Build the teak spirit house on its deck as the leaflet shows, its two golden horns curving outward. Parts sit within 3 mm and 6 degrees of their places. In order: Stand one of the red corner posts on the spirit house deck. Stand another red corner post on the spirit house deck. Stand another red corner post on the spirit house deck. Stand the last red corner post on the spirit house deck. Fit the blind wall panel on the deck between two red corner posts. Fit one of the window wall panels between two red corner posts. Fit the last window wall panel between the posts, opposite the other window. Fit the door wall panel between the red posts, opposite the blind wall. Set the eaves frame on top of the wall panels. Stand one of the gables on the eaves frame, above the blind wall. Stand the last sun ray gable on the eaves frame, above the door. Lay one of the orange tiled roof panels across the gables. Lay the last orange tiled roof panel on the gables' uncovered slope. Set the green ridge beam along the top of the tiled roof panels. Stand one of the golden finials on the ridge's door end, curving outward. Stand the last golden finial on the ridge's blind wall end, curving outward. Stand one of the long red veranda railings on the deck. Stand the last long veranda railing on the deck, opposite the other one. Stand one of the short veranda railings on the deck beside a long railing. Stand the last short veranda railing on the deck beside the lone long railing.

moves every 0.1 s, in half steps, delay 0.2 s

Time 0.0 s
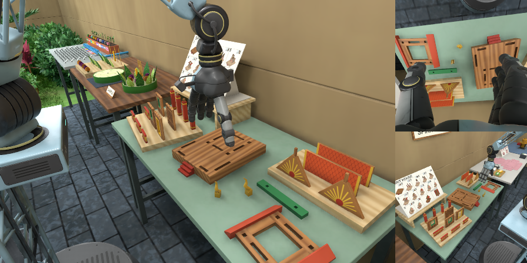C529 R503590421500600500461500592152t500408676i530590678m500590678r470590678e414449408

hold
Ri500503499r500503499
Ri500513494r500513494
Ri500521490r500521490
Ri500528482r500528482
Ri500521485r500521485
Ri500512490r500512490
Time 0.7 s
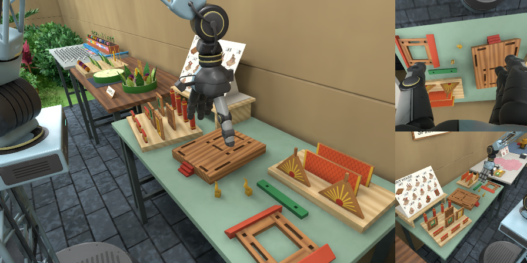C529 R503590421500600500461500592152t500408676i530606671m500590678r470606671e414449408

hold
Ri500508494r500508494
Ri500507494r500507494
R496496512t500504500m500497500
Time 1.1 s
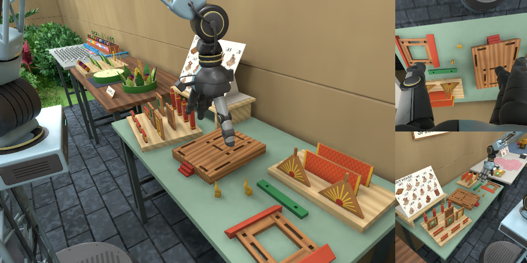C529 R503590421500600500461500592152t500407676i530618663m500590678r470618663e414449408

R492492532t500507500m500493500
R483494561501500497500t500510500m500490500
R474504588t500511500m500489500
R470510605502500496500t500510499m500489499
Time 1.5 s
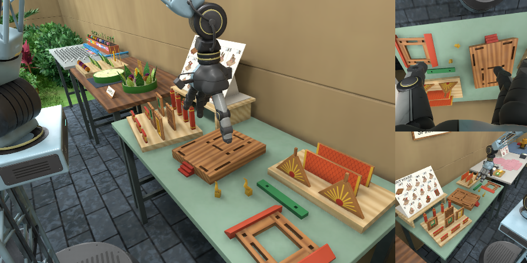C529 R502589426500600500461500592149t500412676i530624657m500585679r470624657e413448409

R470512612502500496500t500508499m500489499
R469512611502500496500t500507499m500490499
R469514611502500496500t500506500m500490500
R468514609t500507500m500489500
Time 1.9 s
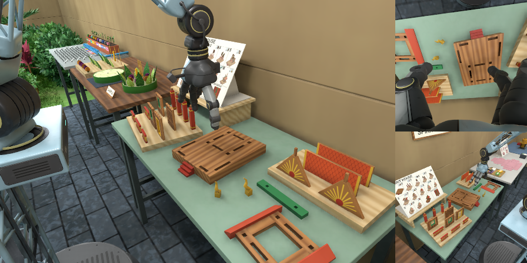C529 R496591448503600501461500592124t500424676i530624657m500571678r470624657e411447416

R469512611502498496500t500508500m500488500
R469512611t500508500m500488500
R469514611503500498500t500509500m500488500
R471514609505500497500t500509500m500488500
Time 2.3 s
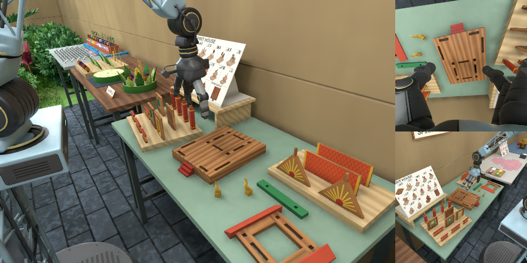C529 R490593471506600501461501592103t500431676i530624657m500558678r470624657e412447424

R471512609504500495500t500509500m500488500
R468512609t500509500m500488500
R469514611502500496500t500509500m500488500
R471514609t500509500m500488500
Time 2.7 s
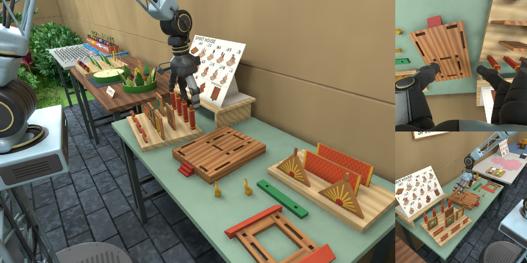C529 R484596494508600503461501592081t500440676i530624657m500544678r470624657e414449433

R468512609502500496500t500509500m500489500
R468512609504500495500t500510500m500495500
R468512609t500512500m500496500
R471512609502498496500t500512500
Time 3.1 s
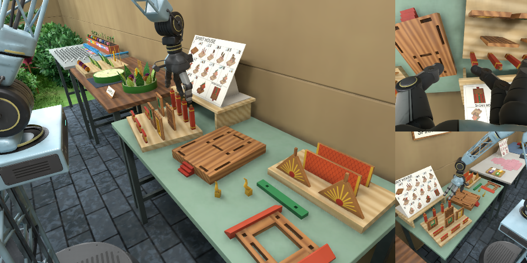C529 R478599517511599503462501592058t500450676i530624657m500531678r470624657e417453445

R471514609502498496500t500512500
R469514611504500495500t500512500
R468512609t500507498i500499501m500489497r500499501
R468512609502500496500t500501499i500500499m500500501r500500499
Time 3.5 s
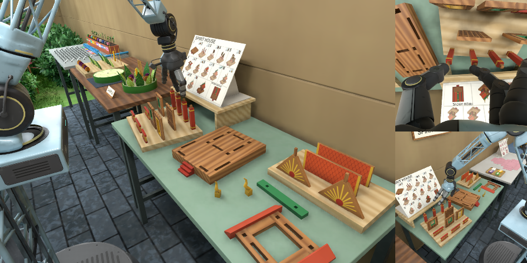C529 R471602540513599505461501592043t500462676i530624657m500529678r470624657e418458459

R468514609502498496500t500502500m500501501
R468514609504498495500t500502501i500501499r500501499
R471512609504500495500i500505496r500505496
R471512609i500505496r500505496
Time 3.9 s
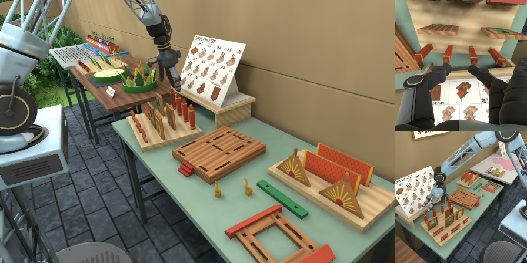C529 R465605564515599506461501592036t500467675i530621660m500527678r470621660e418465474

R470512608502500496500i500503497m500501500r500503497
R475516587
R481520560502500496500
R492516532503500498500i500503497r500503497
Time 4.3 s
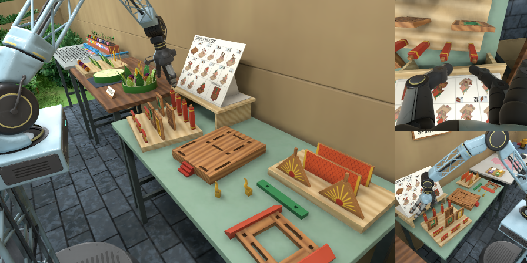C529 R459607586518598507461501592035t500469676i530624658m500528678r470624658e416474489

hold
hold
hold
R500502500
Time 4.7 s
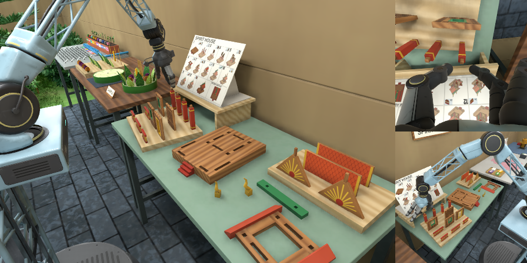C529 R457610592519598508461500592036t500469676i530622659m500528678r470622659e415479495

R501516502
R503532501
R503548501
R501552502502500499500
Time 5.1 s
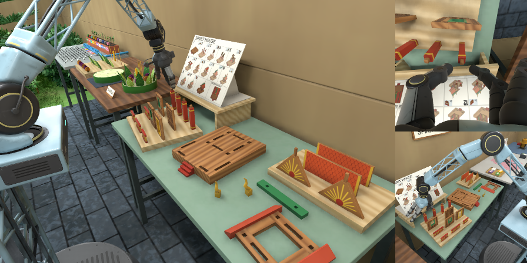C529 R457612593519598508461500592036t500469676i530623659m500528678r470623659e415479495

R501544502
R500532500
R501518497
R500506500
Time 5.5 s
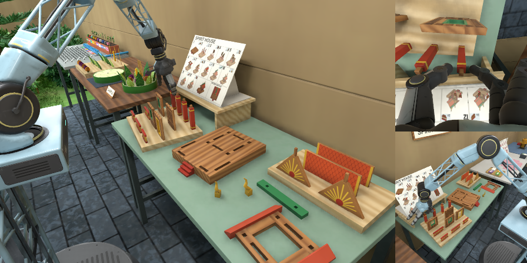C529 R458622593519598508461500592036t500469676i530623659m500528678r470623659e417484499

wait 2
Rt500502500i500502498m500498500r500502498
Rt500506500m500494500
Rt500509500m500491500
Rt500505500m500494500
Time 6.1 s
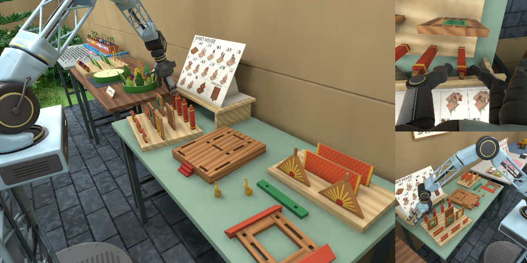C529 R458624593519598508461500592035t500469676i530623659m500528678r470623659e417485500

Rt500505500m500494500
Rt500501500m500498500
Rt500505499i500502498m500493498r500502498
Rt500502500i500503497m500498500r500503497
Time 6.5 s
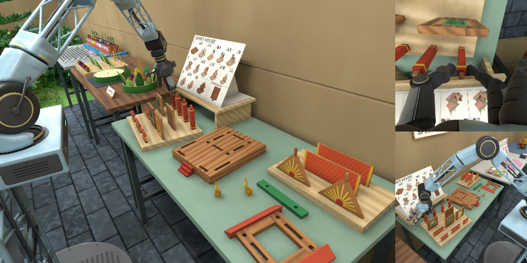C529 R458623593519598509461500592021t500476676i530622660m500521678r470622660e417485500

Rt500502499m500497499
Rt500507497i500501499m500489496r500501499
Rt500512495i500497502m500481492r500497502
Rt500513495i500494505m500479491r500494505
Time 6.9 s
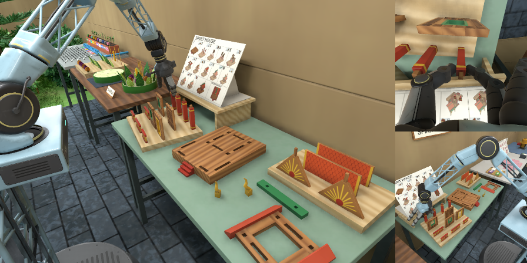C529 R458623593519598509461500592017t500478676i530621660m500519678r470621660e417485500

R501498497t500513495i500493505m500479491r500493506
R501486497i500495504r500495504
R500474500t500513495i500495503r500495503
R500470500i500494504r500496503
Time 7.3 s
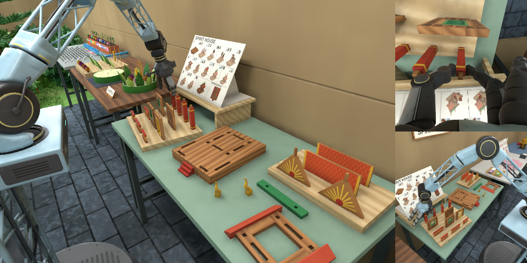C529 R458623593519598509461500592014t500479675i530613667m500517677r470613667e417485500

R500474500
R500484500i500495503r500495503
Rr500499501
hold
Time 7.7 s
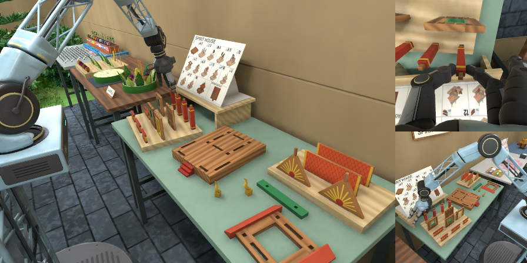C529 R458618593519598509461500592014t500479675i530607671m500517677r470609670e416482498

Ri500497502r500499500
R499496498i500497502r500499500
R499476498
R500452500i500499500r500496502
R502422499i500501499r500494503
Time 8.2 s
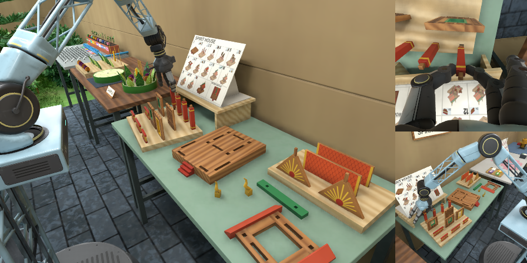C529 R458617593519598508461500592014t500479675i530603673m500517677r470605672e416482497

R502404496
R506392491i500498501r500495502
R512394482498498501500r500495502
R529410464498496501500
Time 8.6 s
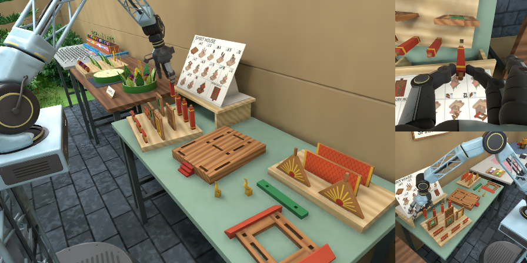C529 R458603593520598509461499592014t500479675i530602673m500517677r470601674e414476492

R545428445500496500500i500498501r500497501
R559456429500496500500
R564480418500496500500
R569502415498494501500
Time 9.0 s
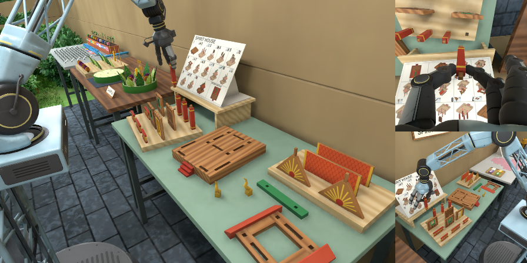C529 R463584586519598509459500591014t500479675i530600675m500517677r470596675e413467481

R571510414498494501500
R569512415498494501500
R569512415500494500500
R566510414500494500500
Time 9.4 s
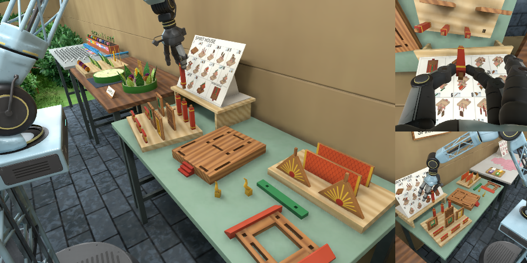C529 R475582570519598510456500590014t500479675i530599675m500517677r470595676e417463470

R568512413500496500500
R569512415500496500500
R569512415500494500500
R569510415500494500500
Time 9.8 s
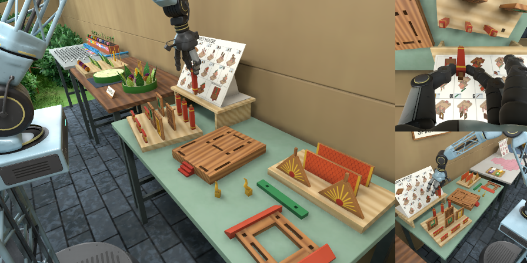C529 R491585550518598511452499588014t500479675i530599675m500517677r470595676e422461459

R569512415500494500500
R566512414497494499500
R567512416499494498500
R567512416500496500500
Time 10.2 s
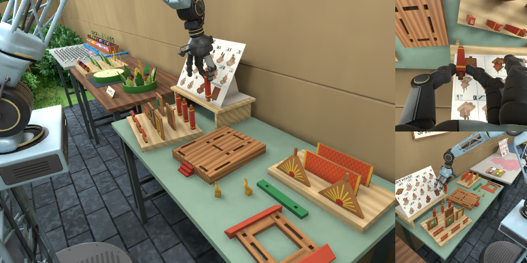C529 R506587533517598512448499585014t500479675i530599675m500517677r470595676e428461450

R571512414500496500500
R571512414500494500500
R567512416500494500500
R566512414500494500500
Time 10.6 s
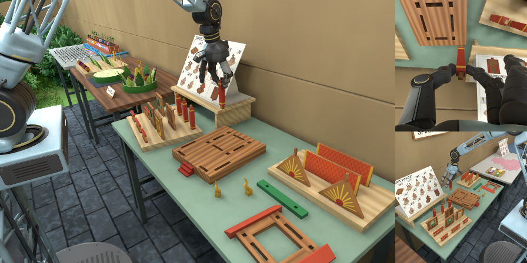C529 R520590515517598512445499583014t500479675i530599675m500517677r470595676e434462440

R567514416500494500500
R565526420
R559542429499496498500
R536570453
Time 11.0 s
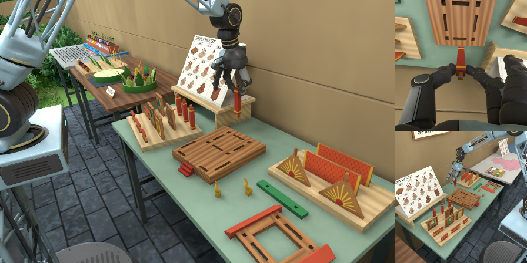C529 R534593497516598513441499580014t500479675i530599675m500517677r470595676e442466430

R516586477
R504580495500500500500
R500556500
R498528501
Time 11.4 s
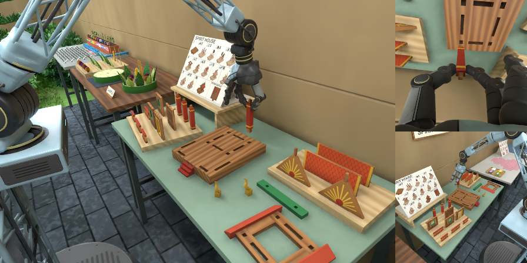C529 R542606486516598513439499579014t500479675i530599675m500517677r470595676e450473426

hold
R498500501
hold
hold
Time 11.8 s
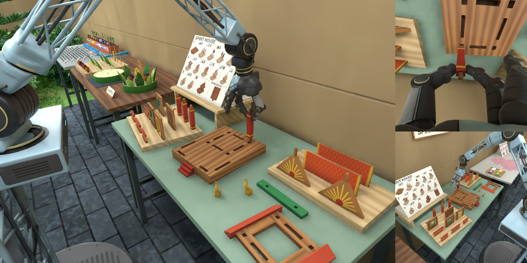C529 R542614486516598513439499579014t500479675i530599675m500517677r470595676e454477427

R498502501
R497506502
R497508502501500502500
R498508501
R502508499
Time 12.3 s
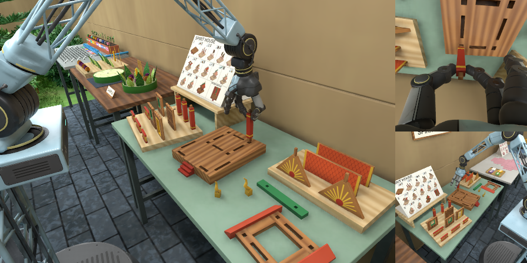C529 R542614486516598513439499579014t500479675i530599675m500517677r470595676e454477427

R500506500
R500506500
R500508500
hold
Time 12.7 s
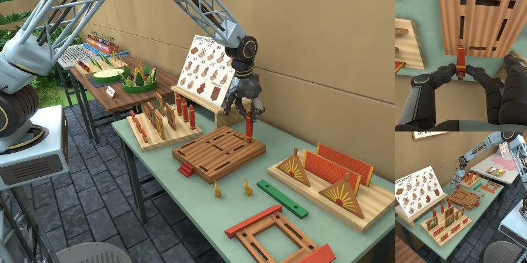C529 R542616486515598513439499579014t500479675i530599675m500517677r470595676e455478427

hold
hold
hold
hold
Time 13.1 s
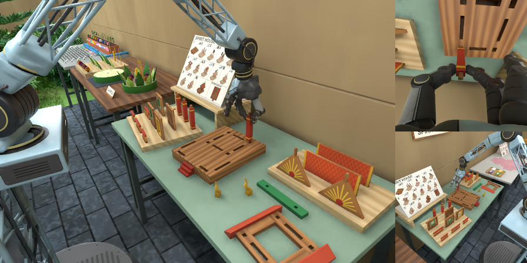C529 R542617486515598513439499579014t500479675i530599675m500517677r470595676e455478427

R499508498
R499518498
R500518500
R501510502
R500504500
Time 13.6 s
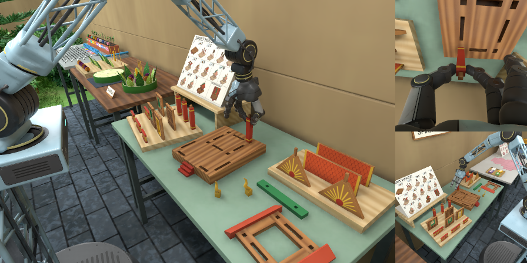C529 R542620486515598513439499579014t500479675i530599675m500517677r470595676e456479428

hold
hold
hold
Rt500507498m500489496
Rt500499500m500499500
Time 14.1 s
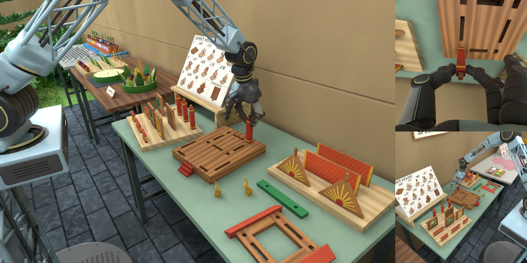C529 R542620486515598513439499579015t500479675i530599675m500517678r470595676e456480428

Rm500501500
Rt500499500
Rt500499500m500501500
Rt500499500
Rt500495500i500502499m500505500r500502499
Rt500490500i500513492m500511500r500514492
Rt500492500i500516490m500510500r500520489
Rt500495500i500516490m500506500r500518489
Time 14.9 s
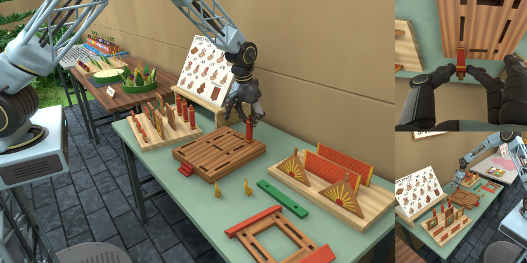C529 R542620486515598513439499579022t500475675i530600675m500521678r470596676e456480428

Rt500499500i500514490r500513491
Ri500511491r500511492
Rr500510493
hold
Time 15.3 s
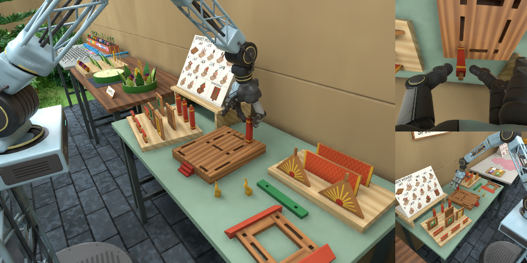C529 R542620486515598513439499579036t500469675i530619662m500529678r470616663e456480428

Ri500502498
hold
R500488500r500501499
R500470500
R500448500r500502498
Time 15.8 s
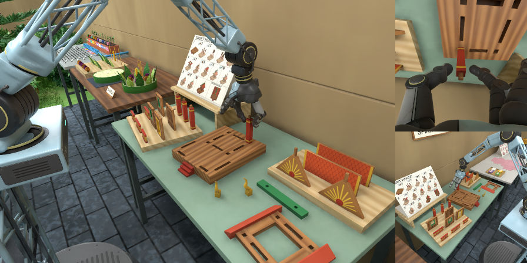C529 R542620486515598513439499579036t500469676i530624657m500529678r470623658e456480428

R498436501
R485442517
R461460542500502500500
R443480566500506500500
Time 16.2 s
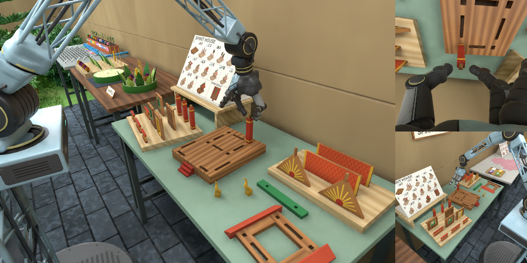C529 R542611486515598513439499579036t500469676i530624657m500529678r470623659e453476426

R431494578500508500500
R428502580500506500500
R428502580499506498500
R428500580500506500500
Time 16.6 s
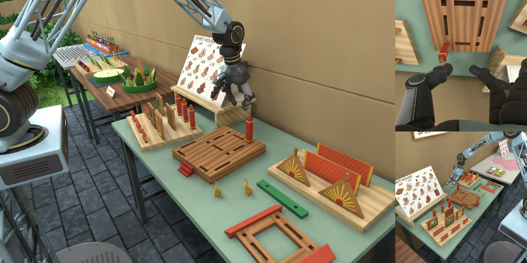C529 R531606498516598513442499581036t500469676i530624657m500529678r470623659e446470433

R426502581498508501500
R431502581500508500500
R429502582500506500500
R428502580500506500500
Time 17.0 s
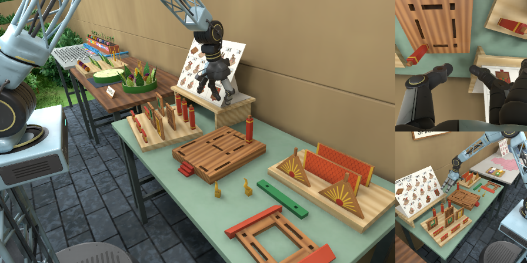C529 R517606515517598512446499584036t500469676i530624657m500529678r470623659e439467445

R428502577500506500500
R428502580500506500500
R428500580500506500500
R428500580500508500500
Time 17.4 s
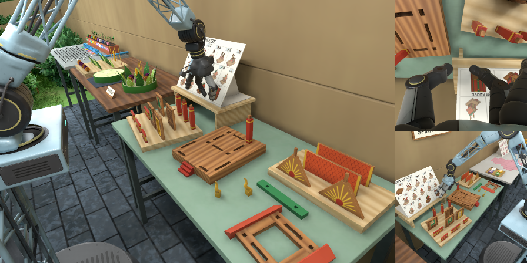C529 R504607530518598511450499586036t500469676i530624657m500529678r470623659e431465457

R428502580500508500500
R430502579500506500500
R429502582500506500500
R430502579500506500500
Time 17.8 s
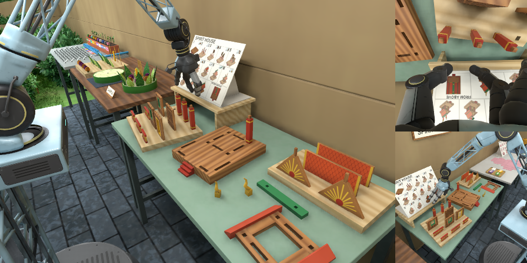C529 R487607549519598510455500589036t500469676i530624657m500529678r470623659e424466468

R430502579500506500500
R441506564500506500500
R459512543
R479514523
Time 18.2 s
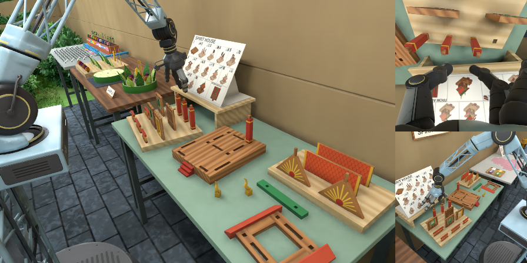C529 R472608566519598509459500591036t500469676i530624657m500529678r470623659e417468479

R494508509
hold
hold
hold
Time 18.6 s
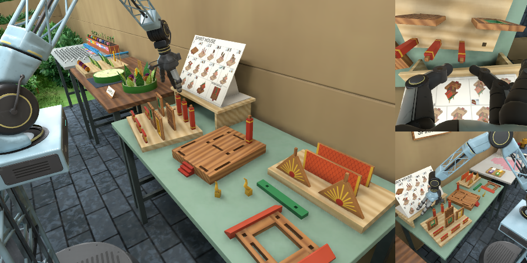C529 R466610572519598508461500592036t500469676i530624657m500529678r470623659e415470484

R499516498
R499534498500502500500
R499548498
R499552498
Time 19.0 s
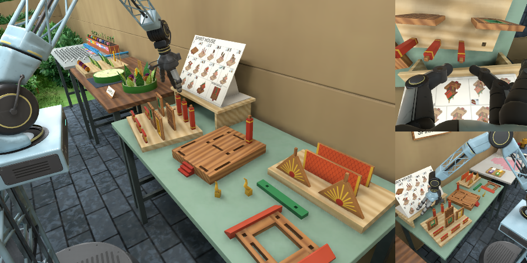C529 R466610572519598508461500592036t500469676i530624657m500529678r470623659e415471485

R499546498
R500534500
R500518500
hold
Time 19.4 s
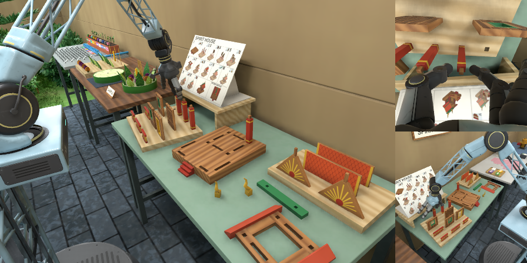C529 R466621572519598508462500592036t500469676i530624657m500529678r470623659e417475489

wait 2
Rt500501500m500498500r500502498
Rt500504500m500495500
Rt500508500m500492500
Rt500511500m500490500
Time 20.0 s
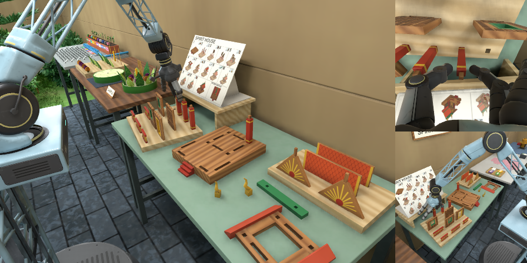C529 R466623572519598508462500592036t500469676i530624657m500529678r470623659e417476490

Rt500503500i500499501m500495499r500502498
Ri500501500m500499500r500503497
Rt500501500m500498500
Rt500501500m500499500
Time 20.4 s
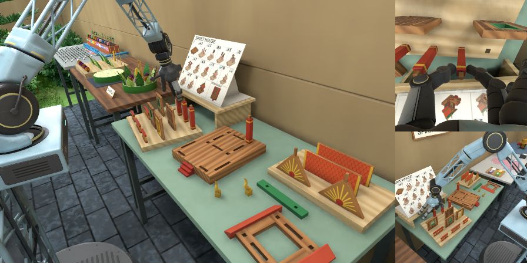C529 R466623572519598508461500592019t500477676i530624657m500520678r470622660e417476490

Rt500506498i500497502m500491497r500501499
Rt500512496i500494505m500483493r500498502
R500498500t500514495i500491507m500479491r500494505
R500486500i500492506m500481492r500492506
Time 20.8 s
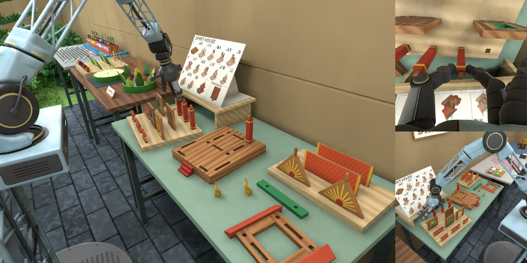C529 R466623572519598508461500592018t500477675i530624658m500519678r470621660e417476490

R500474500i500494504m500481492r500492506
R499470498i500498501r500493505
R499474498r500493504
R500486500i500503498r500494504
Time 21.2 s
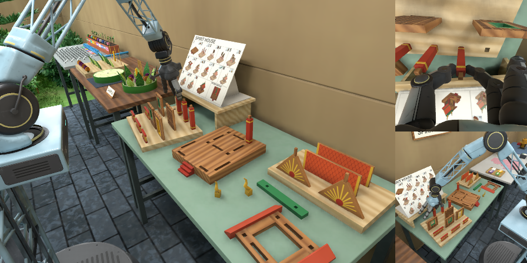C529 R466621572519598508461500592014t500479675i530608670m500517677r470613667e417475489

Rr500495503
R502500499i500504497r500494503
Rr500496502
Ri500503498r500496502
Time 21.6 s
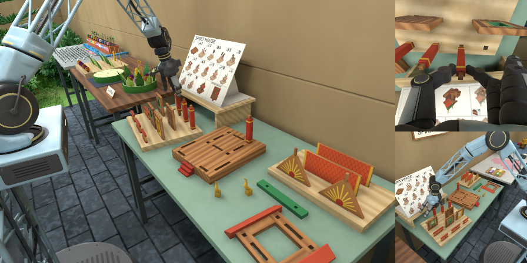C529 R466617572519598508461500592014t500479675i530604673m500517677r470606671e416473488

R500498500r500496502
hold
hold
R500498500r500497501
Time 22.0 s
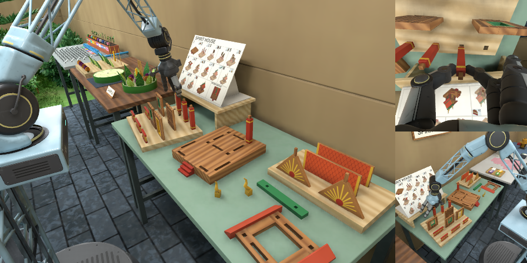C529 R466617572519598508461500592014t500479675i530603673m500517677r470601674e416473487

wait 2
Rt500513495r500498501
R500486500
R499462498
R499432498
R501406497
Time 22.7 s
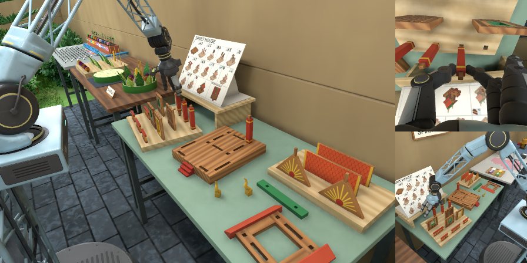C529 R466617572519598508461500592014t500479675i530604673m500517677r470596676e416473487

R506392494
R515388486500498500500
R530404469
R551432446498496501500
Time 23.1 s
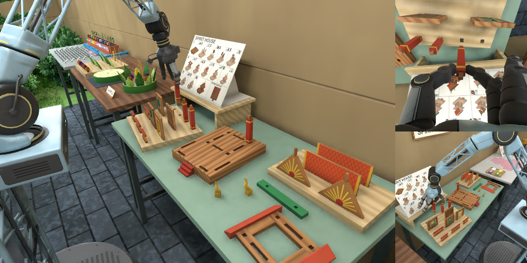C529 R466598572520598508461500592014t500479675i530605673m500517677r470595676e412465479

R569466429498494501500
R576496422500494500500
R575516418500494500500
R575526418500494500500
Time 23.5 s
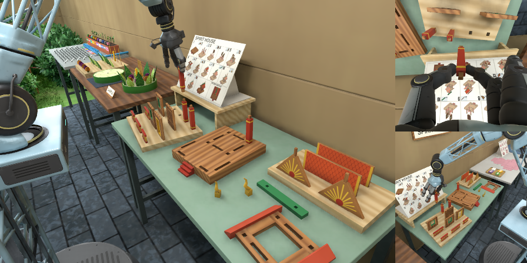C529 R476583562519598509458500591014t500480675i530605672m500517677r470595676e413459468

R574528416500494500500
R571528414500494500500
R563528409500492500500
R558530405500492500500
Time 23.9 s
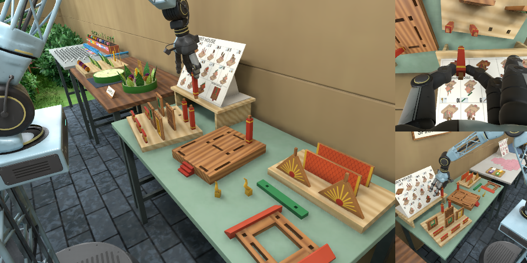C529 R491588544519598510454500589014t500480675i530605672m500517677r470595676e419459459

R554530403500494500500
R547528400499494498500
R541528397499494498500
R535528396500494500500
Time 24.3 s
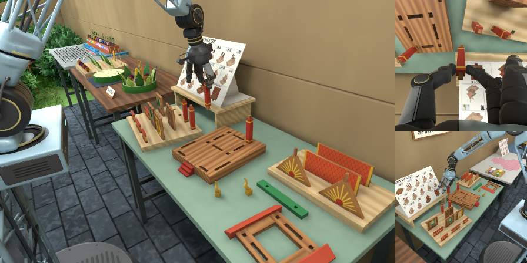C529 R504594525518598511450499586014t500480675i530605672m500517677r470595676e426459450

R530528392500494500500
R526528393500492500500
R520528392500492500500
R518528391500494500500
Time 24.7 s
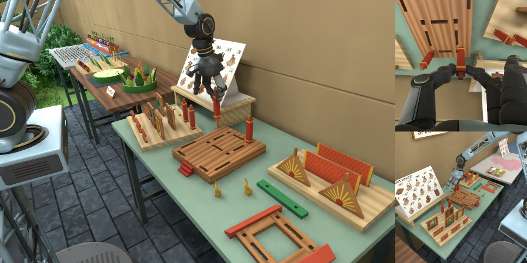C529 R512600503518598512445500584014t500480675i530605672m500517677r470595676e430459439

R520526392500494500500
R519526393500494500500
R516532414
R510536449498498501500
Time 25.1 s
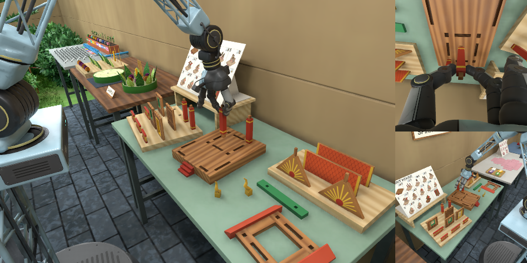C529 R516606480517598513441500581014t500480675i530605672m500517677r470595676e433459426

R504530481
hold
R499504498
hold
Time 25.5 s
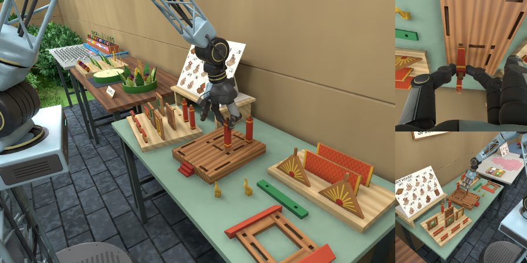C529 R518613468516598513439499579014t500480675i530605672m500517677r470595676e437462419

hold
hold
R500502500
R501506502502500499500
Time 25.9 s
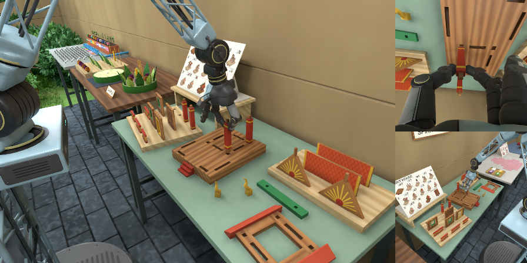C529 R518613468516598513439500580014t500480675i530605672m500517677r470595676e437462419

R501508502
R500506500
R498506501
R498506501
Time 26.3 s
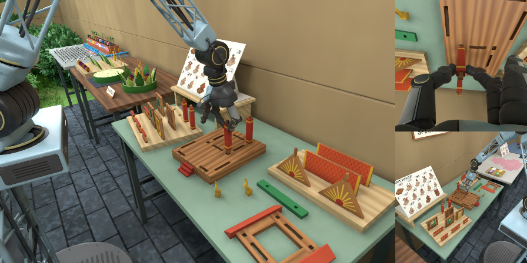C529 R518615468517598514439499580014t500480675i530605672m500517677r470595676e438462419

R500508500
R500508500
hold
hold
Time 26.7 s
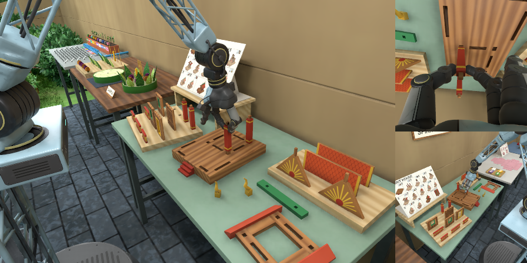C529 R518616468517598514439499580014t500480675i530605672m500517677r470595676e439463419

hold
R499510498
R499518498
R500518500
R500510500
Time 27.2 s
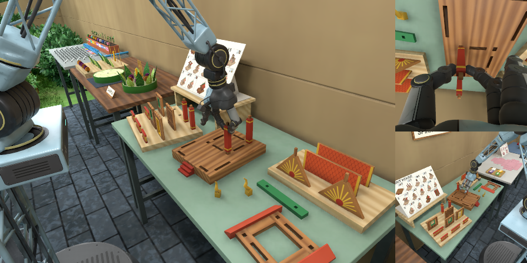C529 R518617468517598514439500580014t500480675i530605672m500517677r470595676e440464420

R500504500
hold
hold
hold
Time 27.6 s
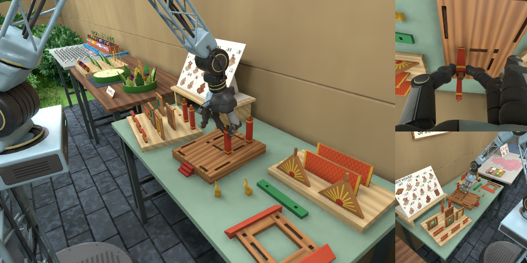C529 R518620468517598514439499579014t500480675i530605672m500517677r470595676e441465420

Rt500506498i500502499m500490497
Rt500501500i500501500m500499500
Rt500499500m500501500
hold
Rt500499499m500500499
Rt500499500i500501499m500501500r500502499
Rt500495500i500503498m500505500r500504498
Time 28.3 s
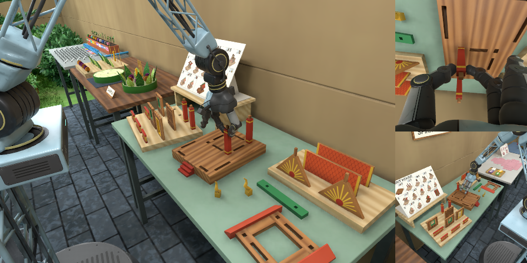C529 R518620468517598514439499580018t500478675i530605672m500519677r470595676e441465420

Rt500490500i500511492m500510500r500516491
Rt500491501i500511492r500519489
Rt500495501i500517488m500505501r500519488
Ri500514489r500515489
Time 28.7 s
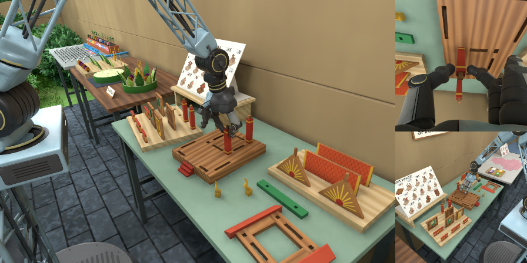C529 R518620468517598514439499580029t500472675i530607671m500525677r470603672e441465420

Ri500511492r500511491
hold
Ri500505496
Ri500505495r500502498
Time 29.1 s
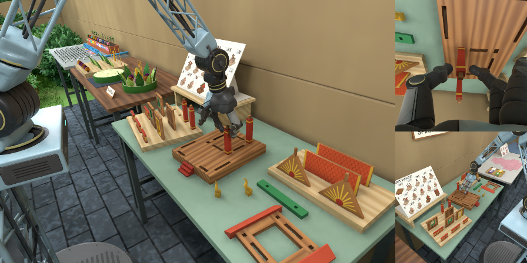C529 R518620468517598514439499580036t500469676i530619662m500528678r470621660e441465420

hold
R500488500i500503497
R500468500i500505496
R500446500
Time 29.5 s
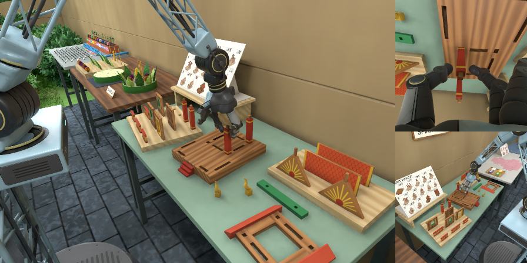C529 R518620468517598514439499580035t500469676i530620661m500528678r470624657e441465420

R500434500i500504496
R490440521499500503500i500501499
R470462557499504506500
R457484588497506507500
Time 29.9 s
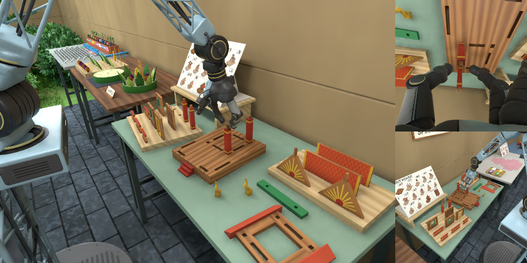C529 R518609468517598513439500580035t500469676i530625657m500528678r470624657e435461418

R451498598494508506500
R450500599494508506500
R450500599496508505500
R447502599497508507500e489504567
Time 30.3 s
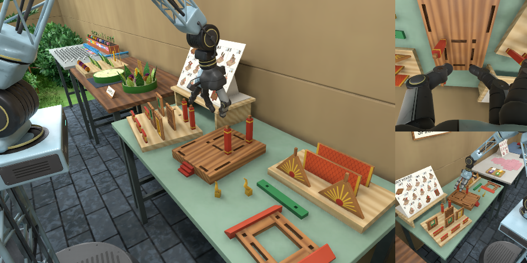C529 R509605486513599510443499582035t500469676i530625657m500528678r470624657e431458427

R449502597497510507500
R450502599497510507500
R450500599496508505500
R449502597495508508500
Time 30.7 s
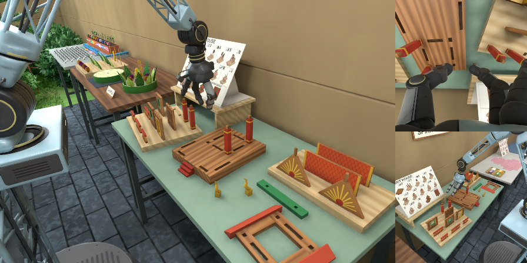C529 R498606507510599507449499586035t500469676i530625657m500528678r470624657e429459442

R450500599495508508500
R451502598497508507500
R449502597496508505500
R449502597496508505500
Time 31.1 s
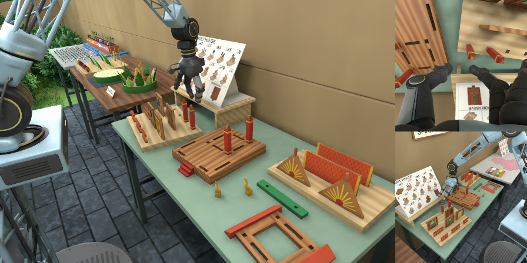C529 R488606527505600503455499589035t500469676i530625657m500528678r470624657e428462454

R450506596497508507500
R462514577499506506500
R477528546
R490528518501502502500
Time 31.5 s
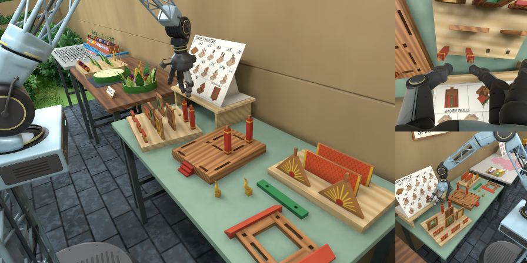C529 R477607547501600500460500592035t500469676i530625657m500528678r470624657e427467468

R496516505
hold
hold
R502500499
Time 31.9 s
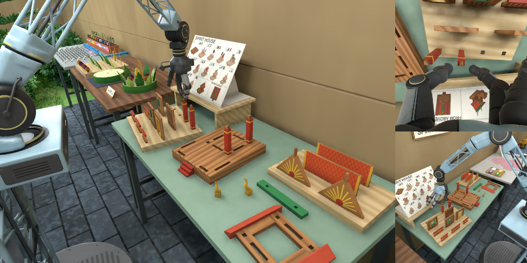C529 R475611552500600500461500592035t500469676i530625657m500528678r470624657e428471473

hold
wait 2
R502500499
hold
hold
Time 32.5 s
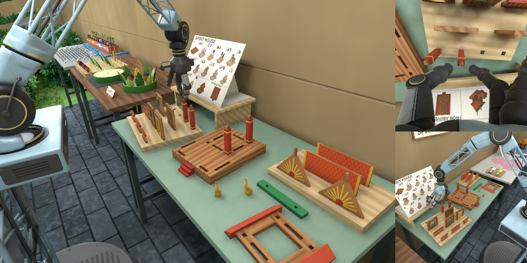C529 R475611552500600500461500592035t500469676i530625657m500528678r470624657e428471473

hold
R499518498
R499536498
R500550500
R500552500
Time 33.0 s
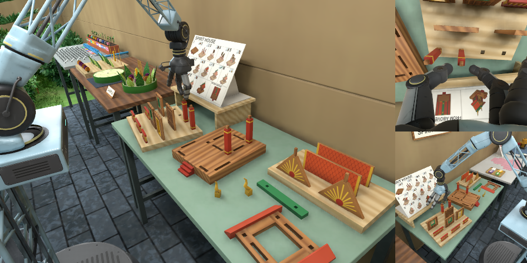C529 R475612551500600500461500592035t500469676i530625657m500528678r470624657e429472473

R499546498
R500534500499500498500
R500518500
hold
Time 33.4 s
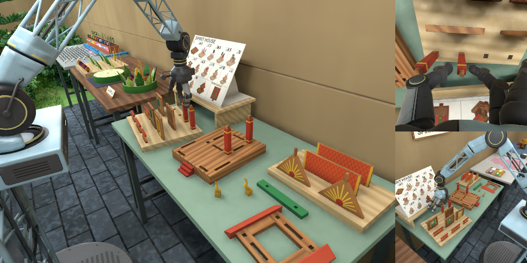C529 R475623551500600500461500592035t500469676i530625657m500528678r470624657e432477477

hold
hold
hold
hold
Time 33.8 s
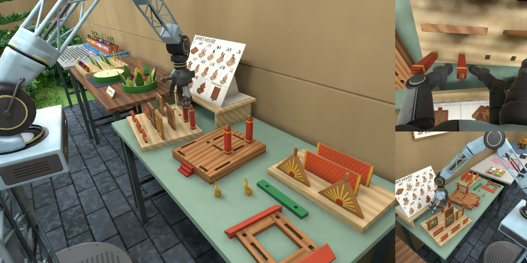C529 R475625551501600500461501592035t500469676i530625657m500528678r470624657e432478478

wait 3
Rt500504500m500496500
Rt500507500m500493500
Rt500511500m500490500
Rt500505500m500494500
Rt500505500m500494500
Rt500503499i500499501m500496499r500500501
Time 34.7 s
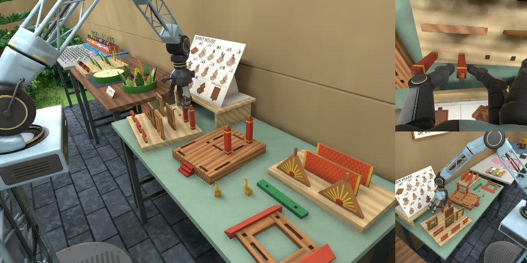C529 R475625551501600500461501592024t500475676i530625657m500523678r470624657e432478478

Rt500508497i500496503m500488495r500497503
Rt500513495i500493506m500481492r500493506
R500492500t500513495i500493506m500481492r500493506
R500480500t500513495i500492506m500480492r500492506
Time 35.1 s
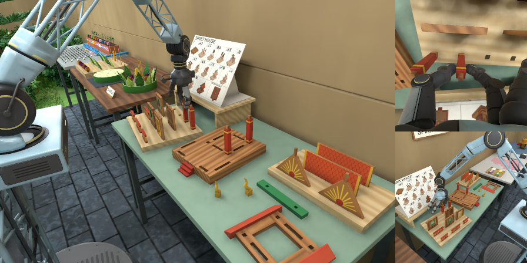C529 R475625551501600500461501592016t500478676i530624658m500518678r470624657e432478478

R500472500i500492506r500492506
R499470498i500492506r500492506
R500478500i500492505r500492505
R500488500i500492505r500492505
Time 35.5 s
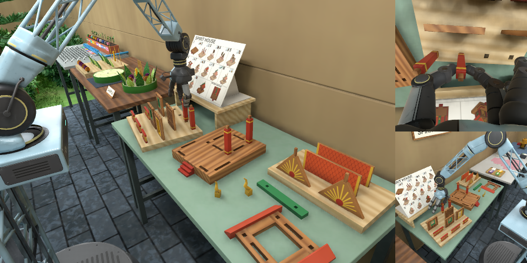C529 R475622552501600500461501592014t500480675i530614665m500517677r470615665e431476477

Ri500492505r500492505
Ri500492505r500492505
Ri500493504r500492505
R500488500i500496502r500494503
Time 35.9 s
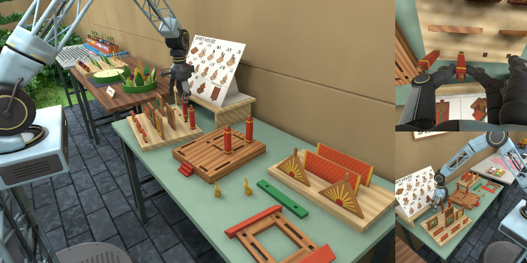C529 R475619552501600500461501592014t500480675i530605671m500517677r470606671e430475476

R500464500
R500434500i500499500
R499408498i500498500r500498501
R506396494500494500500
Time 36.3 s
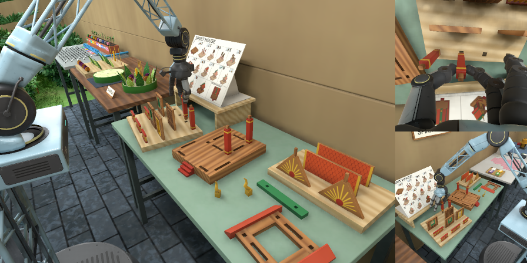C529 R475616552501600500461501592014t500480675i530599675m500517677r470598675e430473475

R517398486500482500500i500497501r500497501
R526420478499472503500
R532450472499466503500
R535476470498464501500
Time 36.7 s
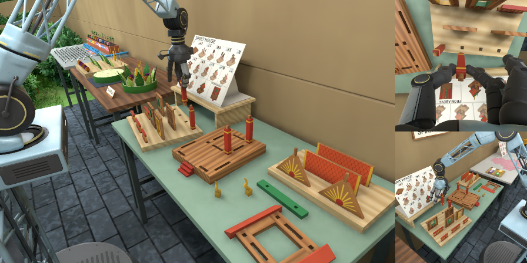C529 R477596550501600500456500590014t500480675i530597675m500517677r470596676e424465467

R537490469498462501500
R535498470500462500500
R537504469500462500500
R535506470500462500500
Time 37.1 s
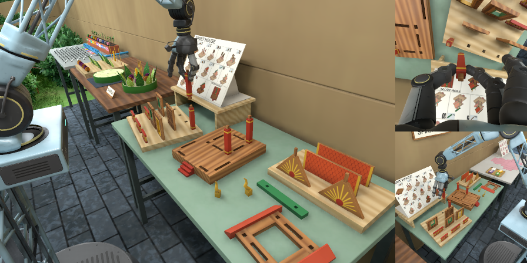C529 R483589544500600500434500575014t500480675i530595676m500517677r470594676e427464460

R537506469500462500500
R537506469500462500500
R535506470500464500500
R535506470500464500500
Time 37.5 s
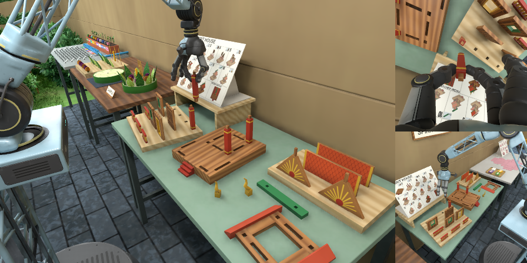C529 R491590538500600500416500554014t500480675i530595676m500517677r470594676e432465455

R535506470500462500500
R535506470500462500500
R535506470500462500500
R536508467500462500500
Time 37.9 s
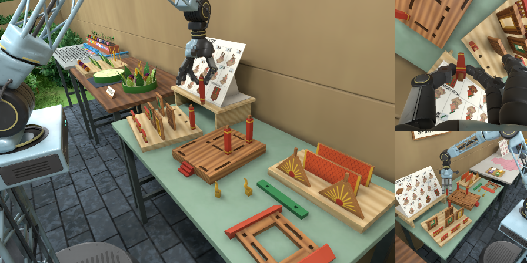C529 R499591531500600500404500529014t500480675i530595676m500517677r470594676e438468450

R534506468500462500500
R537506469500464500500
R536506472500464500500
R537508469500462500500
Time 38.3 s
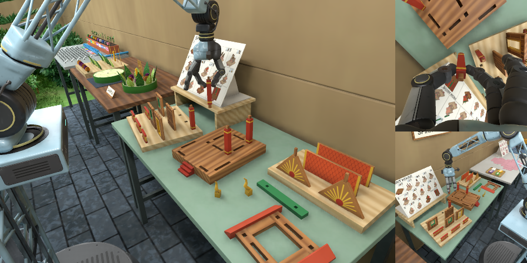C529 R505593526500600500400500504014t500480675i530595676m500517677r470594676e443470444

R535506470500462500500
R534506468502462499500
R535508470502462499500
R537514469500462500500
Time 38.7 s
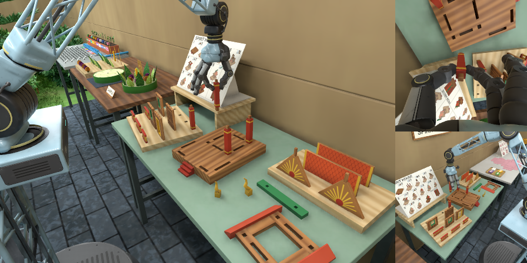C529 R514594518499600499404499473014t500480675i530595676m500517677r470594676e448474439

R535524470500462500500
R529550474500470500500
R520578483500480500500
R509588492500490500500
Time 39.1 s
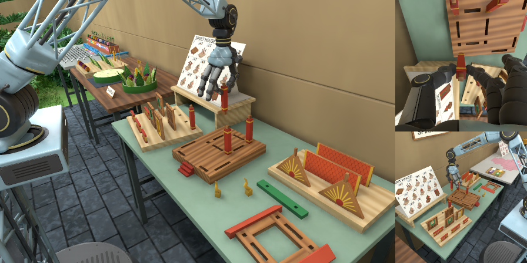C529 R521597512499600500415499447014t500480675i530595676m500517677r470594676e454478433

R503572498
R499542498
R498518501
hold
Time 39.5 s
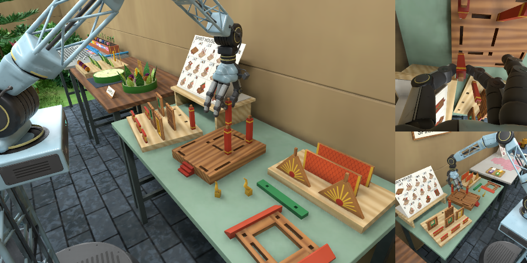C529 R524613510499600500420499440014t500480675i530595676m500517677r470594676e461486433

hold
hold
R500502500
R500506500500498500500
R500508500
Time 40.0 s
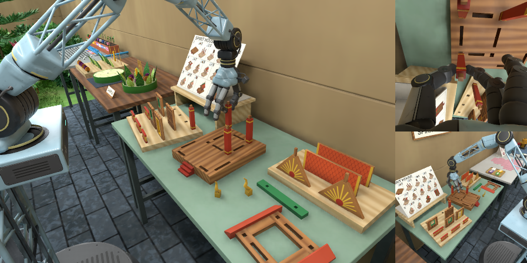C529 R524616510499600500420499440014t500480675i530595676m500517677r470594676e461487434

R501506502
R500506500
R500506500
R499508498
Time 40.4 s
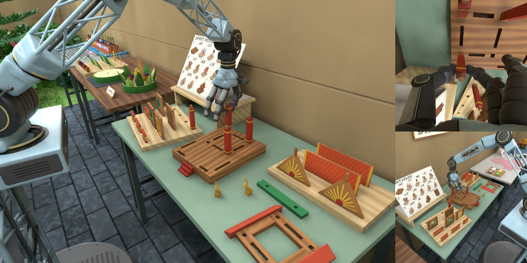C529 R524617510499600500421499439014t500480675i530595676m500517677r470594676e462488434

R500508500
hold
R500502500
hold
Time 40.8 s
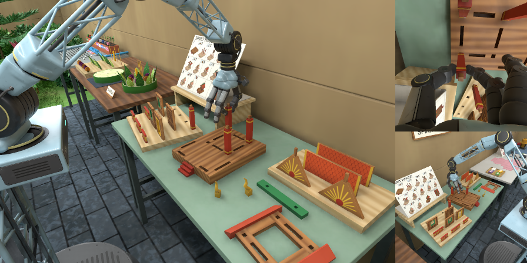C529 R524618510499600500421499439014t500480675i530595676m500517678r470594676e462488434

hold
R500508500
R500518500
R500518500
R500510500
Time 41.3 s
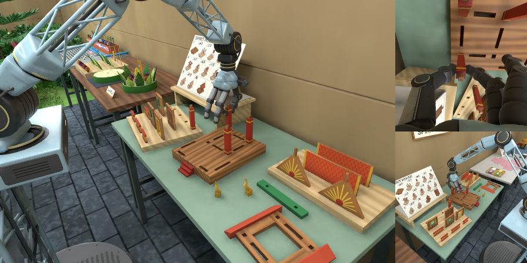C529 R524619510499600500421499439014t500480675i530595676m500517678r470594676e463489434

R499502498
hold
hold
hold
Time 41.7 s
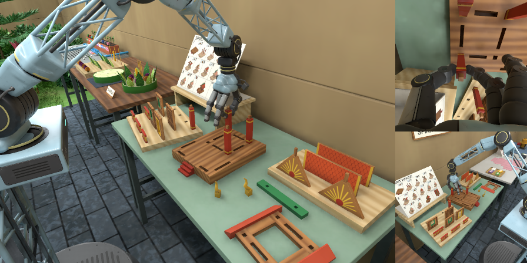C529 R524622510499600500421499439014t500480675i530595676m500517678r470594676e463490435

Rt500506498m500490497
Rt500499500m500499500
Rm500501500
Rt500499500
Rm500501500
Rt500499500
Rt500495500i500502499m500505500r500502499
Rt500490500i500515492m500510499r500515492
Ri500517491m500509500r500520489
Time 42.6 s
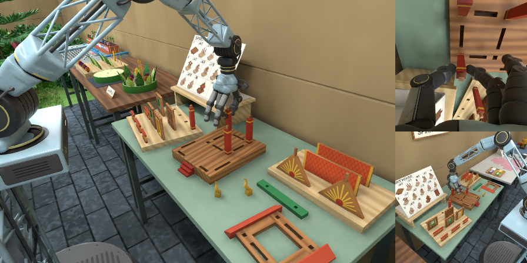C529 R524622510499600500421499439019t500478675i530595676m500520678r470594676e463490435

R500500500t500495500i500516490m500506500r500522486
Ri500516489m500502500r500516489
Ri500513490r500511491
Ri500510492r500507494
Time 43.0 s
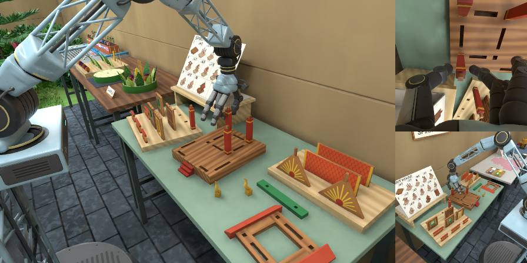C529 R524622510499600500421499439036t500469676i530612667m500529678r470615665e463490435

hold
Ri500504496r500503498
hold
R500488500
R500466500
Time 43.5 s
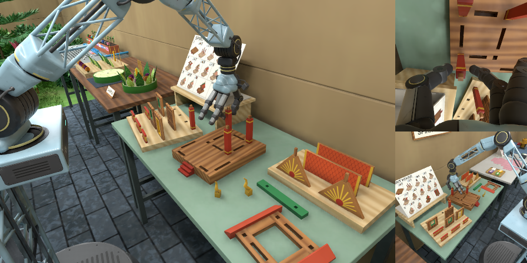C529 R524622510499600500421499439036t500469676i530620661m500529678r470625657e463490435

R498448501500502500500
R494442502500506500500
R487454506500516500500
R479474511500528500500
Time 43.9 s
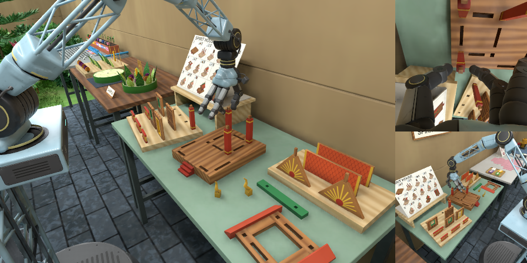C529 R524615510500600500420500440036t500469676i530621660m500529678r470625657e461487434

R472492516498536501500
R470498517498540501500
R469498515500540500500
R469496515500540500500
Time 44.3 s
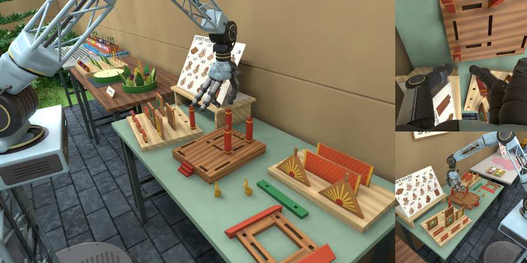C529 R519610512499600500409499458036t500469676i530621660m500529678r470625657e457482436

R469496515500538500500
R468498516500538500500
R469496515500538500500
R469496515500540500500
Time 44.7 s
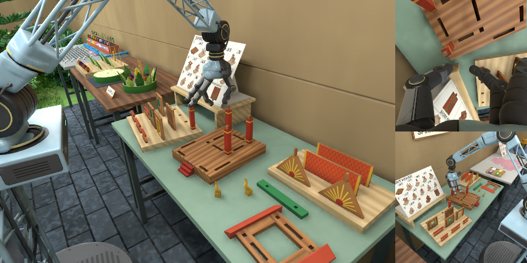C529 R513609516500600500401500486036t500469676i530621660m500529678r470625657e452478440

R469498515500540500500
R470496517500538500500
R469496515500538500500
R471498514500538500500
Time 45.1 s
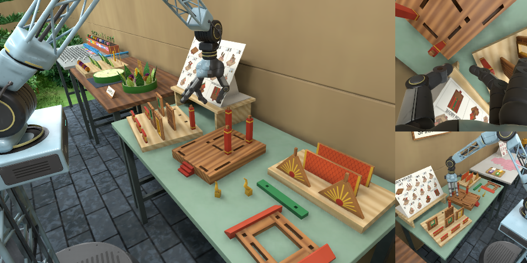C529 R506608519500600500401500515036t500469676i530621660m500529678r470625657e447474445

R469496515500538500500
R469496515500540500500
R469498515500540500500
R469496515500538500500
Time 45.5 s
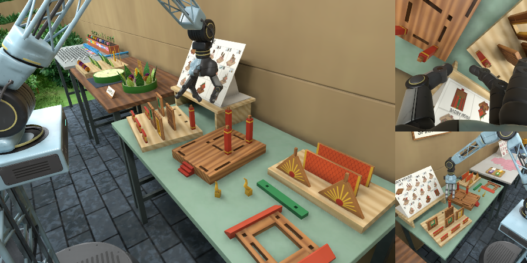C529 R500608522500600500409500542036t500469676i530621660m500529678r470625657e442471449

R469496515501538502500
R469498515501538502500
R469498515500540500500
R470496517500540500500
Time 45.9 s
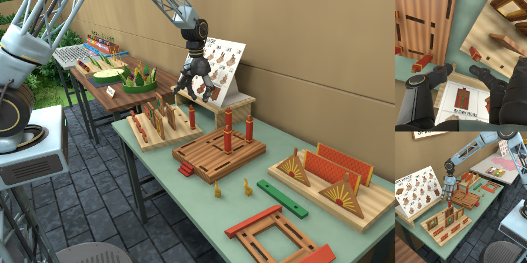C529 R494607526500600501426500567036t500469676i530621660m500529678r470625657e436468454

R469498515498538501500
R471504514498538501500
R474514515500532500500
R482524509500522500500
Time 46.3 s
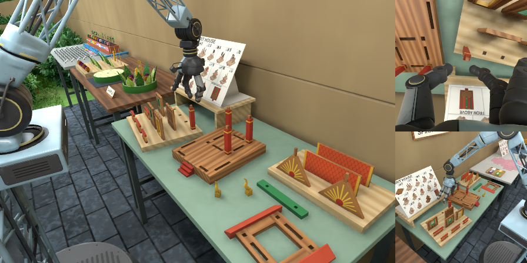C529 R487607529500600500448500585036t500469676i530621660m500529678r470625657e431466458

R491524504500512500500
hold
hold
R500500500
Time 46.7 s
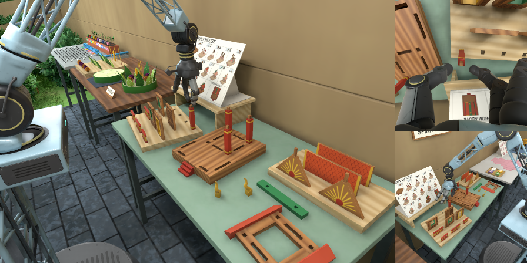C529 R484611531500600500461500592036t500469676i530621660m500529678r470625657e430466462

hold
hold
R500516500
R502536499
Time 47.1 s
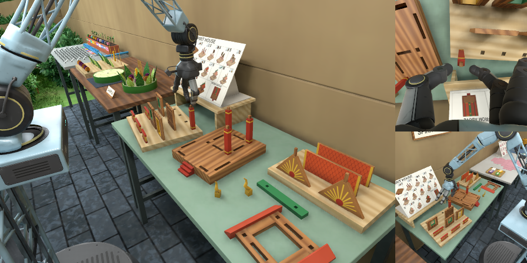C529 R484611531500600500461500592036t500469676i530621660m500529678r470625657e430467462

R502552499
R499552498
R497544499
R498534501
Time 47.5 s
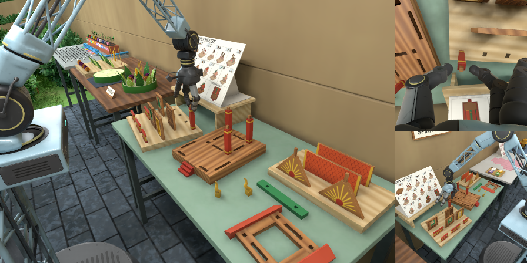C529 R484619531500600500461500592036t500469676i530621660m500529678r470625657e432469464

R500520500
hold
hold
hold
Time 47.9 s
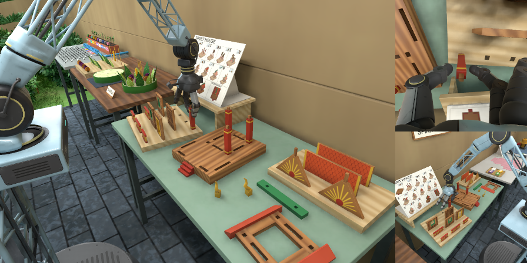C529 R484626531500600500461500592036t500469676i530621660m500529678r470625657e435473467

Rt500501500i500504497m500499500
R500498500500502500500t500505500m500496500
Rt500508500m500492500
Rt500511500m500489500
Rt500502499i500500499m500497499
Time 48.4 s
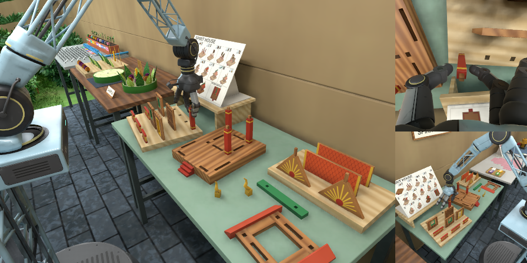C529 R484625531500600500461500592034t500470676i530623658m500528678r470625657e435473467

Rt500507498i500496504m500490497r500497503
R500500500t500501500i500501499m500499500r500500499
Rt500503501i500501499m500498501r500500499
Rt500502499i500500499m500497499r500499500
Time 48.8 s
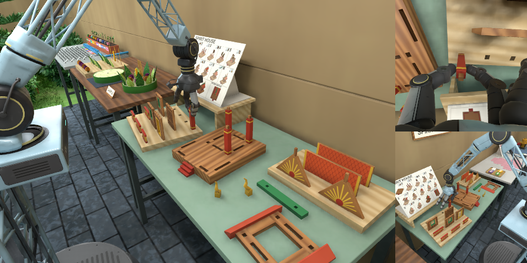C529 R484625531500600500461500592019t500477675i530624658m500520677r470625657e435473467

Rt500507497i500498502m500487495r500495504
R500498500t500512495i500495504m500480491r500494505
R500488500i500493505m500482492r500492506
R500476500t500512496i500492506m500481493r500492506
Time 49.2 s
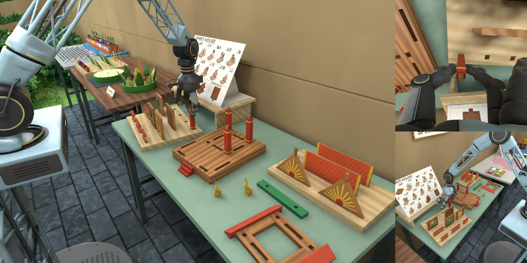C529 R484625531500600500461500592016t500479675i530619662m500518677r470622658e435473467

R500470500i500492506r500492505
R500474500i500492505r500492505e485486495
R500484500i500494504r500492505
Ri500498501r500494504
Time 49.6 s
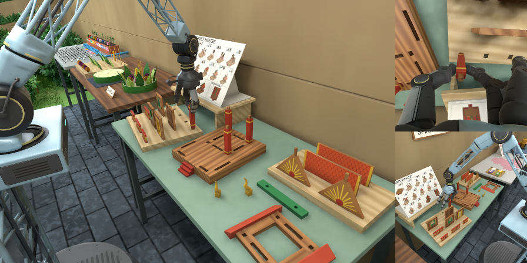C529 R484621531500600500461500592014t500480675i530612667m500517677r470613665e434471466

Ri500496502r500494504
Rr500494504
R499496498i500496502r500494504
R502480496500498500500i500496502m500481492r500493504
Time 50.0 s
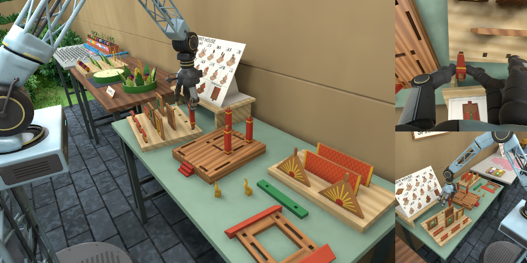C529 R484619531500600500461500592014t500479675i530606671m500517677r470605670e432470466

R506462487i500496502r500493504
R516458461500494500500
R527466435501488502500i500496502
R537482417501484502500
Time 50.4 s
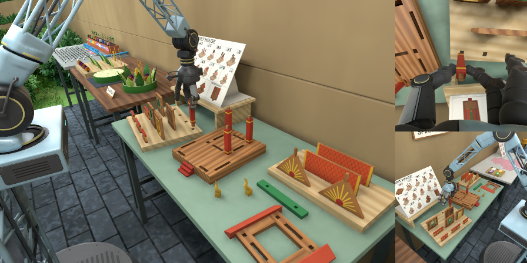C529 R484617530500600500461500592014t500479675i530601673m500517677r470599674e431468463

R540496407501482502500
R539502406501482502500
R540502407501484502500
R538502408500484500500
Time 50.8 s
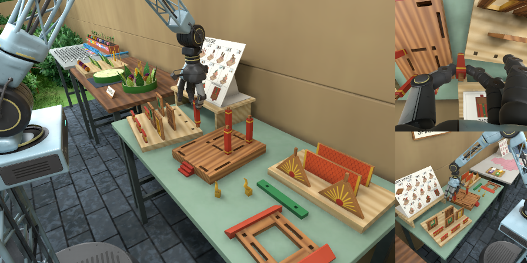C529 R491611514500600501451499587014t500479675i530597676m500517677r470595677e432464452

R535506418500484500500
R522518445
R510528475
R502522496
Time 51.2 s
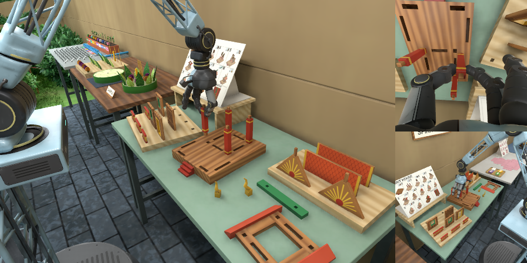C529 R499612495499600501441498580014t500479675i530597676m500517677r470595677e435463440

hold
hold
R500498500500498500500
hold
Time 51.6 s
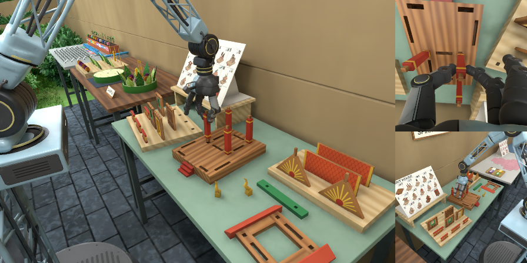C529 R500616492499600501440498580014t500479675i530597676m500517677r470595677e438465439

hold
R498502501
R498506501
R500508500
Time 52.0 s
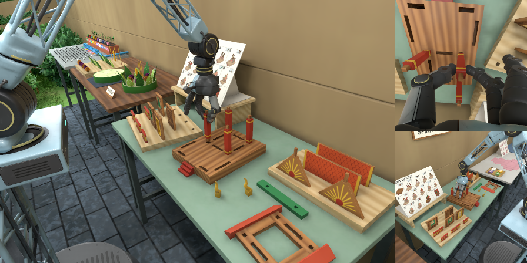C529 R500616492499600501439498579014t500479675i530597676m500517677r470595677e438465439

R500506500
R500506500
R500506500
R500508500
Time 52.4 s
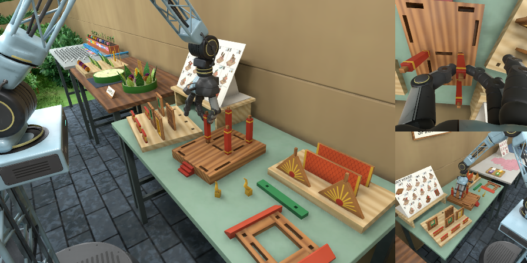C529 R500617492499600501439498579014t500479675i530597676m500517677r470595677e439465440

R500508500
hold
hold
hold
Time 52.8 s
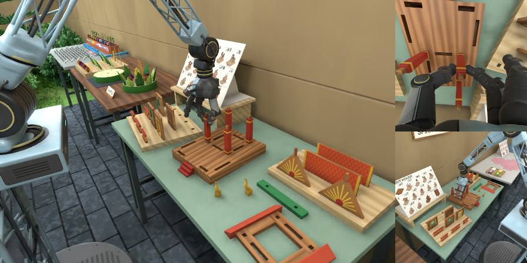C529 R500619492499600501439498579014t500479675i530597676m500517677r470595677e439466440

R500510500
R500518500
R500518500
R500510500
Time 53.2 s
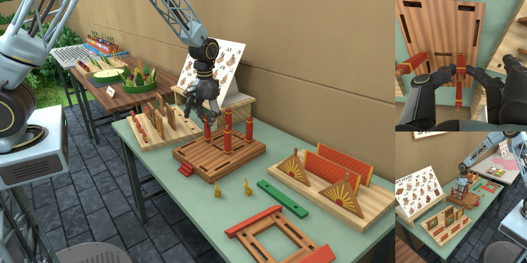C529 R500620492499600501439498579014t500479675i530597676m500517677r470595677e440467440

hold
hold
Rt500506498m500490496
Rt500499500m500499500
Rm500501500
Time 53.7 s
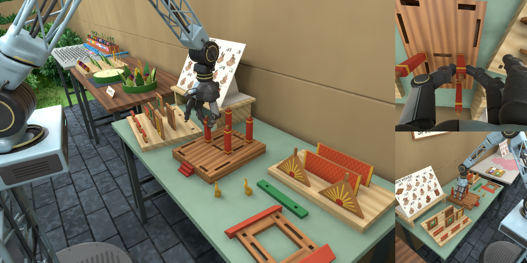C529 R500622492499600501439498579016t500479675i530597676m500518677r470595677e441468441

Rt500499500
Rt500499500m500501500
Rt500499500
Rt500495500i500502499m500505500r500502499
Rt500490500i500514492m500510500r500516491
Rt500492500i500520488m500509500r500517491
Rt500495501i500520487m500505501r500517490
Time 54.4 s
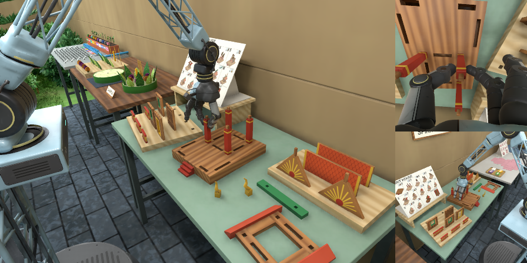C529 R500622492499600501439498579020t500477675i530597676m500520677r470595677e441468441

R500500500i500513490r500515489
Ri500508493r500511491
Ri500506494r500510492
Ri500505496r500506495
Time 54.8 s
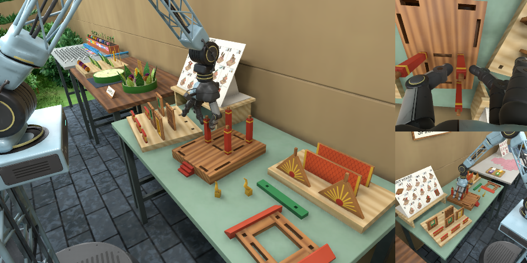C529 R500622492499600501439498579036t500469676i530618663m500528678r470614666e441468441

hold
Rr500501499
R500490500
R499470498
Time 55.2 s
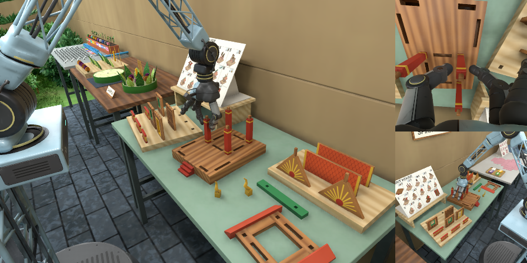C529 R500622492499600501439498579035t500469676i530625657m500528678r470624658e441468441

R499454498
R500452500
R501464502
hold
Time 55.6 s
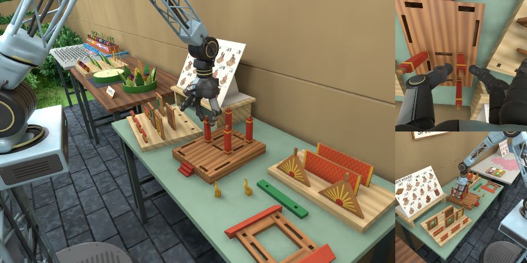C529 R500617492499600501439498579035t500469676i530625657m500528678r470624657e438465440

hold
hold
R499500498
hold
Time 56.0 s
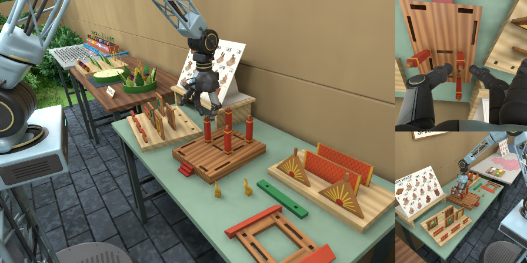C529 R500612492499600501439498579035t500469676i530625657m500528678r470624657e436463438

Rm500501500
Rt500491503i500495503m500509502r500496503
Rt500471506i500485511m500528505r500485511
Rt500451504i500475517m500549503r500475517
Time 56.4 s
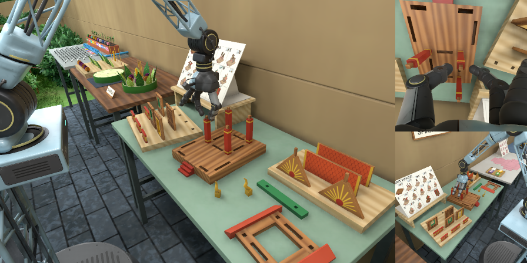C529 R500612492499600501439498579036t500469676i530625657m500528678r470624657e436463438

Rt500447498i500472516m500551498r500471517
Rt500463495i500478512m500534496
Rt500479495m500519495
Rt500488495
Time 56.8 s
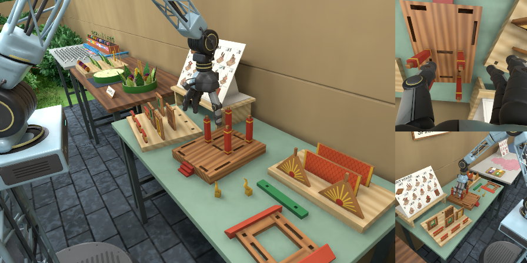C529 R500612492499600501439498579118t500430682i530603672m500571683r470603672e436463438

Rt500493497
R500496500t500499498i500498500m500500499r500497500
R496476505500504500500t500504500i500495500m500495500r500494501
R490458511500512500500t500508500i500492500m500492500r500491501
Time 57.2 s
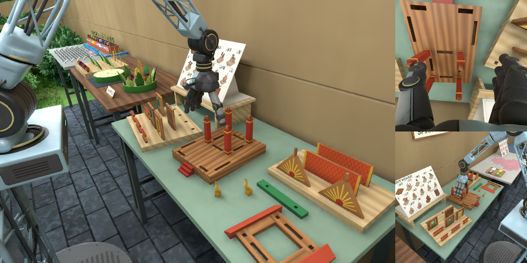C529 R500612492499600501439498579152t500408676i530590678m500589678r470591678e436463438

R481458522502524499500t500510500i500490500m500490500r500490500
R474474529500532500500t500510499i500490499m500490499r500489499
R468490535500538500500t500509499i500489499m500489499r500490499
R467498538500540500500t500507500i500490500m500489500r500490500
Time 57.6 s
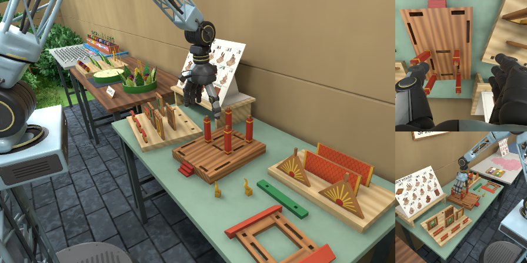C529 R497605495499600502449498586139t500417676i530580679m500580679r470580679e432460439

R466502536500540500500t500506500i500489500m500489500r500490500
R469504537502538499500t500506500i500489500m500489500r500489500
R468506535502538499500t500507500i500488500m500489500r500488500
R466504536501538502500t500508500i500489500m500489500r500488500
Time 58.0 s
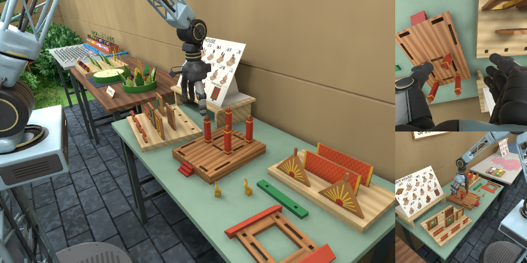C529 R491605503500600502476498597117t500425676i530567678m500566678r470568678e426458445

R469504537500540500500t500509499i500488500m500488500r500488500
R469504537502540499500t500509499i500488500m500488500r500488500
R466504536502538499500t500510500i500488500m500488500r500488500
R468504535501538502500t500510500i500488500m500488500r500488500
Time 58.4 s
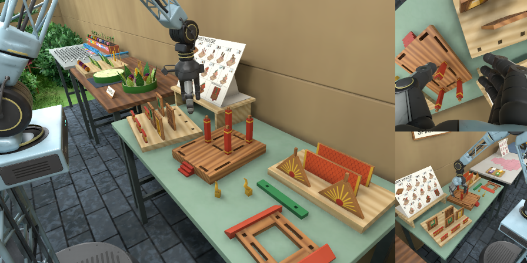C529 R484606510501600502505498600096t500434676i530554678m500553678r470554678e422457451

R468506535501538502500t500511500i500488500m500488500r500488500
R468506535502540499500t500511500i500488500m500488500r500488500
R466504536502540499500t500510500i500488500m500488500r500488500
R467502538502538499500t500511500i500488500m500488500r500488500
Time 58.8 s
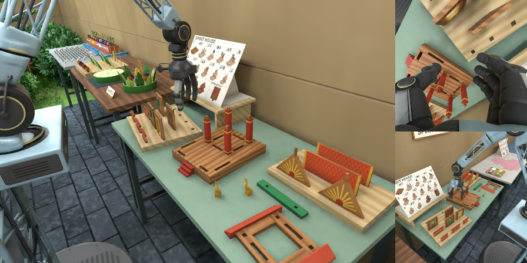C529 R477607518501600503533497594071t500445676i530540678m500539678r470540678e418457457

R469504537500538500500t500512500i500490500m500495500r500490500
R468504535500538500500t500512500i500495500m500495500r500495500
R466504536500538500500t500512500i500496500m500496500r500496500
R466504536502540499500t500512500i500498500r500498500
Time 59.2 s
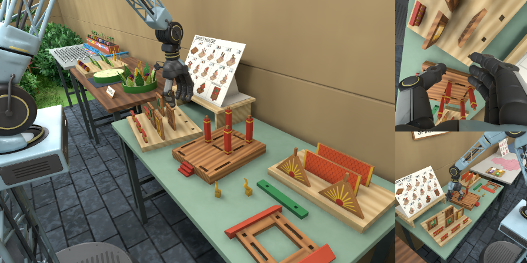C529 R471608526503600503559496581048t500457676i530527678m500528678r470527678e413457463

R468504535502540499500t500512500m500498500
R468506535502538499500t500503499i500498499m500497499r500498499
R469508537501538502500t500501500i500499500m500499500r500499500
R470512534501536502500t500502500i500501500m500500501r500501500
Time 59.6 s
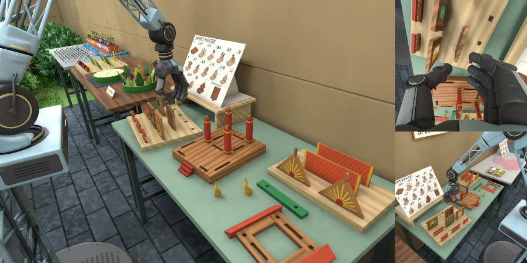C529 R464609533504600502579495561032t500470676i530525678m500525678r470525678e407458470

R477524524502528499500t500504499i500499500m500499500r500499500
R486532516502518499500t500509498i500496499m500497499r500497499
R494524506500508500500t500502500i500501500m500500499r500501500
R498508501t500502500i500499500m500499500r500499500
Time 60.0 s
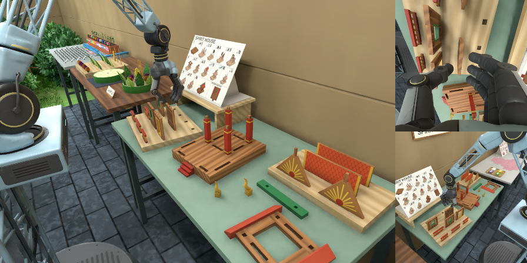C529 R458613540505600502591495541029t500472675i530524678m500524678r470524678e403460477

Rt500498501i500502501m500502501r500502501
Rt500499501
R500504500
R500518500m500501500
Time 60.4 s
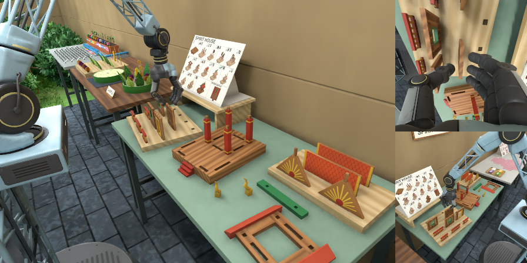C529 R458615540505600502592495539026t500474675i530524678m500523678r470524678e403461479

R500536500
R501544502
R500538500
R500520500
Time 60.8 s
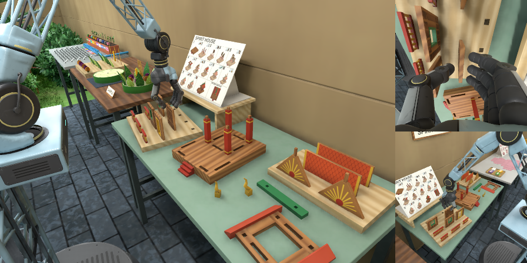C529 R458620540505600502592495539027t500473676i530524678m500524678r470524678e404463481

R499508498
hold
hold
Rt500502500i500498500m500498500r500498500
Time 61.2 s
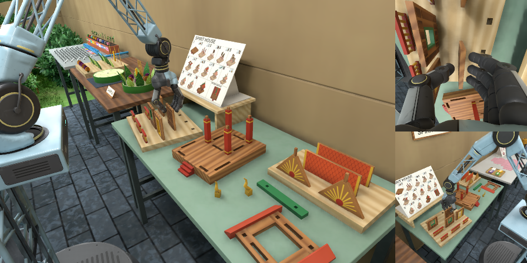C529 R458624540505600502592495539028t500473676i530524678m500524678r470524678e406465483

Rt500505500i500494500m500495500r500495500
Rt500505500
Rt500505500i500494500m500495500r500495500
Rt500505500i500494500m500495500r500495500
Rt500505500i500494500m500495500r500495500
Rt500505500i500494500m500495500r500495500
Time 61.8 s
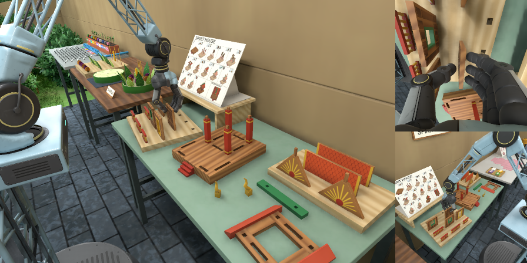C529 R458624540505600502592495539019t500478676i530519678m500520678r470520678e406465483

Rt500505500i500494500m500495500r500494500
Rt500505500i500494500m500495500r500495500
Rt500500499i500499500m500494500r500494500
Rt500502499i500497499m500499499r500498499
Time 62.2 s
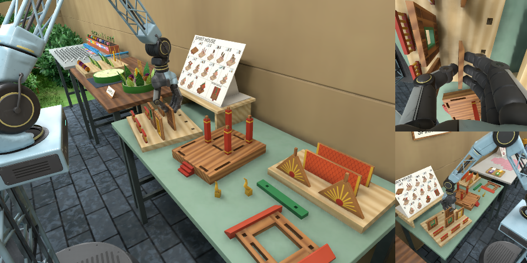C529 R458624540505600502592495539008t500482676i530513679m500514678r470514678e406465483

Rt500508497i500495497m500497498r500496498
Rt500514495i500493497m500496498r500495497
Rt500517493i500492497m500494498r500493497
R500498500i500491497m500493497
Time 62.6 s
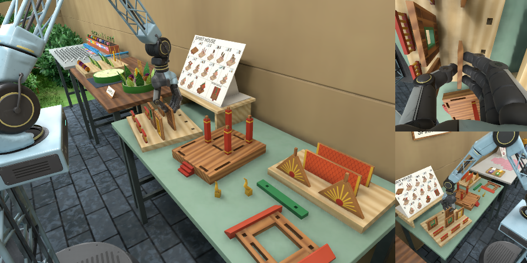C529 R458624540505600502592495539007t500482676i530511679m500512678r470512678e406465483

R500486500r500492497
R500474500
R500470500
R499474498
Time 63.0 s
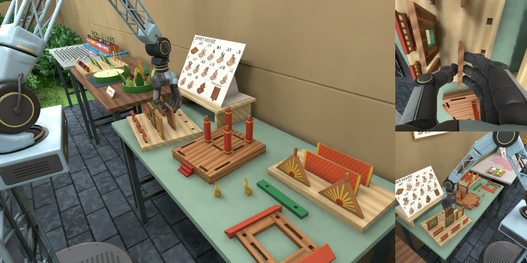C529 R458623540505600502592495539005t500484676i530511679m500512678r470512678e406465483

R500484500
R500492500
hold
hold
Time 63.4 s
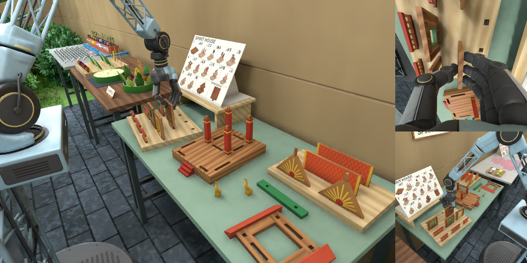C529 R458618540505600502592495539005t500484676i530511679m500512678r470512678e404462480

R502478496
R510456493e484482482
R531438482499496498500
R555438471497494499500
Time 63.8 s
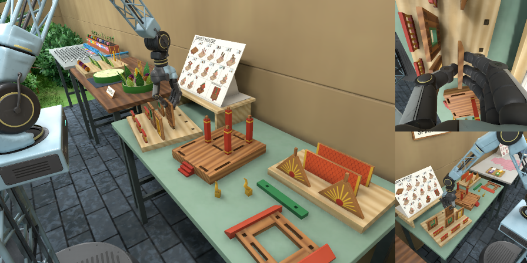C529 R458616540505600502592495539005t500484676i530511679m500512678r470512678e404462480

R577446460497494499500
R585454455497494499500
R585458455496492498500
R585460455496492498500
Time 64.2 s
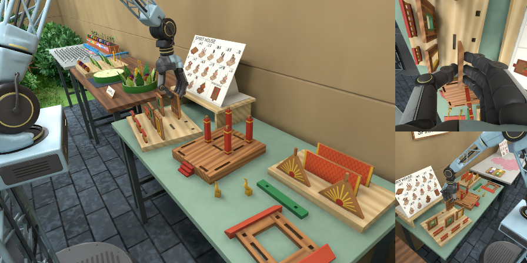C529 R468604535505600501591495542005t500484676i530511679m500512678r470512678e404458473

R587462453498492497500
R587462453498492497500
R586462452496492498500
R587460453496492498500
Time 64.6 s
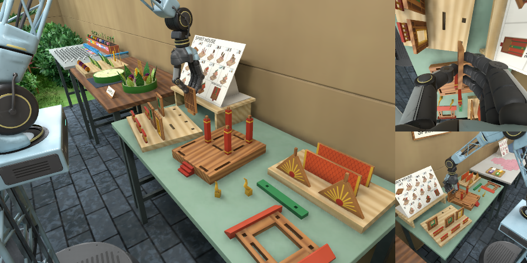C529 R484597526506600499588495547005t500484676i530511679m500512678r470512678e409457467

R587460453496494498500
R587460453498494497500
R585460455498492497500
R585460455496492498500
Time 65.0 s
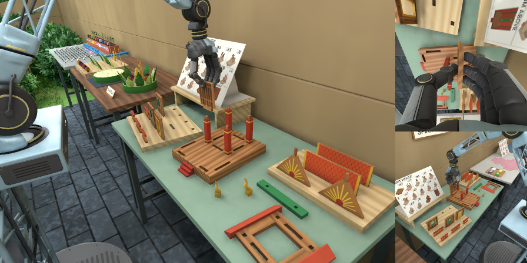C529 R504588515508600497585495552005t500484676i530511679m500512678r470512678e416459463

R587462453496492498500
R583472456496492498500
R564508463
R540550477499496498500
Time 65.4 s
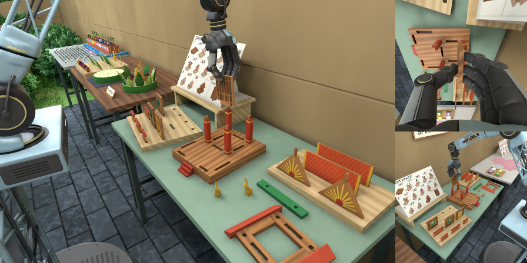C529 R522579505509599496582495557005t500484676i530511679m500512678r470512678e423461460

R518562491
R505550497
R500524500
hold
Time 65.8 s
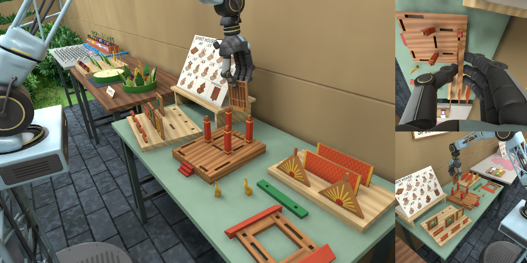C529 R532586500510599495580495560005t500484676i530511679m500512678r470512678e431466460

hold
hold
hold
R500506500
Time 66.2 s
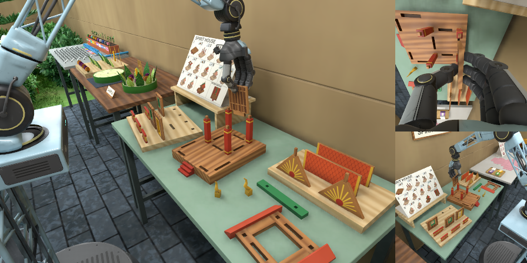C529 R532589500510599495580495560005t500484676i530511679m500512678r470512678e432467461

R499512498501500497500
R499514498
R498512501
R496510505
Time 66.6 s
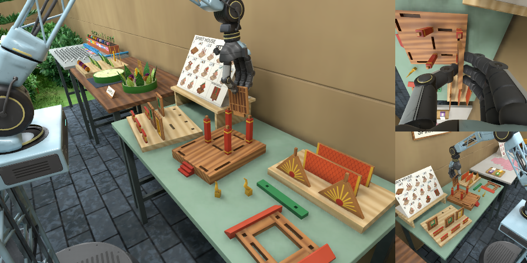C529 R532590500511599495580494560005t500484676i530511679m500512678r470512678e432467461

R494508506501500502500
R499506498505500504500
R506510491510500508500
R510520486511500510500
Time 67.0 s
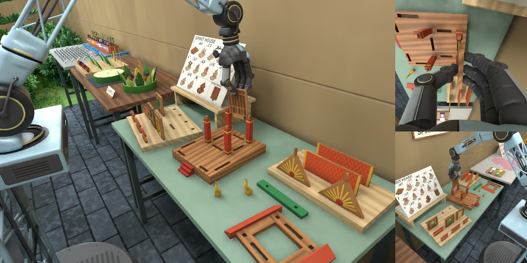C529 R532593501511599496580494560005t500484676i530511679m500512678r470512678e432468462

R510526489510500508500
R506536494508500505500
R502544496
R499560498
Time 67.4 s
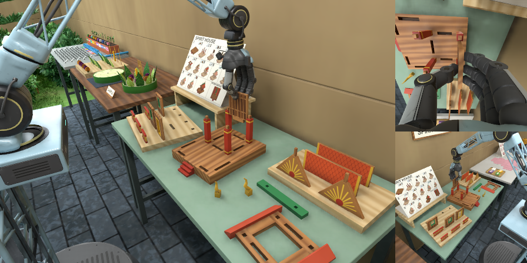C529 R533597499506600502580494559005t500484676i530511679m500512678r470512678e437470458

R499570498
R500562500
R502542499
R500520500
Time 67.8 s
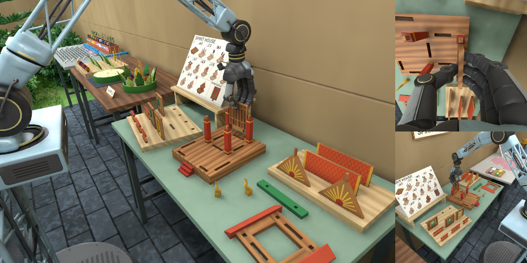C529 R533609498505600504580494559005t500484676i530511679m500512678r470512678e442475458

hold
hold
hold
R499502498
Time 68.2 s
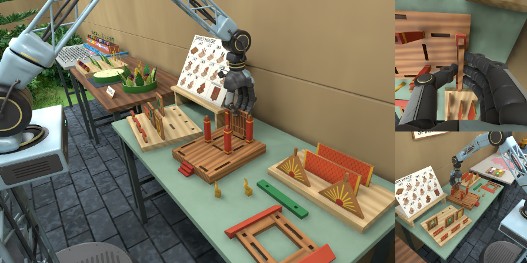C529 R534615498505600504580494559005t500484676i530511679m500512678r470512678e444477459

R499506498
R500508500
R500506500
R500506500
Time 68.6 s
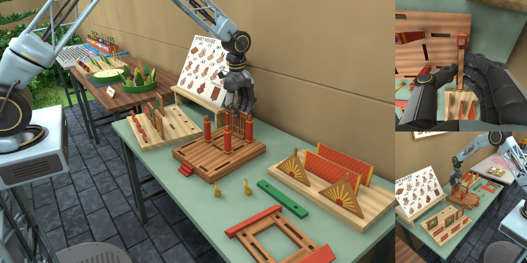C529 R533616498505600504580494559005t500484676i530511679m500512678r470512678e445477459

R500508500
hold
hold
hold
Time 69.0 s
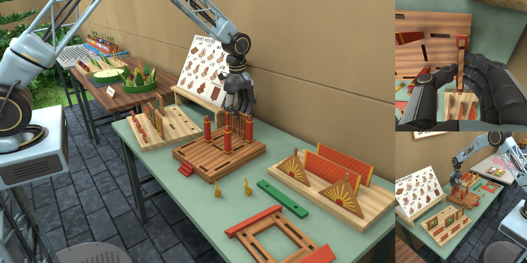C529 R533618498505600504580494559005t500484676i530511679m500512678r470512678e445478460

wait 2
R499506498i500490496m500494498
R499512498
R500514500
R500510500
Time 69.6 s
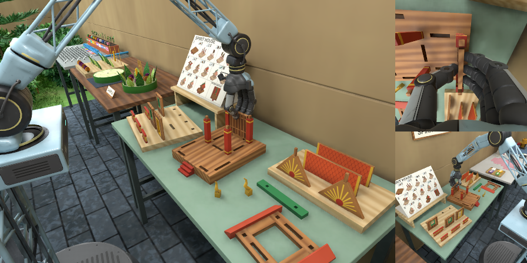C529 R534618498505600504580494559005t500484676i530511679m500512678r470512678e446478460

hold
hold
hold
R500502500t500511496i500493497m500495498r500494497
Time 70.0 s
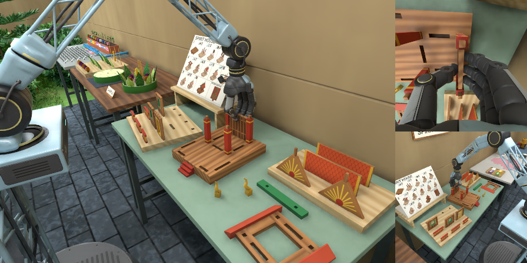C529 R533620498505600504580494559005t500484676i530511679m500512678r470512678e446479460

Rt500504499i500497499m500498499r500498499
Rt500499500i500501500m500501500r500501500
hold
Rt500499500i500501500m500501500r500501500
Rt500499500i500501500m500501500r500501500
Rt500497500i500503500m500503500r500503500
Rt500493500i500508500m500507500r500507500
Rt500490499i500512499m500510500r500510500
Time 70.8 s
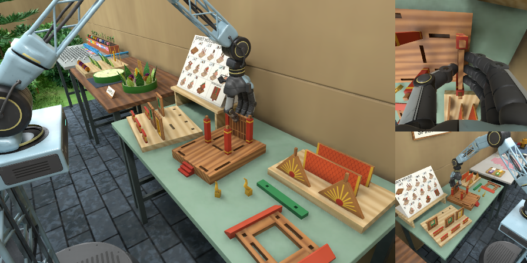C529 R533621498505600504580494559009t500481676i530513679m500514678r470514679e446480460

Rt500493500
Rt500497500
Ri500502500
Rm500501500
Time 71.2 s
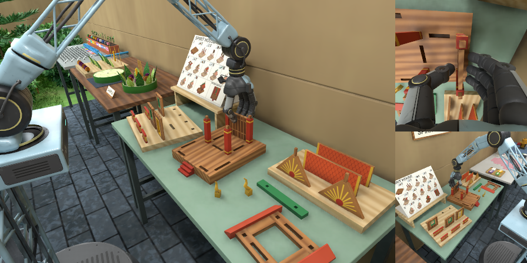C529 R533621498505600504580494559026t500473676i530524678m500523678r470523678e446480460

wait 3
R500496500
R500478500
R500454500
R496430500500502500500
R485422507
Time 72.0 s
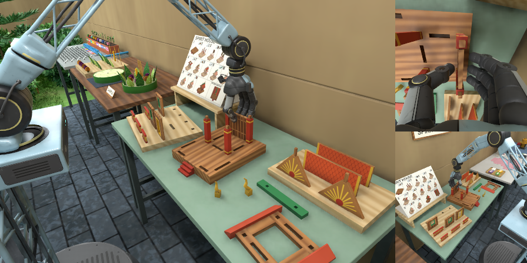C529 R533619498505600504580494559027t500474676i530525678m500524678r470525679e446479460

R453446523500504500500
R418478539498506501500
R398498549498506501500
R399502551500506500500
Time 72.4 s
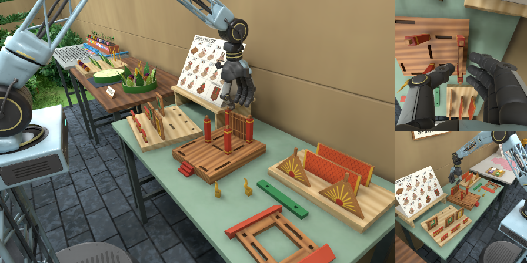C529 R529605500506600504581493558027t500474676i530525678m500524678r470525679e438471458

R400504548501506502500
R398506549499506503500
R397506550498506501500
R397506550498508501500
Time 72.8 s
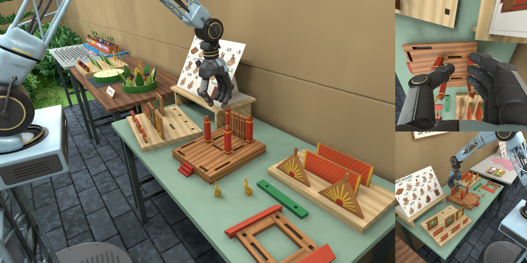C529 R508606511506600504584493554027t500474676i530525678m500524678r470525679e426464463

R398504549501508502500e444482527
R399504551501506502500e444484524
R398504549500506500500
R398506549498506501500
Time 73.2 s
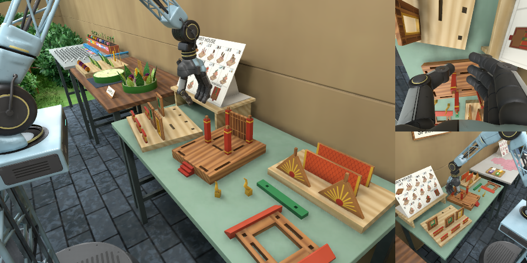C529 R487607521505600503587494550027t500474676i530525678m500524678r470525679e414460468

R398506549499506503500
R399506551501506502500
R398506549500508500500
R398504549498508501500
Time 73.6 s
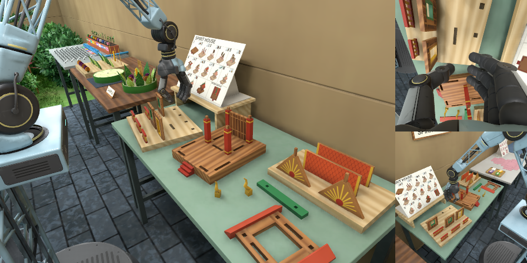C529 R466608532505600502589494546027t500474676i530525678m500524678r470525679e403457472

R398506549499506503500
R407510544501506502500
R434524531
R465534516
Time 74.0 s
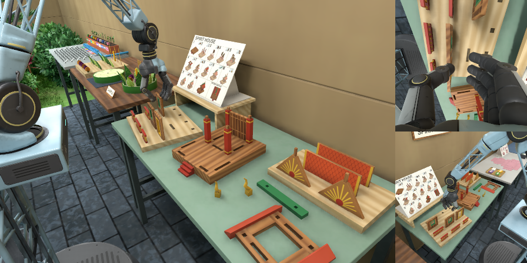C529 R444609542505600502591495541027t500474676i530525678m500524678r470525679e393456477

R490526507
hold
hold
hold
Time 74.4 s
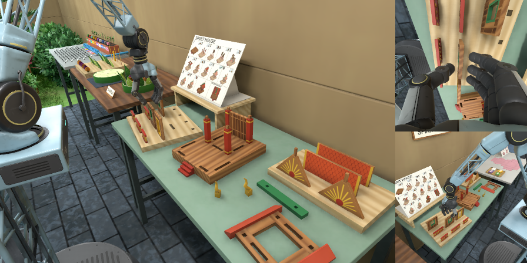C529 R435615547505600502592495539027t500474676i530525678m500524678r470525679e390458482

R502520499500502500500
R500538500
R500546500
R499538498
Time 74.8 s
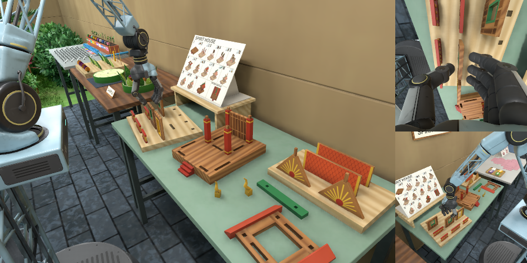C529 R435616547505600502592495539027t500474676i530525678m500524678r470525679e390459482

R499522498
hold
hold
hold
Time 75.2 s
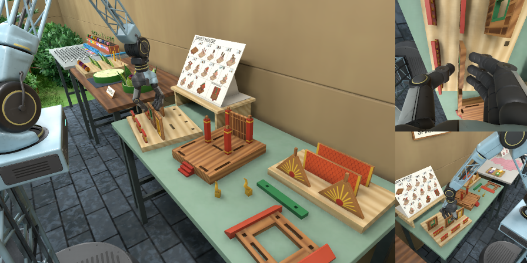C529 R435624547505600502592495538027t500474676i530525678m500524678r470525679e392463487

hold
Rt500502500i500498500m500498500r500497500
Rt500506500i500495500m500494500r500494500
Ri500495500
Rt500506500i500495500m500494500r500494500
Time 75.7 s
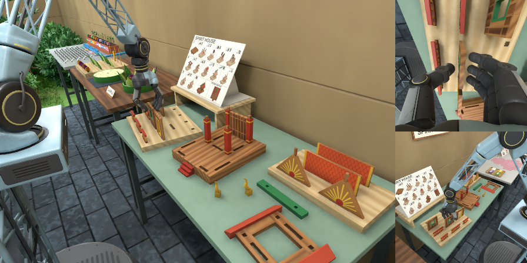C529 R435624547505600502592495538026t500474676i530524678m500524678r470524679e392463487

Rt500506500i500495500m500494500r500494500
Rt500506500i500495500m500494500r500494500
Rt500506500i500495500m500494500r500494500
Rt500506500i500495500m500494500r500494500
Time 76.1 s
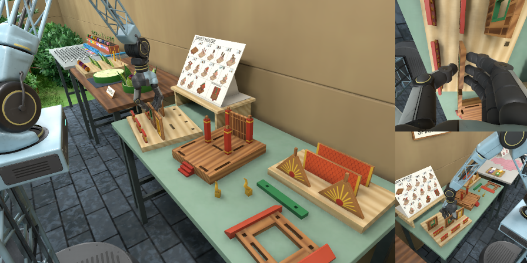C529 R435624547505600502592495538012t500481676i530518678m500516678r470517679e392463487

Rt500501500i500495500m500499500r500497500
Rt500502499i500499500m500498499r500498499
Rt500508497i500497499m500495498r500496498
Rt500514494i500495497m500493497r500493497
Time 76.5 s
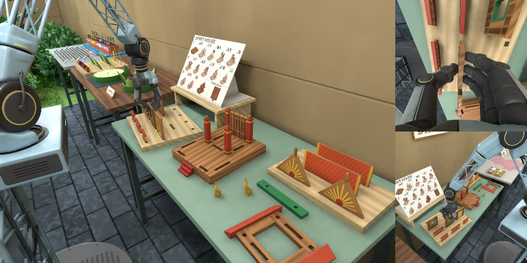C529 R435624547505600502592495538007t500483677i530514679m500514679r470513679e392462487

R502498499t500517492i500493496m500491496r500491496
R502488499t500516493i500493497
R500476500
R500470500m500491497
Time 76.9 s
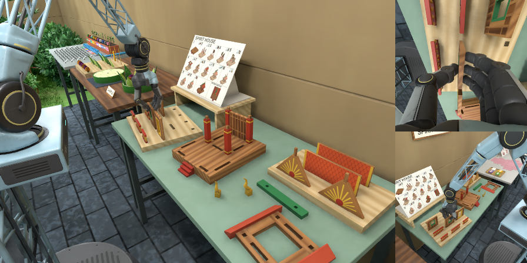C529 R435623547505600502592495538004t500485676i530514678m500513678r470512679e393463487

R500472500
R500482500
hold
hold
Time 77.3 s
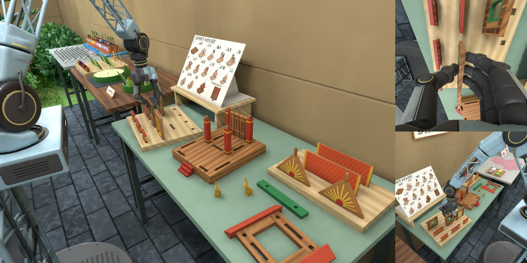C529 R435618547505600502592495538004t500485676i530514678m500513678r470512678e391460484

hold
R500476500
R500448500
R502416496500498500500
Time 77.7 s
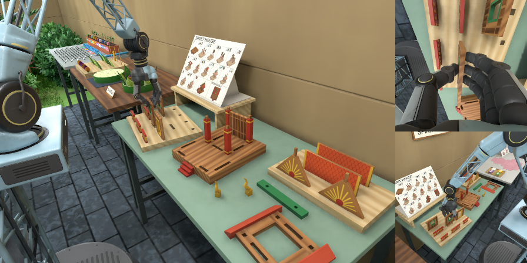C529 R435617547505600502592495538004t500485676i530514678m500513679r470512678e391460483

R507398493500496500500
R522394483500488500500
R536402472497480499500
R553422461499470498500
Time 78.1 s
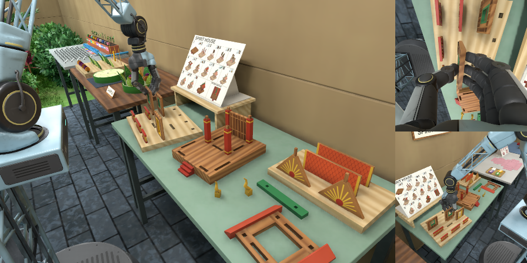C529 R436600546505600503591494540004t500485676i530514678m500513679r470512678e387453474

R563444454499464498500
R569466448499462498500
R569480448499462498500
R567488449498462497500
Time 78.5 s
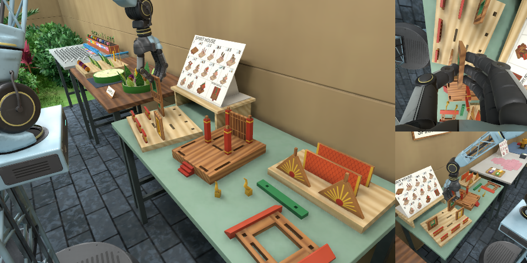C529 R447585537506600503580494560004t500485676i530514678m500513679r470512678e387448461

R567492449498462497500i500491497
R567494449498462497500
R569494448501462497500
R569492448501462497500
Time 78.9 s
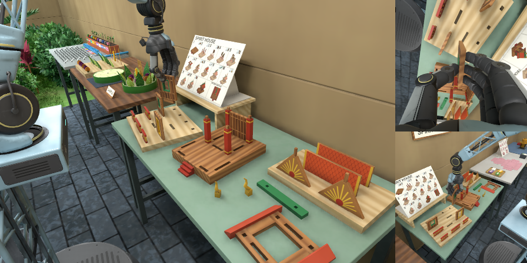C529 R461582527506600504560493580004t500485676i530514678m500513679r470512678e392447455

R567492449498462497500
R567492449498462497500
R567492449500462496500
R568492447501462497500
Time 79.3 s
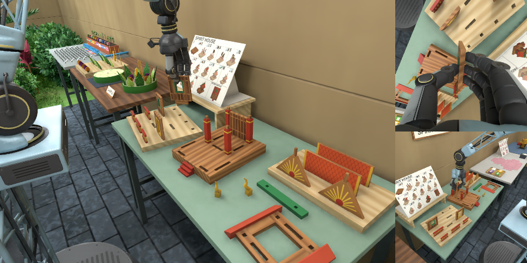C529 R475581516507600505535493593004t500485676i530514678m500513679r470512678e397447451

R567492449499462498500
R570492450498462497500
R569492448500462496500e529508486
R566492448501462497500e531508485
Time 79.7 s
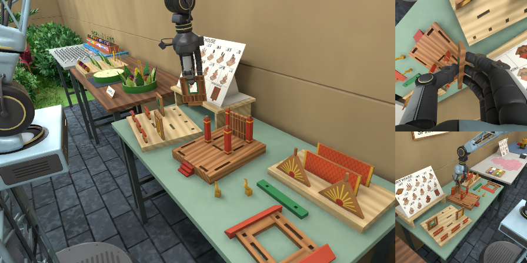C529 R490579505507600507508492599004t500485676i530514678m500513679r470512678e404448446

R565492449499462498500
R569492448500462496500
R567492449500462496500
R567492449501462497500
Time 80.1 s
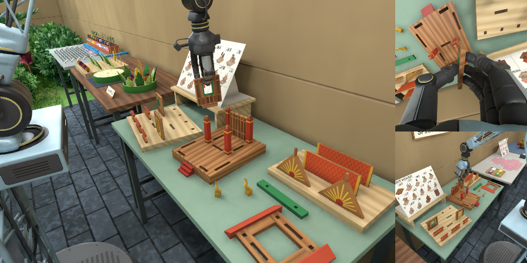C529 R504578494506599509480493598004t500485676i530514678m500513679r470512678e411449443

R569492448499462498500
R569494448498462497500
R566500450500464496500
R550530460501470497500
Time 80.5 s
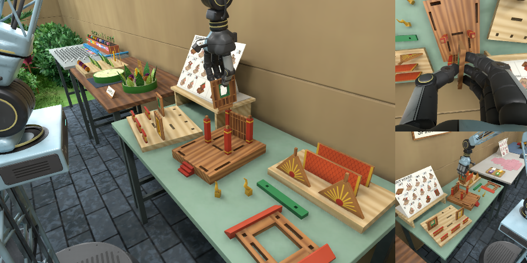C529 R518576483505599510454494588004t500485676i530514678m500513679r470512678e419453438

R538562471499478498500
R520568487499488498500
R507554496
R497526499
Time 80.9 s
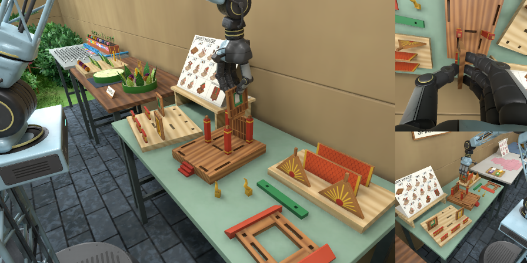C529 R528585476504599510437495577004t500485676i530514678m500513679r470512678e429458434

R498510501
hold
hold
R500504500501500502500
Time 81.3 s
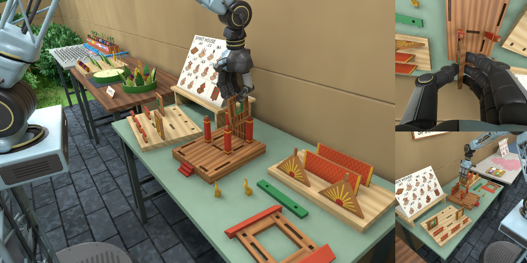C529 R529590476505599511436495577004t500485676i530514678m500513679r470512678e433460435

R500510500
R500514500501502502500
R499512498
R495508496
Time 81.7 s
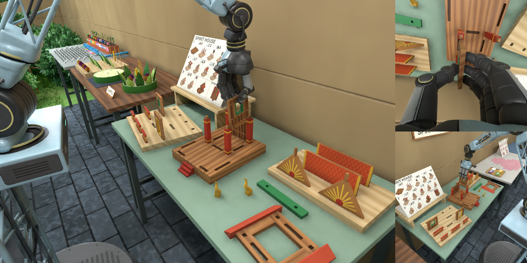C529 R529591476504599511437494577004t500485676i530514678m500513679r470512678e434461435

R494506494
R500508500496500505500
R509512506492500510500
R514522510492500513500
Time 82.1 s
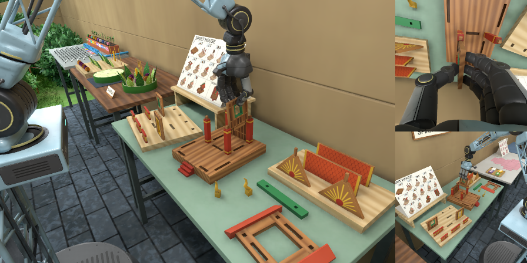C529 R528593475504599511437494578004t500485676i530514678m500513679r470512678e434461434

R511526510492500510500
R506534506e526526521
R502544503e520522516
R500560500e524524511
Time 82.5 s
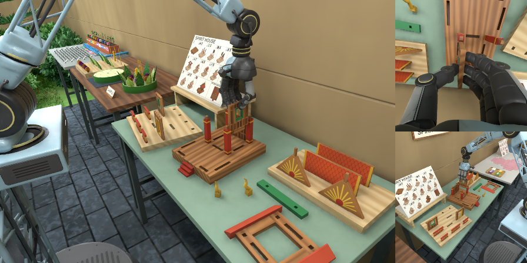C529 R530598477496600505438493578004t500485676i530514678m500513679r470512678e440466438

R501568497e529528508
R502562499e529526508
R500544500e520520506
R500522500e509510503
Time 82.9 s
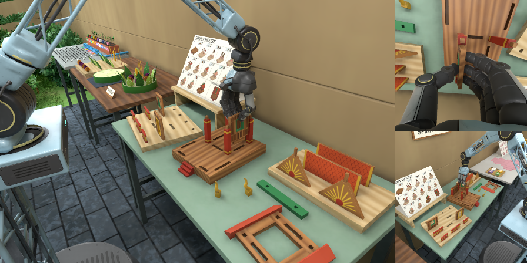C529 R530611477496600505438493578004t500485676i530514678m500513679r470512678e446472441

Re503504501
hold
hold
R499502498
R497504499
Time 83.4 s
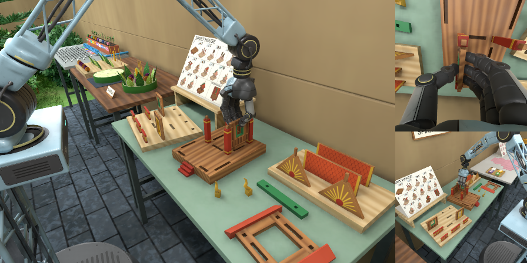C529 R530615477496600505438494578004t500485676i530514678m500513679r470512678e448474442

R498506501
R500506500
R500508500
R500508500
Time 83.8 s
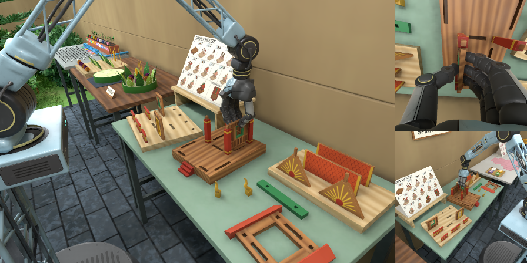C529 R530616477496600505438494578004t500485676i530514678m500513679r470512678e448475442

hold
hold
hold
R499506498
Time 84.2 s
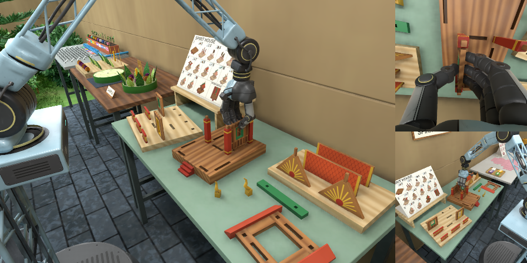C529 R530618477496600505438494578004t500485676i530514678m500513679r470512678e449475442

R499512498
R500514500
R500510500
hold
hold
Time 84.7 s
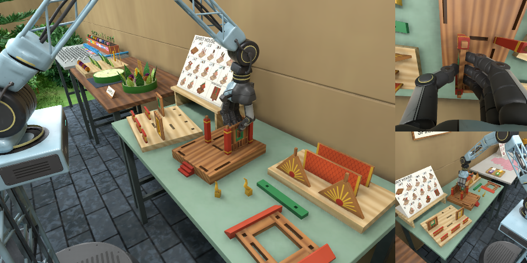C529 R530620477496600505438494578004t500485676i530514678m500513679r470512678e450476442

R500502500t500511495i500493497m500493497r500494498
Rt500504498i500498499m500497499r500498499
Rt500499500i500501500m500501500r500501500
hold
Rt500499500i500501500m500501500r500501500
Ri500501500m500501500r500501500
Rt500497500i500503500m500503500r500503500
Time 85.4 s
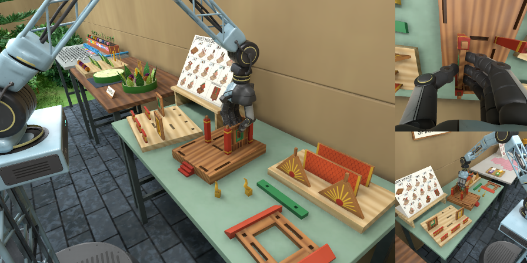C529 R530620477496600505438494578007t500483676i530515678m500514679r470514679e450477442

Rt500493500i500506500m500507500r500507500
Rt500490500i500509500m500509500r500510500
hold
Rt500495500
hold
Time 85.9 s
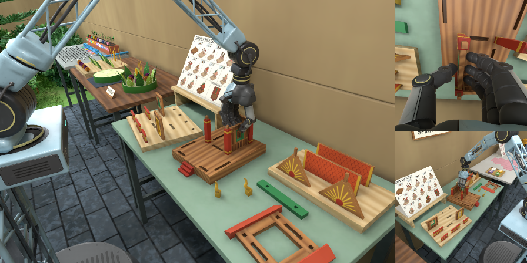C529 R530621477496600505438494578015t500479676i530519678m500518679r470518679e450477442

Rm500501499r500501499
hold
hold
hold
hold
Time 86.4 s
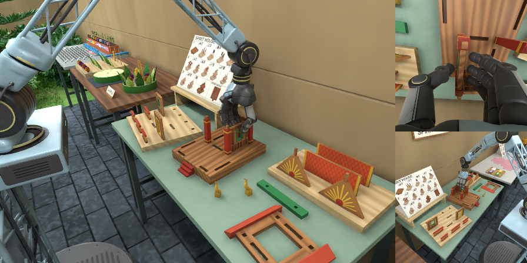C529 R530621477496600505438494578027t500473676i530525678m500524678r470524678e450477442

hold
R500496500
R500478500
R500456500
R498434501
R493426507501504502500
R471444533499516503500
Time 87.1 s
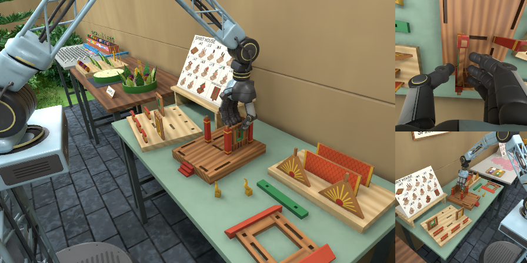C529 R530616477496600505438494578028t500473676i530525678m500524678r470525678e448474441

R449474557498530501500
R436498575498536501500e457478552
R435504576500538500500
R436506575500538500500
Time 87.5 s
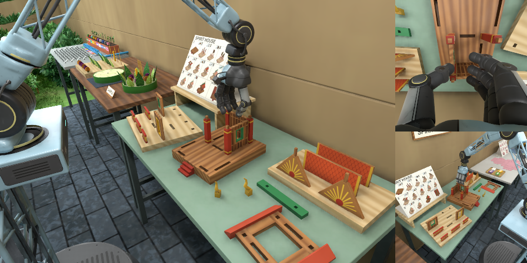C529 R525605483496600506447493584028t500473676i530525678m500524678r470525678e441468444

R435506576500538500500
R435504576498536501500
R435504573500536500500
R435506573500538500500
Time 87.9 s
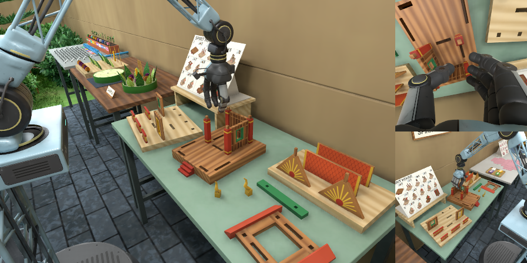C529 R511606499498600506472494596028t500473676i530525678m500524678r470525678e432465454

R435506573500538500500
R435506576501538502500
R436506575501536502500
R438504573500536500500e453500552
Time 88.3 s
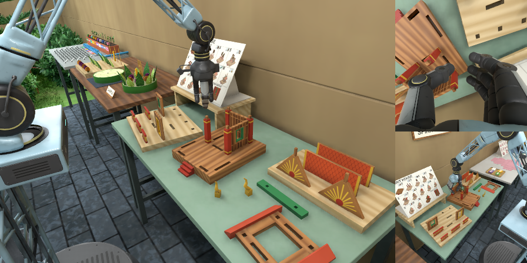C529 R498607515500600506499494600028t500473676i530525678m500524678r470525678e424463463

R435504573500538500500
R434506574500538500500
R435506573498538501500
R436506575500538500500
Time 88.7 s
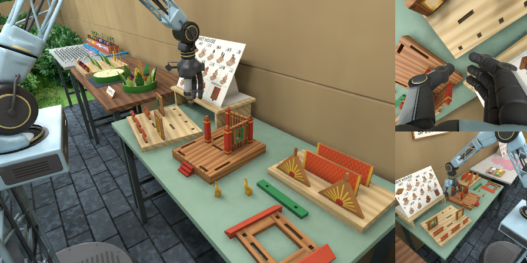C529 R484608531501600506527494596028t500473676i530525678m500524678r470525678e414463474

R435506576500536500500
R435506573500536500500
R436506575500538500500
R436506575500538500500
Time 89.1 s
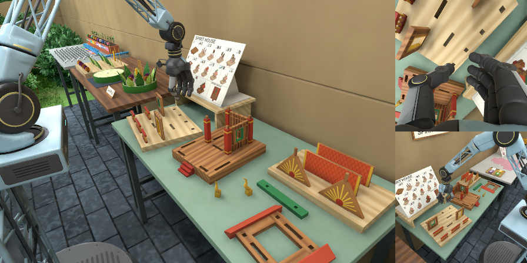C529 R471610546503600505552494585028t500473676i530525678m500524678r470525678e405465484

R435504573500538500500
R435504573500538500500e445522548
R436506575500536500500e443524549
R436506575500536500500
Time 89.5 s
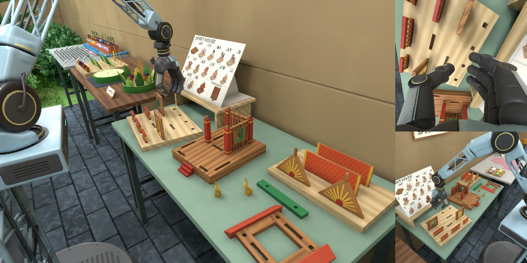C529 R458611562504600504573495568028t500473676i530525678m500524678r470525678e395468494

R442506569500534500500
R454512551500528500500
R471516533500518500500
R488512515
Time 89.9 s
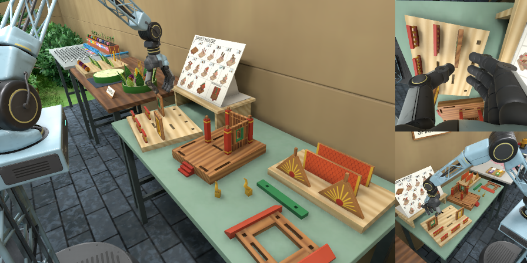C529 R444612577504600502589495546028t500473676i530525678m500524678r470525678e383474503

hold
hold
hold
R502520499503500501500
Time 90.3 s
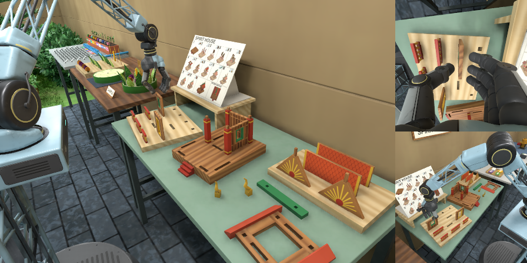C529 R440614582505600501592495539028t500473676i530525678m500524678r470525678e381477507

R499538498
R501546497
R500540500
R500522500
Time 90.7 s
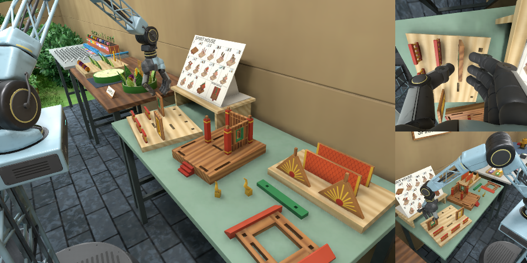C529 R441617582505600502592495539028t500473676i530525678m500524678r470525678e382478508

hold
hold
hold
hold
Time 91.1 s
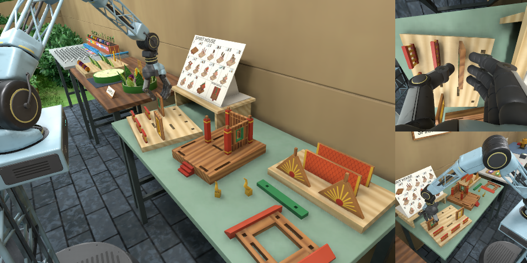C529 R440624582504600502592495539028t500473676i530525678m500524678r470525678e383480510

Rt500505499i500496499m500497500r500497500
Rt500506499i500494499m500496500r500496500
Rt500506500i500495500
Rt500505500i500496500m500496500r500496500
Rt500505500i500496500m500496500r500496500
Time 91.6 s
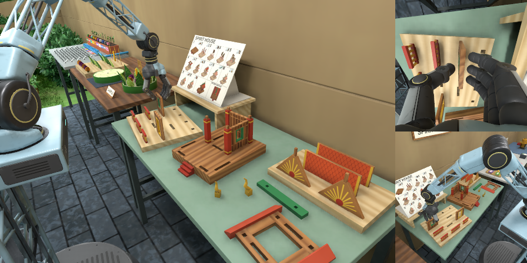C529 R441624582504600503592495539023t500476676i530522678m500523678r470523678e383480510

Rt500505500i500495500m500496500r500496500
Rt500505500m500496500r500496500
Rt500505500i500496500m500496500r500496500
Rt500505500i500495500m500496500r500496500
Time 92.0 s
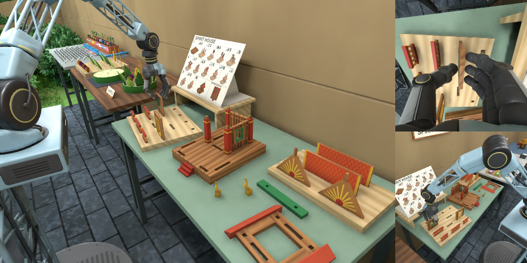C529 R441624582504600503592495539013t500481676i530517678m500518678r470518678e383480510

Rt500501500i500495500m500495500r500496500
Rt500501500i500499500m500499500r500500499
Rt500507497i500498499m500498499r500498499
Rt500513495i500496498m500496498r500496498
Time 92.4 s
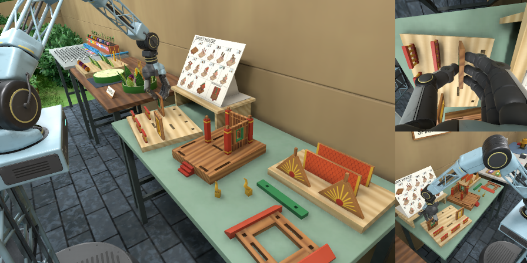C529 R441623582504600503592495539007t500484676i530514679m500515678r470515678e383480510

Rt500516493i500494497m500494497r500493498
R500494500i500493497
R500482500i500492497m500492497r500492498
R500472500
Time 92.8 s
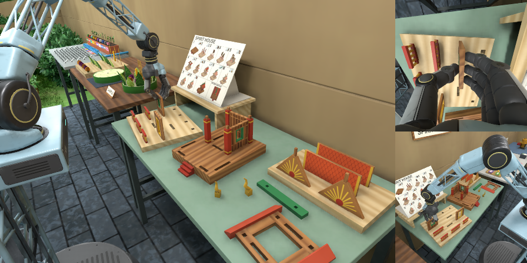C529 R441624582504600503592495539005t500486676i530514678m500514678r470515678e383480510

R499470498
R500476500
R500486500
hold
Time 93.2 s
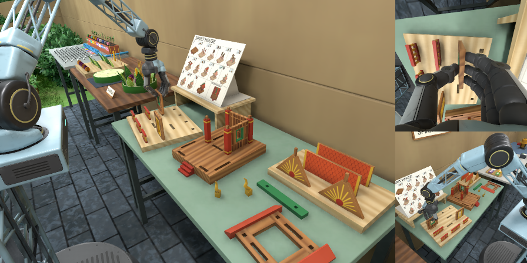C529 R441619582505600503592495539005t500486676i530514678m500514678r470515678e382478508

hold
R510488489500492500500
R521476474499484498500
R538472456499474498500
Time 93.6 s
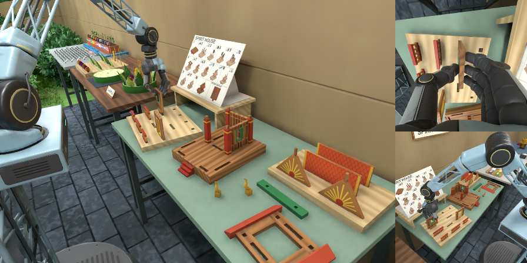C529 R441618582504600503592495539005t500486676i530514678m500514678r470515678e382477507

R547474444499466498500
R552476437501462497500e533468455
R552474437501462497500e532470453
R552476437499462498500e534472454
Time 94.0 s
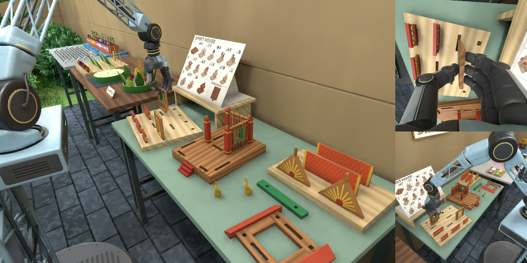C529 R447613574505600503584494554005t500486676i530514678m500514678r470515678e387472501

R555478438499462498500
R555476438499460498500
R551476436499460498500
R552476437501462497500
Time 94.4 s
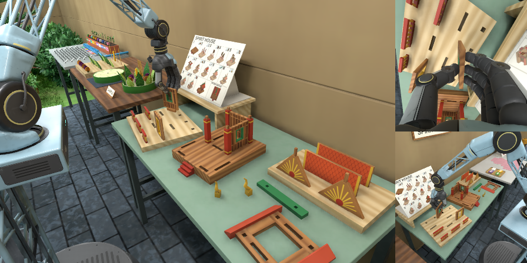C529 R459608561506600505565492575005t500486676i530514678m500514678r470515678e394466491

R554476436501462497500
R555476438499462498500
R552476437499462498500
R552476437499460498500
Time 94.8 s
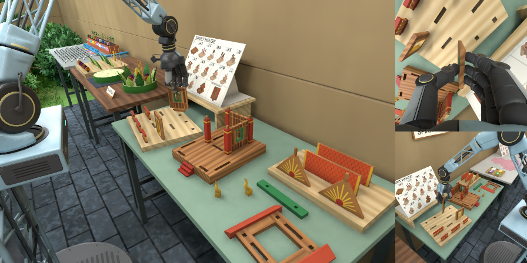C529 R470603548506600507541491591005t500486676i530514678m500514678r470515678e401461480

R554476436501460497500
R555476438501462497500
R552476437500462496500e521490458
R552476437498462497500e520492461
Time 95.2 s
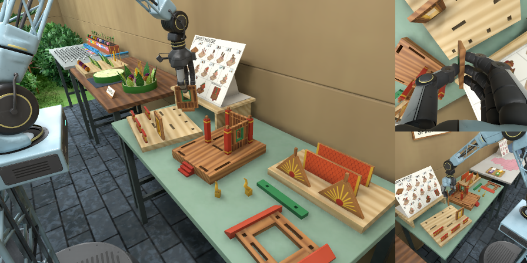C529 R481598535506600508513491599005t500486676i530514678m500514678r470515678e408458469

R552478437499460498500e523494459
R555476438501460497500
R554476436501462497500
R552476437499462498500
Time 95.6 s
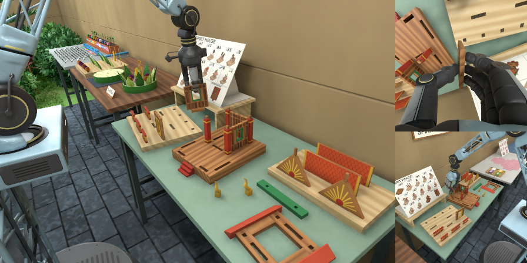C529 R492594522505599509484492598005t500486676i530514678m500514678r470515678e413456460

R554478439499462498500
R554478439501462497500
R549480442501464497500
R535500458499474498500
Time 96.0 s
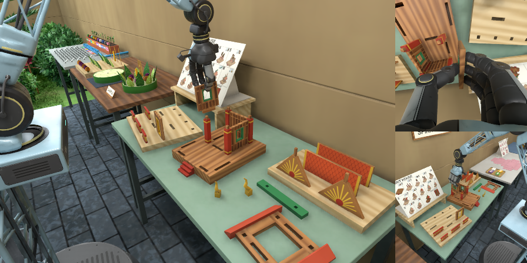C529 R503589508504599511457492590005t500486676i530514678m500514678r470515678e418455451

R519520481499486498500
R506520494
R501506497
Rr500492496
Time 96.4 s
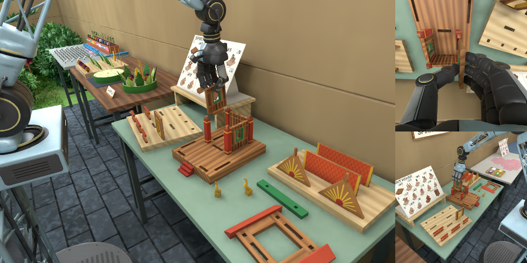C529 R510589500503599511441493580005t500486676i530514678m500514678r470515678e423457446

hold
R500500500
R500504500503500501500
R502510499
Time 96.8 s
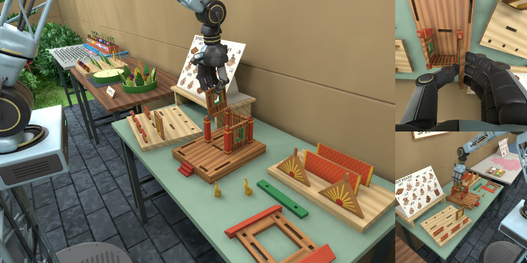C529 R511590499503599511440493580005t500486676i530514678m500514678r470514678e423457446

R502514499
R500514500
R494510499
R492506495499500503500
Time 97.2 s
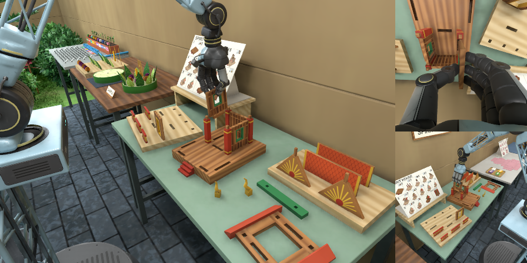C529 R511591499503599512440492580005t500486676i530514678m500514678r470514677e425457446

R499506498497500507500
R508512505492500510500
R514522510490500511500
R512528511492500510500
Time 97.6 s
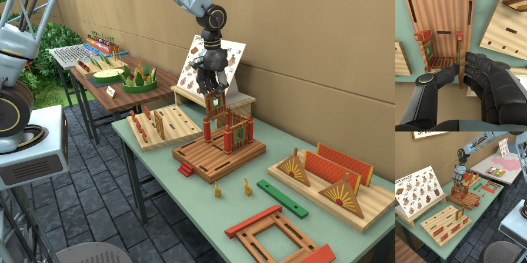C529 R510593499501599512441491580005t500486676i530514678m500514678r470514677e426458446

R508536505
R503544501
R500558500
R500568500e527528520
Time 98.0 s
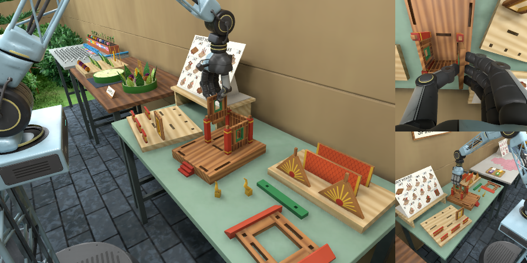C529 R512598501495600507441492580005t500486676i530514678m500514678r470514677e433464451

R500562500
R500544500
R500522500
hold
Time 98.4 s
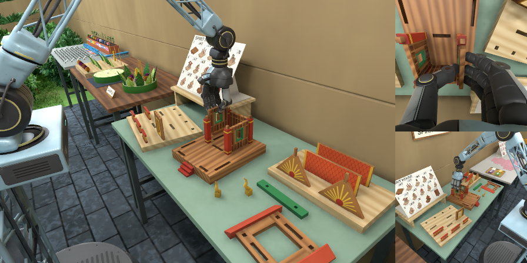C529 R512612501494600506441491581005t500486676i530514678m500514678r470514677e438469454

hold
hold
hold
hold
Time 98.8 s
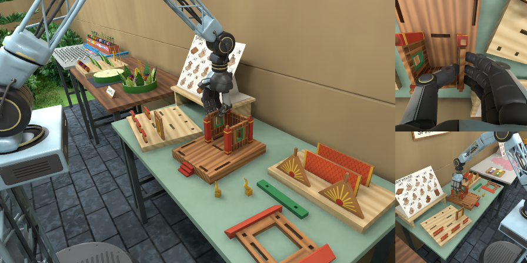C529 R512615501495600507441492580005t500486676i530514678m500514678r470514677e439471454

R500502500498498501500
R500504500
R500506500
R500506500
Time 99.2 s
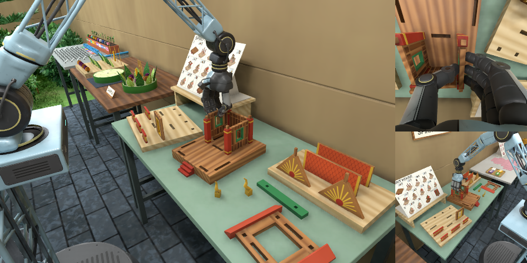C529 R512616501494600506441492580005t500486676i530514678m500514678r470514677e439471455

R500508500
R500508500
hold
hold
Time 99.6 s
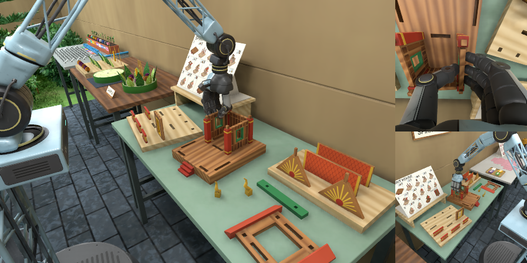C529 R513617501494600506441492580004t500486676i530514678m500514678r470514677e440472455

hold
R498506501t500513494i500491496r500493498
R498514501
R500514500
R500510500
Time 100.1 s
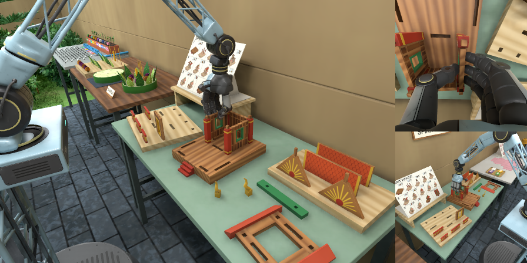C529 R512618501494600506441492580004t500486676i530514678m500514678r470514677e441472455

R500504500
R500502500
hold
hold
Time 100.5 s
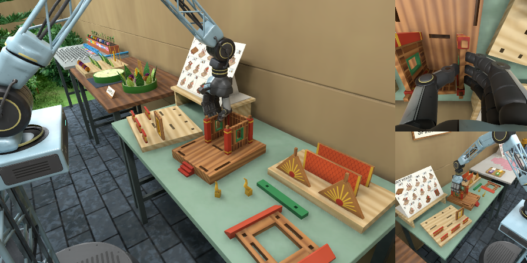C529 R512620501494600506441492580004t500486676i530513678m500514678r470515678e442473456

Rt500507498i500496499m500496499r500496499
Rt500501500i500499500m500499500r500499500
Rt500499500i500501500m500501500r500501500
hold
Rt500499499i500501499m500501499r500501499
Ri500501500m500501500r500501500
Rt500495500i500505500m500505500r500506500
Rt500489500i500508500m500509500r500509500
Rt500489500i500508500
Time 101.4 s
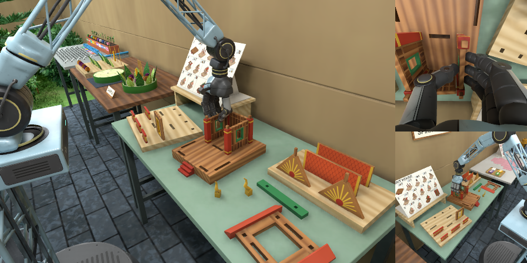C529 R512620501494600506441492580009t500484676i530515678m500516678r470517678e442473456

Rt500492500i500506500m500505500r500505500
Rt500497500r500501500
hold
hold
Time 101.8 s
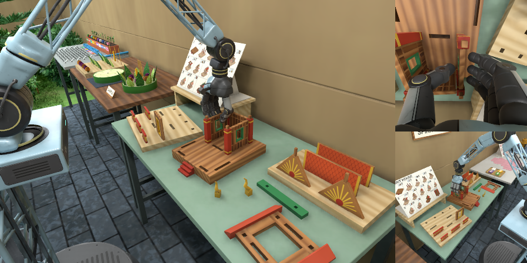C529 R512620501494600506441492580027t500474676i530524678m500524678r470525678e442473456

hold
hold
hold
R499488498
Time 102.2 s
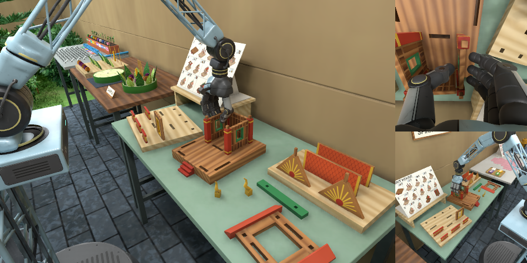C529 R512620501494600506441492580027t500473676i530524678m500524678r470525678e442473456

R499466498
R497442499499502498500
R494424502500504500500
R483434506500514500500
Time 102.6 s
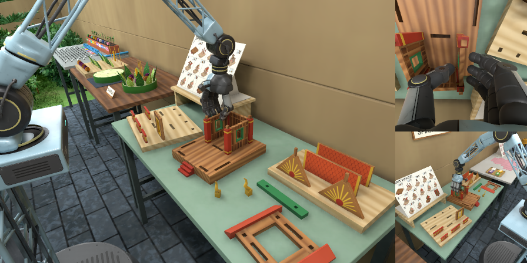C529 R512616501494600506441492580027t500473676i530524678m500524678r470525678e440472455

R465464508498528501500
R452492514498536501500
R449502516498538501500
R450506511498540501500
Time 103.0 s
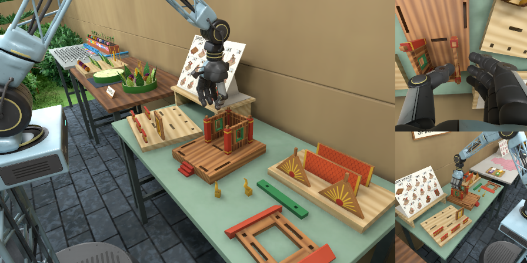C529 R507605502495600506452492588027t500473676i530524678m500524678r470525678e432465454

R451506513500540500500
R449506514500540500500e459484522
R449506514500538500500
R449506514498538501500
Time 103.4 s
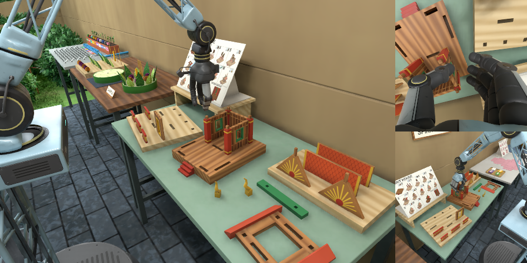C529 R497606505497600507480493598027t500473676i530524678m500524678r470525678e425461457

R450506511498538501500
R451506513500538500500
R449506514500540500500
R449506514498540501500
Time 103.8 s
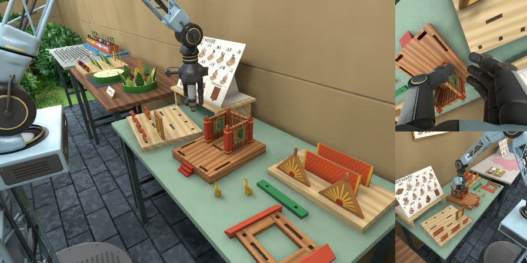C529 R486608508499600507508493599027t500473676i530524678m500524678r470525678e417458461

R449506514498538501500
R449506514497538499500
R449506514497538499500
R450506515500538500500
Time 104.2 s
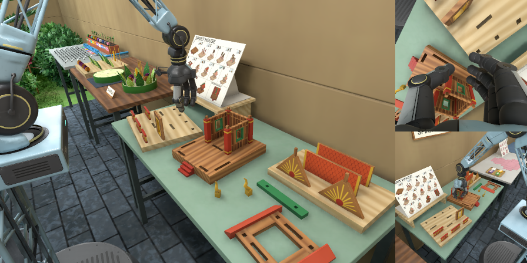C529 R476609511501600506536494593027t500473676i530524678m500524678r470525678e409456464

R451506513500540500500
R451506513500540500500
R449506514500538500500
R449506514498538501500
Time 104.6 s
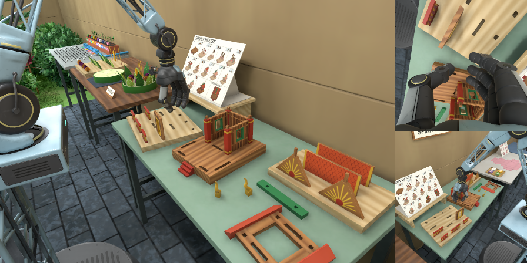C529 R465610514503600505561494579027t500473676i530524678m500524678r470525678e401454468

R449506514498538501500
R450506515498538501500
R451506513500538500500
R459508510500534500500e462502522
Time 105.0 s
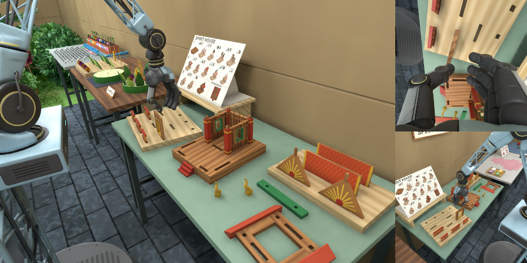C529 R455612517504600503581495559027t500473676i530524678m500524678r470525678e393453471

R469516508500524500500e473506525
R482516505498514501500e488506518
R494508502e497504507
hold
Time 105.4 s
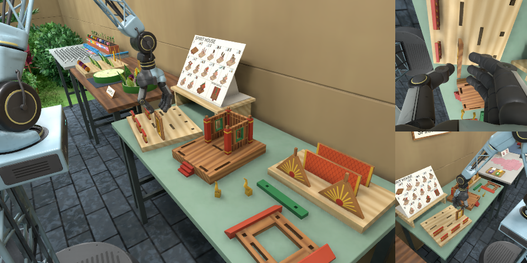C529 R447614519505600502591495540027t500473676i530524678m500524678r470525678e386454475

hold
R500500500
R500510500
R500528500
R500542500
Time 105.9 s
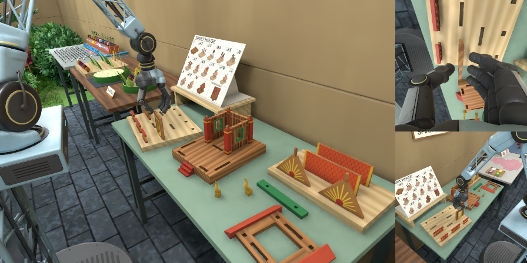C529 R447615519504600502592495539027t500473676i530524678m500524678r470525678e386454476

R500544500
R500530500502500499500
R500514500
hold
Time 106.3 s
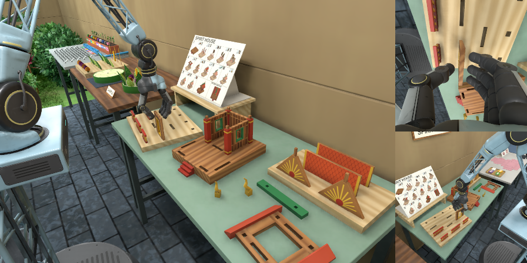C529 R447621519504600502592496539027t500473676i530524678m500524678r470525678e389458481

hold
hold
Rt500503500i500497500m500497500r500498500
Rt500505500i500495500m500496500r500496500
Rm500496500
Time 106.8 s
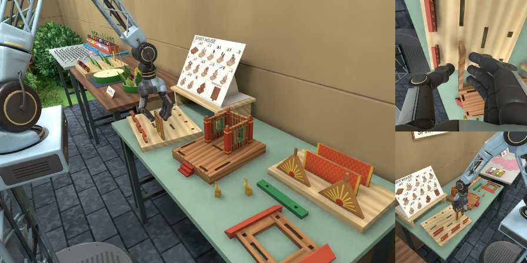C529 R447624519505600502592495539027t500473676i530524678m500524678r470525678e390458481

Rt500505500i500495500m500496500r500496500
Rt500505500i500495500m500496500r500496500
Rt500505500i500495500m500496500r500496500
Rt500505500i500495500m500496500r500496500
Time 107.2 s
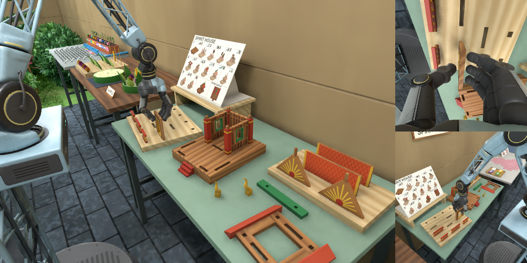C529 R447624519505600502592495539019t500478676i530520678m500520678r470521678e390458481

Rt500505500i500495500m500496500r500496500
Rt500505500i500495500m500496500r500496500
Rt500502500i500499500m500496500r500496500
Rt500499500m500500501r500496500
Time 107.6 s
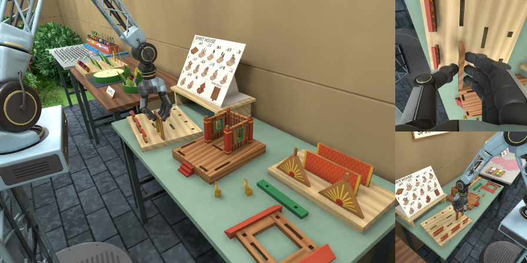C529 R447624519505600502592495539009t500483676i530514678m500516678r470516678e390458481

Rt500505497i500496498m500498499r500499499
Rt500511495i500493497m500496498r500497498
Rt500516493i500491497m500493497r500495498
R500494500i500492497r500494498
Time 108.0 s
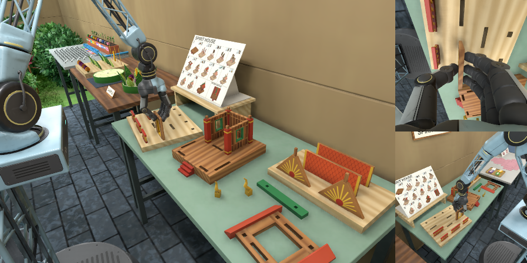C529 R447624519505600502592495539007t500484676i530513678m500514678r470514678e390458481

R500480500
R499472498
R499470498
R499478498
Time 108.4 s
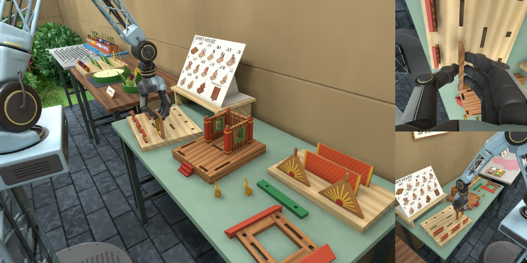C529 R447621519505600503592495539005t500485675i530513678m500514678r470515678e389458480

hold
hold
hold
hold
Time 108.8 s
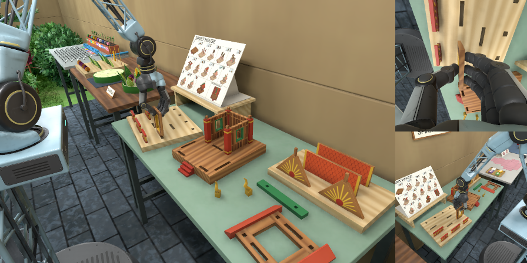C529 R446618519505600502592495539005t500485675i530512678m500514678r470515678e387455478

R500476500
R502448499
R503418498
R510402493
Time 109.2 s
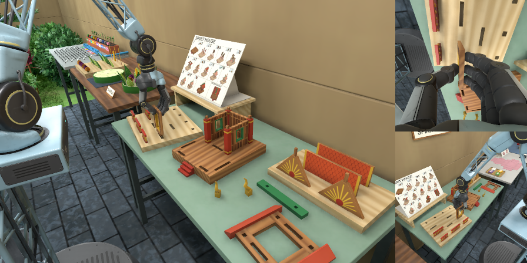C529 R447615519505600502592495539005t500485675i530512678m500514678r470515678e386455477

R528402484497498499500r500493497
R550412470496494498500
R569434460496492498500
R582454450496492498500
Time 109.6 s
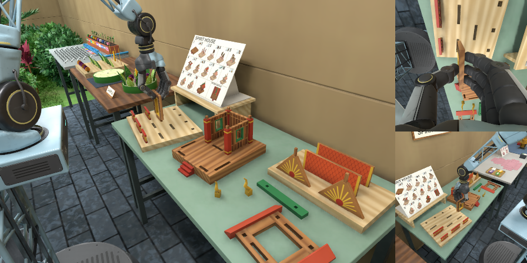C529 R450595517505600502592494540005t500485675i530512678m500514678r470515678e381448464

R591470446496492498500
R593480445495490496500e528506503
R593484442497490495500e530508507
R592484443497490495500
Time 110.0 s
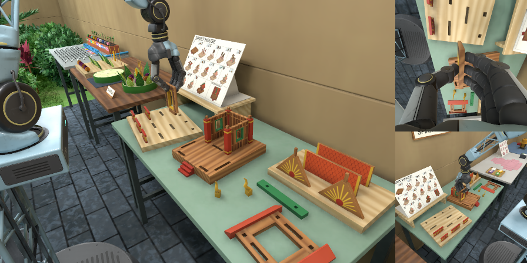C529 R468586506507600500589494546005t500485675i530513678m500514678r470515677e384446458

R593482442497492495500
R595482444495492496500
R593482445495490496500
R590486444497490495500
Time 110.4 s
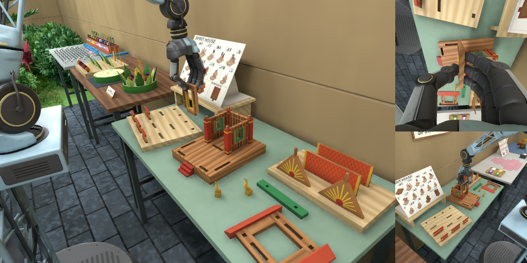C529 R487583494509600498585493552005t500485675i530512678m500514678r470515677e391448459

R579508449498492497500
R563530461498494497500
R537544481
R512544492t500513495r500493497
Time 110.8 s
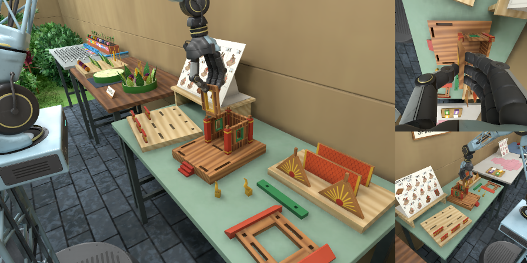C529 R505582483511599497581493557005t500485675i530513678m500514678r470515677e401451460

R499528498
hold
hold
hold
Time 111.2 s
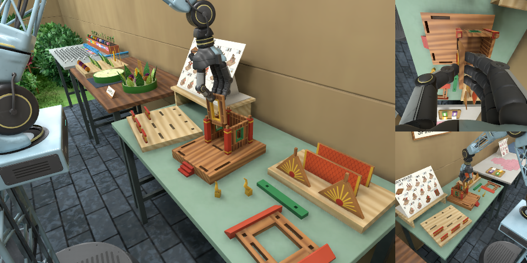C529 R508590481512599496581492558005t500485675i530513678m500514678r470515677e407455462

R498504501
R498510501500498500500
R500514500
R500514500
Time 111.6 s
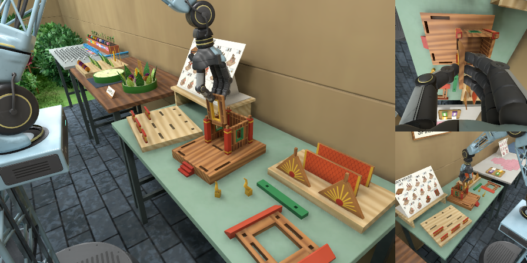C529 R508590481512599497581492558005t500485675i530513678m500514678r470515677e407454463

R498510504
R494506506501500502500
R500508500505500504500
R506512491510500508500
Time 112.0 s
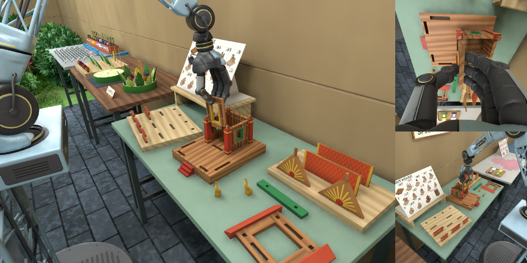C529 R508593482512599497580492559005t500485675i530513678m500514678r470515677e408455463

R512518485513502508500
R508524487510500508500e532512491
R505536492506500506500e528514503
R501546497
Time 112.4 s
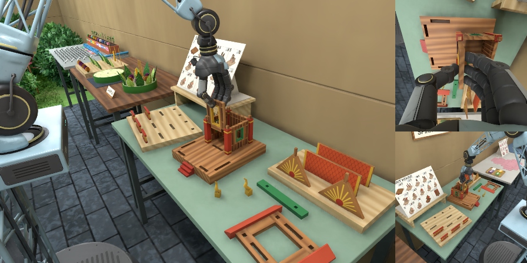C529 R509596480507600503581492558005t500485675i530513678m500514678r470515677e413456461

R501560497
R501568497
R500562500
R500544500
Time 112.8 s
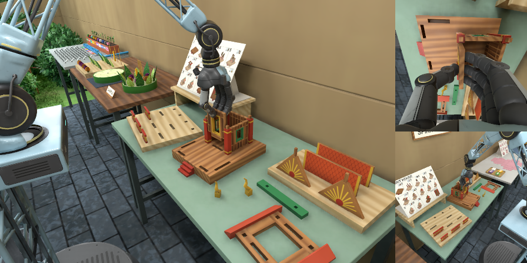C529 R509607480505600504581493558005t500485675i530513678m500514678r470515677e419460463

R499522498
hold
R500500500
hold
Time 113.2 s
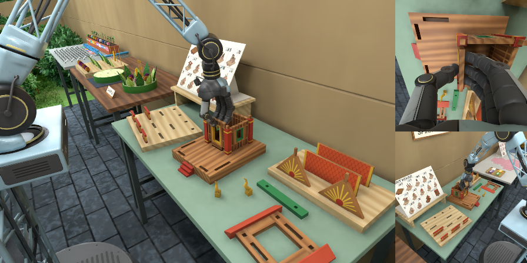C529 R509615480505600504581493558005t500485675i530513678m500514678r470515677e424464465

hold
R500502500
R500504500
R500506500
R502506499
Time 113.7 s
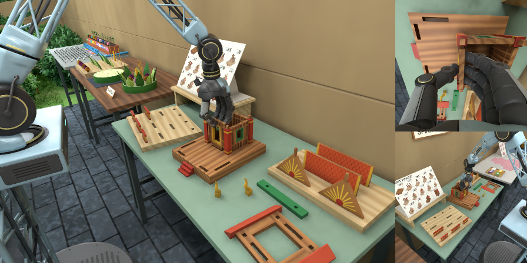C529 R509616480506600505581493558005t500485675i530513678m500514678r470515677e425464465

R500506500
R500506500
hold
R499502498
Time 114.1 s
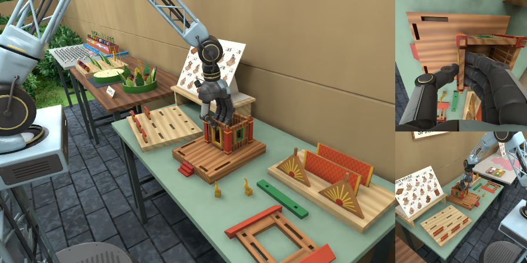C529 R509617480505600505581493558005t500485675i530513678m500514678r470515677e425465465

hold
R500500500
hold
R500506500
R500512500
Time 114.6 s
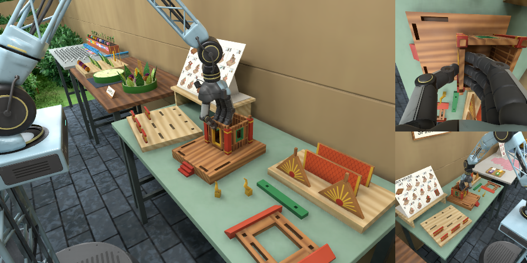C529 R509618480506600505581493558005t500485675i530513678m500514678r470515677e426465465

R500514500
R500510500
hold
hold
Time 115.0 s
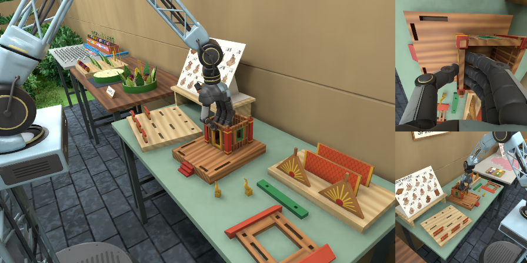C529 R509620480505600505581493558005t500485675i530513678m500514678r470515677e427466466

R500500500
hold
Rt500509496i500494498m500495498r500494498
Rt500503499i500498499m500498499r500498499
Rt500499500i500501500m500501500r500501500
hold
Rt500499500i500501500m500501500r500501500
Rt500499500i500501500m500501500r500501500
Rt500497500i500503500m500503500r500503500
Rt500492500i500508500m500506500r500507500
Rt500489500i500510500m500509500r500510500
Rt500488500i500512500m500511500r500512500
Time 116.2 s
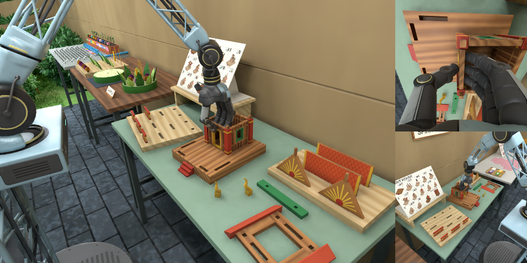C529 R509620480506600505581493558011t500482676i530516678m500517678r470518678e427467466

Rt500487500i500512500m500512500r500513500
Rt500488500i500512500m500513500r500513500
Rt500489500i500510500m500511500r500510500
Ri500507500m500507500r500505500
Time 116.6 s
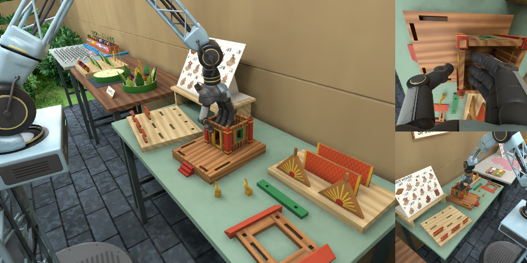C529 R509620480506600505581493558036t500469676i530529678m500529678r470531678e427467466

hold
hold
hold
hold
hold
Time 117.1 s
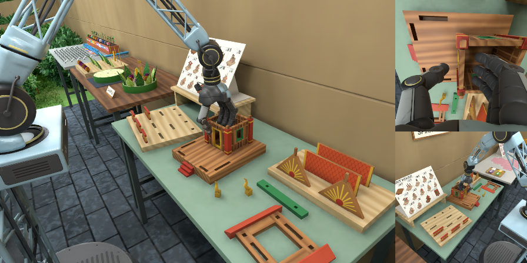C529 R509620480506600505581493558054t500460676i530537678m500537678r470538678e427467466

hold
R500498500
R500482500
R500460500
R499438498
R499424498e456468488
R500412500e452466485
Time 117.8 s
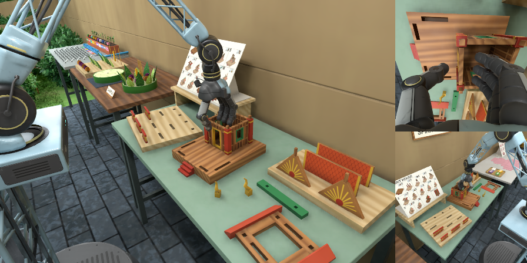C529 R509615480506600505581493558054t500460676i530537678m500537678r470538678e425465465

R501410502500500500500e455468482
R502436499
R502470499
hold
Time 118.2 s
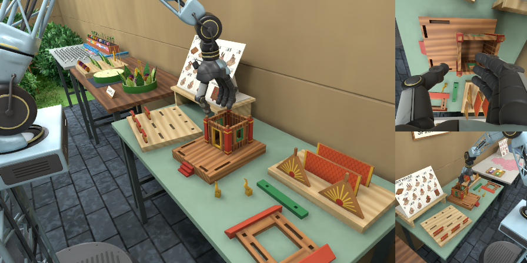C529 R509597480506600505581492558054t500460676i530537678m500537678r470538678e416458461

hold
hold
B501500500
B510500500
B525500500
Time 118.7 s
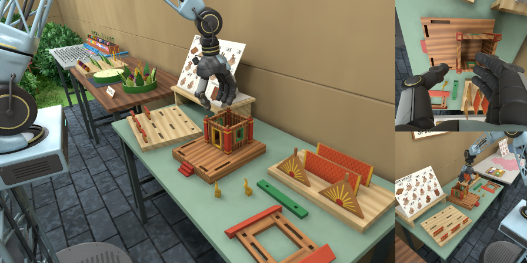C529 R509595480506600505581492558054t500460676i530537678m500537678r470538678e414457460

B537500500
B540500500
B532500500
B517500500
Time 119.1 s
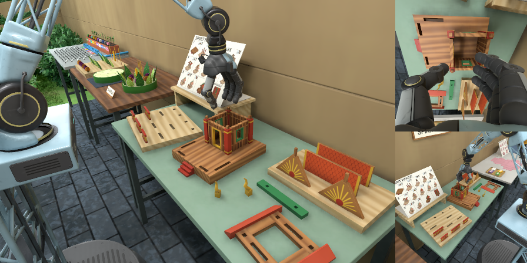C529 R518595483506600505581492558054t500460676i530537678m500537678r470538678e422457464

hold
hold
hold
hold
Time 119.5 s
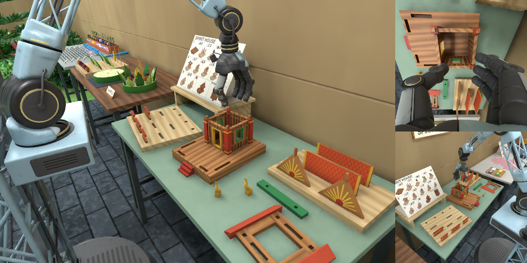C529 R525595487506600505581493558054t500460676i530537678m500537678r470538678e430457467

hold
hold
R501498483
R501500461
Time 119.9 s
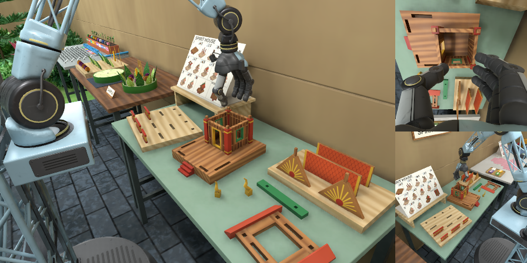C529 R525595487506600505581493558054t500460676i530537678m500537678r470538678e430457467

R500512431500502500500
R500526412498504501500
R501534402
R501534399498502501500
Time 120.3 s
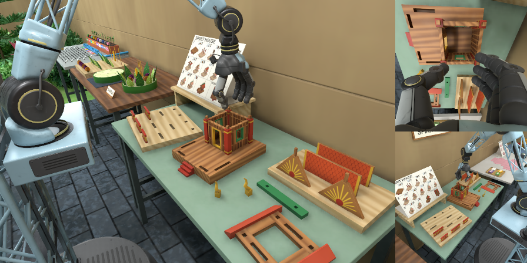C529 R525596479506600505581493558054t500460676i530537678m500537678r470538678e431456464

R500534397498504501500
R501534399
R501536399498504501500e534510471
R501536399e536514472
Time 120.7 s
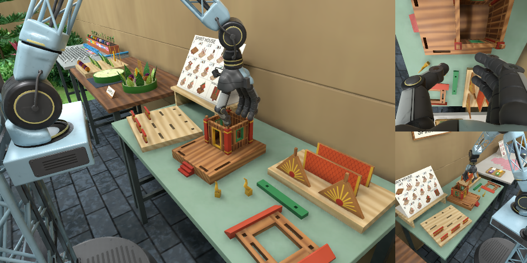C529 R525603458505600504583494556054t500460676i530537678m500537678r470538678e436456457

R501536399498504501500e536514467
R500534397e537514462
R500534397498502501500e539516461
R501536399498504501500e539518458
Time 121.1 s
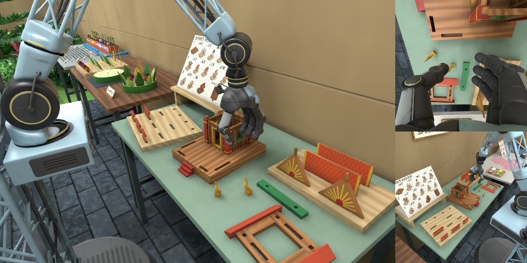C529 R525611437504600503584495554054t500460676i530537678m500537678r470538678e444459450

R501536399e540520455
R501536399500504500500e539522453
R501536399
R501536399498502501500
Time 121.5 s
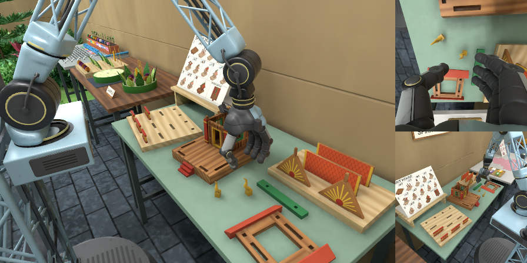C529 R526619416503600503585496552054t500460676i530537678m500537678r470538678e452462441

R501534399498504501500
R500534400498504501500
R500534400
R500536400498502501500
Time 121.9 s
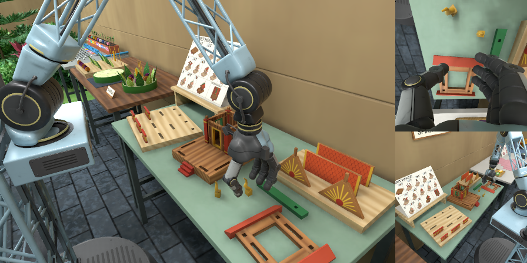C529 R526626394503600502587497550054t500460676i530537678m500537678r470538678e460468430

R502534401498504501500
R501534406498504501500e531536452
R499532429
R499528458
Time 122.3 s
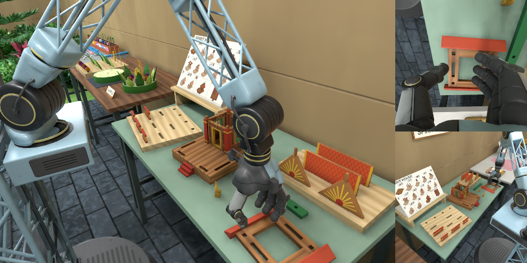C529 R526634373501600502588498548054t500460676i530537678m500537678r470538678e467474417

R501516483
hold
R500500500
R498500501
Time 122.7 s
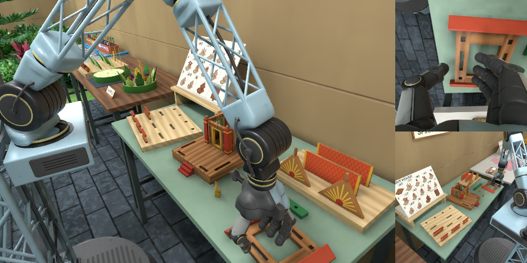C529 R526639363501600501588498547054t500460676i530537678m500537678r470538678e471480410

R498502501
R499512503499502498500
R501526502
R500540500
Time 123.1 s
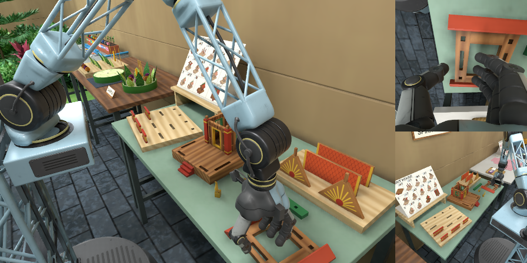C529 R526639363501600501588498547054t500460676i530537678m500537678r470538678e471480410

R500544500
R500538500
R499528503
R499514503
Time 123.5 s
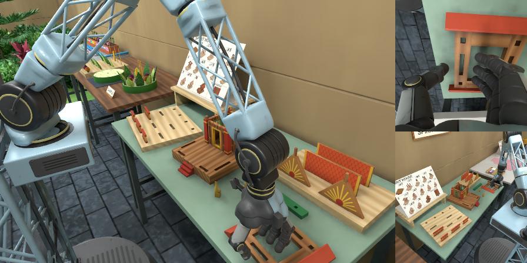C529 R526647363502600501588498547054t500460676i530537678m500537678r470538678e474484408

R500504500
hold
hold
Rt500503500i500496500m500496500r500497500
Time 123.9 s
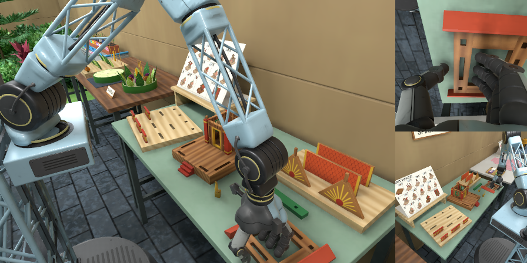C529 R526650363502600501588498547054t500460676i530537678m500537678r470538678e476486407

Rt500507500i500493500m500493500r500494500
R500502500500500500500t500510500i500489500m500490500r500490500
Rt500512500i500488500m500488500r500489500
Rt500511500i500494500m500495500r500490500
Rt500505500i500500499m500501500r500496500
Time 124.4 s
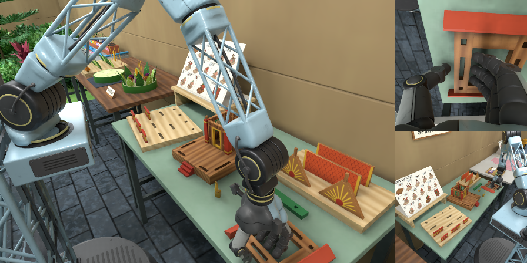C529 R526650363501600500589499547041t500466676i530530678m500530678r470531678e476486408

Rt500501500i500498500m500499500r500501500
Rt500509497i500493498m500494498r500496498
Rt500518494i500488497m500488497r500491497
Rt500525491i500486496m500486496r500487496
Rt500524491
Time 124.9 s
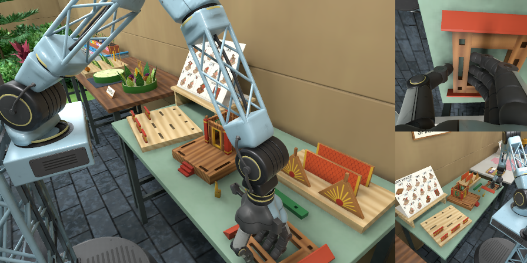C529 R526650363501600500588499547033t500470676i530526678m500527678r470527678e476486408

hold
R501494502
R501482502
R500472500i500487496
R500468500
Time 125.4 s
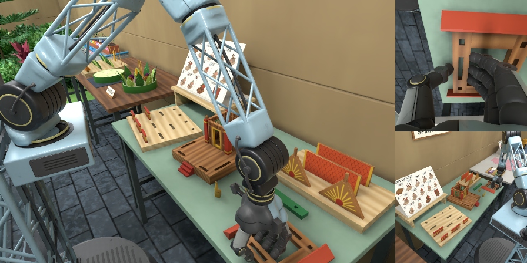C529 R526650363501600500588499547030t500472675i530525678m500525678r470525677e476486408

R500472500
hold
hold
hold
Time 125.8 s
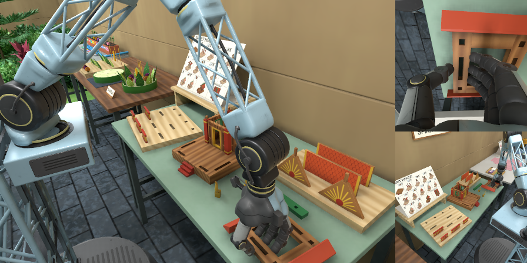C529 R526644363501600500588499547030t500472675i530525678m500525678r470526678e474482409

hold
R500474500
R500446500e477470520
R500412500
R499396503
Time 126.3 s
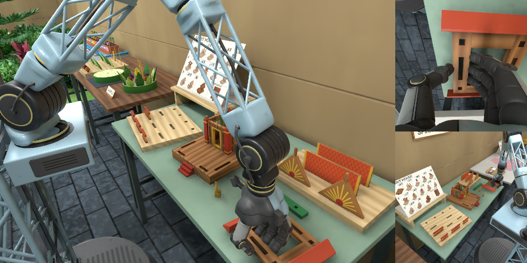C529 R526643363501600500588499547030t500472675i530525678m500525678r470526678e473481410

R498388511
R495390525
R493404552502498499500
R490420573502496499500
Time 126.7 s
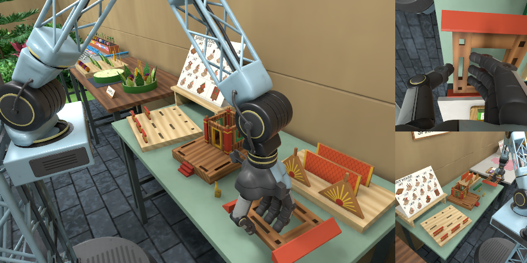C529 R526623364502600500589498547030t500472675i530525678m500525678r470526678e463470416

R487446594
R484466608500496500500e455468555
R485484612502496499500e461476554
R483490613502496499500
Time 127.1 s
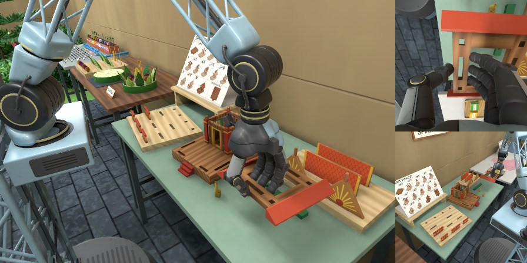C529 R524606378502600501588497548030t500472675i530525678m500525678r470526678e450460424

R482494612502496499500
R483494613502494499500
R485494612502494499500
R483494613502496499500
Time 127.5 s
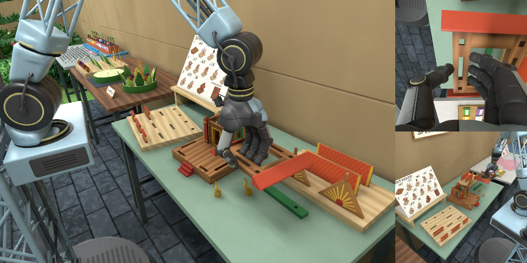C529 R520604401503600501586497550030t500472675i530525678m500525678r470526678e442455435

R483492613502496499500
R482494612503496498500
R485492612503496498500
R485492612503496501500e476496540
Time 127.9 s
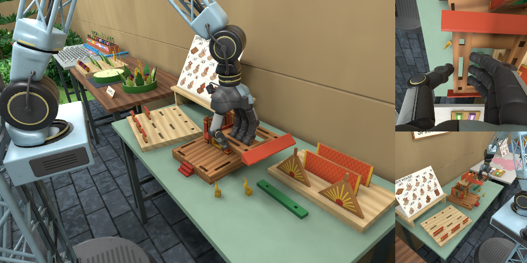C529 R517603425503600501584497554030t500472675i530525678m500525678r470526678e434452443

R483494613503494501500
R483496613502494499500
R483494611
R483494611503496498500
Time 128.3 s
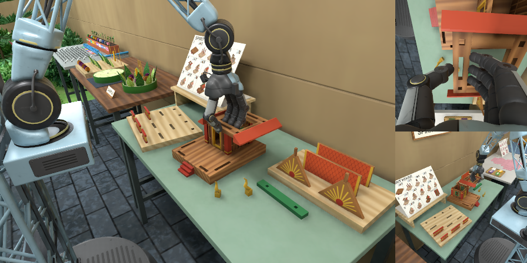C529 R514602449503600502583496556030t500472675i530525678m500525678r470526678e429451451

R484500608503494498500
R486508597t500522492i500485495m500486496r500487496
R490524561502498499500
R496536524
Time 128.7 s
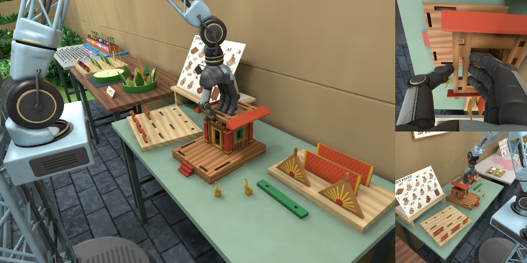C529 R510601472504600503581495559030t500472675i530525678m500525678r470526678e425451458

R499528498
R501510497
hold
hold
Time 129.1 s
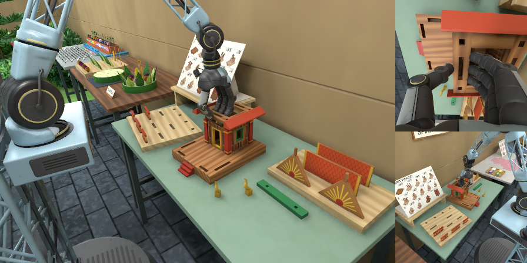C529 R509607480504600503580495560030t500472675i530525678m500525678r470526678e428454463

R501498497
hold
R500500500
R500504500501500497500
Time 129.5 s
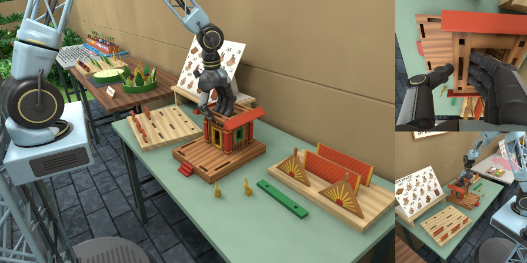C529 R509607480504600503580494560030t500472675i530525678m500525678r470526678e428454463

R500508500
R499508498
R499506498
R500508500
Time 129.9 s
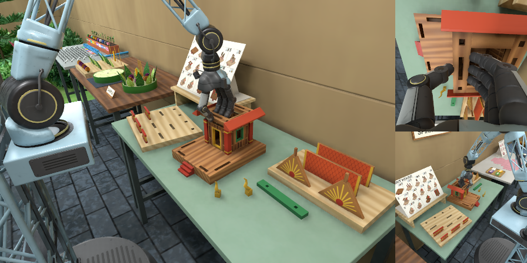C529 R509609480505600504580494560030t500472675i530525678m500525678r470526678e428454463

R500510500
R500514500e507508510
R500512500
R500510500
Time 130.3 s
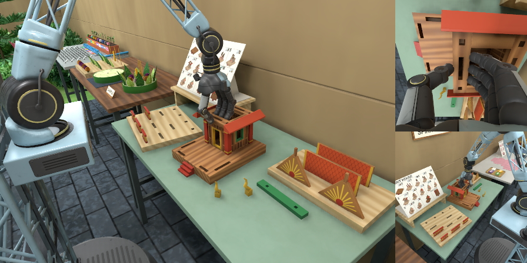C529 R509611480505600503580494560030t500472675i530525678m500525678r470526678e430455464

hold
hold
R500500500
hold
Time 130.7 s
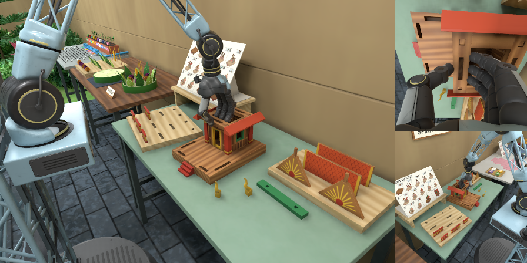C529 R509613480505600504580494560030t500472675i530525678m500525678r470526678e431456465

hold
R500502500500500500500t500511497i500492498m500493498r500494499
Rt500500499i500499500m500499500r500499500
Rt500499500i500501500m500501500r500501500
hold
Rt500499500i500501500m500501500r500501500
Ri500501500m500501500r500501500
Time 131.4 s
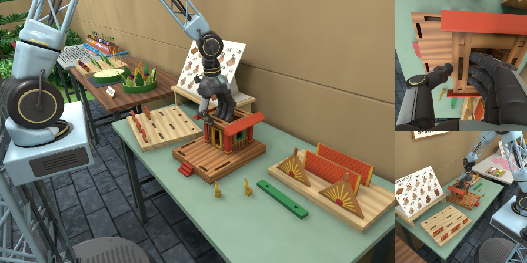C529 R509613480505600503580494560033t500470675i530526679m500527679r470527678e431456465

Rt500496500i500506500m500505500r500505500
Rt500491500i500510499m500510499r500509500
Rt500490500
Rt500494501i500506500
Rt500498500m500502500
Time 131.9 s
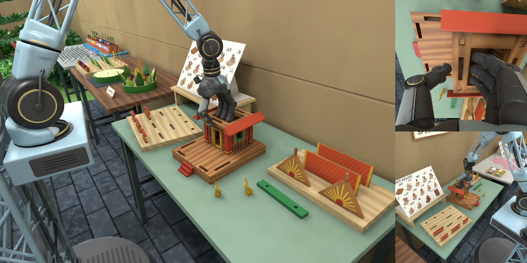C529 R509613480505600504580494560044t500465675i530533678m500533678r470533678e431456465

hold
Rt500501500
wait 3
R500492500
R500478500
R500466500
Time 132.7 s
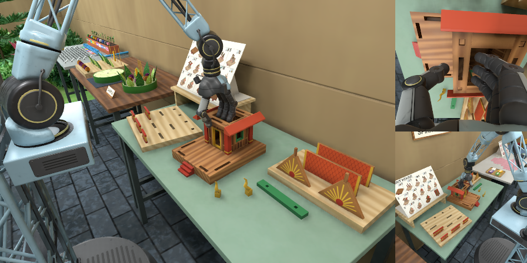C529 R509613480505600503580494560052t500461676i530537678m500537678r470536678e431456465

R500466500
R500476500
hold
hold
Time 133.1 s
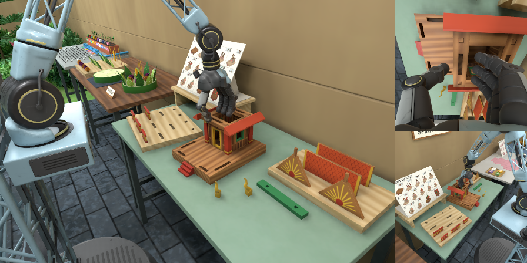C529 R509607480505600504580493559052t500461676i530537678m500537678r470537678e428454464

hold
R504476495t500503500i500496500m500497500r500497500
R512456485t500507500i500492500m500493500r500493500
R536460460t500510500i500489500m500490500r500490500
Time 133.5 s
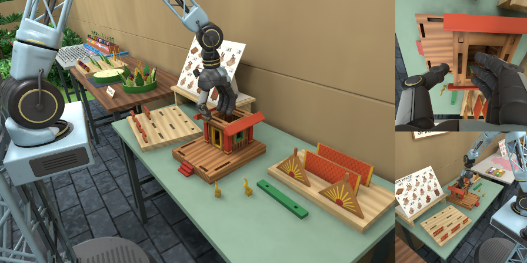C529 R509606480505600503580494560051t500461676i530537678m500537678r470536678e427454463

R562482438t500502500i500499500m500499500r500499500
R580502425500502500500t500509498i500495499m500495499r500495499
R579510420t500501500i500498500m500499500r500498500
R578514418500502500500t500504500i500495500m500496500r500495500e564530489
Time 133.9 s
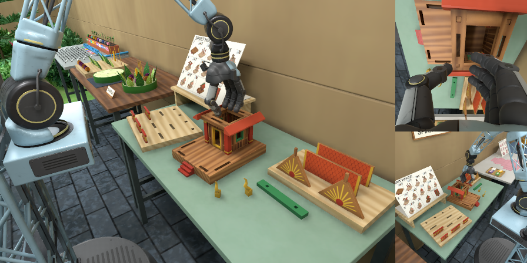C529 R519599471505600504580494559038t500468676i530529678m500530678r470530678e428453459

R581516419t500502501m500496500r500496500
R579516420500502500500t500506499i500497499m500497500
R579514420t500515495i500492497m500493498r500493498
R579514420499502498500t500501500i500499500m500499500r500499500
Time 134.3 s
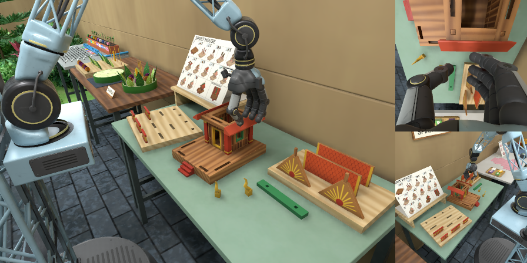C529 R535602454505600504581494558031t500472676i530525678m500526678r470526678e441459456

R579516420499502498500t500504500i500497500m500498500r500497500
R579516420t500493502i500503501m500502501r500503501
R579514420499502498500t500495502i500502501r500502501e563548471
R579514420e561550473
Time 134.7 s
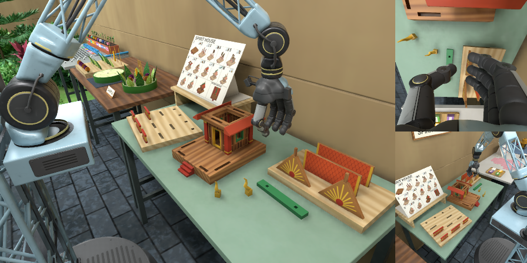C529 R552605437504600503582494557022t500478674i530522677m500523677r470522677e455466450

R578514421499502498500
R580514417
R579516420500502500500
R579516420
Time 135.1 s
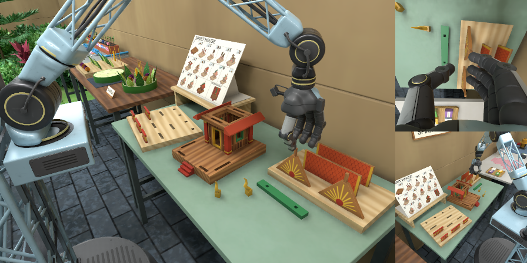C529 R568608420504600503582495556027t500474676i530524678m500524678r470524678e468477444

R578518421501502497500
R573528424501502497500
R565540434499502498500
R542548458499502498500e538562478
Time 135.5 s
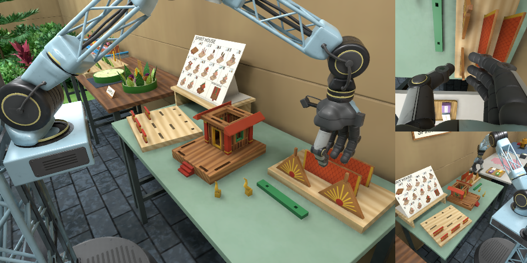C529 R585612403504600503583495555027t500474676i530524678m500524678r470524678e481491433

R520546483
R503526498
R500510500
hold
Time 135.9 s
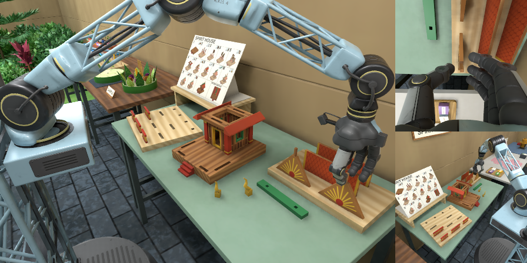C529 R593621396504600503584495555027t500474676i530524678m500524678r470524678e489504427

hold
hold
hold
R499518503
R499538503
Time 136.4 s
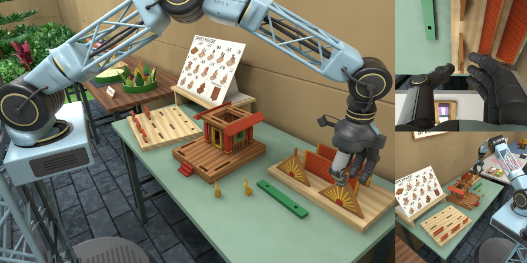C529 R593622396505600503584495555027t500474676i530524678m500524678r470524678e489504427

R499554503
R500556500
R500550500
R500538500
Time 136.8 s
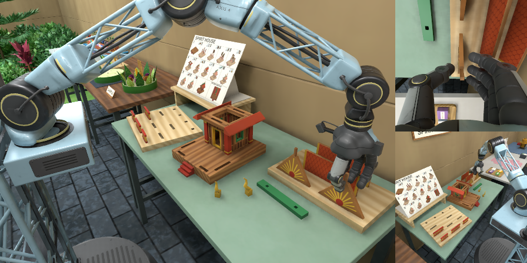C529 R593628396505600503584495555027t500474676i530524678m500524678r470524678e491507427

R498520501
R500506500
hold
hold
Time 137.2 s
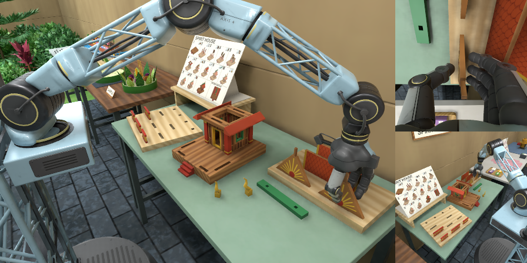C529 R593637396504600503584495555027t500474676i530524678m500524678r470524678e493512426

Rt500502500i500498500m500499501r500498500
Rt500505500i500495500m500496501r500495500
Rm500496500
Rt500505500i500495500m500494500r500495500
Rt500505500i500494500m500494500r500495500
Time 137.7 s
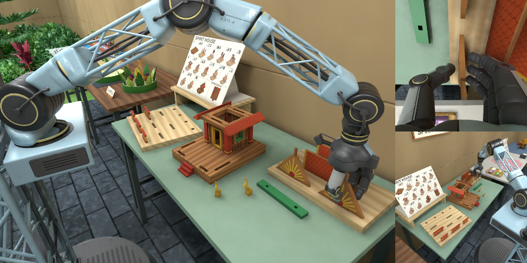C529 R593637396505600503584495555023t500476676i530522678m500523679r470522678e493512426

Rt500505500r500495500
Rt500505500i500494500m500494500r500495500
Rt500505500i500494500m500494500r500494500
Rt500505500i500494500m500494500r500494500
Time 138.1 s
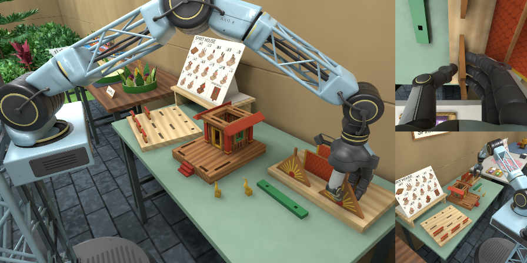C529 R593637396505600503584495555012t500481676i530516678m500517678r470516678e493512426

Rt500500499i500499500m500494500r500498500
Rt500506497i500497498m500497498r500498498
Rt500511495i500495497m500495497r500495497
Rt500517493i500492496m500494496r500493497
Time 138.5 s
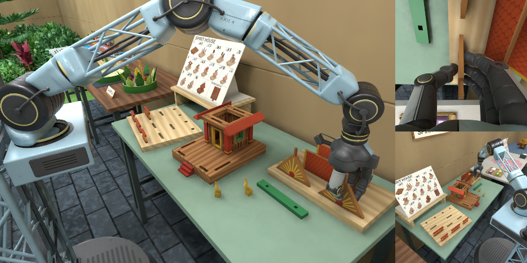C529 R593637396505600503584495555006t500482677i530512679m500512679r470513679e493512426

R500488500t500515494i500493497
R500478500m500493497
R500474500
R498478501
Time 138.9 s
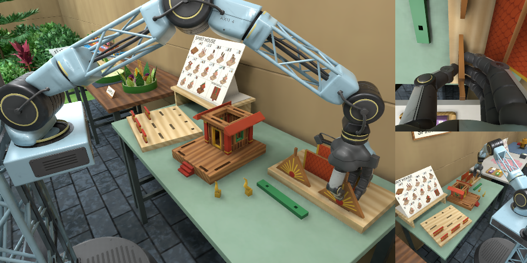C529 R593636396505600503584495555005t500484676i530512678m500512678r470513678e493511426

R500486500
hold
R500500500
hold
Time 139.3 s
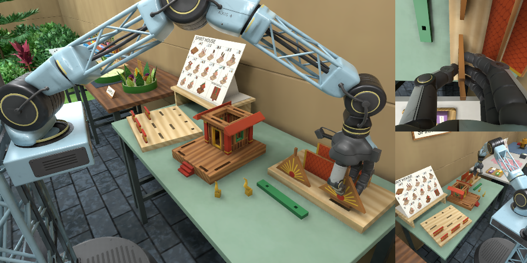C529 R593632396505600503584495555005t500484676i530512678m500512678r470513678e492509426

R498496501
R498476501
R498450501
R495422508e480460513
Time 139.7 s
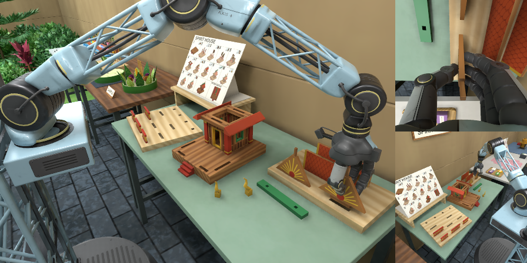C529 R593631396505600503584495555005t500484676i530512678m500512678r470513678e492509426

R491406515
R481404536
R470412550
R459432569501498502500
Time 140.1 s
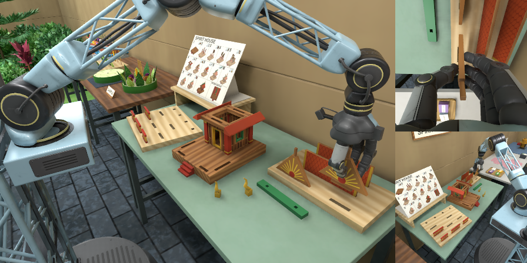C529 R591615399505600503584494555005t500484676i530512678m500512678r470513678e488501429

R452450581
R448468589
R447476594498498501500e451452558
R445482595e451458558
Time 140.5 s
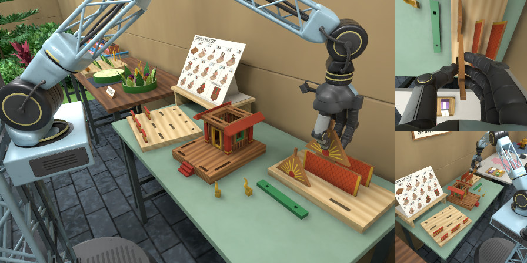C529 R582602413505600503583494555005t500484676i530512678m500512678r470513678e478487436

R445484595501498502500e452460550
R445484592501498502500
R445484592
R445484595500498500500
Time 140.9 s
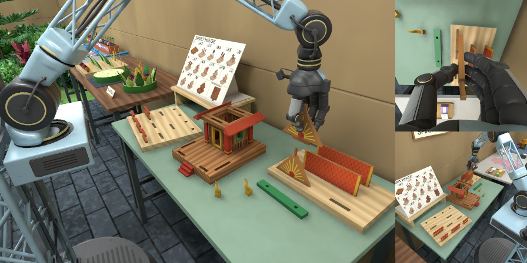C529 R571598433505600503582494556005t500484676i530512678m500512678r470513678e467477447

R444484594
R445482592501498502500
R445484592501498502500
R445484592e451478539
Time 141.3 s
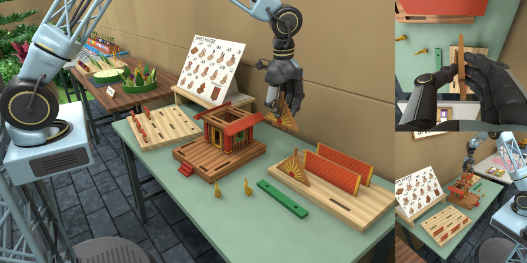C529 R560595453505600503582494557005t500484676i530512678m500512678r470513678e457469455

R444482594500498500500
R445484595
R445484592498498501500
R445484592
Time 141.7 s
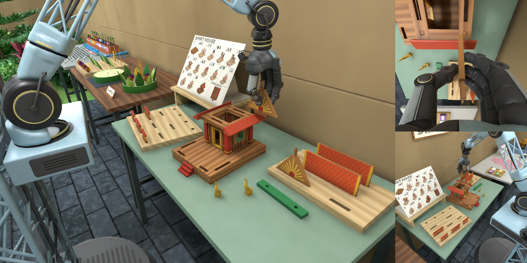C529 R548591473505600503581494558005t500484676i530512678m500512678r470513678e446464463

R447486591501498502500
R454508580
R464532562501498502500
R481546536
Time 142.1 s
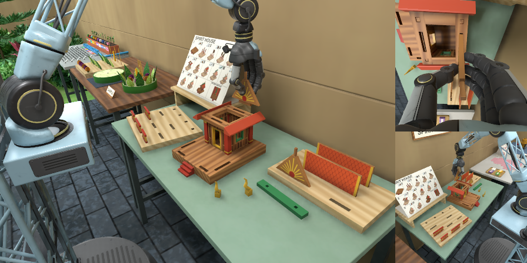C529 R537589492505600503580494559005t500484676i530512678m500512678r470513678e437461468

R493544512
R499528498
hold
hold
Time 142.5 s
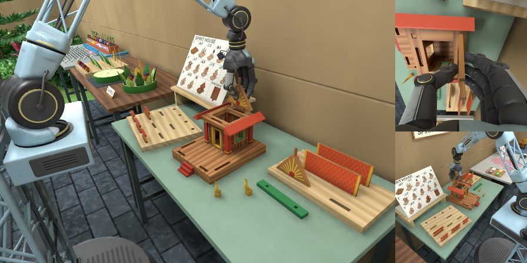C529 R533597498504600503580495560005t500484676i530512678m500512678r470513678e437463473

hold
hold
hold
R502502499501500497500
R502506499
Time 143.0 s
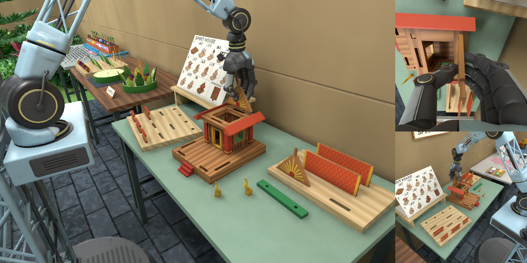C529 R533598498504600503580495560005t500484676i530512678m500512678r470513678e438463473

R500506500
R500506500
R500506500
R500508500
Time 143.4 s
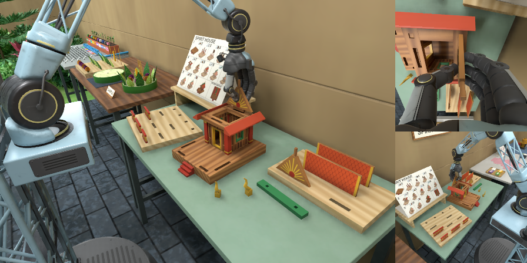C529 R533599498506600503580494560005t500484676i530512678m500512678r470513678e438463473

R500508500e501506509
R500508500
hold
hold
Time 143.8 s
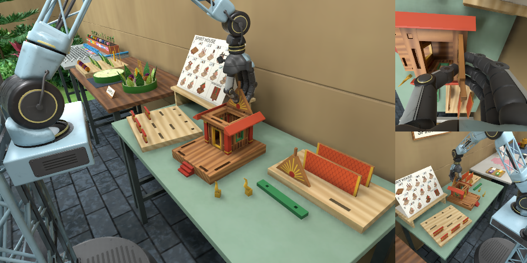C529 R534600498505600503580494560005t500484676i530512678m500512678r470513678e438464474

R501500497
hold
hold
hold
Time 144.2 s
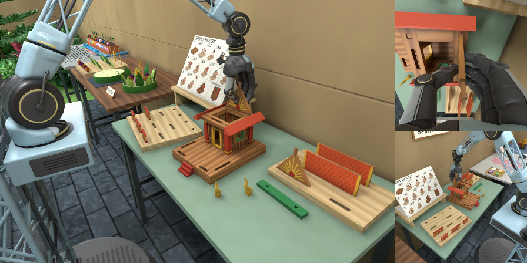C529 R534601498505600503580494560005t500484676i530512678m500512678r470513678e438464474

R500506500
R500512500
R500510500
hold
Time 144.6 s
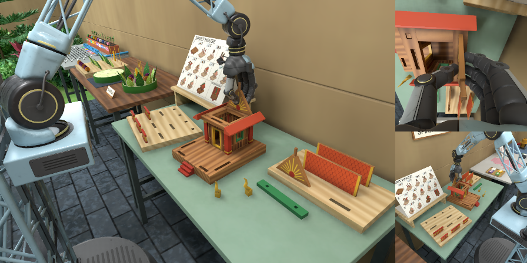C529 R534602498506600503580494560005t500484676i530512678m500512678r470513678e438465474

hold
R500502500
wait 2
Rt500507498i500497499m500496499r500496499
Rt500499500i500499500m500499500r500499500
Ri500501500m500501500r500501500
hold
Rt500500499i500501500m500501500r500501500
Rt500499500i500502500m500502500r500502500
Rt500495500i500506500m500506500r500506500
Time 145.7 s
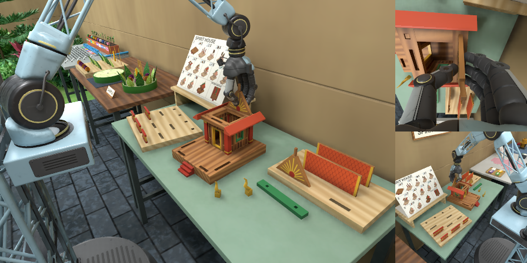C529 R534603498506600503580494560008t500482676i530513678m500514678r470514678e439465475

Rt500490500i500510500m500509500r500509500
Ri500509500m500509500r500509500
Rt500494500
Rt500498500i500503500
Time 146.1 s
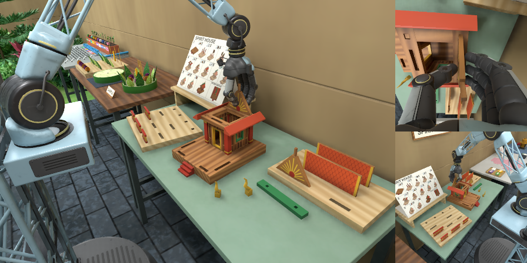C529 R534603498506600503580494560016t500479676i530518678m500518678r470519678e439465475

hold
hold
hold
hold
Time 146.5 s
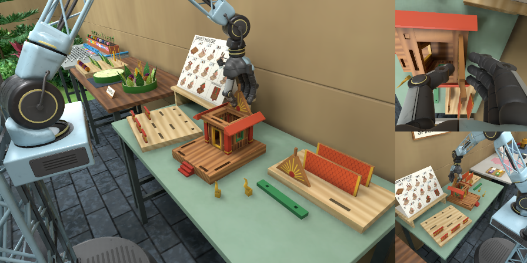C529 R534603498506600503580494560027t500473676i530524678m500524678r470524678e439465475

hold
R500488500
R500466500
R503442498
R507424493
R529440479
R559482455500502500500
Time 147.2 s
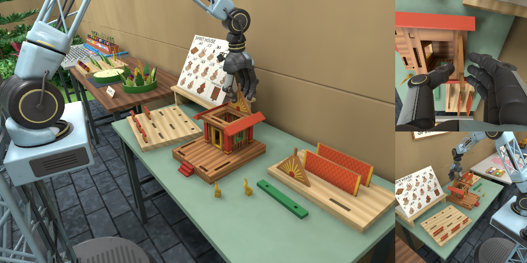C529 R534596498506600503580493560028t500473676i530524678m500524678r470525678e437463473

R582522440499504503500
R590538432
R585536428500502500500e570544490
R579536423e565542486
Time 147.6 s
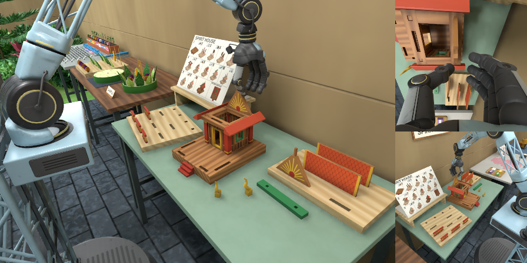C529 R544591490505600503581494559028t500473676i530524678m500524678r470525678e442464470

R569538415500502500500
R557538408500504500500
R543538401
R531536397501502497500
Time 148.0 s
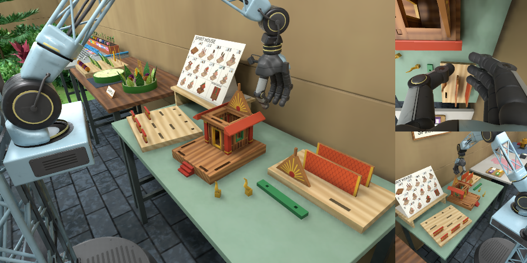C529 R561599474504600503581495558028t500473676i530524678m500524678r470525678e457474466

R520536394501502497500
R513536391499504498500
R506540396
R506550403500502500500e533522462
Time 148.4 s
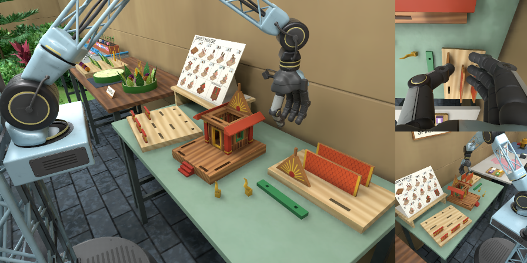C529 R568606453505600503583494556028t500473676i530524678m500524678r470525678e465478457

R503558427
R503556460
R500540488
R499518498
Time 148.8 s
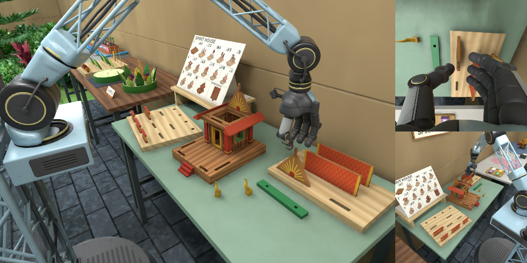C529 R569617433504600503583495555028t500473676i530524678m500524678r470525678e472482449

hold
hold
hold
R501520502
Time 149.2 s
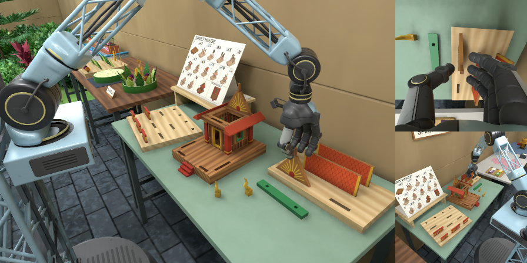C529 R569622431505600503583495555028t500473676i530524678m500524678r470525678e474485448

R500540500
R500554500
R500554500
R500548500
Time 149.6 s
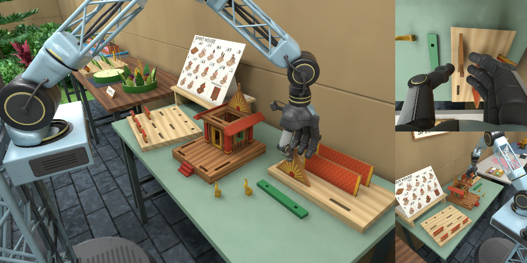C529 R569626432504600503583495555028t500473676i530524678m500524678r470525678e476487448

R500538500
R500520500
hold
hold
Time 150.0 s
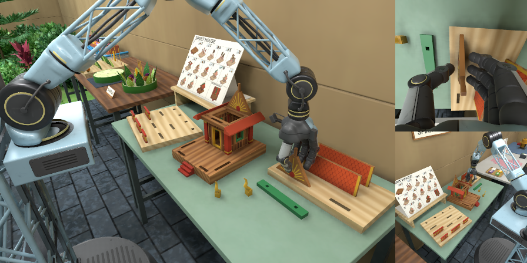C529 R569636432504600503583495555028t500473676i530524678m500524678r470525678e480492447

hold
Rt500503500i500496500m500496500r500496500
Rt500505500i500495500m500494500r500494500
Ri500495500
Rt500505500i500495500m500494500r500494500
Rt500505500i500495500m500494500r500494500
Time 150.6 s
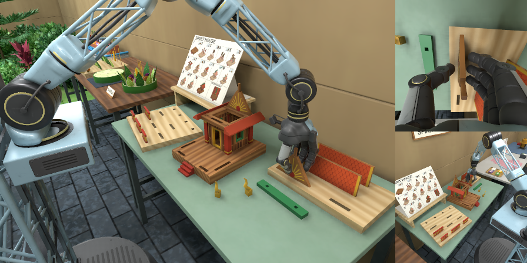C529 R569637432505600503583495555023t500475676i530522678m500522678r470522678e480492447

Rt500505500i500495500m500494500r500494500
Rt500505500i500495500m500494500r500494500
Rt500505500i500495500m500494500r500494500
Rt500502500i500495500m500497500r500494500
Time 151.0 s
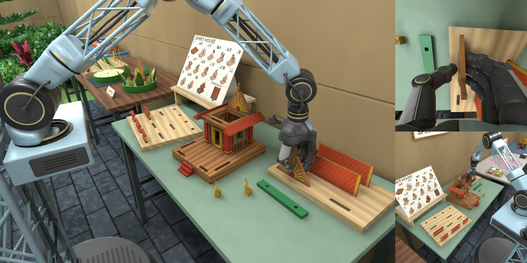C529 R569637432505600503583495555011t500480676i530516678m500515678r470515678e480492447

Rt500499500i500494500m500499499r500499499
Rt500504498i500498499m500497498r500497498
Rt500510496i500497498m500494498r500495498
Rt500516494i500495497m500492497r500493497
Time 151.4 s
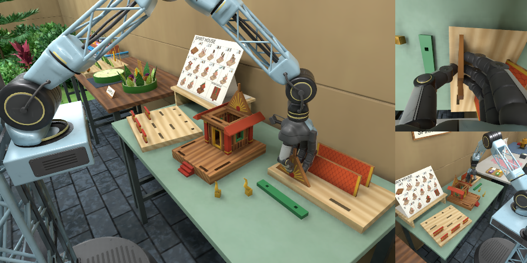C529 R569637432505600503583495555007t500481676i530512679m500512679r470511679e480492447

Rt500516493i500494497m500492497r500492497
R500494500t500515494i500493497
R500484500
R499476498
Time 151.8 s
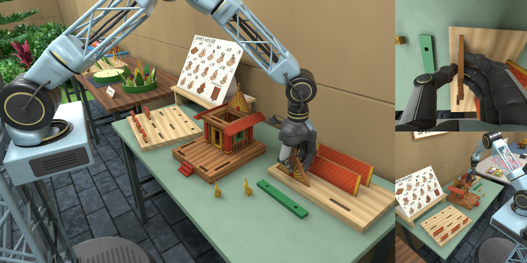C529 R569637432505600503583495555005t500483676i530512678m500511678r470511678e480492447

R497476499
R500482500
R500490500
hold
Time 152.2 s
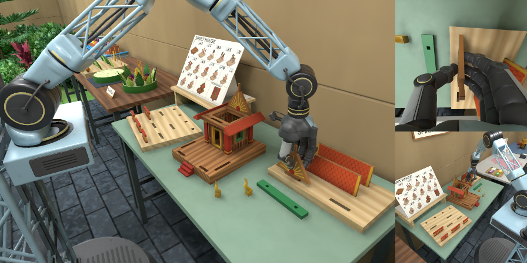C529 R569633432505600503583494555004t500483676i530512678m500511678r470511678e478490447

hold
hold
R500476500
R500450500e480478510
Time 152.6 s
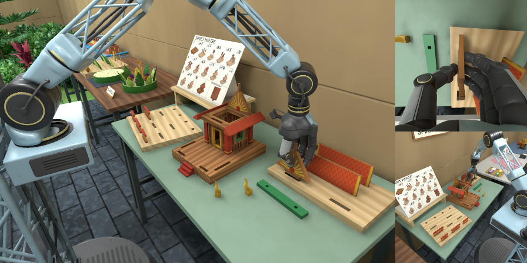C529 R569632432505600503583495555004t500483676i530512678m500511678r470511678e478490447

R498420501e469464511
R496404505e462456503
R488396510
R474400519
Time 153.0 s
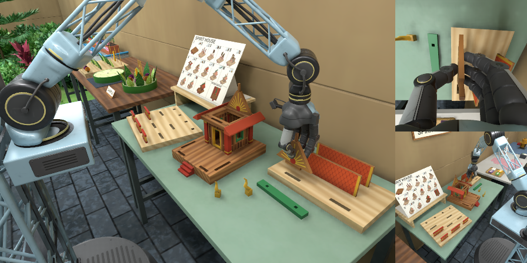C529 R569620432505600503583494555004t500483676i530512678m500511678r470511678e474485448

R455414537
R440432551498498501500
R427454559498496501500
R421470565499496503500
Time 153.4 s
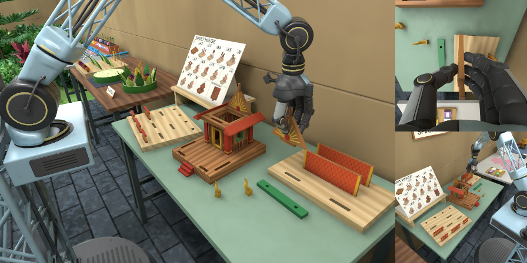C529 R562601437505600503583494555004t500483676i530512678m500511678r470511678e463473449

R418480568501496502500
R418482568e433460522
R415482567499496503500
R416482569499496503500
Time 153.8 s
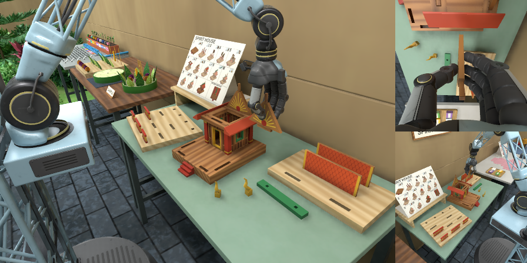C529 R548595449505600503582494557004t500483676i530512678m500511678r470511678e448462453

R418482568
R418482568501496502500
R418482568
R421486565498496501500
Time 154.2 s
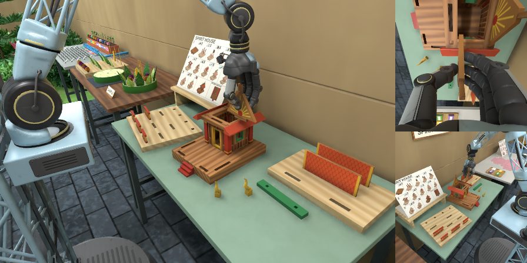C529 R528591465505600503581495559004t500483676i530512678m500511678r470511678e433454456

R430508557
R444532546501498502500
R469546525501498502500
R488542508
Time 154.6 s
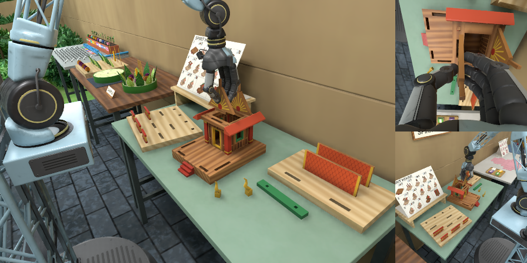C529 R512591478505600502579495561004t500483676i530512678m500511678r470511678e421449457

R500526500
R502510499
hold
hold
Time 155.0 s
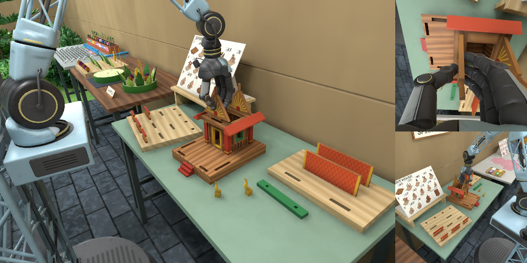C529 R510598480504600502579495562004t500483676i530512678m500511678r470511678e423451460

R500502500
R500506500
R500506500
R500506500
R499506498
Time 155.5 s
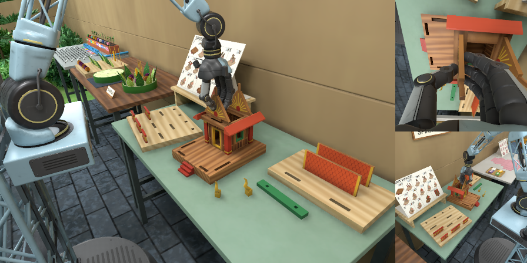C529 R510598480504600503579495562004t500483676i530512678m500511678r470511678e424451460

R499506498
R500506500
R500508500502500499500e503504508
hold
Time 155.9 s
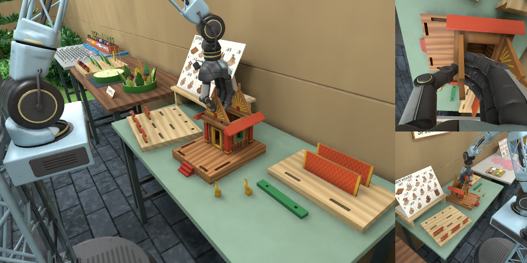C529 R510600480504600503579495562004t500483676i530512678m500511678r470511678e424452460

hold
hold
hold
R500506500
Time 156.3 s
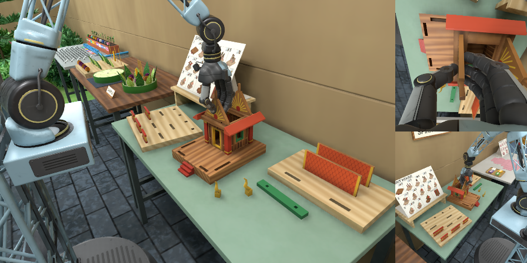C529 R510601480504600503579494561004t500483676i530512678m500511678r470511678e425452461

R500512500
R500510500
hold
hold
hold
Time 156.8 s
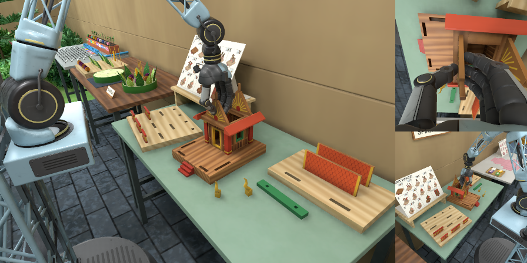C529 R510603480505600503579494561004t500483676i530512678m500511678r470511678e426452462

R500502500t500507498i500496499m500496499r500496499
Rt500499500i500499500m500499500r500499500
Ri500501500m500501500r500501500
hold
Rt500500499i500501500m500501500r500501500
Rt500499500i500502500m500502500r500502500
Rt500495500i500506500m500506500r500506500
Rt500491500i500509500m500510500r500511500
Rt500492500r500509500
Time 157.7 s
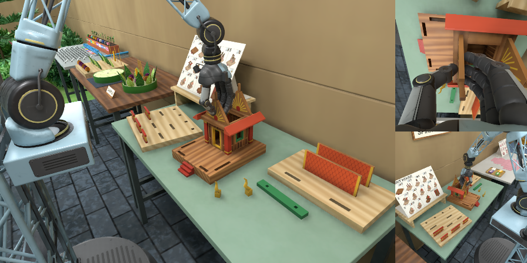C529 R510603480505600503579494561008t500481676i530513678m500513679r470513679e426453462

Rt500496500
Rt500501500
Rt500502500
hold
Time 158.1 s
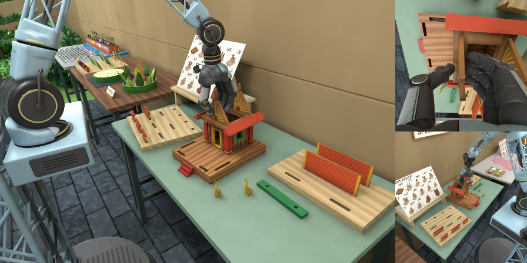C529 R510603480505600503579494561025t500474676i530522678m500522679r470522679e426453462

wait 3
R500488500
R500470500
R499446498
R502428499
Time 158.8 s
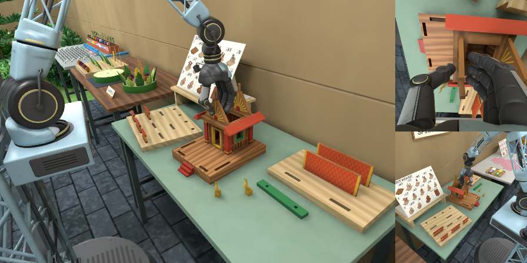C529 R510601480504600503579494562024t500475676i530522678m500523679r470523679e425452461

R522440486
R552476466499502503500
R580512451499504503500
R588530445
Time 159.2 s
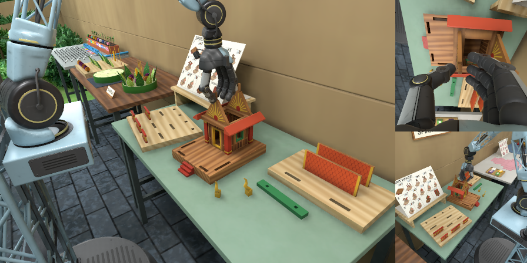C529 R512589478505600503579494561024t500475676i530522678m500523679r470523679e420449457

R586534445
R586534445501502497500
R587536444501504497500
R587534444e572546501
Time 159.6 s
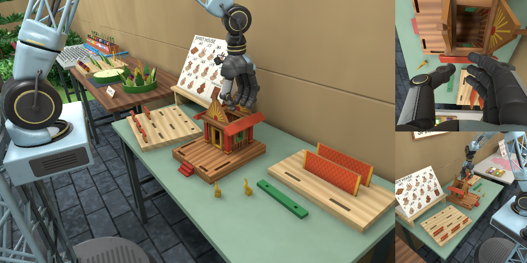C529 R530595467503600503580495560024t500475676i530522678m500523679r470523679e434455458

R586534445499502498500e573548498
R585534447499502498500e573550491
R586534445e571552485
R586534445501504497500
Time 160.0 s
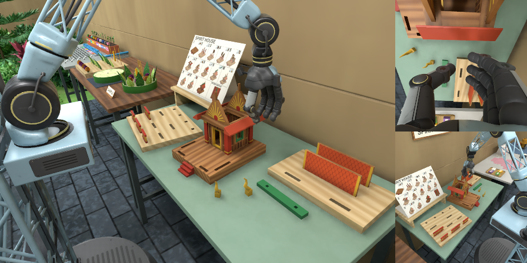C529 R548602455504600503581496559024t500475676i530522678m500523679r470523679e450465458

R586534445
R586534445
R586534445500502500500
R587534446499504498500
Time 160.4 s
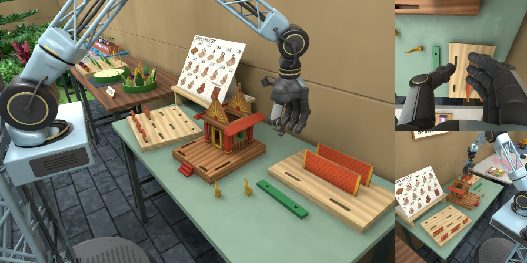C529 R567609444504600503582495557024t500475676i530522678m500523679r470523679e465477454

R585534447501504497500
R582532447
R571532454501502497500
R547530470
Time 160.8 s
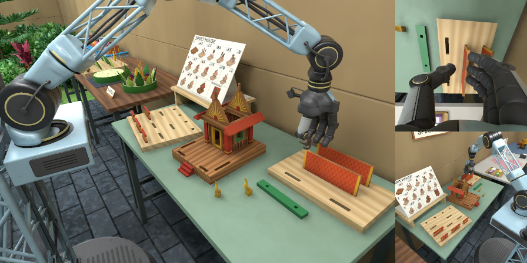C529 R585616432504600503583495555024t500475676i530522678m500523679r470523679e479491447

R525522486
hold
hold
hold
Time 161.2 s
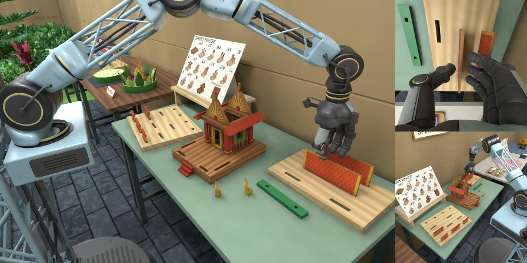C529 R594622427504600503584495555024t500475676i530522678m500523679r470523679e487503442

hold
hold
R506510491
R511520484
R510534482e519530497
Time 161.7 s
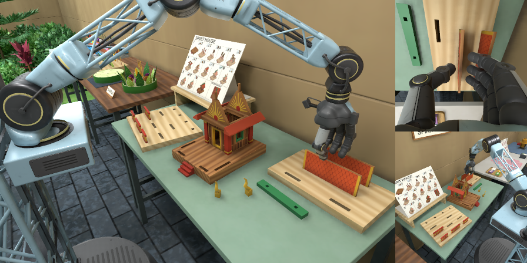C529 R593622427505600503584494555024t500475676i530522678m500523679r470523679e487502442

R507538488e516528502
R503536498500500500500e512524500
R502528499
R500516500
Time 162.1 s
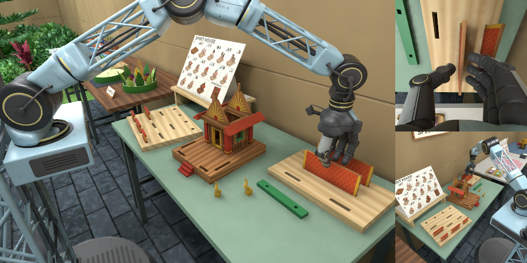C529 R595627424504600503584495555024t500475676i530522678m500523679r470523679e490508441

hold
hold
hold
Rt500502500i500497499m500497499r500497499
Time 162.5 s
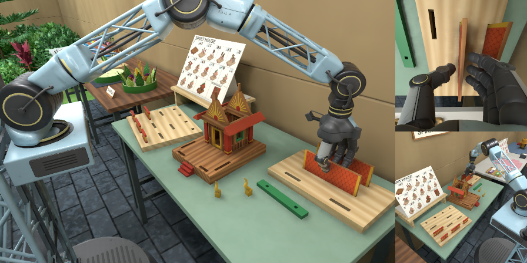C529 R596632424504600503584495555024t500475676i530522678m500523679r470523679e491510441

Rt500505500i500494499m500494499r500494499
Ri500494500
Rt500505500m500495500r500495500
Rt500505500i500496500m500496500r500496500
Rt500505500i500495500m500496500r500496500
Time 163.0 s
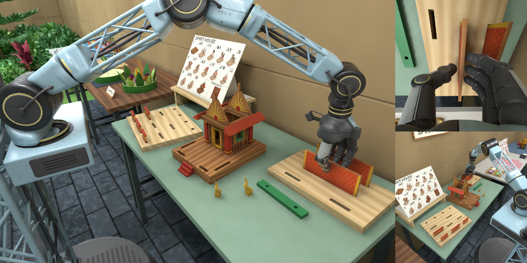C529 R596632424504600503584495555015t500479676i530517678m500518678r470518678e491510441

Rt500505500i500495500m500495500r500495500
Rt500505500i500495500m500495500r500496500
Rt500501500i500499500m500495500r500496500
Ri500499500m500499500r500499500
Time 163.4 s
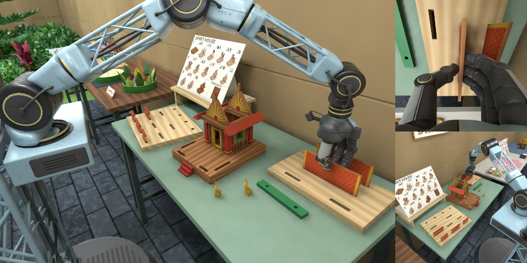C529 R596632424504600503584495555006t500484676i530513678m500514678r470513678e491510441

Rt500507496i500496498m500497498r500497498
Rt500514494i500493497m500495497r500495497
R499498498t500518492i500491496m500492497r500492497
R499484498m500492497
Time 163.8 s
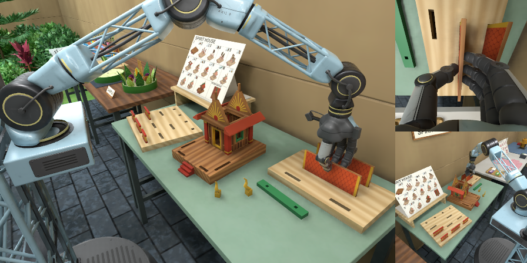C529 R596632424504600503584495555004t500484676i530512678m500512678r470512678e491510441

R500472500i500491496r500492497
R500466500
R500468500
R500478500
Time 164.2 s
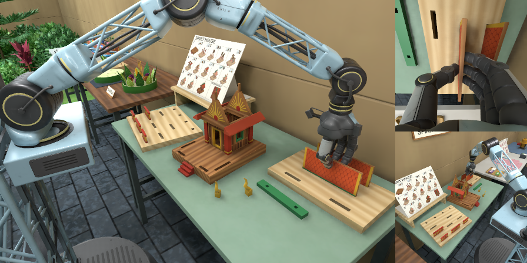C529 R595628423505600503584495555002t500486675i530512678m500512678r470512678e490508441

hold
hold
hold
R489486509498494501500
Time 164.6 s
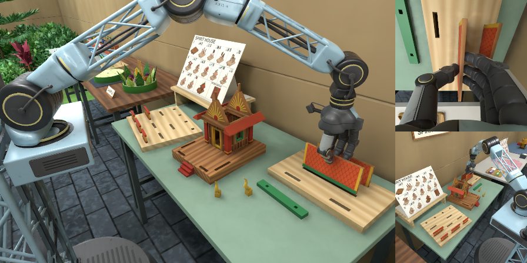C529 R596625423505600503584495555002t500486675i530512678m500512678r470512678e489506441

R479472519494486502500
R464460533489478502500
R452460543487470501500
R446462549485466503500
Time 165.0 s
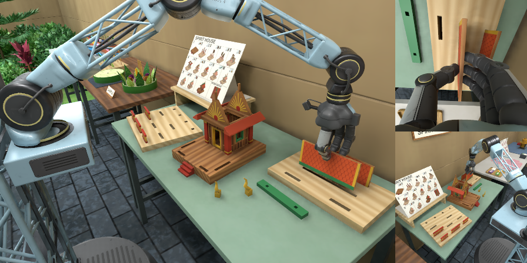C529 R593621426504600500580497560002t500486675i530512678m500512678r470512678e488504442

R443462549485464503500
R443462549483464504500
R443460549483464504500
R444460550484464505500e448454548
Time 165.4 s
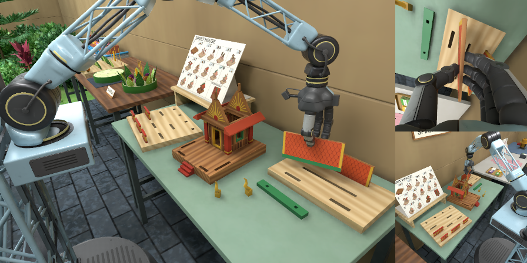C529 R581614436504600491563505578002t500486675i530512678m500512678r470512678e478492451

R446462549486466504500e446456545
R446462549486466504500
R443462549483464504500
R443462549483464504500
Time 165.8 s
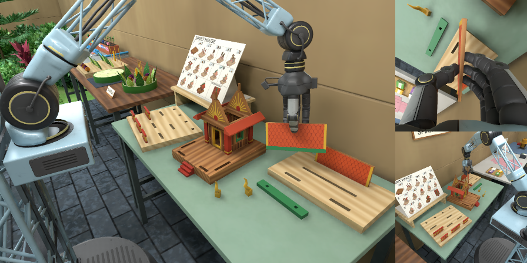C529 R570606446505598482540515590002t500486675i530512678m500512678r470512678e467481461

R443462549485466503500
R443462549486466504500
R443462549486464504500
R443464549483464504500
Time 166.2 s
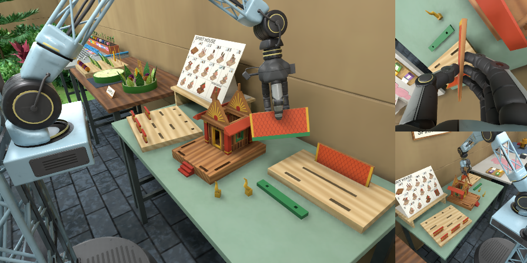C529 R558598456510596473516525595002t500486675i530512678m500512678r470512678e454472467

R443462549483466504500
R443462549485466503500
R443462549485466503500
R443464549485464503500e438472511
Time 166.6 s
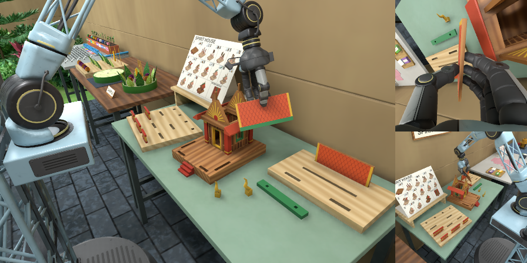C529 R546590466516593466490536593002t500486675i530512678m500512678r470512678e441464471

R443464549486464504500e439474509
R443470549486466504500e444476505
R444484546485466503500e452480503
R449518543485468503500
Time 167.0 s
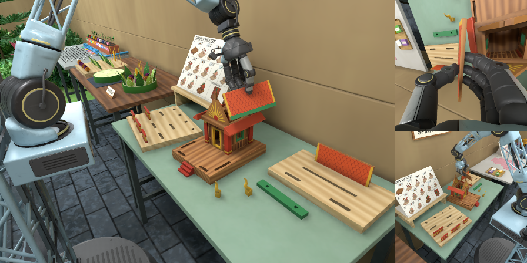C529 R535582476524589462466544583002t500486675i530512678m500512678r470512678e428458472

R456548535488474503500
R474560522492484503500
R489550509
R498528501
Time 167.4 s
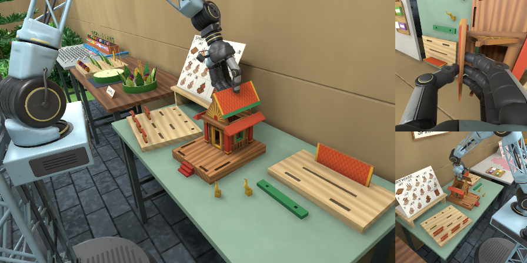C529 R525587484530586459449551569002t500486675i530512678m500512678r470512678e421456475

R500510500
hold
R499498498
hold
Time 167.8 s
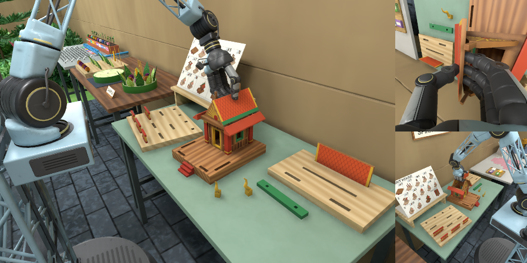C529 R524593485531586459448551568002t500486675i530512678m500512678r470512678e422458479

R497504502
R496510505499500498500
R498514501
R502514496
R502510496
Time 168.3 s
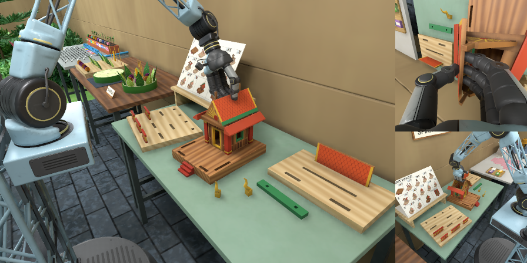C529 R524594485531586459448551568002t500486675i530512678m500512678r470512678e422459479

R502506499
hold
hold
Rt500511495i500494498m500493497r500494497
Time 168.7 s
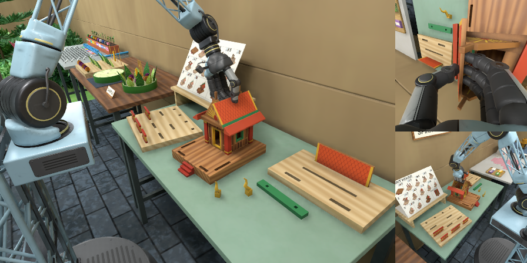C529 R524596485531585459449552568002t500486675i530512678m500512678r470512678e423460480

Rt500504498i500498499m500498499r500498499
Rt500499500i500501500m500501500r500501500
hold
Rt500499500i500501500m500501500r500501500
Ri500501500m500501500r500501500
Rt500497500i500503500m500503500r500503500
Rt500493500i500507500m500507500r500507500
Rt500490500i500508500m500508500r500508500
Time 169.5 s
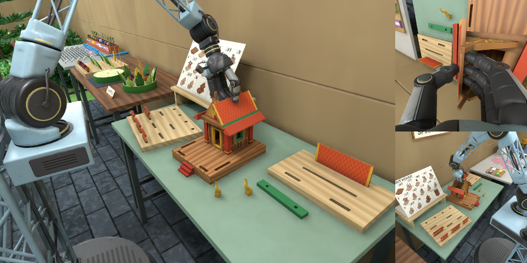C529 R524596485531585459449552568007t500483676i530514678m500514678r470514678e423460480

Rt500493500
Ri500504500m500504500
Rt500499500
hold
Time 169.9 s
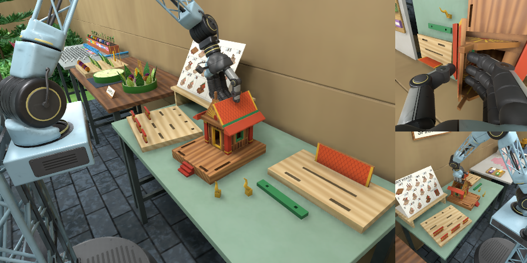C529 R524596485531586459449552568023t500475676i530522678m500522678r470522678e423460480

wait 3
R498498501
R494484509
R486466516
R484444520
R488432515
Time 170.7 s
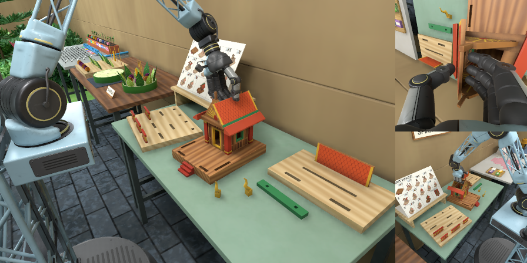C529 R524594486531586459449552568024t500475676i530522678m500522678r470522678e422459480

R504418502502506499500
R520418490504512500500
R543454475509522499500
R560500464512530500500
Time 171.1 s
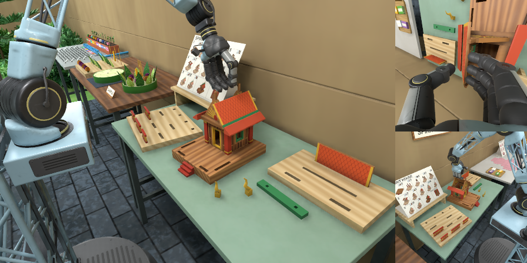C529 R522579488531586459451551570024t500475676i530522678m500523678r470522678e417454474

R569530460513534499500e555530519
R568534458515534497500
R565534460514534496500
R567536459514534496500
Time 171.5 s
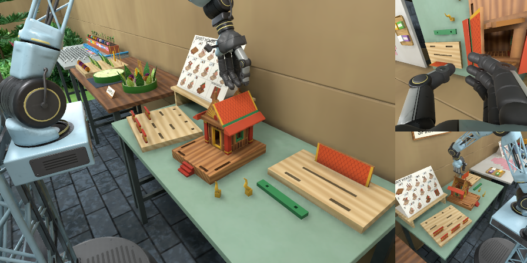C529 R534579481523589461467545583024t500475676i530522678m500523678r470522678e424456473

R567538459515534497500
R567536459515534497500
R567536459515532497500
R567536459514532496500
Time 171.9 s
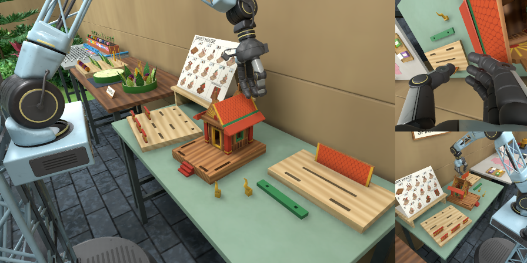C529 R548586473515593465491536593024t500475676i530522678m500523678r470522678e438464474

R565536458514534496500
R567536459515534497500
R567536459515534497500
R564536459514534496500
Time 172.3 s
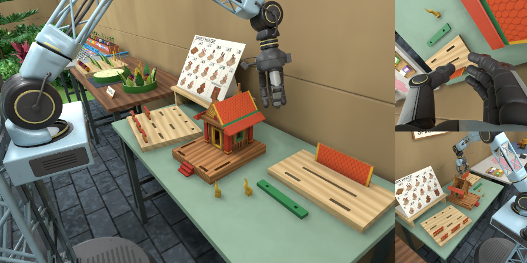C529 R562594464509595472515527595024t500475676i530522678m500523678r470522678e452473472

R564536459516534495500
R567536459517532496500
R567536457515532497500
R565536458514534496500e557558470
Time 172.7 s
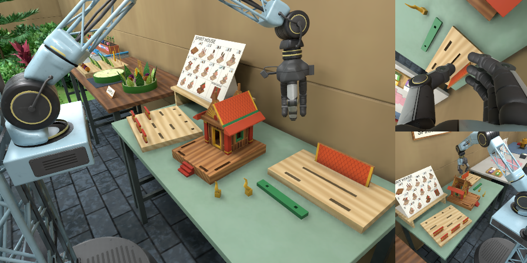C529 R575602456505598480539517591024t500475676i530522678m500523678r470522678e466483467

R563536461514534496500
R565536460514534496500
R565536458514534496500
R565536458517534496500
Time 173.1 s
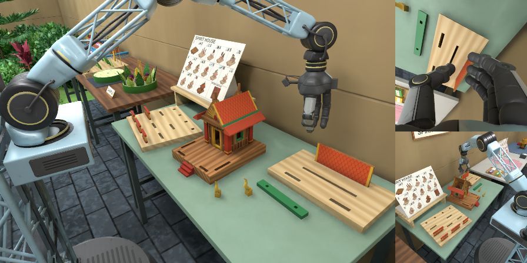C529 R587608449503599488558508581024t500475676i530522678m500523678r470522678e478496460

R563534461517534496500
R560534461514532496500
R545534471509524496500
R529530482507514496500
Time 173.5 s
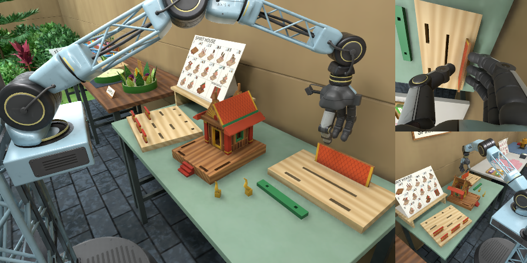C529 R603617439503600499578498562024t500475676i530522678m500523678r470522678e490510449

R513518494503506498500
R503506498
hold
hold
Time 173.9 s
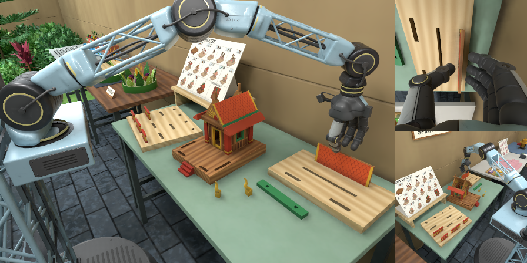C529 R608622436504600503584495555024t500475676i530522678m500523678r470522678e495519444

R506508491
R511518484
R510532482
R505540490
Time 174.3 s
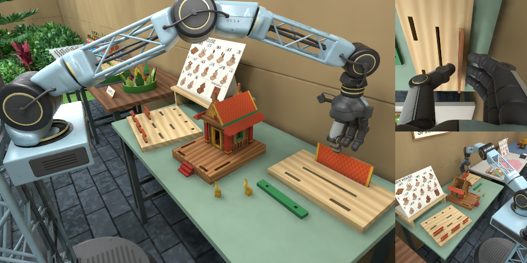C529 R609623435504600502584495555024t500475676i530522678m500523678r470522678e495520443

R503536498501500497500
R502530499
hold
R500504500500500500500
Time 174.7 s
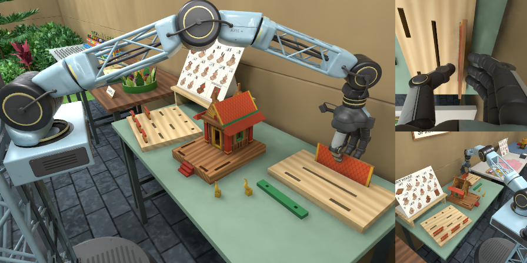C529 R610631433505600503584494555024t500475676i530522678m500523678r470522678e497525441

hold
hold
Rt500502500i500498500m500498500r500499500
Rt500505500i500495500m500495500r500496500
hold
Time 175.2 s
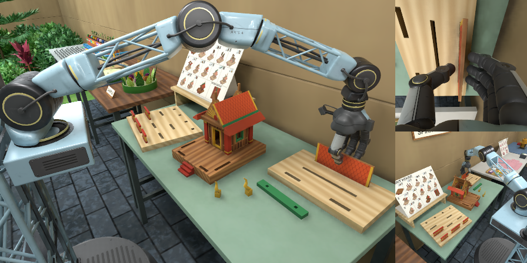C529 R610632433505600503584494555024t500475676i530522678m500523678r470522678e497526441

Rt500505500i500495500m500495500r500496500
Rt500505500i500495500m500495500r500496500
Rt500505500i500495500m500495500r500496500
Rt500505500i500495500m500495500r500496500
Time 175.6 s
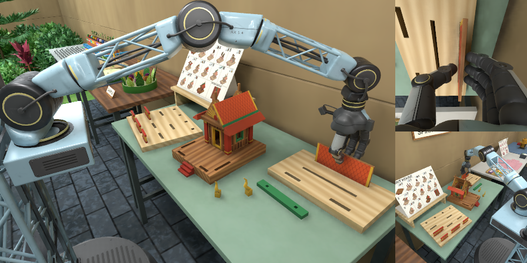C529 R610632433505600503584494555014t500480676i530517678m500517678r470518678e497526441

Rt500505500i500495500m500495500r500496500
Rt500505500i500495500m500495500r500496500
Rt500499500i500499500m500500499r500496500
Rm500500499r500499500
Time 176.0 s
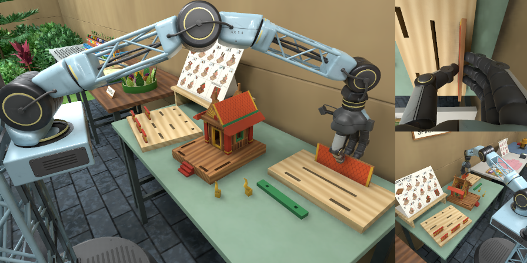C529 R610632433505600503584494555005t500484676i530513679m500513678r470514678e497526441

Rt500508497i500496498m500496498r500498499
Rt500515494i500492497m500492498r500495498
Rt500520492i500490496m500490497r500493497
R500498500t500518492r500492497
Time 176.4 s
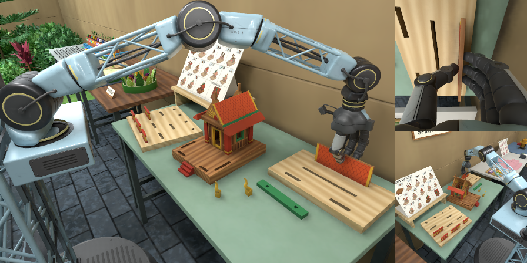C529 R610632433505600503584494555004t500484676i530512678m500512678r470512678e497526441

R500486500t500517492i500490496m500490496
R500472500
R499464498
R499468498
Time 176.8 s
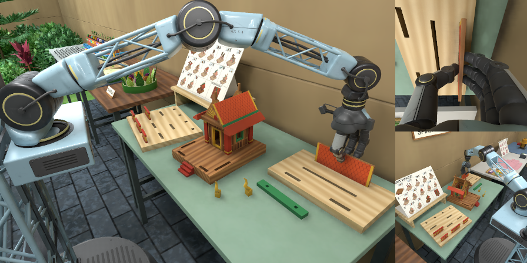C529 R610631433505600503584494555002t500486676i530511678m500512678r470512678e497526441

R500482500
R500492500
hold
hold
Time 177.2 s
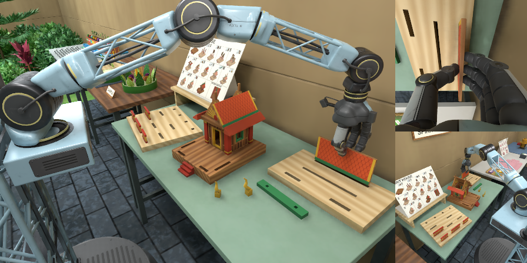C529 R610625433505600503584494555002t500486676i530511678m500512678r470512678e496522441

R500476500
R500450500
R498418501e487468506
R493404504501502502500
R484396513499508503500
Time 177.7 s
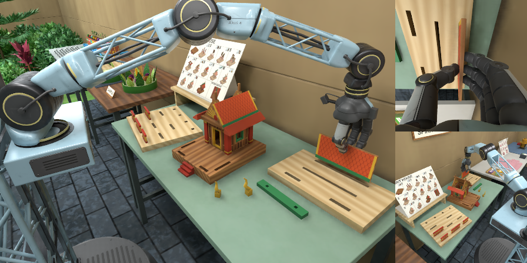C529 R610620433505600503584494555002t500486676i530511678m500512678r470512678e495520441

R471398518500514504500
R456406531500520504500
R442418540500524507500
R431434547501530509500
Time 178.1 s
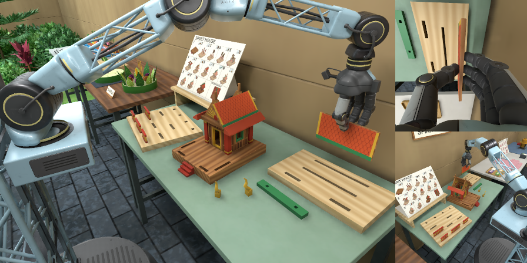C529 R607600435504600503586495550002t500486676i530511678m500512678r470512678e491510443

R424448552501534509500
R419458552502536511500
R418460553502536511500e446442545
R420464554502536511500
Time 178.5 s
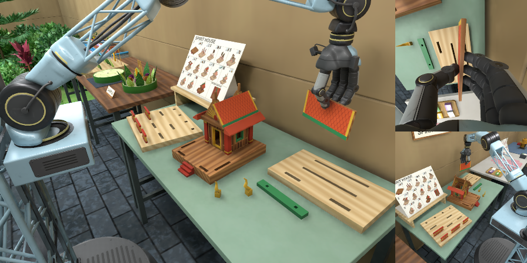C529 R594585444500600503595499531002t500486676i530511678m500512678r470512678e480494450

R420464557500536512500m500489495r500491496
R419464555500538512500
R419464552502538511500
R419464552502536511500
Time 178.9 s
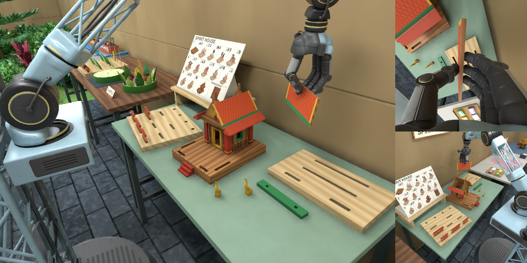C529 R577577456495600505600505505002t500486676i530511678m500512678r470512678e468481459

R420464554502536511500
R419466555500536512500
R419464555500536512500
R420464554501536509500
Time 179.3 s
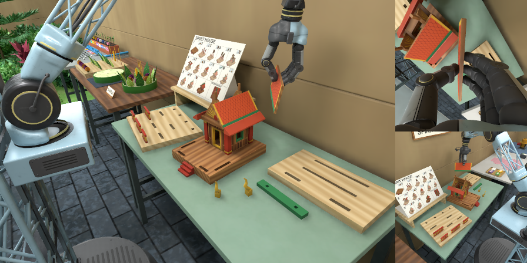C529 R560570467490599509597511478002t500486676i530511678m500511678r470512678e454471464

R420464554501536509500e433462515
R419464552502536511500e434464512
R420464554502536511500
R419470552502536511500
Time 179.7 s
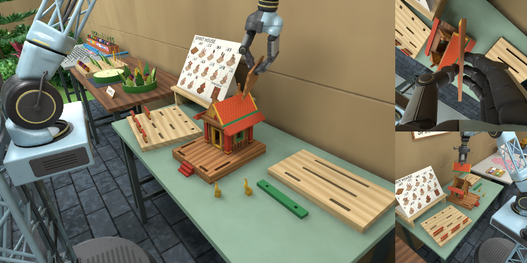C529 R543563478487598513587517454002t500486676i530511678m500511678r470512678e440462467

R419482552502534511500
R423512550501532509500
R434542545501530509500
R453574530502522506500
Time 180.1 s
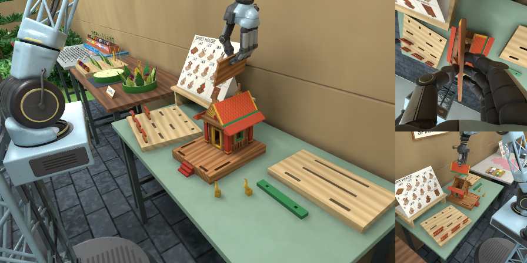C529 R526557490485597518571523433002t500486676i530511678m500511678r470512678e426455467

R475594516502512503500
R492604505e526526533
R498600501
R500580500500500500500
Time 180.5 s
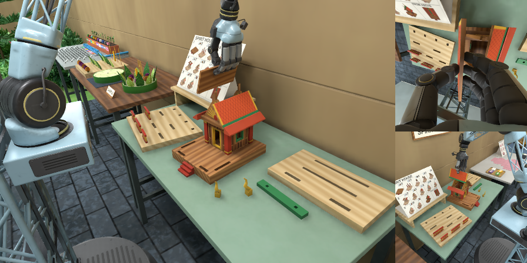C529 R515571497484596521558527423002t500486676i530511678m500511678r470512678e423454469

R499556498
R501526497
hold
R500498500
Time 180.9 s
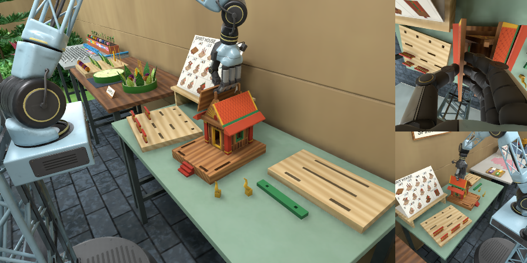C529 R515588497483596522557527423002t500486676i530511678m500511678r470512678e429459474

hold
hold
R500504500
R502508499t500516493m500488495
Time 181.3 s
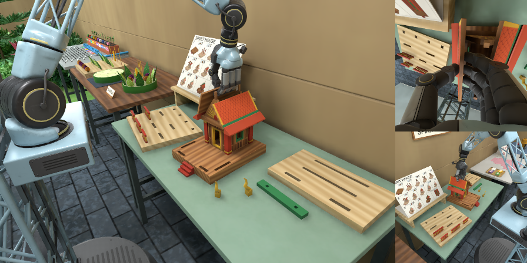C529 R515589497484596521557527423002t500486676i530511678m500511678r470512678e429460475

R500514500
R498516501
R497514502
R499510503
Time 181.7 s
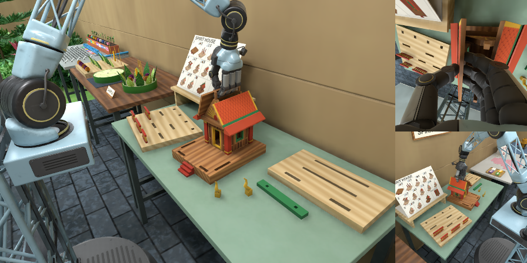C529 R515591497484596521557527423002t500486676i530511678m500511678r470512678e430460475

hold
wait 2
Rt500512495i500493498m500491497r500494498
R499500498t500504498i500498499m500497499r500498499
Rt500499500i500501500m500501500r500501500
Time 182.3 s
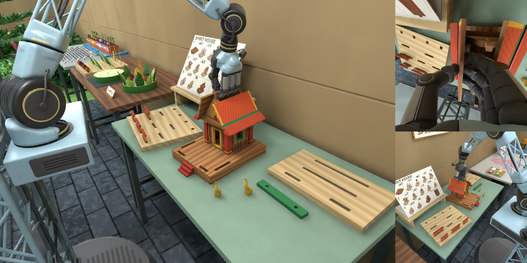C529 R515593498484596522557527423002t500486676i530511678m500511678r470512678e431461476

hold
R500500500i500501500m500501500r500501500
Rt500499500i500501500m500501500r500501500
Rt500497500i500503500m500503500r500503500
Rt500493499i500508499m500507499r500507499
Rt500491500i500509500m500509500r500508500
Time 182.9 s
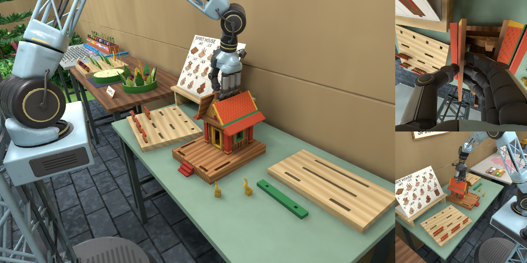C529 R515593498484596522557527423007t500484676i530514679m500514678r470514678e431461476

Rt500493500i500507500m500507500
Rt500496500
Rm500501500
hold
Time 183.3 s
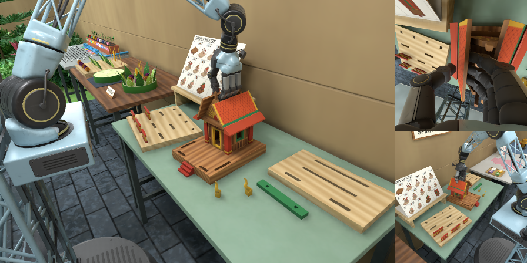C529 R515593498484596522557527423022t500476676i530522678m500522678r470522678e431461476

hold
R502498499
R506494494495500496500
R511490488489500490500
R510488489485500488500
R506490491484500489500
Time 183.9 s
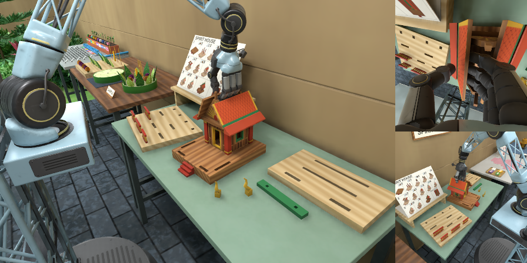C529 R515593497485597520558526422024t500475676i530522679m500523678r470523678e430461476

R504486495486500490500
R502480499490500492500
R499484498
R500494500
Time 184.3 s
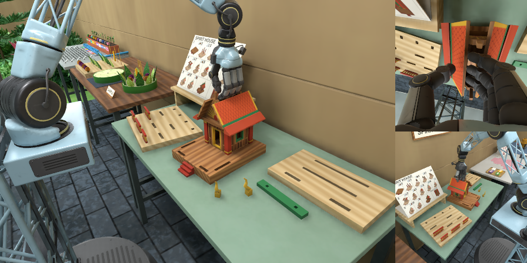C529 R517590495492599510559513420024t500475676i530523679m500523678r470523678e425460478

hold
hold
R500478500t500498500i500502499m500502500r500502500
R501454497500498500500t500495500i500505499m500505500r500505500
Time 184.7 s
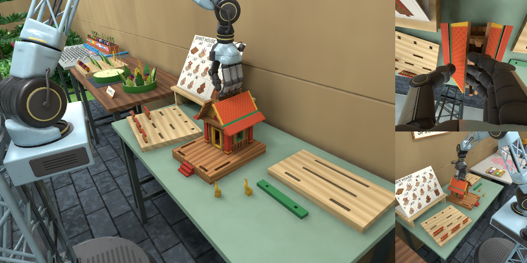C529 R517588495494599508559510420024t500475676i530523679m500523678r470523678e423459478

R505436485500492500500t500491500i500509500m500509500r500508500
R512438471499486498500t500489500i500511500m500511500r500510500
R523468452499476498500m500508500r500508500e506492480
R530502436499468498500e525502484
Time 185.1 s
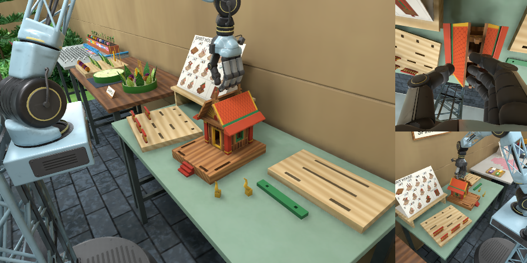C529 R517580494494599508561510421031t500472676i530526678m500526678r470526678e421456475

R533524426499462498500e537508483
R535526422501462497500
R534524423500462496500
R535526425500462496500
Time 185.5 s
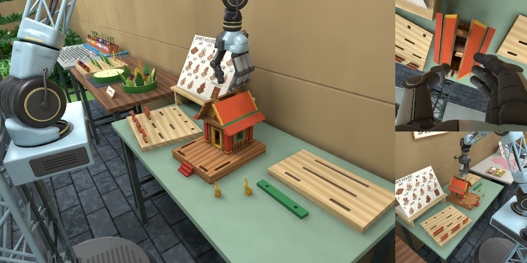C529 R522578484494600506574509434047t500464676i530534678m500534678r470534678e425456471

R533526426500462496500
R532524424498462497500
R532522424498462497500
R535524425500462496500
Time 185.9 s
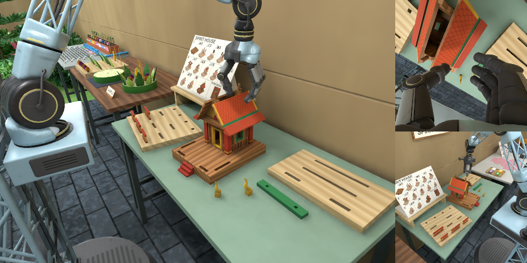C529 R530584465495600505592506460048t500463676i530535678m500534678r470534678e433457465

R535524425500462496500
R534524423500462496500e538514473
R533522426500462496500
R532524424500462496500
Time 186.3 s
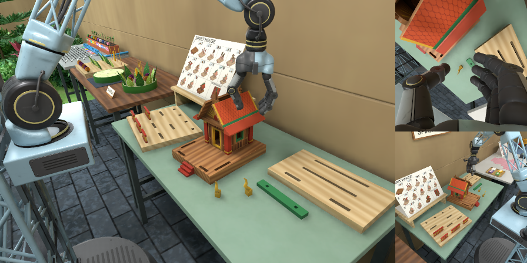C529 R537589449496600503599504487048t500463676i530535678m500534678r470534678e441460459

R534526423500462496500
R535528425500462496500
R533536426498462497500
R532548424498462497500
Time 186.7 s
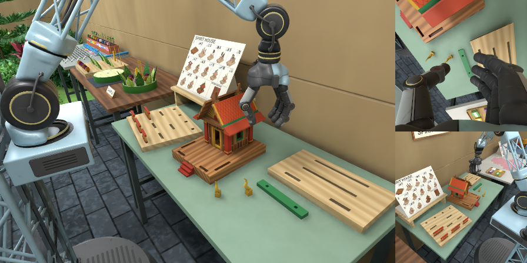C529 R544594434498600502599501515048t500463676i530535678m500534678r470534678e450463452

R530566433500466496500
R525584443500470496500
R517600460500480496500e555546479
R511606476501488497500
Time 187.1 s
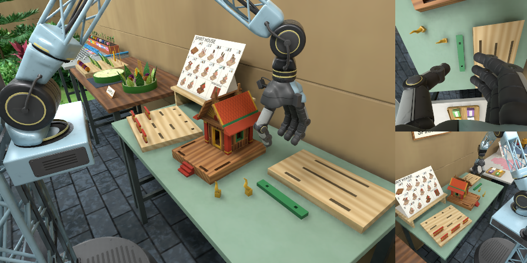C529 R551604418500600501591500541048t500463676i530535678m500534678r470534678e460469443

R503610491499494498500
R501606497
R498586501
R498558501
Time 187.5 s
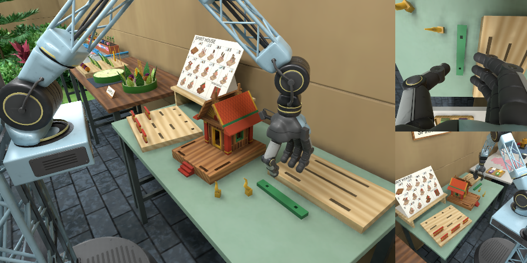C529 R554626412501600501586499551048t500463676i530535678m500534678r470534678e472479439

R500528500
hold
R500500500
hold
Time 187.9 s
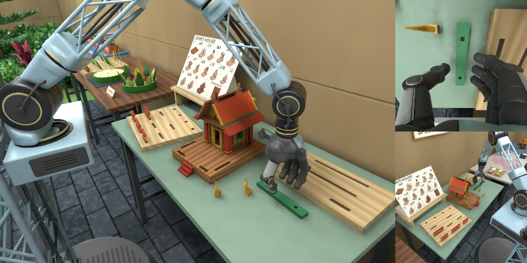C529 R554639412501600501586499551048t500463676i530535678m500534678r470534678e477487438

R498502501
R500512500
R500526500
R499538498
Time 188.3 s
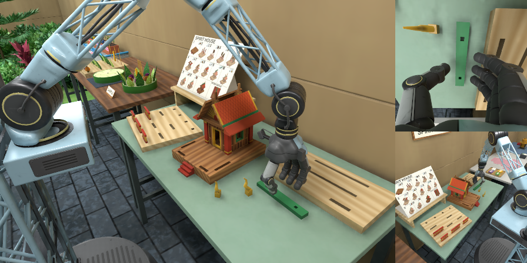C529 R554640412502600501586498551048t500463676i530535678m500534678r470534678e477486438

R500542500
R500538500
R498528501
R498514501
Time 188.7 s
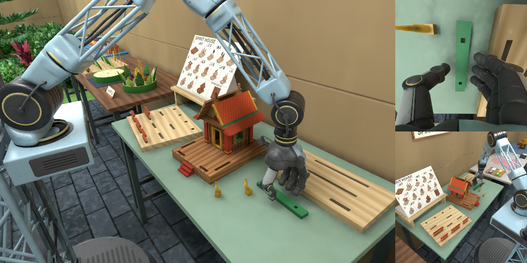C529 R554647412501600501586499551048t500463676i530535678m500534678r470534678e481491437

hold
hold
R500502500t500501500i500499500m500498500r500498500
Rt500505500i500495500m500494500r500495500
Rt500508500i500492500m500491500r500491500
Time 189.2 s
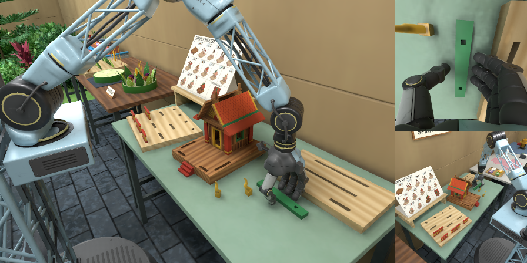C529 R554650412501600500586499551048t500463676i530535678m500534678r470534678e482493437

Rt500511500i500489500m500489500r500489500
Rt500512500i500488500m500494500r500489500
Rt500510500i500495500m500494500r500495500
Rt500505500i500495500m500495500r500496500
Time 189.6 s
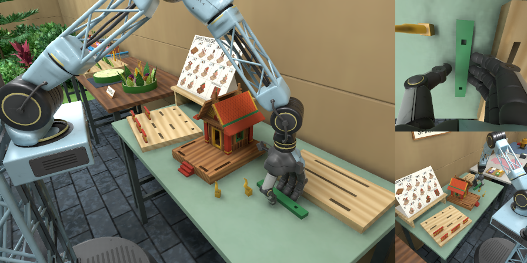C529 R554650412501600500586499551035t500468676i530528678m500527678r470527678e482493437

Rt500503499i500499499m500498499r500498499
Rt500510496i500494498m500495498r500493498
Rt500518493i500491497m500492497r500490497
Rt500519492i500491497m500491497r500490496
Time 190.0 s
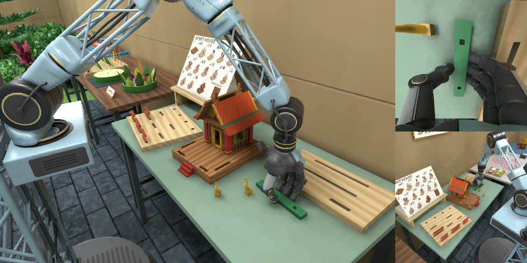C529 R554650412501600500586499551026t500473676i530523678m500523679r470523679e482493437

Rt500519493i500490497m500490497r500489496
R500500500
R500490500e494494506
R500478500
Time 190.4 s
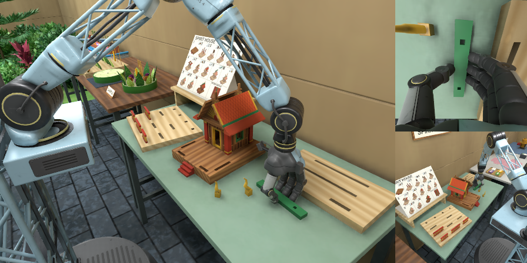C529 R554650412501600500586499551024t500474675i530522678m500522678r470521678e482493437

R501472502
R500476500
R500486500
hold
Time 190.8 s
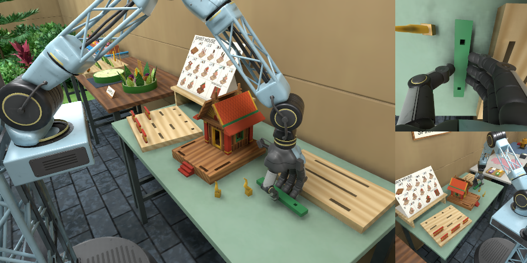C529 R554647412502600501586498551024t500474675i530522678m500522678r470521678e481491437

R500498500
hold
R500496500
R500476500
R500452500500502500500
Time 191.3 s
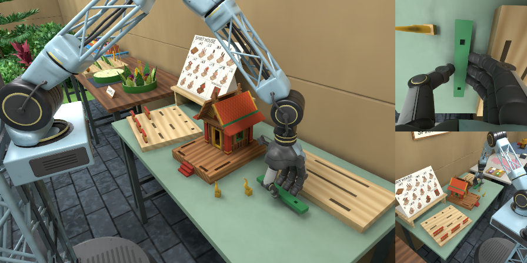C529 R554645412502600501586498551024t500474675i530522678m500522678r470521678e480490438

R496422505500504500500
R494404513500508500500
R489396526500514500500
R483400540500520500500e442446540
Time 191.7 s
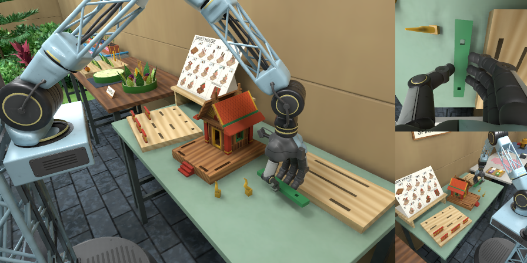C529 R554636412502600501587498550024t500474675i530522678m500522678r470521678e475484438

R477410553501528502500
R474422562501534502500
R472436568500536500500
R471446569498536501500
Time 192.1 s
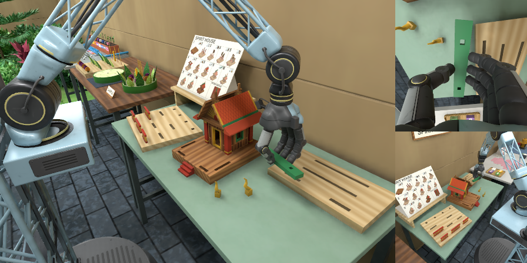C529 R550615420502600501593498537024t500474675i530522678m500522678r470521678e463472445

R470452572499538503500
R472454571501538502500
R471456569500536500500
R469456570500536500500
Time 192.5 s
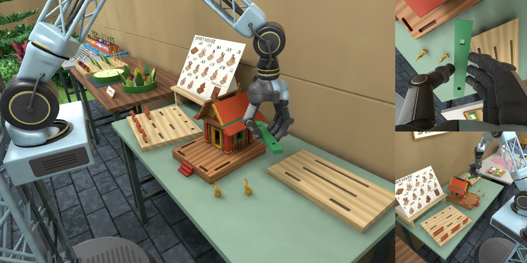C529 R544603435502600500599498511024t500474675i530522678m500522678r470521678e452465455

R469456570500538500500e449484543
R471456569501538502500
R471456569501536502500
R471456569500536500500
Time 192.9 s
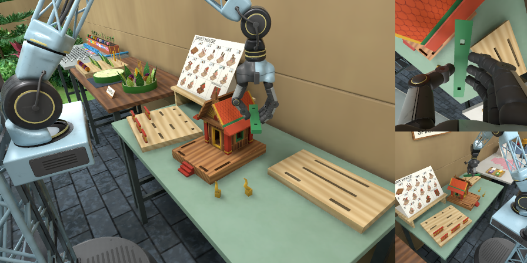C529 R538594449503600500599497484024t500474675i530522678m500522678r470521678e440461463

R469456570500538500500
R469456570500538500500
R474454570501536502500
R471454569501536502500
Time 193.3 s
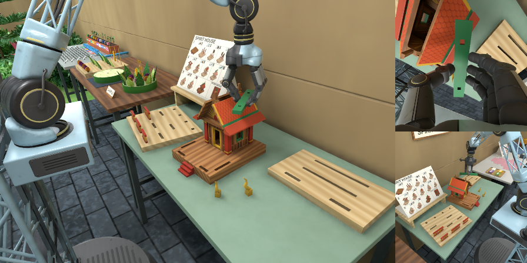C529 R532584464503600499590497457024t500474675i530522678m500522678r470521678e430457469

R471456569498538501500e456496528
R471462569500536500500e457498530
R474484562500532500500
R479510549501526502500
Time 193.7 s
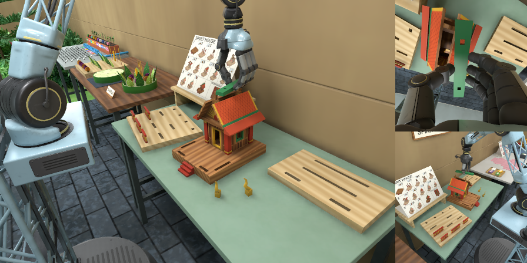C529 R526575478502600499576497435024t500474675i530522678m500522678r470521678e420455474

R490532528501516502500
R497540509
R499528498
hold
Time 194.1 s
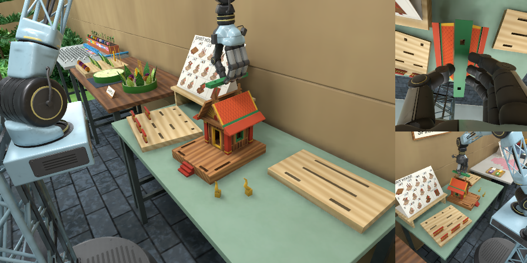C529 R522575489502600498562498421024t500474675i530522678m500522678r470521678e416457480

hold
hold
R500502500
R501504502
R501504502
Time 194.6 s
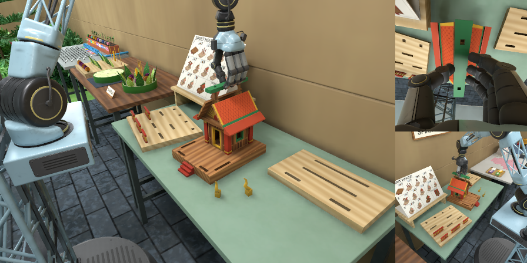C529 R521579489502600499562498421024t500474675i530522678m500522678r470521678e417457481

R500504500i500489496
R499504498
R500506500
R500508500
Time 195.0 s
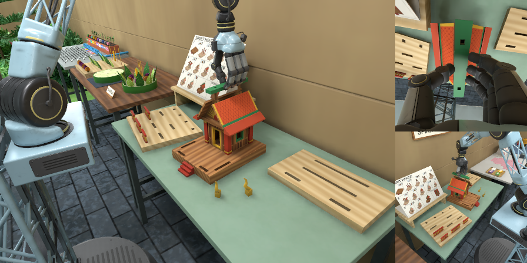C529 R522580489502600499562498421024t500474675i530522678m500522678r470521678e418458481

R500508500
hold
R500502500
hold
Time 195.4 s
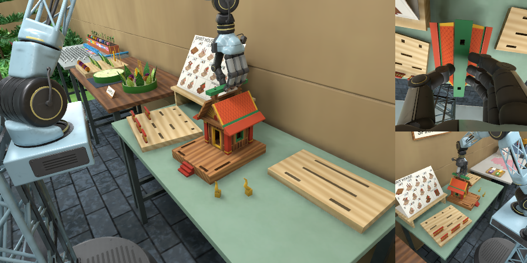C529 R522581489502600499562498421024t500474675i530522678m500522678r470521678e418458481

hold
R500508500
R500518500
R500524500
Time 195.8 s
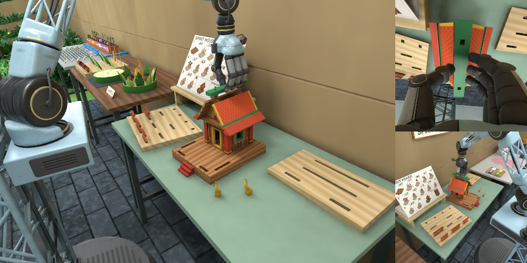C529 R522582489502600499562498421024t500474675i530522678m500522678r470521678e418458482

R499522498
R499518498
R500514500
hold
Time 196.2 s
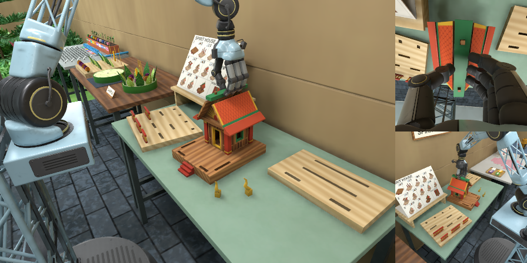C529 R521587489502600499562498421024t500474675i530522678m500522678r470521678e420460483

R500502500
hold
hold
Rt500513496i500492498m500493498r500492498
Rt500505499i500497499m500497499r500497499
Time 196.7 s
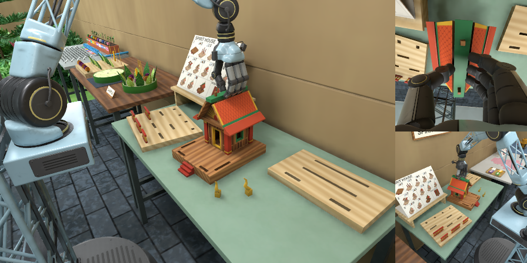C529 R522588489502600499562498421024t500474675i530522678m500522678r470521678e421460483

Rt500499500i500501500m500501500r500501500
hold
Ri500501500m500501500r500501500
Rt500499500i500501500m500501500r500501500
Rt500497500i500503500m500503500r500503500
Rt500493500i500508500m500508500r500509500
Rt500491500i500509500m500509500r500510500
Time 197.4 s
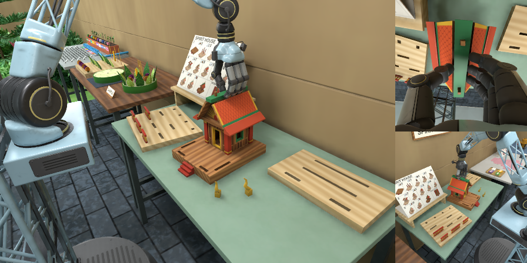C529 R522588489502600499562498421028t500472676i530524678m500524678r470523678e421460483

Rt500494500i500507500
Rt500497500
Rr500501500
hold
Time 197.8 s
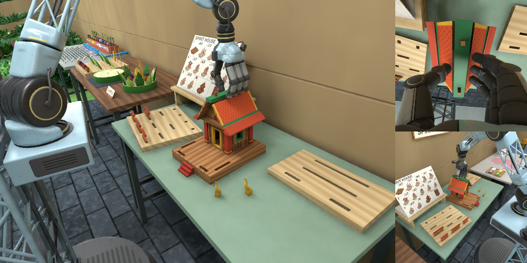C529 R522588489502600499562498421044t500465676i530532678m500532678r470532678e421460483

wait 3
R500498500
R500484500
R500470500
R500464500
R500468500
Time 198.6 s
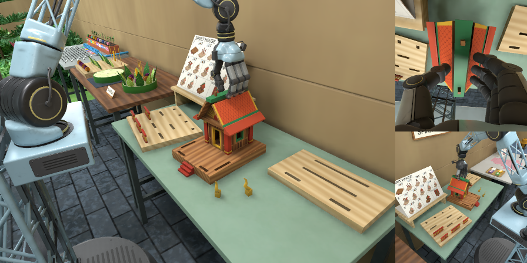C529 R522587489502600499562498421045t500464676i530533678m500533678r470534678e420460483

R500480500
hold
hold
hold
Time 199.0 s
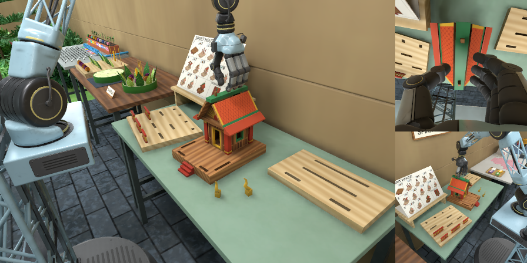C529 R521581489502600499562498421045t500464676i530533678m500533678r470534678e418458481

Ri500501500m500501500r500501500
Rt500492503i500512503m500509502r500513502
Rt500473506i500538503m500527505r500537503
Rt500455504i500574490m500540503r500574489
Rt500451498i500570483m500548498r500569484
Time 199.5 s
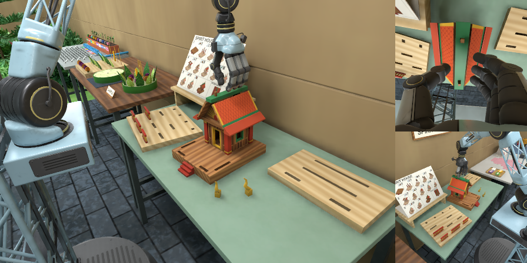C529 R522581489502600499562498421048t500463676i530535679m500535679r470536679e418458481

Rt500466495i500548481r500549481
Rt500481495i500519489r500522487
Rt500489496i500513490r500513491
Rt500494498i500509493m500502499r500509493
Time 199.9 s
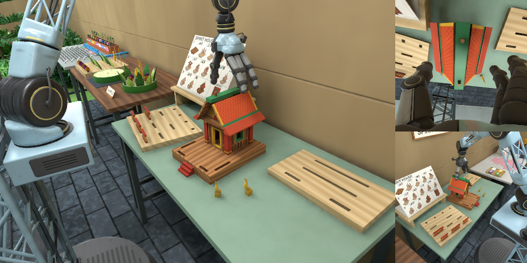C529 R522581489502600499562498421144t500417679i530610668m500584680r470610668e418458481

R501496497t500499499i500508493m500500499r500507495
R501478494t500504499m500496499
R502460484500502500500t500508500m500492500
R504460455500504500500t500510500m500490500
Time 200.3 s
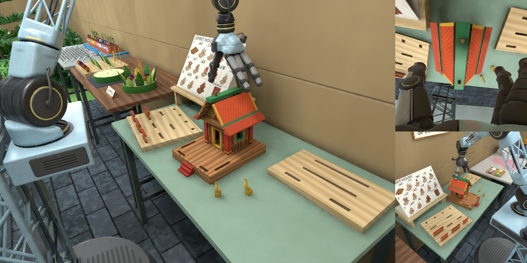C529 R522580489502600499562498421152t500408676i530622659m500590679r470622659e418458481

R509474422500504500500t500511500i500501500m500490500e503486472
R514492400501506502500t500509500m500489500e513492472
R514504396501506502500t500507499m500489499
R513510394500506500500t500506499m500489499
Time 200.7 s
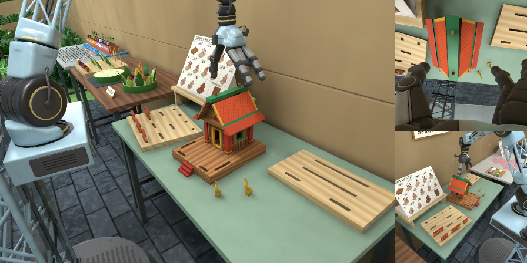C529 R523573480502600499560498420136t500419677i530625656m500579679r470625657e417455476

R514510396500506500500t500506500m500489500
R514510396498508501500t500507500m500490500
R515510395498508501500t500508500m500489500
R513512394500506500500t500509500m500488500
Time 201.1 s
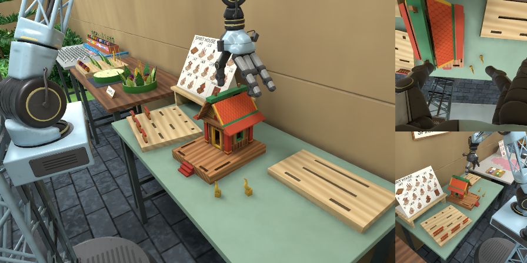C529 R525575458501600500556499417115t500427676i530625657m500565678r470625657e421454469

R513516394500506500500t500509500m500488500
R512528401500506500500t500509500m500488500e544514483
R512546411500506500500t500509500m500488500
R509570432t500509500m500488500
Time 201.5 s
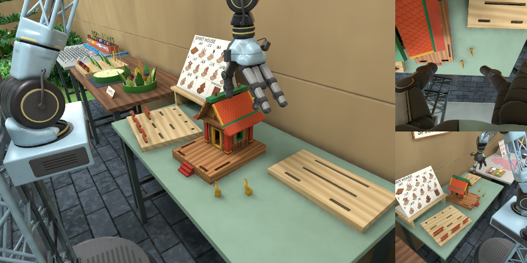C529 R528578436501600500552500415094t500435676i530625657m500552678r470625657e429454463

R506588453500504500500t500509500m500488500
R502600477t500509500m500488500
R500604493t500509500m500489500
R500606500t500510500m500495500
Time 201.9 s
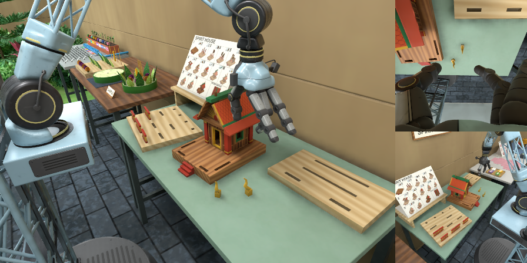C529 R530591421500600500549500413071t500444676i530625657m500538678r470625657e441460461

R500606500t500512500m500496500e555546512
R500604500t500512500
R498598501t500512500
R498576501t500512499
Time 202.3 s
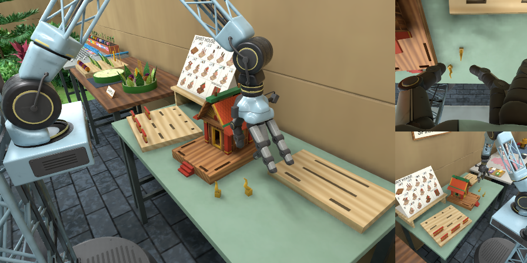C529 R530614420500600500549500413051t500455676i530625657m500529678r470625657e453469463

R500552500t500504498i500499501m500492498r500498501
R500524500t500502499i500499500m500499500r500500499
R500508500t500503500m500501500r500501500
Rt500504500m500496499r500501500
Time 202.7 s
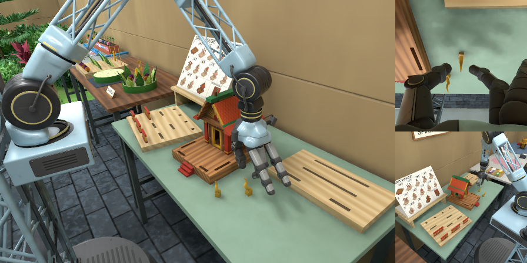C529 R530630420500600500549500413036t500467676i530625657m500527678r470624657e462477462

Rt500511498i500499501m500486496r500497503
R500502500t500500501i500505496m500502501r500500501
R500516500t500500501i500503497
R500532500i500505496
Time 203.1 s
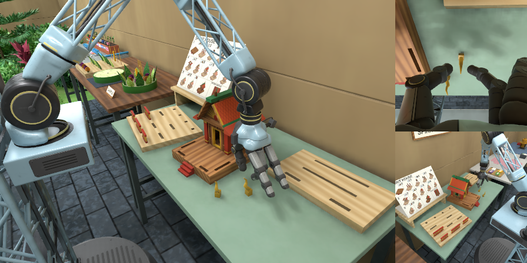C529 R530631420500600500549500413027t500470675i530619662m500521676r470624657e463477462

R500548500i500504496
R500556500i500505496
R500554500i500505496
R498548501
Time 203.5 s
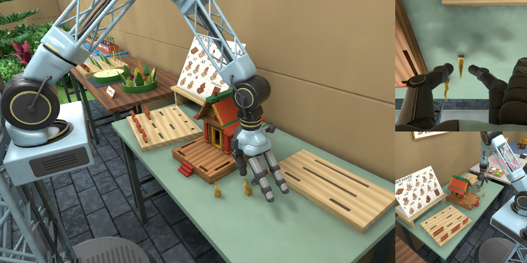C529 R530637420500600500549500413033t500471676i530621661m500527678r470624657e466481462

R500538500i500501499
R500530500i500501499e517522504
R500518500e509514506
Re503504501
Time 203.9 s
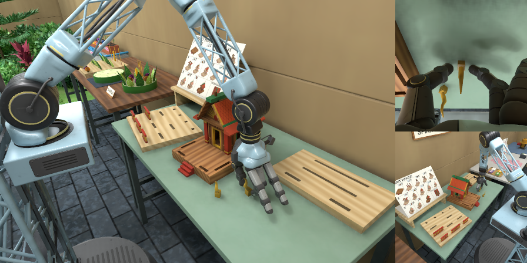C529 R530648420500600500549500413033t500470676i530624658m500527678r470624657e472487460

hold
hold
Rt500502500m500498500
Rt500506500m500494500
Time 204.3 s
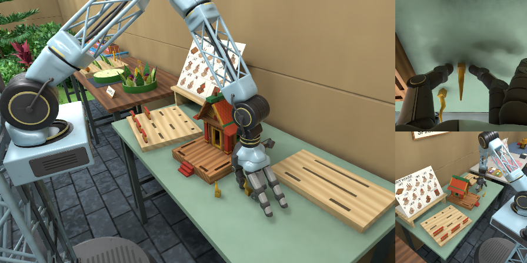C529 R530650420500600500549500413033t500470676i530623658m500527678r470624657e473488461

Rt500509500m500491500
Rt500505500m500494500
Rt500505500m500494500
Rt500501499m500498499
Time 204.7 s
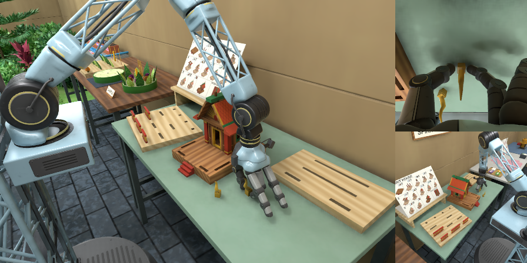C529 R530650420500600500549500413022t500476676i530623658m500521678r470624657e473488461

Rt500505499i500500499m500493498r500498502
Rt500509497i500497503m500487495r500493506
Rt500512496i500493506m500482493
Ri500492506r500492506
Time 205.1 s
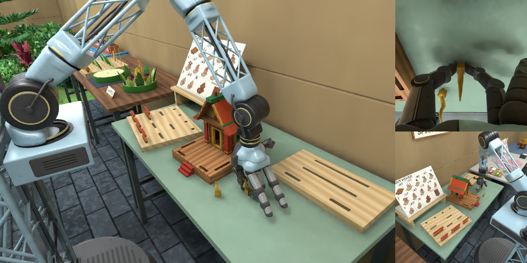C529 R530650420500600500549500413015t500479676i530622660m500517678r470624658e473488461

R500498500t500511496i500491507r500492506
R500486500i500493505r500492506
R500474500i500493505r500492505
R500468500i500496503r500492505
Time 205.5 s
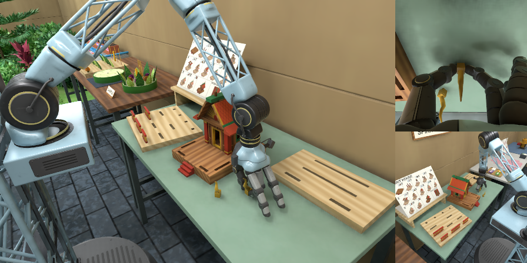C529 R530650420500600500549500413012t500480675i530613667m500516677r470614665e473488461

R500472500i500496502r500492505
R498484501i500499500r500492505
Rr500492505
hold
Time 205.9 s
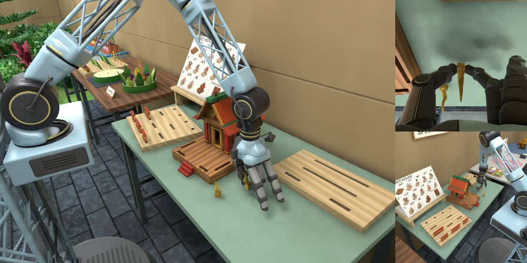C529 R530644420500600500549500413012t500480675i530606671m500516677r470605671e470485461

R502500499
hold
Rr500500499
R500488500
R500464500
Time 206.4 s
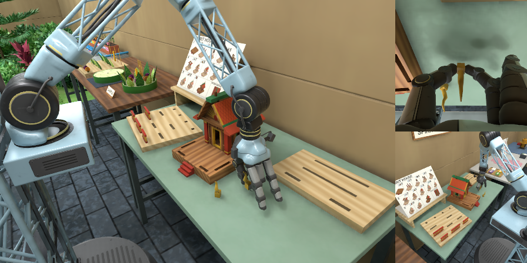C529 R530644420500600500549500413012t500480675i530602674m500516677r470598676e469484461

R500434500r500497501
R500410500
R500396500
R500390500e440450510
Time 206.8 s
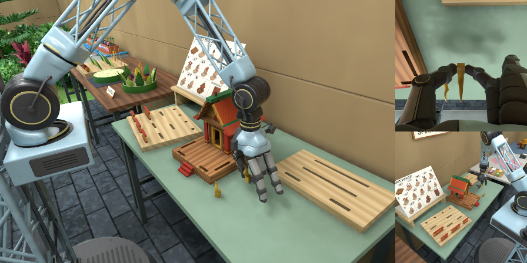C529 R530634420501600500549500413012t500480675i530602674m500516677r470597675e465480462

R497390507
R495392518498498501500
R490398533
R482410552499496503500
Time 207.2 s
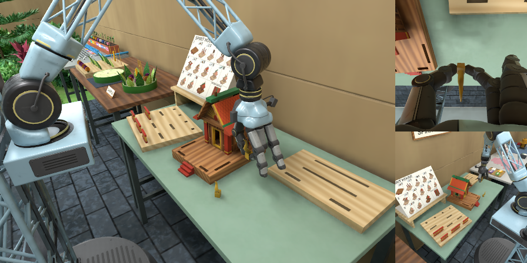C529 R530611421501600500549500413012t500480675i530602674m500516677r470595676e452469463

R476426573499494503500
R470440586497494502500
R468450594497494502500
R466456598498494501500e434480524
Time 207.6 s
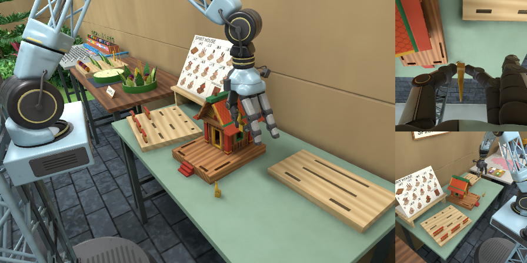C529 R526593433501600499552499414012t500480675i530602674m500516677r470595676e437459465

R468458597499492503500e439482520
R465458597499492503500e442482514
R468456597498494501500e444482510
R467456596498494501500e446486509
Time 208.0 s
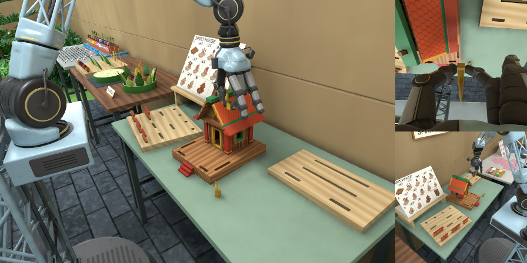C529 R519584453500600498556498417012t500480675i530602674m500516677r470595676e423454470

R468462594499494503500e453490509
R468472590501494502500e462494511
R475492568500496500500e477498512
R487520535
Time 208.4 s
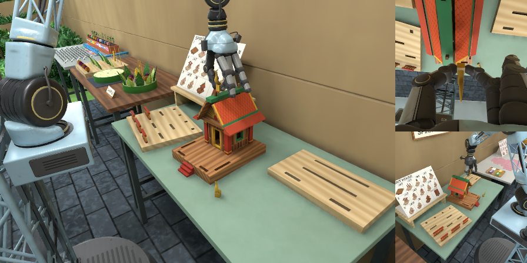C529 R512575473500600496559497419012t500480675i530602674m500516677r470595676e411451471

R498532508
R503520498501500502500
R499504498
hold
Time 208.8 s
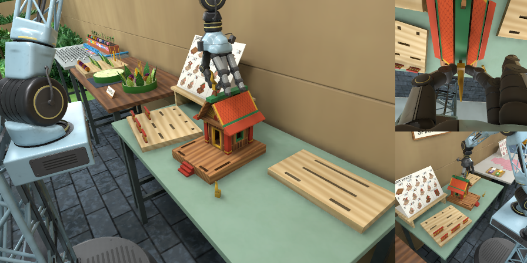C529 R510579480500600496560497420012t500480675i530602674m500516677r470595676e409452474

hold
R500502500500498500500
R500506500
R500506500
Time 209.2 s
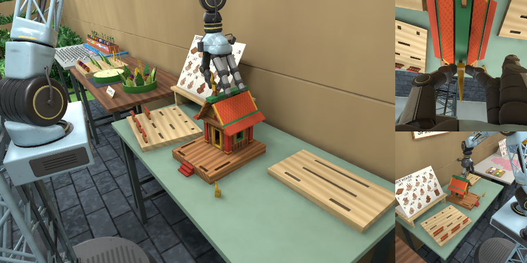C529 R509579480499600496560497420012t500480675i530602674m500516677r470595676e409452475

R500506500501500502500
R500506500
R500506500
R500508500
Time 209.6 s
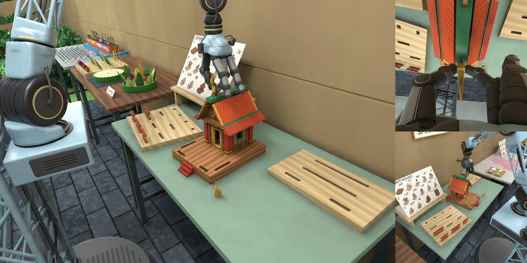C529 R509580480499600497561498421012t500480675i530602674m500516677r470595676e410452475

R499508498
hold
hold
hold
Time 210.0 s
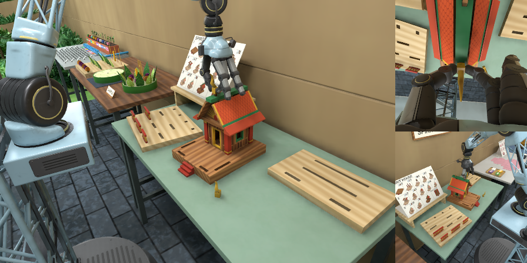C529 R509582480499600497561498421012t500480675i530602674m500516677r470595676e411453476

R500506500
R500514500
R500516500
R500512500
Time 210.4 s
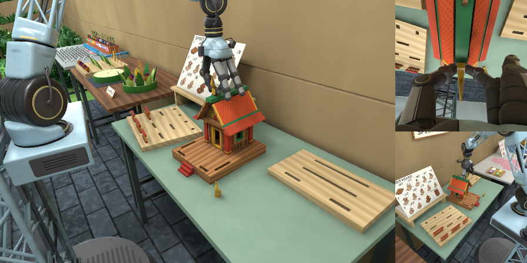C529 R509582480499600497561498421012t500480675i530602674m500516677r470595676e411453476

hold
hold
Rt500508497i500505497m500488495
Rt500503499i500502499m500496499
Rt500499500i500501500m500501500
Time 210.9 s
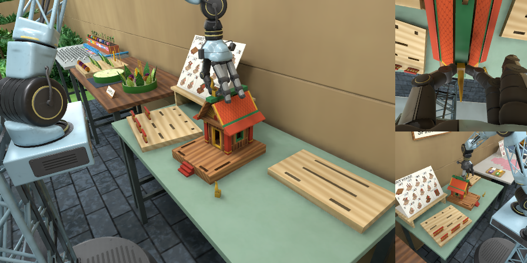C529 R509584480499600497561498421012t500481675i530602674m500516677r470595676e412454477

hold
Rt500499500
Rt500499500i500499501m500501500
Rt500496500i500503498m500504500r500505497
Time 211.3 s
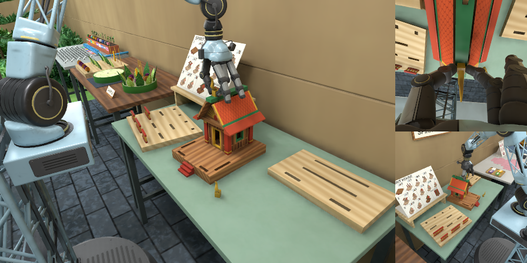C529 R509584480499600497561498421015t500479675i530602674m500518678r470595676e412454477

Rt500492500i500510494m500508500r500513493
Rt500491500i500513491m500509500r500517491
Rt500494500i500518487m500506500r500516490
Ri500513490r500517488
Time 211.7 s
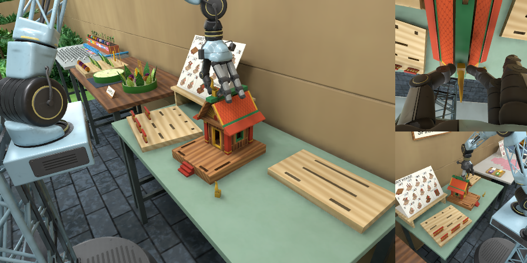C529 R509585480499600497561498421025t500475675i530605672m500523678r470602672e412454477

Ri500507494r500513490
Ri500505496
Ri500505496r500505496
hold
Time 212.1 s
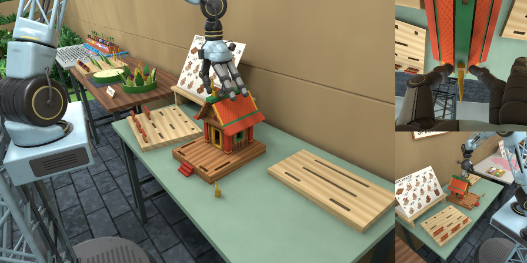C529 R509584480499600497561498421033t500470676i530616664m500527678r470621660e412454477

Ri500505496
R500496500i500504496
R500478500
R500456500i500504496
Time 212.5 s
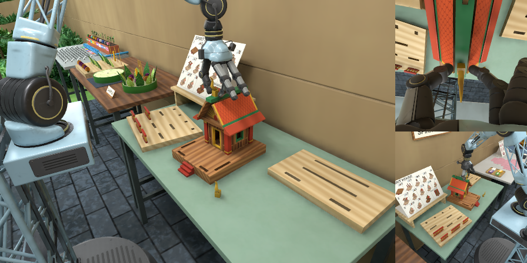C529 R509584480499600497561498421033t500470675i530621660m500527678r470625657e412454477

R499438498i500503497
R499430498
R502426499
R501424497i500503497
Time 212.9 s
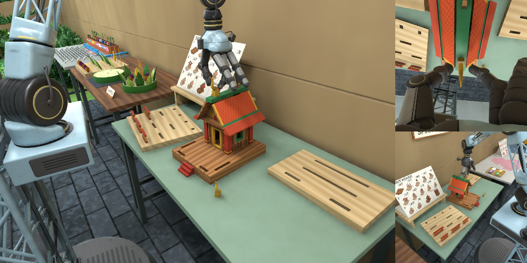C529 R509575480499600497561498421033t500470675i530620661m500527678r470625657e409451473

R499434477498494501500e478482466
R496450450500486500500i500503497e482482457
R493492423501478502500i500503497
R493532404501474502500i500503497
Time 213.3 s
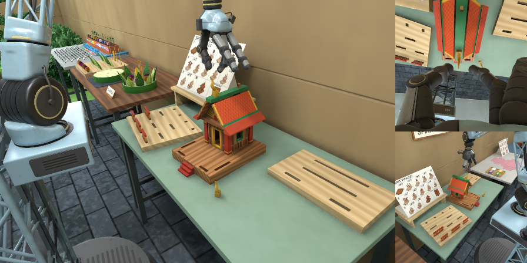C529 R509560477499600496563497423033t500470675i530619662m500527678r470625657e404447466

R494554399501474502500i500507494
R491556398502474499500
R490554397502472499500i500507494
R491554398502472499500
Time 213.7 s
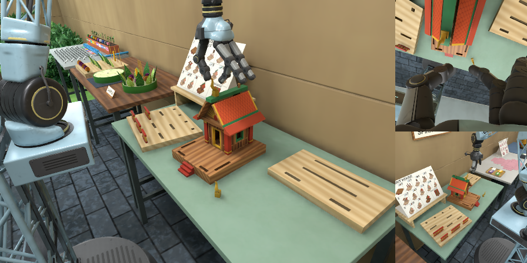C529 R508565460499600497575499434033t500470675i530618663m500527678r470625657e405445457

R494556399500474500500
R492558403500474500500
R492568410502476499500
R493580423502480499500e560518504
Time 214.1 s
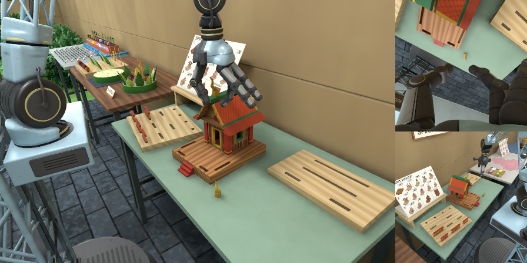C529 R506578436500600499588500452033t500470675i530625657m500527678r470625657e410444452

R496596443500486500500e573528517
R497606466499490498500
R498612482499496498500
R498614494
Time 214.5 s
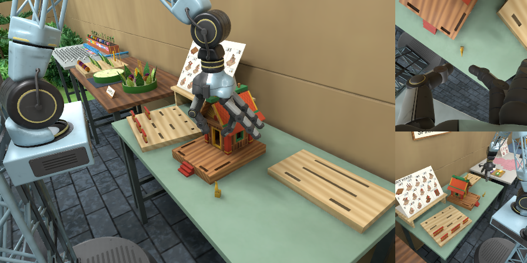C529 R505596422499600500593501464033t500470675i530625657m500527678r470625657e422448452

R500614500
R501608502
R500586500
R499560503
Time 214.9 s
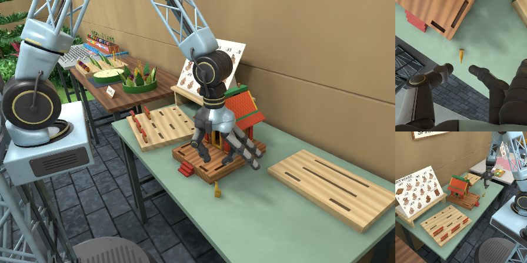C529 R504620420499600500594501465033t500470675i530625657m500527678r470625657e441458454

R499530503e522516500
hold
hold
hold
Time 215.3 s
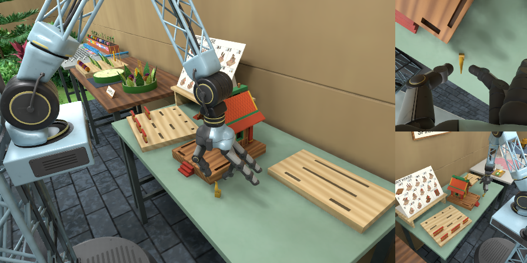C529 R504631421500600500594500465033t500470675i530625657m500527678r470625657e451465454

R500516500
R500534500
R502550499
R500556500
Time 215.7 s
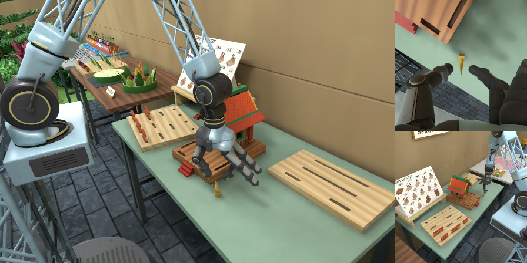C529 R504634421500600500594500465033t500470675i530625657m500527678r470625657e452465454

R500552500
R501546502
R500538500
R500530500
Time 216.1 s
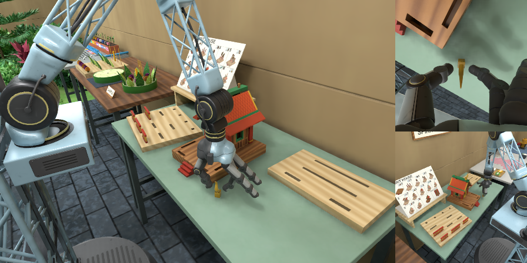C529 R505644421500600500594500465033t500470675i530625657m500527678r470625657e460471451

R498516501
hold
R500500500
hold
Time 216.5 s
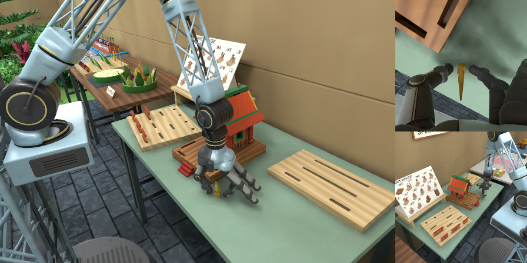C529 R504650421500600500594500465033t500470675i530625657m500527678r470625657e465475449

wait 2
Rt500503500m500497500
Rt500506500m500493500
Rt500509500m500490500
Rt500501500m500499500
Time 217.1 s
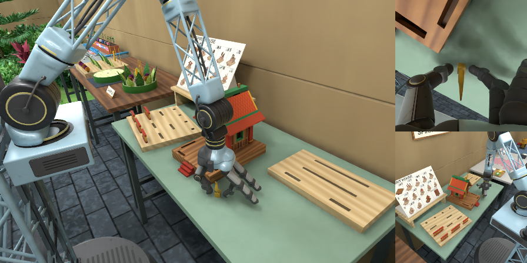C529 R504650421500600500594500465033t500471675i530625657m500527678r470625657e465475449

Rt500504499i500498501m500493498r500497502
Rt500501500i500500499m500498500r500501500
Rt500504500i500501499m500496500
Rt500503501m500498501
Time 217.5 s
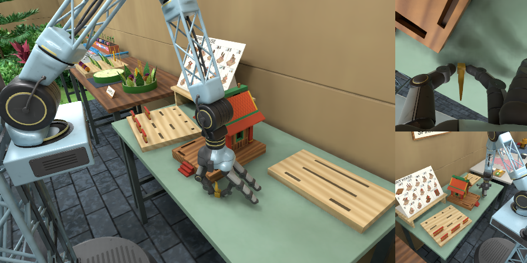C529 R504650421500600500594500465021t500476675i530624658m500521678r470624657e465475449

Rt500504501
Rt500501500i500499501m500497499r500500501
Rt500505498i500495504m500490496r500495504
Rt500509496i500493506m500483493r500493506
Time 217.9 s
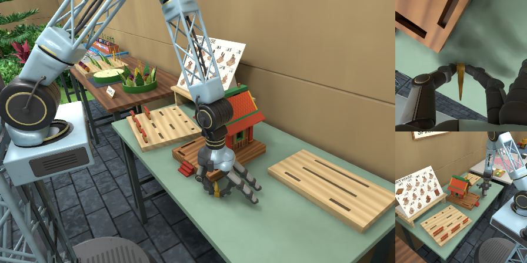C529 R504650421500600500594500465015t500479676i530625656m500518678r470625657e465475449

R500492500i500493506r500490509
R500480500t500511496i500492506m500483494r500492506
R500472500i500492506r500495504
R499470498i500492506r500495503
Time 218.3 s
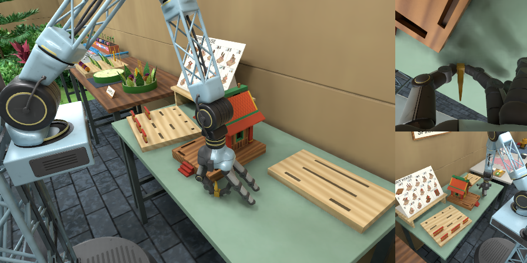C529 R505649421500600500594500465012t500480675i530619661m500516677r470615665e465475449

R500478500i500492505r500495504
Ri500492505
R500498500t500510496i500492505m500484493r500495503
Ri500492505m500485494r500497502
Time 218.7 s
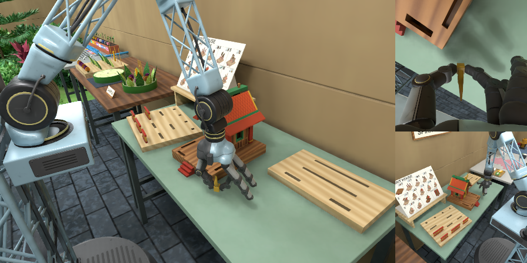C529 R504644421500600500594500465012t500480675i530609669m500516678r470609670e461471450

Ri500492504
R500488500i500495502r500498501
R500464500i500497501r500499500
R500432500i500496501e449464521
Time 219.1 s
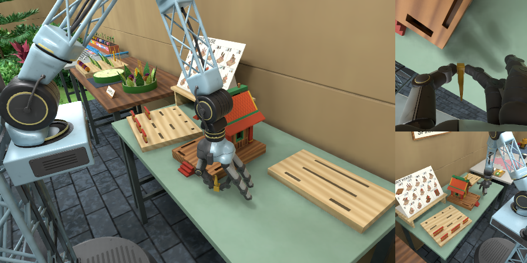C529 R504643421500600500594500465012t500480675i530599675m500516678r470605672e460471451

R500404500r500498501e427450523
R500390500i500497501r500496502e417444518
R500384500e411446510
R500384500e413450502
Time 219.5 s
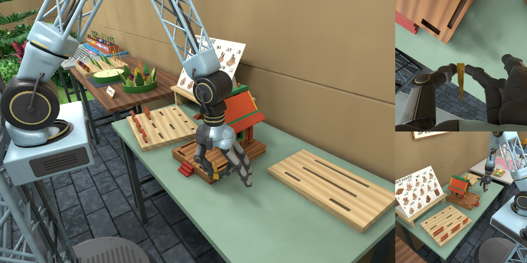C529 R505628421501600500594499465012t500480675i530595676m500516678r470603673e451464453

R500384500r500497501e413452494
R503386505498494501500
R505388516499486503500
R510402527501476502500r500497501
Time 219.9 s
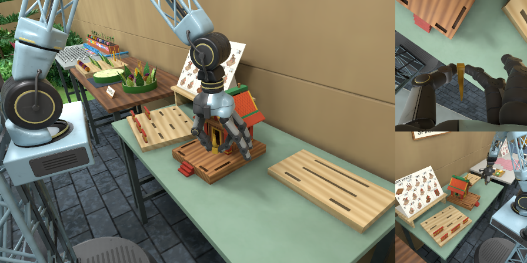C529 R505603421501600500594499466012t500480675i530594676m500516678r470599675e432453453

R513426535500466500500
R516450540500462500500
R517466544500460500500
R516476542500460500500
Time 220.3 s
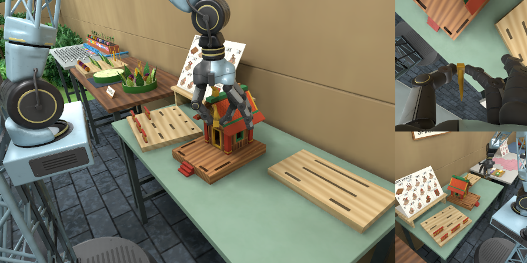C529 R506585427501600500599499484012t500480675i530594676m500516678r470595676e417446448

R514482541500460500500
R516488542500460500500
R516492542500462500500
R516494542502462499500
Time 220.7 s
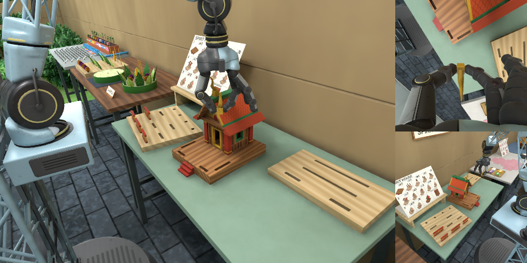C529 R510580435501600500599499514012t500480675i530594676m500516678r470595676e415445447

R516494542502460499500
R514496541502460499500
R516498542500460500500
R514498541500462500500e510508515
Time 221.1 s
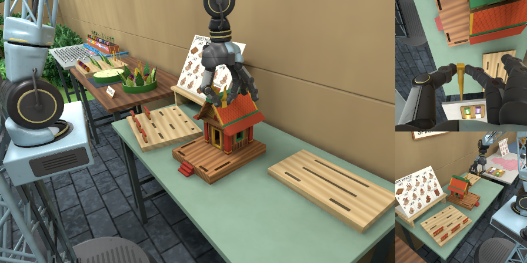C529 R513579444501600501591498541012t500480675i530594676m500516678r470595676e416445448

R514498541502462499500
R516496542502462499500
R514494541502460499500
R514496541502460499500
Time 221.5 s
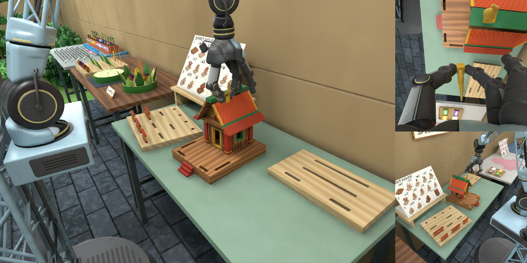C529 R516578453501600502576498565012t500480675i530594676m500516678r470595676e418447450

R514496541502462499500
R514496541500462500500
R516498542500462500500
R516498542502460499500
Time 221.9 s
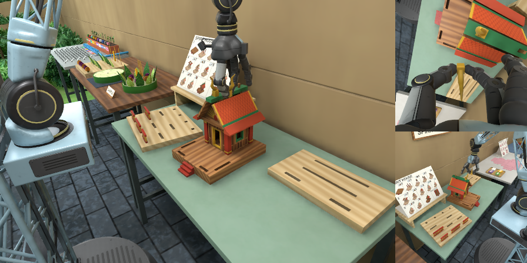C529 R519577462501600502554497584012t500480675i530594676m500516678r470595676e420448452

R516496542502460499500
R514494541502462499500
R516496542502462499500
R514498541502460499500
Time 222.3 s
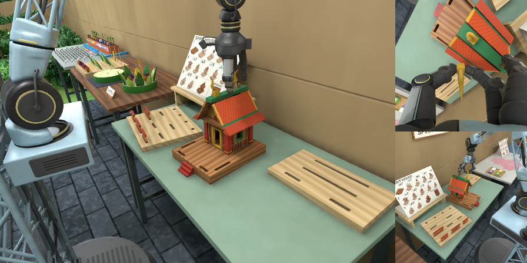C529 R523577471500600503527497596012t500480675i530594676m500516678r470595676e423449453

R516498540500460500500
R514496541500462500500
R516496542502462499500e514510517
R514496541502462499500e513510516
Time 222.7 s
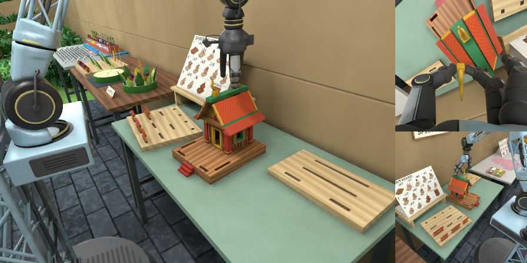C529 R526576479500600503499497600012t500480675i530594676m500516678r470595676e427451455

R516496542501460497500
R514496541501460497500
R514496541502462499500
R516496542500462500500
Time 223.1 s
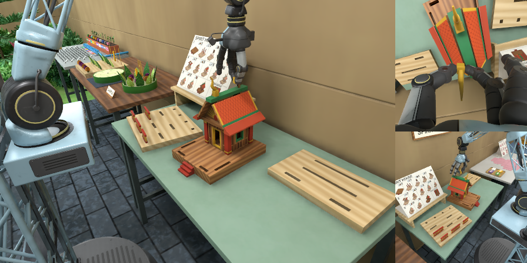C529 R529575488500600503470497595012t500480675i530594676m500516678r470595676e430453458

R516498542500462500500
R512506533502468499500
R508522519502480499500
R503524508
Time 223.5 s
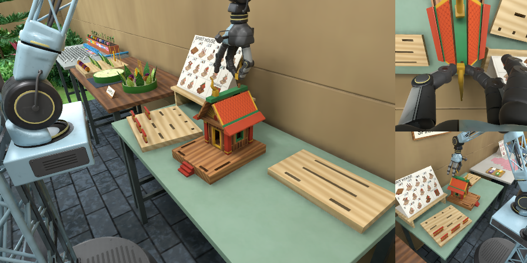C529 R532575496499600503448497585012t500480675i530594676m500516678r470595676e434456460

R499516503500498500500
hold
R500498500
hold
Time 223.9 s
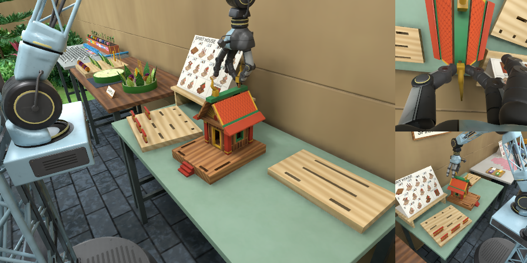C529 R533579499499600503440496580012t500480675i530594676m500516678r470595676e436458461

hold
R500502500
R502504499
R502506499501502502500
R499506498
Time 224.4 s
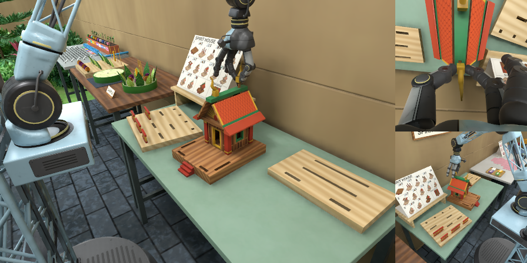C529 R533579499499600504440496580012t500480675i530594676m500516678r470595676e436458461

R499506498
R500506500
R500506500
R500508500
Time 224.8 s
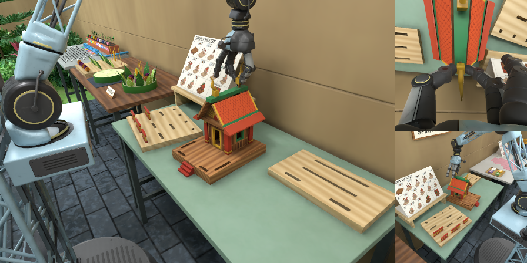C529 R533580499498600504441496581012t500480675i530594676m500516678r470595676e437458461

hold
hold
hold
R500506500
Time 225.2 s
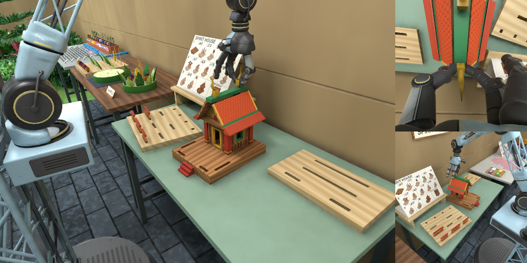C529 R533581499498600504441496580012t500480675i530594676m500516678r470595676e438459461

R500514500
R500516500
R500510500
R499506498
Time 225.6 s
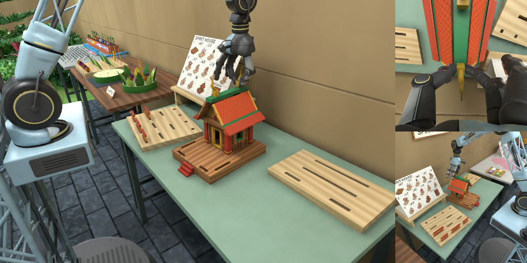C529 R533583499498600504441496580012t500480675i530594676m500516678r470595676e438459461

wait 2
R500502500m500484493
Rt500507497m500488495
Rt500502499m500496498
Rt500499500m500501500
hold
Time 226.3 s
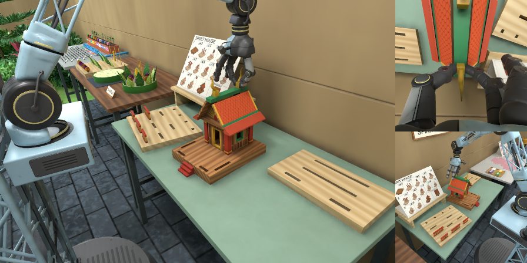C529 R533584499498600504441496580013t500479675i530594676m500516678r470595676e439459462

Rt500499500m500501500
Rt500499500
Rt500497500i500502499m500503500r500502499
Rt500492500i500511494m500509500r500511494
Rt500490500i500517491m500510500r500517491
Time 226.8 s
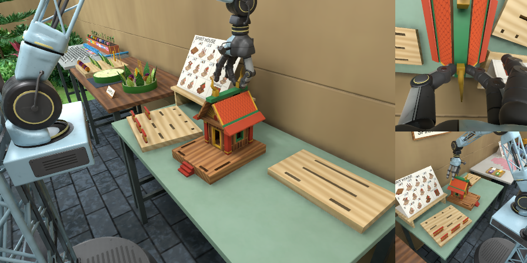C529 R533584499498600504441496580017t500478675i530594676m500518678r470595676e439459462

Rt500494500i500522487m500507500r500517490
Ri500518489r500516490
Ri500514490r500514490
Rr500510492
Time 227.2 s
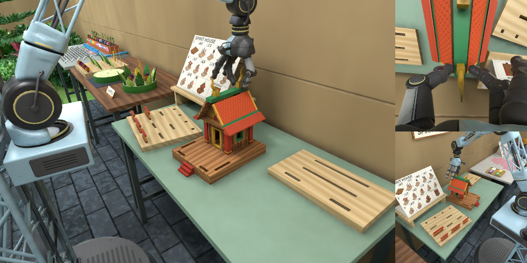C529 R533584499498600504441496580033t500470675i530613666m500527678r470612667e439459462

Ri500504496r500505495
Rr500503497
Ri500502498r500505496
R500496500i500505496r500503497
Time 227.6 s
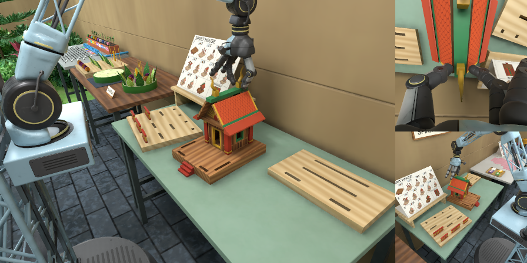C529 R533584499498600504441496580034t500470675i530622659m500527678r470620661e439459462

R500478500i500505496r500505496
R500456500i500503497r500502498
R500438500
R500434500
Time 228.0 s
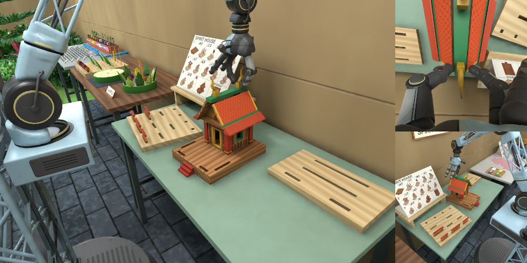C529 R533582499498600504441496580034t500470675i530625657m500527678r470624658e438459461

R500440500500500500500i500503497e480486494
R500450500e482490498
R500470500
hold
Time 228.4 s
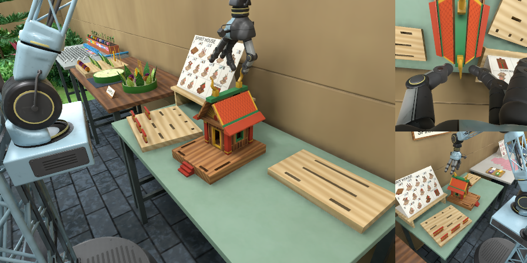C529 R533569499499600504441496580034t500470675i530622660m500527678r470625657e434456459

hold
hold
Rm500501500
Rt500491504i500499501m500509503r500495504
Rt500471507i500488509m500530506r500485512
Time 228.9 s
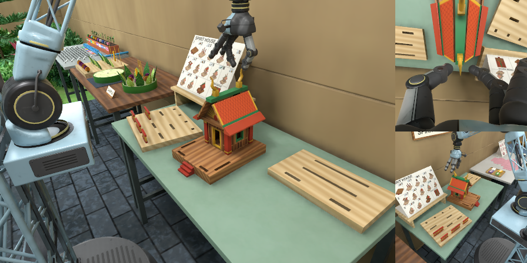C529 R533566498498600504441496580034t500470675i530622659m500527678r470625657e433455459

Rt500450504i500476516m500544504r500474518
Rt500446498i500476515m500553497r500471517
Rt500462495i500479511r500478512
Rt500479494i500487505m500522494r500488505
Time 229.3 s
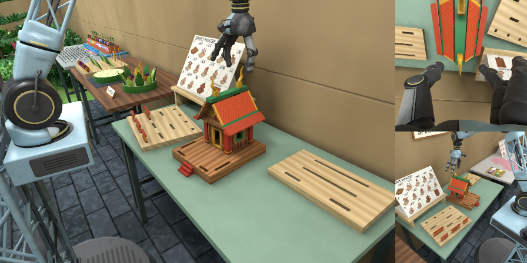C529 R533566498498600504441496580080t500448682i530612667m500552684r470613667e433455459

Rt500489496
Rt500493497m500503499
R498498501500498500500t500498498i500498500m500498500r500498500
R489486505500496500500t500504499i500495500m500494500r500495500
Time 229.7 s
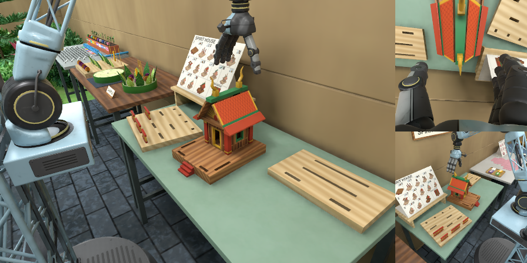C529 R533566498498600504441496580152t500410677i530590678m500589678r470591678e433455459

R472476508500492500500t500508500i500492500m500491500r500492500
R443492518502482499500t500510500i500490500m500490500r500490500
R416520525502472499500t500511500i500490500m500490500r500489500
R404538531502468499500t500509500i500489500m500489500r500489500
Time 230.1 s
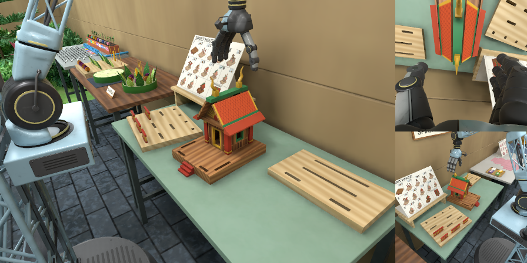C529 R529563500498600504437496578145t500414676i530583678m500582678r470584678e431454458

R402538532503466501500t500507500i500489500m500489500r500489500
R402536532503466501500t500506500i500489500m500488500r500489500
R404538531501468502500t500506500i500489500m500488500r500489500
R402538532501468502500t500507499i500488500m500488500r500489500
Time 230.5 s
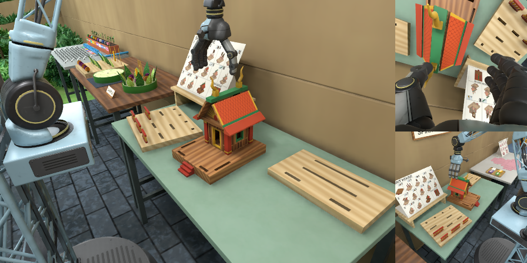C529 R509571506498600506421495561122t500424676i530570678m500569678r470570678e421449455

R405538533503468501500t500508499i500488500m500488500r500489500
R405538530503468501500t500509499i500488500m500488500r500488500
R404538531503468501500t500509500i500488500m500488500r500488500
R402538532501468502500t500510500i500488500m500488500r500488500
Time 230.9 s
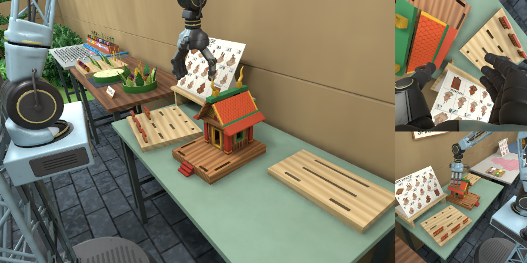C529 R489579513497600506409495540100t500432676i530557678m500555678r470557678e414446453

R403538530501468502500t500511500i500488500m500488500r500488500
R404538531503468501500t500511500i500488500m500488500r500488500
R404538531503468501500t500511500i500488500m500488500r500488500e479496511
R402536532503468501500t500510500i500488500m500488500r500488500
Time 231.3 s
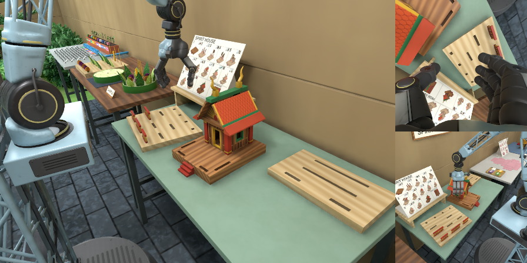C529 R469587520495600506402494518076t500442676i530543678m500541678r470543678e409445453

R404538531503468501500t500511500i500488500m500488500r500488500
R404538531503466501500t500512500i500489500m500495500r500489500
R404538531503466501500t500512500i500495500m500495500r500494500
R406544532501468502500t500512500i500496500m500497500r500496500
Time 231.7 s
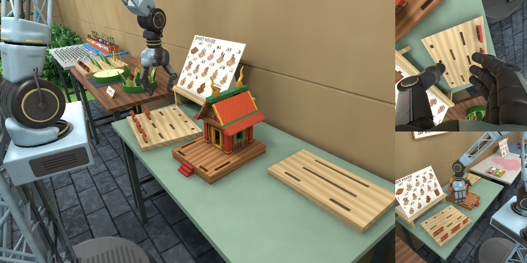C529 R451594526495600506400495497054t500452676i530531678m500529678r470531678e405444456

R411552529501472502500t500512500r500498500
R421566525503474501500t500512500
R433578522503478501500t500502499i500498499m500498499r500497499
R452590514503484501500t500501500i500499500m500499500r500499500e526536574
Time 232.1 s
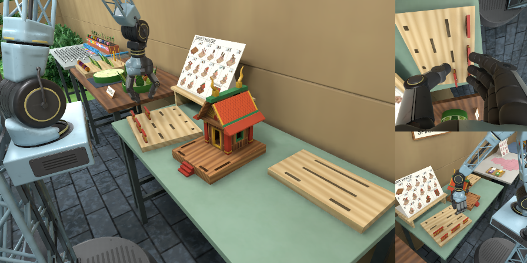C529 R429605534493600506404495472034t500467676i530524678m500524678r470524678e405446462

R469592511501490502500t500502500e530542576
R483576504501494502500t500502500e529538563
R496556500t500507498i500498499m500498499r500497499
R500528500t500502500i500501500m500501500r500501500
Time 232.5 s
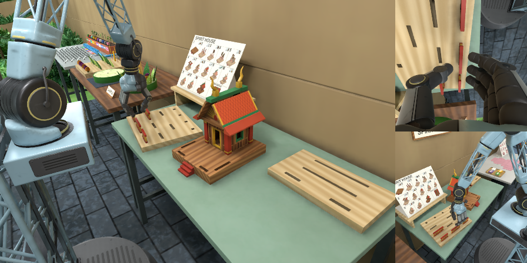C529 R420624537492600505408495462029t500470676i530523678m500523678r470523678e410453477

Ri500499500m500499500r500499500
Rt500504500i500498500m500498500r500498500
Rt500499500i500501500m500501500r500501500
R500504500t500501500
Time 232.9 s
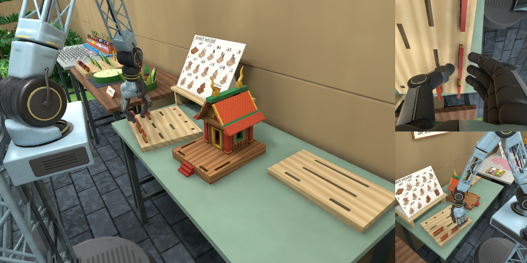C529 R419629537492599506408495461026t500473675i530523678m500523678r470523678e413457483

R499518498
R501534497
R502542499
R500536500
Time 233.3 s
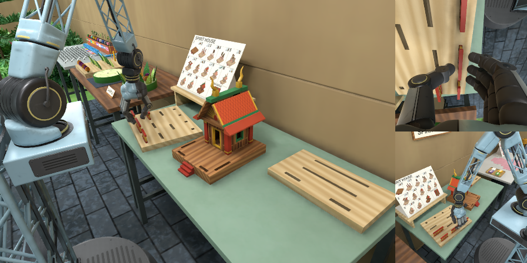C529 R419632537492599506408495461026t500474675i530523678m500524678r470523678e414458484

R500520500
hold
hold
hold
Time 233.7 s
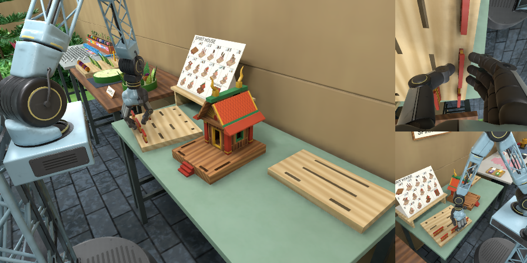C529 R419638537492599506408495461026t500474675i530524678m500524678r470523678e417462489

Ri500499500m500499500r500499500
Rt500504500i500496500m500496500r500495500
hold
Ri500496500m500496500r500495500
Rt500504500i500496500m500496500r500495500
Rt500504500i500496500m500496500r500495500
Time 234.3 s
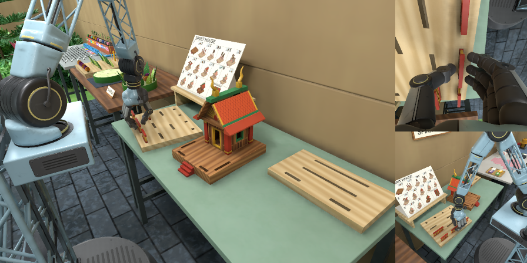C529 R420638537492599506408495461020t500477675i530521678m500521678r470520678e417462489

Ri500496500m500496500r500495500
Rt500504500i500496500m500496500r500495500
Rt500504500i500496500m500496500r500495500
Ri500496500m500496500r500495500
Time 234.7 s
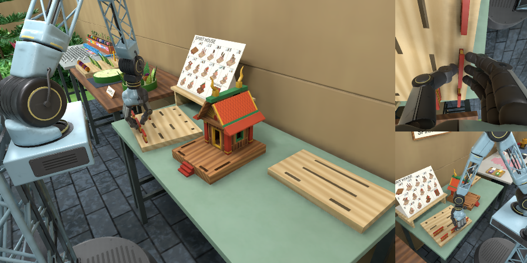C529 R420638537492599506408495461012t500481675i530516678m500516678r470514678e417462489

Rt500499500i500495500m500495500r500500499
Ri500501500m500495500r500500499
Rt500503499i500499499m500499499r500497499
R500502500t500510497i500497499m500498499r500494499
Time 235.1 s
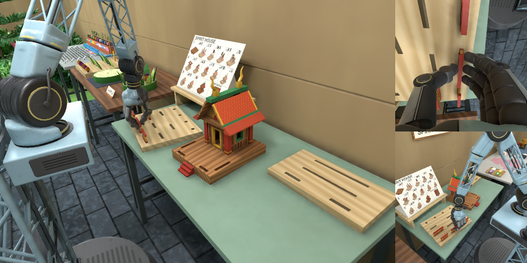C529 R419638537492599506408495461007t500482676i530513678m500512678r470512678e417462489

Rt500515495i500493498m500496498r500492498
Rt500515494i500493497m500494497r500492497
R500498500i500492497m500493497r500491496
R500488500
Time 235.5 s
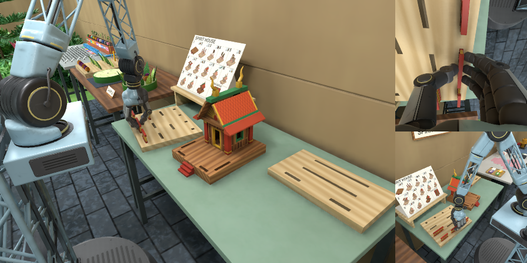C529 R419638537492599506408495461005t500484675i530513678m500512678r470511678e417462489

R500476500
R501470497
R502474499
R500484500
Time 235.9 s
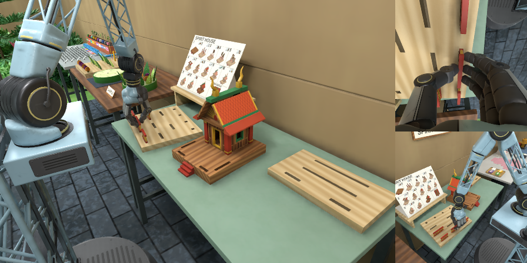C529 R419635537492599506408495461005t500484675i530513678m500512678r470511678e416461487

hold
hold
hold
R503476498500502500500
R509452492500506500500
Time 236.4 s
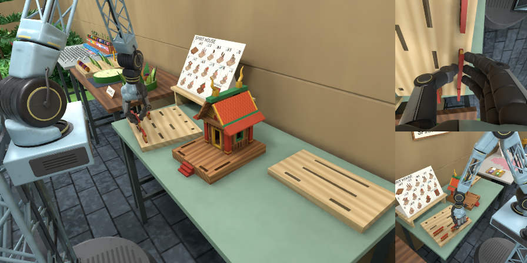C529 R419632536492599506408495461005t500484675i530513678m500512678r470511678e415458484

R526440478502516499500
R544446462500528500500
R558468453500536500500e487476454
R562488448500540500500e496488472
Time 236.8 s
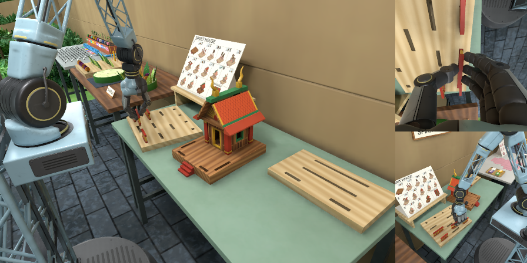C529 R422624534493599507406495466005t500484675i530513678m500512678r470511678e412454477

R560500449499540498500e506494480
R560502449497540499500e511496481
R559502448497538499500e512498482
R560502449499538498500e511498484
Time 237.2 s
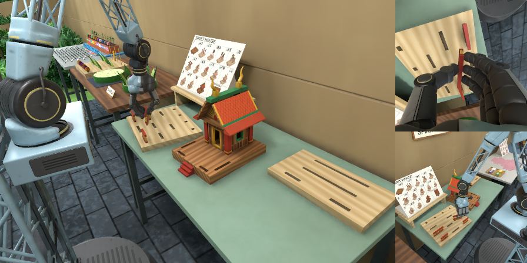C529 R434620524495599509400495493005t500484675i530513678m500512678r470511678e411450469

R561502451499540498500e512498485
R560502449500540500500e513500487
R560502449500538500500
R560502449499538498500
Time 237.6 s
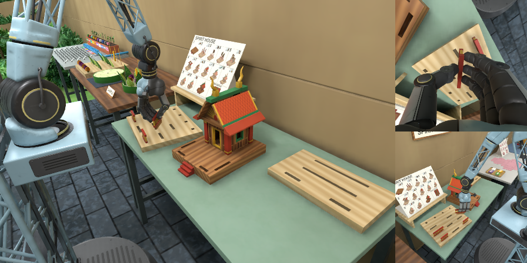C529 R447620514497600509402496522005t500484675i530513678m500512678r470511678e415449465

R560502449499540498500
R560502449499540498500
R560502449499540498500
R558504450499538498500
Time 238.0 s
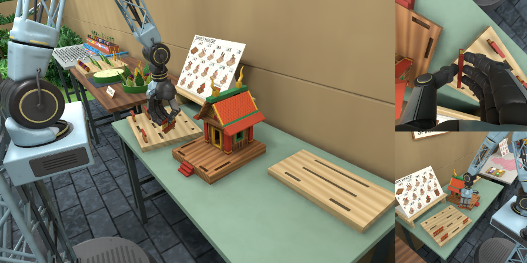C529 R458621504500600510411496545005t500484675i530513678m500512678r470511678e418450462

R558510450499538498500
R554516455500534500500
R536530472500522500500
R512540490
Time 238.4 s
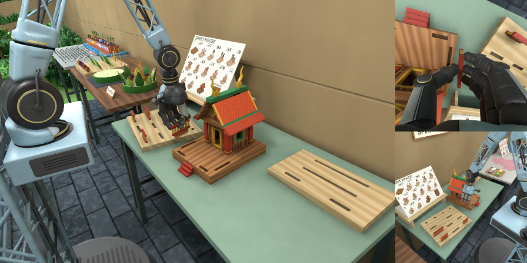C529 R472622492503600509430496571005t500484675i530513678m500512678r470511678e423451460

R500530500
R497510499499500498500
Rt500513495m500494498r500490496
hold
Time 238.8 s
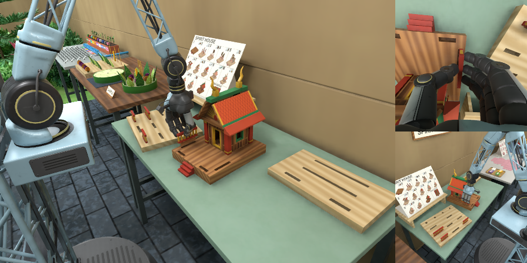C529 R476628489504600508437496578005t500484675i530513678m500512678r470511678e430455461

hold
R502502499
R499506498499500498500
R499508498
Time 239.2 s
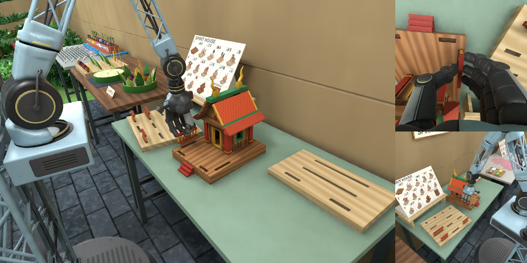C529 R476628489504600508437496578005t500484676i530513678m500512678r470511678e430454462

hold
R500504500
R500506500
R500510500
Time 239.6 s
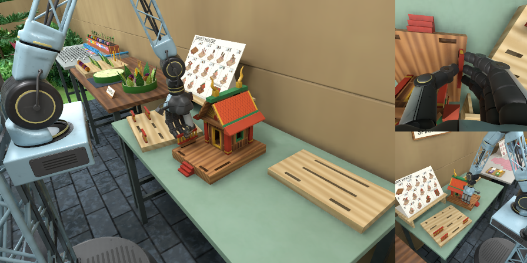C529 R476630488505600508437497578005t500484676i530513678m500512678r470511678e430455463

R500508500
R500506500
hold
hold
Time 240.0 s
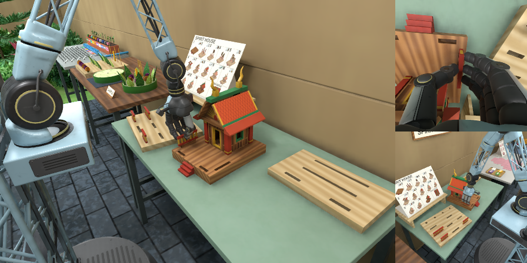C529 R476631488505600508437497578005t500484676i530513678m500512678r470511678e432456463

hold
R500506500
R500512500
R500514500
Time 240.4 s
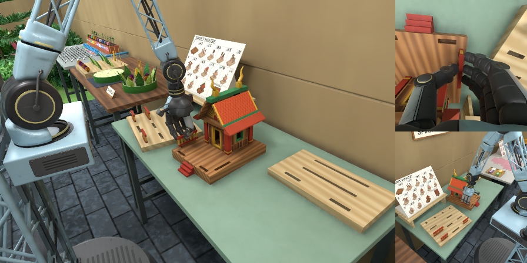C529 R476632488505600508437497578005t500484676i530513678m500512678r470511678e432456463

R499510498
R499506498
Re499502506
hold
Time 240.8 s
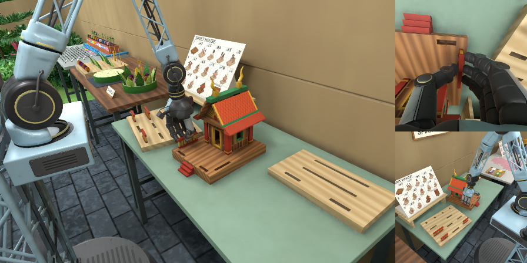C529 R476634488505600508437497578005t500484676i530513678m500512678r470511678e435458464

hold
Rt500510496i500494497m500496498r500492497
Rt500503499i500498499m500499499r500497499
Rt500499500i500501500m500501500r500501500
hold
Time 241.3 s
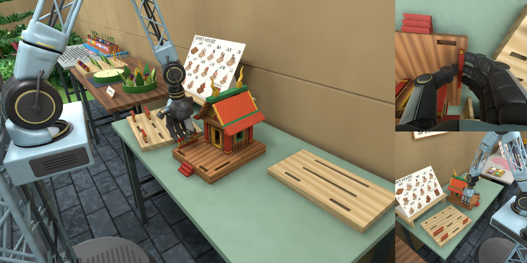C529 R476634488505600508437497578005t500484676i530513678m500512678r470511678e434458465

Rt500499500i500501500m500501500r500501500
Rt500499500i500501500m500501500r500501500
Rt500497500i500503500m500503500r500503500
Rt500493500i500507500m500508500r500509500
Rt500491500i500508500m500509500r500510500
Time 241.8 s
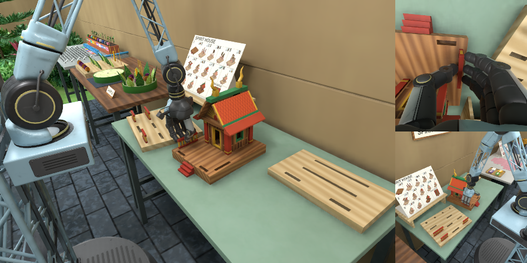C529 R476634488505600508437497578009t500482676i530515678m500514678r470513678e434458465

Rt500494500i500507500
Rt500498500
Rr500502500
hold
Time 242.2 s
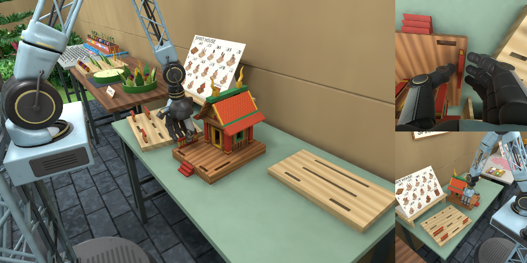C529 R476634488505600508437497578024t500474676i530522678m500522678r470522678e434458465

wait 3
R500496500
R500478500
R500456500
R498430501
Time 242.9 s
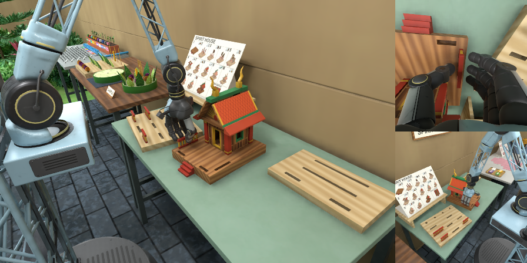C529 R476634488505600508437497578025t500474676i530524678m500523678r470523678e434458465

R494418509500496500500
R480436535500484500500
R462468563498472501500
R451496582498464501500e478502529
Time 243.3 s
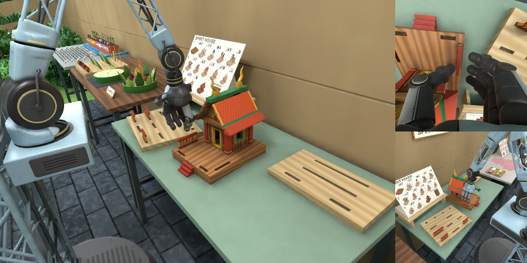C529 R475619490505600508435497576025t500474676i530524678m500523678r470523678e422451460

R447506587501462502500e488508536
R446510585501462502500e495510537
R449512583501462502500e498512534
R447514584501462502500e500514533
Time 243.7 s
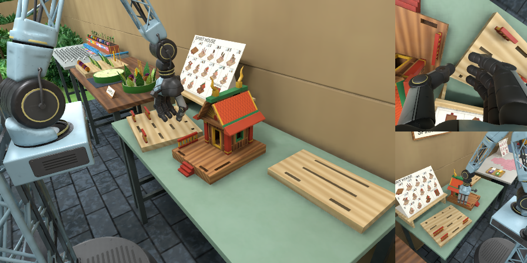C529 R465618507502600509418497558025t500474676i530524678m500523678r470523678e416450464

R447512584501462502500e500516536
R447512584501462502500
R448510586503462501500
R447512584501462502500
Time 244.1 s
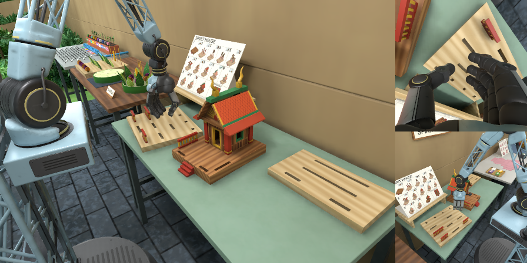C529 R454621524499600508406496533025t500474676i530524678m500523678r470523678e415453472

R447512584501462502500
R447512584501462502500
R447510584503462501500e493522545
R447510584503462501500
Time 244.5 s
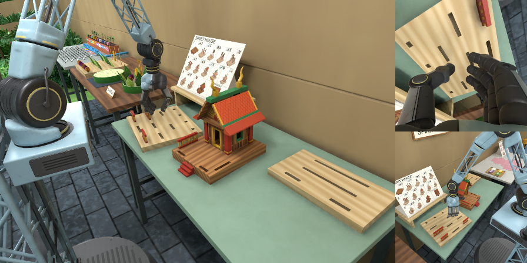C529 R443623542496600508400496505025t500474676i530524678m500523678r470523678e415457481

R447512584501462502500
R449512583501464502500
R453512578503466501500
R463516560502474499500
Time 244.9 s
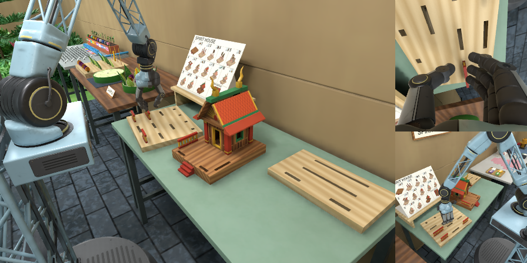C529 R432626560493600506403495478025t500474676i530524678m500523678r470523678e414462490

R476518537500482500500
R489512516
R496504505503498501500
hold
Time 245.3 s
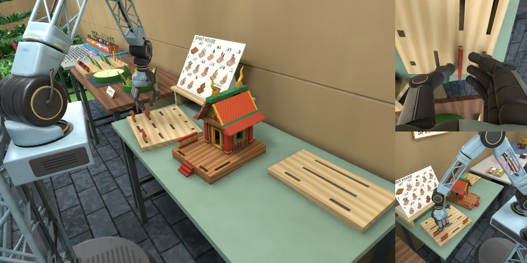C529 R425629571492600505408495461025t500474676i530524678m500523678r470523678e414468499

hold
R502518499
R502536499
R503544501e507524526
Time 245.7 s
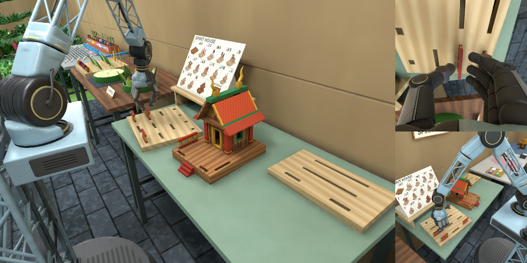C529 R425630572492600506408495461025t500474676i530524678m500523678r470523678e415468499

R500536500e502520522
R499520498
hold
hold
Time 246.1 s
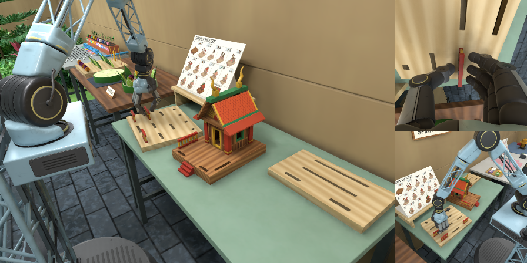C529 R425638571492599506408495461025t500474676i530524678m500523678r470523678e416473503

hold
R500500500t500502500i500498500m500499500r500498500
Rt500505500i500495500m500495500r500494500
Rt500505500
Rt500505500i500495500m500495500r500494500
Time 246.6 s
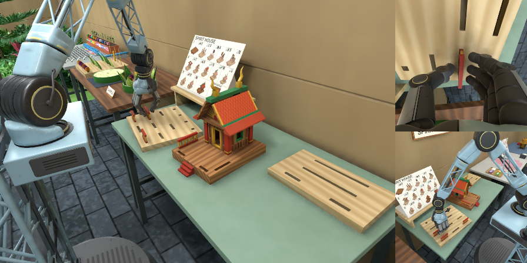C529 R425638571492599506408495461024t500475676i530523678m500523678r470523678e416473504

Rt500505500i500495500m500495500r500494500
Rt500505500i500495500m500495500r500494500
Rt500505500i500495500m500495500r500494500
Rt500505500i500495500m500495500r500494500
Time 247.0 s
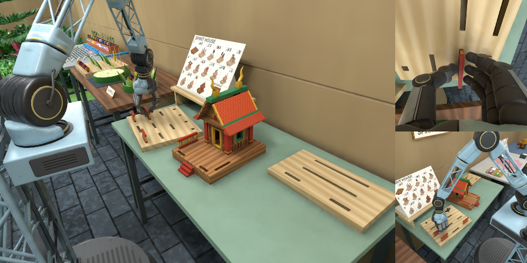C529 R425638571492599506408495461012t500481676i530517678m500517678r470516678e416473504

Rt500501500i500495500m500495500r500499500
Rt500502499i500499499m500499500r500498499
Rt500507497i500497499m500498499r500496498
Rt500513494i500495497m500496497r500493497
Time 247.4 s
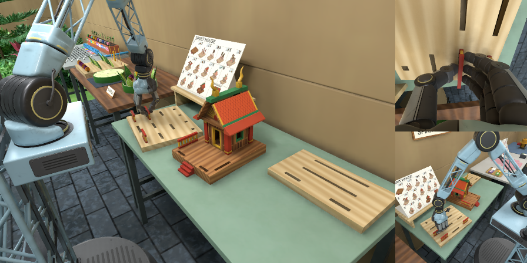C529 R425638571492599506408495461007t500482677i530513679m500513679r470512679e416473504

R500498500t500516493i500493497m500493497r500491497
R500486500
R500476500r500491496
R500470500
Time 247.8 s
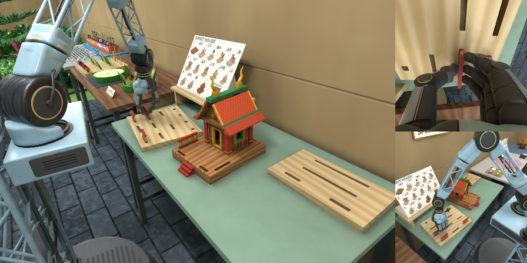C529 R425638571492599506408495461005t500484676i530513678m500513678r470512679e416473504

R502474499
R500484500
hold
hold
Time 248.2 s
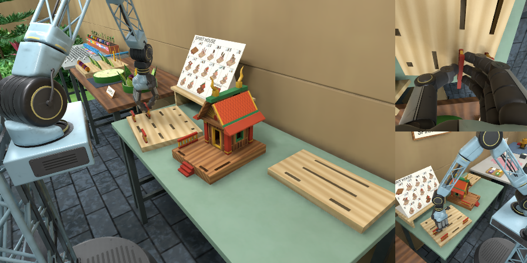C529 R425632571492599506408495461005t500484676i530513678m500513678r470511678e415470501

hold
R502474499
R502446499
R500416500e478458455
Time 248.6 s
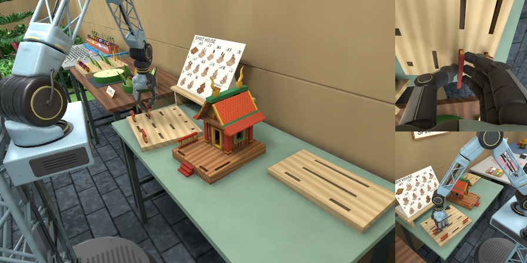C529 R425632571492599506408495461005t500484676i530513678m500513678r470511678e415470500

R499398498e471452445
R499386498e470450439
R502386489498502501500e472452435
R505396468498508501500e470452429
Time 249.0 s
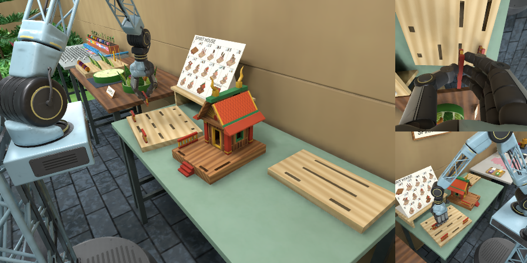C529 R425613571492599507408495461005t500484676i530513678m500513678r470511678e411462492

R507412445498514501500
R512444416500518500500
R517476398500522500500
R519504390498524501500
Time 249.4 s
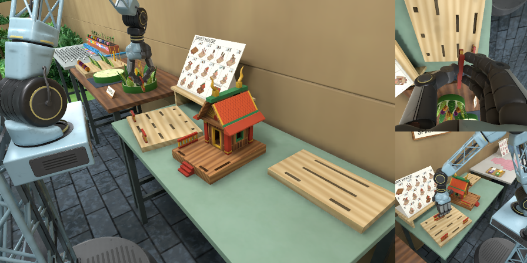C529 R426593563493599507406495467005t500484676i530513678m500513678r470511678e405451476

R518518388498526501500
R517526389498526501500
R517526389498524501500
R519524390497524499500
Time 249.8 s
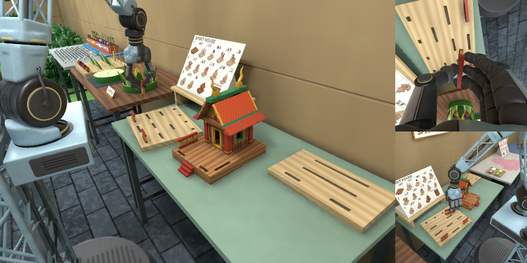C529 R430594540494599509401495485005t500484676i530513678m500513678r470511678e400445461

R522524390499526498500
R526526393500526500500
R533526396498526501500
R541528397498526501500
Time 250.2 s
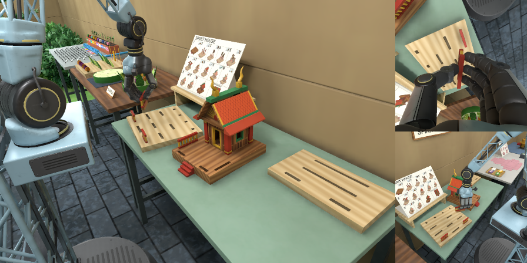C529 R434599517495599510400495503005t500484676i530513678m500513678r470511678e398441450

R547528400497526499500
R557528404497526499500
R564526411497526499500e523504499
R573526417499528498500
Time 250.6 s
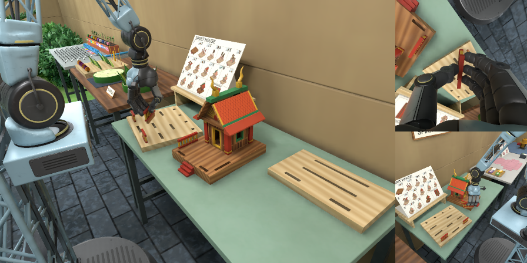C529 R443605496497599510403494522005t500484676i530513678m500513678r470511678e399440444

R578528421499528498500
R585528426499526498500
R590526432497526499500
R591524439497526499500
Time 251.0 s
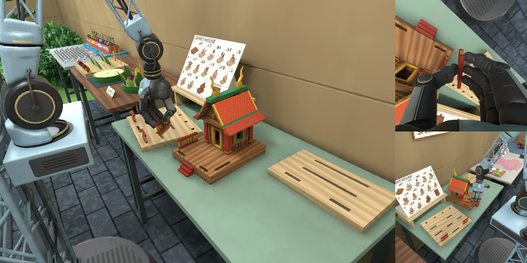C529 R458611478499599511409494541005t500484676i530513678m500513678r470511678e406442444

R593526442499524498500
R596526443499524498500
R596524443499524498500e568528506
R595524444499524498500e567530504
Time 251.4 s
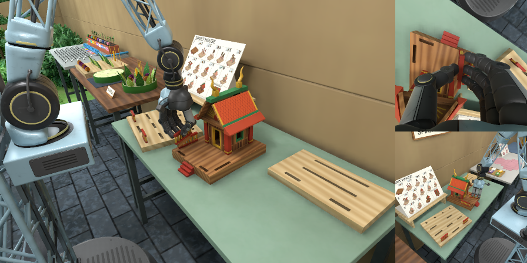C529 R477617465500599511418494557005t500484676i530513678m500513678r470511678e420446444

R595526444499526498500e567532500
R595526444499526498500e566534495
R588526448499524498500e563534495
R560530464499516498500e553530494
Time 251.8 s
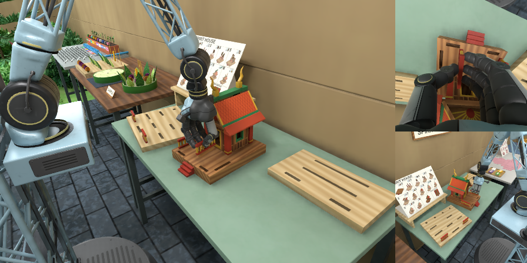C529 R497622453502599510430494571005t500484676i530513678m500513678r470511678e435452444

R530534483e541526497
R509524496501502497500e522514500
hold
hold
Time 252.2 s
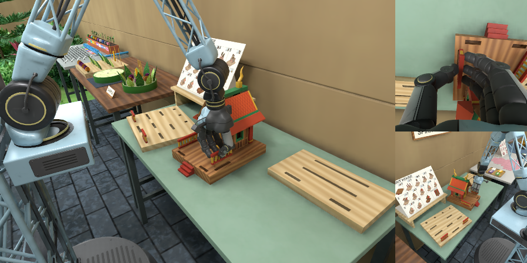C529 R508628447503600509437495577005t500484676i530513678m500513678r470511678e447459443

hold
R498502501
R499504498
R499506498
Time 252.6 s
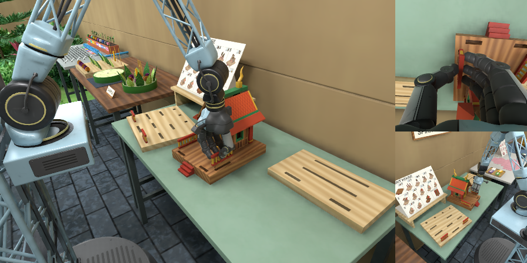C529 R508629447504599510437495577005t500484676i530513678m500513678r470511678e448460443

R500506500
R500506500
R500506500i500492497m500493497r500493497
R500506500
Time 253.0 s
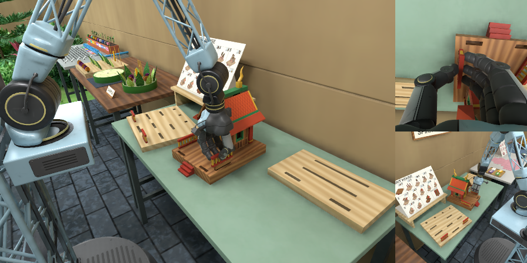C529 R508630446504599509437495577005t500484676i530513678m500513678r470511678e449460443

R500508500
hold
hold
R498500501
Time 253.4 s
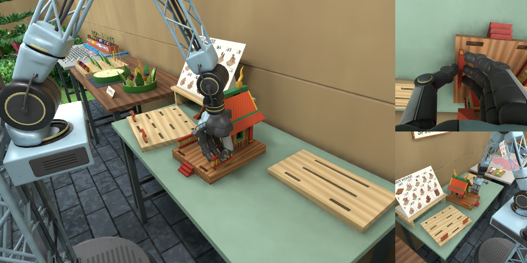C529 R508632446504599509437495577004t500484675i530513678m500512678r470512678e450461443

hold
hold
R500506500
R500512500
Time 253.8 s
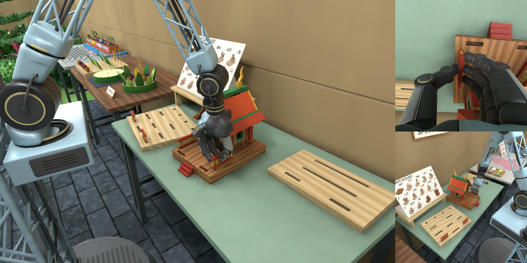C529 R508632446504599510437495577004t500484675i530513678m500512678r470512678e450461443

R500514500
R500512500
hold
hold
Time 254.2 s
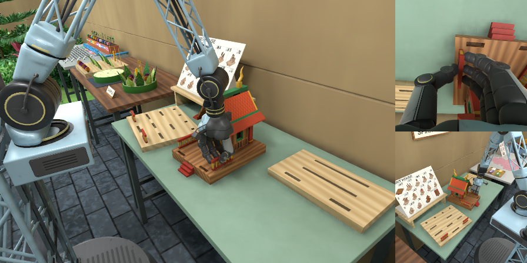C529 R508634447504599509437495577004t500484675i530513678m500512678r470512678e452462443

hold
Rt500510496i500494498m500494498r500494498
Rt500503499i500498499m500498499r500498499
Rt500499500i500501500m500501500r500501500
hold
Rt500499500i500501500m500501500r500501500
Ri500501500m500501500r500501500
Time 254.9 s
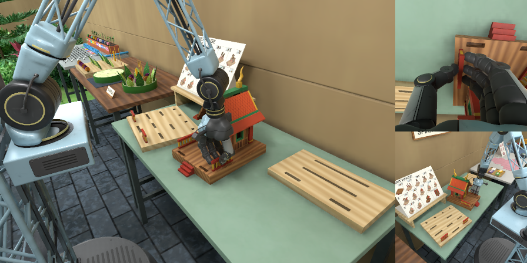C529 R508634447504599509437495577007t500483676i530514678m500514678r470513678e452463443

Rt500497500i500503500m500503500r500503500
Rt500493500i500506500m500507500r500508500
Rt500491500i500508500m500508500r500510500
Rt500494500m500507500
hold
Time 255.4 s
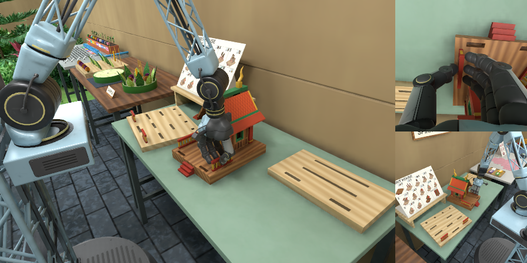C529 R508634447504599509437495577013t500480676i530517678m500517678r470516678e452463443

hold
hold
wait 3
R499496498
R499480498
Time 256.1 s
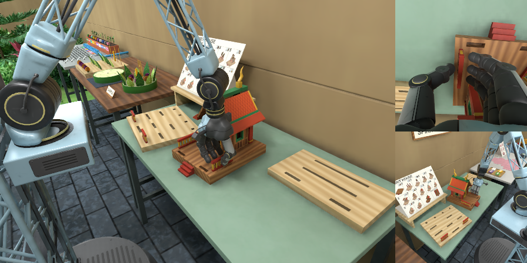C529 R508634447504599510437495577025t500474676i530524678m500523678r470524679e452463443

R498460501500498500500
R486448511500494500500
R471448526500486500500
R449468543500476500500
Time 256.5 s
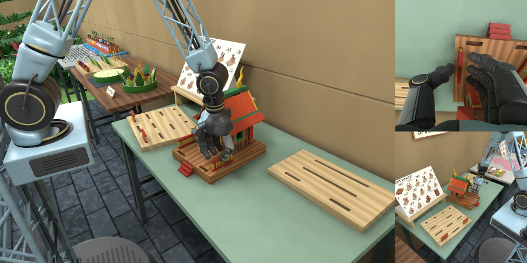C529 R508629447504599510436495577025t500474676i530524678m500523678r470524679e449460442

R432488556498468501500e459480517
R423502564498464501500e464486521
R422502567500462500500e467486519
R421500565501462502500
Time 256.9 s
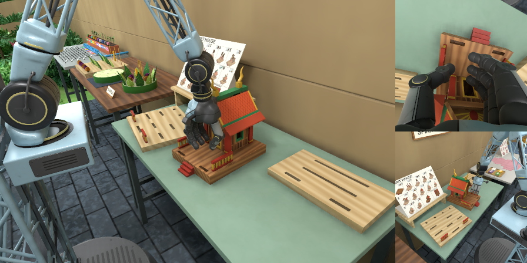C529 R496623456502600510423495564025t500474676i530524678m500523678r470524679e439454444

R423500564501464502500
R423502564501464502500
R421502563501464502500
R423500564500462500500e476492511
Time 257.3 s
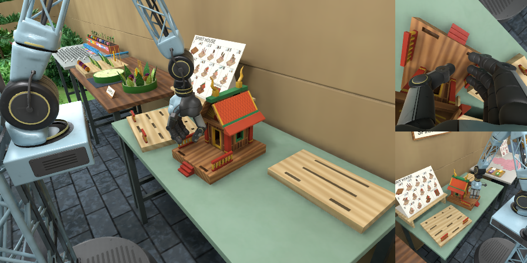C529 R480624470499600510409495541025t500474676i530524678m500523678r470524679e432451448

R422500567500462500500
R421500565501464502500
R423500564501464502500
R423500564501464502500
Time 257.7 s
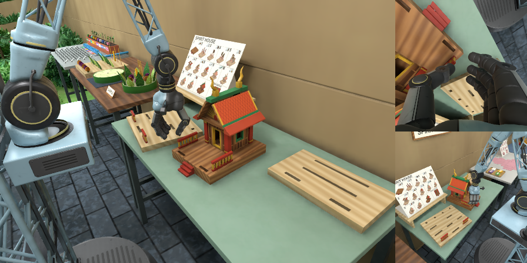C529 R463624484497600509401496514025t500474676i530524678m500523678r470524679e426450451

R421500565501464502500
R421502565501464502500
R423502564501462502500e473502536
R424504563501464502500e475504538
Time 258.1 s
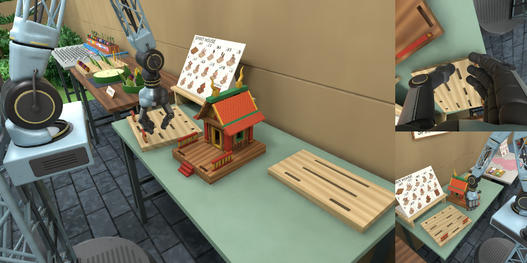C529 R447624498494600508401495488025t500474676i530524678m500523678r470524679e421449457

R429508560500466500500e482508538
R451520541500476500500e502514537
R475530521501488502500e522518531
R492524505e525514517
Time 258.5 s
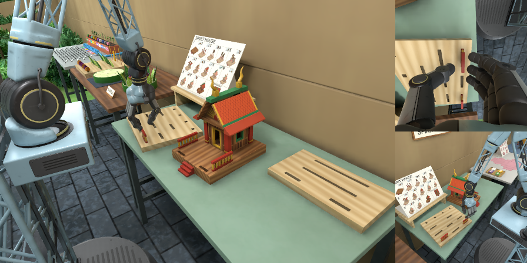C529 R432625511493600506407495463025t500474676i530524678m500523678r470524679e415450465

Re514506503
hold
hold
hold
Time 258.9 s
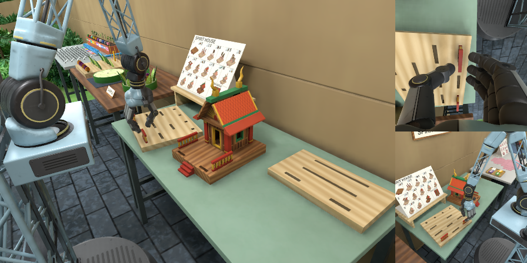C529 R430629512492600506408495461025t500474676i530524678m500523678r470524679e419453470

R500500500
R500510500
R501528502
R503540501
R502540499
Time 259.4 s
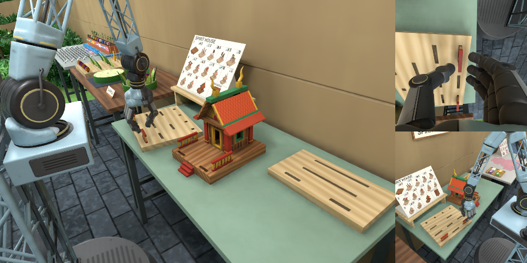C529 R430630512492599506408495461025t500474676i530524678m500523678r470524679e419453470

R500528500e526520519
R500514500e516510506
Re506502501
hold
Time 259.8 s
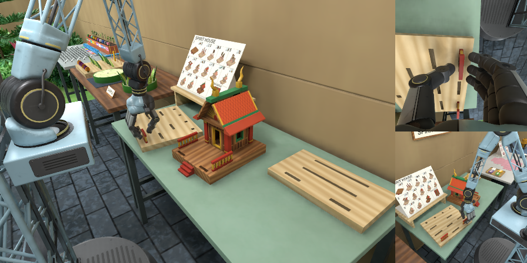C529 R430638512492599506408495461025t500474676i530524678m500523678r470524679e425458476

hold
Rt500504500i500496500m500497500r500495500
Rt500505500i500494500m500495500r500494500
Rt500505500r500494500
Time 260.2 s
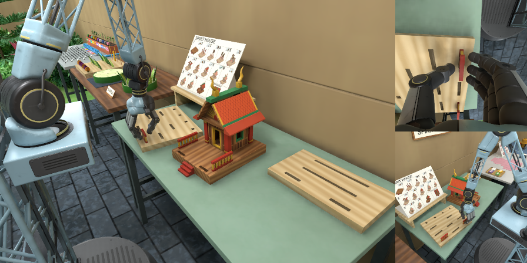C529 R430638512492599506408495461025t500474676i530524678m500523678r470524679e426459476

Rt500505500i500494500m500495500r500494500
Rt500505500i500494500m500495500r500494500
Rt500505500i500494500m500495500r500494500
Rt500505500i500494500m500495500r500494500
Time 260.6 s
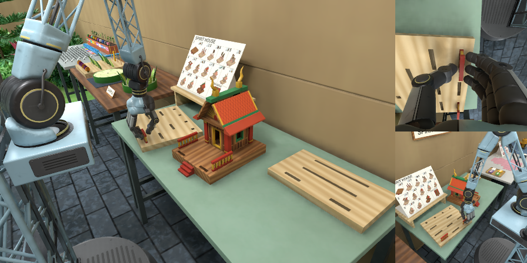C529 R430638512492599506408495461015t500480676i530517678m500518678r470517679e426459476

Rt500505500i500494500m500495500r500494500
Rt500500499i500499499m500495500r500499499
Rt500502499i500497499m500499500r500497499
Rt500508497i500495498m500498499r500495498
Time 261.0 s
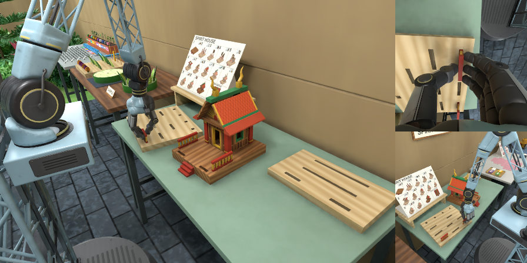C529 R430638512492599506408495461007t500483677i530513679m500513678r470512679e426458476

Rt500514495i500493498m500496498r500492498
Rt500517493i500491497m500493497r500491497
Ri500491496r500490496
R500492500i500490496m500493497
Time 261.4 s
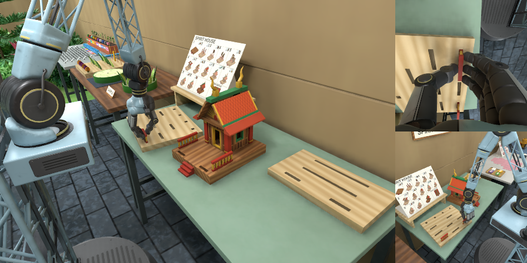C529 R430638512492599506408495461005t500484676i530512679m500512678r470512679e426459476

R500480500
R500472500
R500472500
R500480500
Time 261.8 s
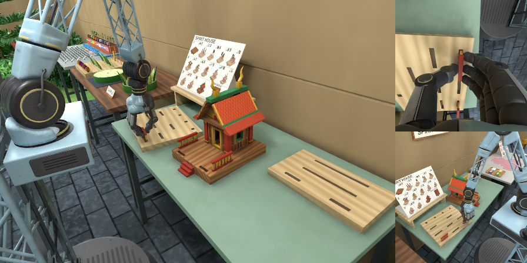C529 R430635512492599506408495461005t500484676i530512679m500512678r470512679e425457474

R500490500
hold
hold
R506480491
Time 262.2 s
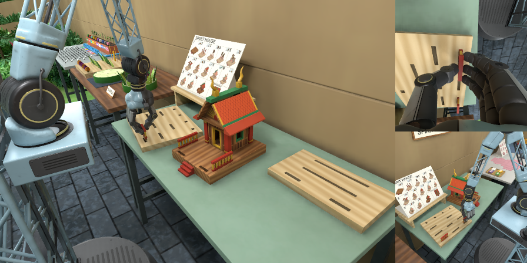C529 R430632512492599506408495461005t500484676i530512679m500512678r470512679e422455471

R517464479500498500500
R541464457500494500500
R562480438500492500500
R575488425500492500500
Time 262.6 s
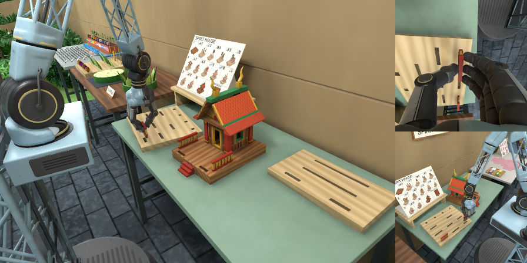C529 R432627509492599506409495460005t500484676i530512679m500512678r470512679e421452466

R577488420500492500500
R577488420499492498500
R577490424499492498500e518496450
R566492433499492498500e520500454
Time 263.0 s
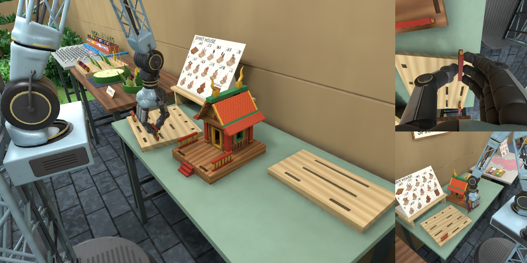C529 R448624494491599506411495455005t500484676i530512679m500512678r470512679e426450453

R553494446e522502453
R543494453500496500500e522504450
R541494457500496500500e523504447
R543492456499494498500e522506445
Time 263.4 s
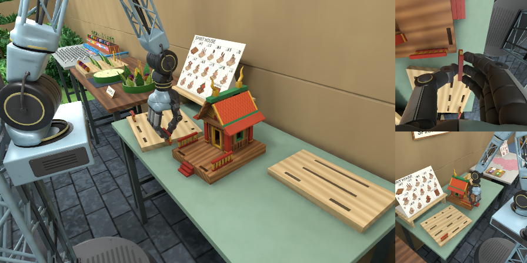C529 R460623480492600505413495450005t500484676i530512679m500512678r470512679e431450441

R544494457e522508443
R544494457499496498500e521510441
R543494456500494500500e522510438
R544494455500494500500e521512436
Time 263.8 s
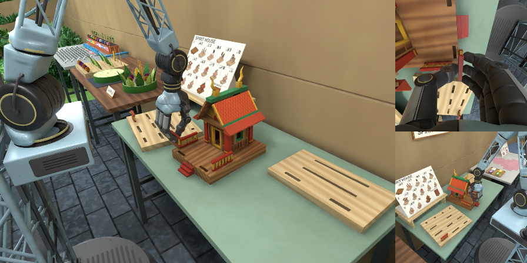C529 R469621471492600505415496447005t500484676i530512679m500512678r470512679e435451430

R545494452500496500500e519514433
R547494451500496500500e518518429
R548492450500494500500e519520423
R550492449499494498500e519526416
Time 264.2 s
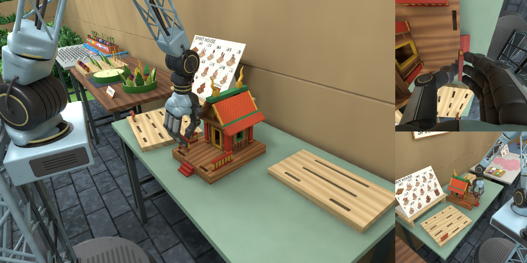C529 R479620461492600504417495444005t500484676i530512679m500512678r470512679e440454416

R552500447499494498500e523532418
R550522449500494500500e535540429
R544540457500496500500e545546445
R525548476e546546461
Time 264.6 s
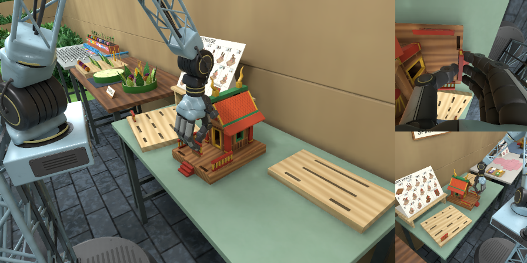C529 R489620450492600504420496440005t500484676i530512679m500512678r470512679e444459399

R506542494e535536477
R497524502
hold
hold
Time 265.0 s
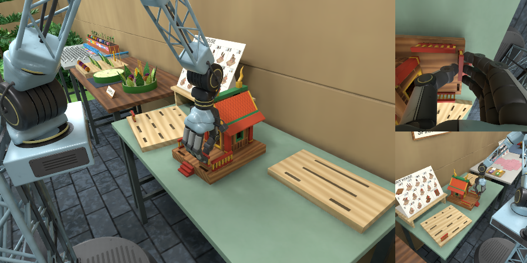C529 R494629446491600504421495439005t500484676i530512679m500512678r470512679e453468389

hold
R500502500e505506492
R500506500e507510486
R500506500e508514483
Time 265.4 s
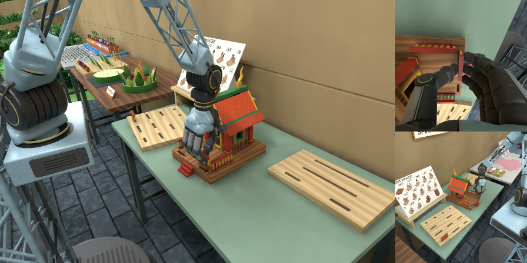C529 R494629446492600504421496439005t500484676i530512679m500512678r470512679e453469389

R500506500e508514483
R500506500e508512483
R500506500e508514483
R498508501e508516483
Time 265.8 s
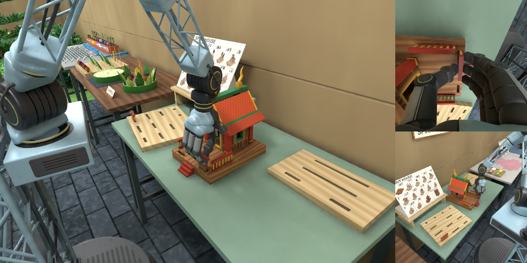C529 R493630446492600504421495439005t500484676i530512679m500512678r470512679e455471386

R498508501e509514485
R500506500
hold
hold
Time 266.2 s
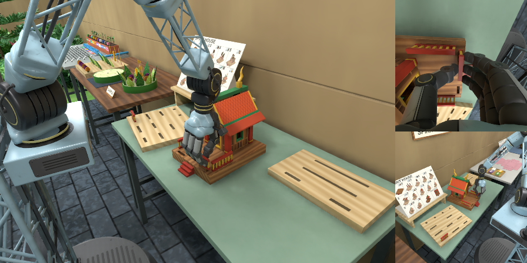C529 R493632446492600504421495439005t500484676i530512679m500512678r470512679e457474383

hold
R500506500
R500512500
R500514500
R500510500
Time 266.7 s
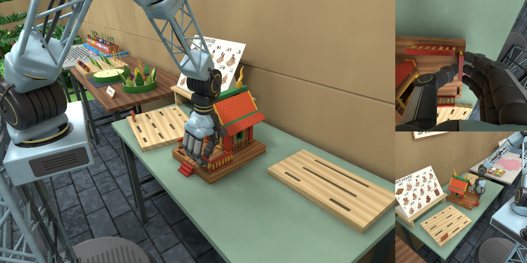C529 R493633446492600504421496439005t500484676i530512679m500512678r470512679e458475383

R500506500
hold
Ri500491497m500492497
hold
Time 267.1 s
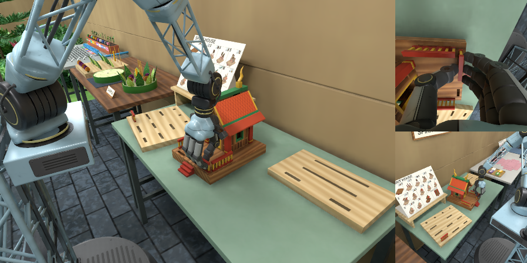C529 R494635446492600504421495439005t500484676i530512679m500512678r470512679e459476383

Rt500511496i500493498m500494498r500492497
Rt500504499i500498499m500498499r500497499
Rt500499500i500500499m500501500r500501500
hold
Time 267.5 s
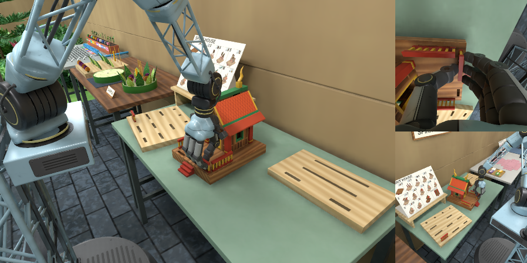C529 R494635446492600504421496439005t500484676i530512679m500512678r470512679e459476383

Rt500499500i500501500m500501500r500501500
Ri500501500m500501500r500501500
Rt500497500i500503500m500503500r500503500
Rt500493499i500508499m500506499r500508499
Rt500490499i500510499m500509499r500511499
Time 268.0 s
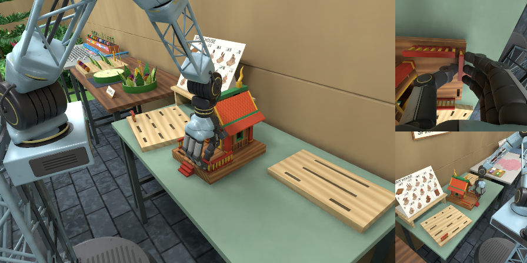C529 R494635446492600504421496439008t500482676i530514679m500514678r470513679e459476383

Rt500493499m500508500r500508499
Rt500497500
Ri500501500
hold
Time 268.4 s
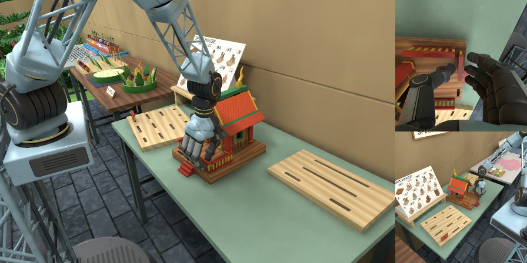C529 R494635446492600504421496439023t500474676i530522678m500521678r470522678e459476383

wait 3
R500496500
R500478500
R495460503
R475460521
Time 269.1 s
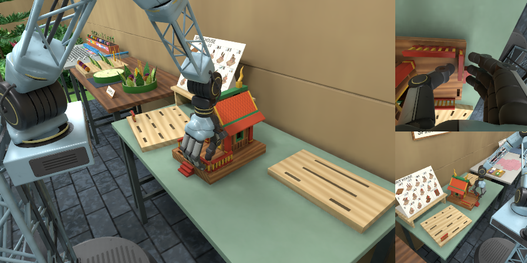C529 R494634446492600504421496439026t500474676i530523678m500523678r470523678e459476383

R454470539500502500500
R434486560500504500500
R420494568501506502500
R416500573501506502500
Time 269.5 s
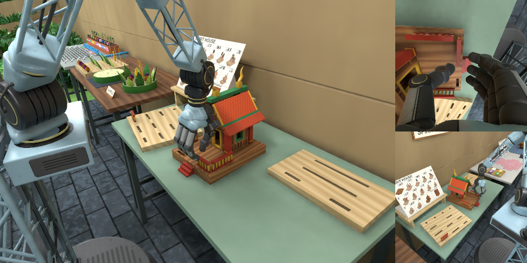C529 R487627452492600504420496440026t500474676i530523678m500523678r470523678e454470385

R416500573
R415502574501504502500
R415502574501506502500
R417500575501506502500
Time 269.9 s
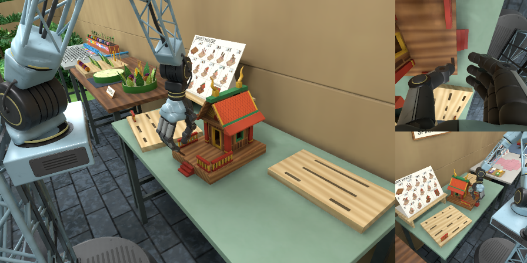C529 R470627467492600504418496443026t500474676i530523678m500523678r470523678e452464399

R419500577501504502500
R424500578501504502500
R430500579501506502500e502500573
R433500581501506502500e503504572
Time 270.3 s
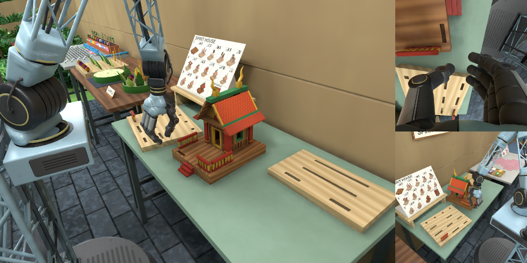C529 R453627483492600504416496447026t500474676i530523678m500523678r470523678e451460417

R435502583501504502500e499506577
R437502586501504502500e497506580
R441500588501504502500e496508581
R444500591500506500500e494510580
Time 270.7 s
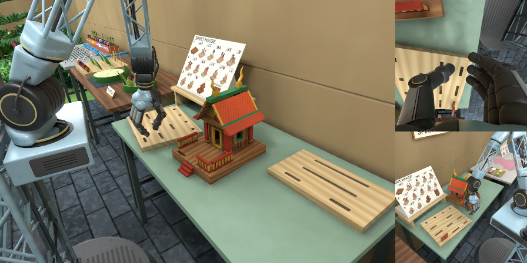C529 R439627500492600504414495450026t500474676i530523678m500523678r470523678e450460434

R445500595500506500500e494514580
R447500599501504502500
R451500598503504501500
R455500600503506501500
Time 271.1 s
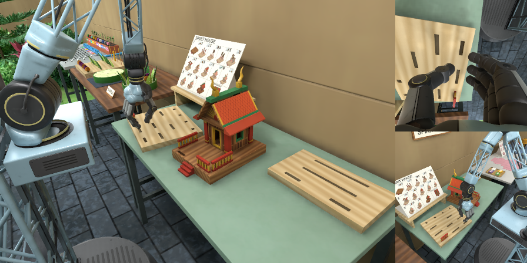C529 R427627520492600504412495453026t500474676i530523678m500523678r470523678e448462452

R455500603500506500500
R458500604500504500500
R458500601503504501500
R458500601503506501500
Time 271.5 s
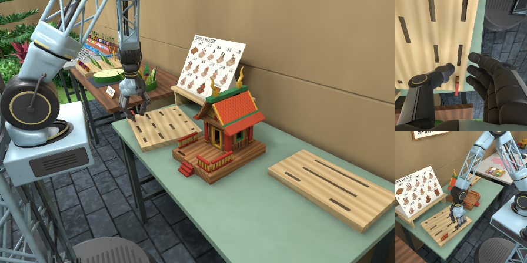C529 R417627541492600505410495457026t500474676i530523678m500523678r470523678e447467468

R459500598
R467506581500504500500
R477512553
R489512526503502501500
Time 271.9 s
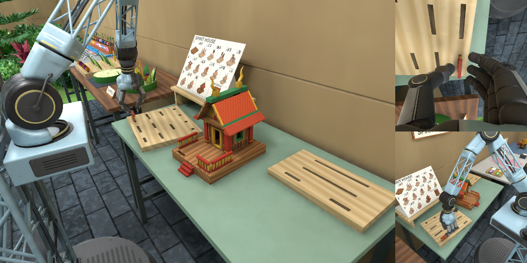C529 R409628562492600505409495460026t500474676i530523678m500523678r470523678e445474483

hold
hold
hold
hold
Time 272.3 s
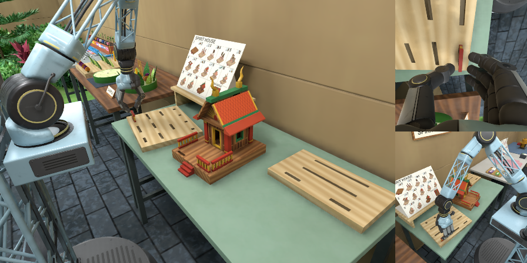C529 R406629568492600506408495461026t500474676i530523678m500523678r470523678e444478490

hold
R500518500
R500536500
R500544500
R499536498
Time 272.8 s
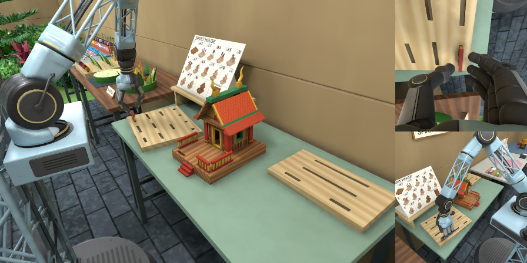C529 R407631567492599506408495461026t500474676i530523678m500523678r470523678e444478490

R499520498
hold
R502500499
hold
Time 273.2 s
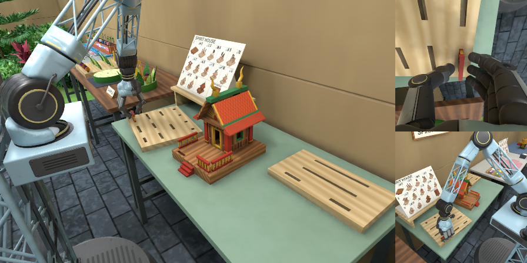C529 R406638567492599506408495461026t500474676i530523678m500523678r470523678e444482495

R500500500
hold
Rt500503500i500497500m500496500r500497500
Rt500505500i500496500m500495500r500495500
Ri500496500m500495500
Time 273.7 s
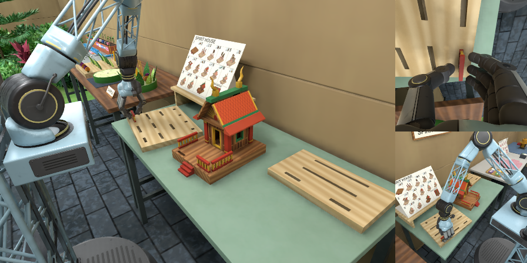C529 R407638567492599506408495461026t500474676i530523678m500523678r470523678e444482495

Rt500505500i500496500m500495500r500495500
Rt500505500i500496500m500495500r500495500
Rt500505500i500496500m500495500r500495500
Rt500505500i500496500m500495500r500495500
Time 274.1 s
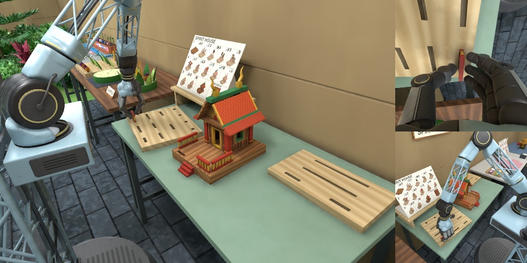C529 R407638567492599506408495461015t500479676i530519678m500518678r470518678e444482495

Rt500505500i500496500m500495500r500495500
Rt500502500i500496500m500498500r500495500
Rt500499500i500495500m500500499r500499500
Rt500504499i500499500m500497499r500498499
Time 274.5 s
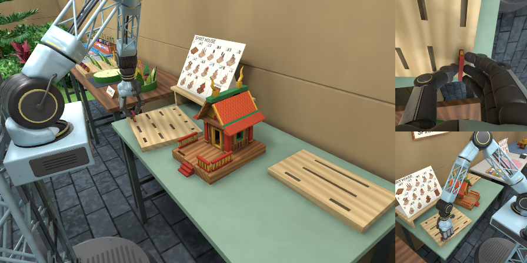C529 R407638567492599506408495461007t500483676i530515678m500513679r470513678e444482495

Rt500510496i500498499m500494498r500496498
Rt500516493i500496497m500492497r500493497
Rt500516493i500494497m500492497
R500494500i500493497m500491497r500492497
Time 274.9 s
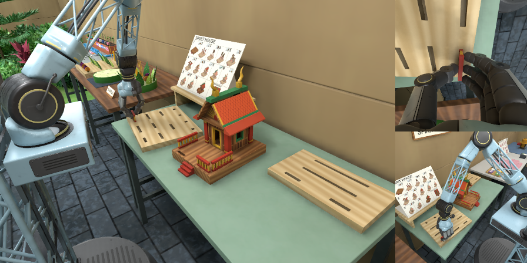C529 R407638567492599506408495461005t500484676i530514678m500513678r470512678e444482495

R500480500t500514494
R502472499
R502472499
R500478500
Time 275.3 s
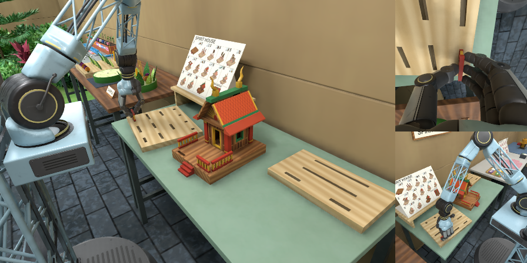C529 R406636567492599506408495461004t500485676i530514678m500513678r470512678e444481494

hold
hold
hold
hold
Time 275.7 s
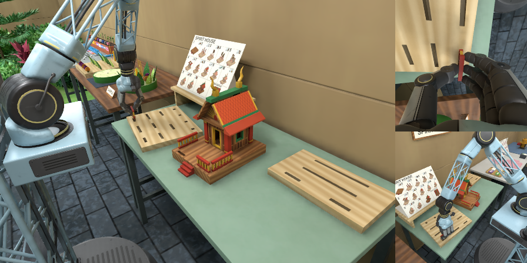C529 R406632567492599506408495461004t500485676i530514678m500513678r470512678e444479491

R503480491
R510466475
R520468442500496500500
R528486415500494500500
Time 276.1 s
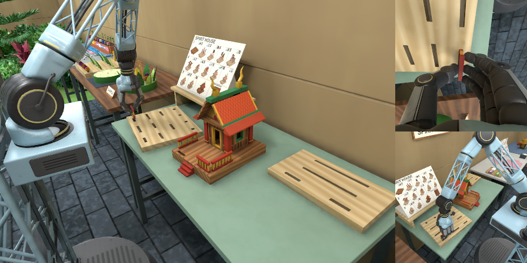C529 R407630566492599506408495461004t500485676i530514678m500513678r470512678e444478490

R535496399500492500500
R535496396498492501500
R535496396498492501500
R538498397498494501500
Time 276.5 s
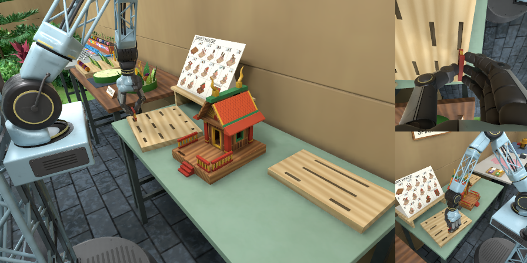C529 R413627548492599506410495457004t500485676i530514678m500513678r470512678e445470477

R542498399498492501500
R546498401498492501500
R552500404497492499500
R556498409499494498500
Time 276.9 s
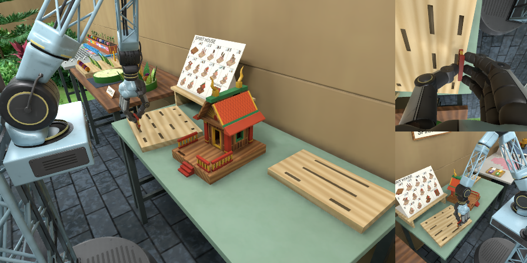C529 R421626527491599505413495452004t500485676i530514678m500512678r470512678e447464461

R562496415500494500500e508486421
R565498417498494501500e510492420
R570498421498492501500e514500419
R572498427497492499500e516504418
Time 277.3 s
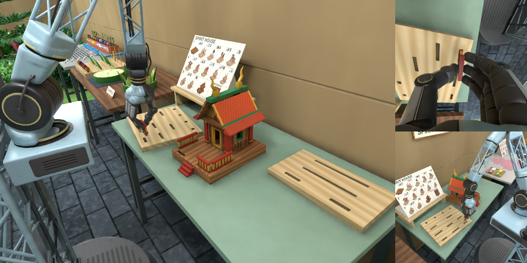C529 R433626508491599505415495448004t500485676i530514678m500512678r470512678e449461444

R579498430499494498500e517508420
R584498434499494498500m500490496e517512420
R586498435500492500500e516514421
R587498432498492501500e512516423
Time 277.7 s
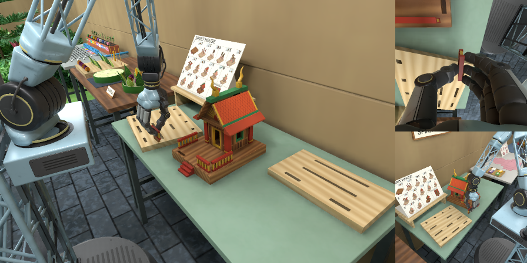C529 R449625492490599504418494443004t500485676i530514678m500512678r470512678e452461426

R586498435499494498500e510516427
R581498438499494498500e509518432
R559510455
R530526476
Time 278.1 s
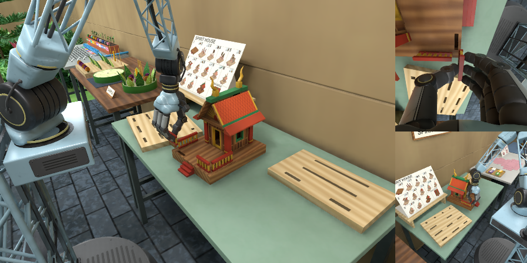C529 R467625479490599503421494439004t500485676i530514678m500512678r470512678e456465409

R508524495499498498500
hold
hold
R500500500
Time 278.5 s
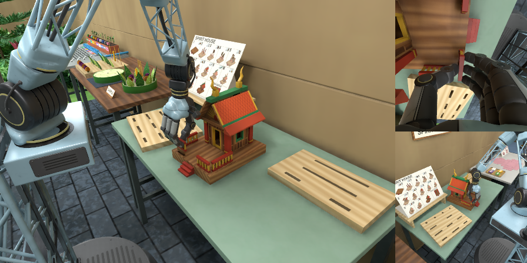C529 R473629474490599503422494437004t500485676i530514678m500512678r470512678e459469403

hold
hold
R500504500
R500506500
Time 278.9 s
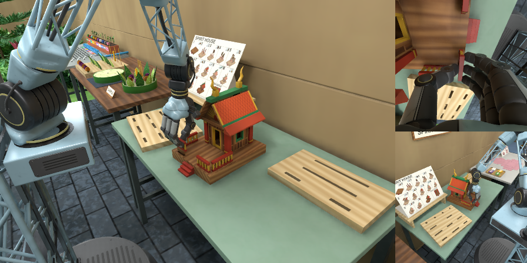C529 R473629474490599503422494437004t500485676i530514678m500512678r470512678e459469404

R500508500
R500506500
R498506501
R500506500
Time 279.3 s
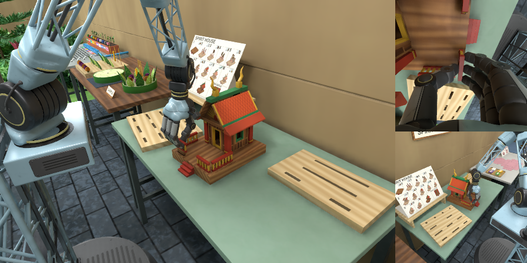C529 R473630474490599503422494437004t500485676i530514678m500512678r470512678e460469404

R500508500
R500508500
R500506500
hold
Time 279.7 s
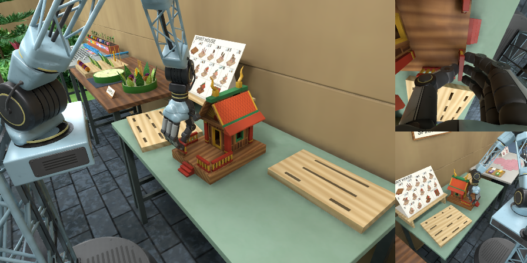C529 R473632474490599503422494437004t500485676i530514678m500512678r470512678e461470405

hold
hold
R500506500
R500512500
R500514500
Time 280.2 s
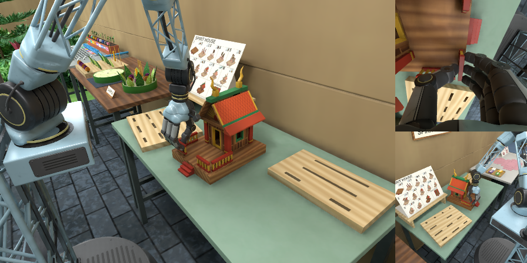C529 R473632474490599503422494437004t500485676i530514678m500512678r470512678e462471405

R500512500
hold
hold
hold
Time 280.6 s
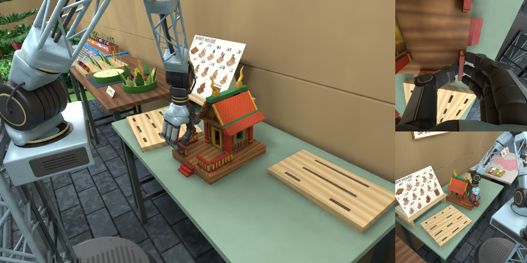C529 R473635474490599503422494437004t500485676i530514678m500512678r470512678e463472406

Rt500510496i500495498m500492497r500495498
Rt500503499i500498499m500497499r500498499
Rt500499500i500501500m500501500r500501500
hold
Rt500499500i500501500m500501500r500501500
Ri500501500m500501500r500501500
Rt500497500i500503500m500503500r500503500
Rt500493500i500507500m500508500r500508500
Rt500489500i500510500m500510500r500511500
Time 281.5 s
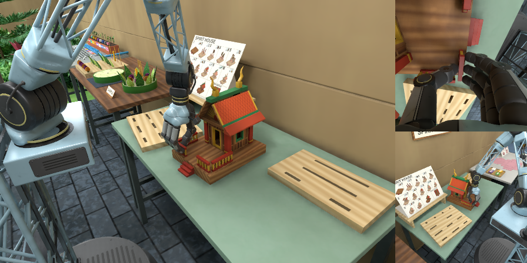C529 R473635474490599503422494437008t500482676i530515678m500514678r470513678e463472407

Rt500488500i500512500m500512500r500513500
Rt500490500i500511500m500511500r500511500
Ri500506500
Ri500503500m500504500
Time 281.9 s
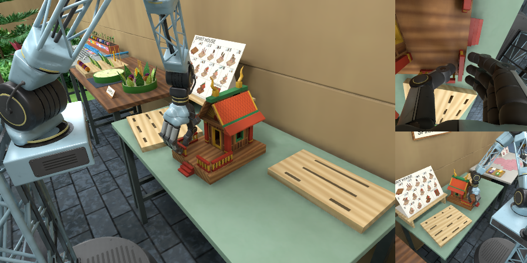C529 R473635474490599503422494437023t500475676i530522678m500522678r470521678e463472407

hold
hold
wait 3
R500496500
R500476500
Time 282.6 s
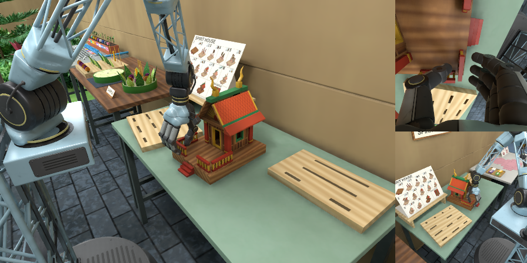C529 R473635474490599503422494437039t500467676i530530678m500530678r470530678e463472407

R499454498
R492432495
R486420490
R475418483
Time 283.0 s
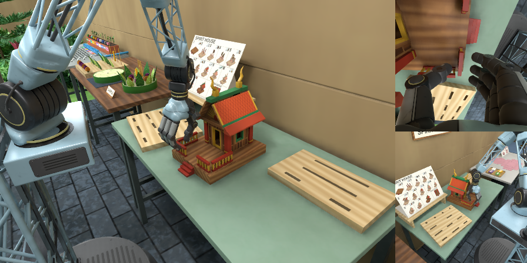C529 R473628474490599503422494437039t500467676i530530678m500531678r470530678e460469405

R465424480
R465438480499500503500
R475454483
R487476492
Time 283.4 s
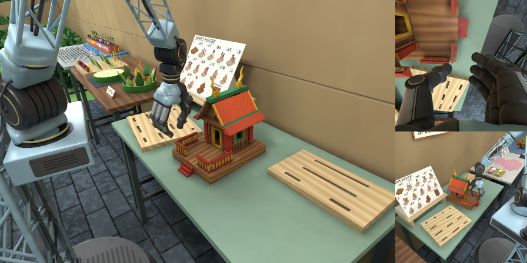C529 R467612470491600503422494437039t500467676i530530678m500531678r470530678e444459398

hold
R500500500
hold
hold
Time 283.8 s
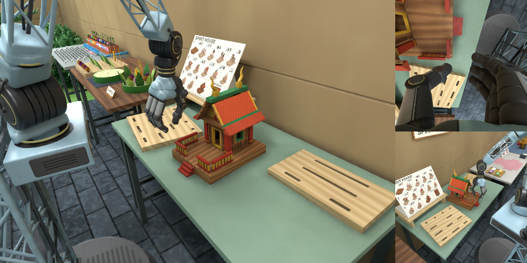C529 R464608469490599503422494438039t500467676i530530678m500531678r470530678e436455395

hold
hold
hold
hold
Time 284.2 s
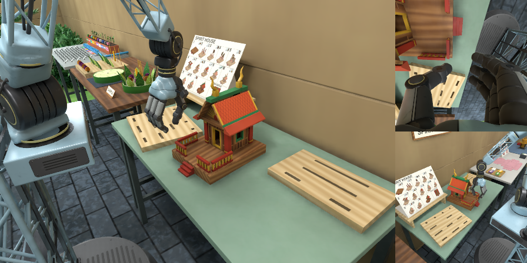C529 R464608469489599503422493438039t500467676i530530678m500531678r470530678e436455395

hold
hold
hold
hold
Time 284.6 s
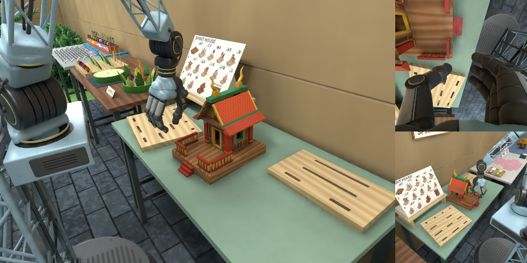C529 R464608469489599503422493438039t500467676i530530678m500531678r470530678e436455395

done
